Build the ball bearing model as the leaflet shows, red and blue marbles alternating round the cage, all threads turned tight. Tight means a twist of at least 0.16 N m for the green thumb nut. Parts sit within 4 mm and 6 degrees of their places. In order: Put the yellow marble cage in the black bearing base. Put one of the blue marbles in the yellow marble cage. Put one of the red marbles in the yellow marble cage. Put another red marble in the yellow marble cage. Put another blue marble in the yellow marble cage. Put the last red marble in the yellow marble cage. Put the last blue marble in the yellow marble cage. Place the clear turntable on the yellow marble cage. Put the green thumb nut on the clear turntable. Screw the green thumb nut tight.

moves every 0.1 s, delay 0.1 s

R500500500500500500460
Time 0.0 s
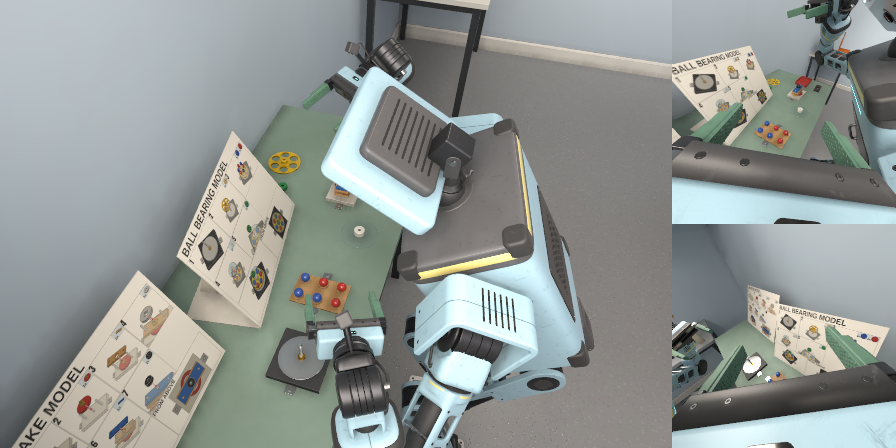C549 R491673482425533443441505580110e539714563 L502702384486525596599509513110e527761312

R498503503500501499460
R494509508500503498460
R487518516500507495460
R480527524499511492460
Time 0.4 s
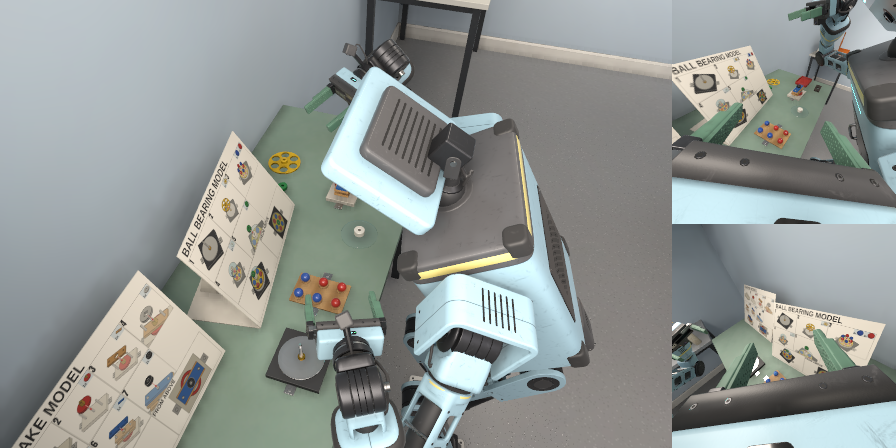C549 R489676485424535445444506582072e540715563 L502702383486525596599509513110e527761312

R476534529499513491472
R476537531500513491500
R477538533500514490500
R478538533500514490500
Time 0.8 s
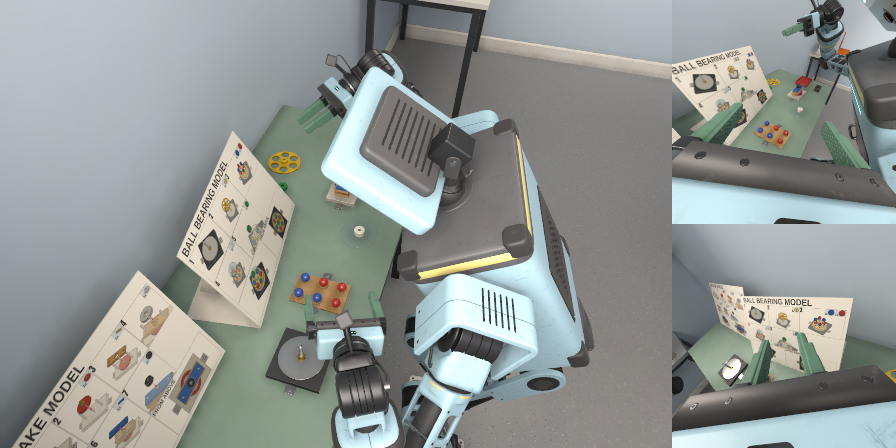C549 R479691498420545460462514591037e548721567 L502702384486525596599509513110e527761312

R480539533501514491500
R481540534501514491500
R484539534501513491500
R486540534502513491500
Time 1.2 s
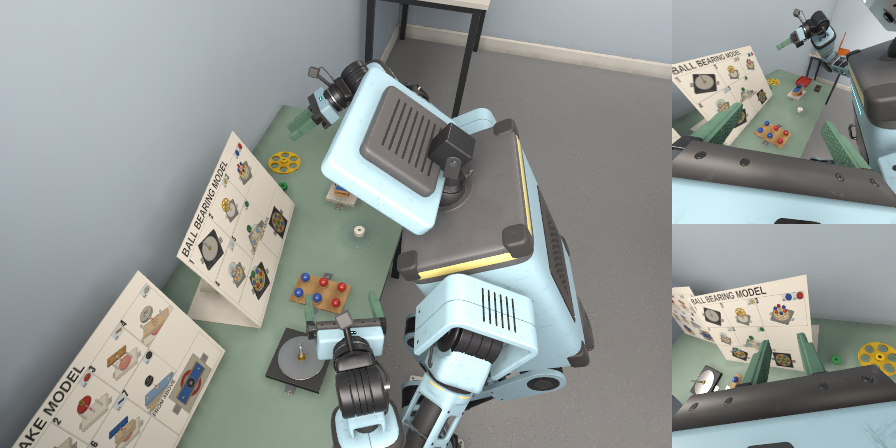C549 R470709513421557477484517597037e555724569 L502702384486524596599509513110e527761312

R487541534502513492500
R488541535502513492500
R491541535502513492500
R493541536503513492500
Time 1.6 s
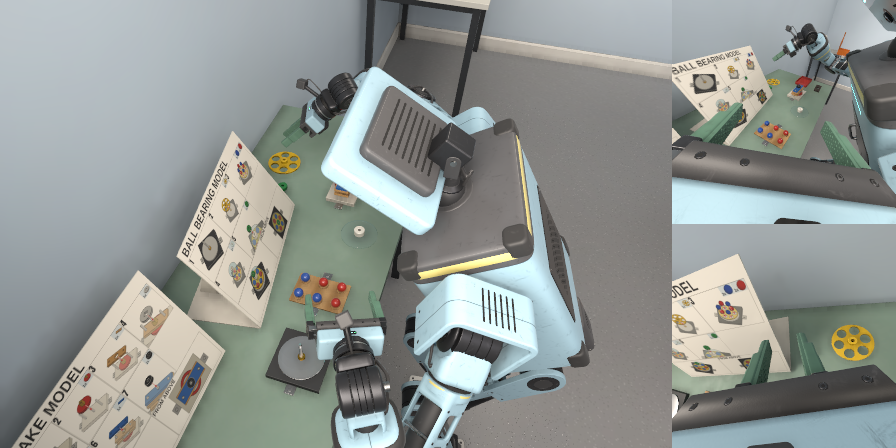C549 R465727528426567494505515599037e560727570 L502702384486525596599509513110e527761312

R495541536503513492500
R496540536503512492500
R498540536503512492500
R499539535504512492500
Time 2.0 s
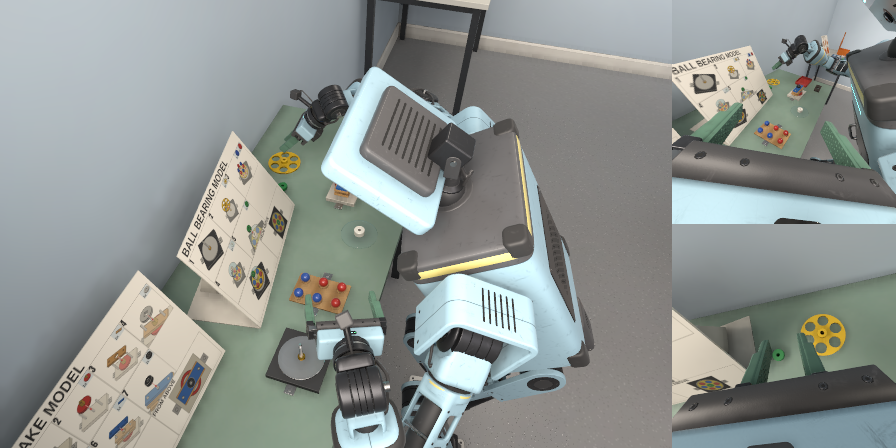C549 R463745544435576510525509596037e564730570 L502702384486525596599509513110e527761312

R500535531504511493500
R500527524503508495500
R501518516502505496500
R500510510501503498500
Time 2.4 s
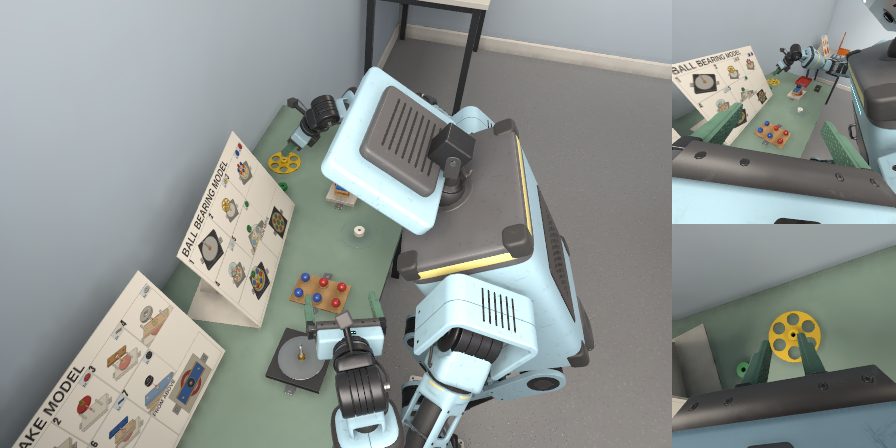C549 R463759557445581522539501592037e564733569 L502702384486525596599509513110e527761312

R500505505500502499500
R500503502
R500501501
hold
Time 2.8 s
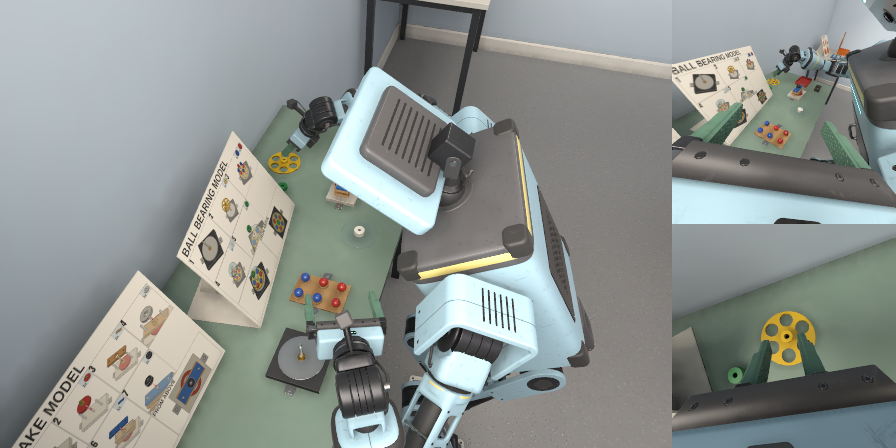C549 R463761559447581524541501591037e564733569 L502702384486525596599509513110e527761312

hold
R500501500
R497505501
R494510503501501500500
R490517505e494505497
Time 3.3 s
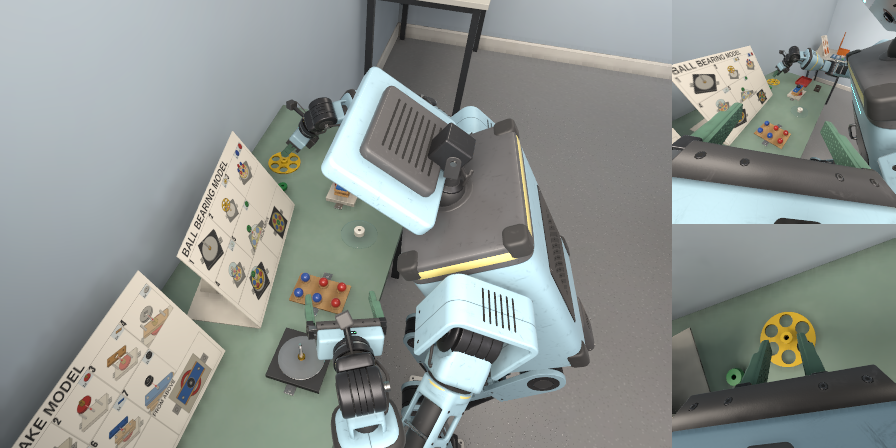C549 R462763559447581524542500591037e563734568 L502702384486525596599509513110e527761312

R488522506
R491520505
R495516503
R498511501
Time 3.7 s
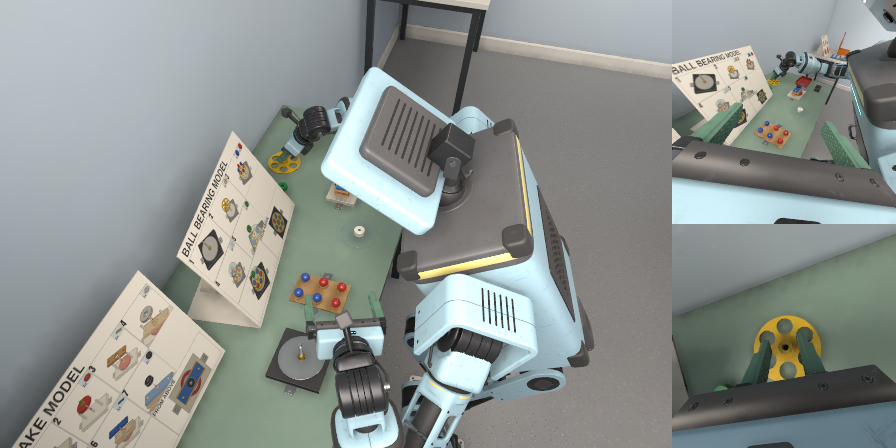C549 R458771561447581525542500591037e561737567 L502702384486525596599509513110e527761312

R500507500
R501504500
R500502500500500500475
R500500500
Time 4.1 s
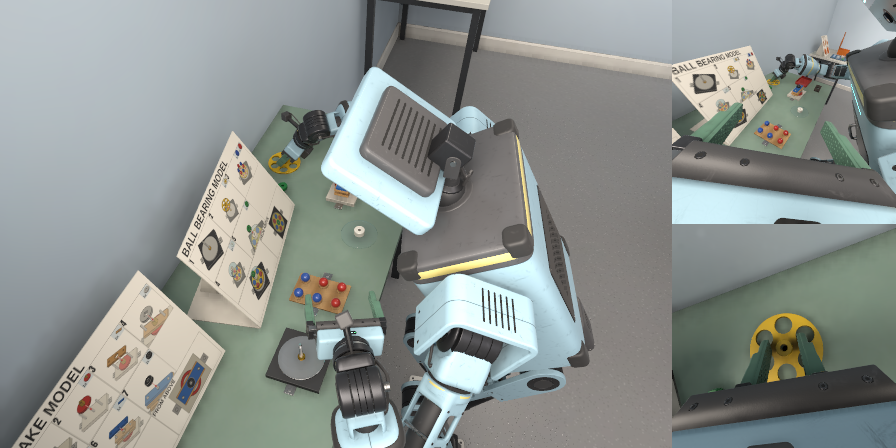C549 R458774562447581525542500591037e561738566 L502702384486525596599509513110e527761312

R500499500
hold
hold
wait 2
R500493500
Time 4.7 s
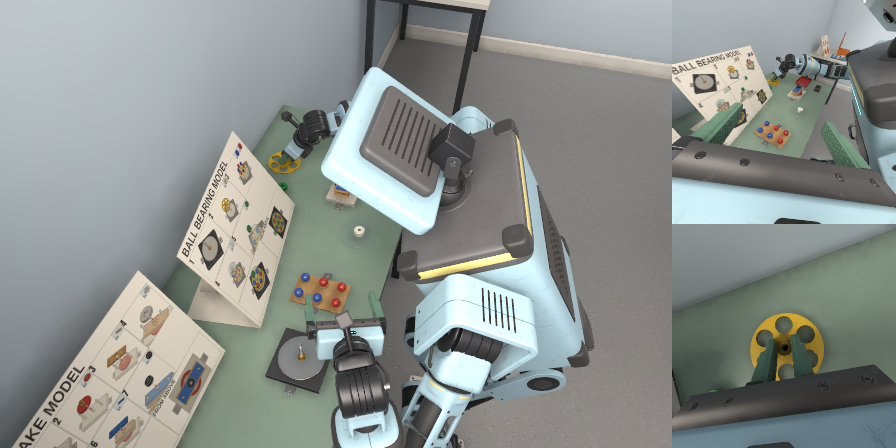C549 R458774562447581525542500591020e561738566 L502702384486525596599509513110e527761312

R500484500
R500470500
R500459500
R500452500
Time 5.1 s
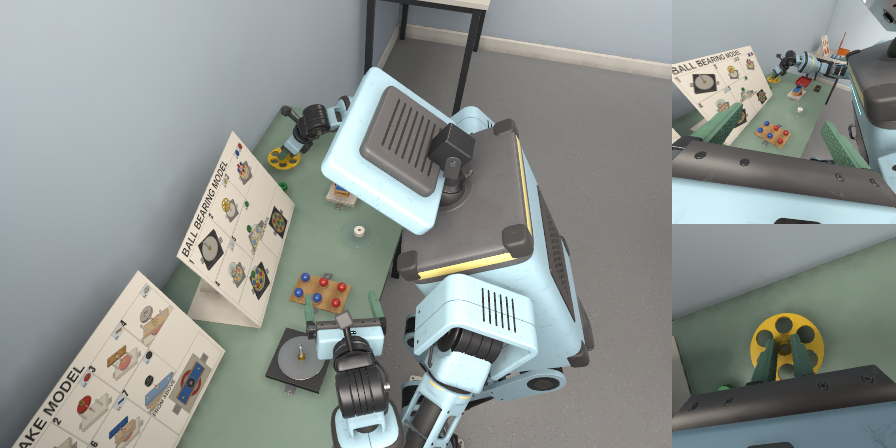C549 R458767562447581525542500591020e560736567 L502702384486525596599509513110e527761312

R501452499
R505455495
R511463490
R520479480500499500500
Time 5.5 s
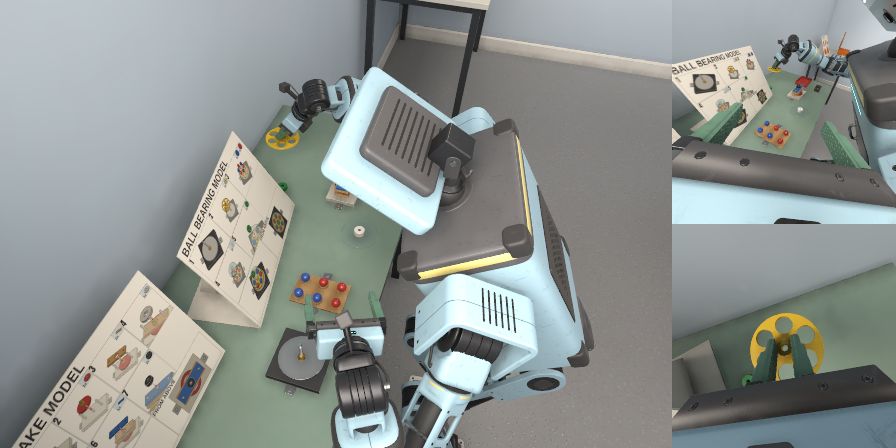C549 R459746561447581524542500591020e556730568 L502702384486525596599509513110e527761312

R528495472500498500500
R527502474
R520503481499499499500
R512502488
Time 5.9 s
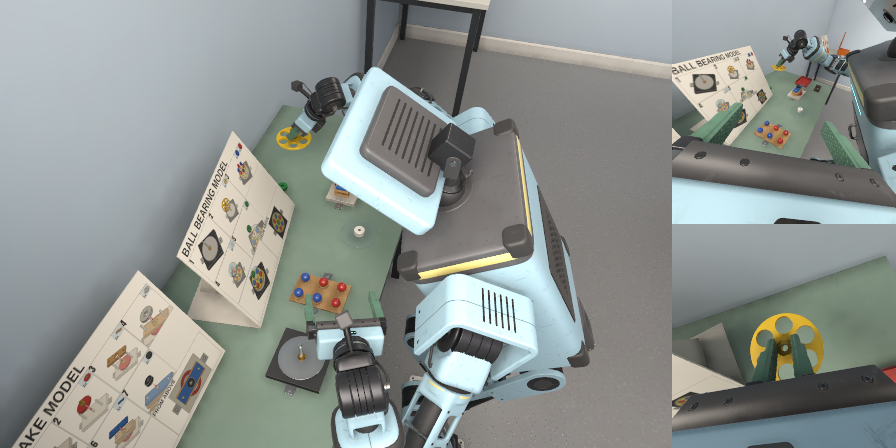C549 R469741550446581524540500591020e561728570 L502702384486524596599509513110e527761312

R506501493
R503500497
R502500499
R501500499
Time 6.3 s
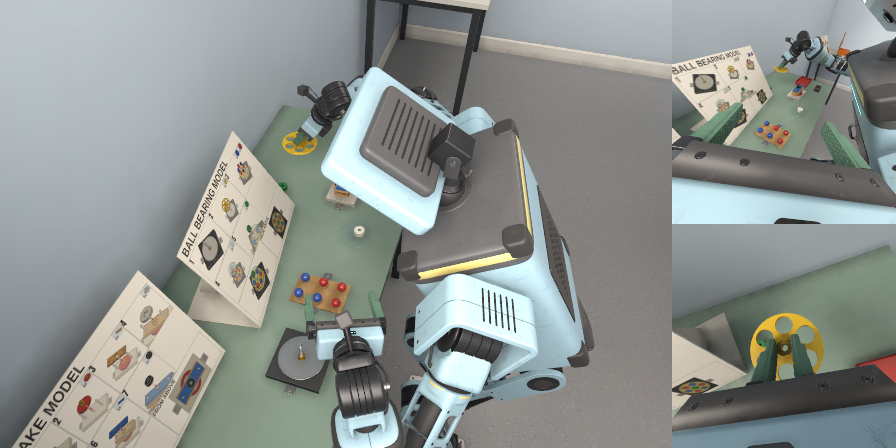C549 R473741547447582523540500592020e562727570 L502702384486524596599509513110e527761312

hold
hold
hold
B498501502
B491505508
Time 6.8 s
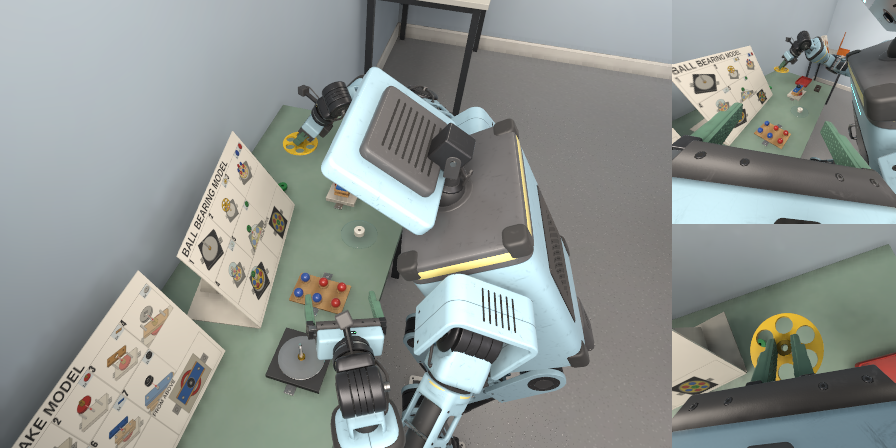C549 R473741546447582523540500592020e563727570 L502702384486525596599509513110e527761312

B480511516
B469516524
R503497498501499501500 B460520531
B454523537
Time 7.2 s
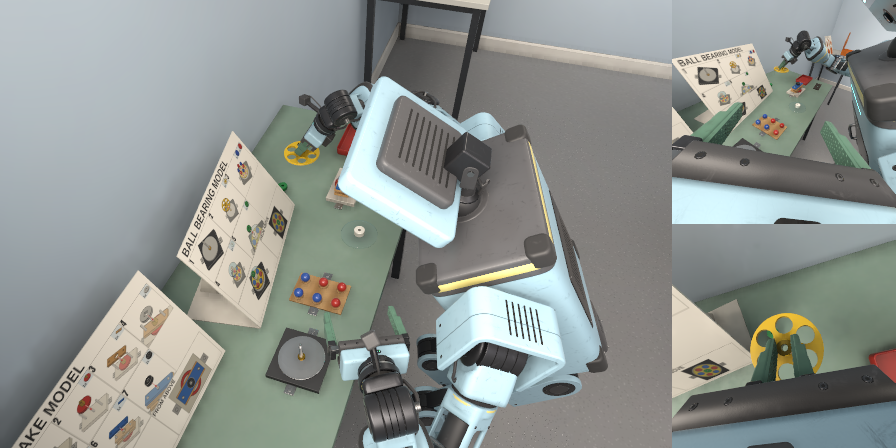C549 R475742533446582520534500594020e563727563 L514702372480525595598509518110e540761304

B448526542
B444528545
B442529546
B443528545
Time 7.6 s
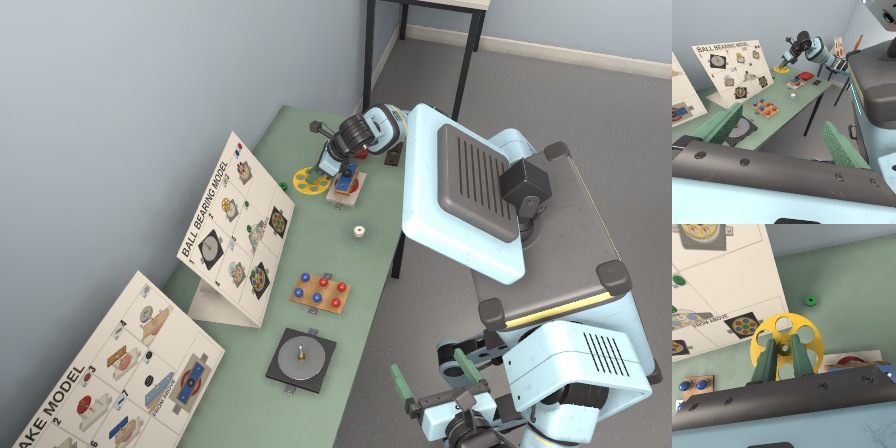C549 R484741502443581512521500598020e568727545 L544702348468524591595509531110e576761285

B445527543
R499501501 B449525540
B456522535
B464518530
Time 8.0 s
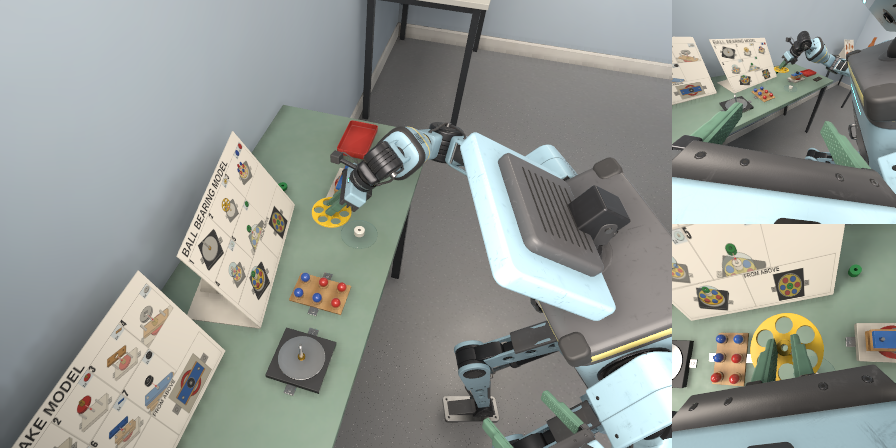C549 R498741473442581505508500600020e575727526 L577702328456524587590509543110e618761269

B473514523
B483509515
B493504506
hold
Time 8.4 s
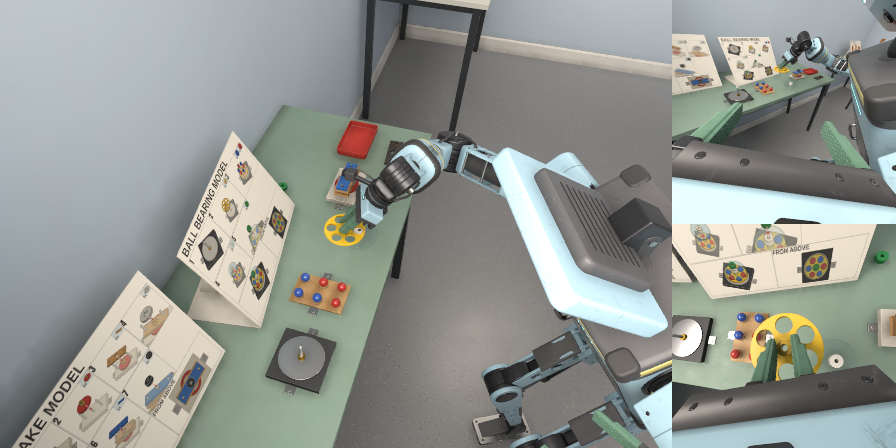C549 R505741461442581501502500600020e579727517 L593702320451524584587509548110e641761264

hold
hold
hold
hold
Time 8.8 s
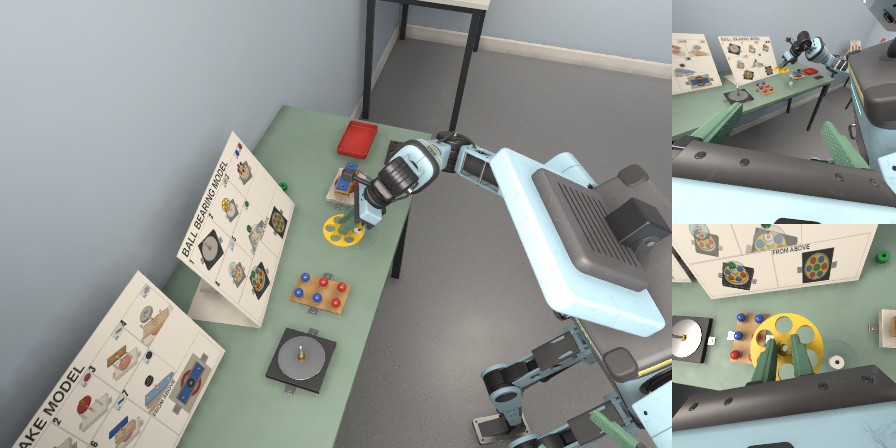C549 R504741461442581501502500600020e579727517 L592702321451525584587509548110e641761264

hold
hold
R498500493500499500500
R495501484500498500500
R490503471500496500500
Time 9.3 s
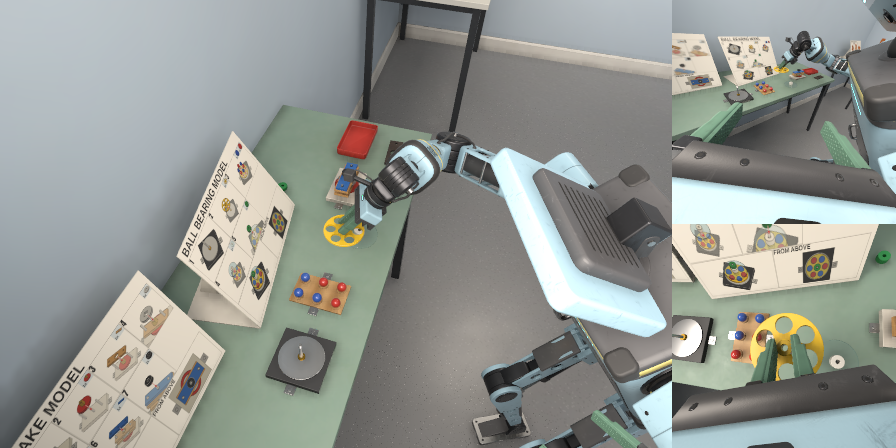C549 R504741460442581501502500600020e578728516 L592702321451525584587509548110e641761263

R487505461500495500500
R485505455500494500500
R484505452500494501500
R484505452500494501500
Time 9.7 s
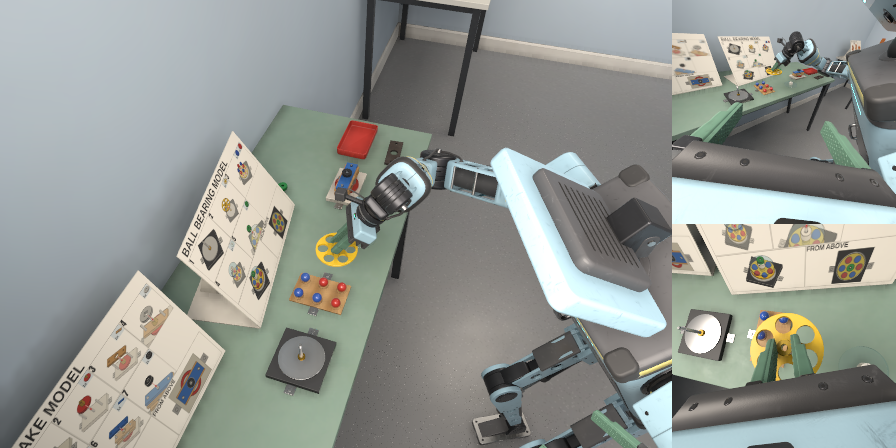C549 R499744444442582497494500600020e567734503 L592702321451525584587509548110e641761263

R484505452500493500500
R484505452500493500500
R484506452500494501500
R485507452499494501500
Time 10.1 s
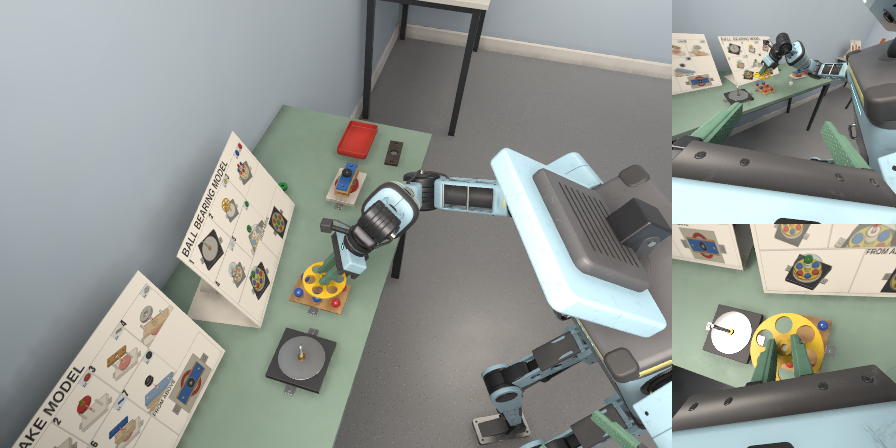C549 R491746423443582491484500599020e556737487 L592702321451525584587509548110e641761263

R485507453499493500500
R485508453500493500500
R485507455500494501500
R488506464500495501500
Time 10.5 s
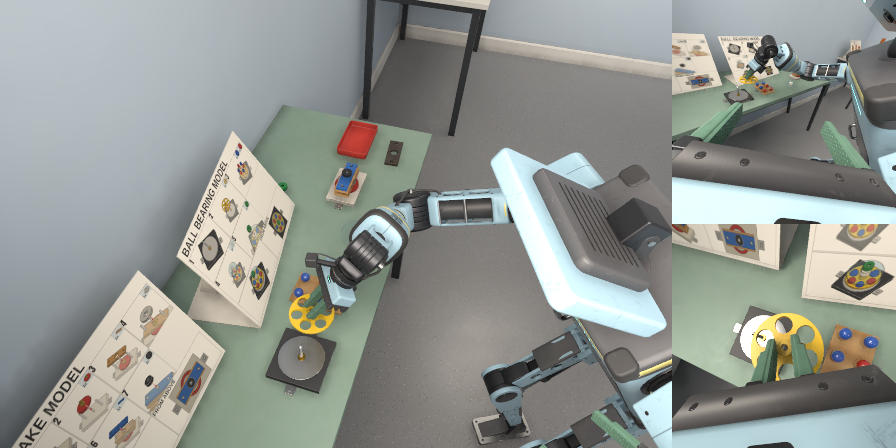C549 R484750401444582486475500597020e550737470 L592702321451525584587509548110e641761263

R492505474500496500500
R495503485
R497501492499499500500
R498500496
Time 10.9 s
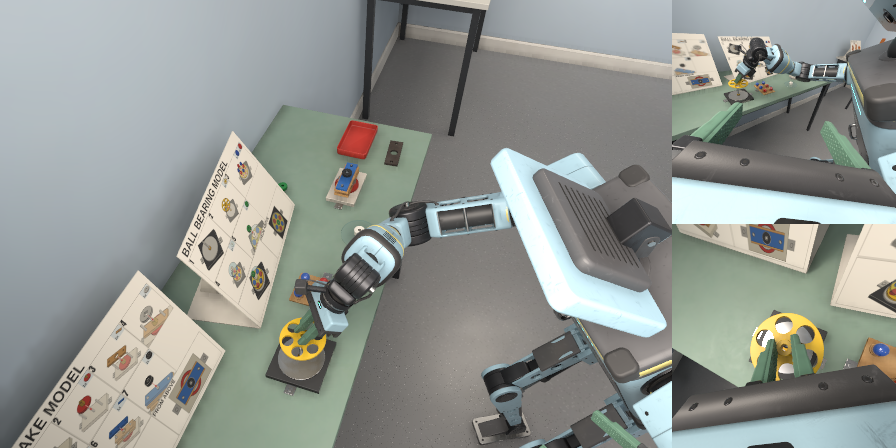C549 R480752389445582483469499595020e547736459 L592702320451525584587509548110e641761263

R499500498
R500500499
hold
hold
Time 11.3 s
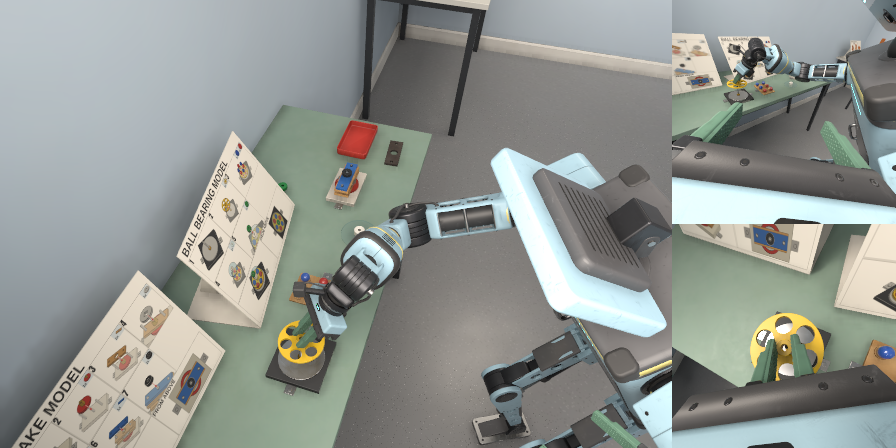C549 R480752388445582482469500595020e547736458 L592702320451525584587509548110e641761263

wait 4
R499501500
R498502500
R498503500
R499503500
R499504500
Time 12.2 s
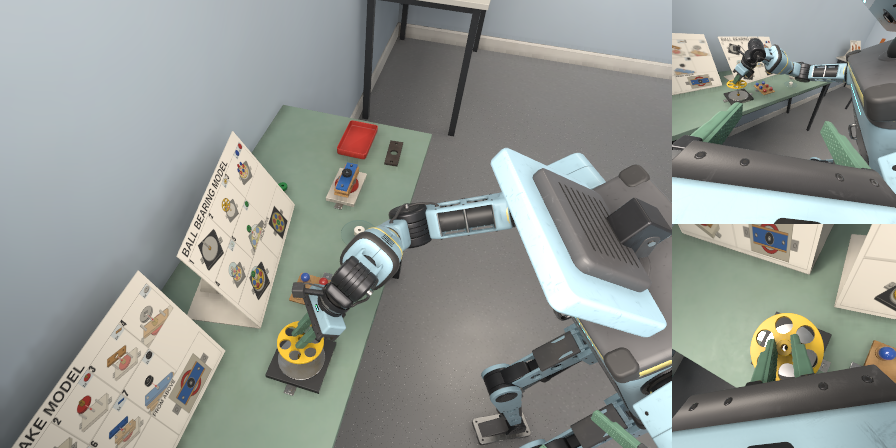C549 R479753388445582482469500595020e547737458 L592702320451524584587509548110e641761263

R500504500
R500505500
R500505500
R500504500
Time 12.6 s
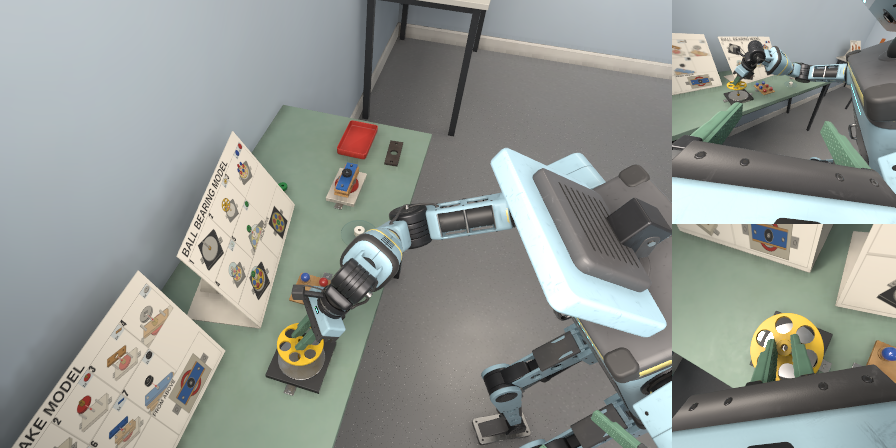C549 R479755388445582482469500595020e548737459 L592702320451524584587509548110e641761263

hold
hold
hold
R500508500
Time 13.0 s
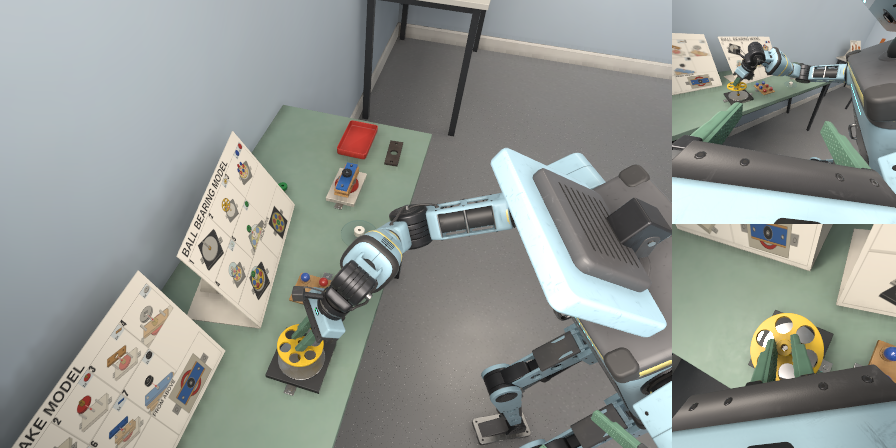C549 R479756388445582482469500595020e548738459 L592702320451525584587509548110e641761263

R500516500
R500523500
R500524500
R500520500
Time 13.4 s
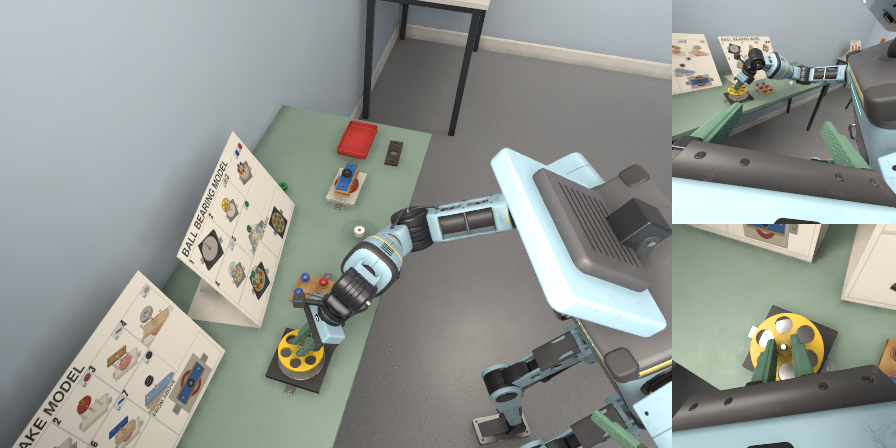C549 R479763388445582482469500595020e549741459 L592702321451525584587509548110e641761263

R500512500
R500506500
R500504500500499500511
hold
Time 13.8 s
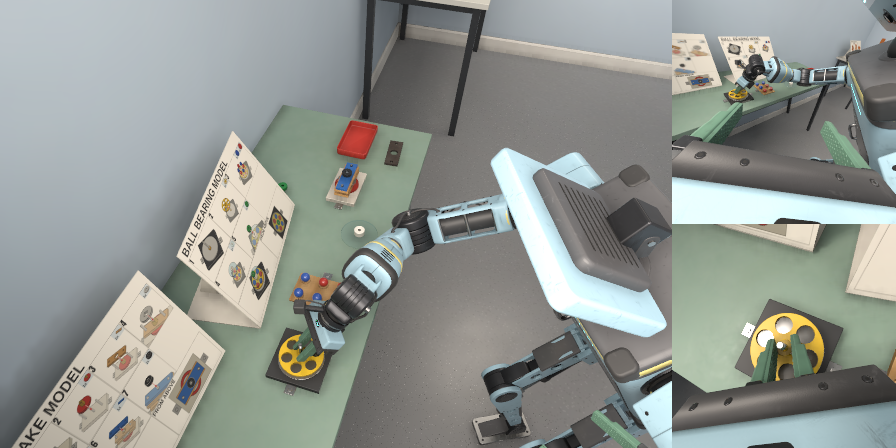C549 R479768388445582482469500595020e550744460 L592702320451525584587509548110e641761263

R500501500500500500500
R500500500
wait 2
R500492500
R501483500
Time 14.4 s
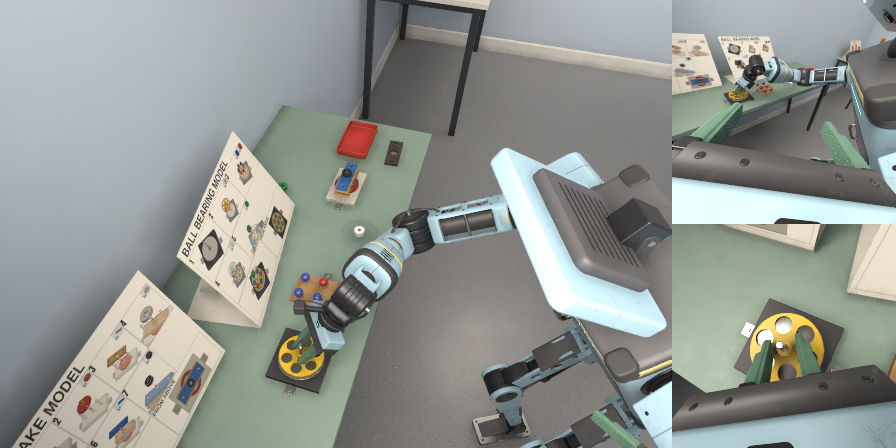C549 R479769388445581482468500595031e550744460 L592702320451525584587509548110e641761263

R502472501500503500500
R503466504500506500507
R505469513500511500500
R507479525500516499500e497487512
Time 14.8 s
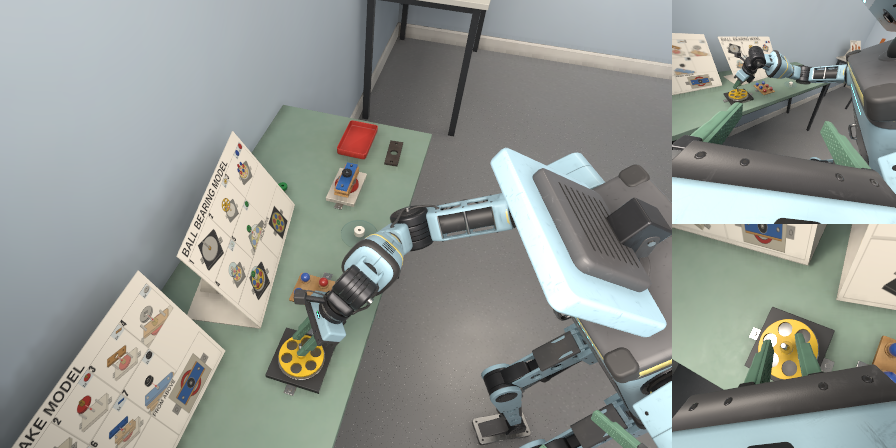C549 R480757389444581484472500596037e548739459 L592702320451524584587509548110e641761263

R507492536500518499500e500490522
R507502543500518499500e503491529
R507510545500518499500e505494530
R506512544500518499500e506494529
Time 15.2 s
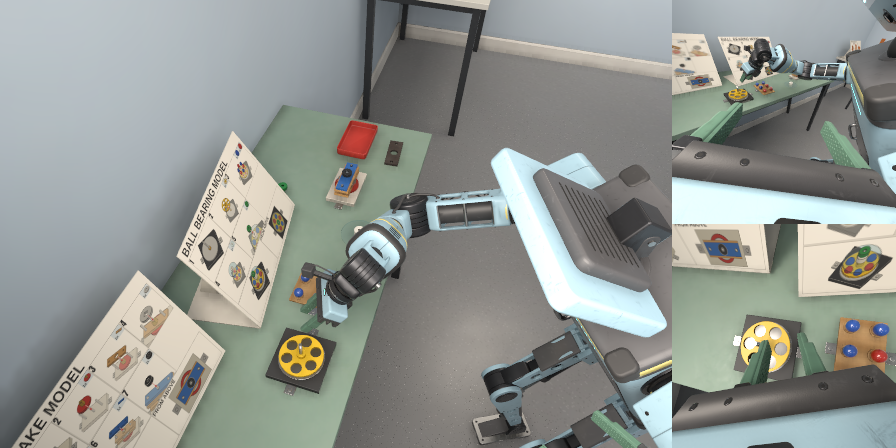C549 R483753403443582498498500600038e548735468 L592702320451524584587509548110e641761264

R507517543500518499500e507496527
R506518540500517499500e509500523
R505517533500514499500e507499518
R504514524500511499500e505495515
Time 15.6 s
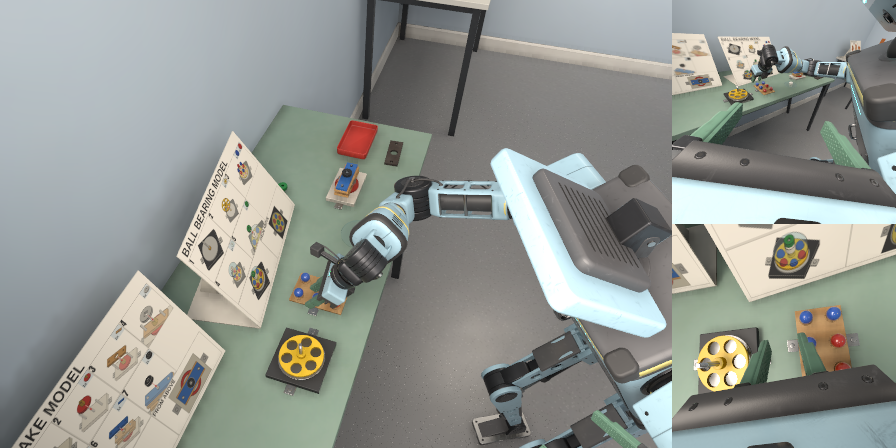C549 R486759422445582514525501597038e552734480 L592702321451524584587509548110e641761263

R503509515500507499500
R501504508500504500500
R501503504
hold
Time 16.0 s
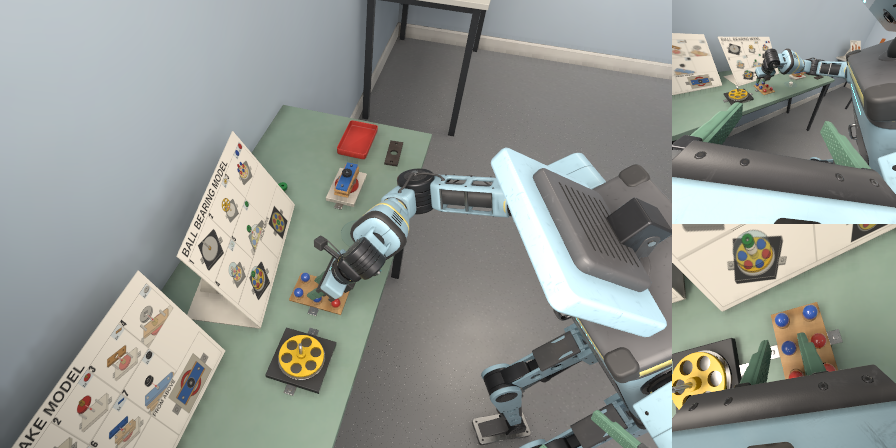C549 R487764430448583520536501593038e553733484 L592702321451525584587509548110e641761263

R500500501
hold
hold
hold
R500506500
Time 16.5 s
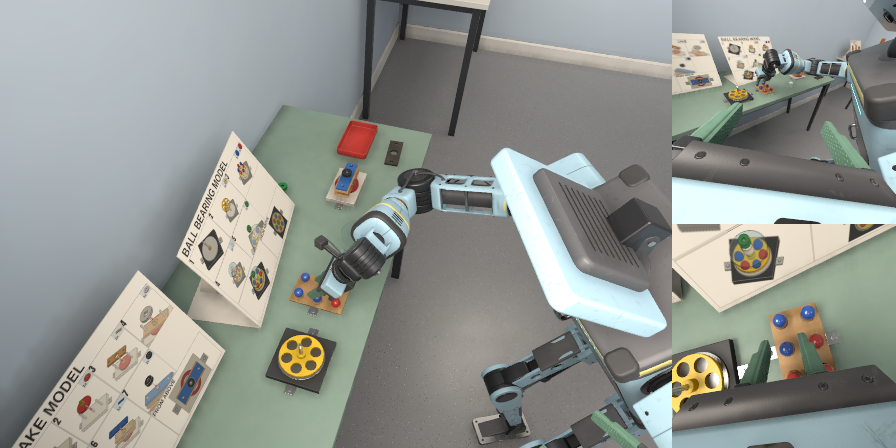C549 R487764430448583520537500593038e554733485 L592702321451525584587509548110e641761263

R499512500
R499516499
R499517499
R500513500
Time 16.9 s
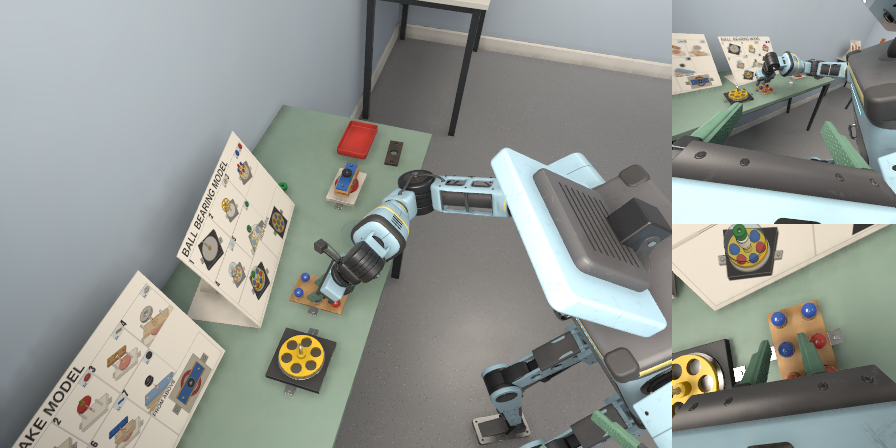C549 R487768430448583520537500593038e554735485 L592702321451525584587509548110e641761263

R500507500
R500504500
R500503500500501500481
hold
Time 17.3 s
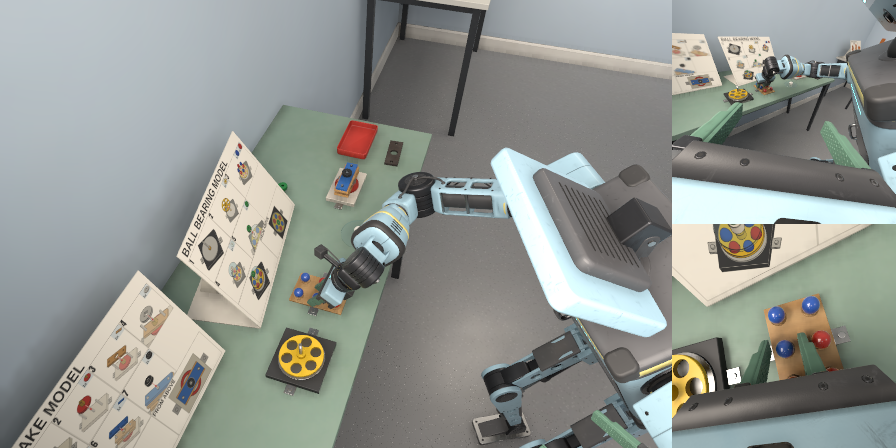C549 R487772430448583520537500593038e555736485 L592702321451524584587509548110e641761263

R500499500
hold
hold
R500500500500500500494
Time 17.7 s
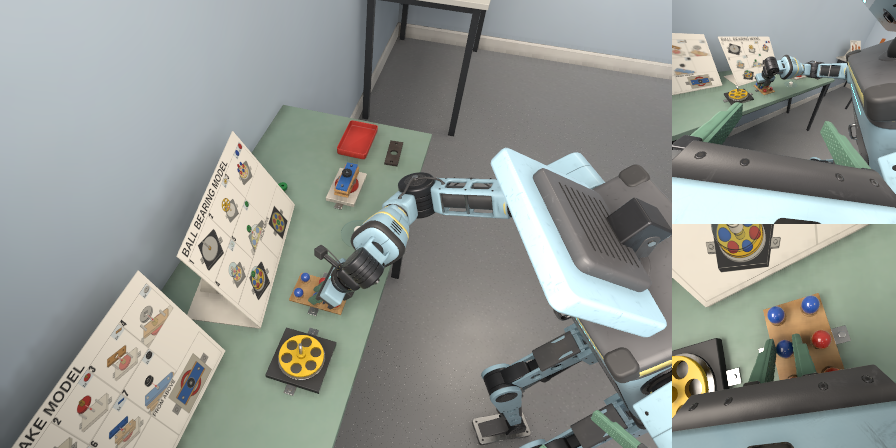C549 R487772430448583521537500593024e555736484 L592702320451525584587509548110e641761263

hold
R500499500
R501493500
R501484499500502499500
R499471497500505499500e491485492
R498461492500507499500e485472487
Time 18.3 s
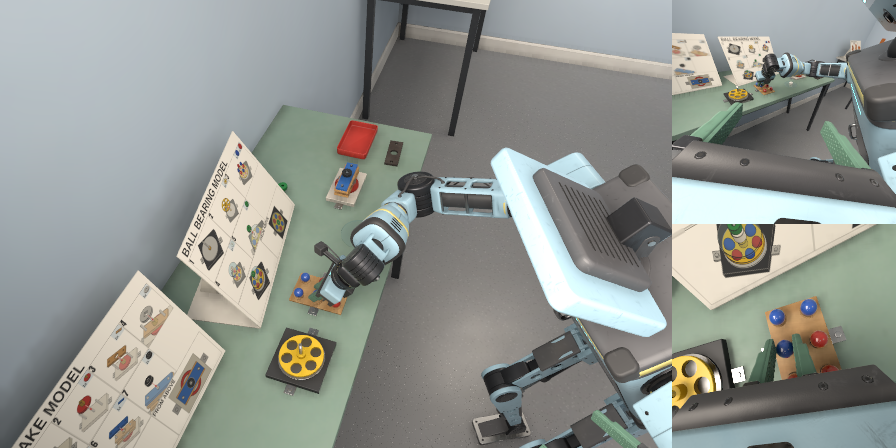C549 R487768430449583522539500592024e554735484 L592702321451525584587509548110e641761263

R497463479500507499500e481464478
R494471466500508499500e480464466
R492483457500508499504e482470456
R491492453499507499504e486479450
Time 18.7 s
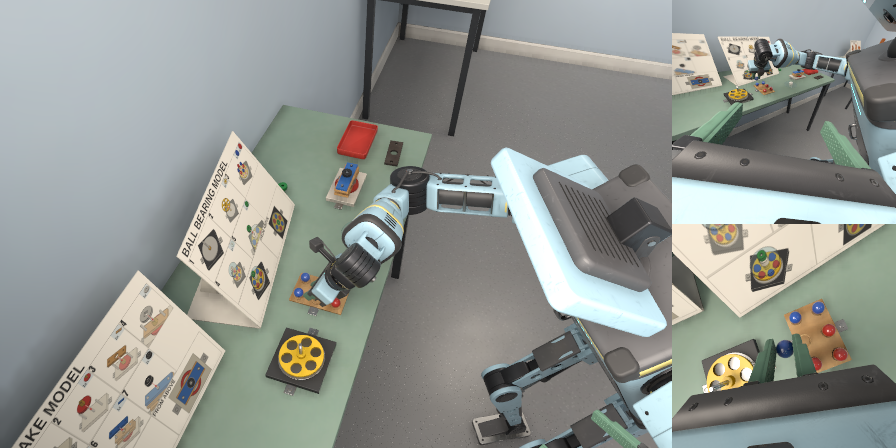C549 R485753419453584527550500587024e546721474 L592702321451525584587509548110e641761263

R491498453499507500500e491489448
R491501455499507500500
R493502463500505500500
R495501473500504500500
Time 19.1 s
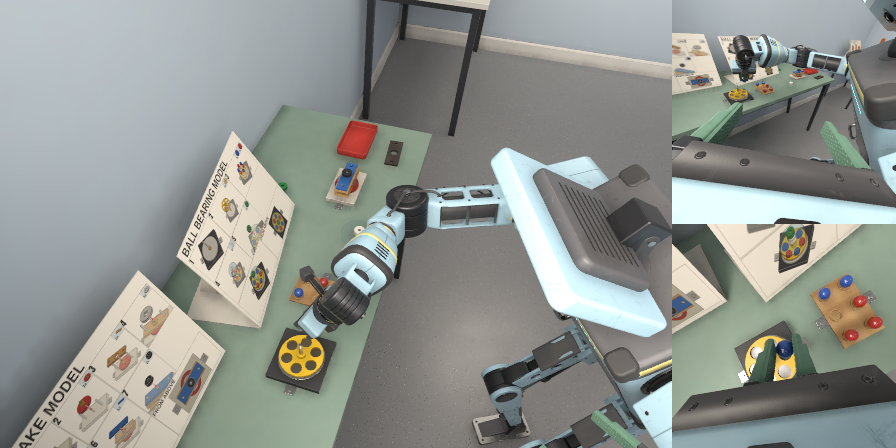C549 R481753399457585532559500581024e542715451 L592702321451525584587509548110e641761263

R496501484
R498500491499501500500
R499500495
R499500497
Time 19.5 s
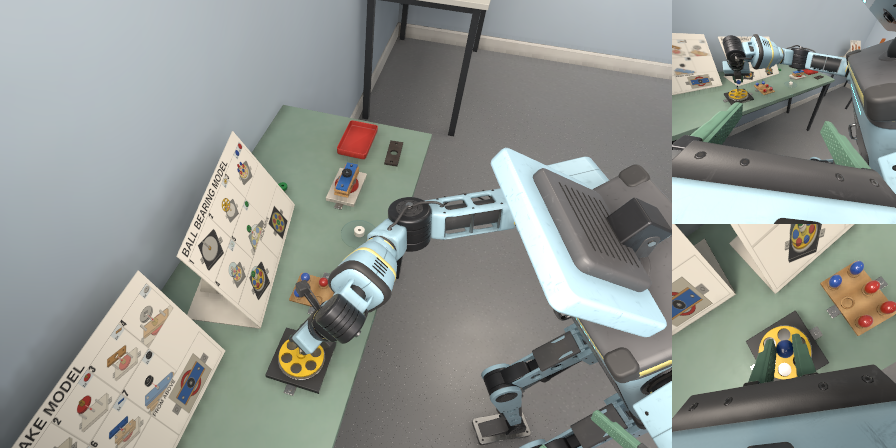C549 R480753392459585533562500579024e543714440 L592702321451525584587509548110e641761263

hold
hold
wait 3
R495503504
R489508508
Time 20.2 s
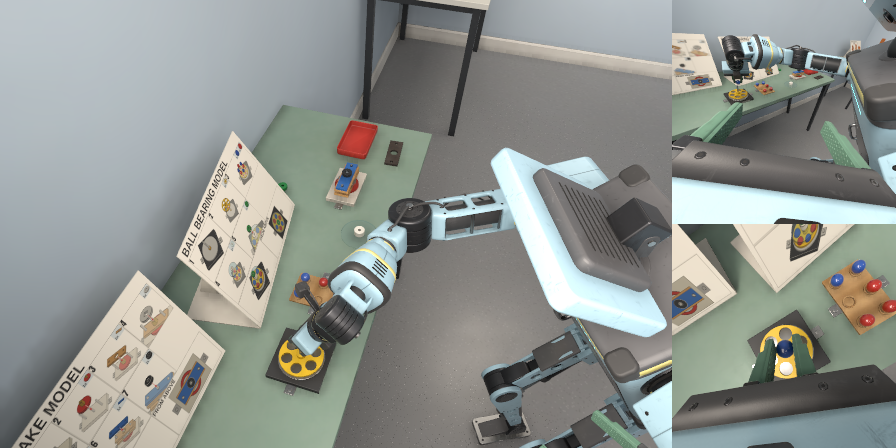C549 R480753392458585532562500579024e543714439 L592702320451525584587509548110e641761263

R486517510
R486524509500499501500
R491527505
R497525502
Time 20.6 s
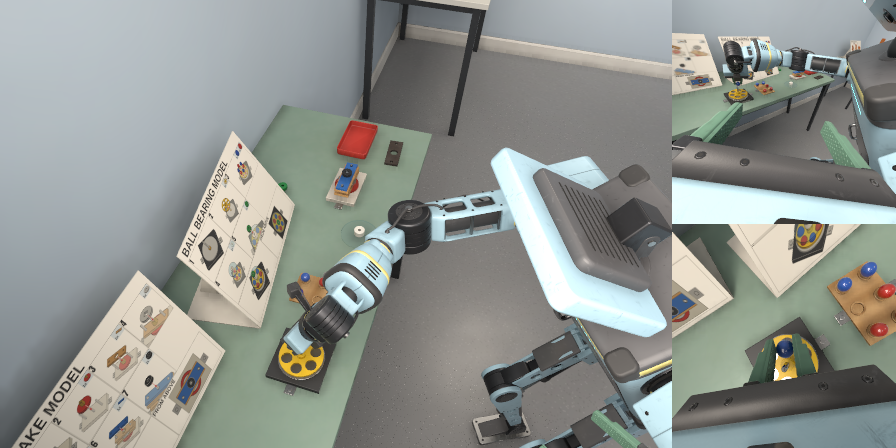C549 R474760395458585532561500579024e543717440 L592702321451525584587509548110e641761263

R499518500500500500500
R500511500
R500505499
R500503500500500500510
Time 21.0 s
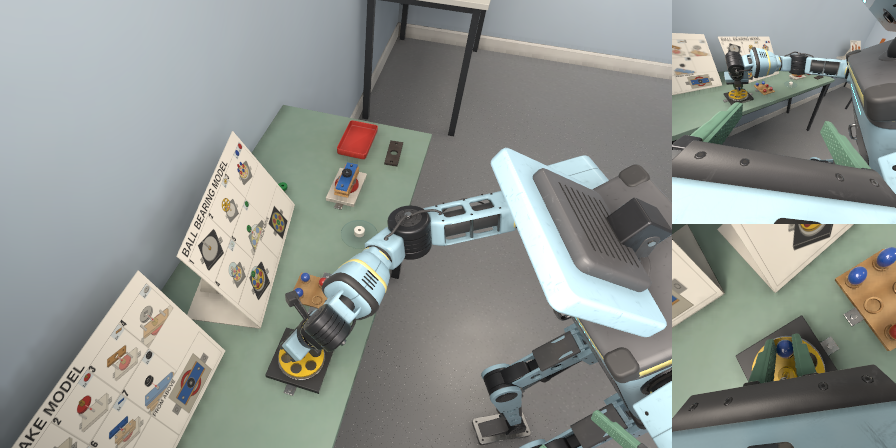C549 R473768396458585532561500579024e543721439 L592702320451525584587509548110e641761263

R500501500500500500504
hold
hold
hold
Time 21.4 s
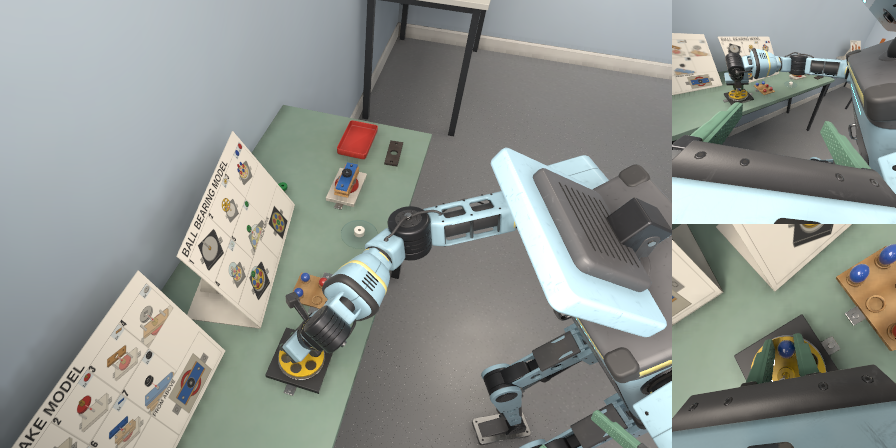C549 R473769396458585532561500579028e543721439 L592702320451525584587509548110e641761263

hold
R500492500
R501482500
R502470499500499500500
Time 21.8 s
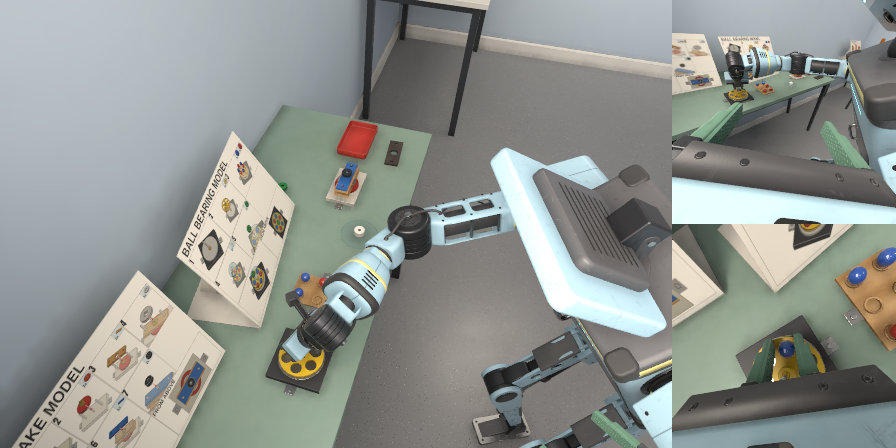C549 R473766396458585532561500579028e543721439 L592702320451525584587509548110e641761263

R505463501500498500510
R514470513500496500500
R522482527500495499500
R526495538500494499500
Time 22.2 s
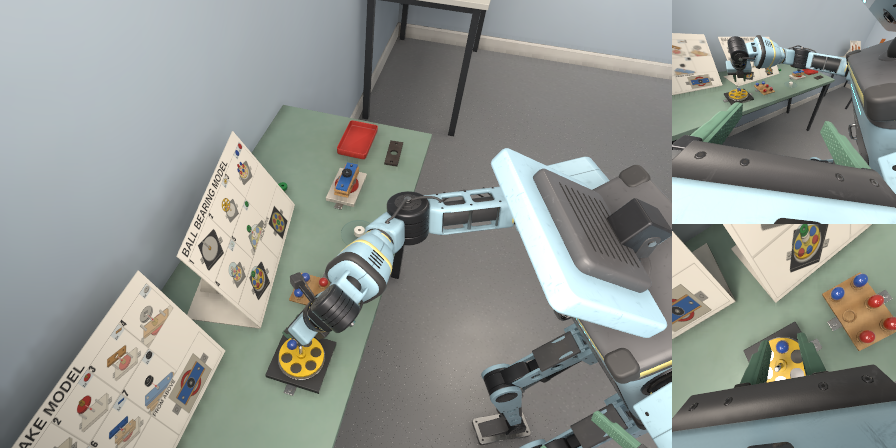C549 R478753399456585530557500582038e542715445 L592702320451524584587509548110e641761264

R528505542500494499500
R529511544500495499500
R528512543500495500500
R528516543500494499500
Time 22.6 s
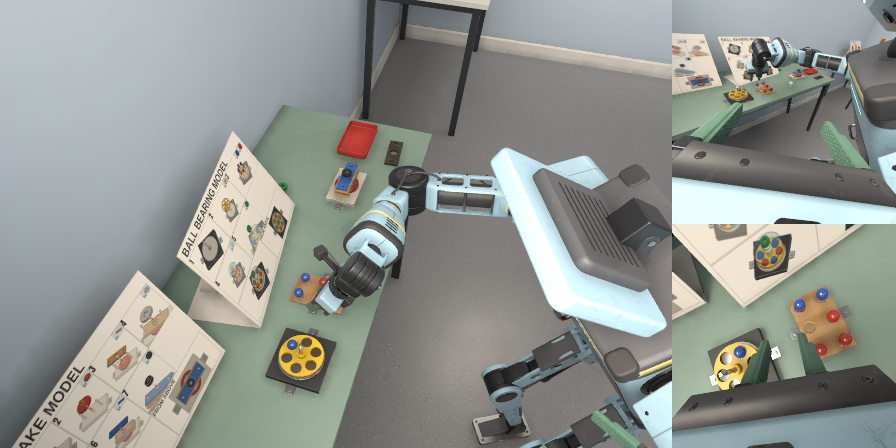C549 R490755418454585526550501587038e545718470 L592702320451524584587509548110e641761264

R527518541500495499500
R522517534500496499500
R517514526500496499500
R512510517
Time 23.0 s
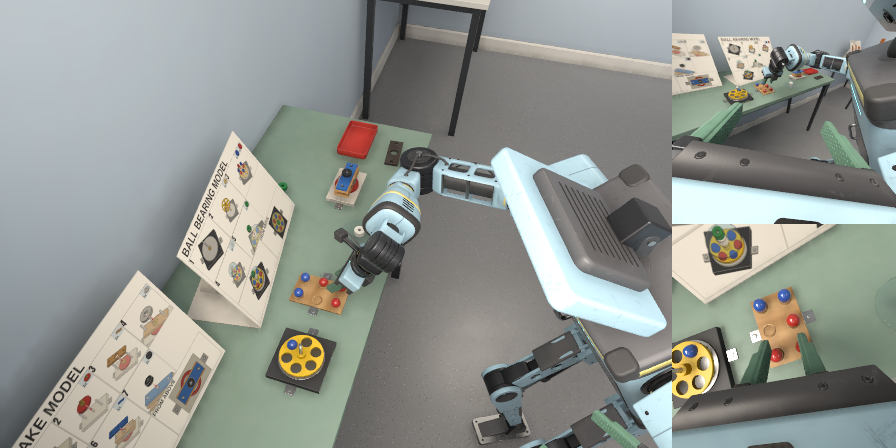C549 R501761434452585522543501590038e554721491 L592702321451524584587509548110e641761264

R506506510
R503503505501500500500
R502502502
R501501501
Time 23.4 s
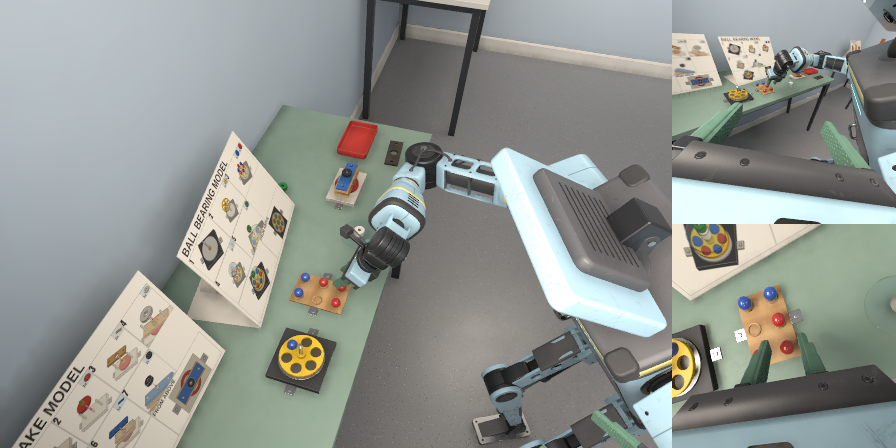C549 R503764438452585522542500591038e558722497 L592702320451524584587509548110e641761263

hold
hold
R500506500
R499513500
R499518500
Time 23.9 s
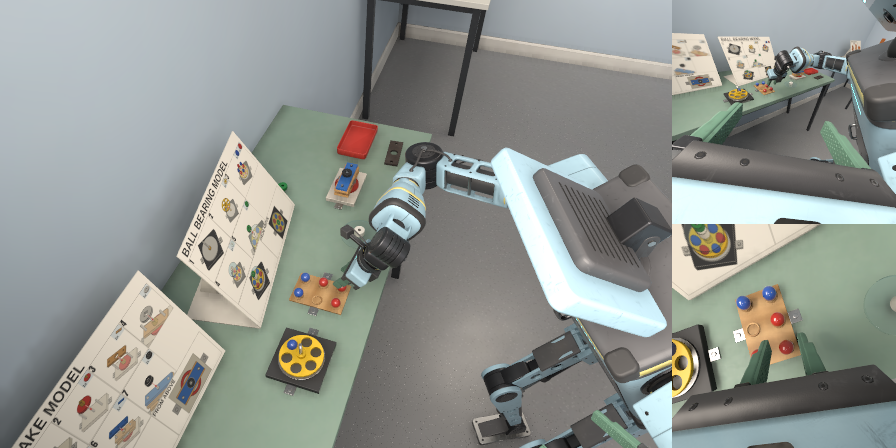C549 R503765438452585522542500591038e558722497 L592702320451524584587509548110e641761263

R500518499499499500500e501503500
R500513499
R500508500500500500500
R500505500
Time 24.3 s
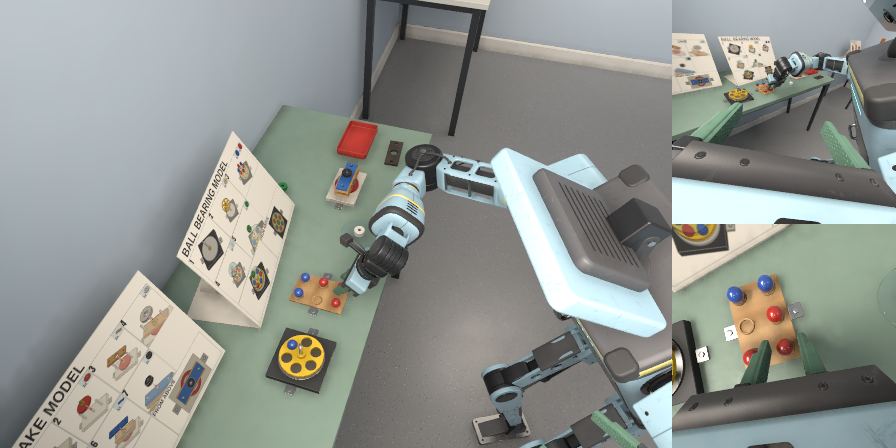C549 R503772438452585521541500591038e559724497 L592702321451525584587509548110e641761263

R500503500500500500481
R500500500
hold
hold
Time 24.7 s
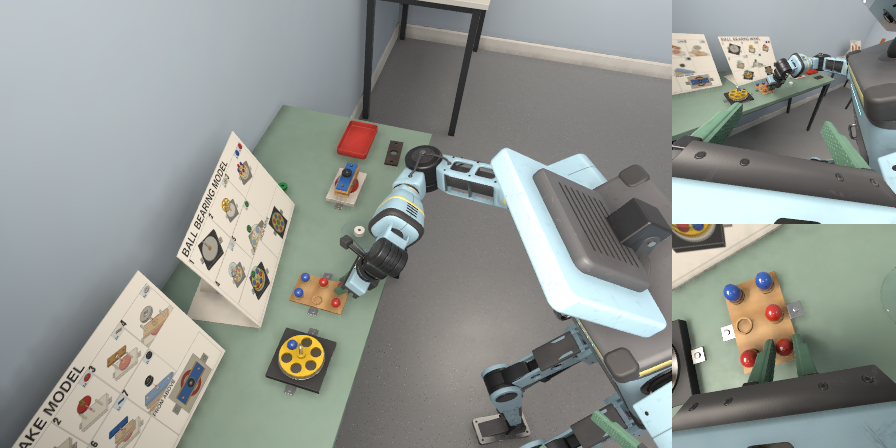C549 R503773438452585522541500591024e559725497 L592702320451525584587509548110e641761263

hold
R500492500500499500494
R500482499
R499470493501498501500
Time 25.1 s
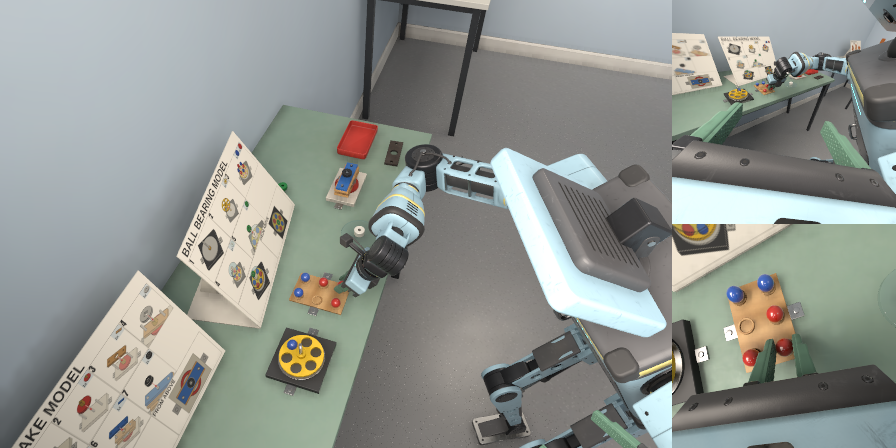C549 R503770438452585521541500591024e559724497 L592702321451525584587509548110e641761263

R497462485501496502500
R494467470501495502500
R492477458501495502500
R491485451501496503500e478494459
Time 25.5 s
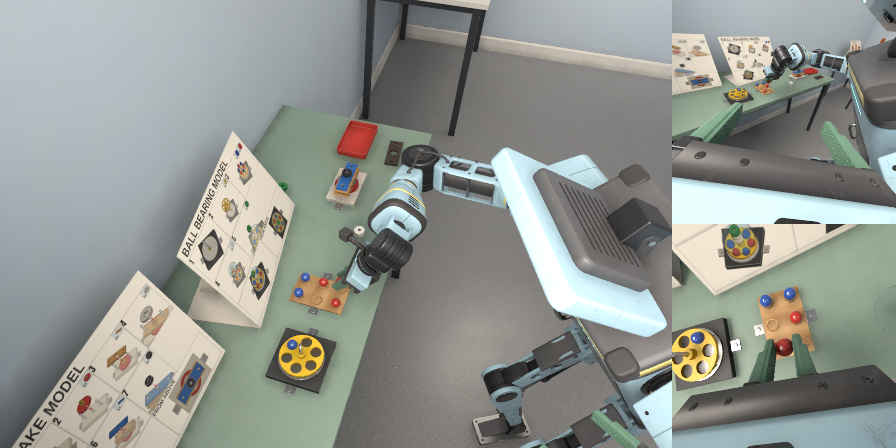C549 R501756428448583519535500594024e555720492 L592702321451525584587509548110e641761263

R490489449501496503500e480494456
R490492448501496503500e483496455
R491495448501495502500e486497454
R491499449500495502500e490498455
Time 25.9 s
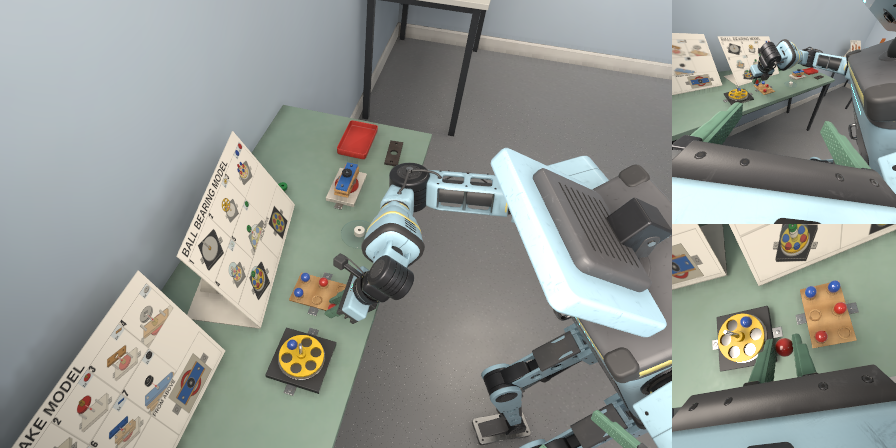C549 R497752405444581517529499596024e546718473 L592702321451525584587509548110e641761263

R491500450500496503500
R493501459500496503500
R495501469500497502500
R496501480
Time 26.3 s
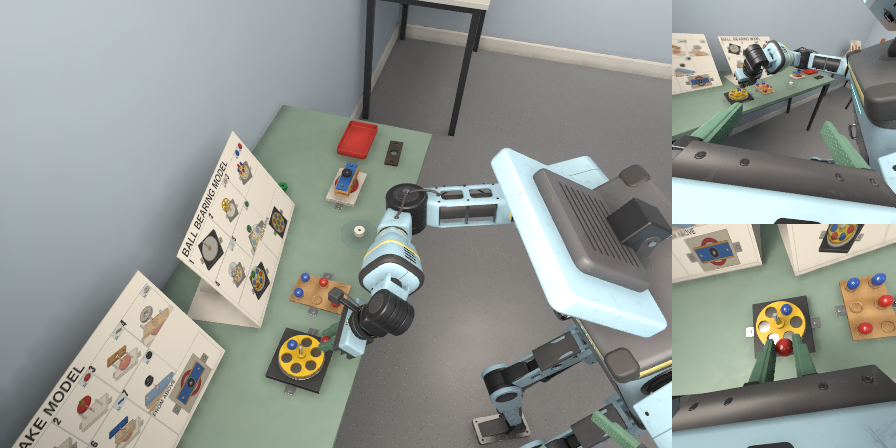C549 R494752386441579515523500597024e542717454 L592702320451525584587509548110e641761264

R498501489500499500500
R499500495
R499500497
hold
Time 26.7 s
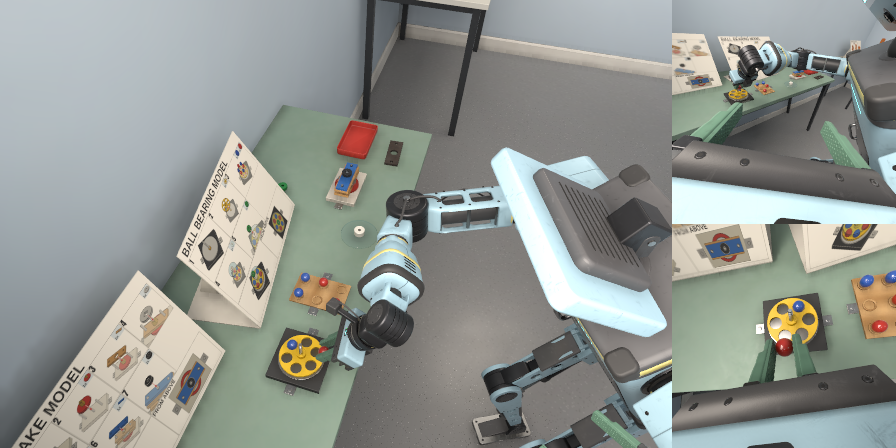C549 R493753381440579514522500597024e542717448 L592702321451525584587509548110e641761264

R500500500
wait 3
R493503501
R487509502500501501500
R484518503
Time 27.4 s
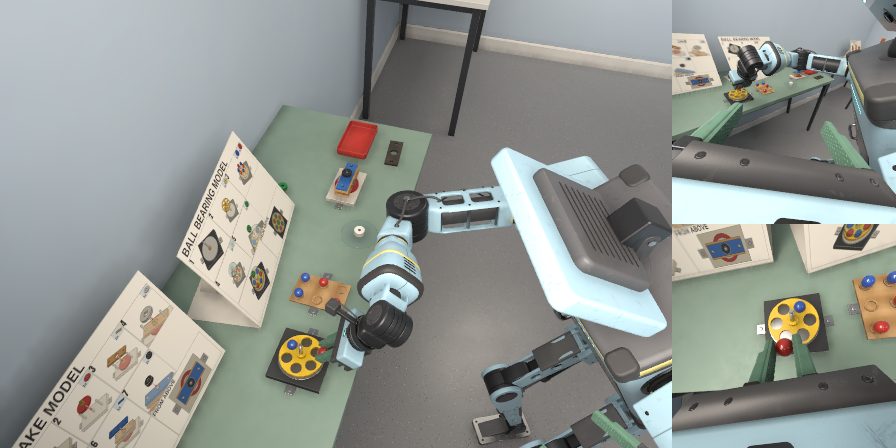C549 R491753381440579514522500598024e542717448 L592702320451524584587509548110e641761264

R484524503
R490526502
R496525500
R500519500
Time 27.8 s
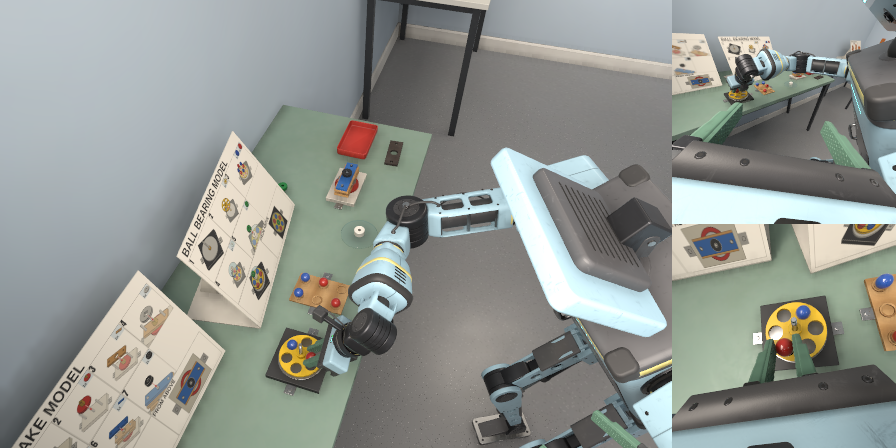C549 R485763382440579515523500597024e543721447 L592702321451525584587509548110e641761264

R500510500
R500506500
R500503500500501499510
R501501500500501500504
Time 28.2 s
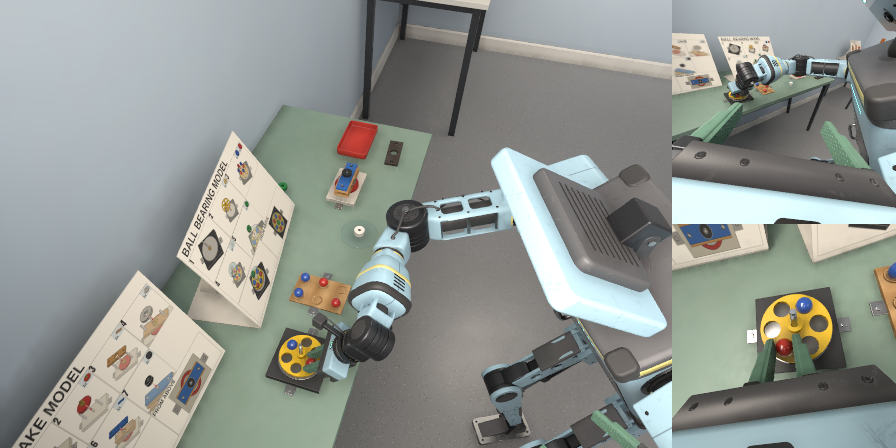C549 R485768382440579515523500597024e543724447 L592702321451525584587509548110e641761264

R500500500500500500500
R500500500
hold
hold
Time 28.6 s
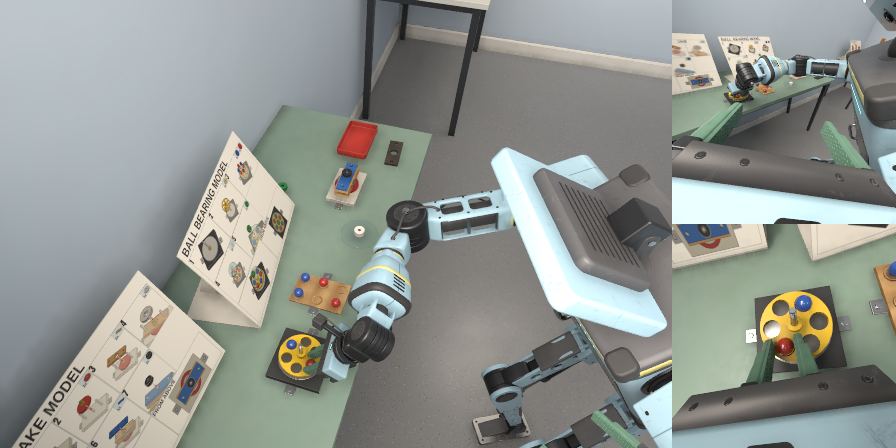C549 R485769382440579515524500597028e543725447 L592702321451525584587509548110e641761264

hold
hold
R500493500
R500484500
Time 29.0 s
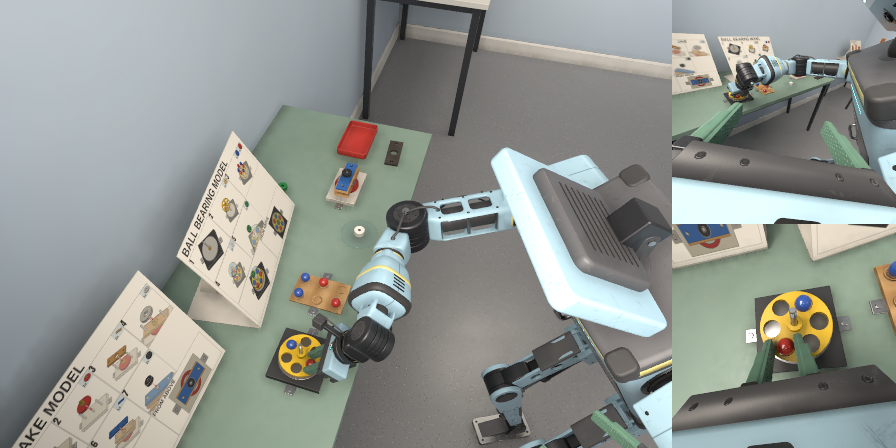C549 R485769382440579515524500597028e543725447 L592702320451525584587509548110e641761264

R502473500500499500500
R504466501500497499510
R508469513499493498500
R512479528500489498500
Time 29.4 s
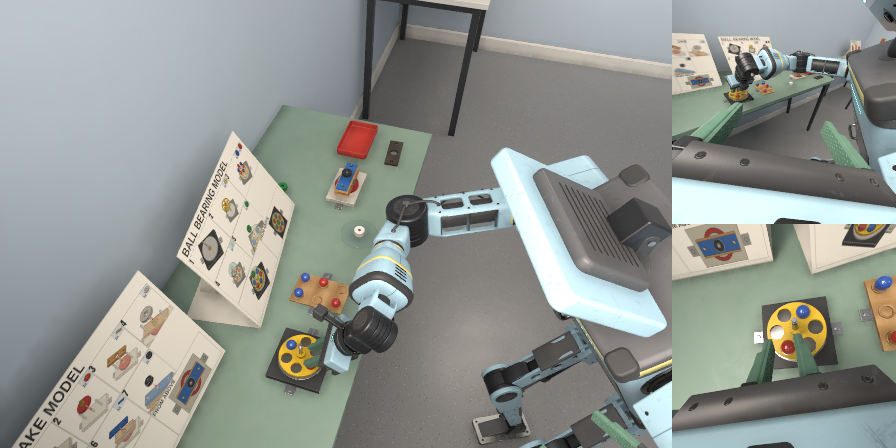C549 R486758382440579513521500598030e543719448 L592702320451524584587509548110e641761264

R513492540500488498500
R514504545500488497500e511501559
R513512546500488496500e515501557
R512514546500489497500
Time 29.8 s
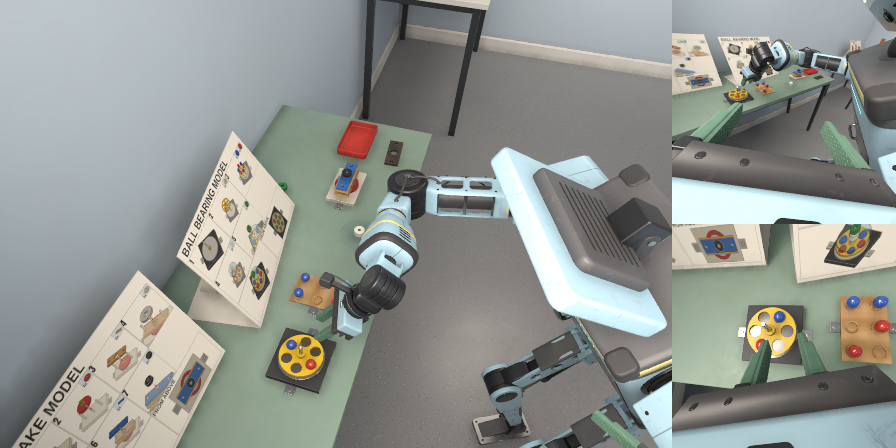C549 R492753398441581503504500600038e545718470 L592702321451524584587509548110e641761264

R513517545500489497500
R512519541500489497500
R509516533500491498500
R507513524500494498500
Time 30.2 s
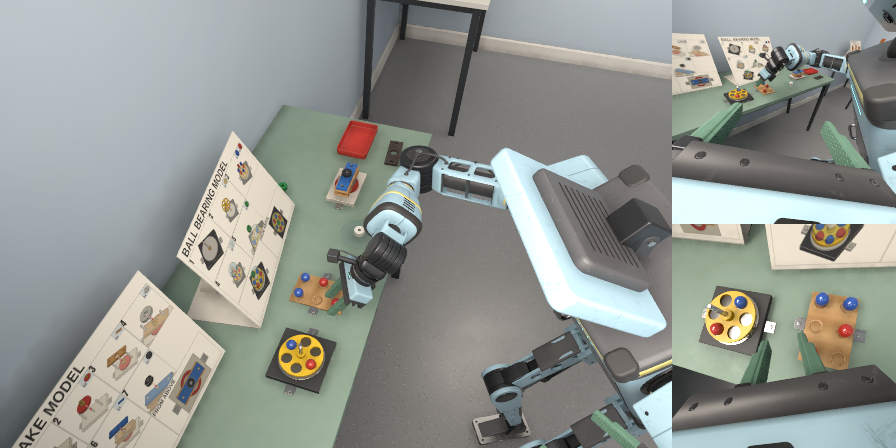C549 R497760417445583493487500599038e555720493 L592702321451524584587509548110e641761263

R504508514500497499500
R502505508501498499500
R501503505
R501502503
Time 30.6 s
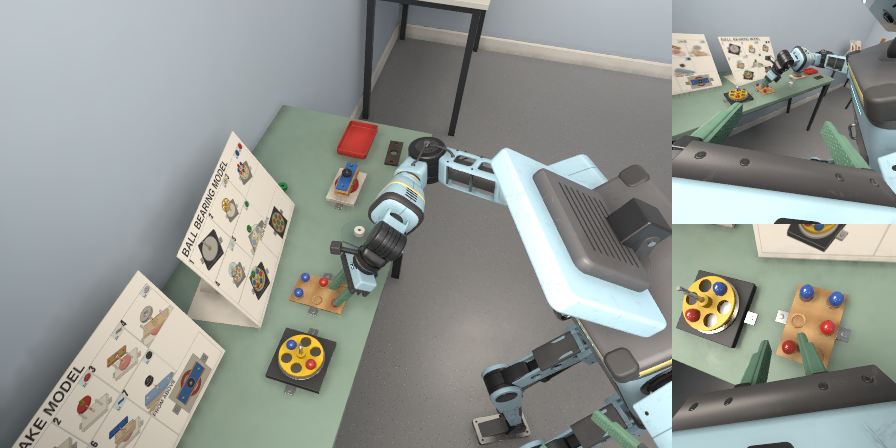C549 R499764425447584489480500598038e560720500 L592702320451524584587509548110e641761263

hold
hold
hold
R500506499
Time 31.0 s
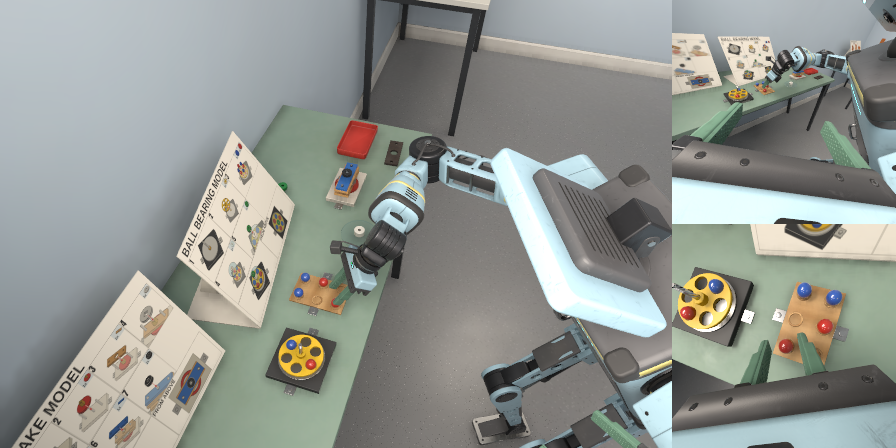C549 R500764425448584490480500598038e561720501 L592702320451524584587509548110e641761263

R500513499
R500517500
R500517500
R500513500
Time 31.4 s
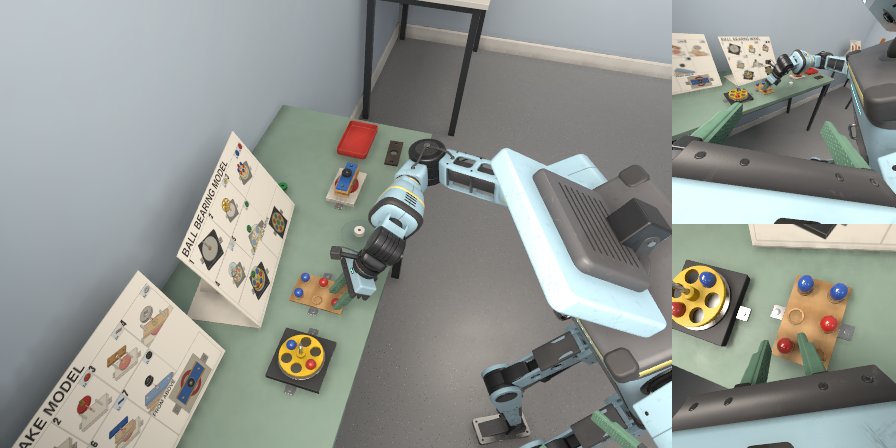C549 R500770425448585490480500598038e561722501 L592702320451525584587509548110e641761263

R500508499
R500504499
R500502500500499500481
hold
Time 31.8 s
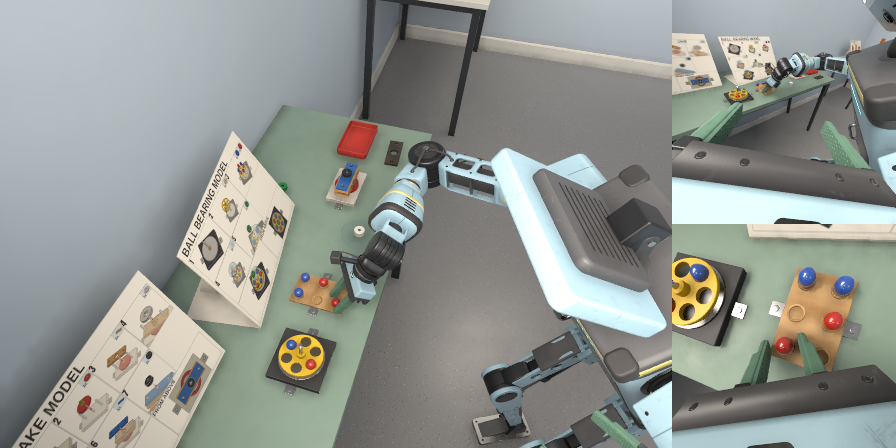C549 R500773425448584490480500598038e561724500 L592702320451525584587509548110e641761263

hold
R500499500
hold
R500499500500501500494
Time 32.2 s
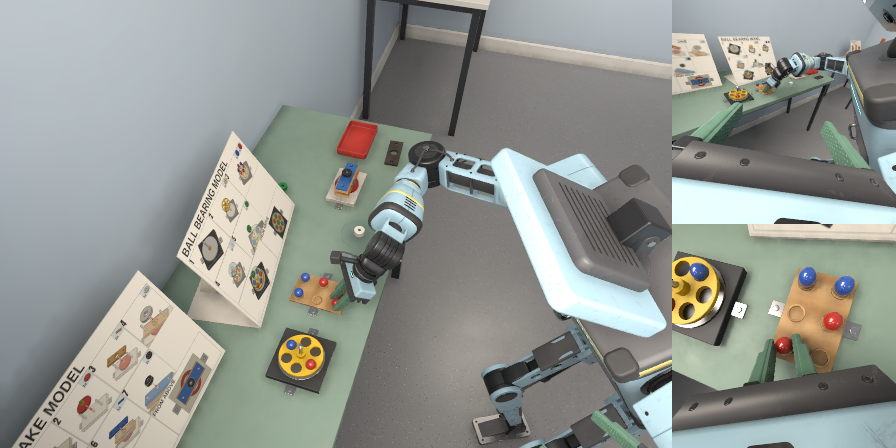C549 R500773425448585489479500598024e561724501 L592702320451525584587509548110e641761263

R500500500
hold
hold
R500492500e500492503
R500482500e499490502
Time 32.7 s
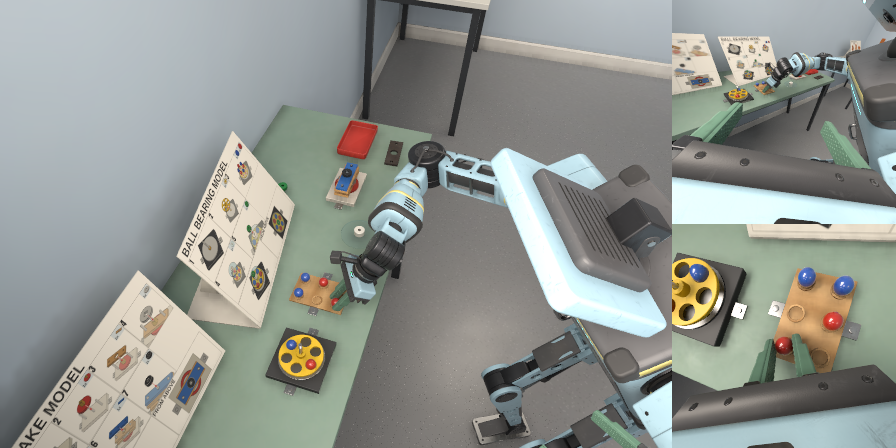C549 R500773425448585490480500598024e561724500 L592702320451525584587509548110e641761263

R500469500e499487503
R500459499500499500500
R497460493500496501500
R493470484500492502500
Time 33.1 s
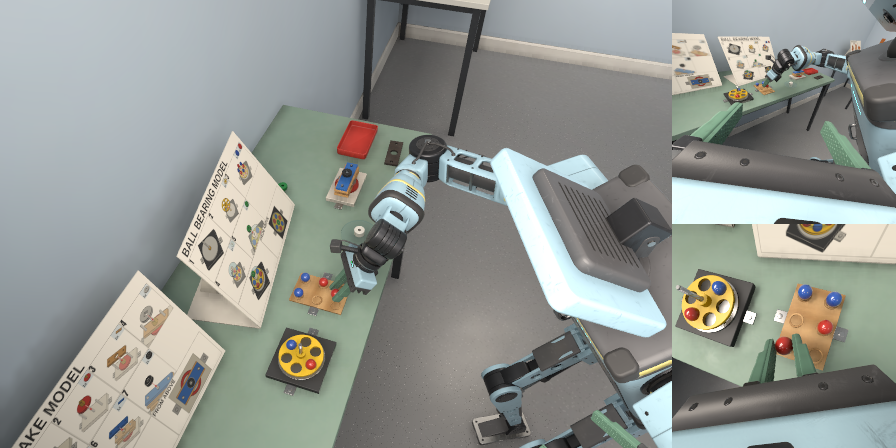C549 R499760425447584489480500598024e560718501 L592702321451524584587509548110e641761263

R488485474499488503500
R485496468499484503500
R485501465498483504500
R486501467498483504500
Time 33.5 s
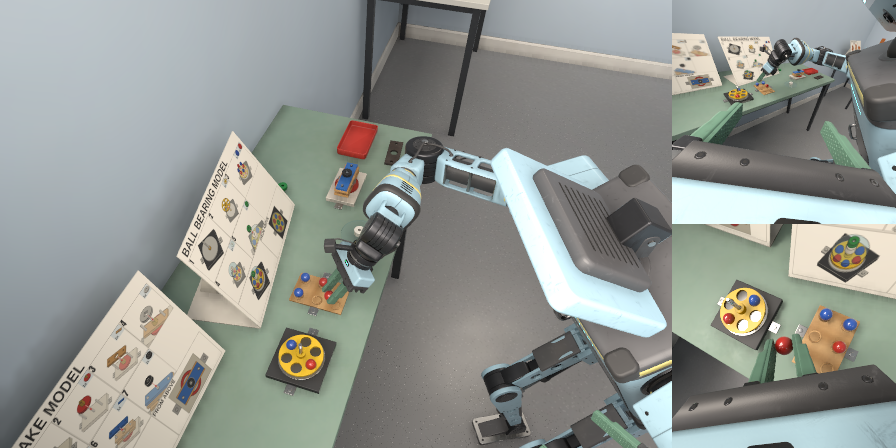C549 R495752415447582479462500593024e556717495 L592702321451525584587509548110e641761263

R488500473498486503500
R491500479498490502500e494500489
R495500487499494501500e496498493
R497500493500496501500
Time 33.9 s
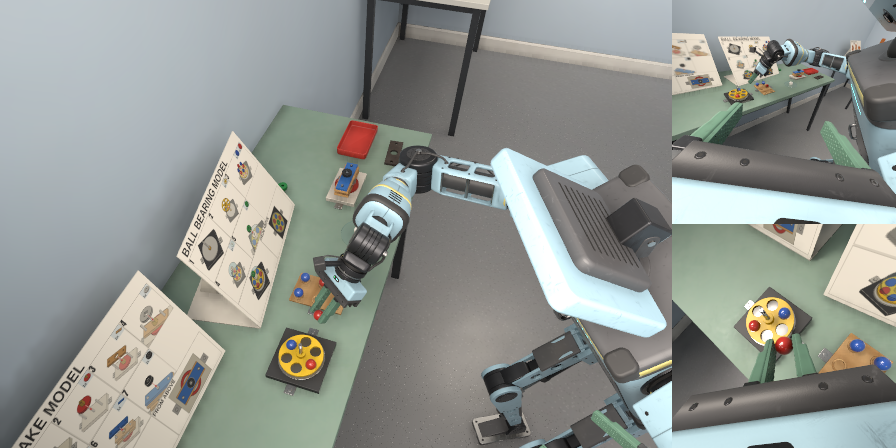C549 R490753402450580466444500583024e552718489 L592702320451525584587509548110e641761263

R498500497
R499500498499499500500
hold
hold
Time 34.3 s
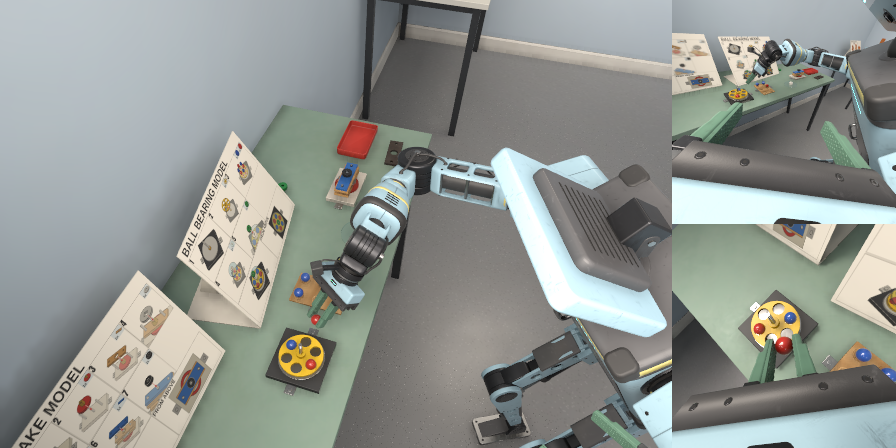C549 R489753400451579464441500581024e552718488 L592702320451525584587509548110e641761263

hold
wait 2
R494503497500499500500
R488508493
R486517490500498500500
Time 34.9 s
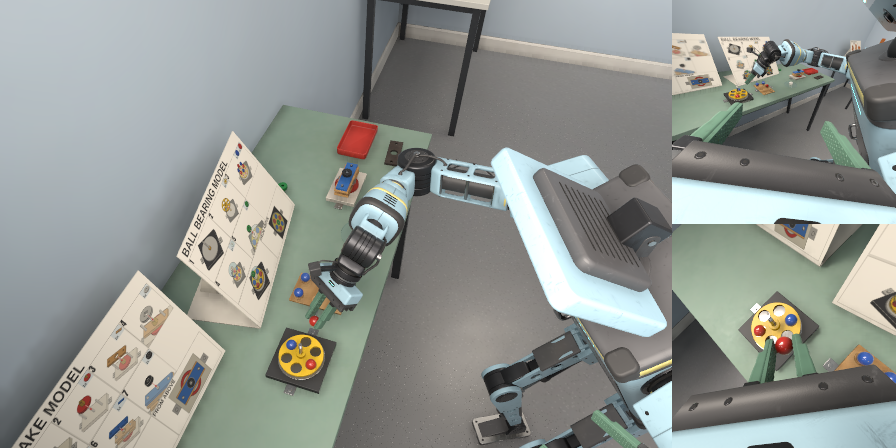C549 R487754399451579463440501580024e551718487 L592702321451525584587509548110e641761263

R486523491
R492526495500499501500
R497524499
R500518500500500500500
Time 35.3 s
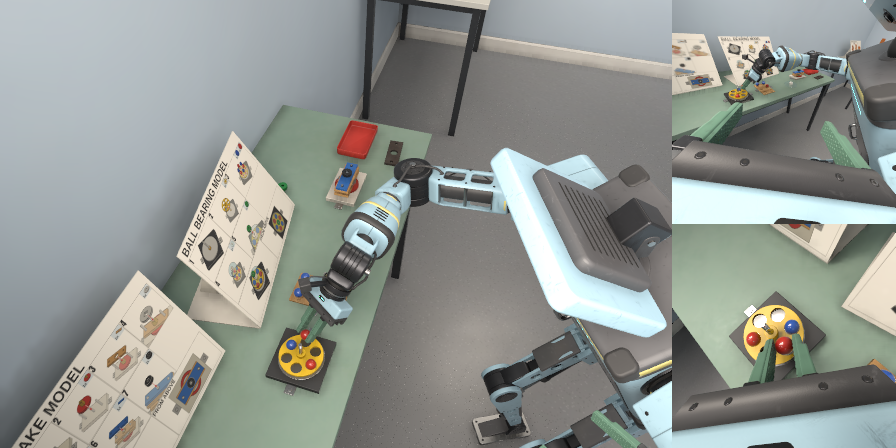C549 R482764396451579462438500579024e550722482 L592702320451525584587509548110e641761263

R500511500
R500506500
R500503500500500500510
R500501500500500500504
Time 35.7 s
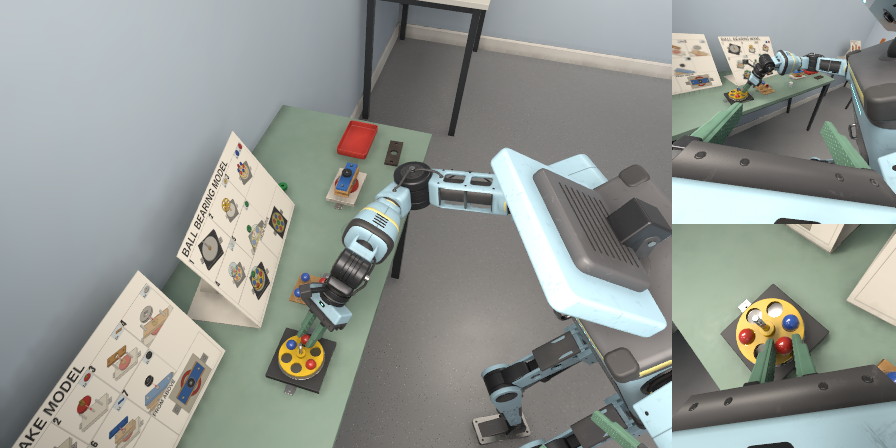C549 R482768396452579462438500579024e550725482 L592702320451525584587509548110e641761263

hold
hold
hold
hold
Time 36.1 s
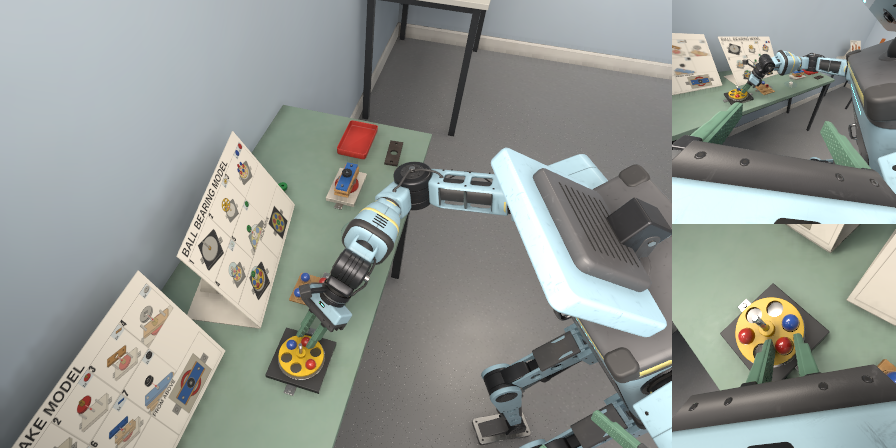C549 R482768396452579462438500579028e550725482 L592702320451525584587509548110e641761263

hold
R500492500
R500483500
R501472501e498485502
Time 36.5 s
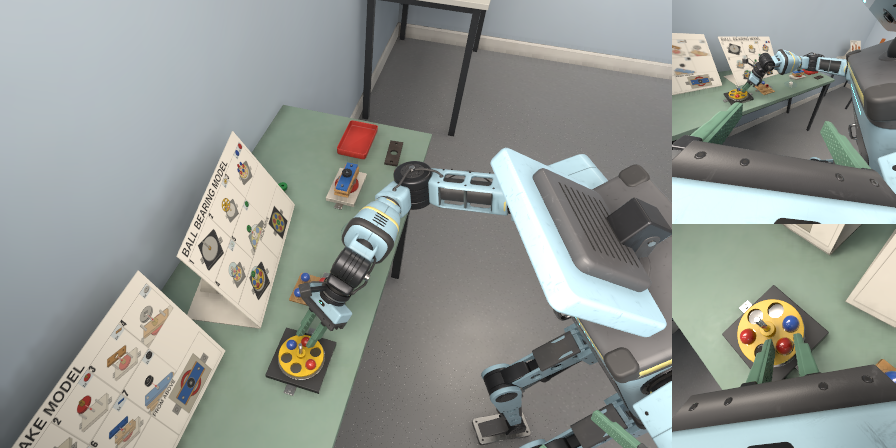C549 R482766396452579462438500579028e550725482 L592702321451525584587509548110e641761263

R503467505501501500510e499481505
R502469518501502499500
R501479533501503498500
R498491544500503499500
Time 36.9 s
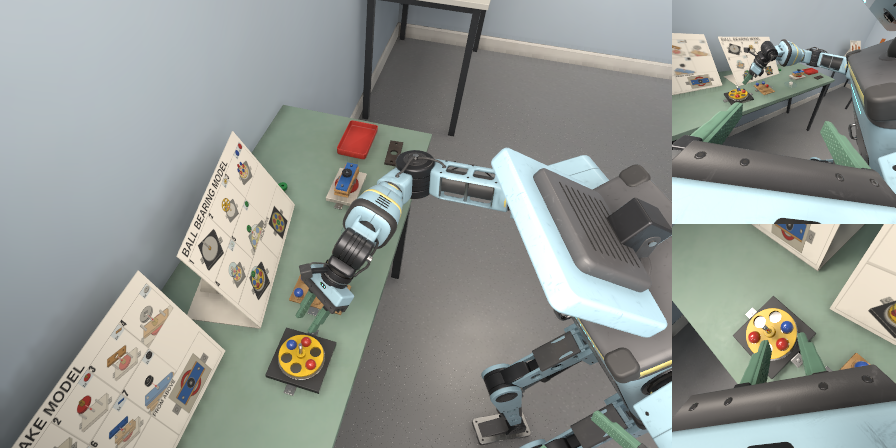C549 R483753402451580464440500580038e550718485 L592702320451524584587509548110e641761264

R496503549500503499500
R495511550501503498500
R495513548501502499500
R495517546501503499500
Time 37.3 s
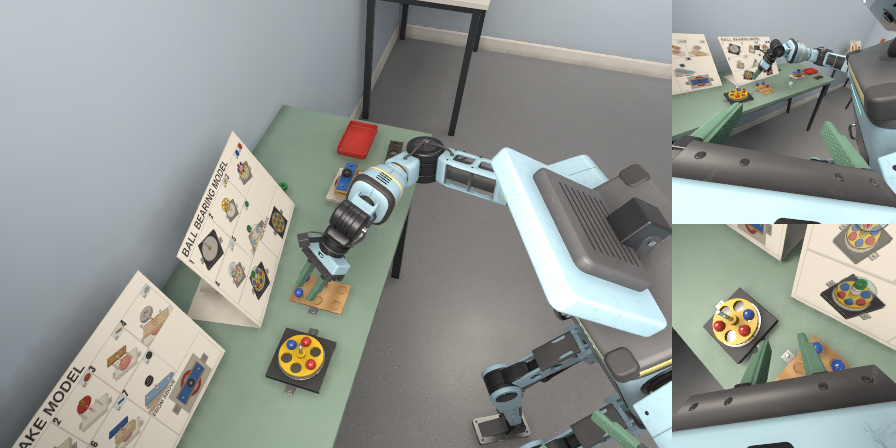C549 R481755423451581467444500583038e558717498 L592702321451524584587509548110e641761264

R496519544501503499500
R497517535501502499500e513499515
R497513526
R498508515500501500500
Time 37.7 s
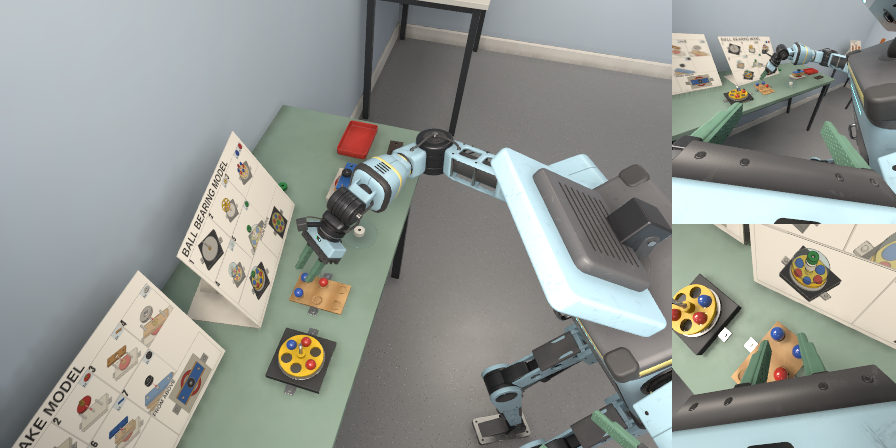C549 R480762441451582470447500585038e565718506 L592702321451525584587509548110e641761264

R499505508
R499503505
hold
R500500501
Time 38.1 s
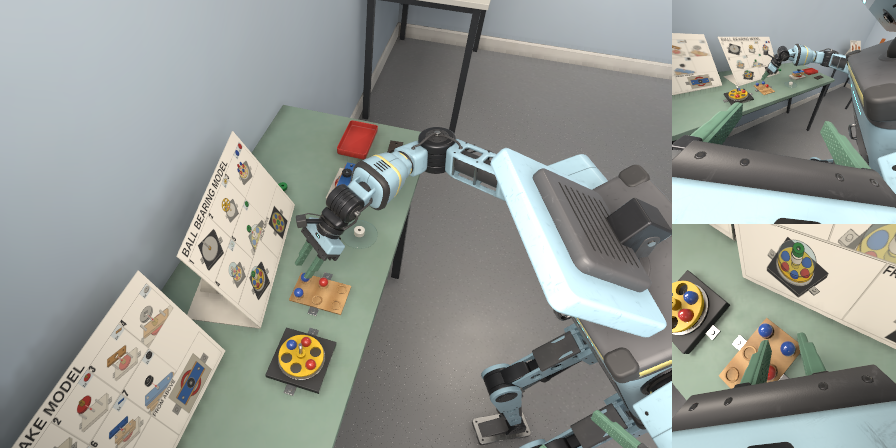C549 R479764444451582470447500585038e567719508 L592702321451524584587509548110e641761263

hold
hold
hold
R500506499
R500512499
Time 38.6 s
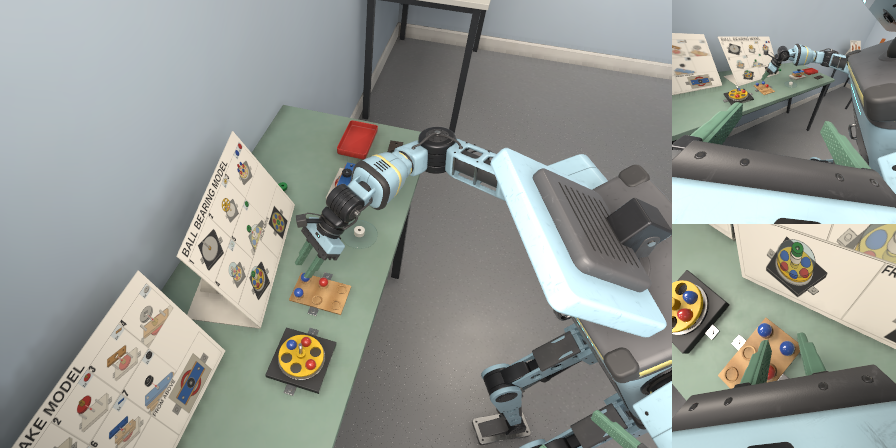C549 R479764444451582470447500585038e567719508 L592702320451525584587509548110e641761263

R500516500
R500517500
R500513499
R500508500
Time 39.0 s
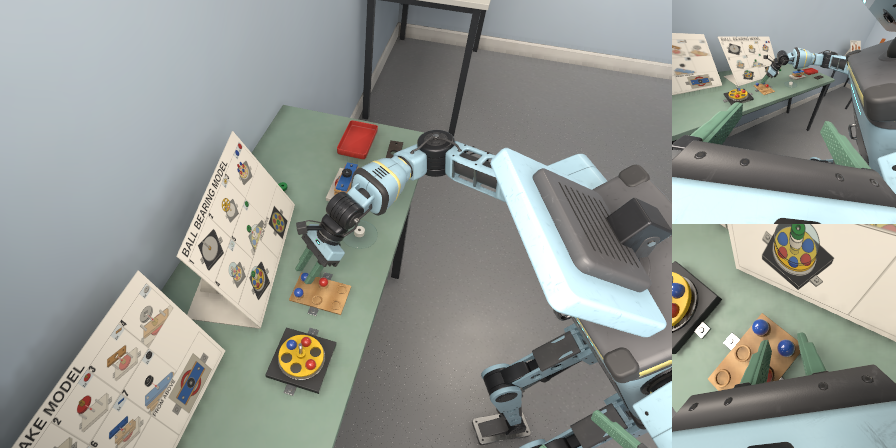C549 R479771444451582470447500585038e567721508 L592702321451525584587509548110e641761263

R500504500
R500502500500500499481
R500500500
hold
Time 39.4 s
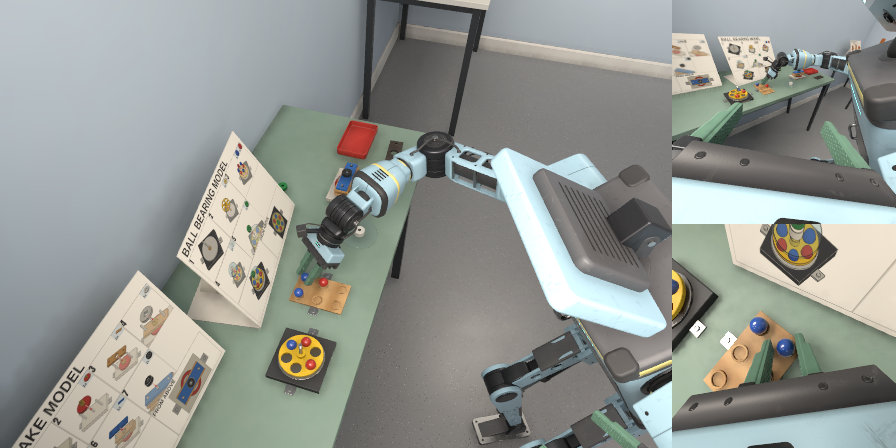C549 R479773444452582470447500585025e567722508 L592702321451525584587509548110e641761263

hold
R500499500
R500499500500500501494
hold
hold
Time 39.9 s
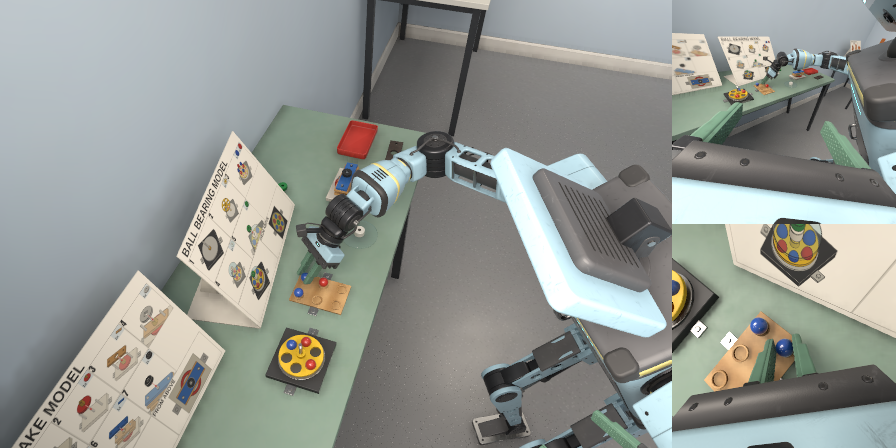C549 R479772444451582470447500585024e567722508 L592702320451525584587509548110e641761263

R500492500500499499500
R501483499500496499500
R501471493501492499500
R501463484501490499500
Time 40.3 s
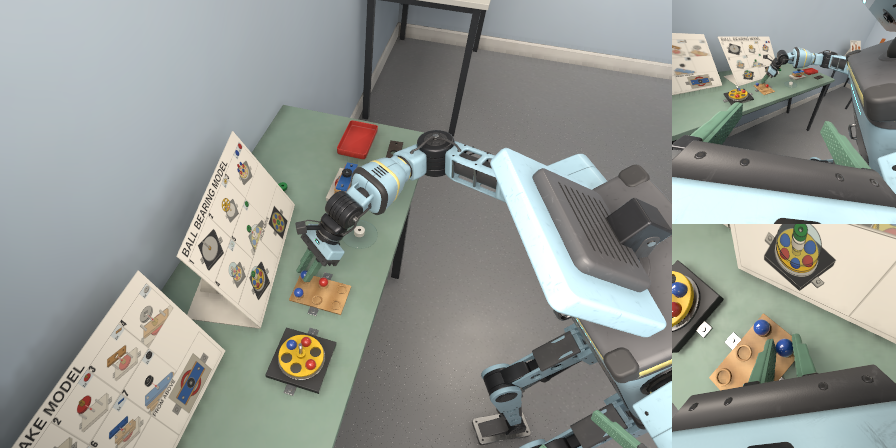C549 R479769444452582468445500584024e567721508 L592702320451524584587509548110e641761263

R501467469501489499500
R501477455501488499500e479492477
R501484448501488500500
R501488448501488500500
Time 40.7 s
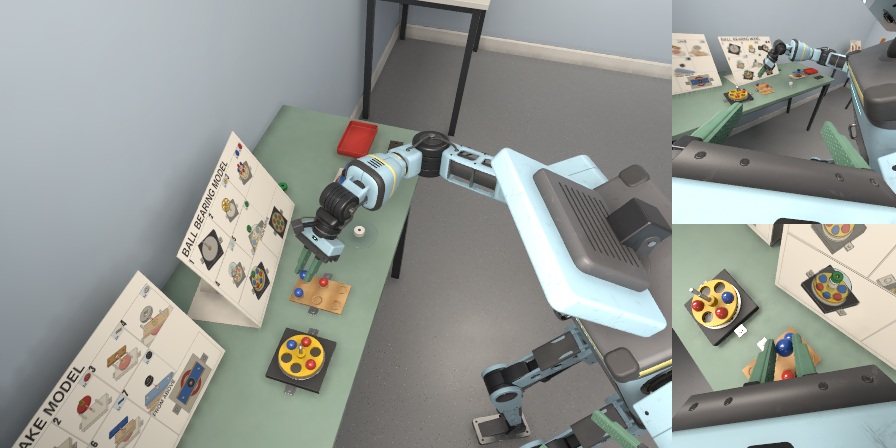C549 R480755431460583462432500573024e560717501 L592702321451525584587509548110e641761263

R501492448500488499500
R501496448500489499500
R501499447501489500500
R501500449501489500500
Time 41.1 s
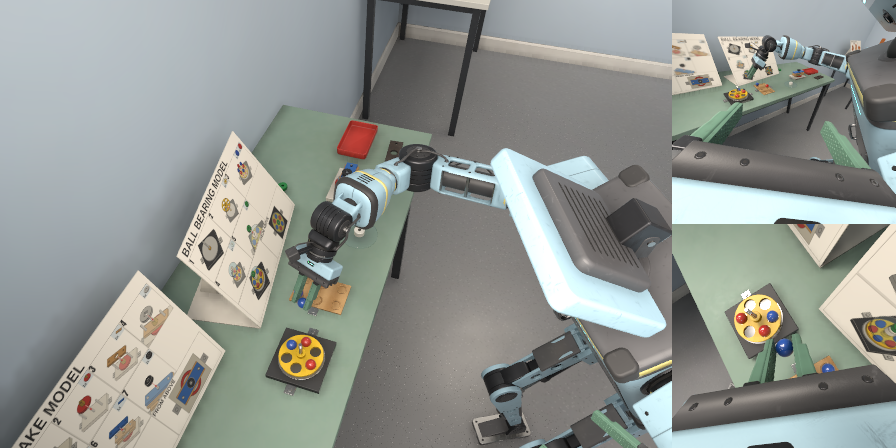C549 R480752408468584456420501560024e551716487 L592702321451525584587509548110e641761263

R501501458501491500500
R501501469500493500500
R501501480500496500500
R500501489500498500500
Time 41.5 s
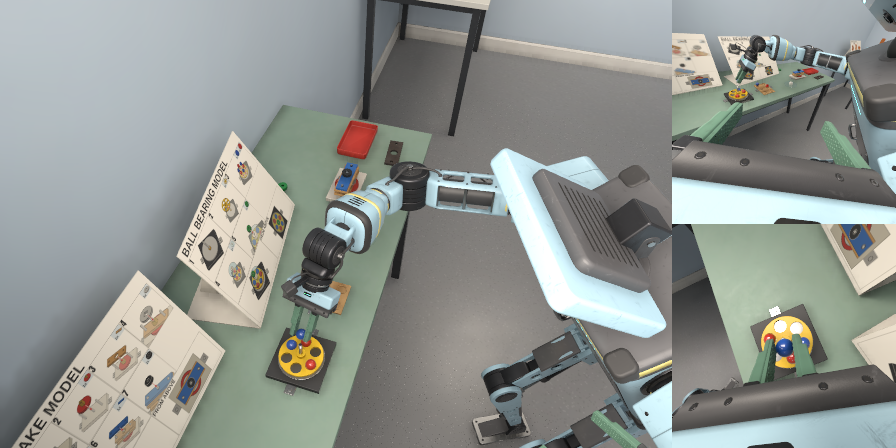C549 R481752389475585453412500547024e545716472 L592702320451525584587509548110e641761263

R500500494
R500500498500499500500
hold
R500500500
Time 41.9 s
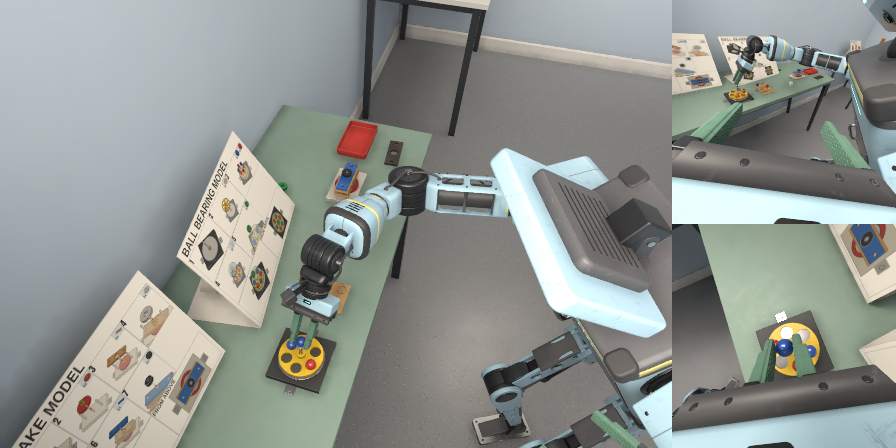C549 R481752385476585453411500545024e544716469 L592702320451525584587509548110e641761263

hold
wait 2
R497504494
R494509488
R492518484500501500500
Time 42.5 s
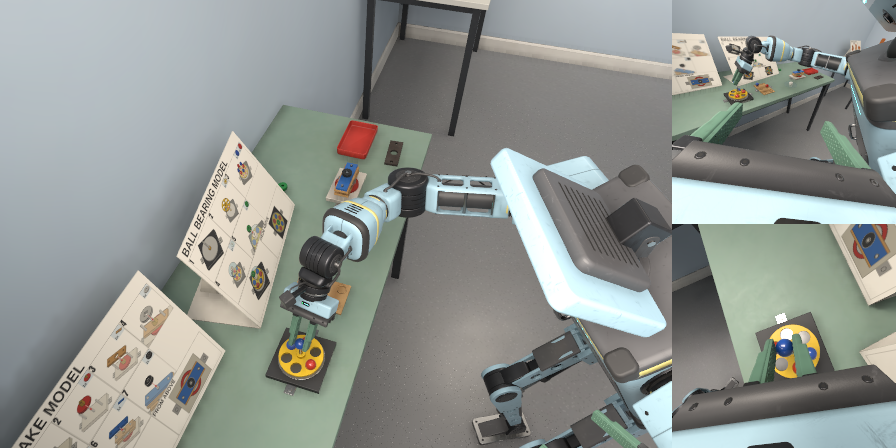C549 R480753384476585453411500545024e544717467 L592702321451525584587509548110e641761263

R491525484
R495527490
R498525497
R500518500e501505500
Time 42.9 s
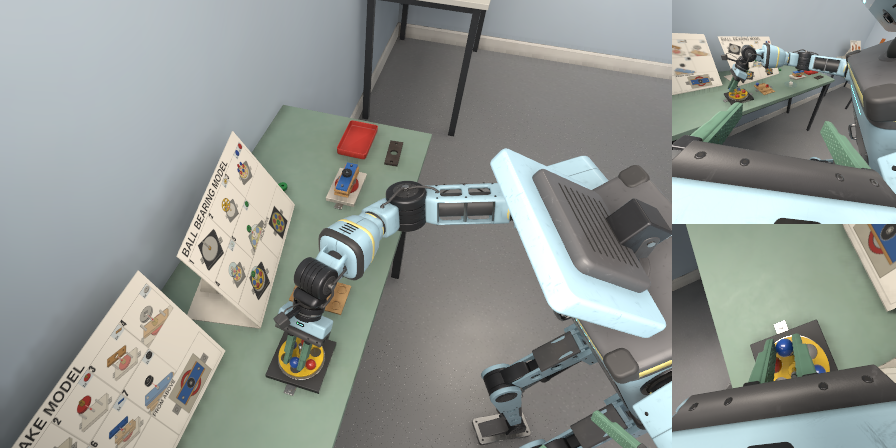C549 R477764378476585453411500546024e543721460 L592702320451525584587509548110e641761263

R500511500
R500506500
R500504500500500500510
R500501500500500500504
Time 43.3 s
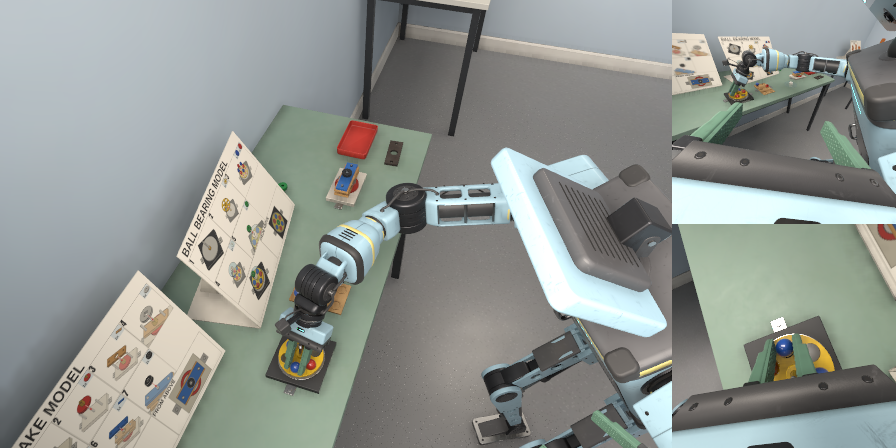C549 R477769378476585453411500546024e544723460 L592702320451525584587509548110e641761264

hold
hold
hold
R500499500500500500495
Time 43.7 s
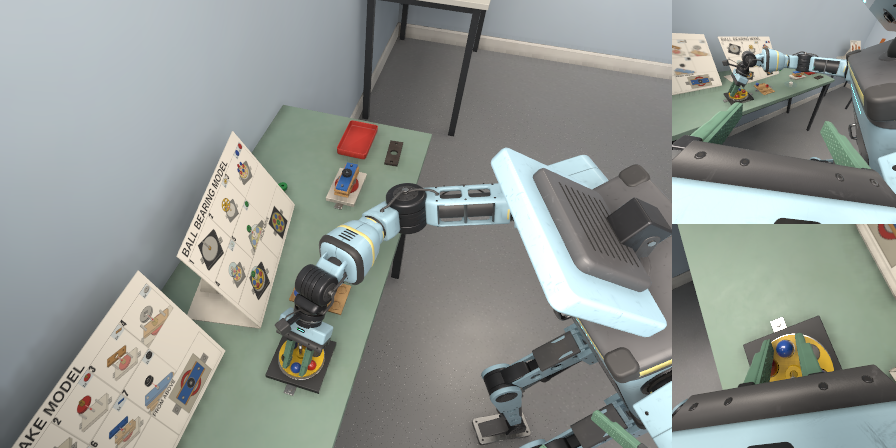C549 R477769378476585453411500546032e544723460 L592702321451525584587509548110e641761264

hold
hold
hold
hold
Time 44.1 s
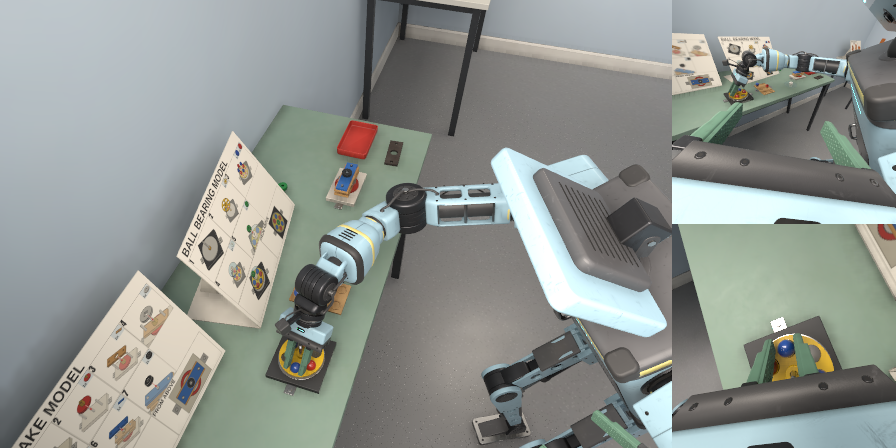C549 R477769378476585453411500546027e544723460 L592702320451524584587509548110e641761264

hold
hold
hold
R500493500
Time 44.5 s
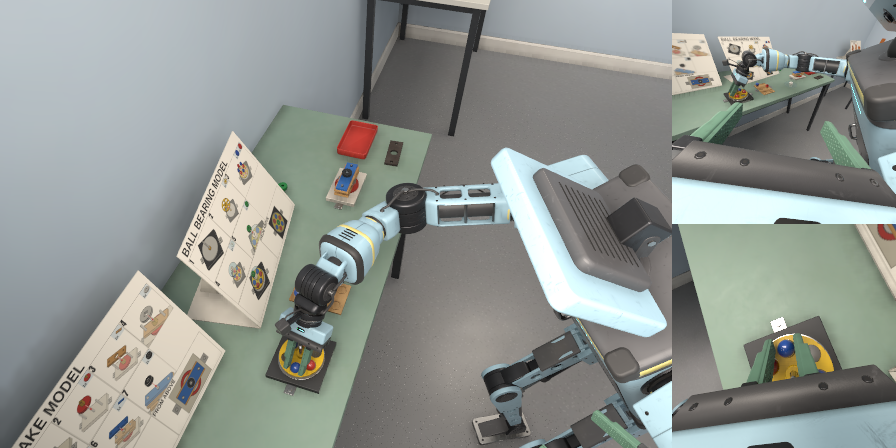C549 R477769378476585453411500546027e544723460 L592702320451525584587509548110e641761264

R500484500
R501471502500502500500
R502464506500504500511
R505468521500507500500
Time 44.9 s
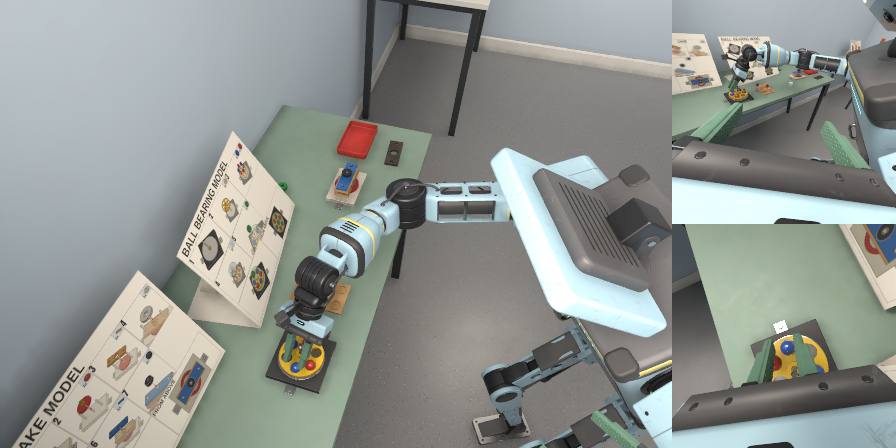C549 R477759379475585453412500548029e543719461 L592702320451524584587509548110e641761264

R509479537500510500500
R511492546499511500500
R511501549499511500500
R511506550500510500500
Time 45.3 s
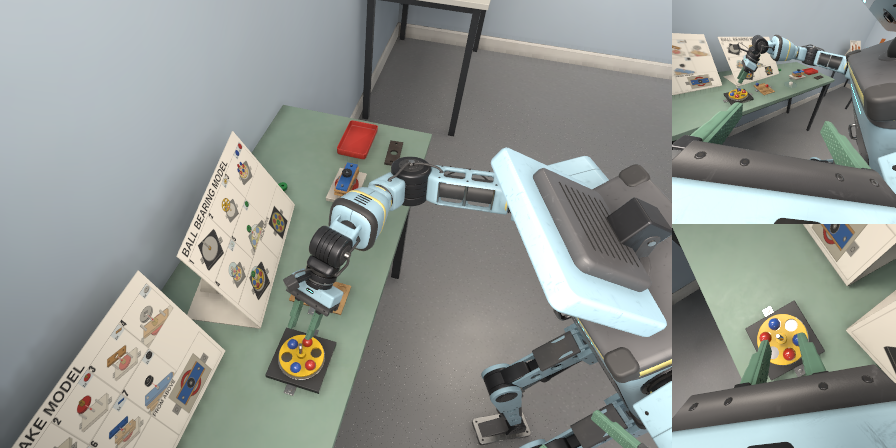C549 R481752395467584457420500561038e546715476 L592702321451524584587509548110e641761264

R511508551500510500500
R511511550500511500500
R511513549499511500500
R511515548499510500500e527499536
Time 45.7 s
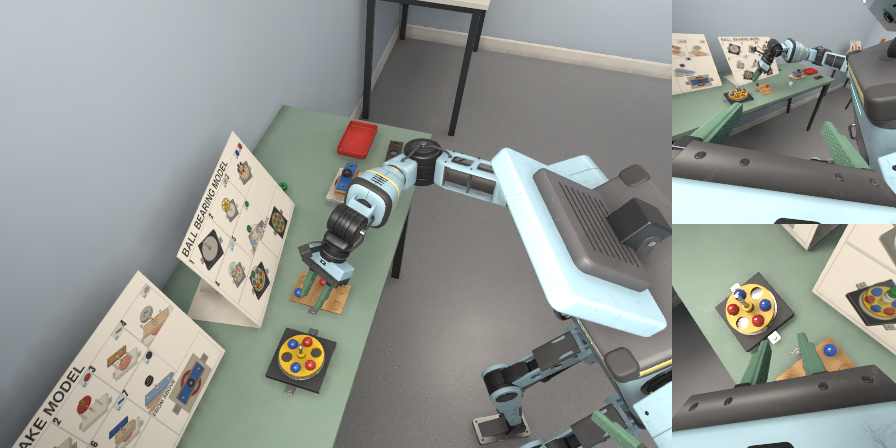C549 R486756418460584463432500573038e556717495 L592702320451524584587509548110e641761264

R510515546500510500500
R508513538500508500500
R506511527500506500500
R504508517500504500500
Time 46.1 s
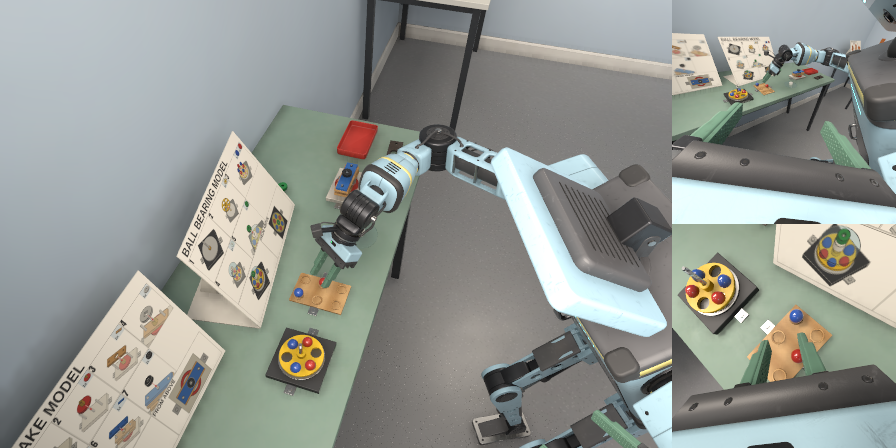C549 R490762436455583468442500581038e567717509 L592702321451524584587509548110e641761264

R502505510500502500500
R501502505
R500501503
hold
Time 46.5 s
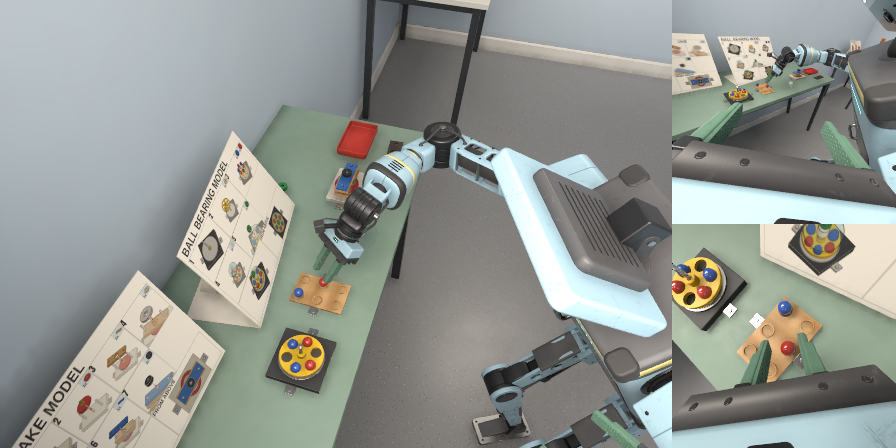C549 R491763440454583469444500583038e571717512 L592702321451524584587509548110e641761264

R500500500500501500500
hold
hold
hold
R500506499
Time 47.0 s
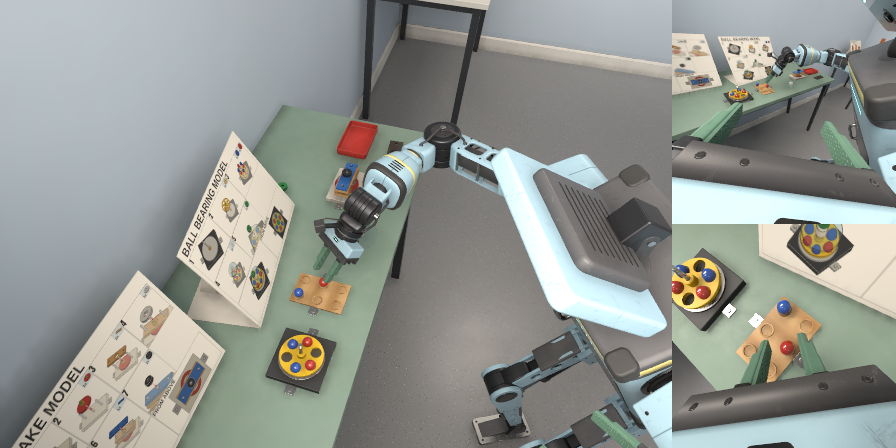C549 R491764440454583470445500584038e571717512 L592702320451525584587509548110e641761264

R500513499
R500517499
R500517499
R500514499
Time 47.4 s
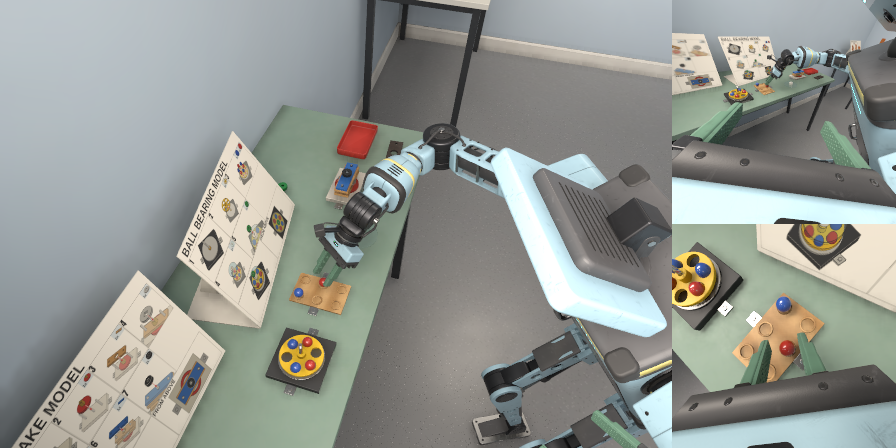C549 R491768440454583470445500584038e570719512 L592702320451525584587509548110e641761264

R500509500
hold
R500502500500499500481
hold
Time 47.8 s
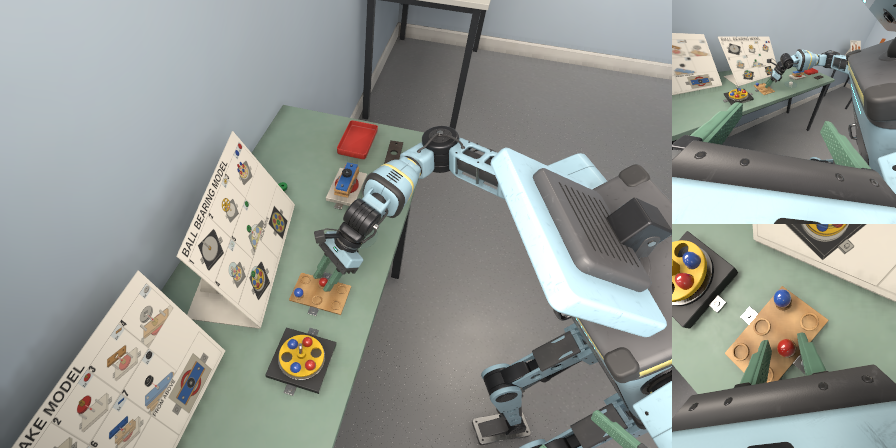C549 R491772440454583470445500584038e570720511 L592702321451525584587509548110e641761264

R500499500
R500499500
hold
R500500500500500500494
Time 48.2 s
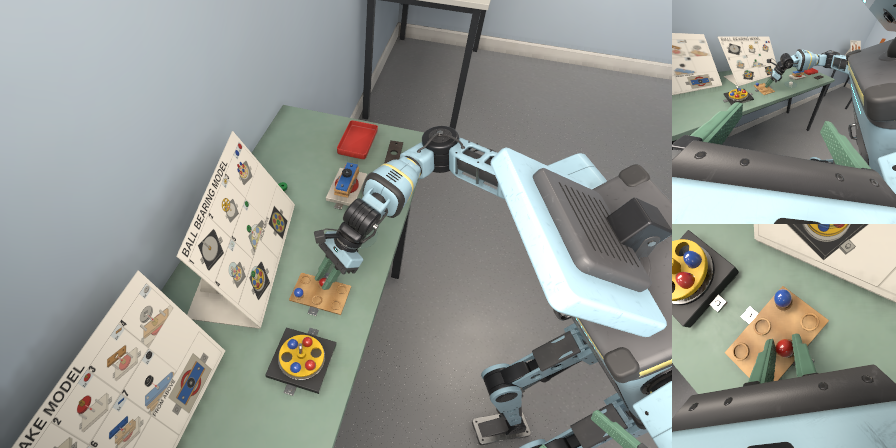C549 R491772440454583469444500583024e570720511 L592702320451525584587509548110e641761264

hold
R500499500500501500500
R500492500
R499483499500502500500
R498471496500505501500
R497463488499507501500
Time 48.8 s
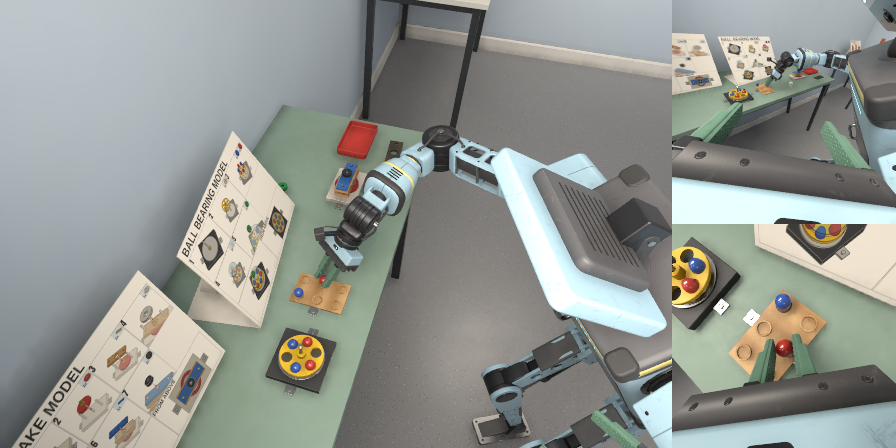C549 R491769440453583470446500584024e570719511 L592702321451525584587509548110e641761264

R493467474499508501500e481491483
R490476460499508502500e472495471
R488484454500508502500e470498465
R488488453500508502500e470500460
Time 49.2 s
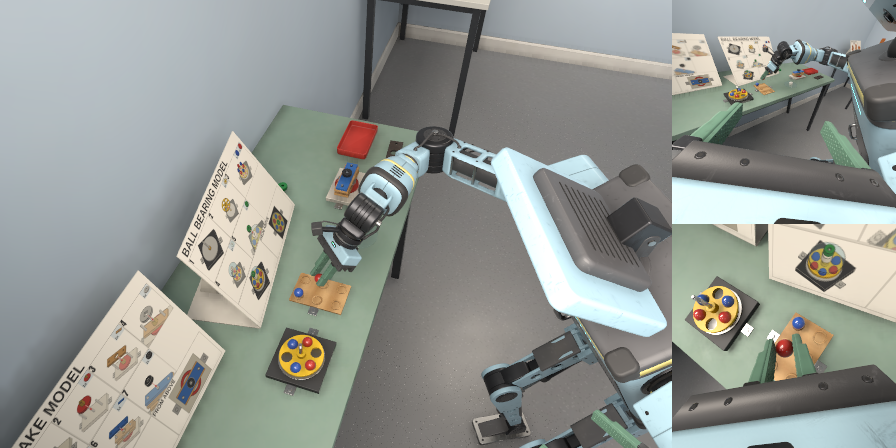C549 R488755429449582475456500590024e563716504 L592702321451525584587509548110e641761264

R488492452499508502500e472500457
R488496451499508502500e475500455
R489499452500508502500e478500453
R489500454500508502500e482501453
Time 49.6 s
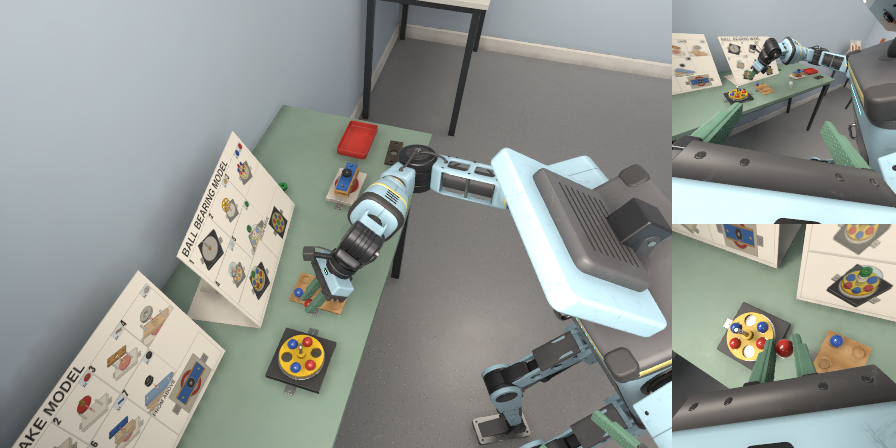C549 R483752408444581481467500595024e550716485 L592702321451525584587509548110e641761263

R491501462499506502500e487501460
R494501472499504502500
R496501484500503501500
R497500491
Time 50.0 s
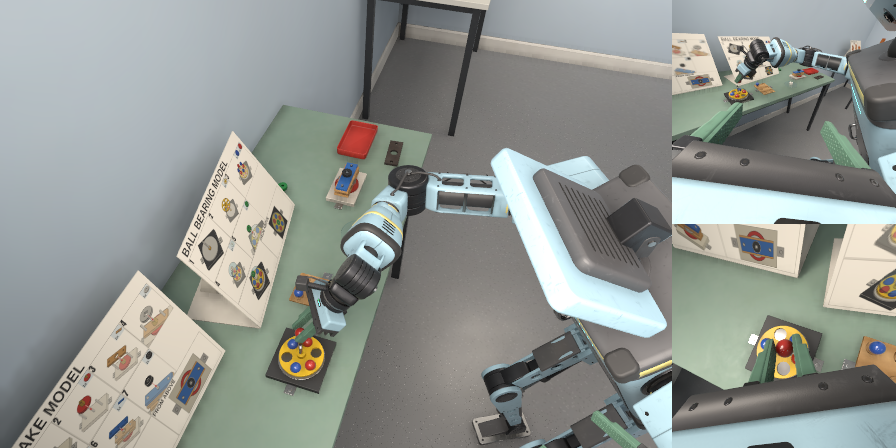C549 R479752391440579486477500597024e544716468 L592702320451525584587509548110e641761263

R499500495
R500500497
R500500499
hold
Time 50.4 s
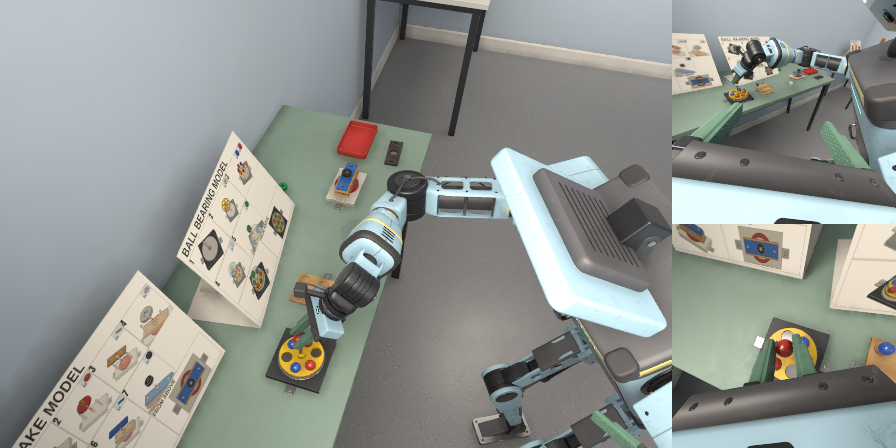C549 R478752388440579487478500598024e544716464 L592702320451525584587509548110e641761263

hold
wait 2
R493504499500502500500
R486509498499504500500
R483518497500505500500
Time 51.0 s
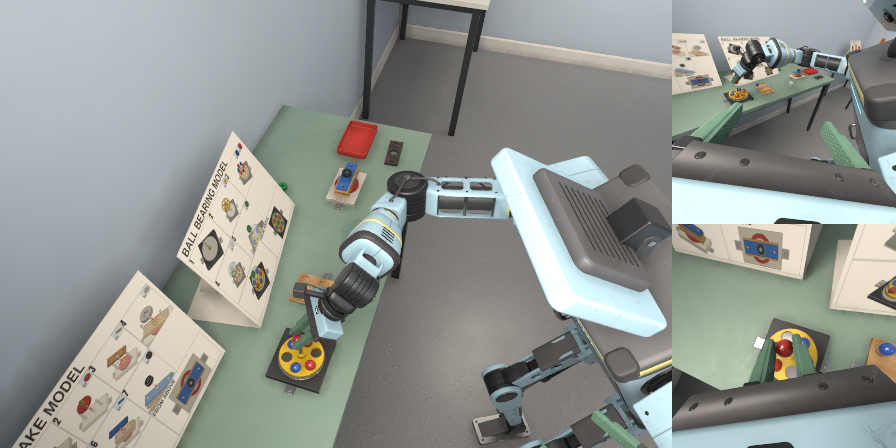C549 R477753388440579488479500598024e543717463 L592702321451525584587509548110e641761264

R483525498500505501500
R489527499
R496524499
R500518500
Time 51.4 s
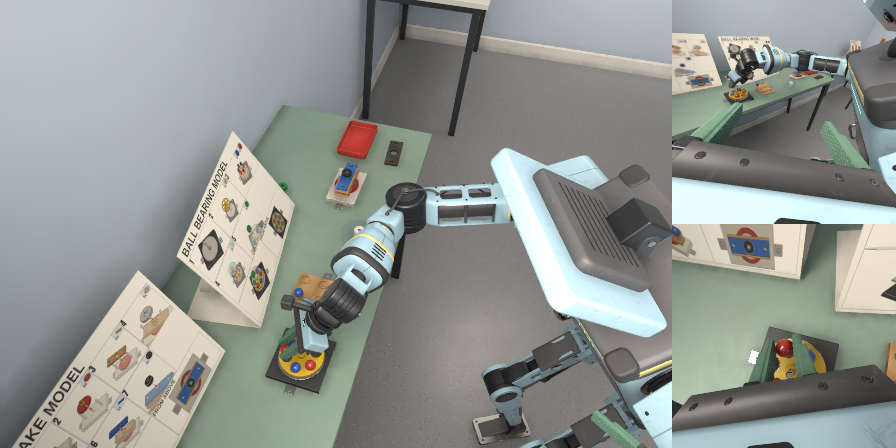C549 R470763387439579491485500599024e543721458 L592702320451525584587509548110e641761263

R500511500
R500506500
R501503500
R501501499500498500500
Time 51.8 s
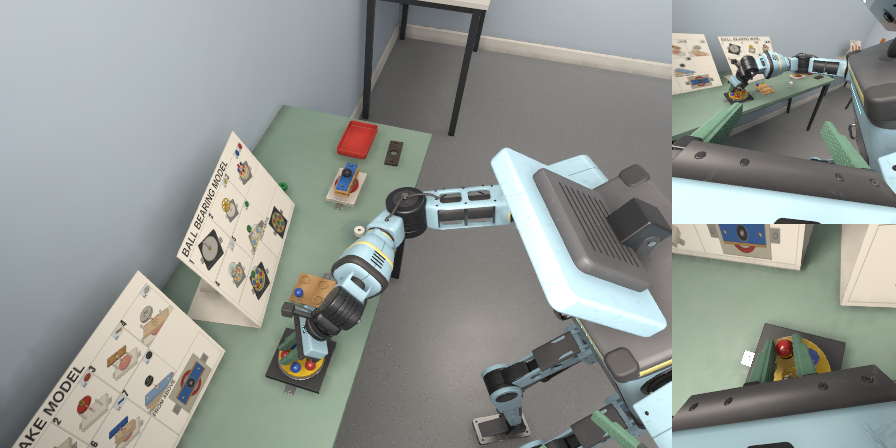C549 R470768387439579491485500599024e544724458 L592702320451525584587509548110e641761263

R500500498500497500500
R500500498500497499500
R501500498500497499500
hold
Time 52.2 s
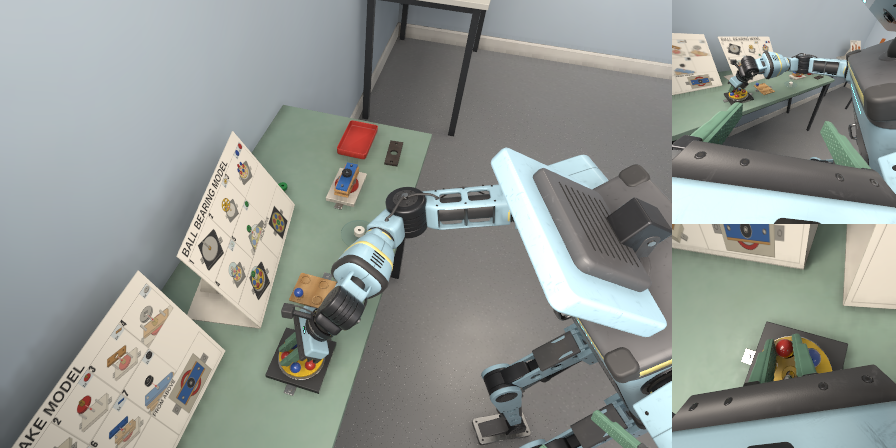C549 R470769386440579489482500598024e544724458 L592702321451525584587509548110e641761264

R500500499500499501510
R500500500500499500504
hold
R499501501500500500500
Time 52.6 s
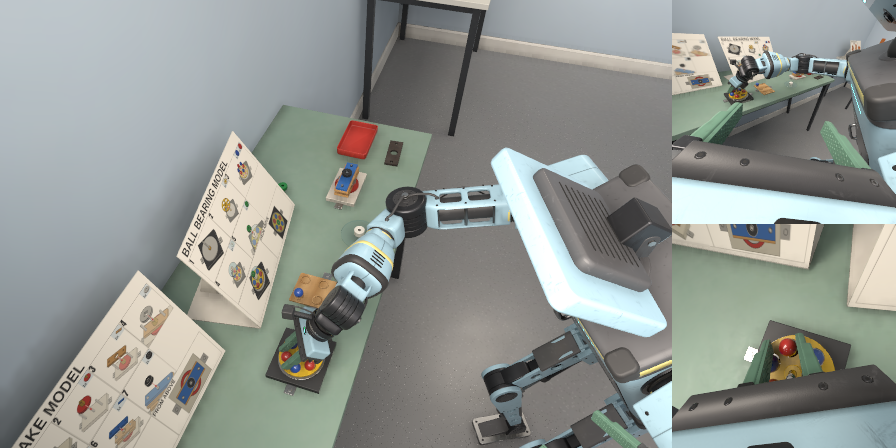C549 R471769385440579487479500598028e544724458 L592702320451524584587509548110e641761264

hold
hold
hold
hold
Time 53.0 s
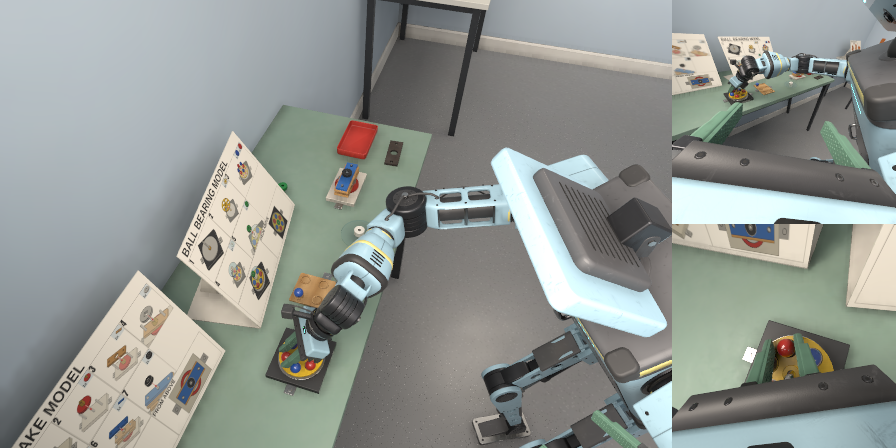C549 R471769386440579487479500598028e544724458 L592702320451524584587509548110e641761264

hold
R500493500
R500484500
R501472500
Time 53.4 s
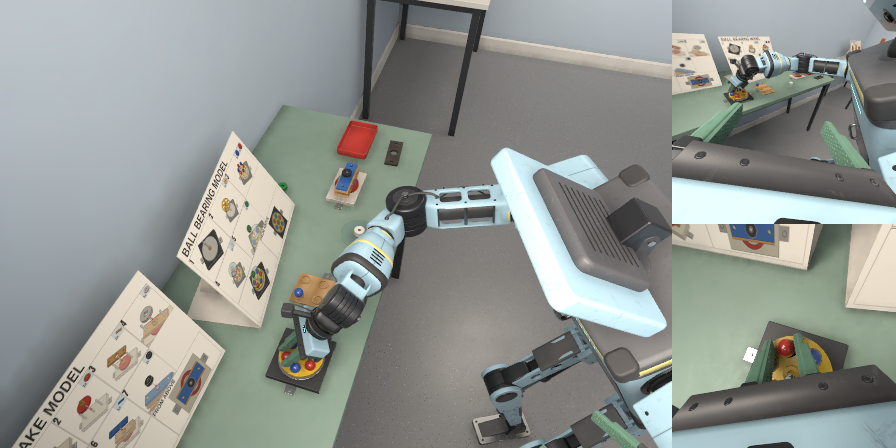C549 R471767386440579487479500598028e544724458 L592702321451524584587509548110e641761264

R503466503500500500510
R506468516500500499500e500482517
R507479531
R505491543501500499500
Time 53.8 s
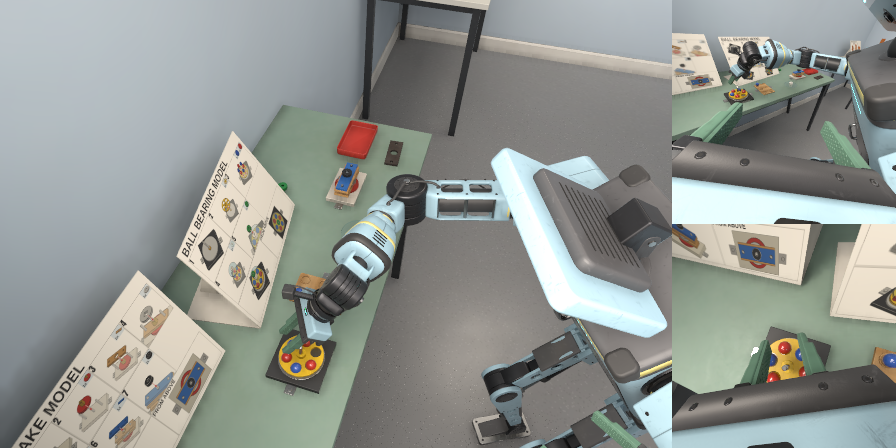C549 R472753390440579487479500598038e543717462 L592702320451524584587509548110e641761264

R504503548501500498500
R503510549
R503513549500500499500
R503516547500500499500
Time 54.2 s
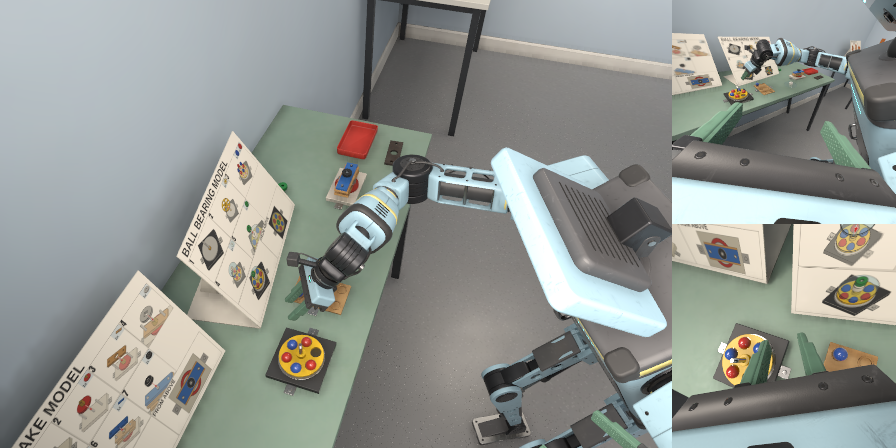C549 R474755412442580488479500598038e548717480 L592702320451524584587509548110e641761264

R503518543500500499500
R502516535500500499500e514502524
R502512525500500499500e511499518
R501508515
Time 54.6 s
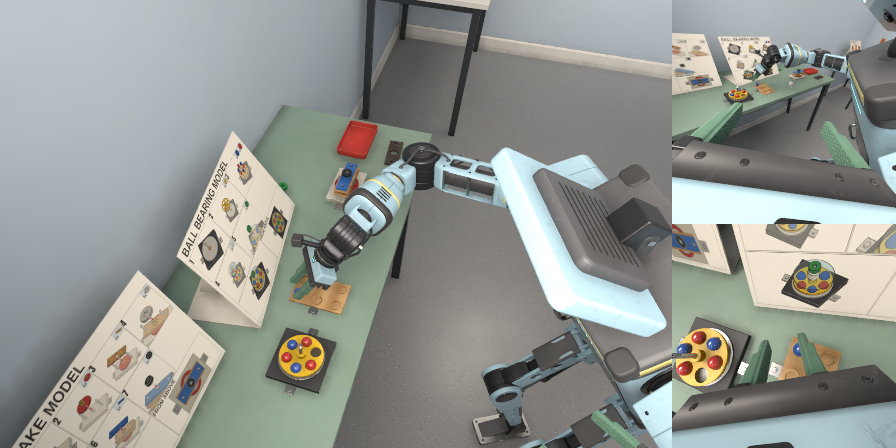C549 R475762429443581488480500598038e555720494 L592702321451524584587509548110e641761264

R501505509
R500503505
hold
R500500501
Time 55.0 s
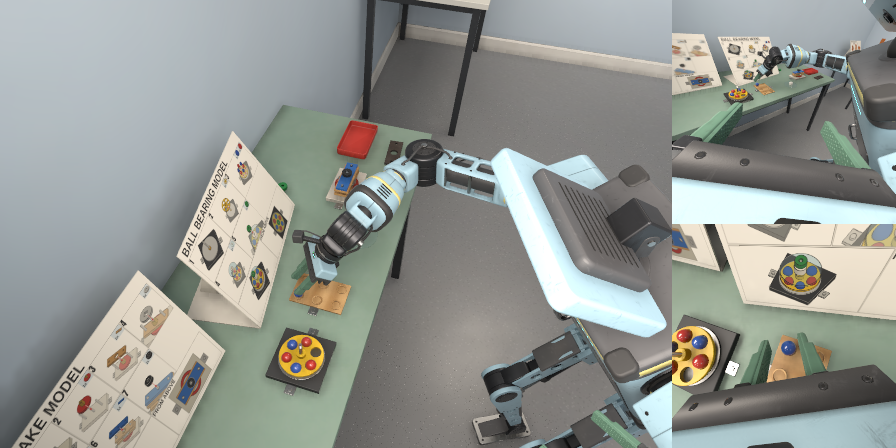C549 R476764433443581488479500598038e558720497 L592702321451524584587509548110e641761263

hold
R500500500
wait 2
R500506500
R500513500
R500517500
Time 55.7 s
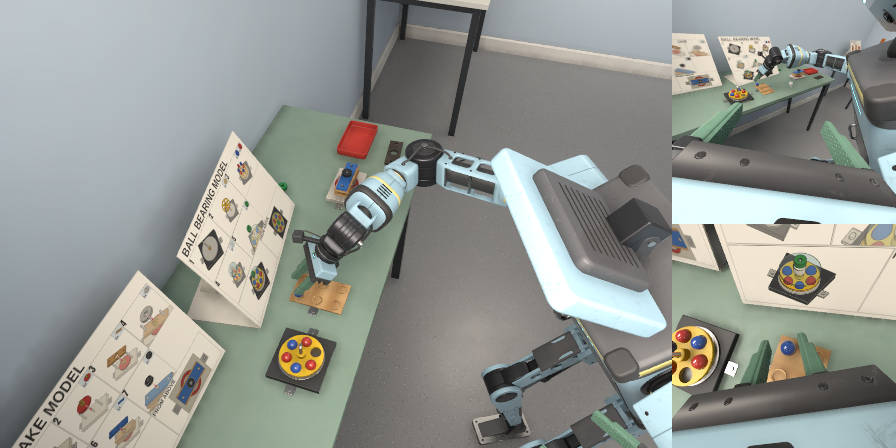C549 R476765433443581488479500598038e558720497 L592702320451524584587509548110e641761263

R500517500
R500514500
R500508500
R500504500
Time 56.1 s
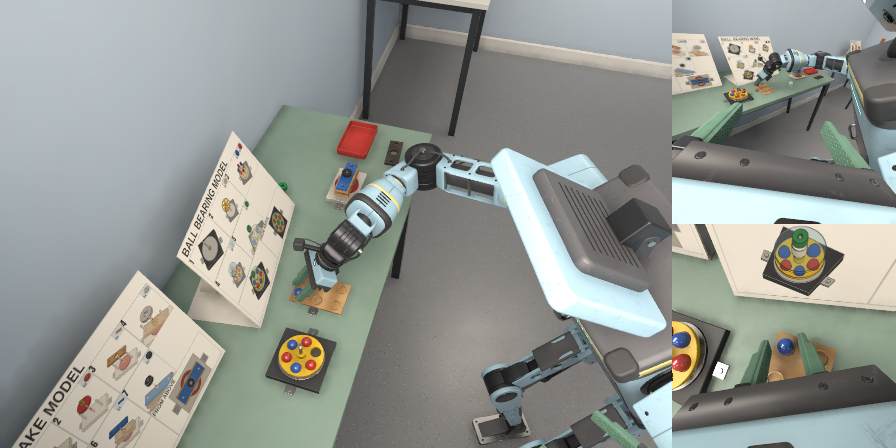C549 R476772433443581488480500598038e558723497 L592702321451525584587509548110e641761263

R500502500500500500481
hold
R500499500
hold
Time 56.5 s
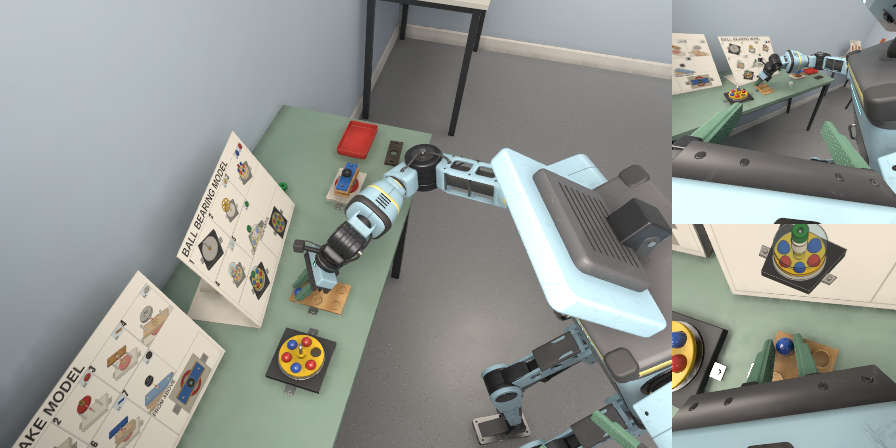C549 R476773433443581488480500598024e558724497 L592702320451525584587509548110e641761263

hold
R500500500500500500494
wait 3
R500492500
R500482499500500501500
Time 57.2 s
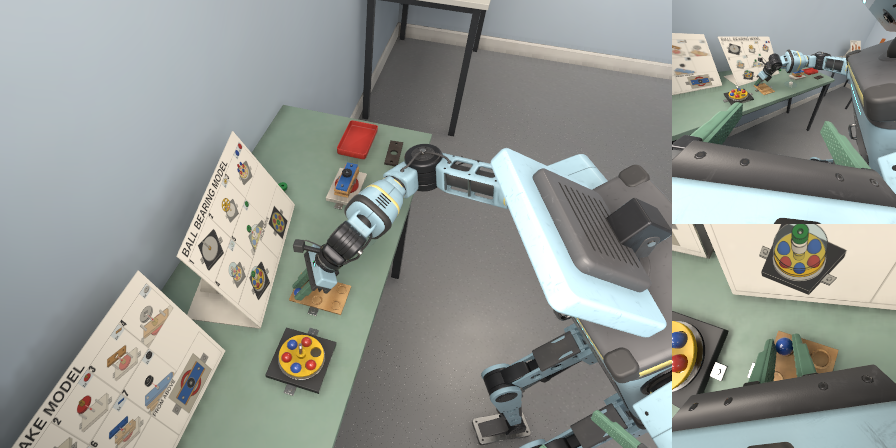C549 R476772433443581488480500598024e558723497 L592702321451525584587509548110e641761263

R502468495500500502500
R505459489499500503500
R512463476499500504500e493486493
R518473463499500504500
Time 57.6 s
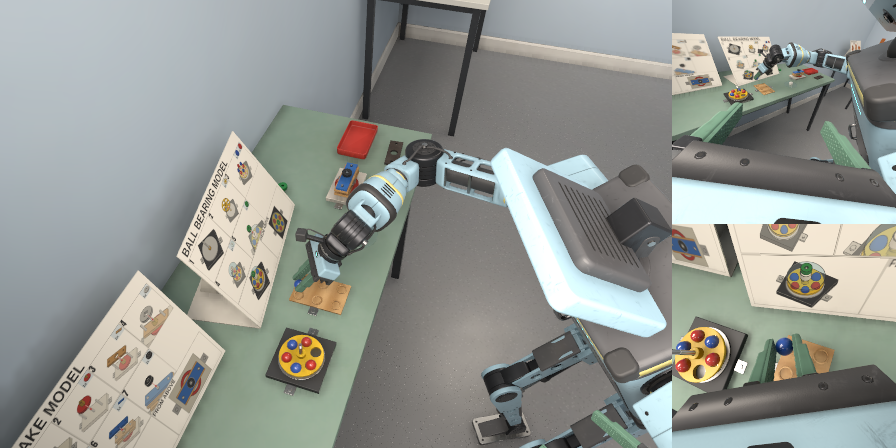C549 R477758429440579487480500598024e558720497 L592702321451524584587509548110e641761263

R521485455499500504500
R522493453500500503500
R522499454500500503500
R522501455499500504500e487504472
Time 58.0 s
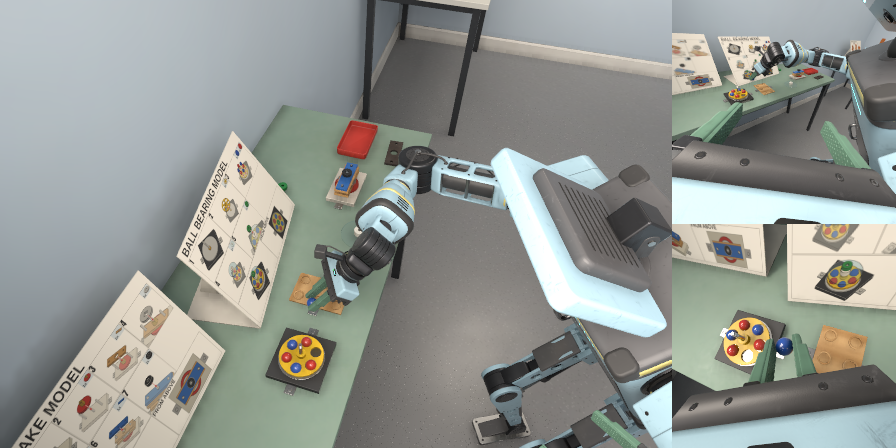C549 R487752409436575487479500598024e552718489 L592702320451525584587509548110e641761263

R519502461499500503500e489503474
R514501470499500502500e492502479
R509501481
R506500489500500501500
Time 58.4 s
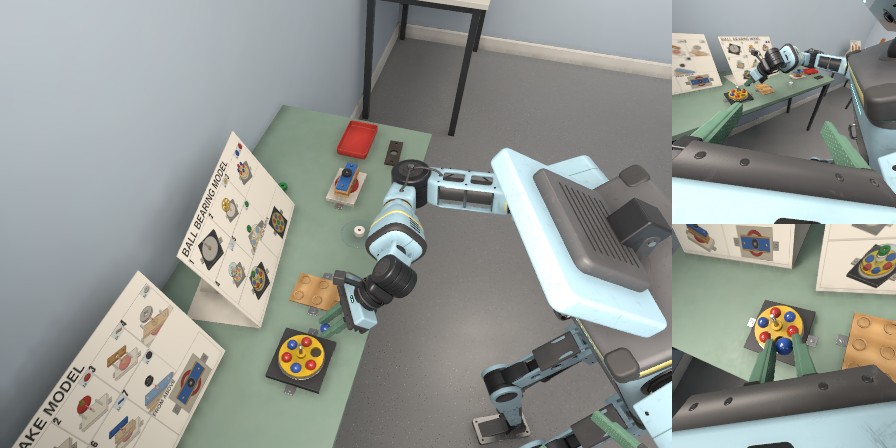C549 R494752394433572486480500598024e547720478 L592702320451525584587509548110e641761263

R503500495
R501501497
hold
R500500500
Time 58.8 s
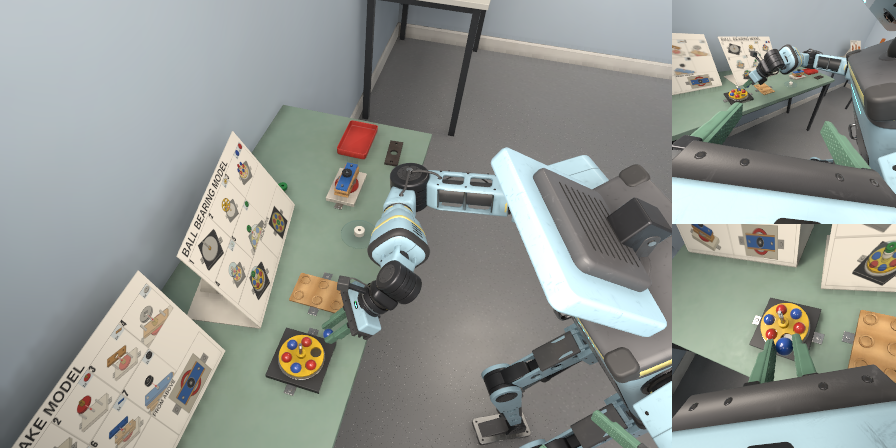C549 R495752392432572486480500598024e547720475 L592702320451525584587509548110e641761264

hold
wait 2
R493503498
R487508497
R484517496
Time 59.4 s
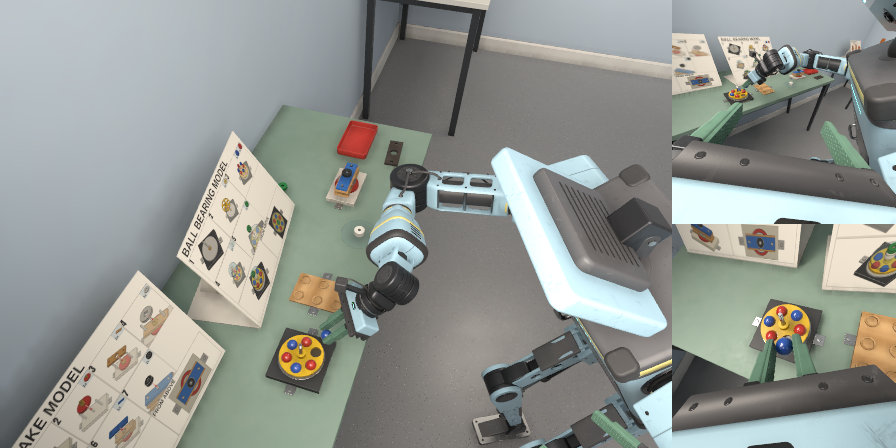C549 R493753391432572486480500598024e546720474 L592702321451525584587509548110e641761264

R484524496
R491526497
R497524499
R500519500
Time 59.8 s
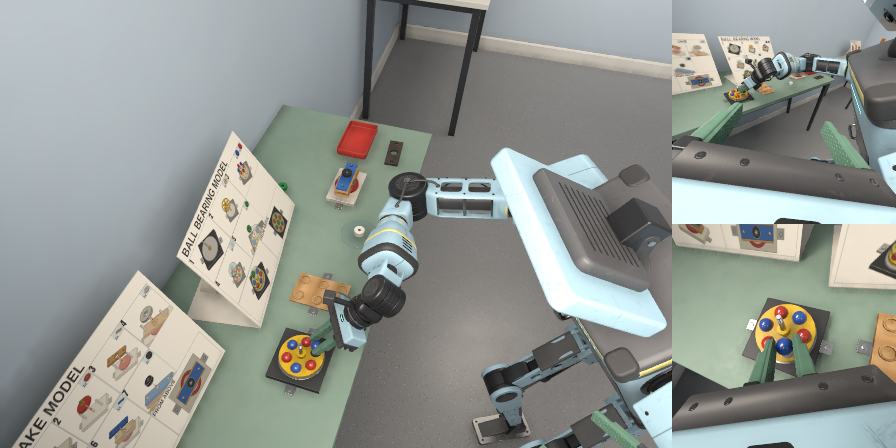C549 R488764390432572486480500598024e546725471 L592702320451525584587509548110e641761264

R500511500
R500505500
R500502500500501500510
R500501500500501500504
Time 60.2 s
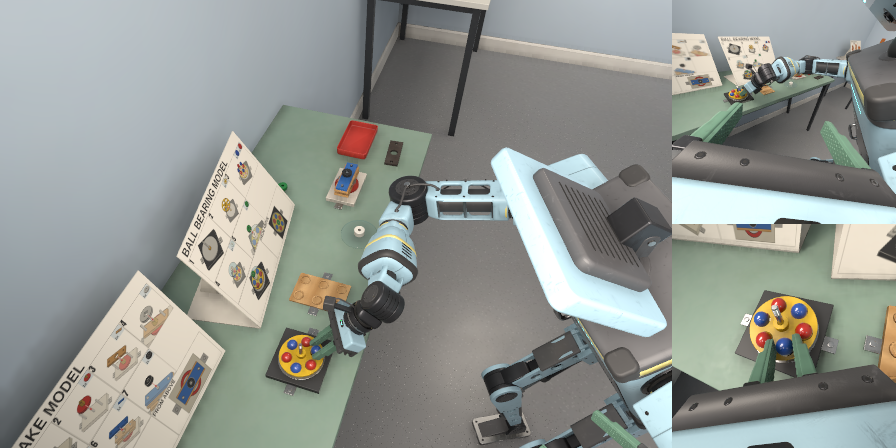C549 R488768390432572486480500598025e547728471 L592702320451525584587509548110e641761264

hold
hold
R500500501500500500495
hold
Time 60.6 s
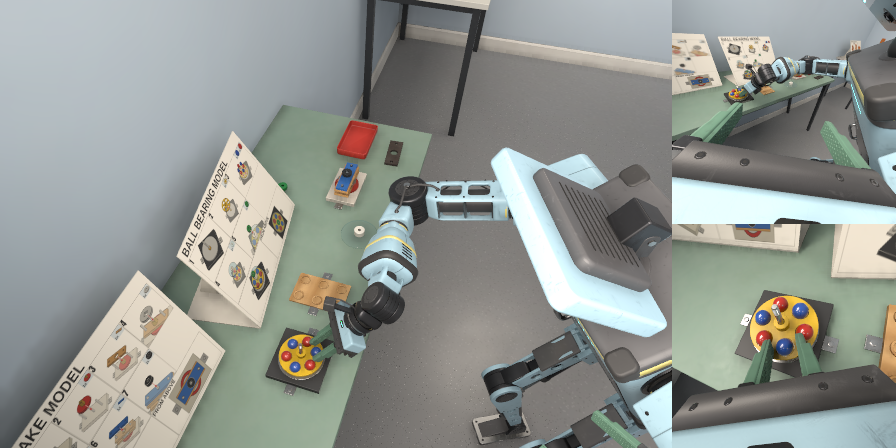C549 R488768390432572486480500598032e547728471 L592702320451525584587509548110e641761264

hold
hold
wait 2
R499500501
hold
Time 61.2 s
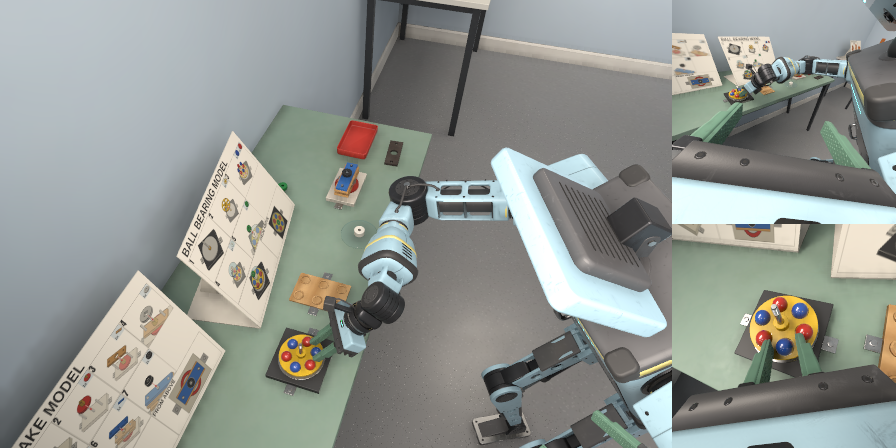C549 R488768390432572486480500598032e547728471 L592702320451524584587509548110e641761264

hold
hold
hold
R500492500e498493500
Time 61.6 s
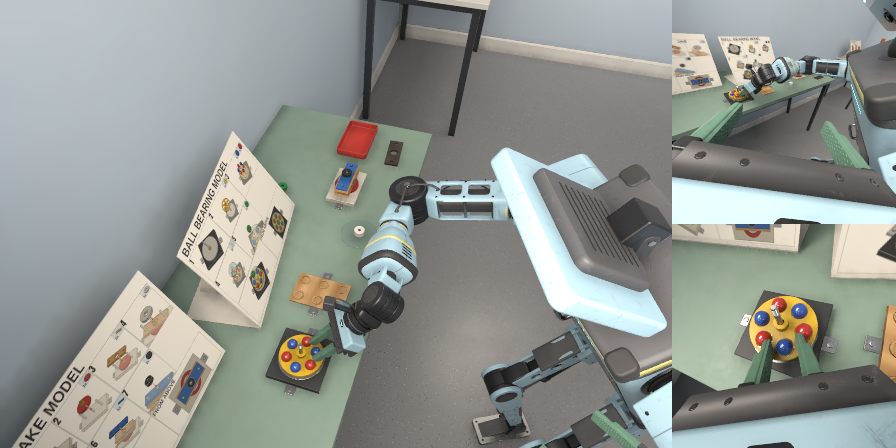C549 R488768390432572486480500598027e547728471 L592702320451524584587509548110e641761264

R501485500e498490502
R501488500e499493501
hold
hold
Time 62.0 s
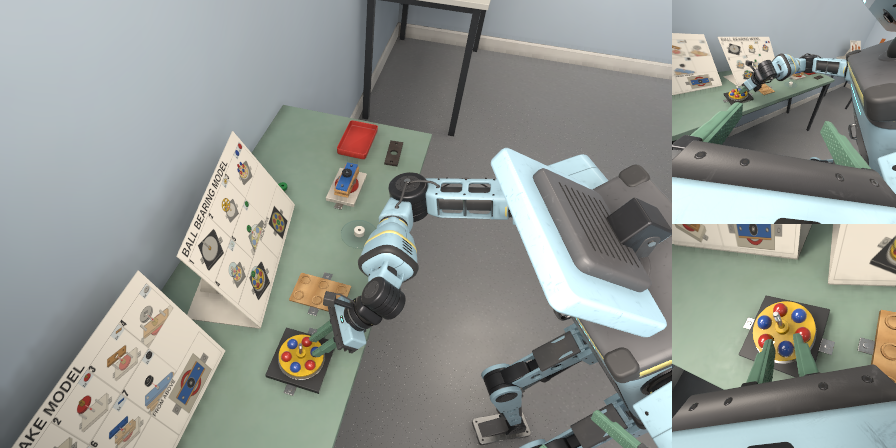C549 R488764390432572486480500598027e547725472 L592702320451524584587509548110e641761264

R500492500
R501481502500500500519
R506471509500502499500
R512470518500504498500
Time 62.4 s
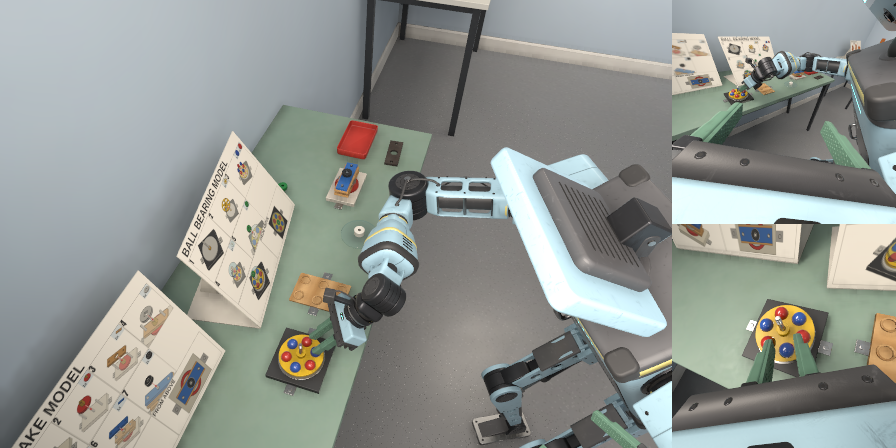C549 R488760390432572486480500598033e546723472 L592702320451524584587509548110e641761264

R515479533500505498500
R517494547501505497500
R517500552501506497500e518494541
R517502553500506497500e522494542
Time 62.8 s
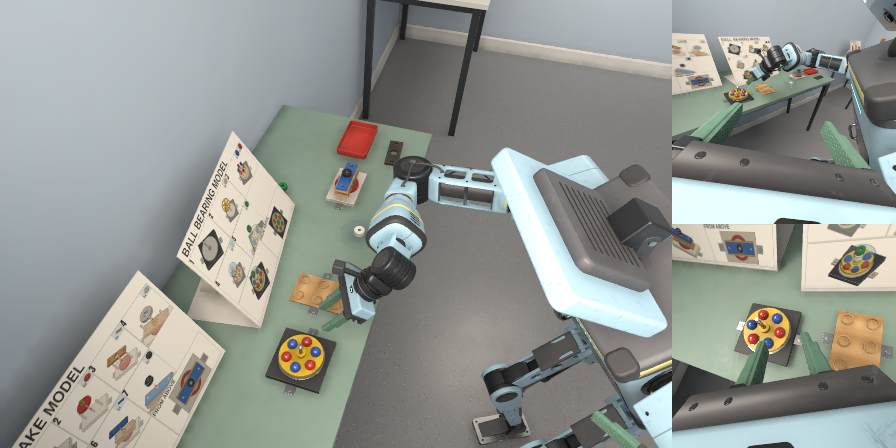C549 R494751404433574491487500599046e550719483 L592702320451524584587509548110e641761264

R517502553500506497500e526495543
R517503553500506497500
R517503554500506497500
R517504553501505497500
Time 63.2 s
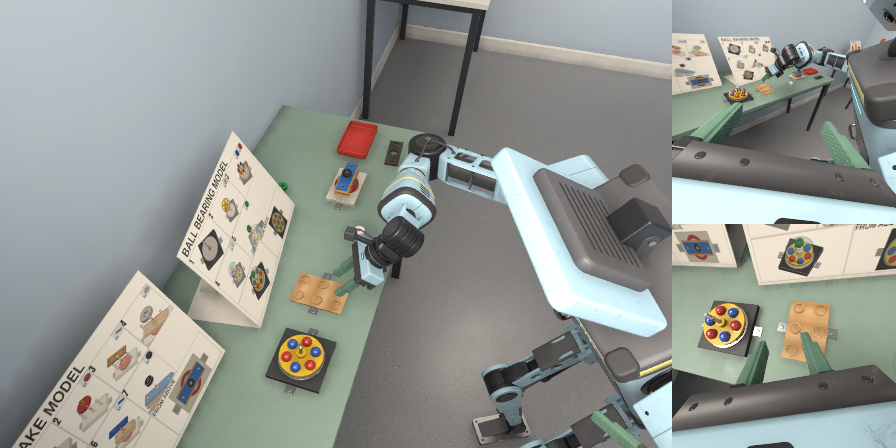C549 R502751428436577497496500600046e561717502 L592702320451524584587509548110e641761264

R517505552501505496500
R517507552500506496500
R517510552499506497500
R517512552500506497500
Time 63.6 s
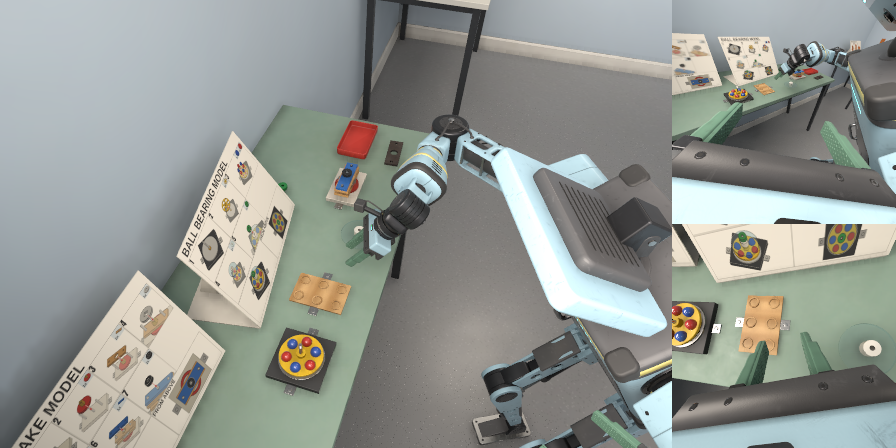C549 R510754451440580503505500600046e578714518 L592702320451524584587509548110e641761264

R517513551500506497500
R516514549500505497500
R514514541500504498500
R511512532500504498500
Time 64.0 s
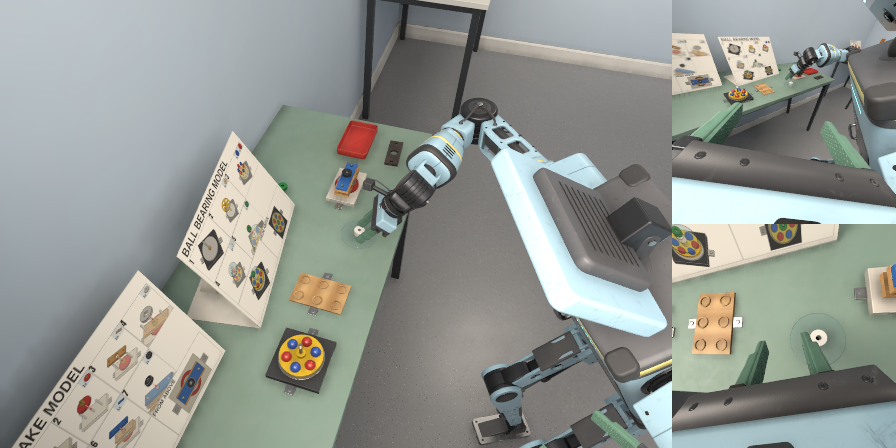C549 R517759474443582507513500599046e598709528 L592702320451524584587509548110e641761264

R507508520500503499500
R504505512
R502502506
R501501503500501499500
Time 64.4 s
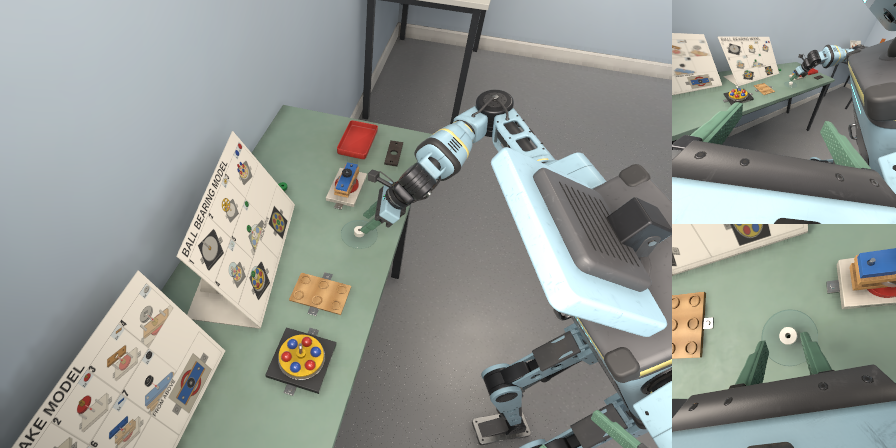C549 R521763484445583510517500599046e607706531 L592702320451524584587509548110e641761264

hold
R499500500500500500500
hold
hold
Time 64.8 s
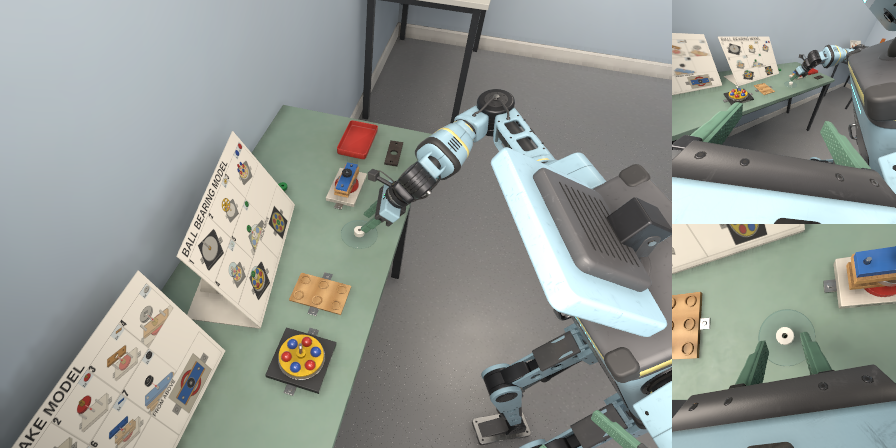C549 R521763485445583510518500598046e607706531 L592702320451525584587509548110e641761264

hold
hold
hold
R501500499
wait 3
R495506501
R490512502
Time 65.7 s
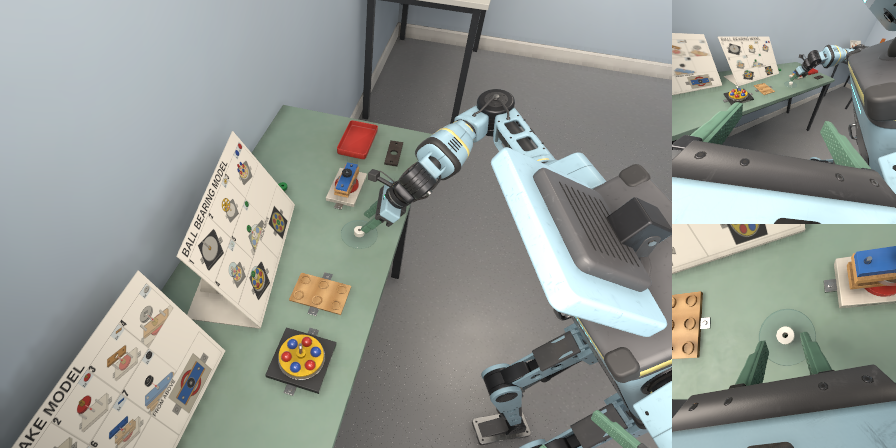C549 R521763484445583510518500598046e607706531 L592702320451525584587509548110e641761264

R488517502
R489519501
R493516500
R498510501
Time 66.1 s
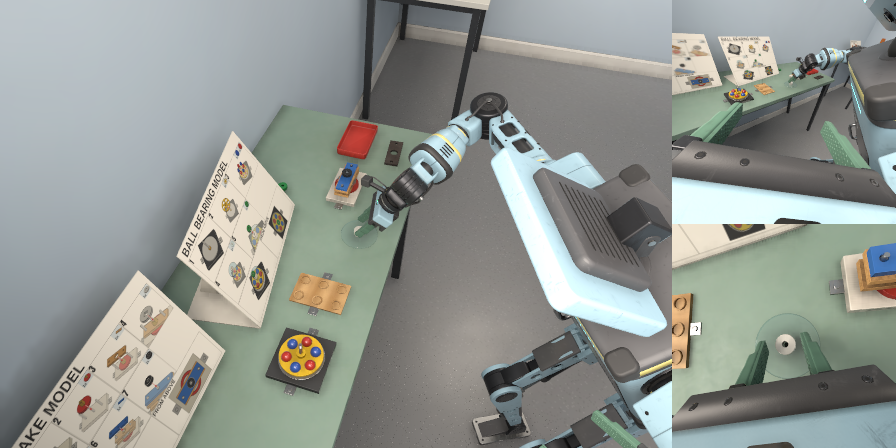C549 R516770485445583510518500598046e603708530 L592702321451525584587509548110e641761264

R500505500
R500503500500500500474
R500501500
R500499500
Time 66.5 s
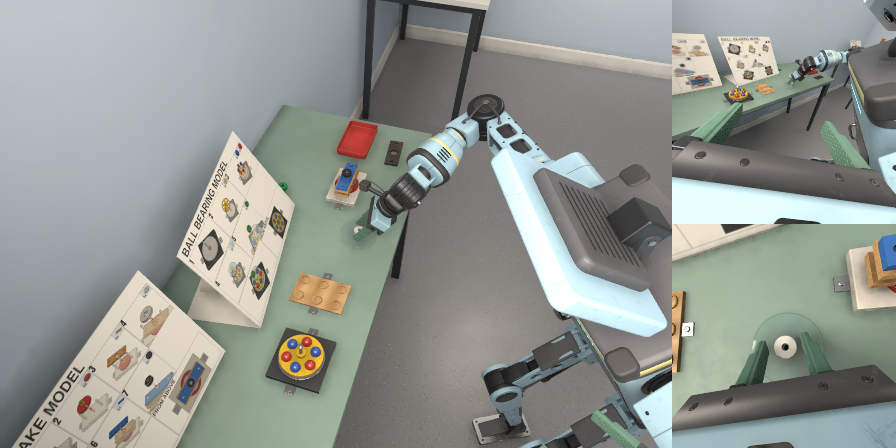C549 R516773485445583510517500598039e602709530 L592702320451525584587509548110e641761264

hold
hold
hold
R500492500500499500500
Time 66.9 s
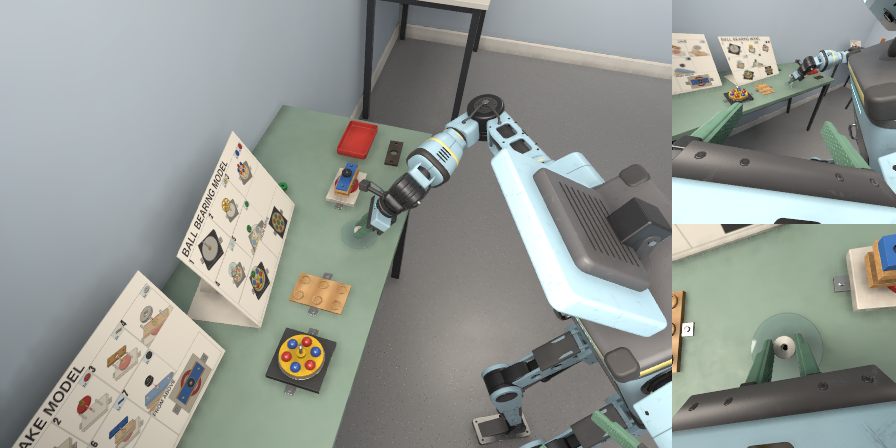C549 R516773485445583510517500598029e602709529 L592702321451525584587509548110e641761264

R500483499500498500500
R498471493500496500500
R494462485500495500500
R489467471500494500500
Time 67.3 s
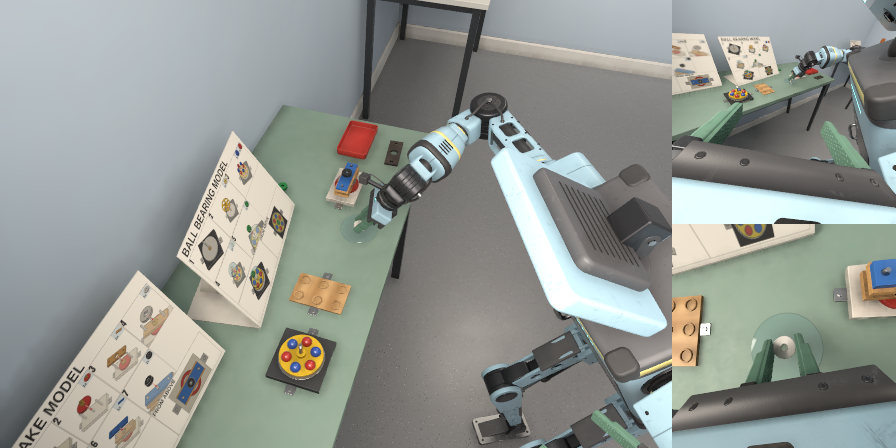C549 R515763483445583507513500599029e603708530 L592702321451525584587509548110e641761264

R484477459500494500500
R482485454500495500500e457510482
R482488452500495500500e457507479
R481489452500494501500e458506476
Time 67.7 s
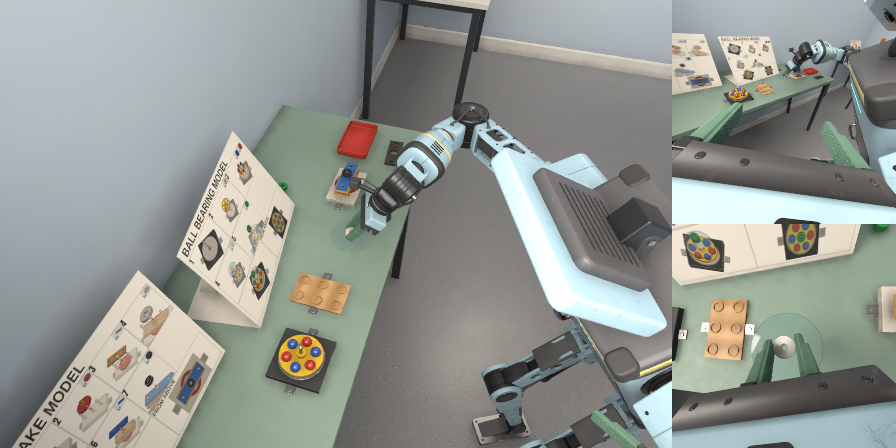C549 R508754465445583502505500600029e589711525 L592702321451525584587509548110e641761264

R482492452500494501500e459505472
R482494451500495501500
R482496450500495500500
R481498451500494500500
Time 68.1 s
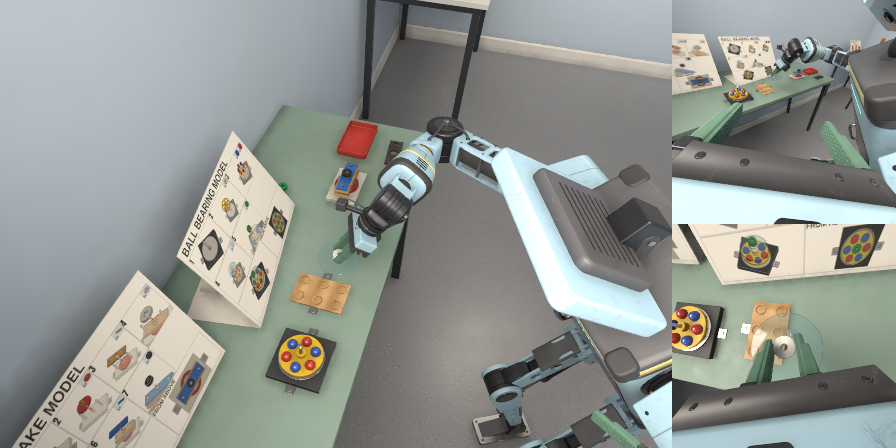C549 R500751443445583498496500600029e571713513 L592702321451525584587509548110e641761264

R481499451500494501500
R482500451500494501500
R482500451500494500500
R482500451500495500500e476499459
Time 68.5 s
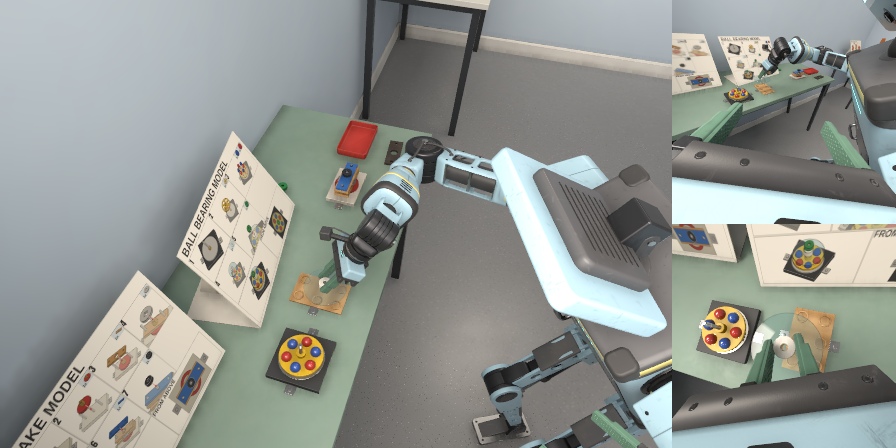C549 R492751422445583493487500599029e557716496 L592702321451525584587509548110e641761264

R482501451500495501500e479498458
R482500452499494501500
R483500453499494500500
R486500461500496500500
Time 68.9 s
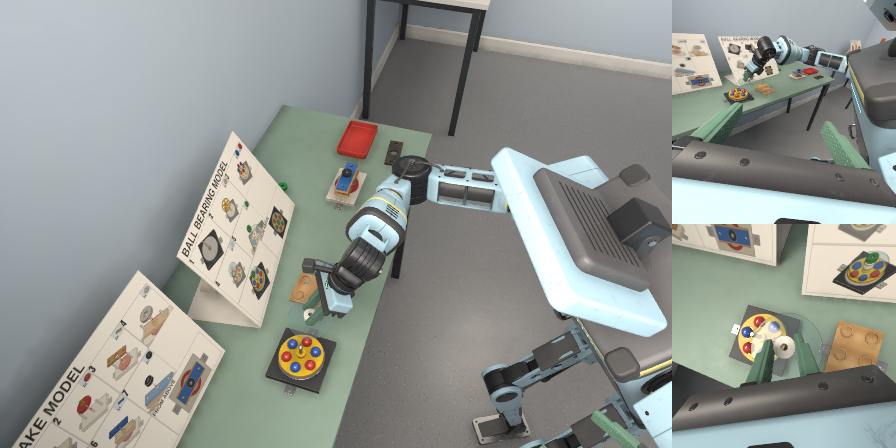C549 R484751400446583488479500598029e547716478 L592702321451525584587509548110e641761264

R490500471500497501500
R494500483
R496500491
R498500496500499500500
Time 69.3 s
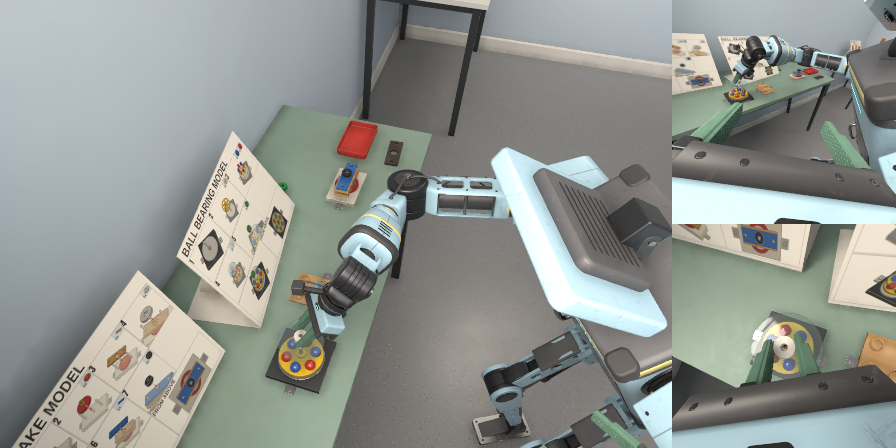C549 R480751389446583486476500597029e544716465 L592702320451525584587509548110e641761264

R499500498
hold
hold
hold
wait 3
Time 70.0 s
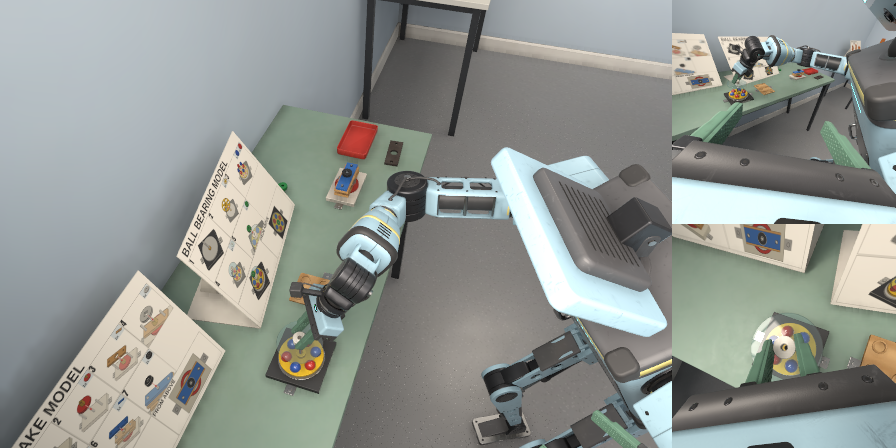C549 R479752388446583486475500597029e543716464 L592702320451524584587509548110e641761264

hold
R500500500
R500501500
R500503500
R500503500
R500503500
R500504500
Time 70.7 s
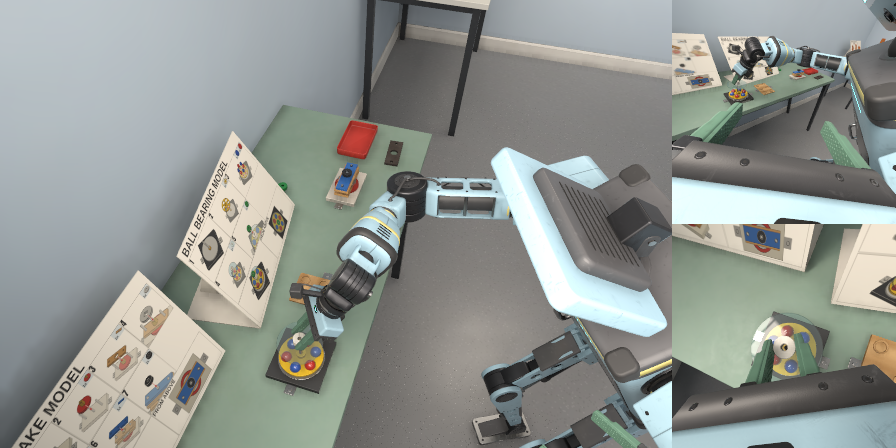C549 R479753388446583486475500597029e543716464 L592702321451525584587509548110e641761264

R500505500
R500506500
R500504500
R500502500
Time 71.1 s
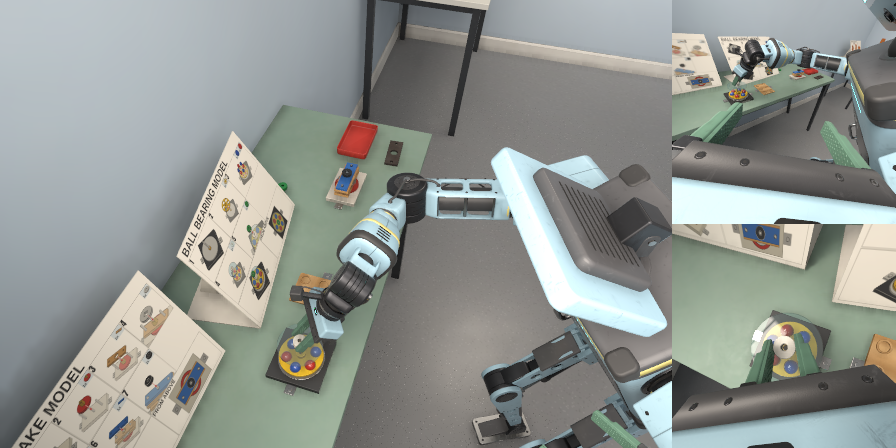C549 R479755388446583486475500597029e544718464 L592702320451525584587509548110e641761264

hold
hold
hold
R500505500
R500511500
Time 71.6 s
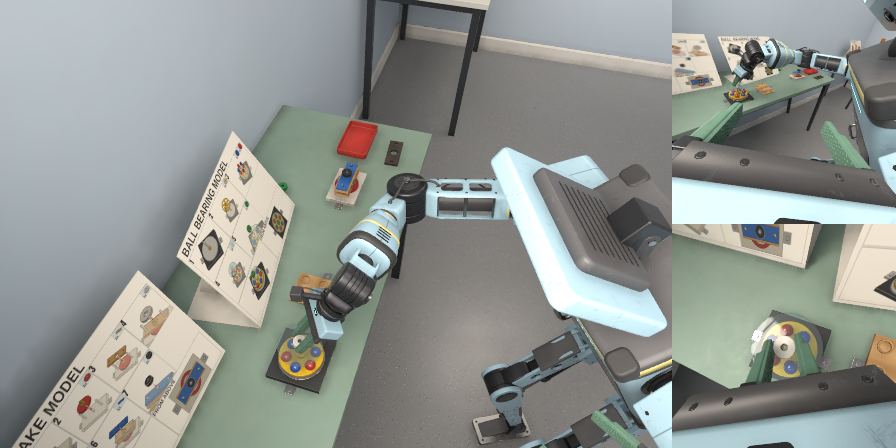C549 R479755388446583486475500597029e544718464 L592702320451525584587509548110e641761264

R500515500
R500514500
R500511499
R500506499
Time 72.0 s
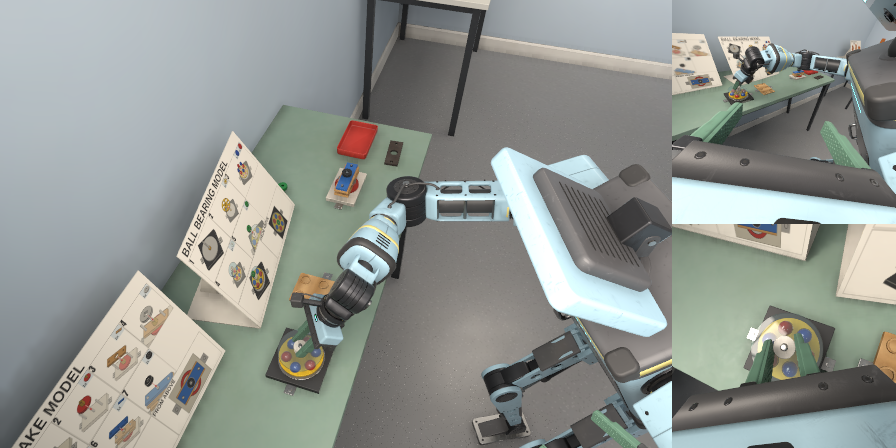C549 R479762388446583486475500597029e544721464 L592702321451525584587509548110e641761264

R500503500
R500502500500500500510
hold
R500501500
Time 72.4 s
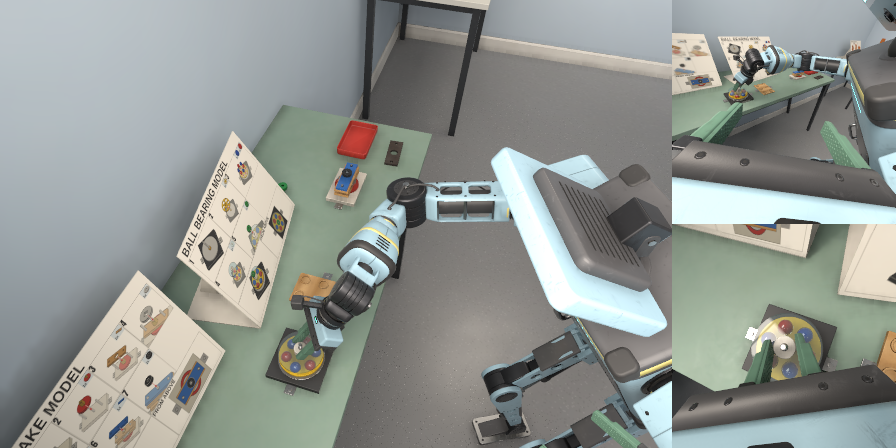C549 R479763388446583486475500597038e544722464 L592702320451525584587509548110e641761264

hold
hold
hold
R500492500
R501483501500501500507
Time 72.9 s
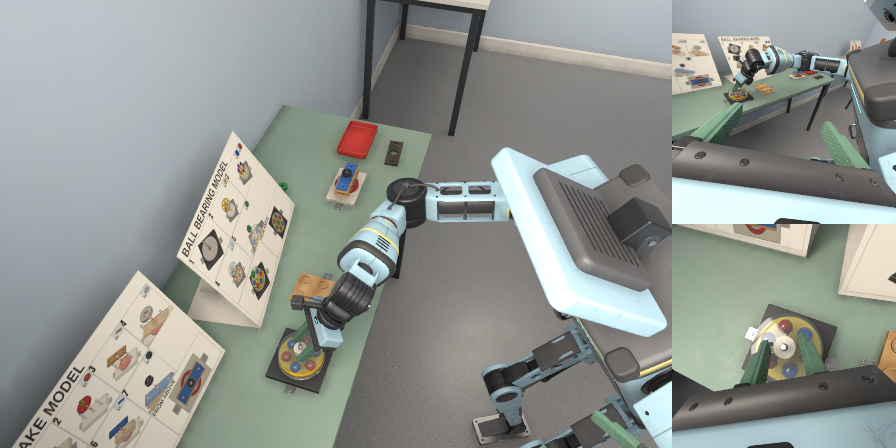C549 R479763388446583486475500597039e544722464 L592702320451525584587509548110e641761264

R504475504500505499500
R507472510500510497500e498483501
R508477520500515496500e499484505
R508485530501517495500
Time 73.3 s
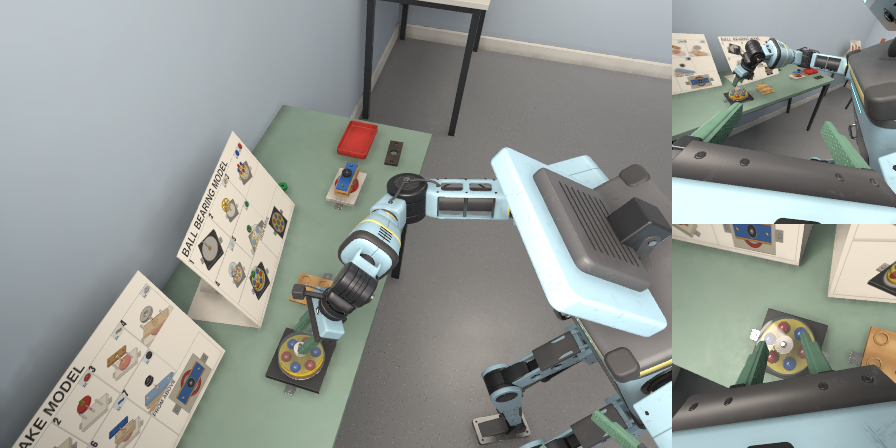C549 R481753390447584490482500598046e543717464 L592702320451524584587509548110e641761264

R508490536501518495500
R508492538500518495500
R509494538499518495500
R509494538499518495500
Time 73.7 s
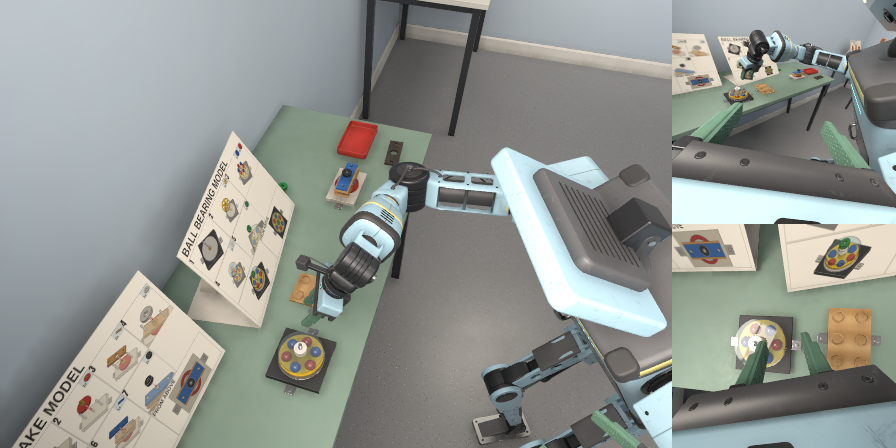C549 R484748405452588504509500600046e545713470 L592702321451524584587509548110e641761264

R508495537499518495500
R508496538499517495500
R509497538499517495500
R509497537499518496500
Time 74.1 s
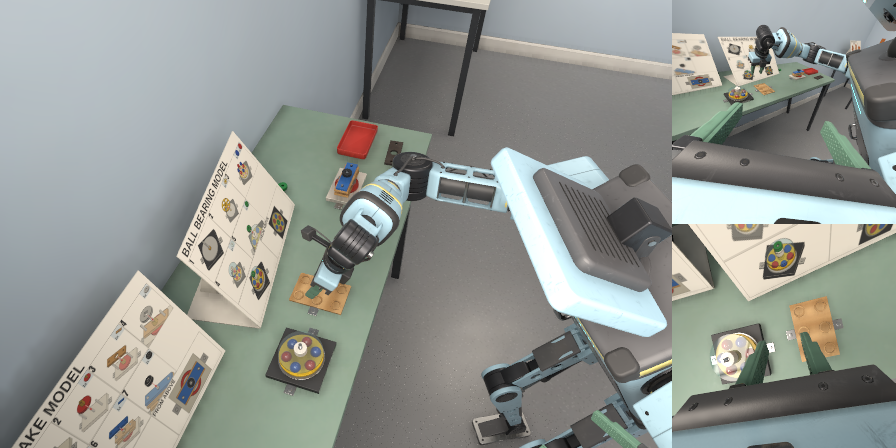C549 R488746422461591514536501593046e547713479 L592702320451524584587509548110e641761264

R509498537498518496500e508494519
R509498538497518496500e511488524
R509499538497518496500e511491522
R509500537497517496500e512494521
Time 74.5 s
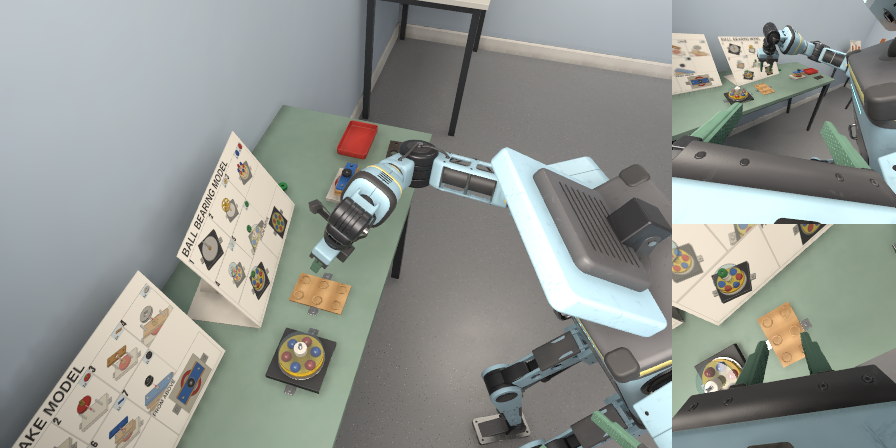C549 R492744438472594520560501580046e551710488 L592702320451524584587509548110e641761264

R508500537497517496500e513491521
R509500537497518497500e514494521
R509501537496518497500e514499520
R509500536496517497500
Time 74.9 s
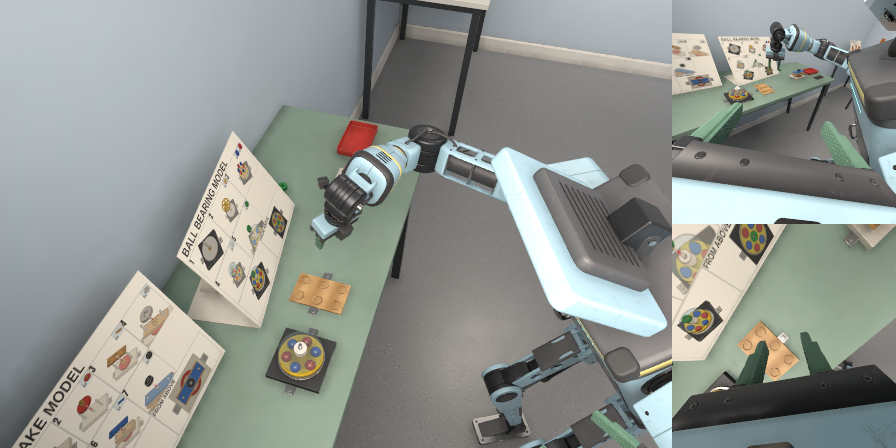C549 R496744455483596522579500561046e557707498 L592702320451524584587509548110e641761264

R509500536496517497500
R508500536496518498500
R508501536496518498500
R508500536496517498500
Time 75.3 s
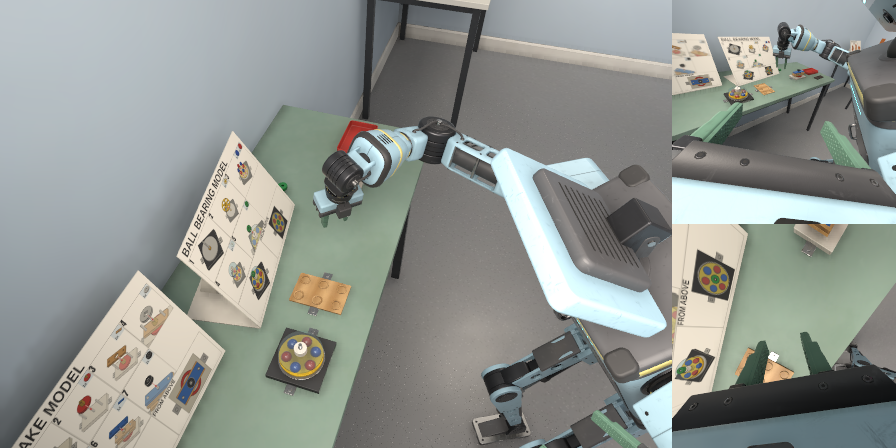C549 R500744471492598519593500537046e564708506 L592702320451524584587509548110e641761263

R508500536496517499500
R509501535495518499500
R508501536495518500500
R507500536496517500500
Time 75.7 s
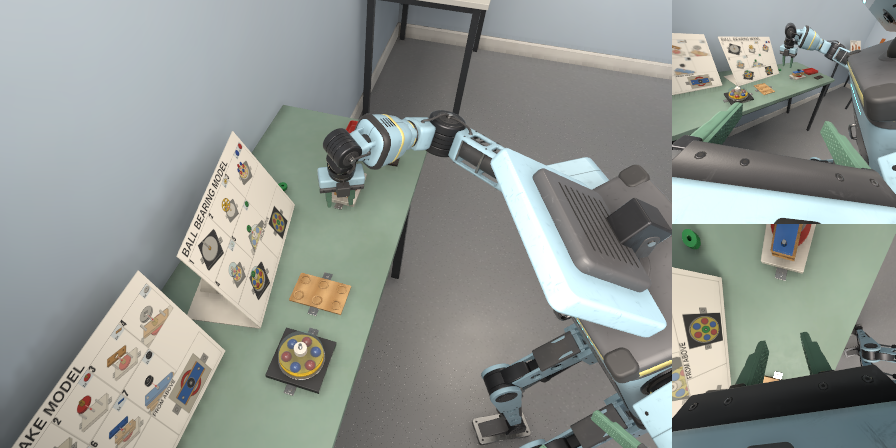C549 R504745487499599513599500511046e571708513 L592702320451524584587509548110e641761263

R507500536496517500500
R508500536495518500500
R508500535495518501500
R507500534496517501500
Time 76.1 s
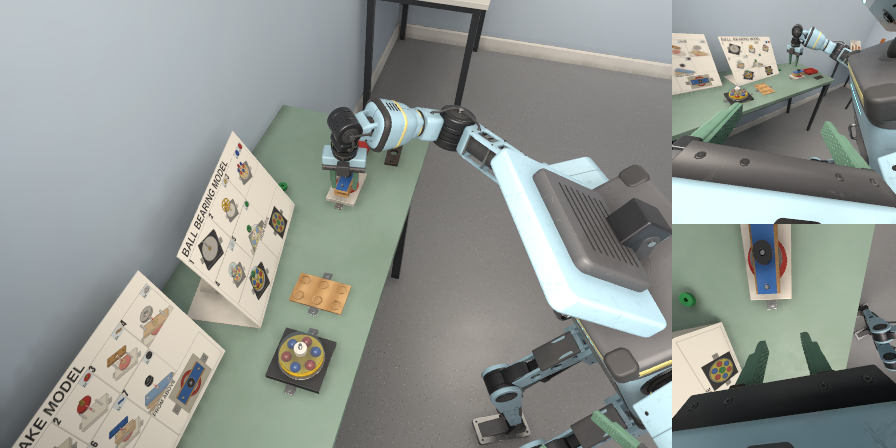C549 R507745503501600506599500484046e579708519 L592702320451524584587509548110e641761263

R505500528497514501500
R504500521498510501500
R502500513499506501500
R501500508499504500500
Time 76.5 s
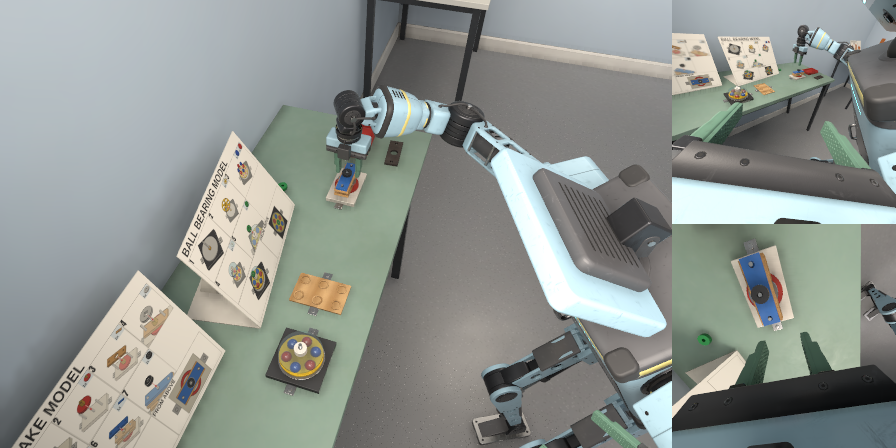C549 R510745515500600501593500463046e584708522 L592702321451524584587509548110e641761263

R501501503
R500501501500501500500
R500500501
hold
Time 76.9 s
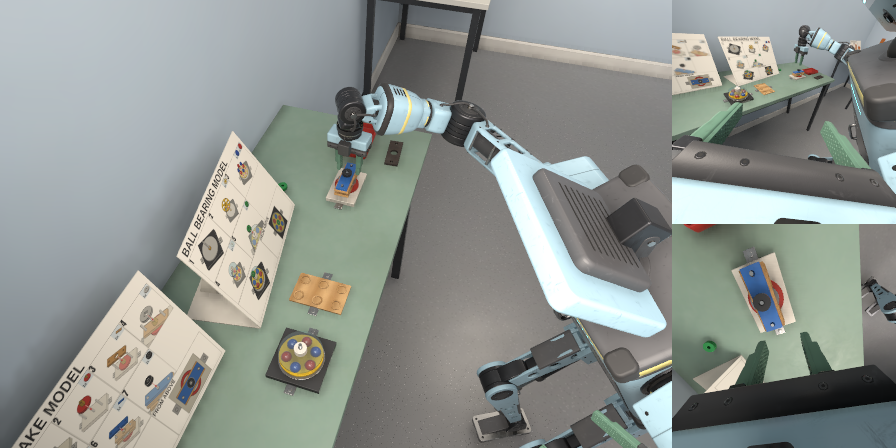C549 R510745518500600500591500459046e585708522 L592702321451524584587509548110e641761263

hold
hold
B503498500
B513492500
B526484501
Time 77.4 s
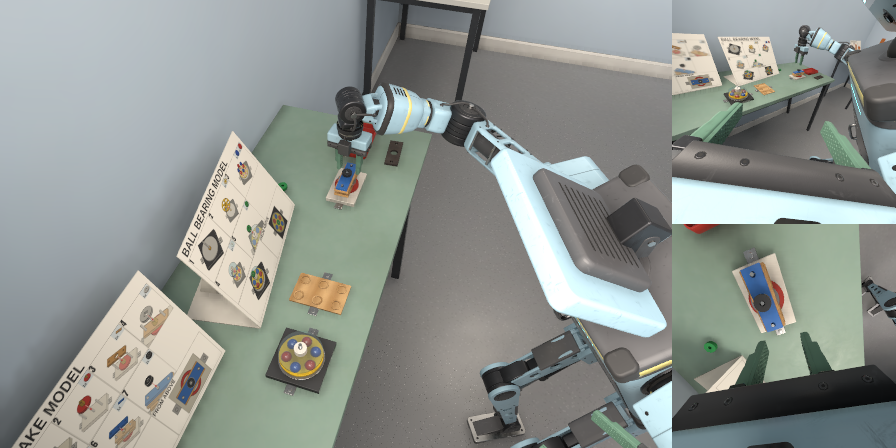C549 R510744518500600500591500459046e584708523 L592702321451524584587509548110e641761264

B537477502
B545472502
B547471501
B544473501
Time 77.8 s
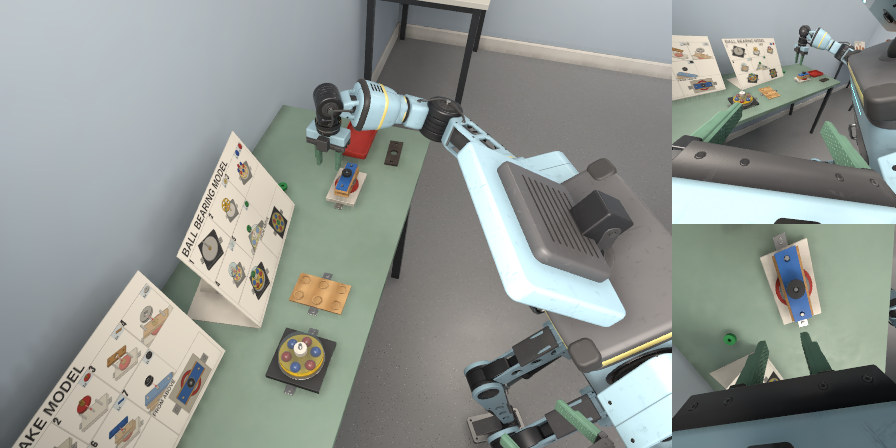C549 R493745523500600500591500460046e567708528 L575702326451524583587509549110e625761269

B536478501
B525484501
B512492501
hold
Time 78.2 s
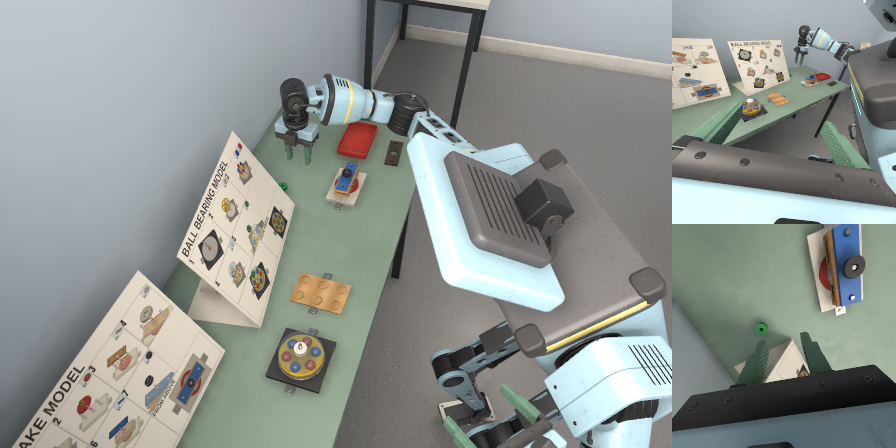C549 R473745529501600500592499460046e549708534 L556702332451525583587509549110e607761275

hold
hold
hold
hold
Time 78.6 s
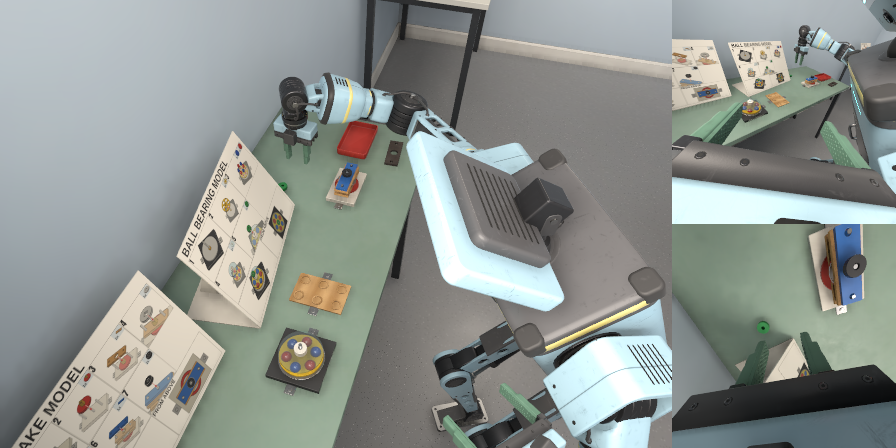C549 R474744528500600500592500460046e548708534 L557702332450524583587509549110e607761275

hold
hold
R494506502
R487514504
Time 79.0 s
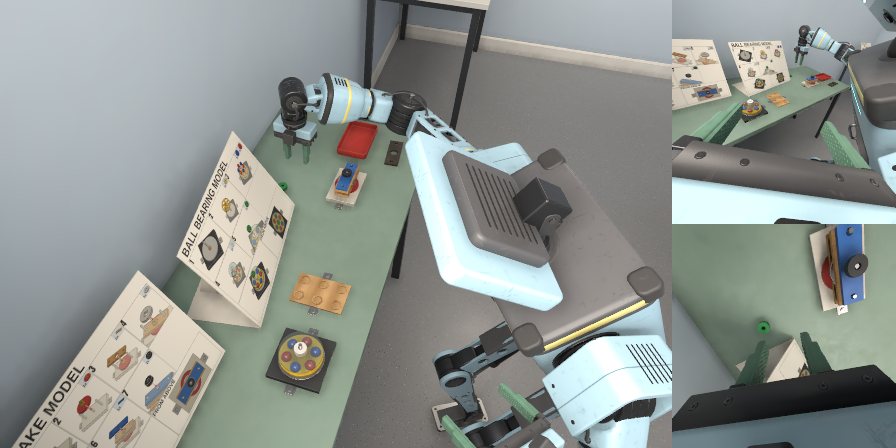C549 R473745528500600500592500460046e548708534 L557702332450524583587509549110e606761275

R479526506
R474535507
R477536505
R483530503
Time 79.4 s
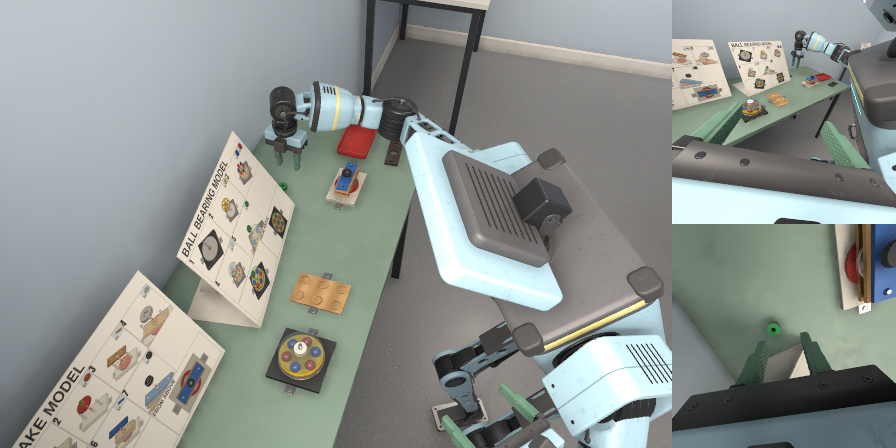C549 R465755531501600500592499460046e541711530 L557702332450525583587509549110e606761275

R490520502
R495512501
R498506500
R499503500
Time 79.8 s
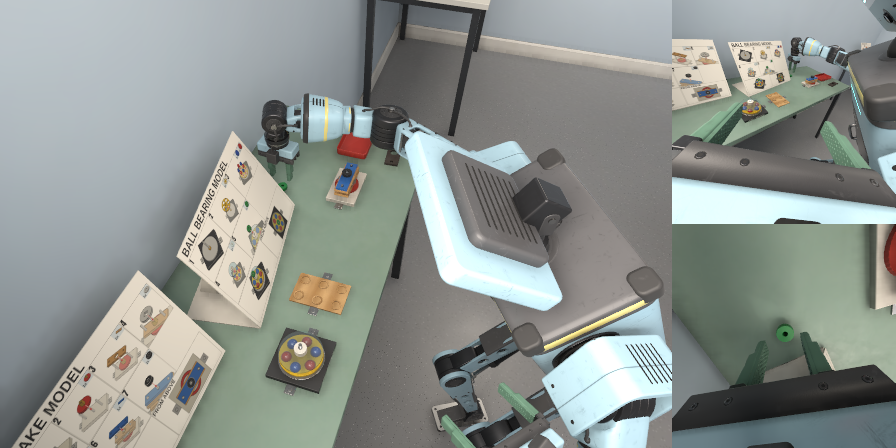C549 R460765532500600500592500460046e537714526 L557702332450525583587509549110e606761275

hold
hold
R500500500
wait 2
R500507499
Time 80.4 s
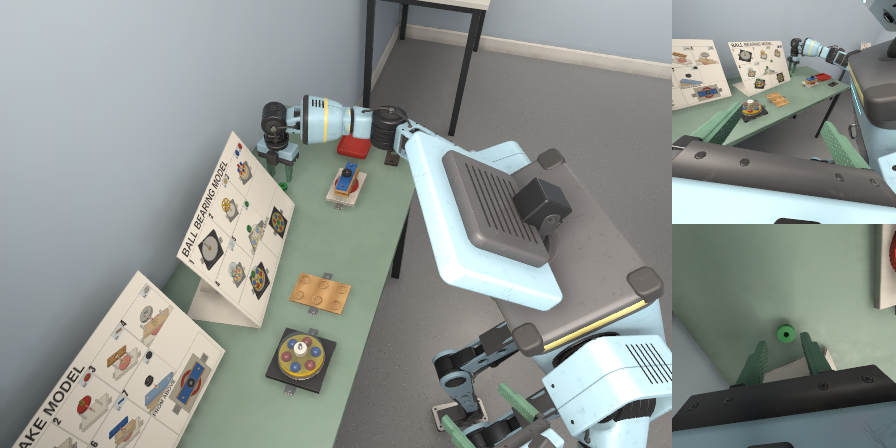C549 R460766532500600500592500460046e536714526 L557702332450525583587509549110e606761275

R501514499
R501519499
R501519499
R500515499
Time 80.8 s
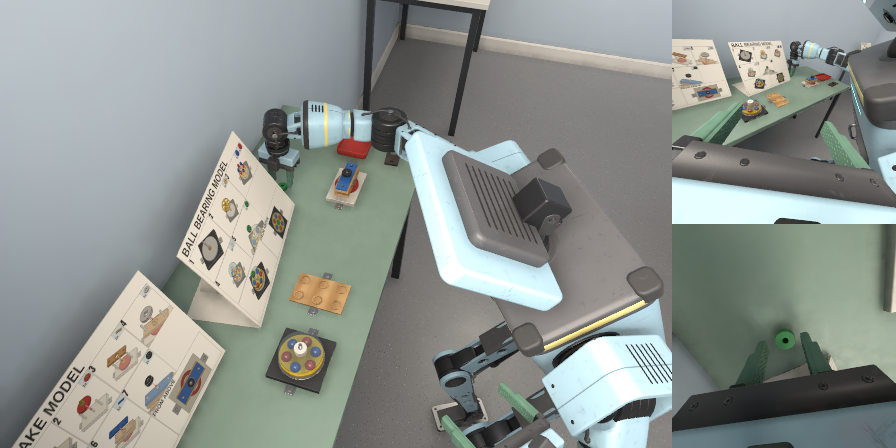C549 R460772532500600500592500460046e537716526 L557702332450525583587509549110e606761275

R500509500
R500505500
R500502500500500500473
hold
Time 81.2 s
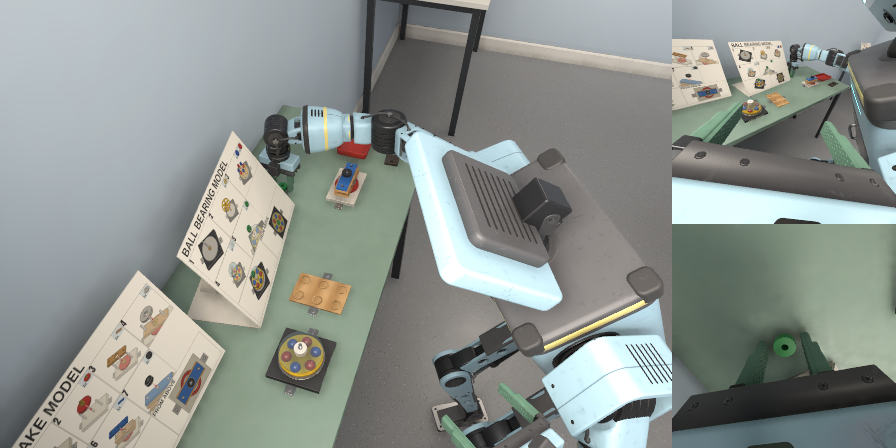C549 R460776531500600500592500460046e537717526 L557702332450524583587509549110e606761275

hold
R500499500
hold
hold
hold
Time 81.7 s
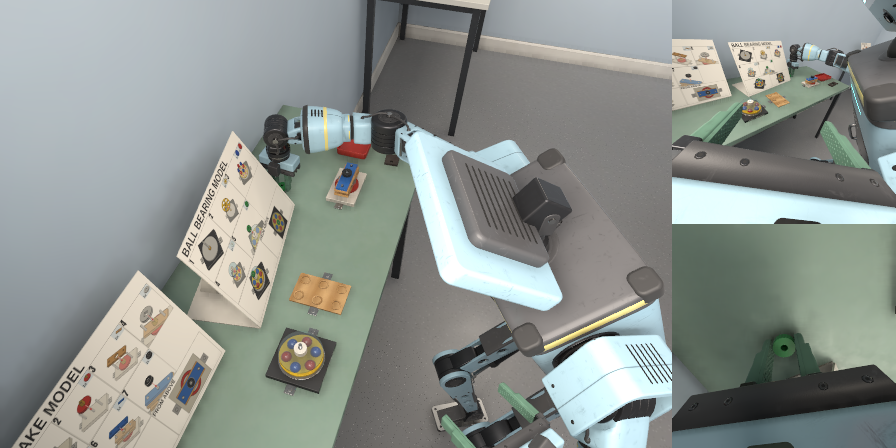C549 R460776531500600500592500460029e537717526 L557702332450525583587509549110e606761275

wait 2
R501492500
R502482500
R505469499
R511460497500499500500
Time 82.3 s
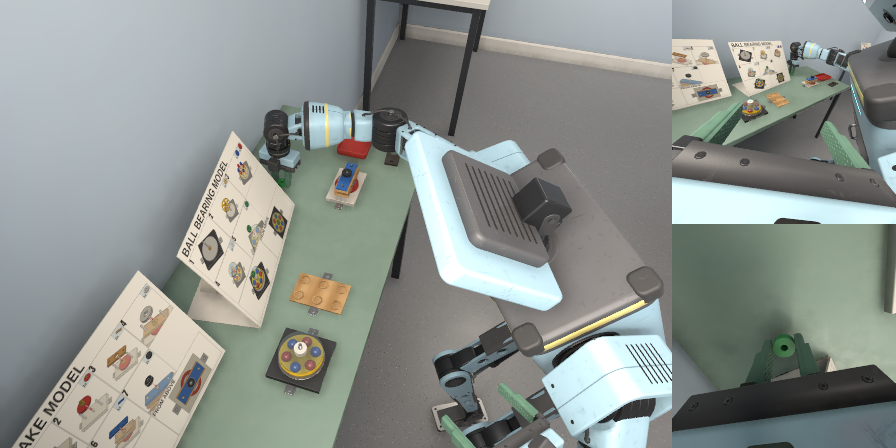C549 R461770531500600500592500460029e537716527 L557702332450525583587509549110e606761275

R522459492500496500500
R533466486500493500500
R536474479500490499500
R534479472499485499500
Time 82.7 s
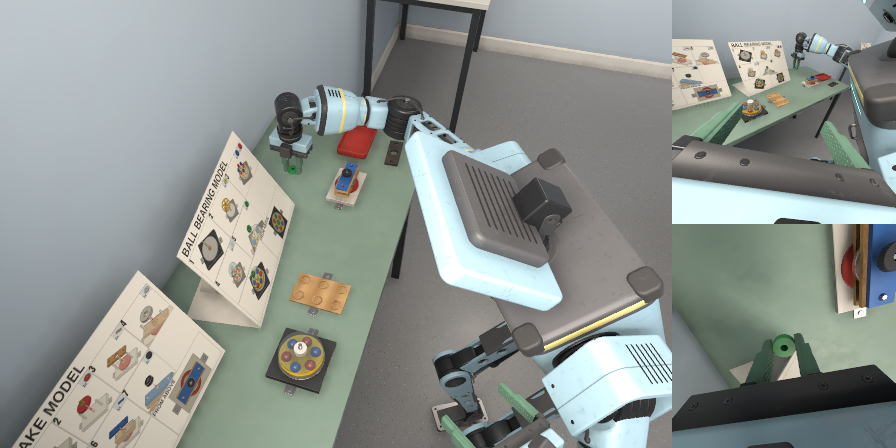C549 R472754527499600501594501467029e546711533 L557702332450524583587509549110e606761275

R526487467499473499500
R519493465500462499500
R513497461500458499500
R509500459499457499500
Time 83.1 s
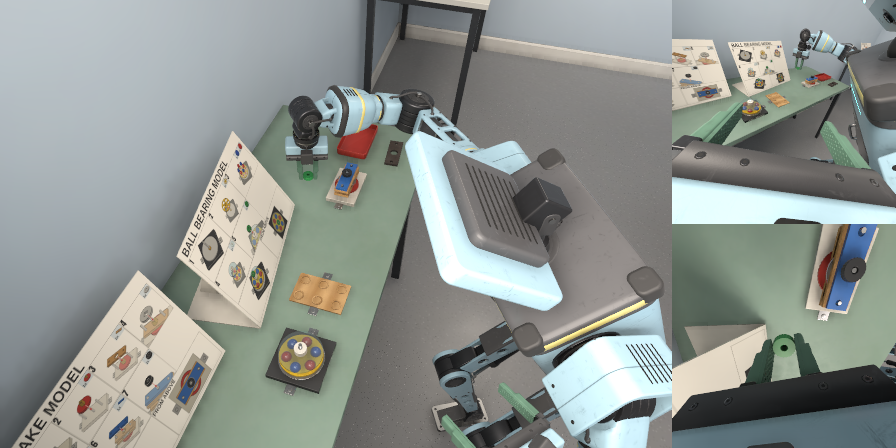C549 R482748512499600501599500512029e553709537 L557702332450524583587509549110e606761275

R507501458499457499500e490500496
R506500457500457500500e488499494
R505500457500457500500
R504501457500457499500
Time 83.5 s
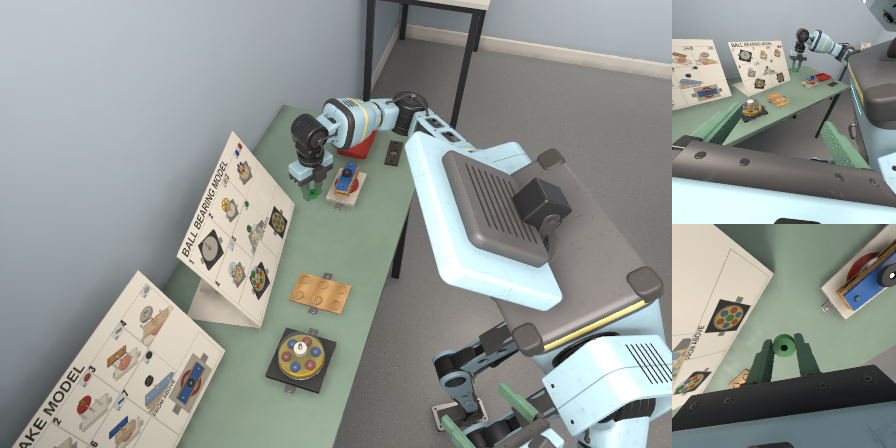C549 R485748493499600500571500571029e549709535 L557702332450525583587509549110e606761275

R502501457500457500500
R501501458500457500500
R500501458500457500500
R499501457500457500500e475501480
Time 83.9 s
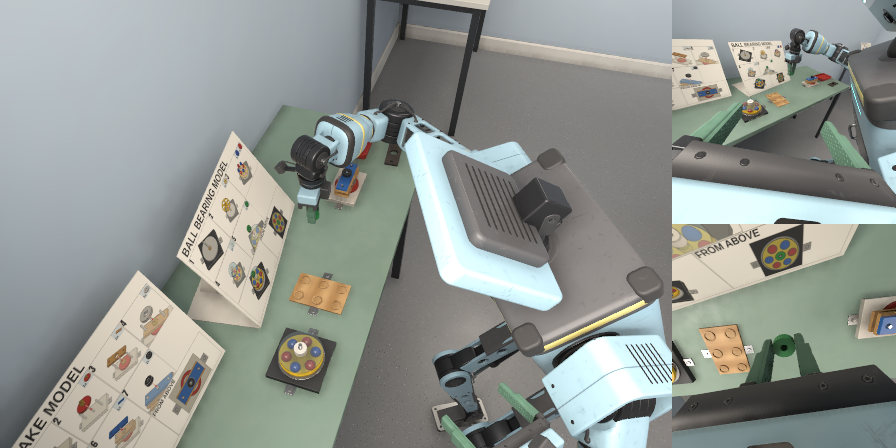C549 R486749474500600500512500599029e540711529 L557702332450525583587509549110e606761275

R498501457500457500500
R497500457500457500500
R496501458500458500500
R496502457500457500500
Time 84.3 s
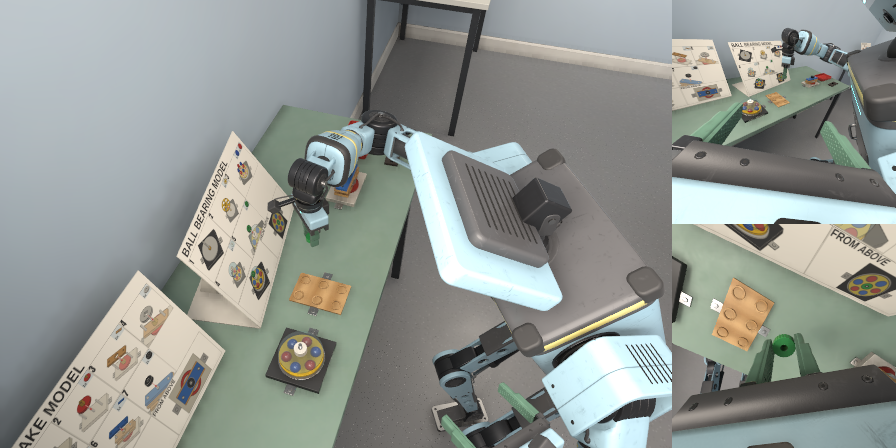C549 R485749455500600500448499585029e528712519 L557702332450525583587509549110e606761275

R496502457500457500500
R496502457500457500500
R495502458500458500500e481498469
R495502457500457500500e482489467
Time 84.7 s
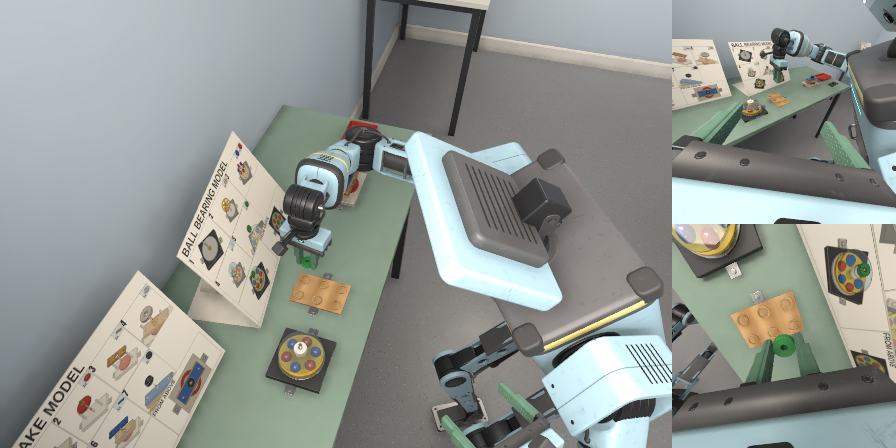C549 R483750436500600500407500536029e518714505 L557702332450525583587509549110e606761275

R495502456500457500500e483489465
R495503455500456500500e484495461
R495504454500456500500e486499459
R494503454499457500500
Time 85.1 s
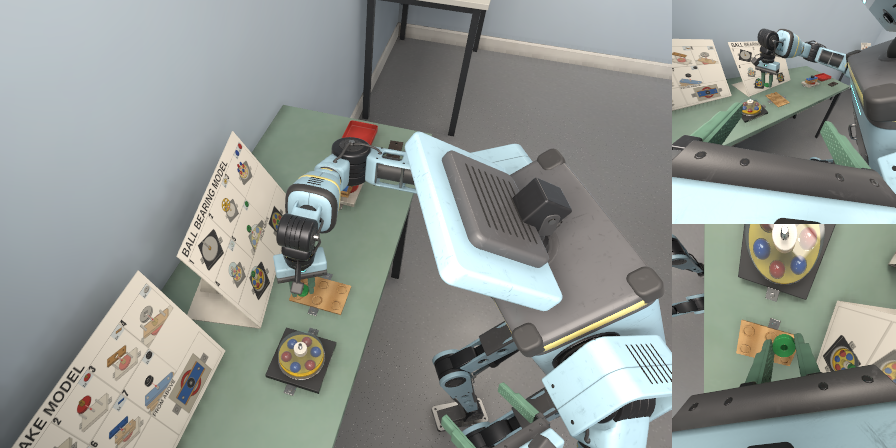C549 R481751416500600501405500470029e510711489 L557702332450525583587509549110e606761275

R495504455500457500500
R495504456500459500500
R495503464500466500500
R496502474500474501500
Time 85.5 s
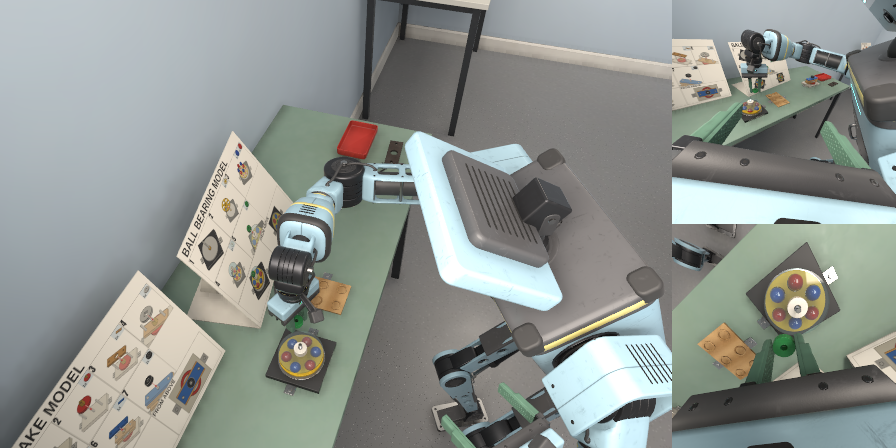C549 R478753397501600500440501420029e506710470 L557702332450525583587509549110e606761275

R498502484499484501500
R499501491500491500500
R499500495500495500500
R500500497
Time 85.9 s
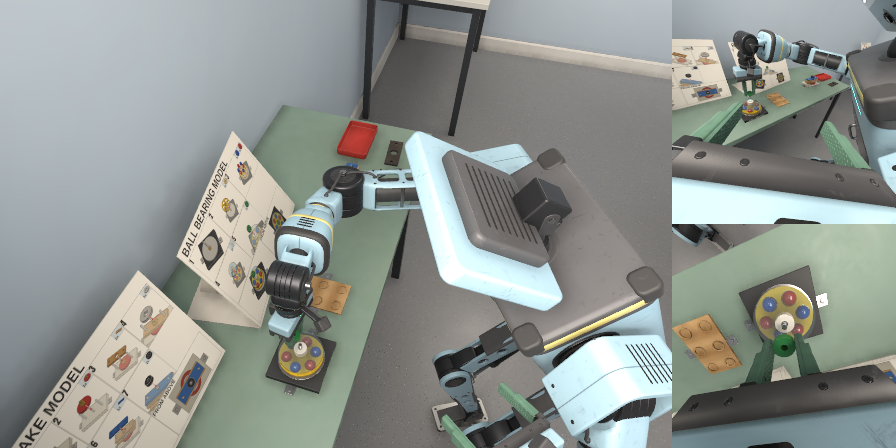C549 R478754390500600500460500408029e505710462 L557702332450525583587509549110e606761275

R500500499500499500500
hold
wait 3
R501500500
R503501498
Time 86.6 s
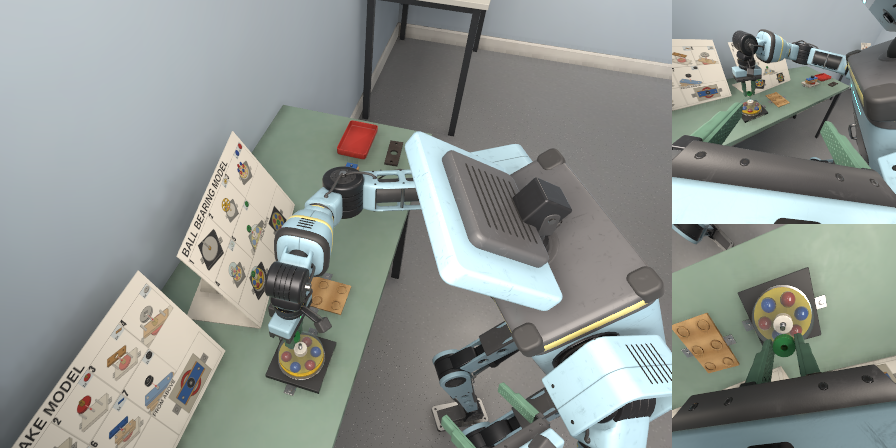C549 R477754390500600500461500408029e505710461 L557702332450525583587509549110e606761275

R505501497
R505501497
R505501498
R505501498
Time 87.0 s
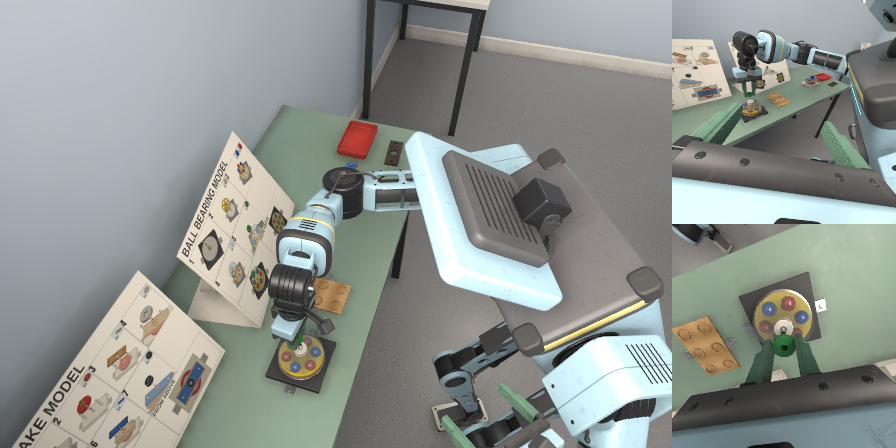C549 R479754389500600500461500408029e505710460 L557702332450524583587509549110e606761275

R504502498
R503503498
R501504499
R500504500
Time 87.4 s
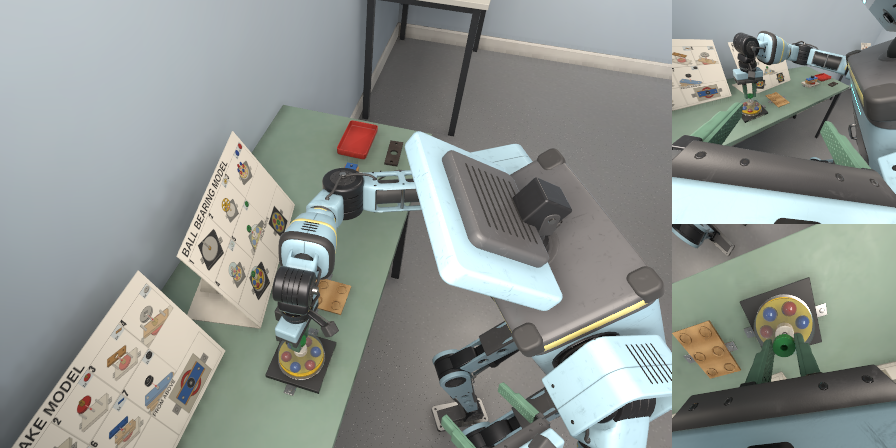C549 R481755388500600500461500408029e505711460 L557702332450524583587509549110e606761275

R500505500
R500505500
R500504500
R500503500
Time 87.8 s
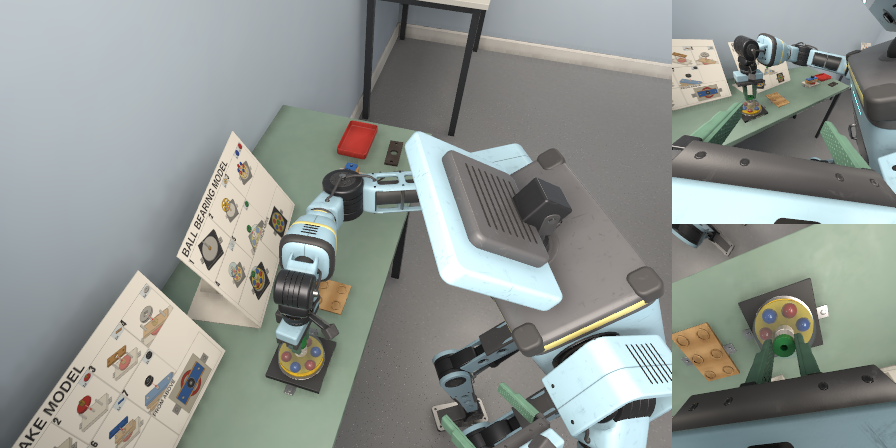C549 R481757388500600500461500408029e505712460 L557702332450525583587509549110e606761275

R500502500
R500502500
R500502500
hold
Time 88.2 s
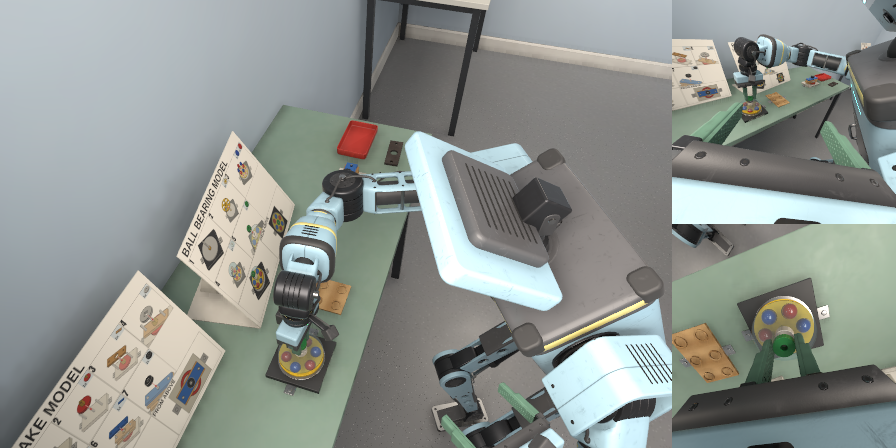C549 R481758388500600500461500408029e505712460 L557702332450525583587509549110e606761275

R500501500
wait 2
R500501500500521500500
R500501499500543500500
R500501499499550500500
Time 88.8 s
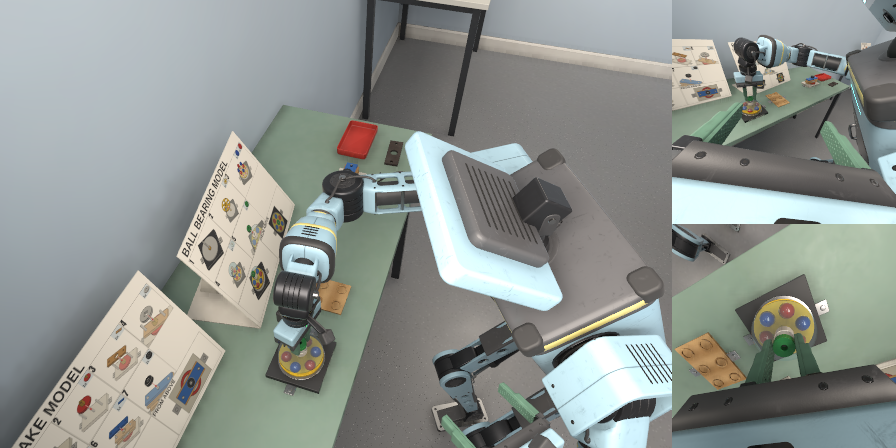C549 R481758388500600500442500419029e505712460 L557702332450525583587509549110e606761275

R500501499499550500500
R500501499500550500500
R499501499500550501500
R499501499499550501500
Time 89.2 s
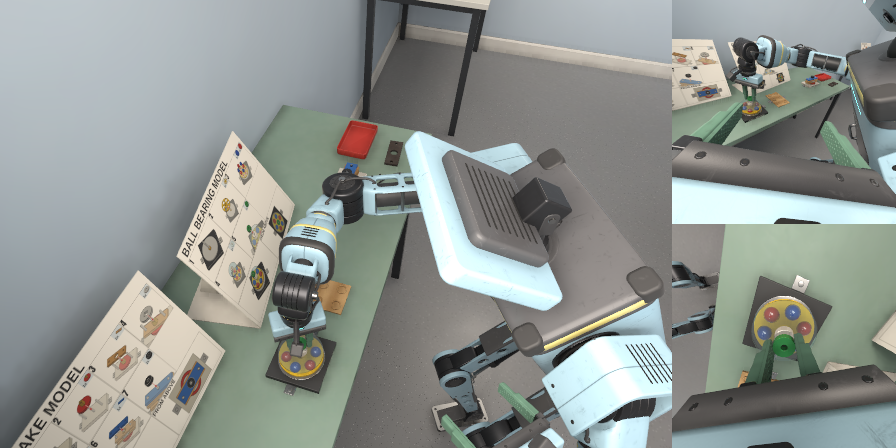C549 R481758388500600501402501482029e505714460 L557702332450525583587509549110e606761275

R499501499499550501500
R499501500499550501500
R499501500499550501500
R499501500500550501500
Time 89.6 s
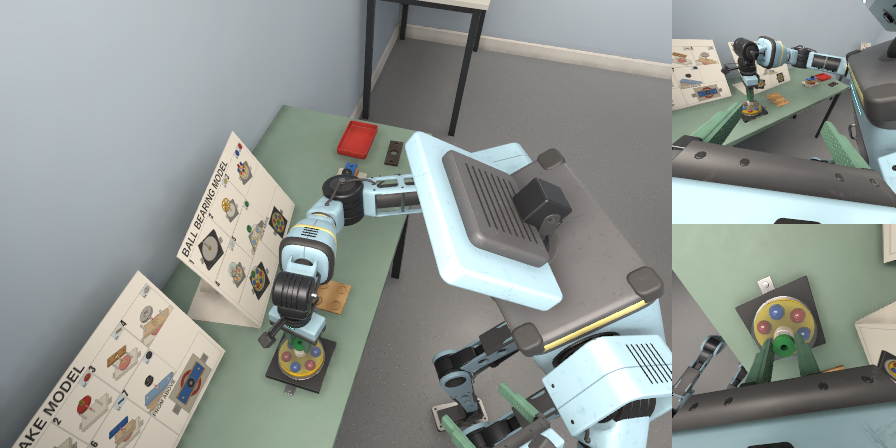C549 R481759388500600500416500555029e506715460 L557702332450525583587509549110e606761275

R499501500500550501500e500500500
R499501500500551501500
R499501500500550500500
R499501500500550500500
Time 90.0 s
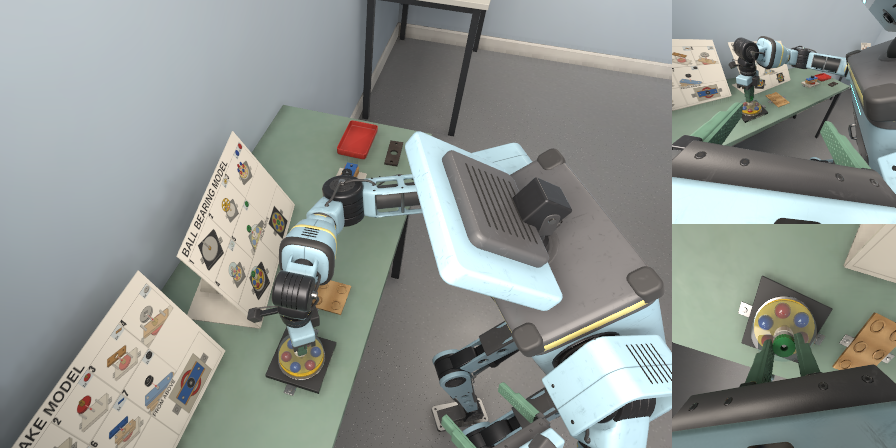C549 R480759388500600500478500598029e506716460 L557702332450524583587509549110e606761275

R499501500500550501500
R499501500499550501500
R499501500499550501500
R499501500500550500500e500497502
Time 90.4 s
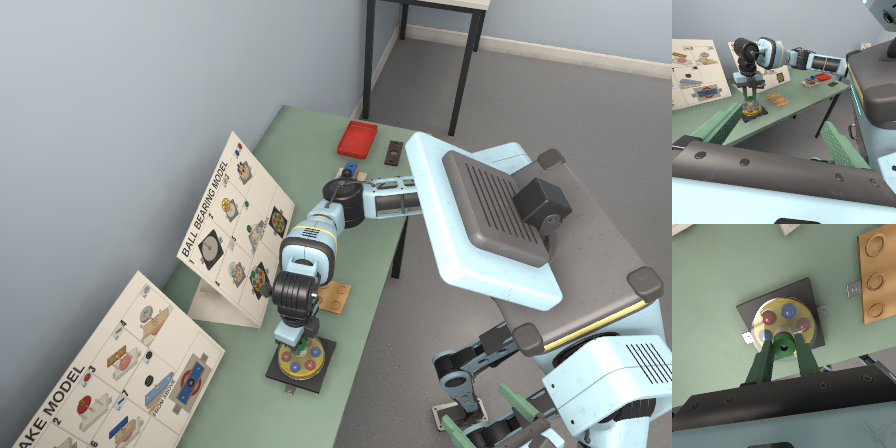C549 R481759388500600500552500586029e506717459 L557702332450524583587509549110e606761275

R499501501499550500500e499492503
R500501501499550501500
R500501501500546501511
R500501500500529500500
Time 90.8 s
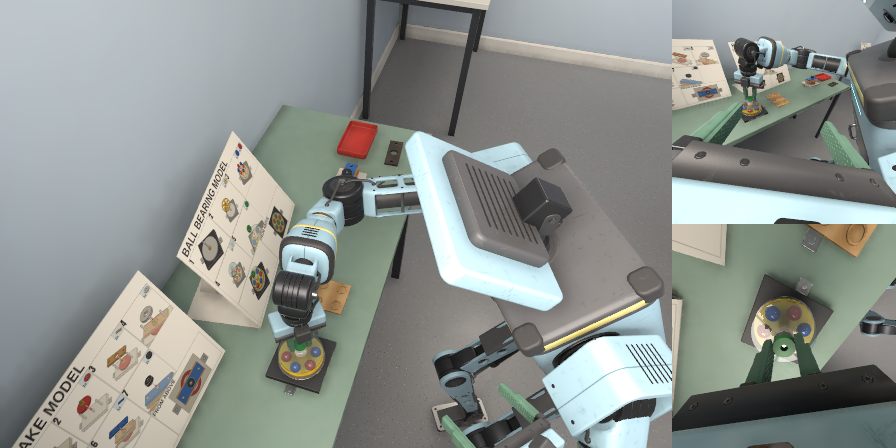C549 R481759388500600500596500527029e506716460 L557702332450524583587509549110e606761275

R500501500500510500500
hold
hold
hold
R499499500500478500500
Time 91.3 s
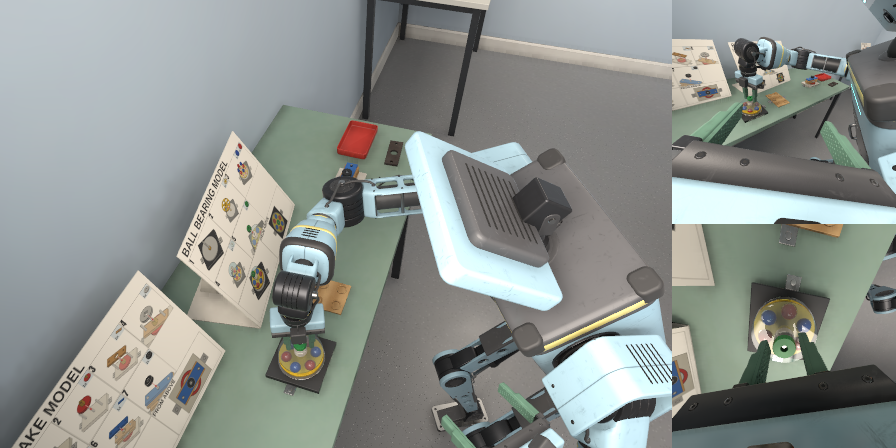C549 R481759388500600500599500510040e506717460 L557702332450524583587509549110e606761275

R500499500500456500500
R500500500500448500500
R500500500500448500500
R500500500501447500500
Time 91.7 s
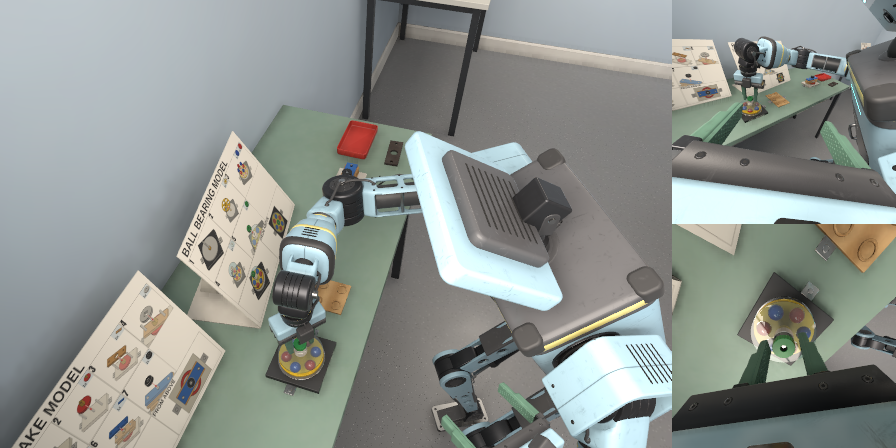C549 R481759388500600500581500559040e506716460 L557702332450524583587509549110e606761275

R500500500501447500500
R500500499500447500500
R500500500500448500500
R500500500500448500500
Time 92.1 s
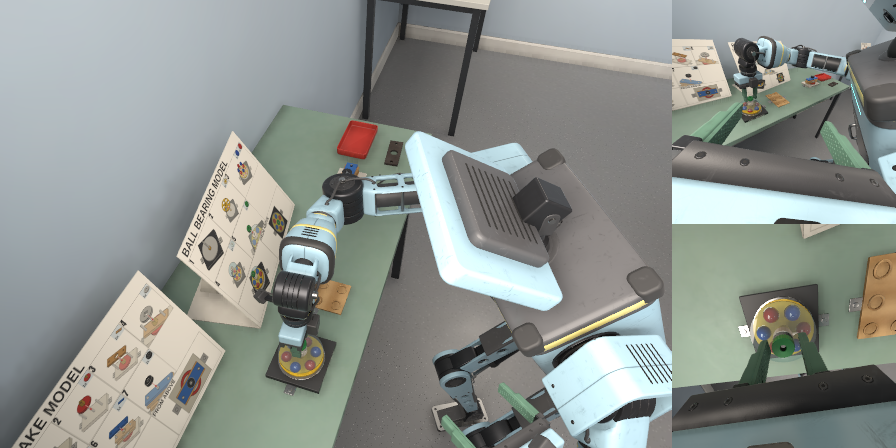C549 R481759388500600500514500599040e506714460 L557702332450524583587509549110e606761275

R500500500500448500500
R500500500501447500500
R500500500501448500500
R500500500500448499500
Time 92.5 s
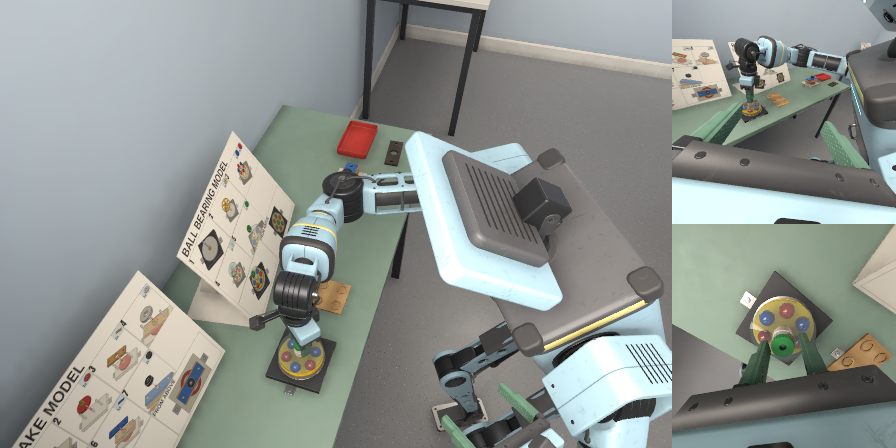C549 R481759388500600500438500579040e506713461 L557702332450525583587509549110e606761275

R500500500500447499500
R500500500500447500500
R500500499500448500500
R500500500501448500500
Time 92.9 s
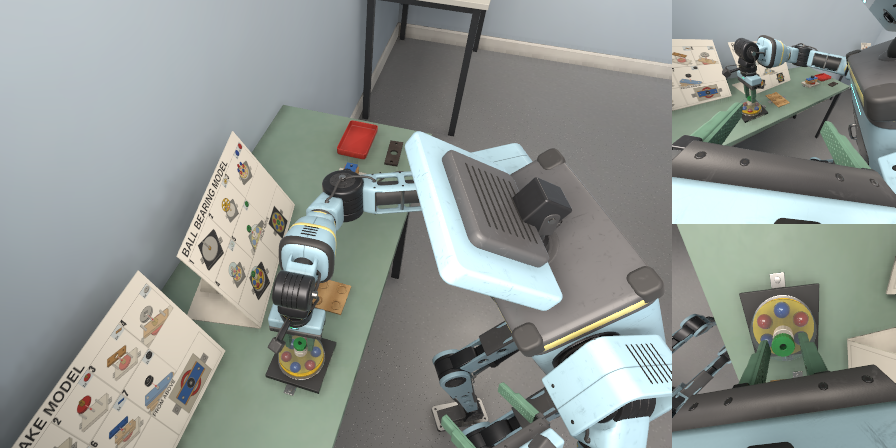C549 R481759388500600500401500510040e505713461 L557702332450525583587509549110e606761275

R500500500501448500500
R500500500500448500500
R499500500500447500500
R499500500501448500500
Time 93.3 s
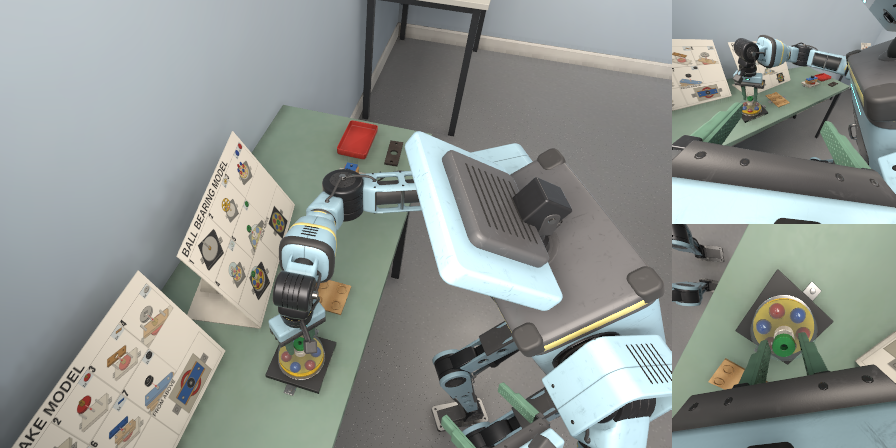C549 R481759388500600500423500436040e505712461 L557702332450524583587509549110e606761275

R500500500501448500500
R500500500500447499500
R500500500500447499500
R500500500501448500500
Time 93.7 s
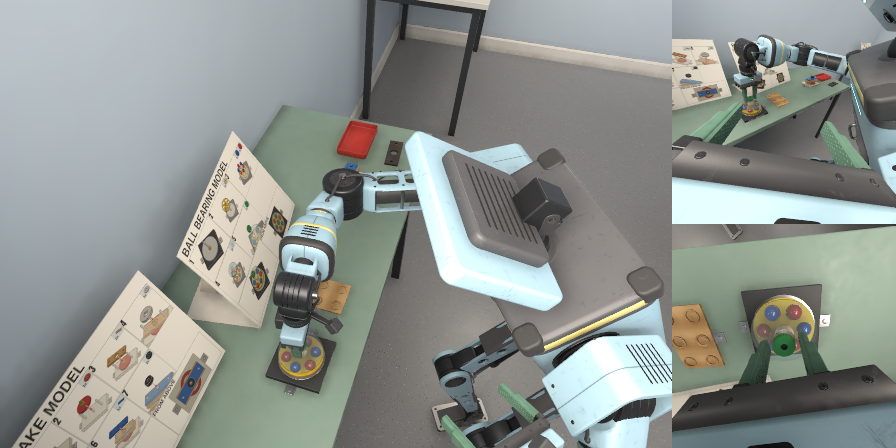C549 R480759388500600500493500400040e505711461 L557702332450524583587509549110e606761275

R500500500501448500500
R500500499500447500500
R500500499500452500500
R500500500500470500500
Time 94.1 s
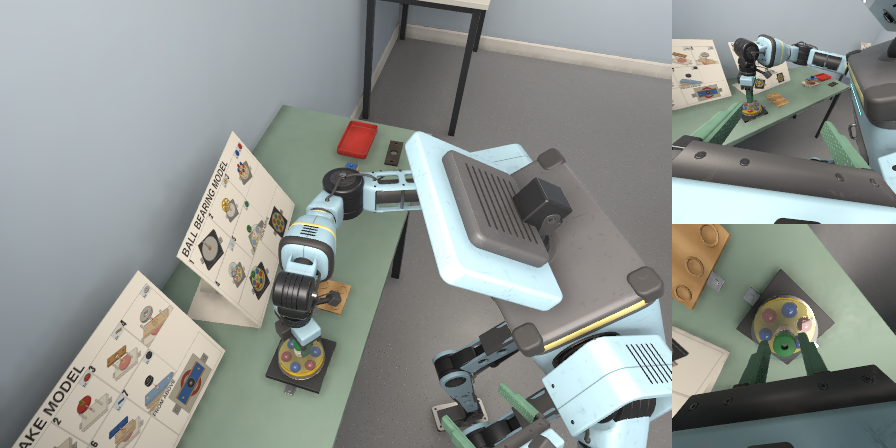C549 R480759388500600500567500425040e505711461 L557702332450524583587509549110e606761275

R500500500500490500500
hold
R500500500501500500481
hold
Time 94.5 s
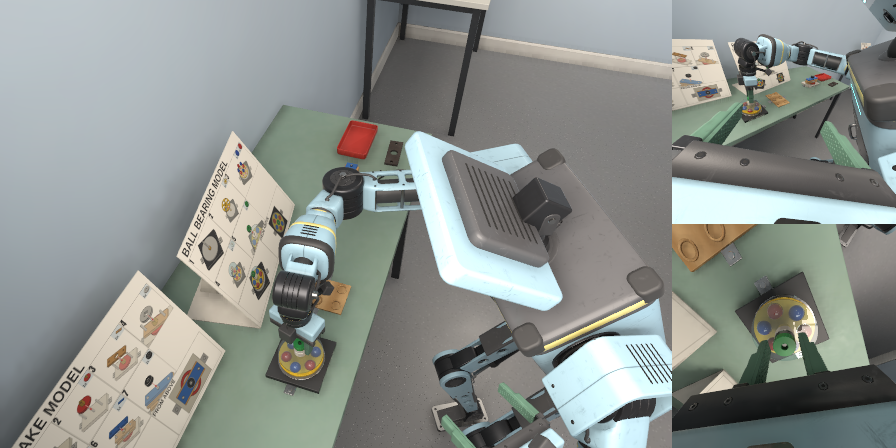C549 R480759388500600500584500446040e505711461 L557702332450524583587509549110e606761275

R500500500500500500500
hold
hold
hold
R500500501500522500500
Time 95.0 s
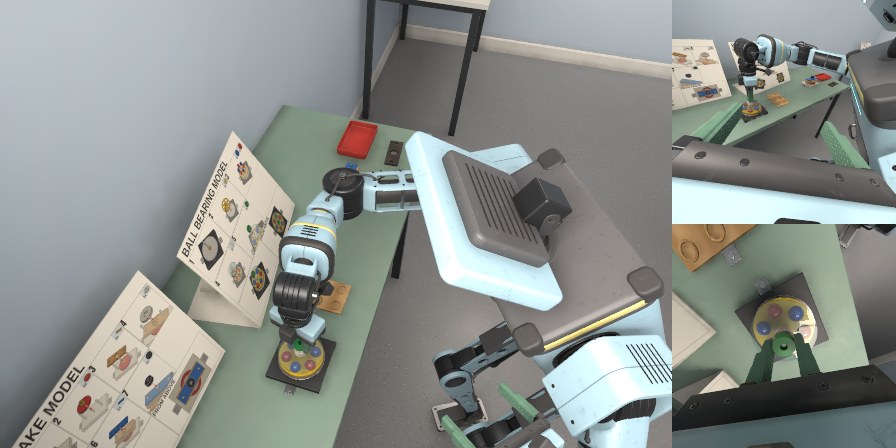C549 R481759388500600500584500446029e505710460 L557702332450524583587509549110e606761275

R500500501500545500500
R500500501500552500500e500498501
R500500500499552500500
R500500500499553501500
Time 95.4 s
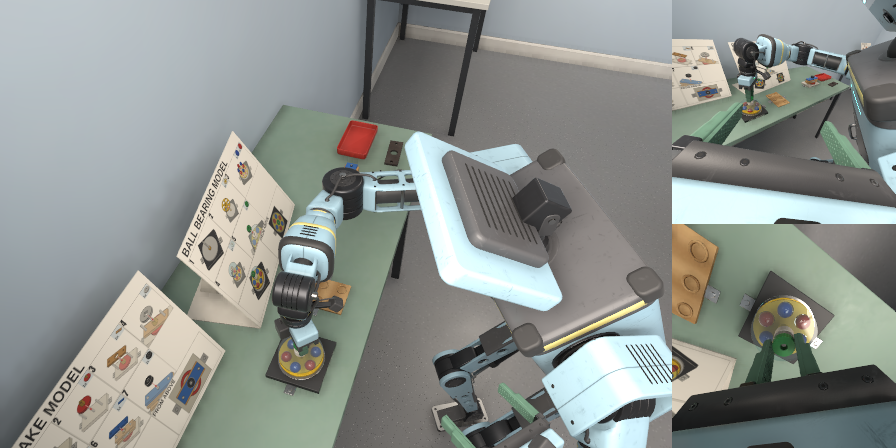C549 R481759388500600500536500407029e505710460 L557702332450524583587509549110e606761275

R500500500499553501500
R500500500499552500500
R500500500499552500500
R500500500499553500500
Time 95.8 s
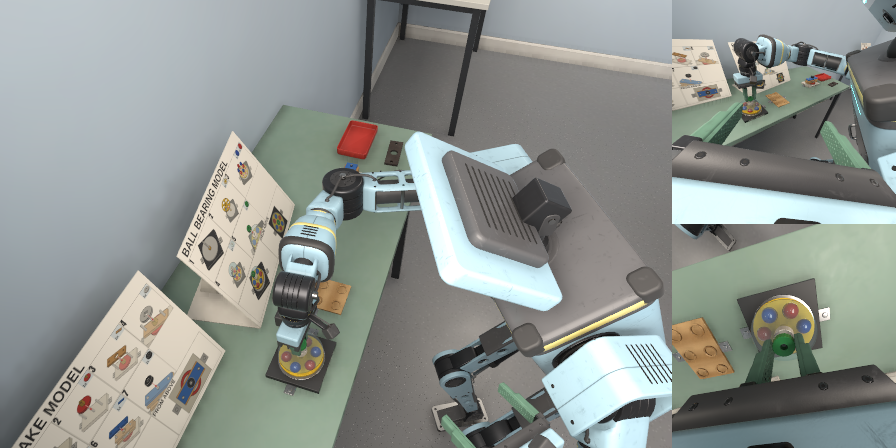C549 R481759388500600500458500409029e505711461 L557702332450524583587509549110e606761275

R500500500499553500500
R500500499499552501500
R500500499499552501500
R499500499499552501500
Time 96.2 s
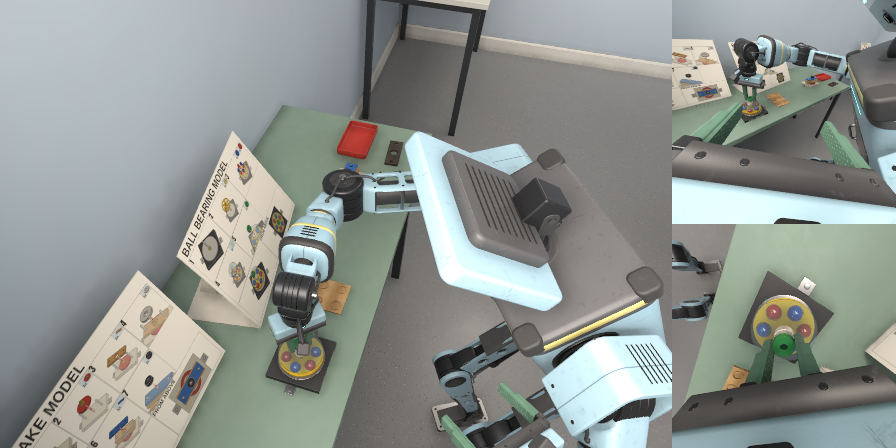C549 R481759388500600500406500467029e505712460 L557702332450525583587509549110e606761275

R499500499499553501500
R499500499500553501500
R499500499500552501500
R499500499499552501500e500499501
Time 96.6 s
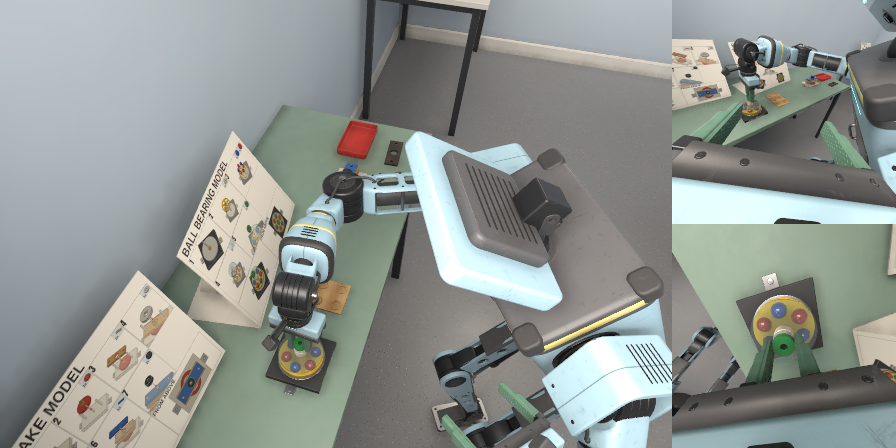C549 R481759388501600501407501536029e505713460 L557702332450525583587509549110e606761275

R499500499499553501500
R498500499500553501500
R498500499500552501500
R498500500500553501500
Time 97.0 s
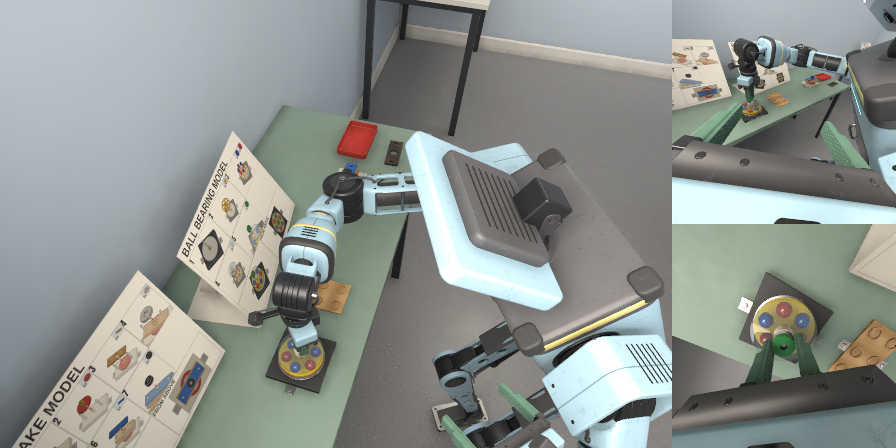C549 R481759388501600500470500595029e506713460 L557702332450525583587509549110e606761275

R498500500500553501500
R498500500500553501500
R498500500500553501500
R498500500500552501500
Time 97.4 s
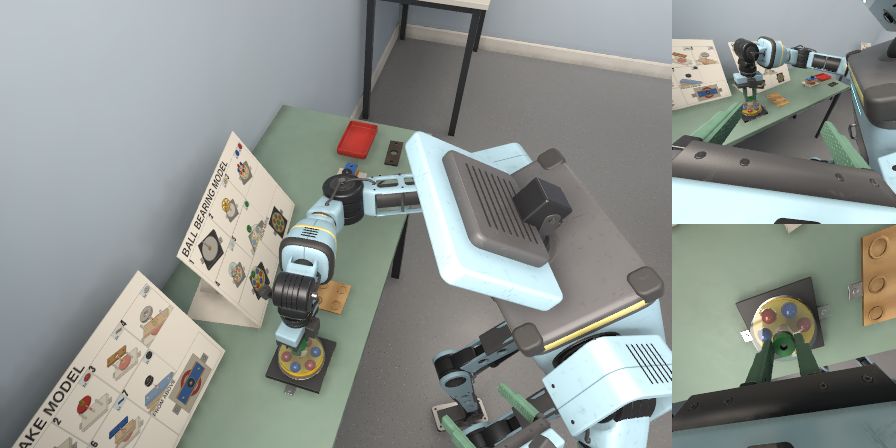C549 R481759388501600500548500588029e506715460 L557702332450524583587509549110e606761275

R498500500500552501500
R498500500500553501500
R499500500500549501510
R499500501500530501500
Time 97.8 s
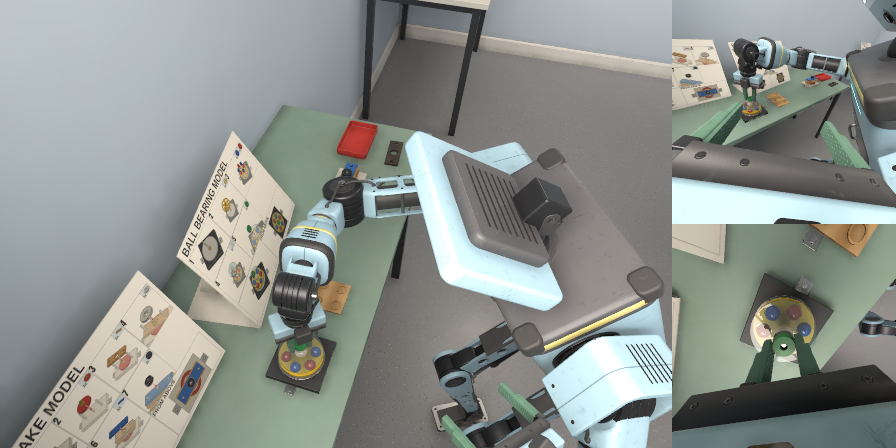C549 R481759388501600500596499527029e506716459 L557702332450524583587509549110e606761275

R499500501500510501500
hold
hold
hold
R500500500500478500500
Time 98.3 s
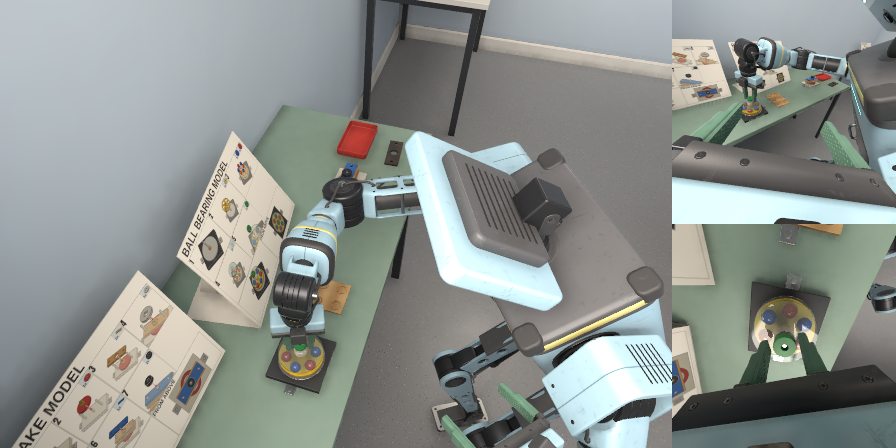C549 R480759388500600500600500510039e506717460 L557702332450525583587509549110e606761275

R500500500500455500500
R500500500501448500500
R500500500501448500500
R500500499500448499500
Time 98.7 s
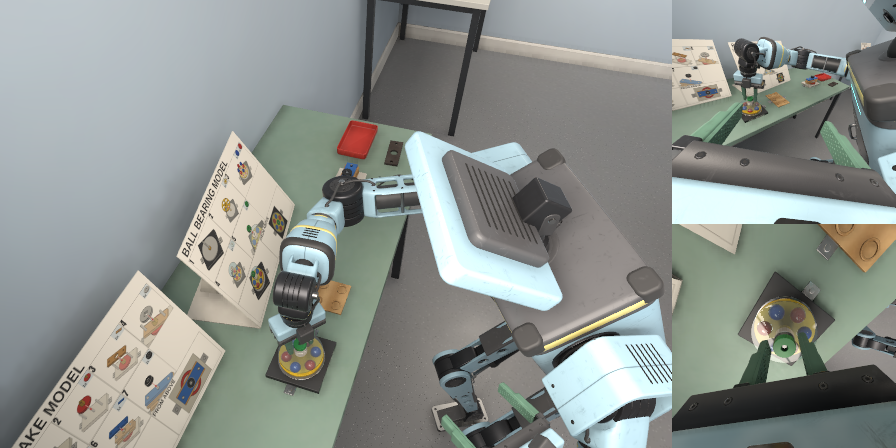C549 R480759388500600500581500559039e506716460 L557702332450525583587509549110e606761275

R500500500500447499500
R500500500500447500500
R500500500501448500500
R500500500501448500500
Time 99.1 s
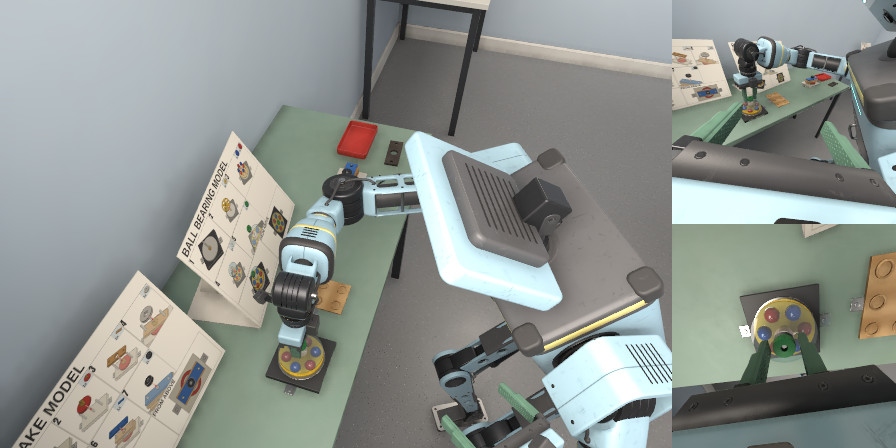C549 R480759388500600500514500599039e506715460 L557702332450525583587509549110e606761275

R500500500500447500500
R500500500500447500500
R500500500500448500500
R500500500500448500500
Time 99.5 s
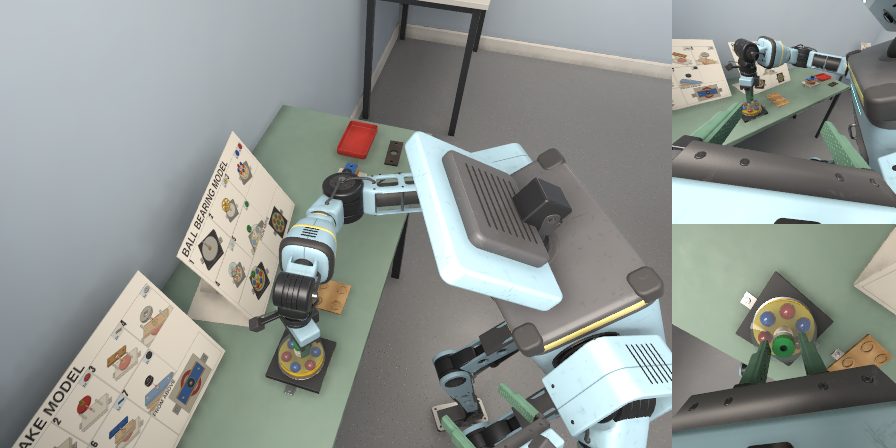C549 R480759388500600500438500578039e506714460 L557702332450525583587509549110e606761275

R500500500501448500500
R500500500501448500500
R500500500500448499500
R500500500500448499500
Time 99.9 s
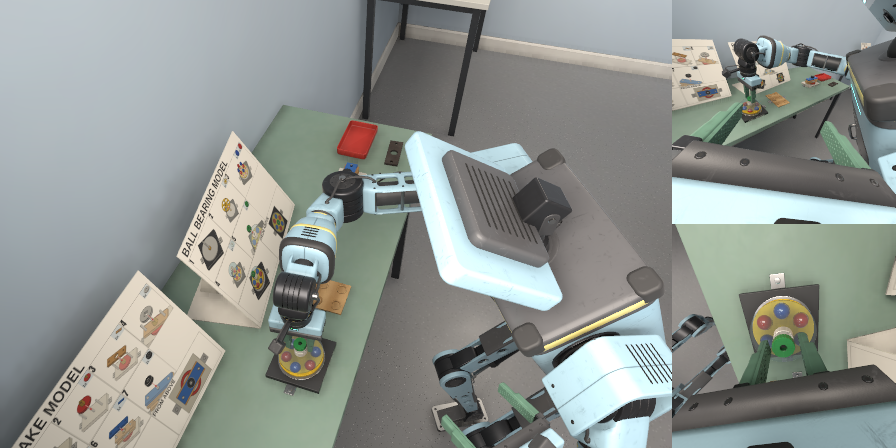C549 R480759388500600500401499510039e505713460 L557702332450524583587509549110e606761275

R500500500500448500500
R500500500500448500500
R500500500501447500500
R499500500501448500500
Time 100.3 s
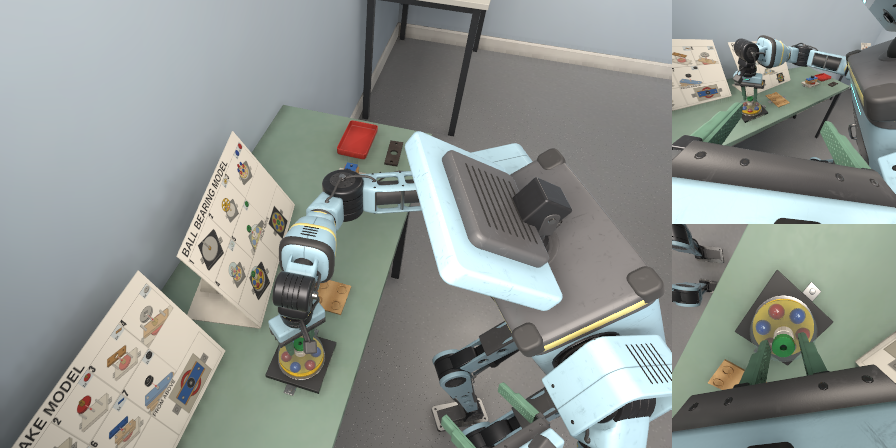C549 R481759388500600500423500436039e505712461 L557702332450524583587509549110e606761275

R500500500500448500500
R500500500500447500500
R500500500501447500500
R500499500501448500500
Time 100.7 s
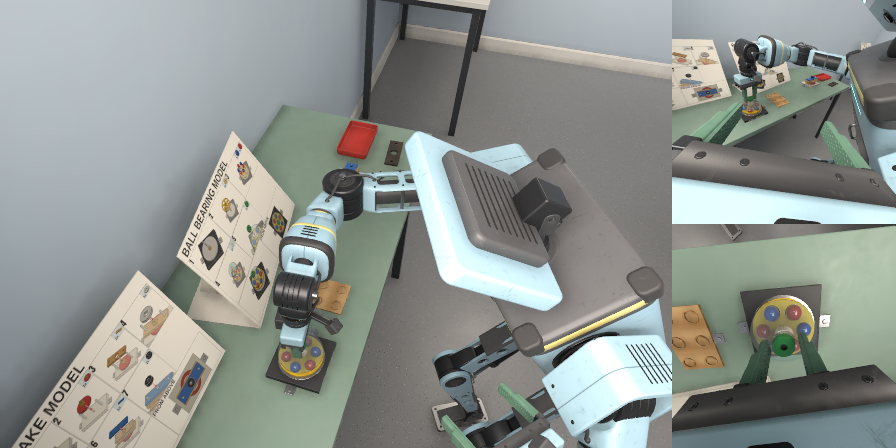C549 R480759388500600500493500400039e505711461 L557702332450525583587509549110e606761275

R500500500501448499500
R500500500500448499500
R500500500500452500500
R500500500500470500500
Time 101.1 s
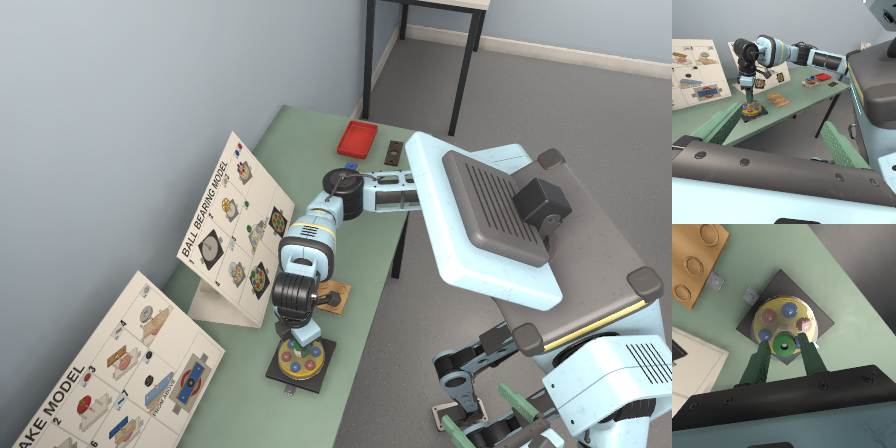C549 R480759388500600500567500426039e505711461 L557702332450524583587509549110e606761275

hold
hold
R500500500500500500482
hold
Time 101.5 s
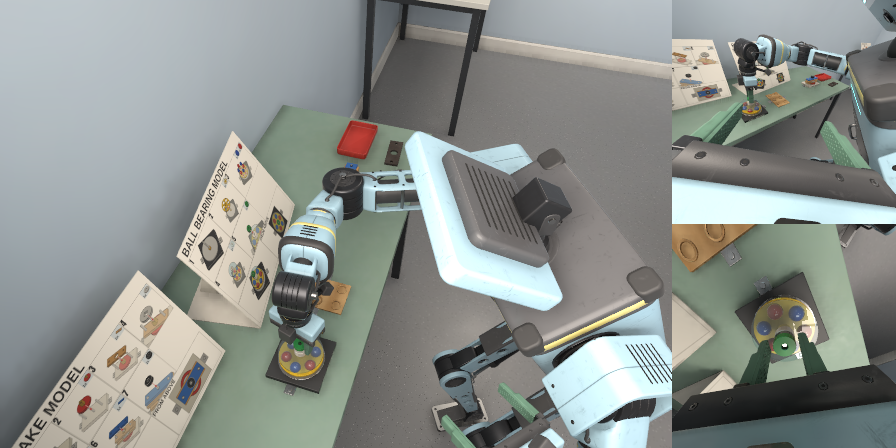C549 R480759388500600500584500446039e505711461 L557702332450524583587509549110e606761275

hold
hold
hold
hold
R499500501500522500500
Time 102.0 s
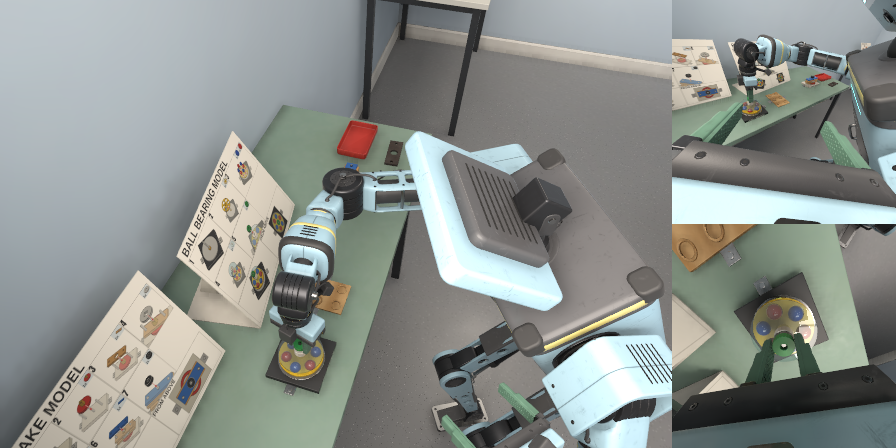C549 R481759388500600500584500446029e505711461 L557702332450524583587509549110e606761275

R499500501500545501500e500498501
R499500501500552501500
R500500501500553500500
R500500500500553500500
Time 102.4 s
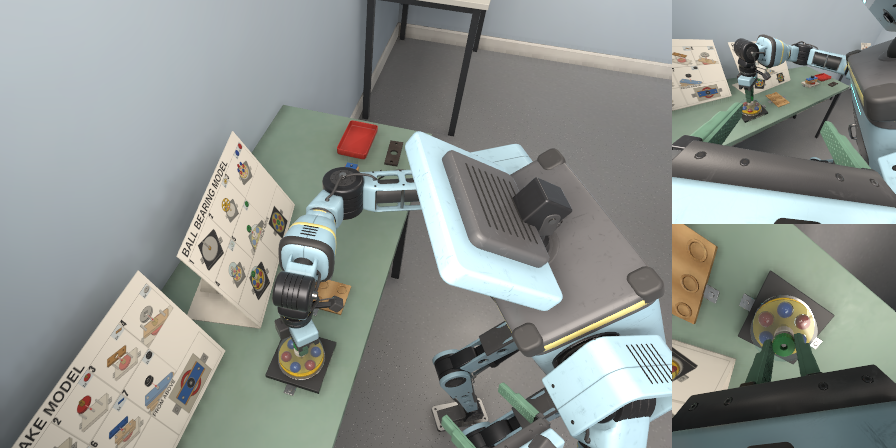C549 R480759388500600500536500407029e505710461 L557702332450524583587509549110e606761275

R500500500500552500500
R500500500500552501500
R500500500500553501500
R500500500499553500500
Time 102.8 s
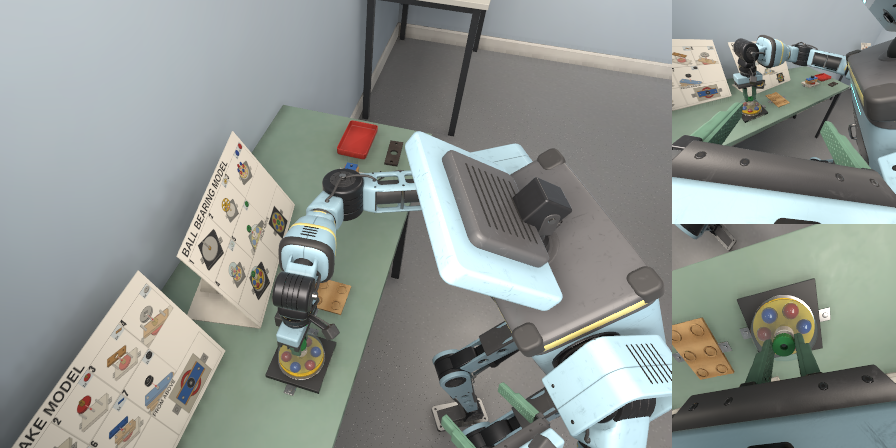C549 R481759388500600501458500409029e505711460 L557702332450524583587509549110e606761275

R500500500499552500500
R499500500499552501500
R499500499500552501500e500498500
R499500499500553501500
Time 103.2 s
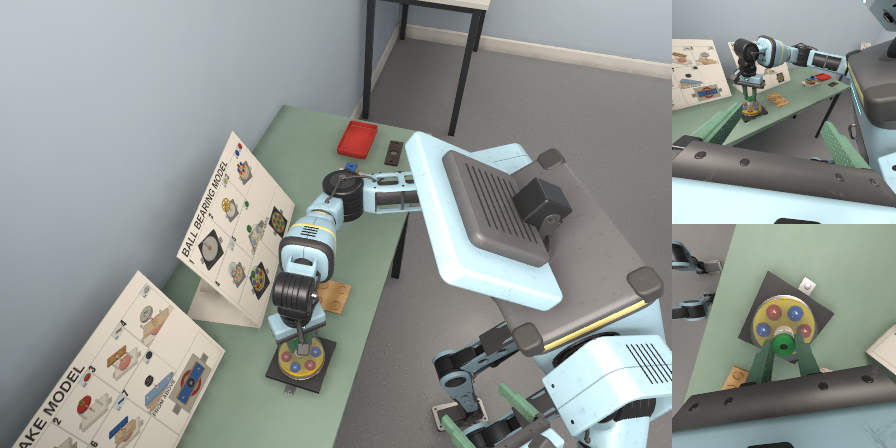C549 R481759388501600500405501467029e505712460 L557702332450525583587509549110e606761275

R499500499499552501500
R499500499499552501500
R499500499499553501500
R499500499500553501500
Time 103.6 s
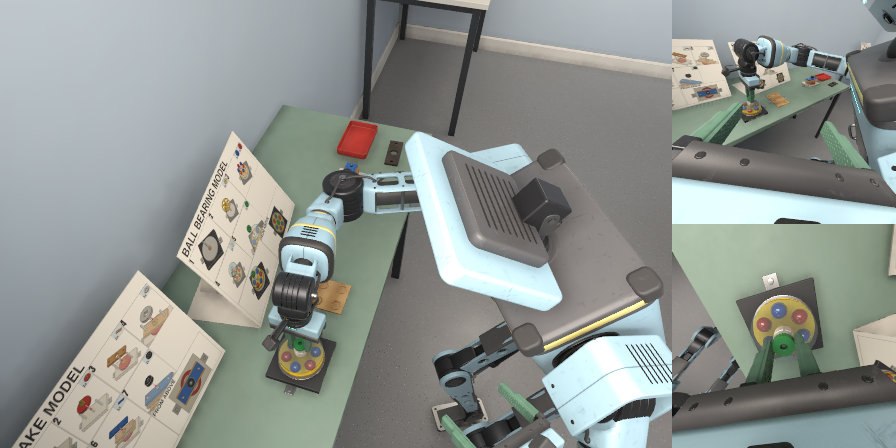C549 R481759388501600500410501545029e505712460 L557702332450524583587509549110e606761275

R498500499500553501500
R498500499500552501500
R498500500500553502500
R498500500500553502500
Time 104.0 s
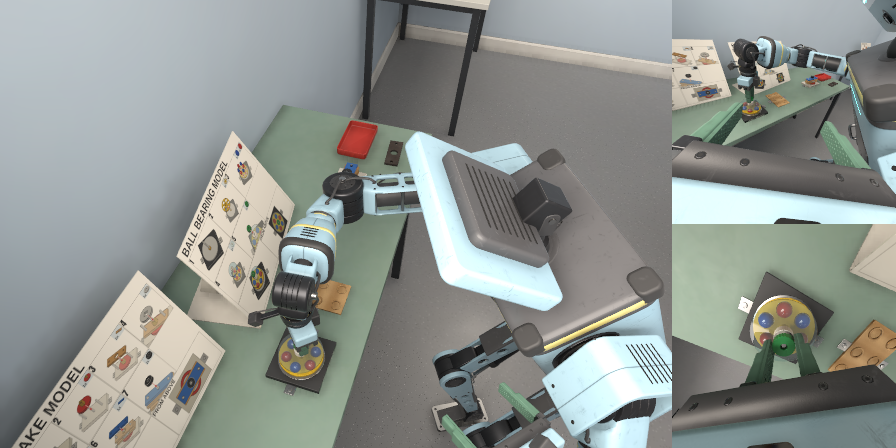C549 R481759388501600500470500595029e505714460 L557702332450524583587509549110e606761275

R498500500500553501500
R498500500500553501500
R498500500500552501500
R498500500500552501500
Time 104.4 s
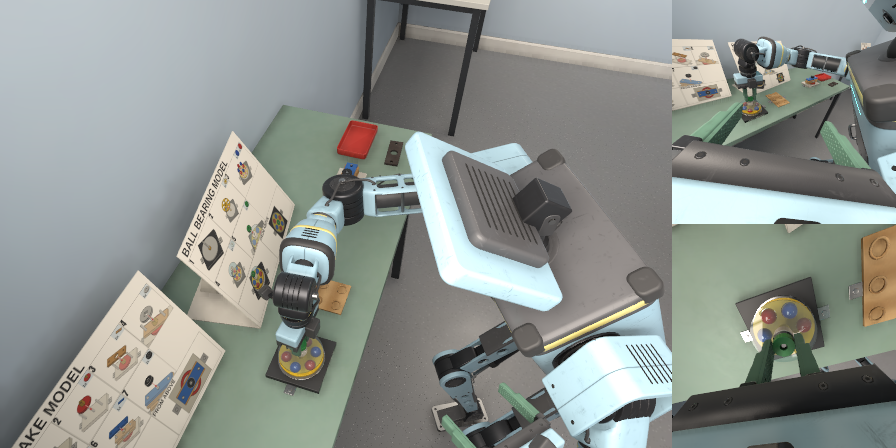C549 R481759388500600500548500588029e506715460 L557702332450524583587509549110e606761275

R498500500500553501500
R498500500499553501500
R498500501499549501510
R498500501500530501500
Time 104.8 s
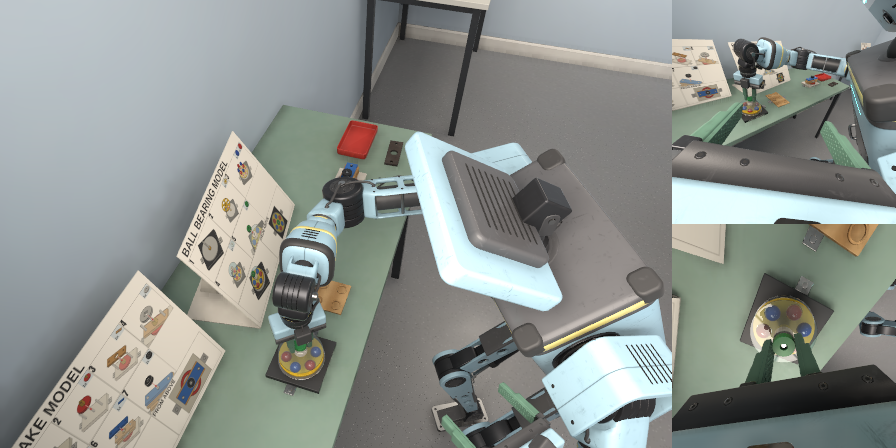C549 R481759388500600500596500527030e506717459 L557702332450524583587509549110e606761275

R500500500500510500500
hold
hold
hold
R500501500500478500500
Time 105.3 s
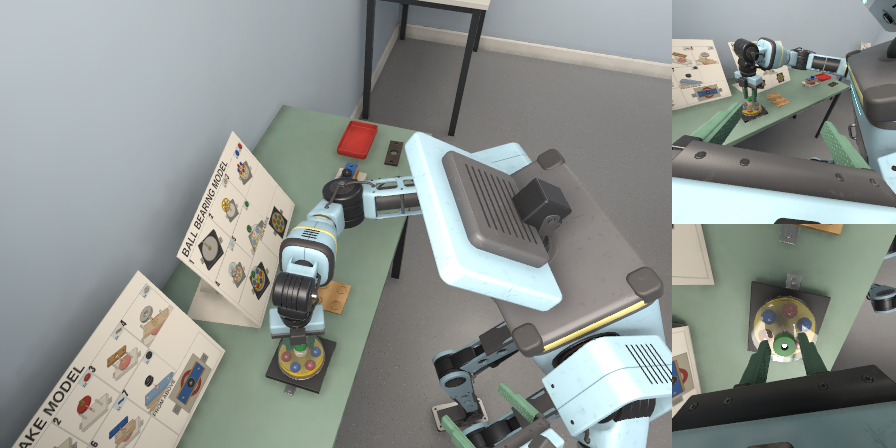C549 R480759388500600500600500510039e506717459 L557702332450524583587509549110e606761275

R500501500500456500500e500494503
R500500500500448500500
R500499500501447500500
R500500500501448500500
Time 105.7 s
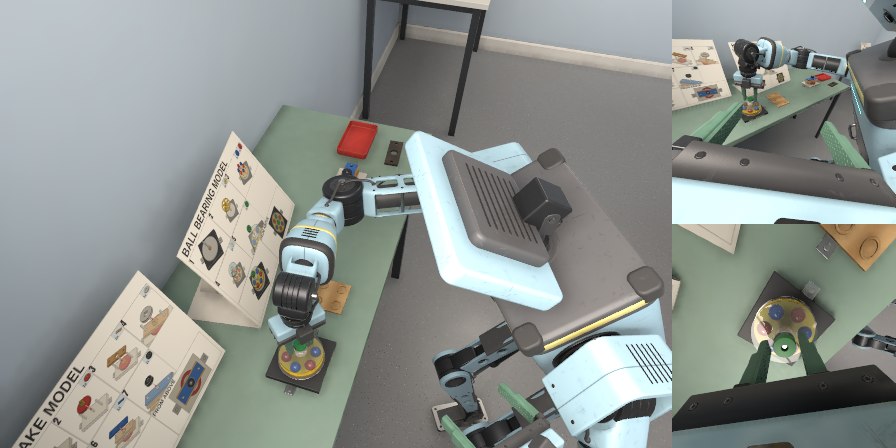C549 R480759388500600500581500559039e506715460 L557702332450525583587509549110e606761276

R500500500500448500500
R500500500500447500500
R500500500500447500500
R500500500501447500500
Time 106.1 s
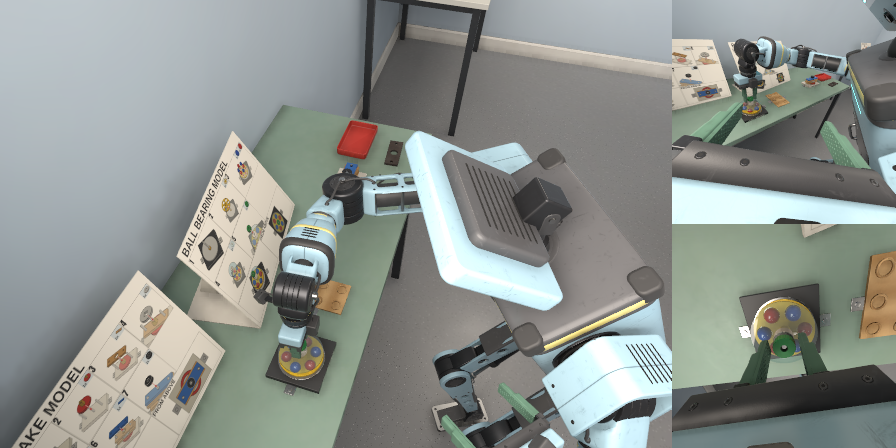C549 R480759388500600500514500599039e506714460 L557702332450525583587509549110e606761276

R500500500501448500500
R500500500500448500500
R500500500500448500500
R500500500501448500500
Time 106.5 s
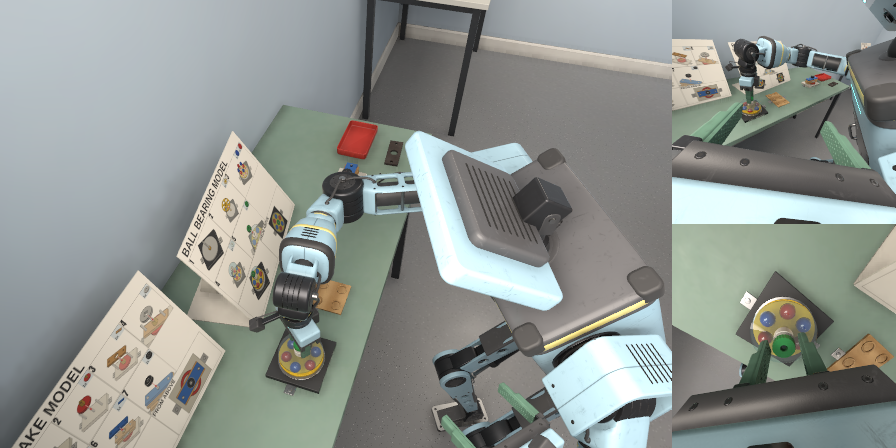C549 R480759388500600500438500579039e506713460 L557702332450524583587509549110e606761276

R500500500501447499500
R500500500500447499500
R500500500500448500500
R500500500500448500500
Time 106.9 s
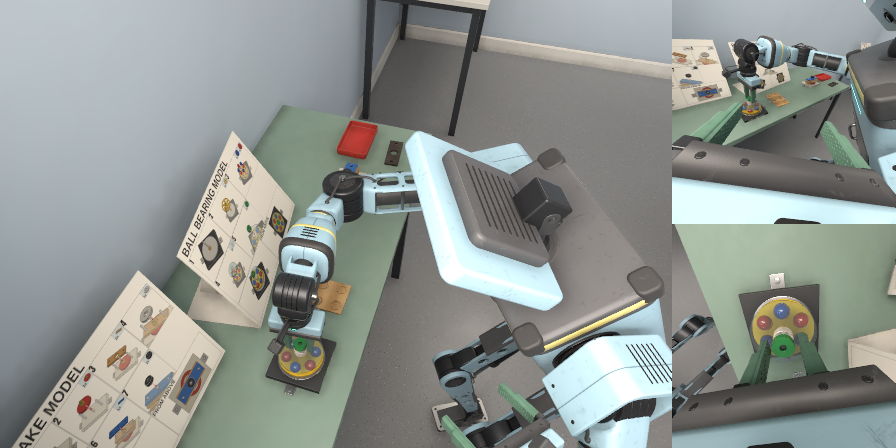C549 R480759388500600500401500511039e505712460 L557702332450524583587509549110e606761276

R500500500501447500500
R500500500501448500500
R500500500500448500500
R500500500500448499500
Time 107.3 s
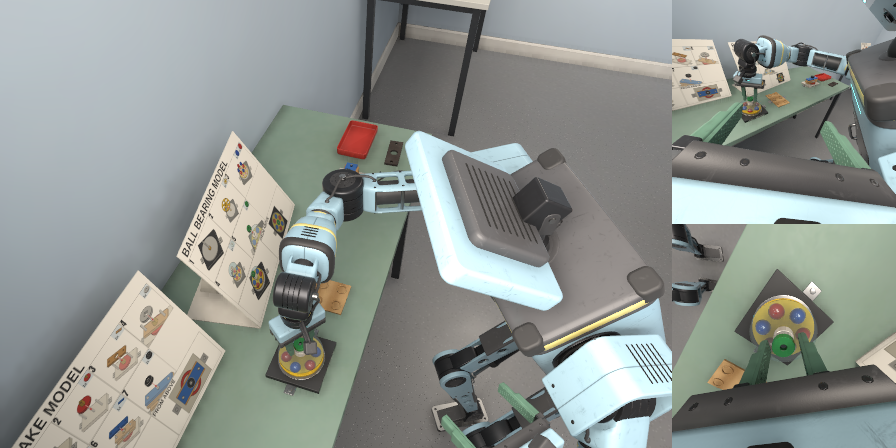C549 R481760388500600500423500436039e505712460 L557702332450525583587509549110e606761276

R500499500501448499500
R500499500501448500500
R500500500500447500500
R500501500500448500500
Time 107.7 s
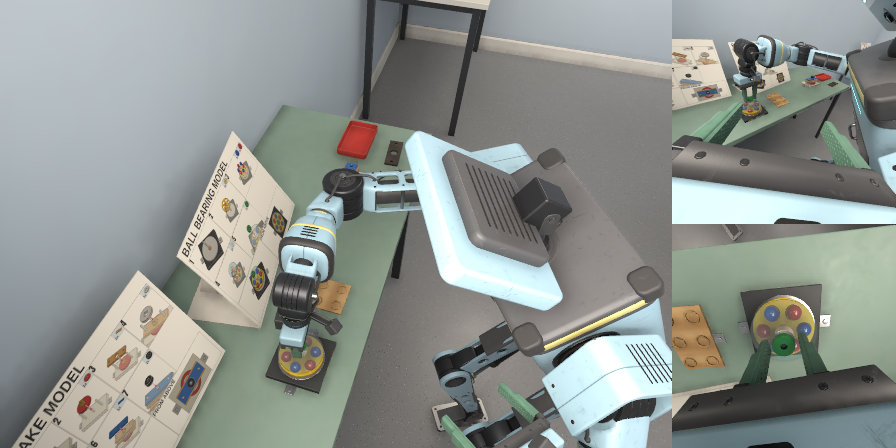C549 R481759388500600500492500400039e505711460 L557702332450524583587509549110e606761276

R500501500500448500500
R500500500501447500500
R500500500501451500500
R500500500500470499500
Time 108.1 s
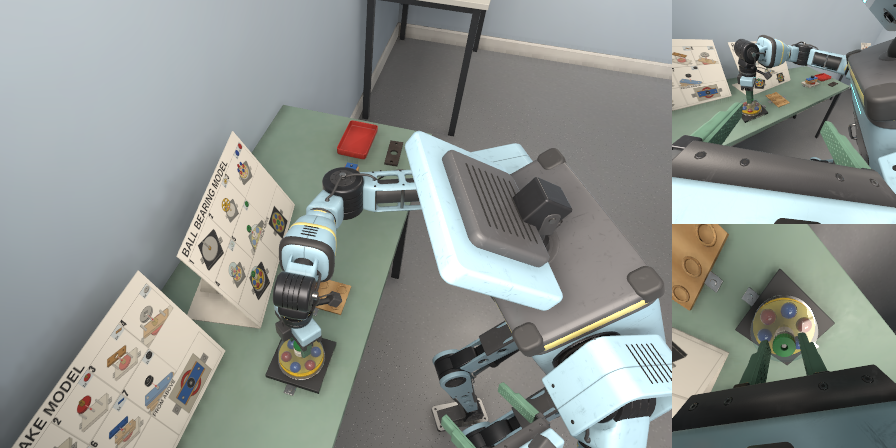C549 R480759388500600500566500425039e505711461 L557702332450525583587509549110e606761276

R500500500500490500500
hold
R500500500500500500482
hold
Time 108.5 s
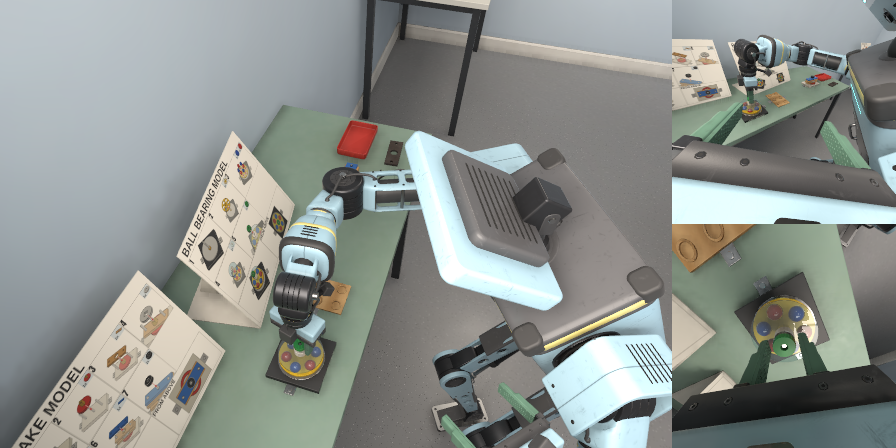C549 R480759388500600500584500446039e505710461 L557702332450525583587509549110e606761276

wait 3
R500500501500500500490
hold
hold
R500500500500523500500
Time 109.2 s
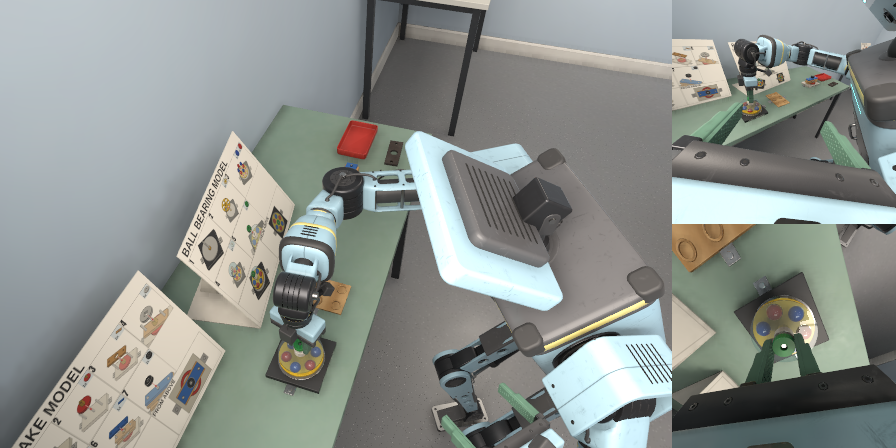C549 R481759388500600500584500446029e505711461 L557702332450524583587509549110e606761276

R500500500500545500500
R500500500500552500500
R500500500500552500500e500498500
R500500500499552500500
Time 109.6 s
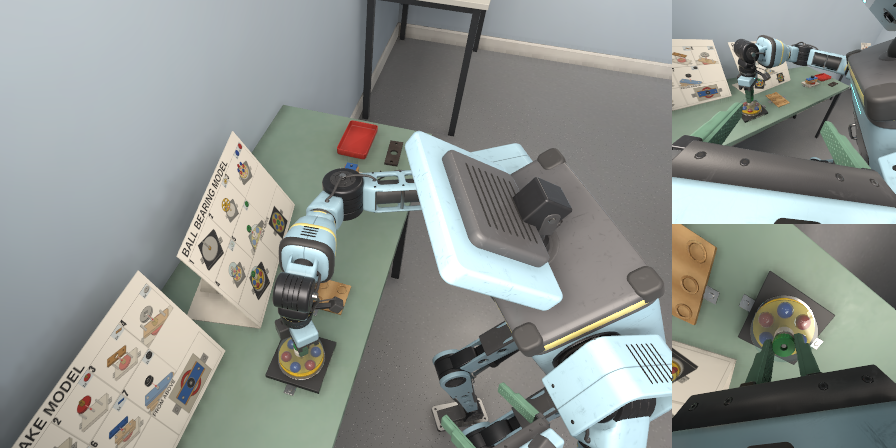C549 R481759388500600500535500407029e505711460 L557702332450525583587509549110e606761276

R500500500499553500500
R500500500500552500500
R500500500499552501500
R500500500499552501500
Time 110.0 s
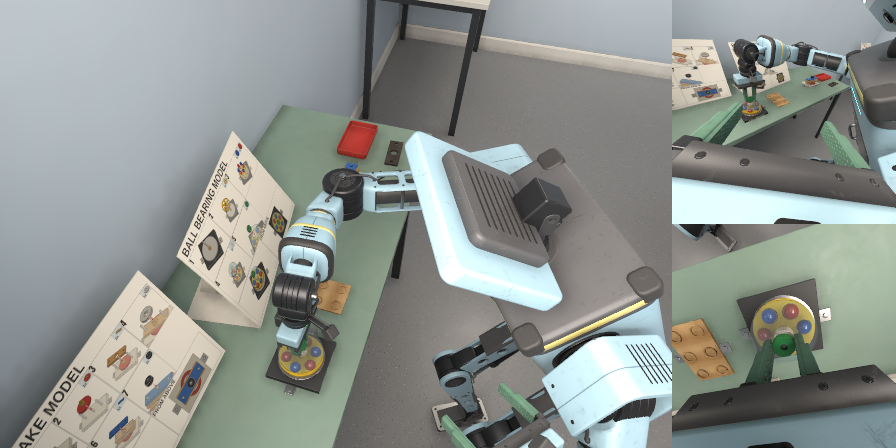C549 R481760388500600501458501409029e505711460 L557702332450524583587509549110e606761275

R500500500499553500500
R500500500499553500500
R499500500499552501500
R499500499500552501500
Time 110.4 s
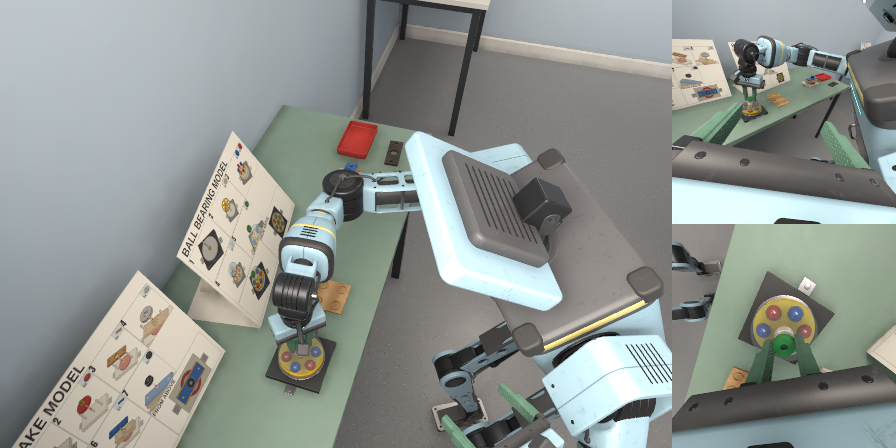C549 R481760388501600500405501468029e505712461 L557702332450525583587509549110e606761275

R499500499500553501500
R499500499499553501500
R499500499499552501500
R499500500500552501500
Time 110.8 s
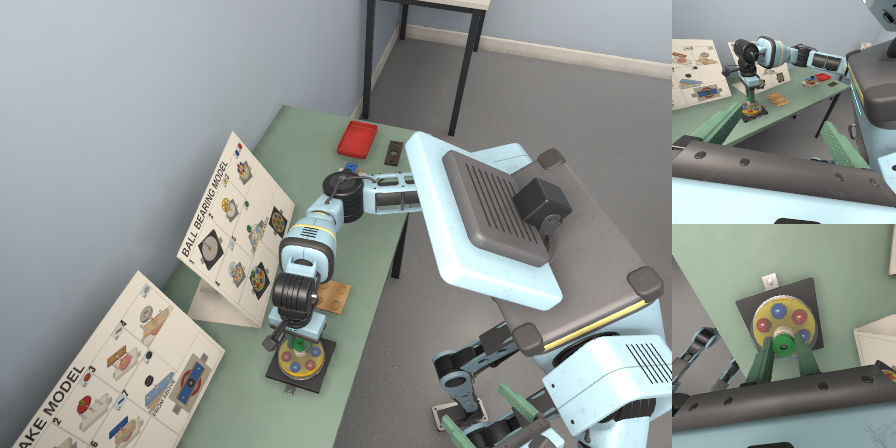C549 R481760388501600500411501545029e506713460 L557702332450525583587509549110e606761275

R499500499500552501500
R499500499500553501500e500498500
R499500500500553501500
R499500500500552501500
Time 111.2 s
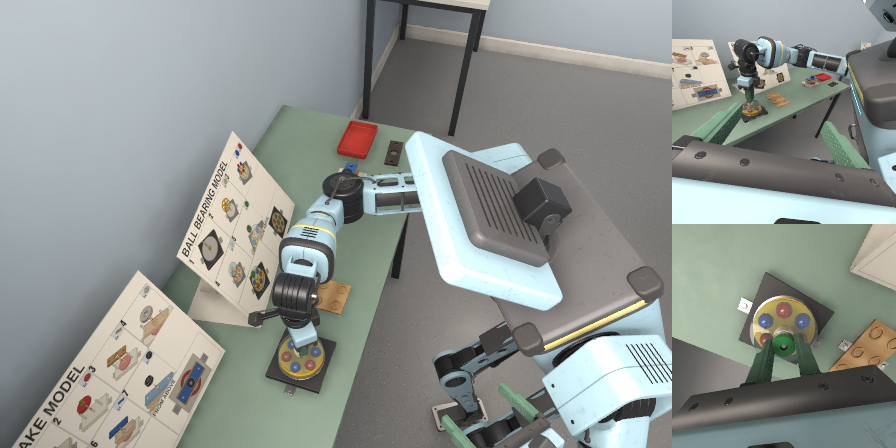C549 R481760388501600500470500596029e506714460 L557702332450525583587509549110e606761275

R498500500500553501500
R498500500500553501500
R498500500500552501500
R499500500500553501500
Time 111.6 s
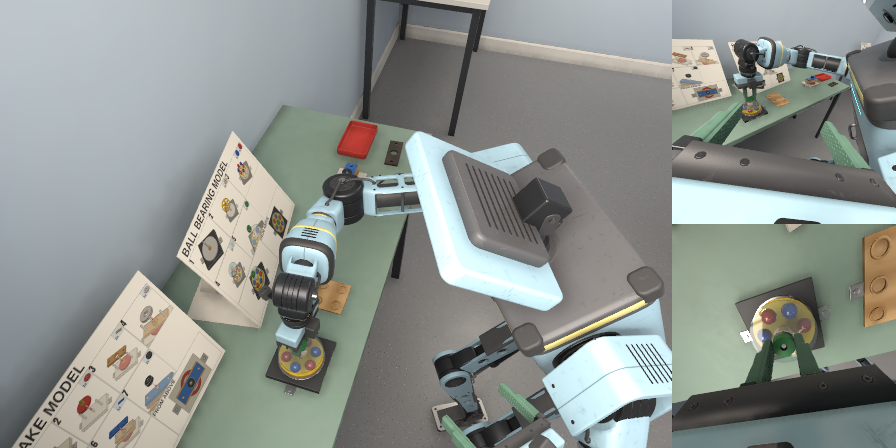C549 R481760388501600500548500588029e506715460 L557702332450524583587509549110e606761275

R499500500500552501500
R499500500500552501500
R499500500500549501511
R499500500500531501500
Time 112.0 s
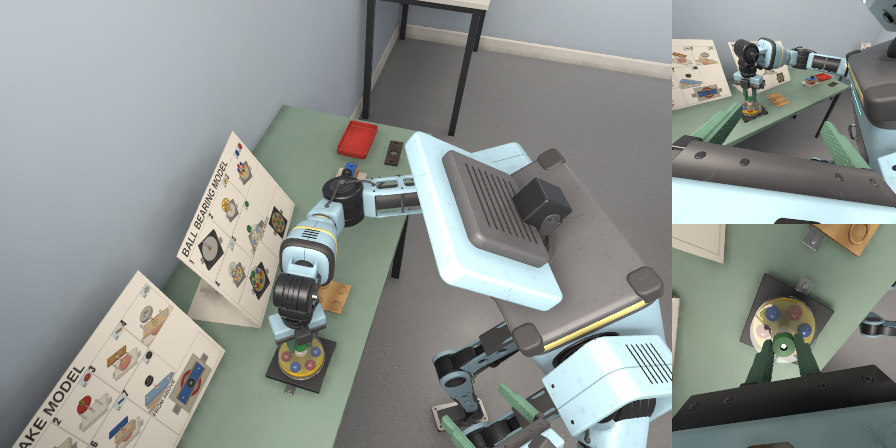C549 R481760388500600500596500528029e506716460 L557702332450524583587509549110e606761275

hold
R500500500500501500500
hold
hold
R500500500500477500500
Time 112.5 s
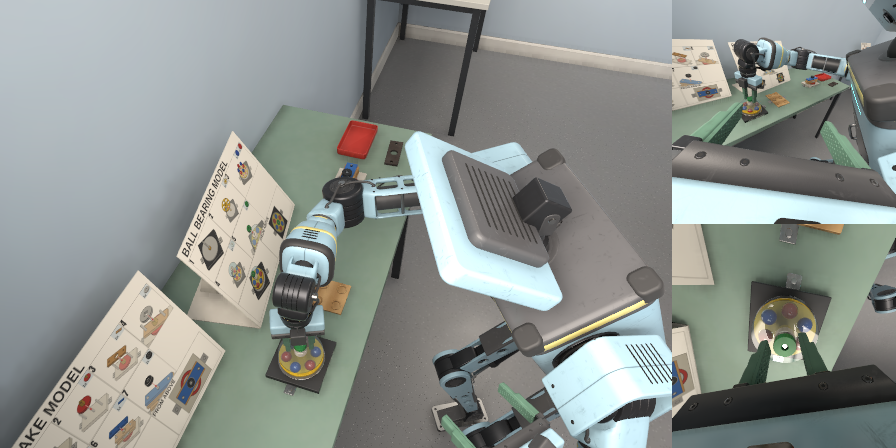C549 R480760388500600500600500510040e506717459 L557702332450525583587509549110e606761275

R500500500500455500500
R500500500500448500500
R500500500500448500500
R500500500501448500500
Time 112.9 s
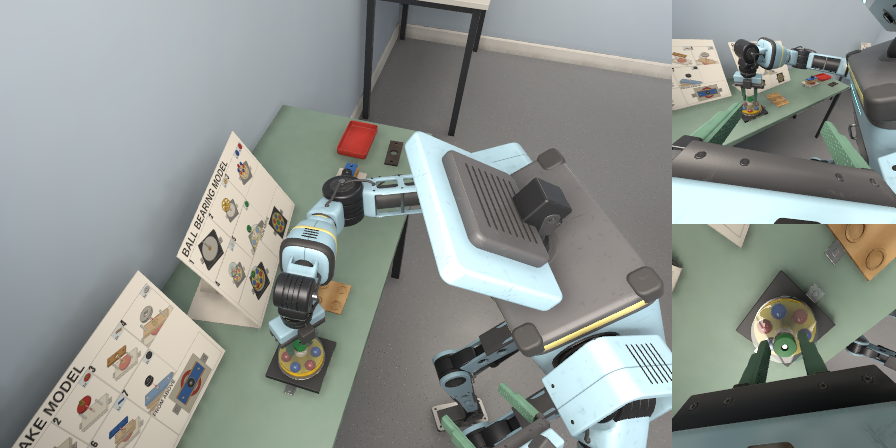C549 R480760388500600500574500567040e506716460 L557702332450525583587509549110e606761275

R500500500501448500500
R500500500501447500500
R500500500500448499500
R500500500500448499500
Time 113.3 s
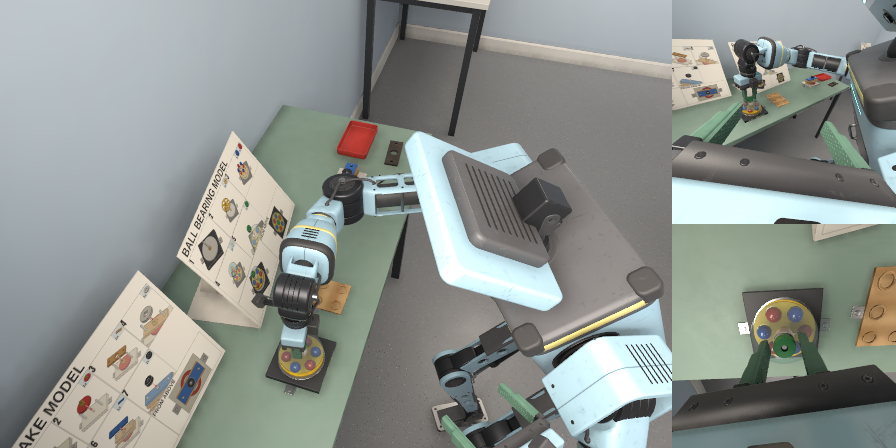C549 R480760388500600500503500600040e506715460 L557702332450524583587509549110e606761275

R500500500500448500500
R500500500500447500500
R500500500501447500500
R500500500500448500500
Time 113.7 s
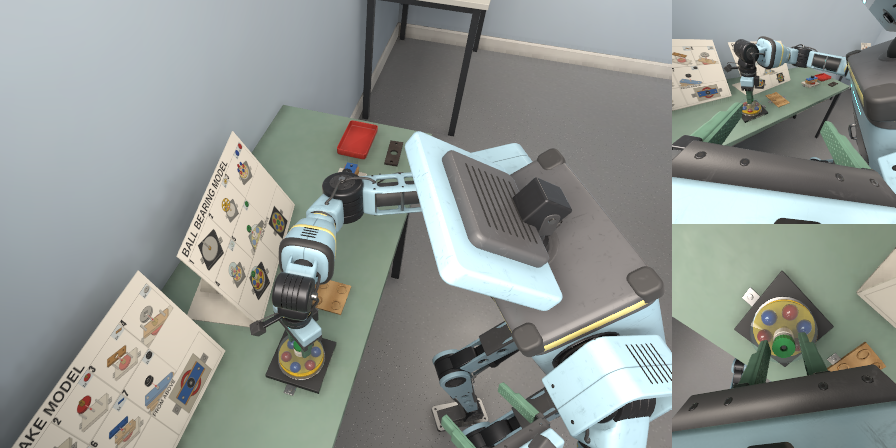C549 R480760388500600500431500572040e506714460 L557702332450524583587509549110e606761275

R500500500500448500500
R500500501500448500500
R500500500501448500500
R500500500501448500500
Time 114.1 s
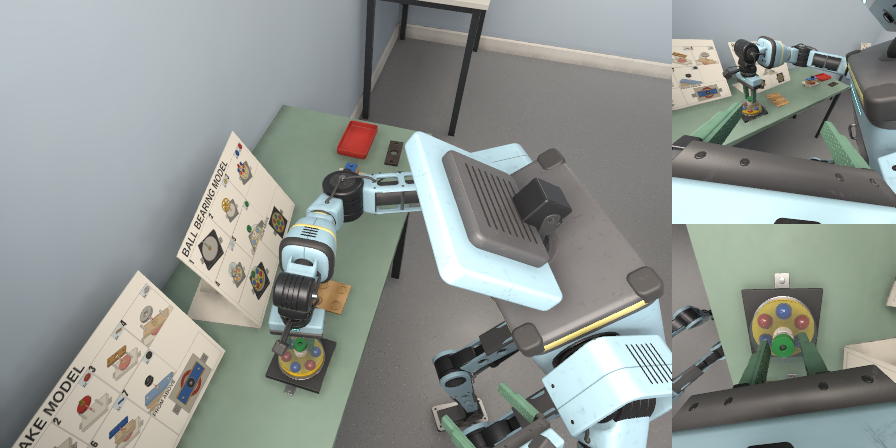C549 R480760388500600500400500501040e505713461 L557702332450525583587509549110e606761275

R500500500500447499500
R500500500500448499500
R500500500500448500500
R500500500500448500500
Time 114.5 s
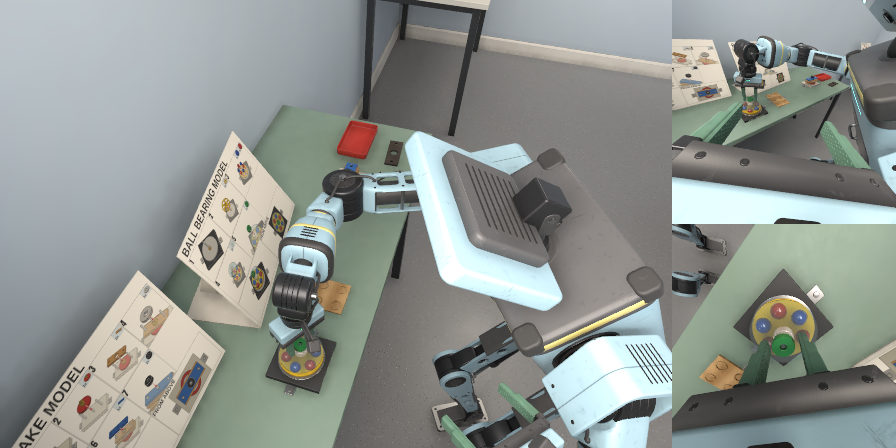C549 R480760388500600500430500429040e505712461 L557702332450525583587509549110e606761275

R500500500501447500500
R500500500501448500500
R500500500500447500500
R500500500500447500500
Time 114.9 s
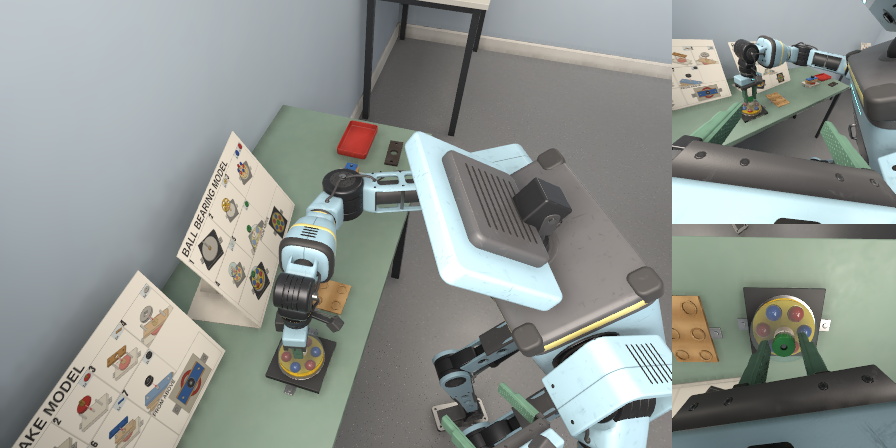C549 R481760388500600500503500400040e505711460 L557702332450524583587509549110e606761275

R500500500501448500500
R500500500501448500500
R500500500501452499500
R500500500500469499500
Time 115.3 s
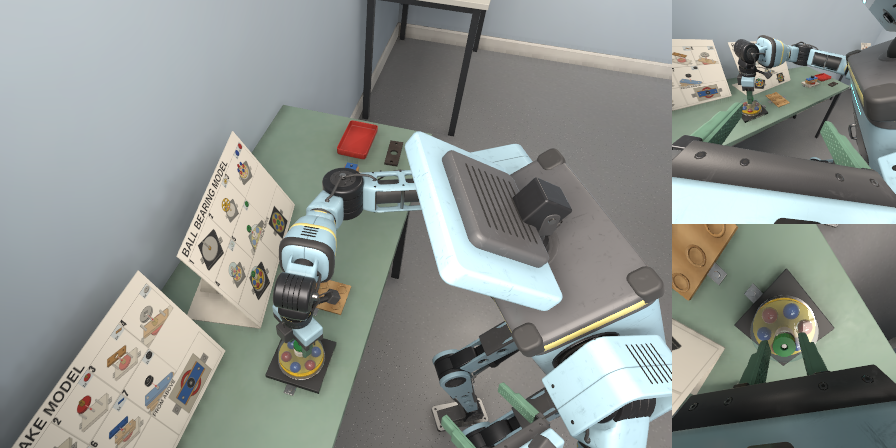C549 R480760388500600500573500432040e505711461 L557702332450524583587509549110e606761275

hold
hold
R500500500500500500478
hold
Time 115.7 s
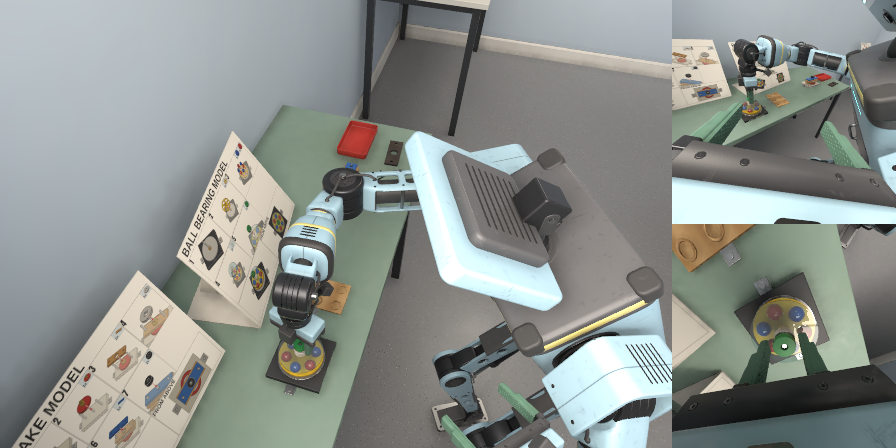C549 R480760388500600500584500446040e505711461 L557702332450525583587509549110e606761275

hold
hold
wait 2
R499500501500522501500
R499500501500543501500e500498501
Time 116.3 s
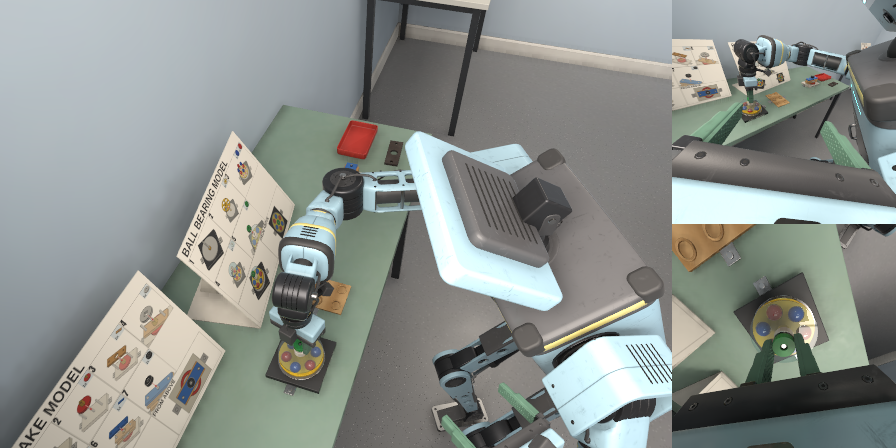C549 R481760388500600500584499446029e505711461 L557702332450524583587509549110e606761275

R500500501500549500500
R500500500500550500500
R500500500500550500500
R500500500500549501500
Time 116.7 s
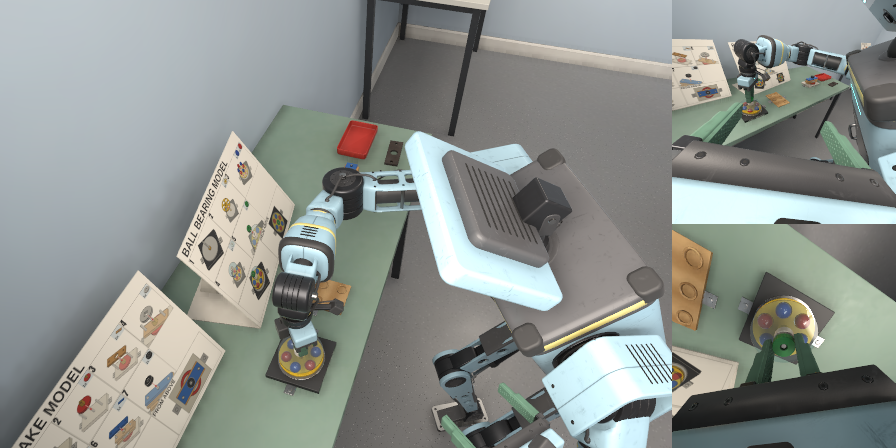C549 R481760388500600500530500405029e505711461 L557702332450525583587509549110e606761275

R500500500500549501500
R500500500499550500500
R500500500499550500500
R500500500500550500500
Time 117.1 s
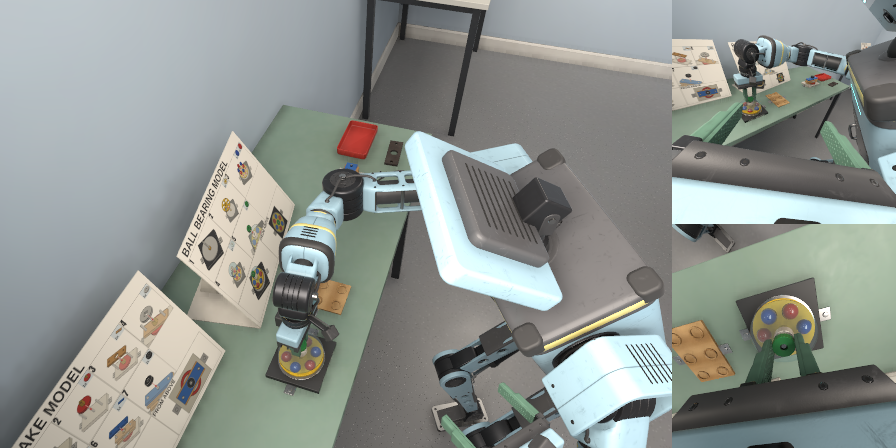C549 R481760388500600500456500410029e505712461 L557702332450525583587509549110e606761275

R500500500500549501500
R499500499499550501500
R499500499499550501500e500498501
R499500499499550501500
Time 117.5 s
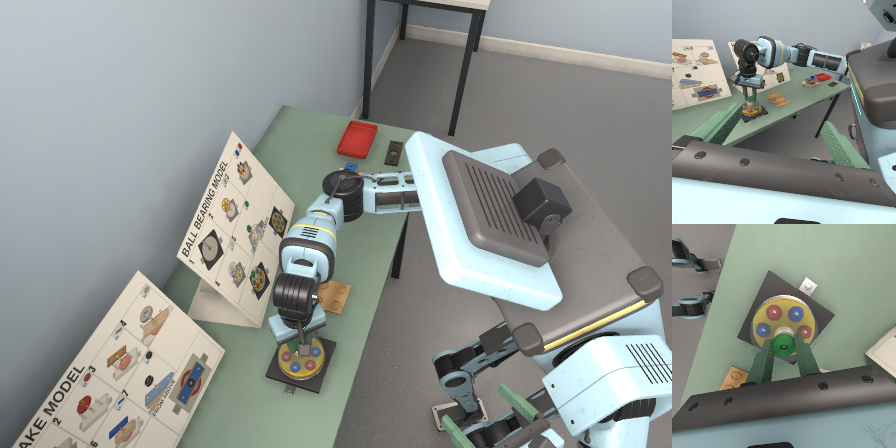C549 R481760388500600500406501465029e505713460 L557702332450524583587509549110e606761275

R499500499499550501500
R499500499499550501500
R499500499499549501500
R499500499500550501500
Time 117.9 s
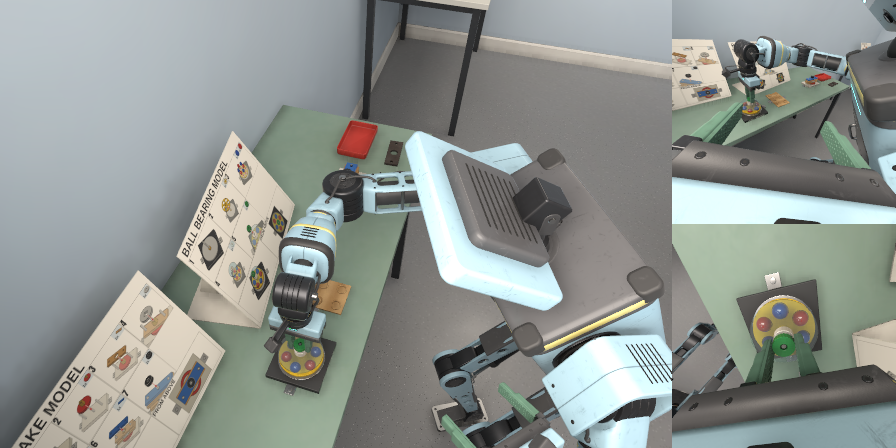C549 R481760388501600500408501539029e505713460 L557702332450525583587509549110e606761275

R499500499500550501500
R499500499500550501500
R498500500500549501500
R498500500500548501500
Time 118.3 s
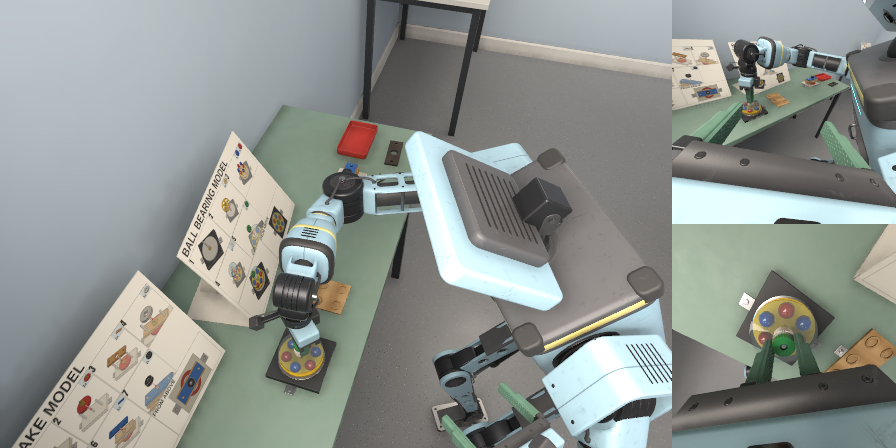C549 R481760388501600500460500592029e506714460 L557702332450524583587509549110e606761275

R498500500500537501500
R498500500500524501500
R498500500500518501500
R499500500500517501500
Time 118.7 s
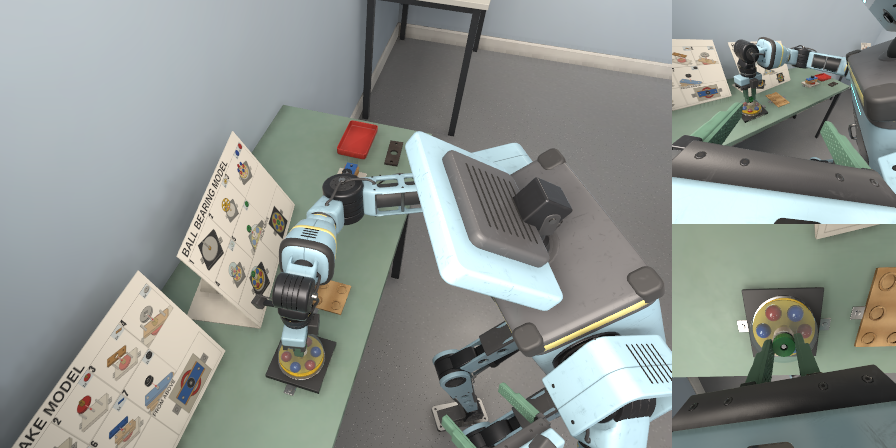C549 R481760388501600500515500599029e506715460 L557702332450524583587509549110e606761275

R500500500500517501500
R500500500500517500500
R500500500500516500500
R500500499500517500500
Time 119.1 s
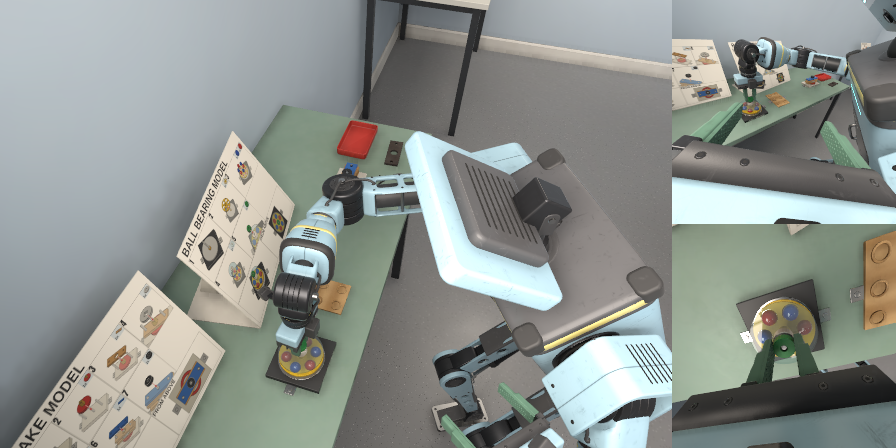C549 R480760388500600500540500592027e506715460 L557702332450525583587509549110e606761275

R500500499500517500500
R500500499499516500500
R500500499499513500500
R500500499500509500500
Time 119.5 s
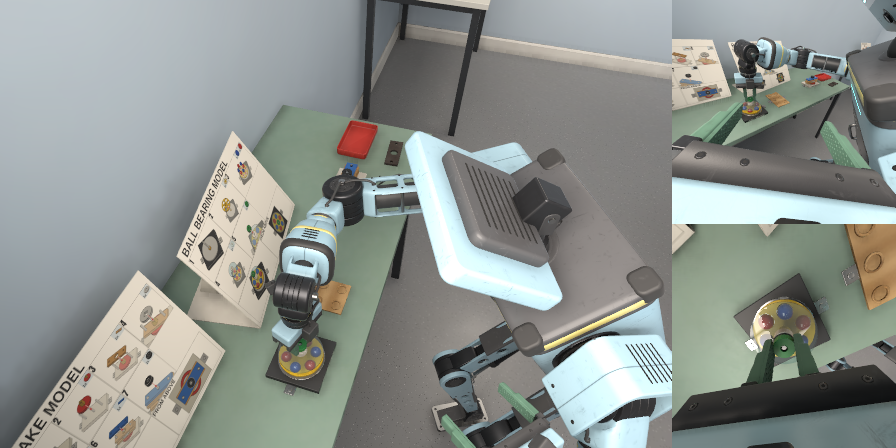C549 R480760388500600500561500579027e506716460 L557702332450525583587509549110e606761275

R500500500500497500500
hold
hold
R500500500500498500500
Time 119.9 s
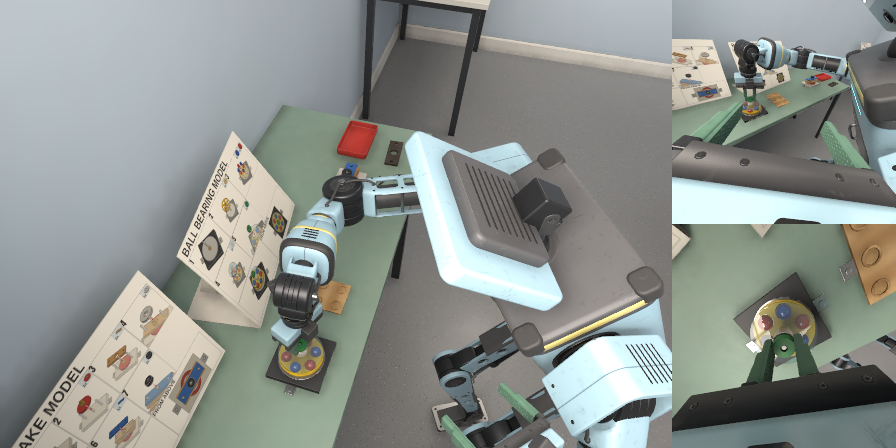C549 R480760388500600500563500577027e506716460 L557702332450524583587509549110e606761275

hold
R500500500500499500519
R500499500
R500496500
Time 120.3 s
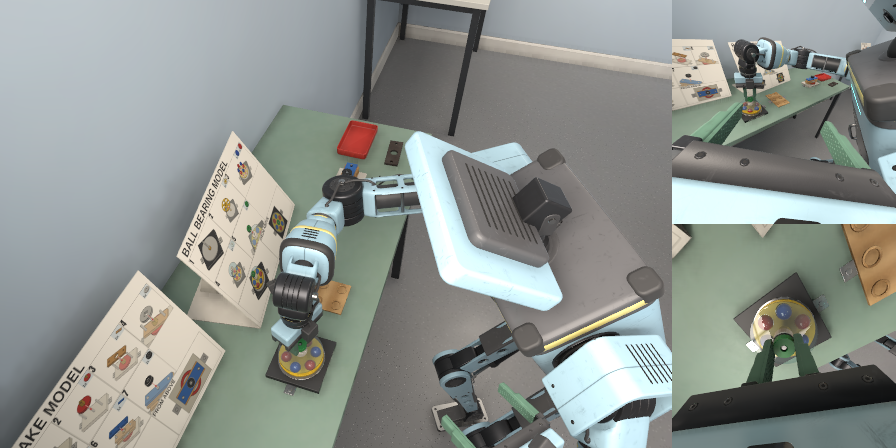C549 R480760388500600500563500578028e506716460 L557702332450525583587509549110e606761275

R500490500
R501481501
R504470502e499478502
R510463507e500466511
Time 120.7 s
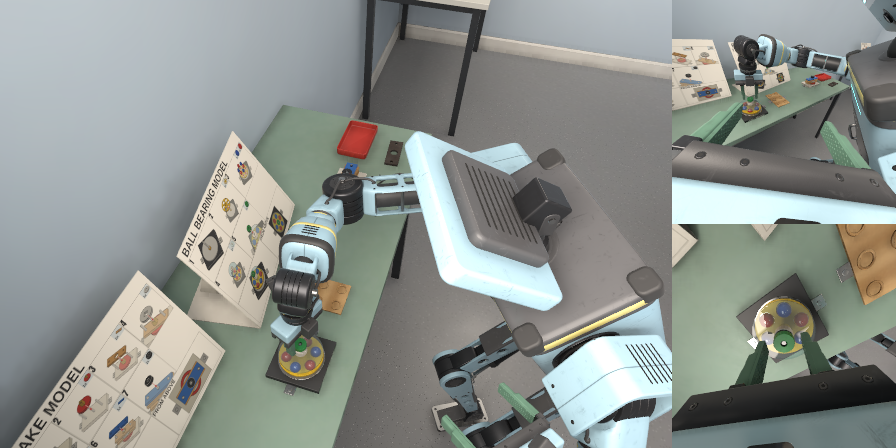C549 R481755388500600500562500578046e506714460 L557702332450524583587509549110e606761275

R520465514e501466519
R528471520e503471526
R533476524e504474529
R535479525e506482529
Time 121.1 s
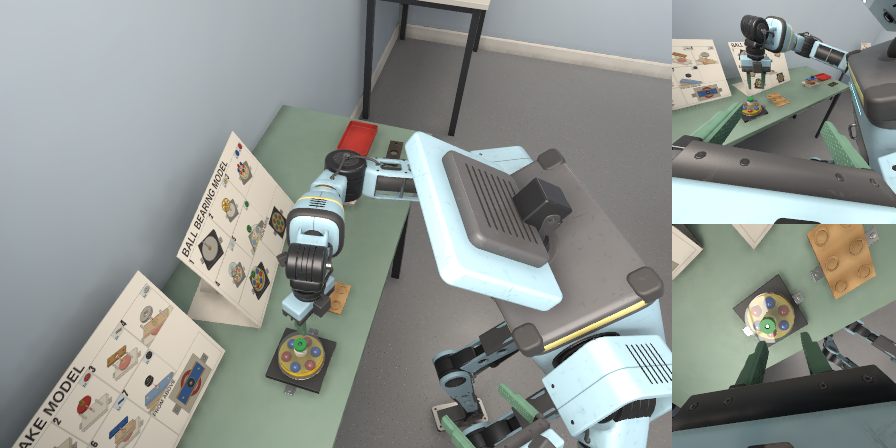C549 R489740394499600500562500578046e506700468 L557702332450524583587509549110e606761275

R536481525e506490528
R533483523e506490522
R527486519e508483520
R519491513e507484513
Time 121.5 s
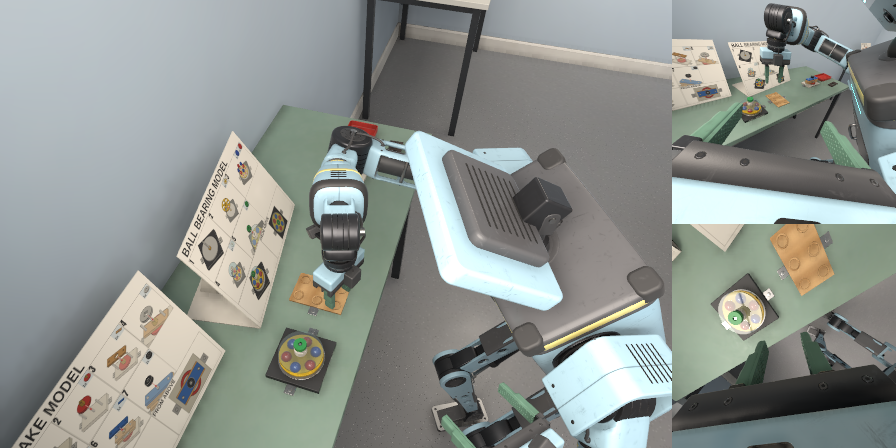C549 R504732404499600500562501578046e509693479 L557702332450524583587509549110e607761276

R510495508e504492506
R504497503
hold
hold
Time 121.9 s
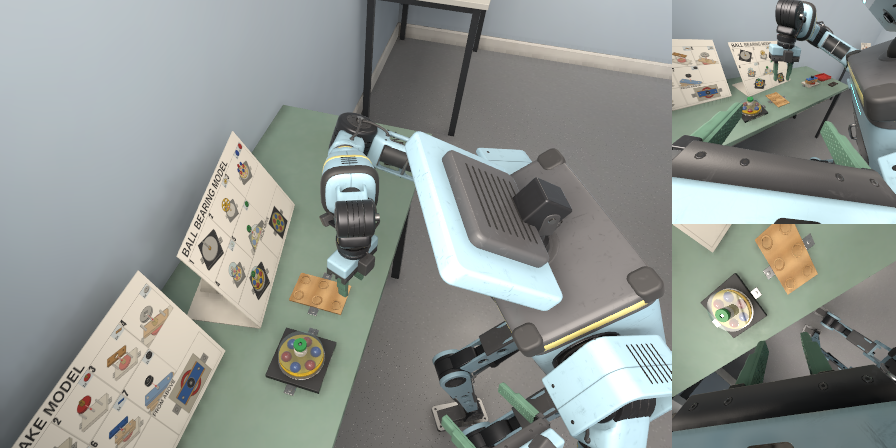C549 R509729408500600500562500578046e511689484 L557702332450524583587509549110e606761275

R500500500
hold
hold
hold
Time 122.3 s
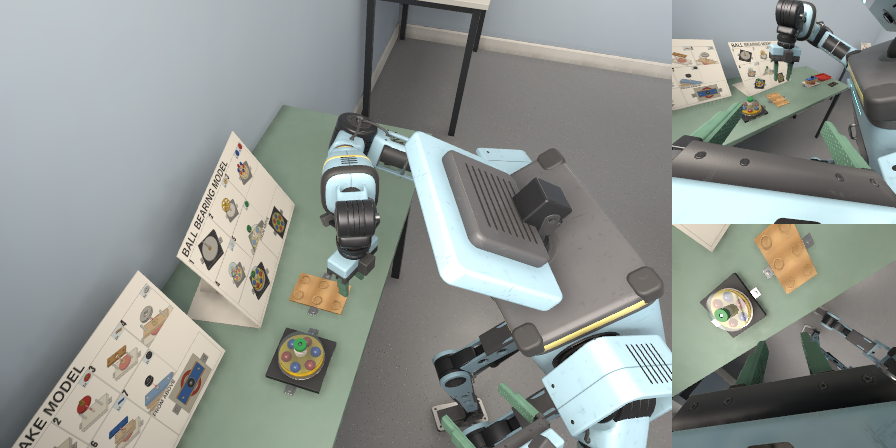C549 R509729408500600500562500578046e511689484 L557702332450524583587509549110e606761275

hold
hold
hold
hold
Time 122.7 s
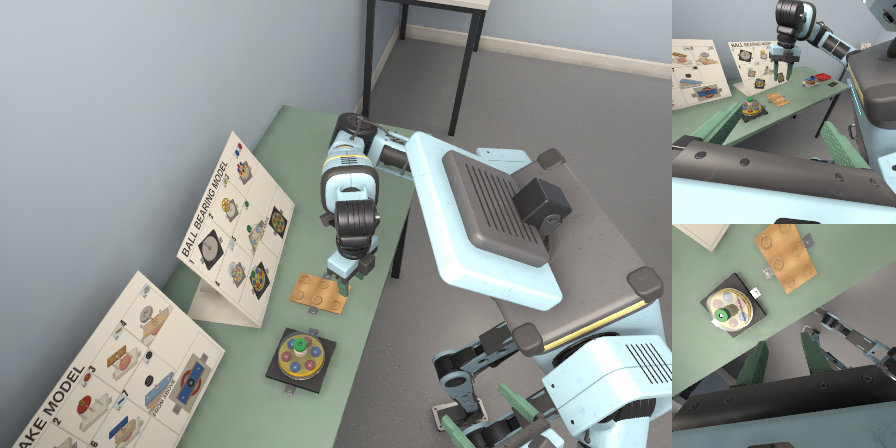C549 R509729408500600500562500578046e511689484 L557702332450525583587509549110e606761275

done
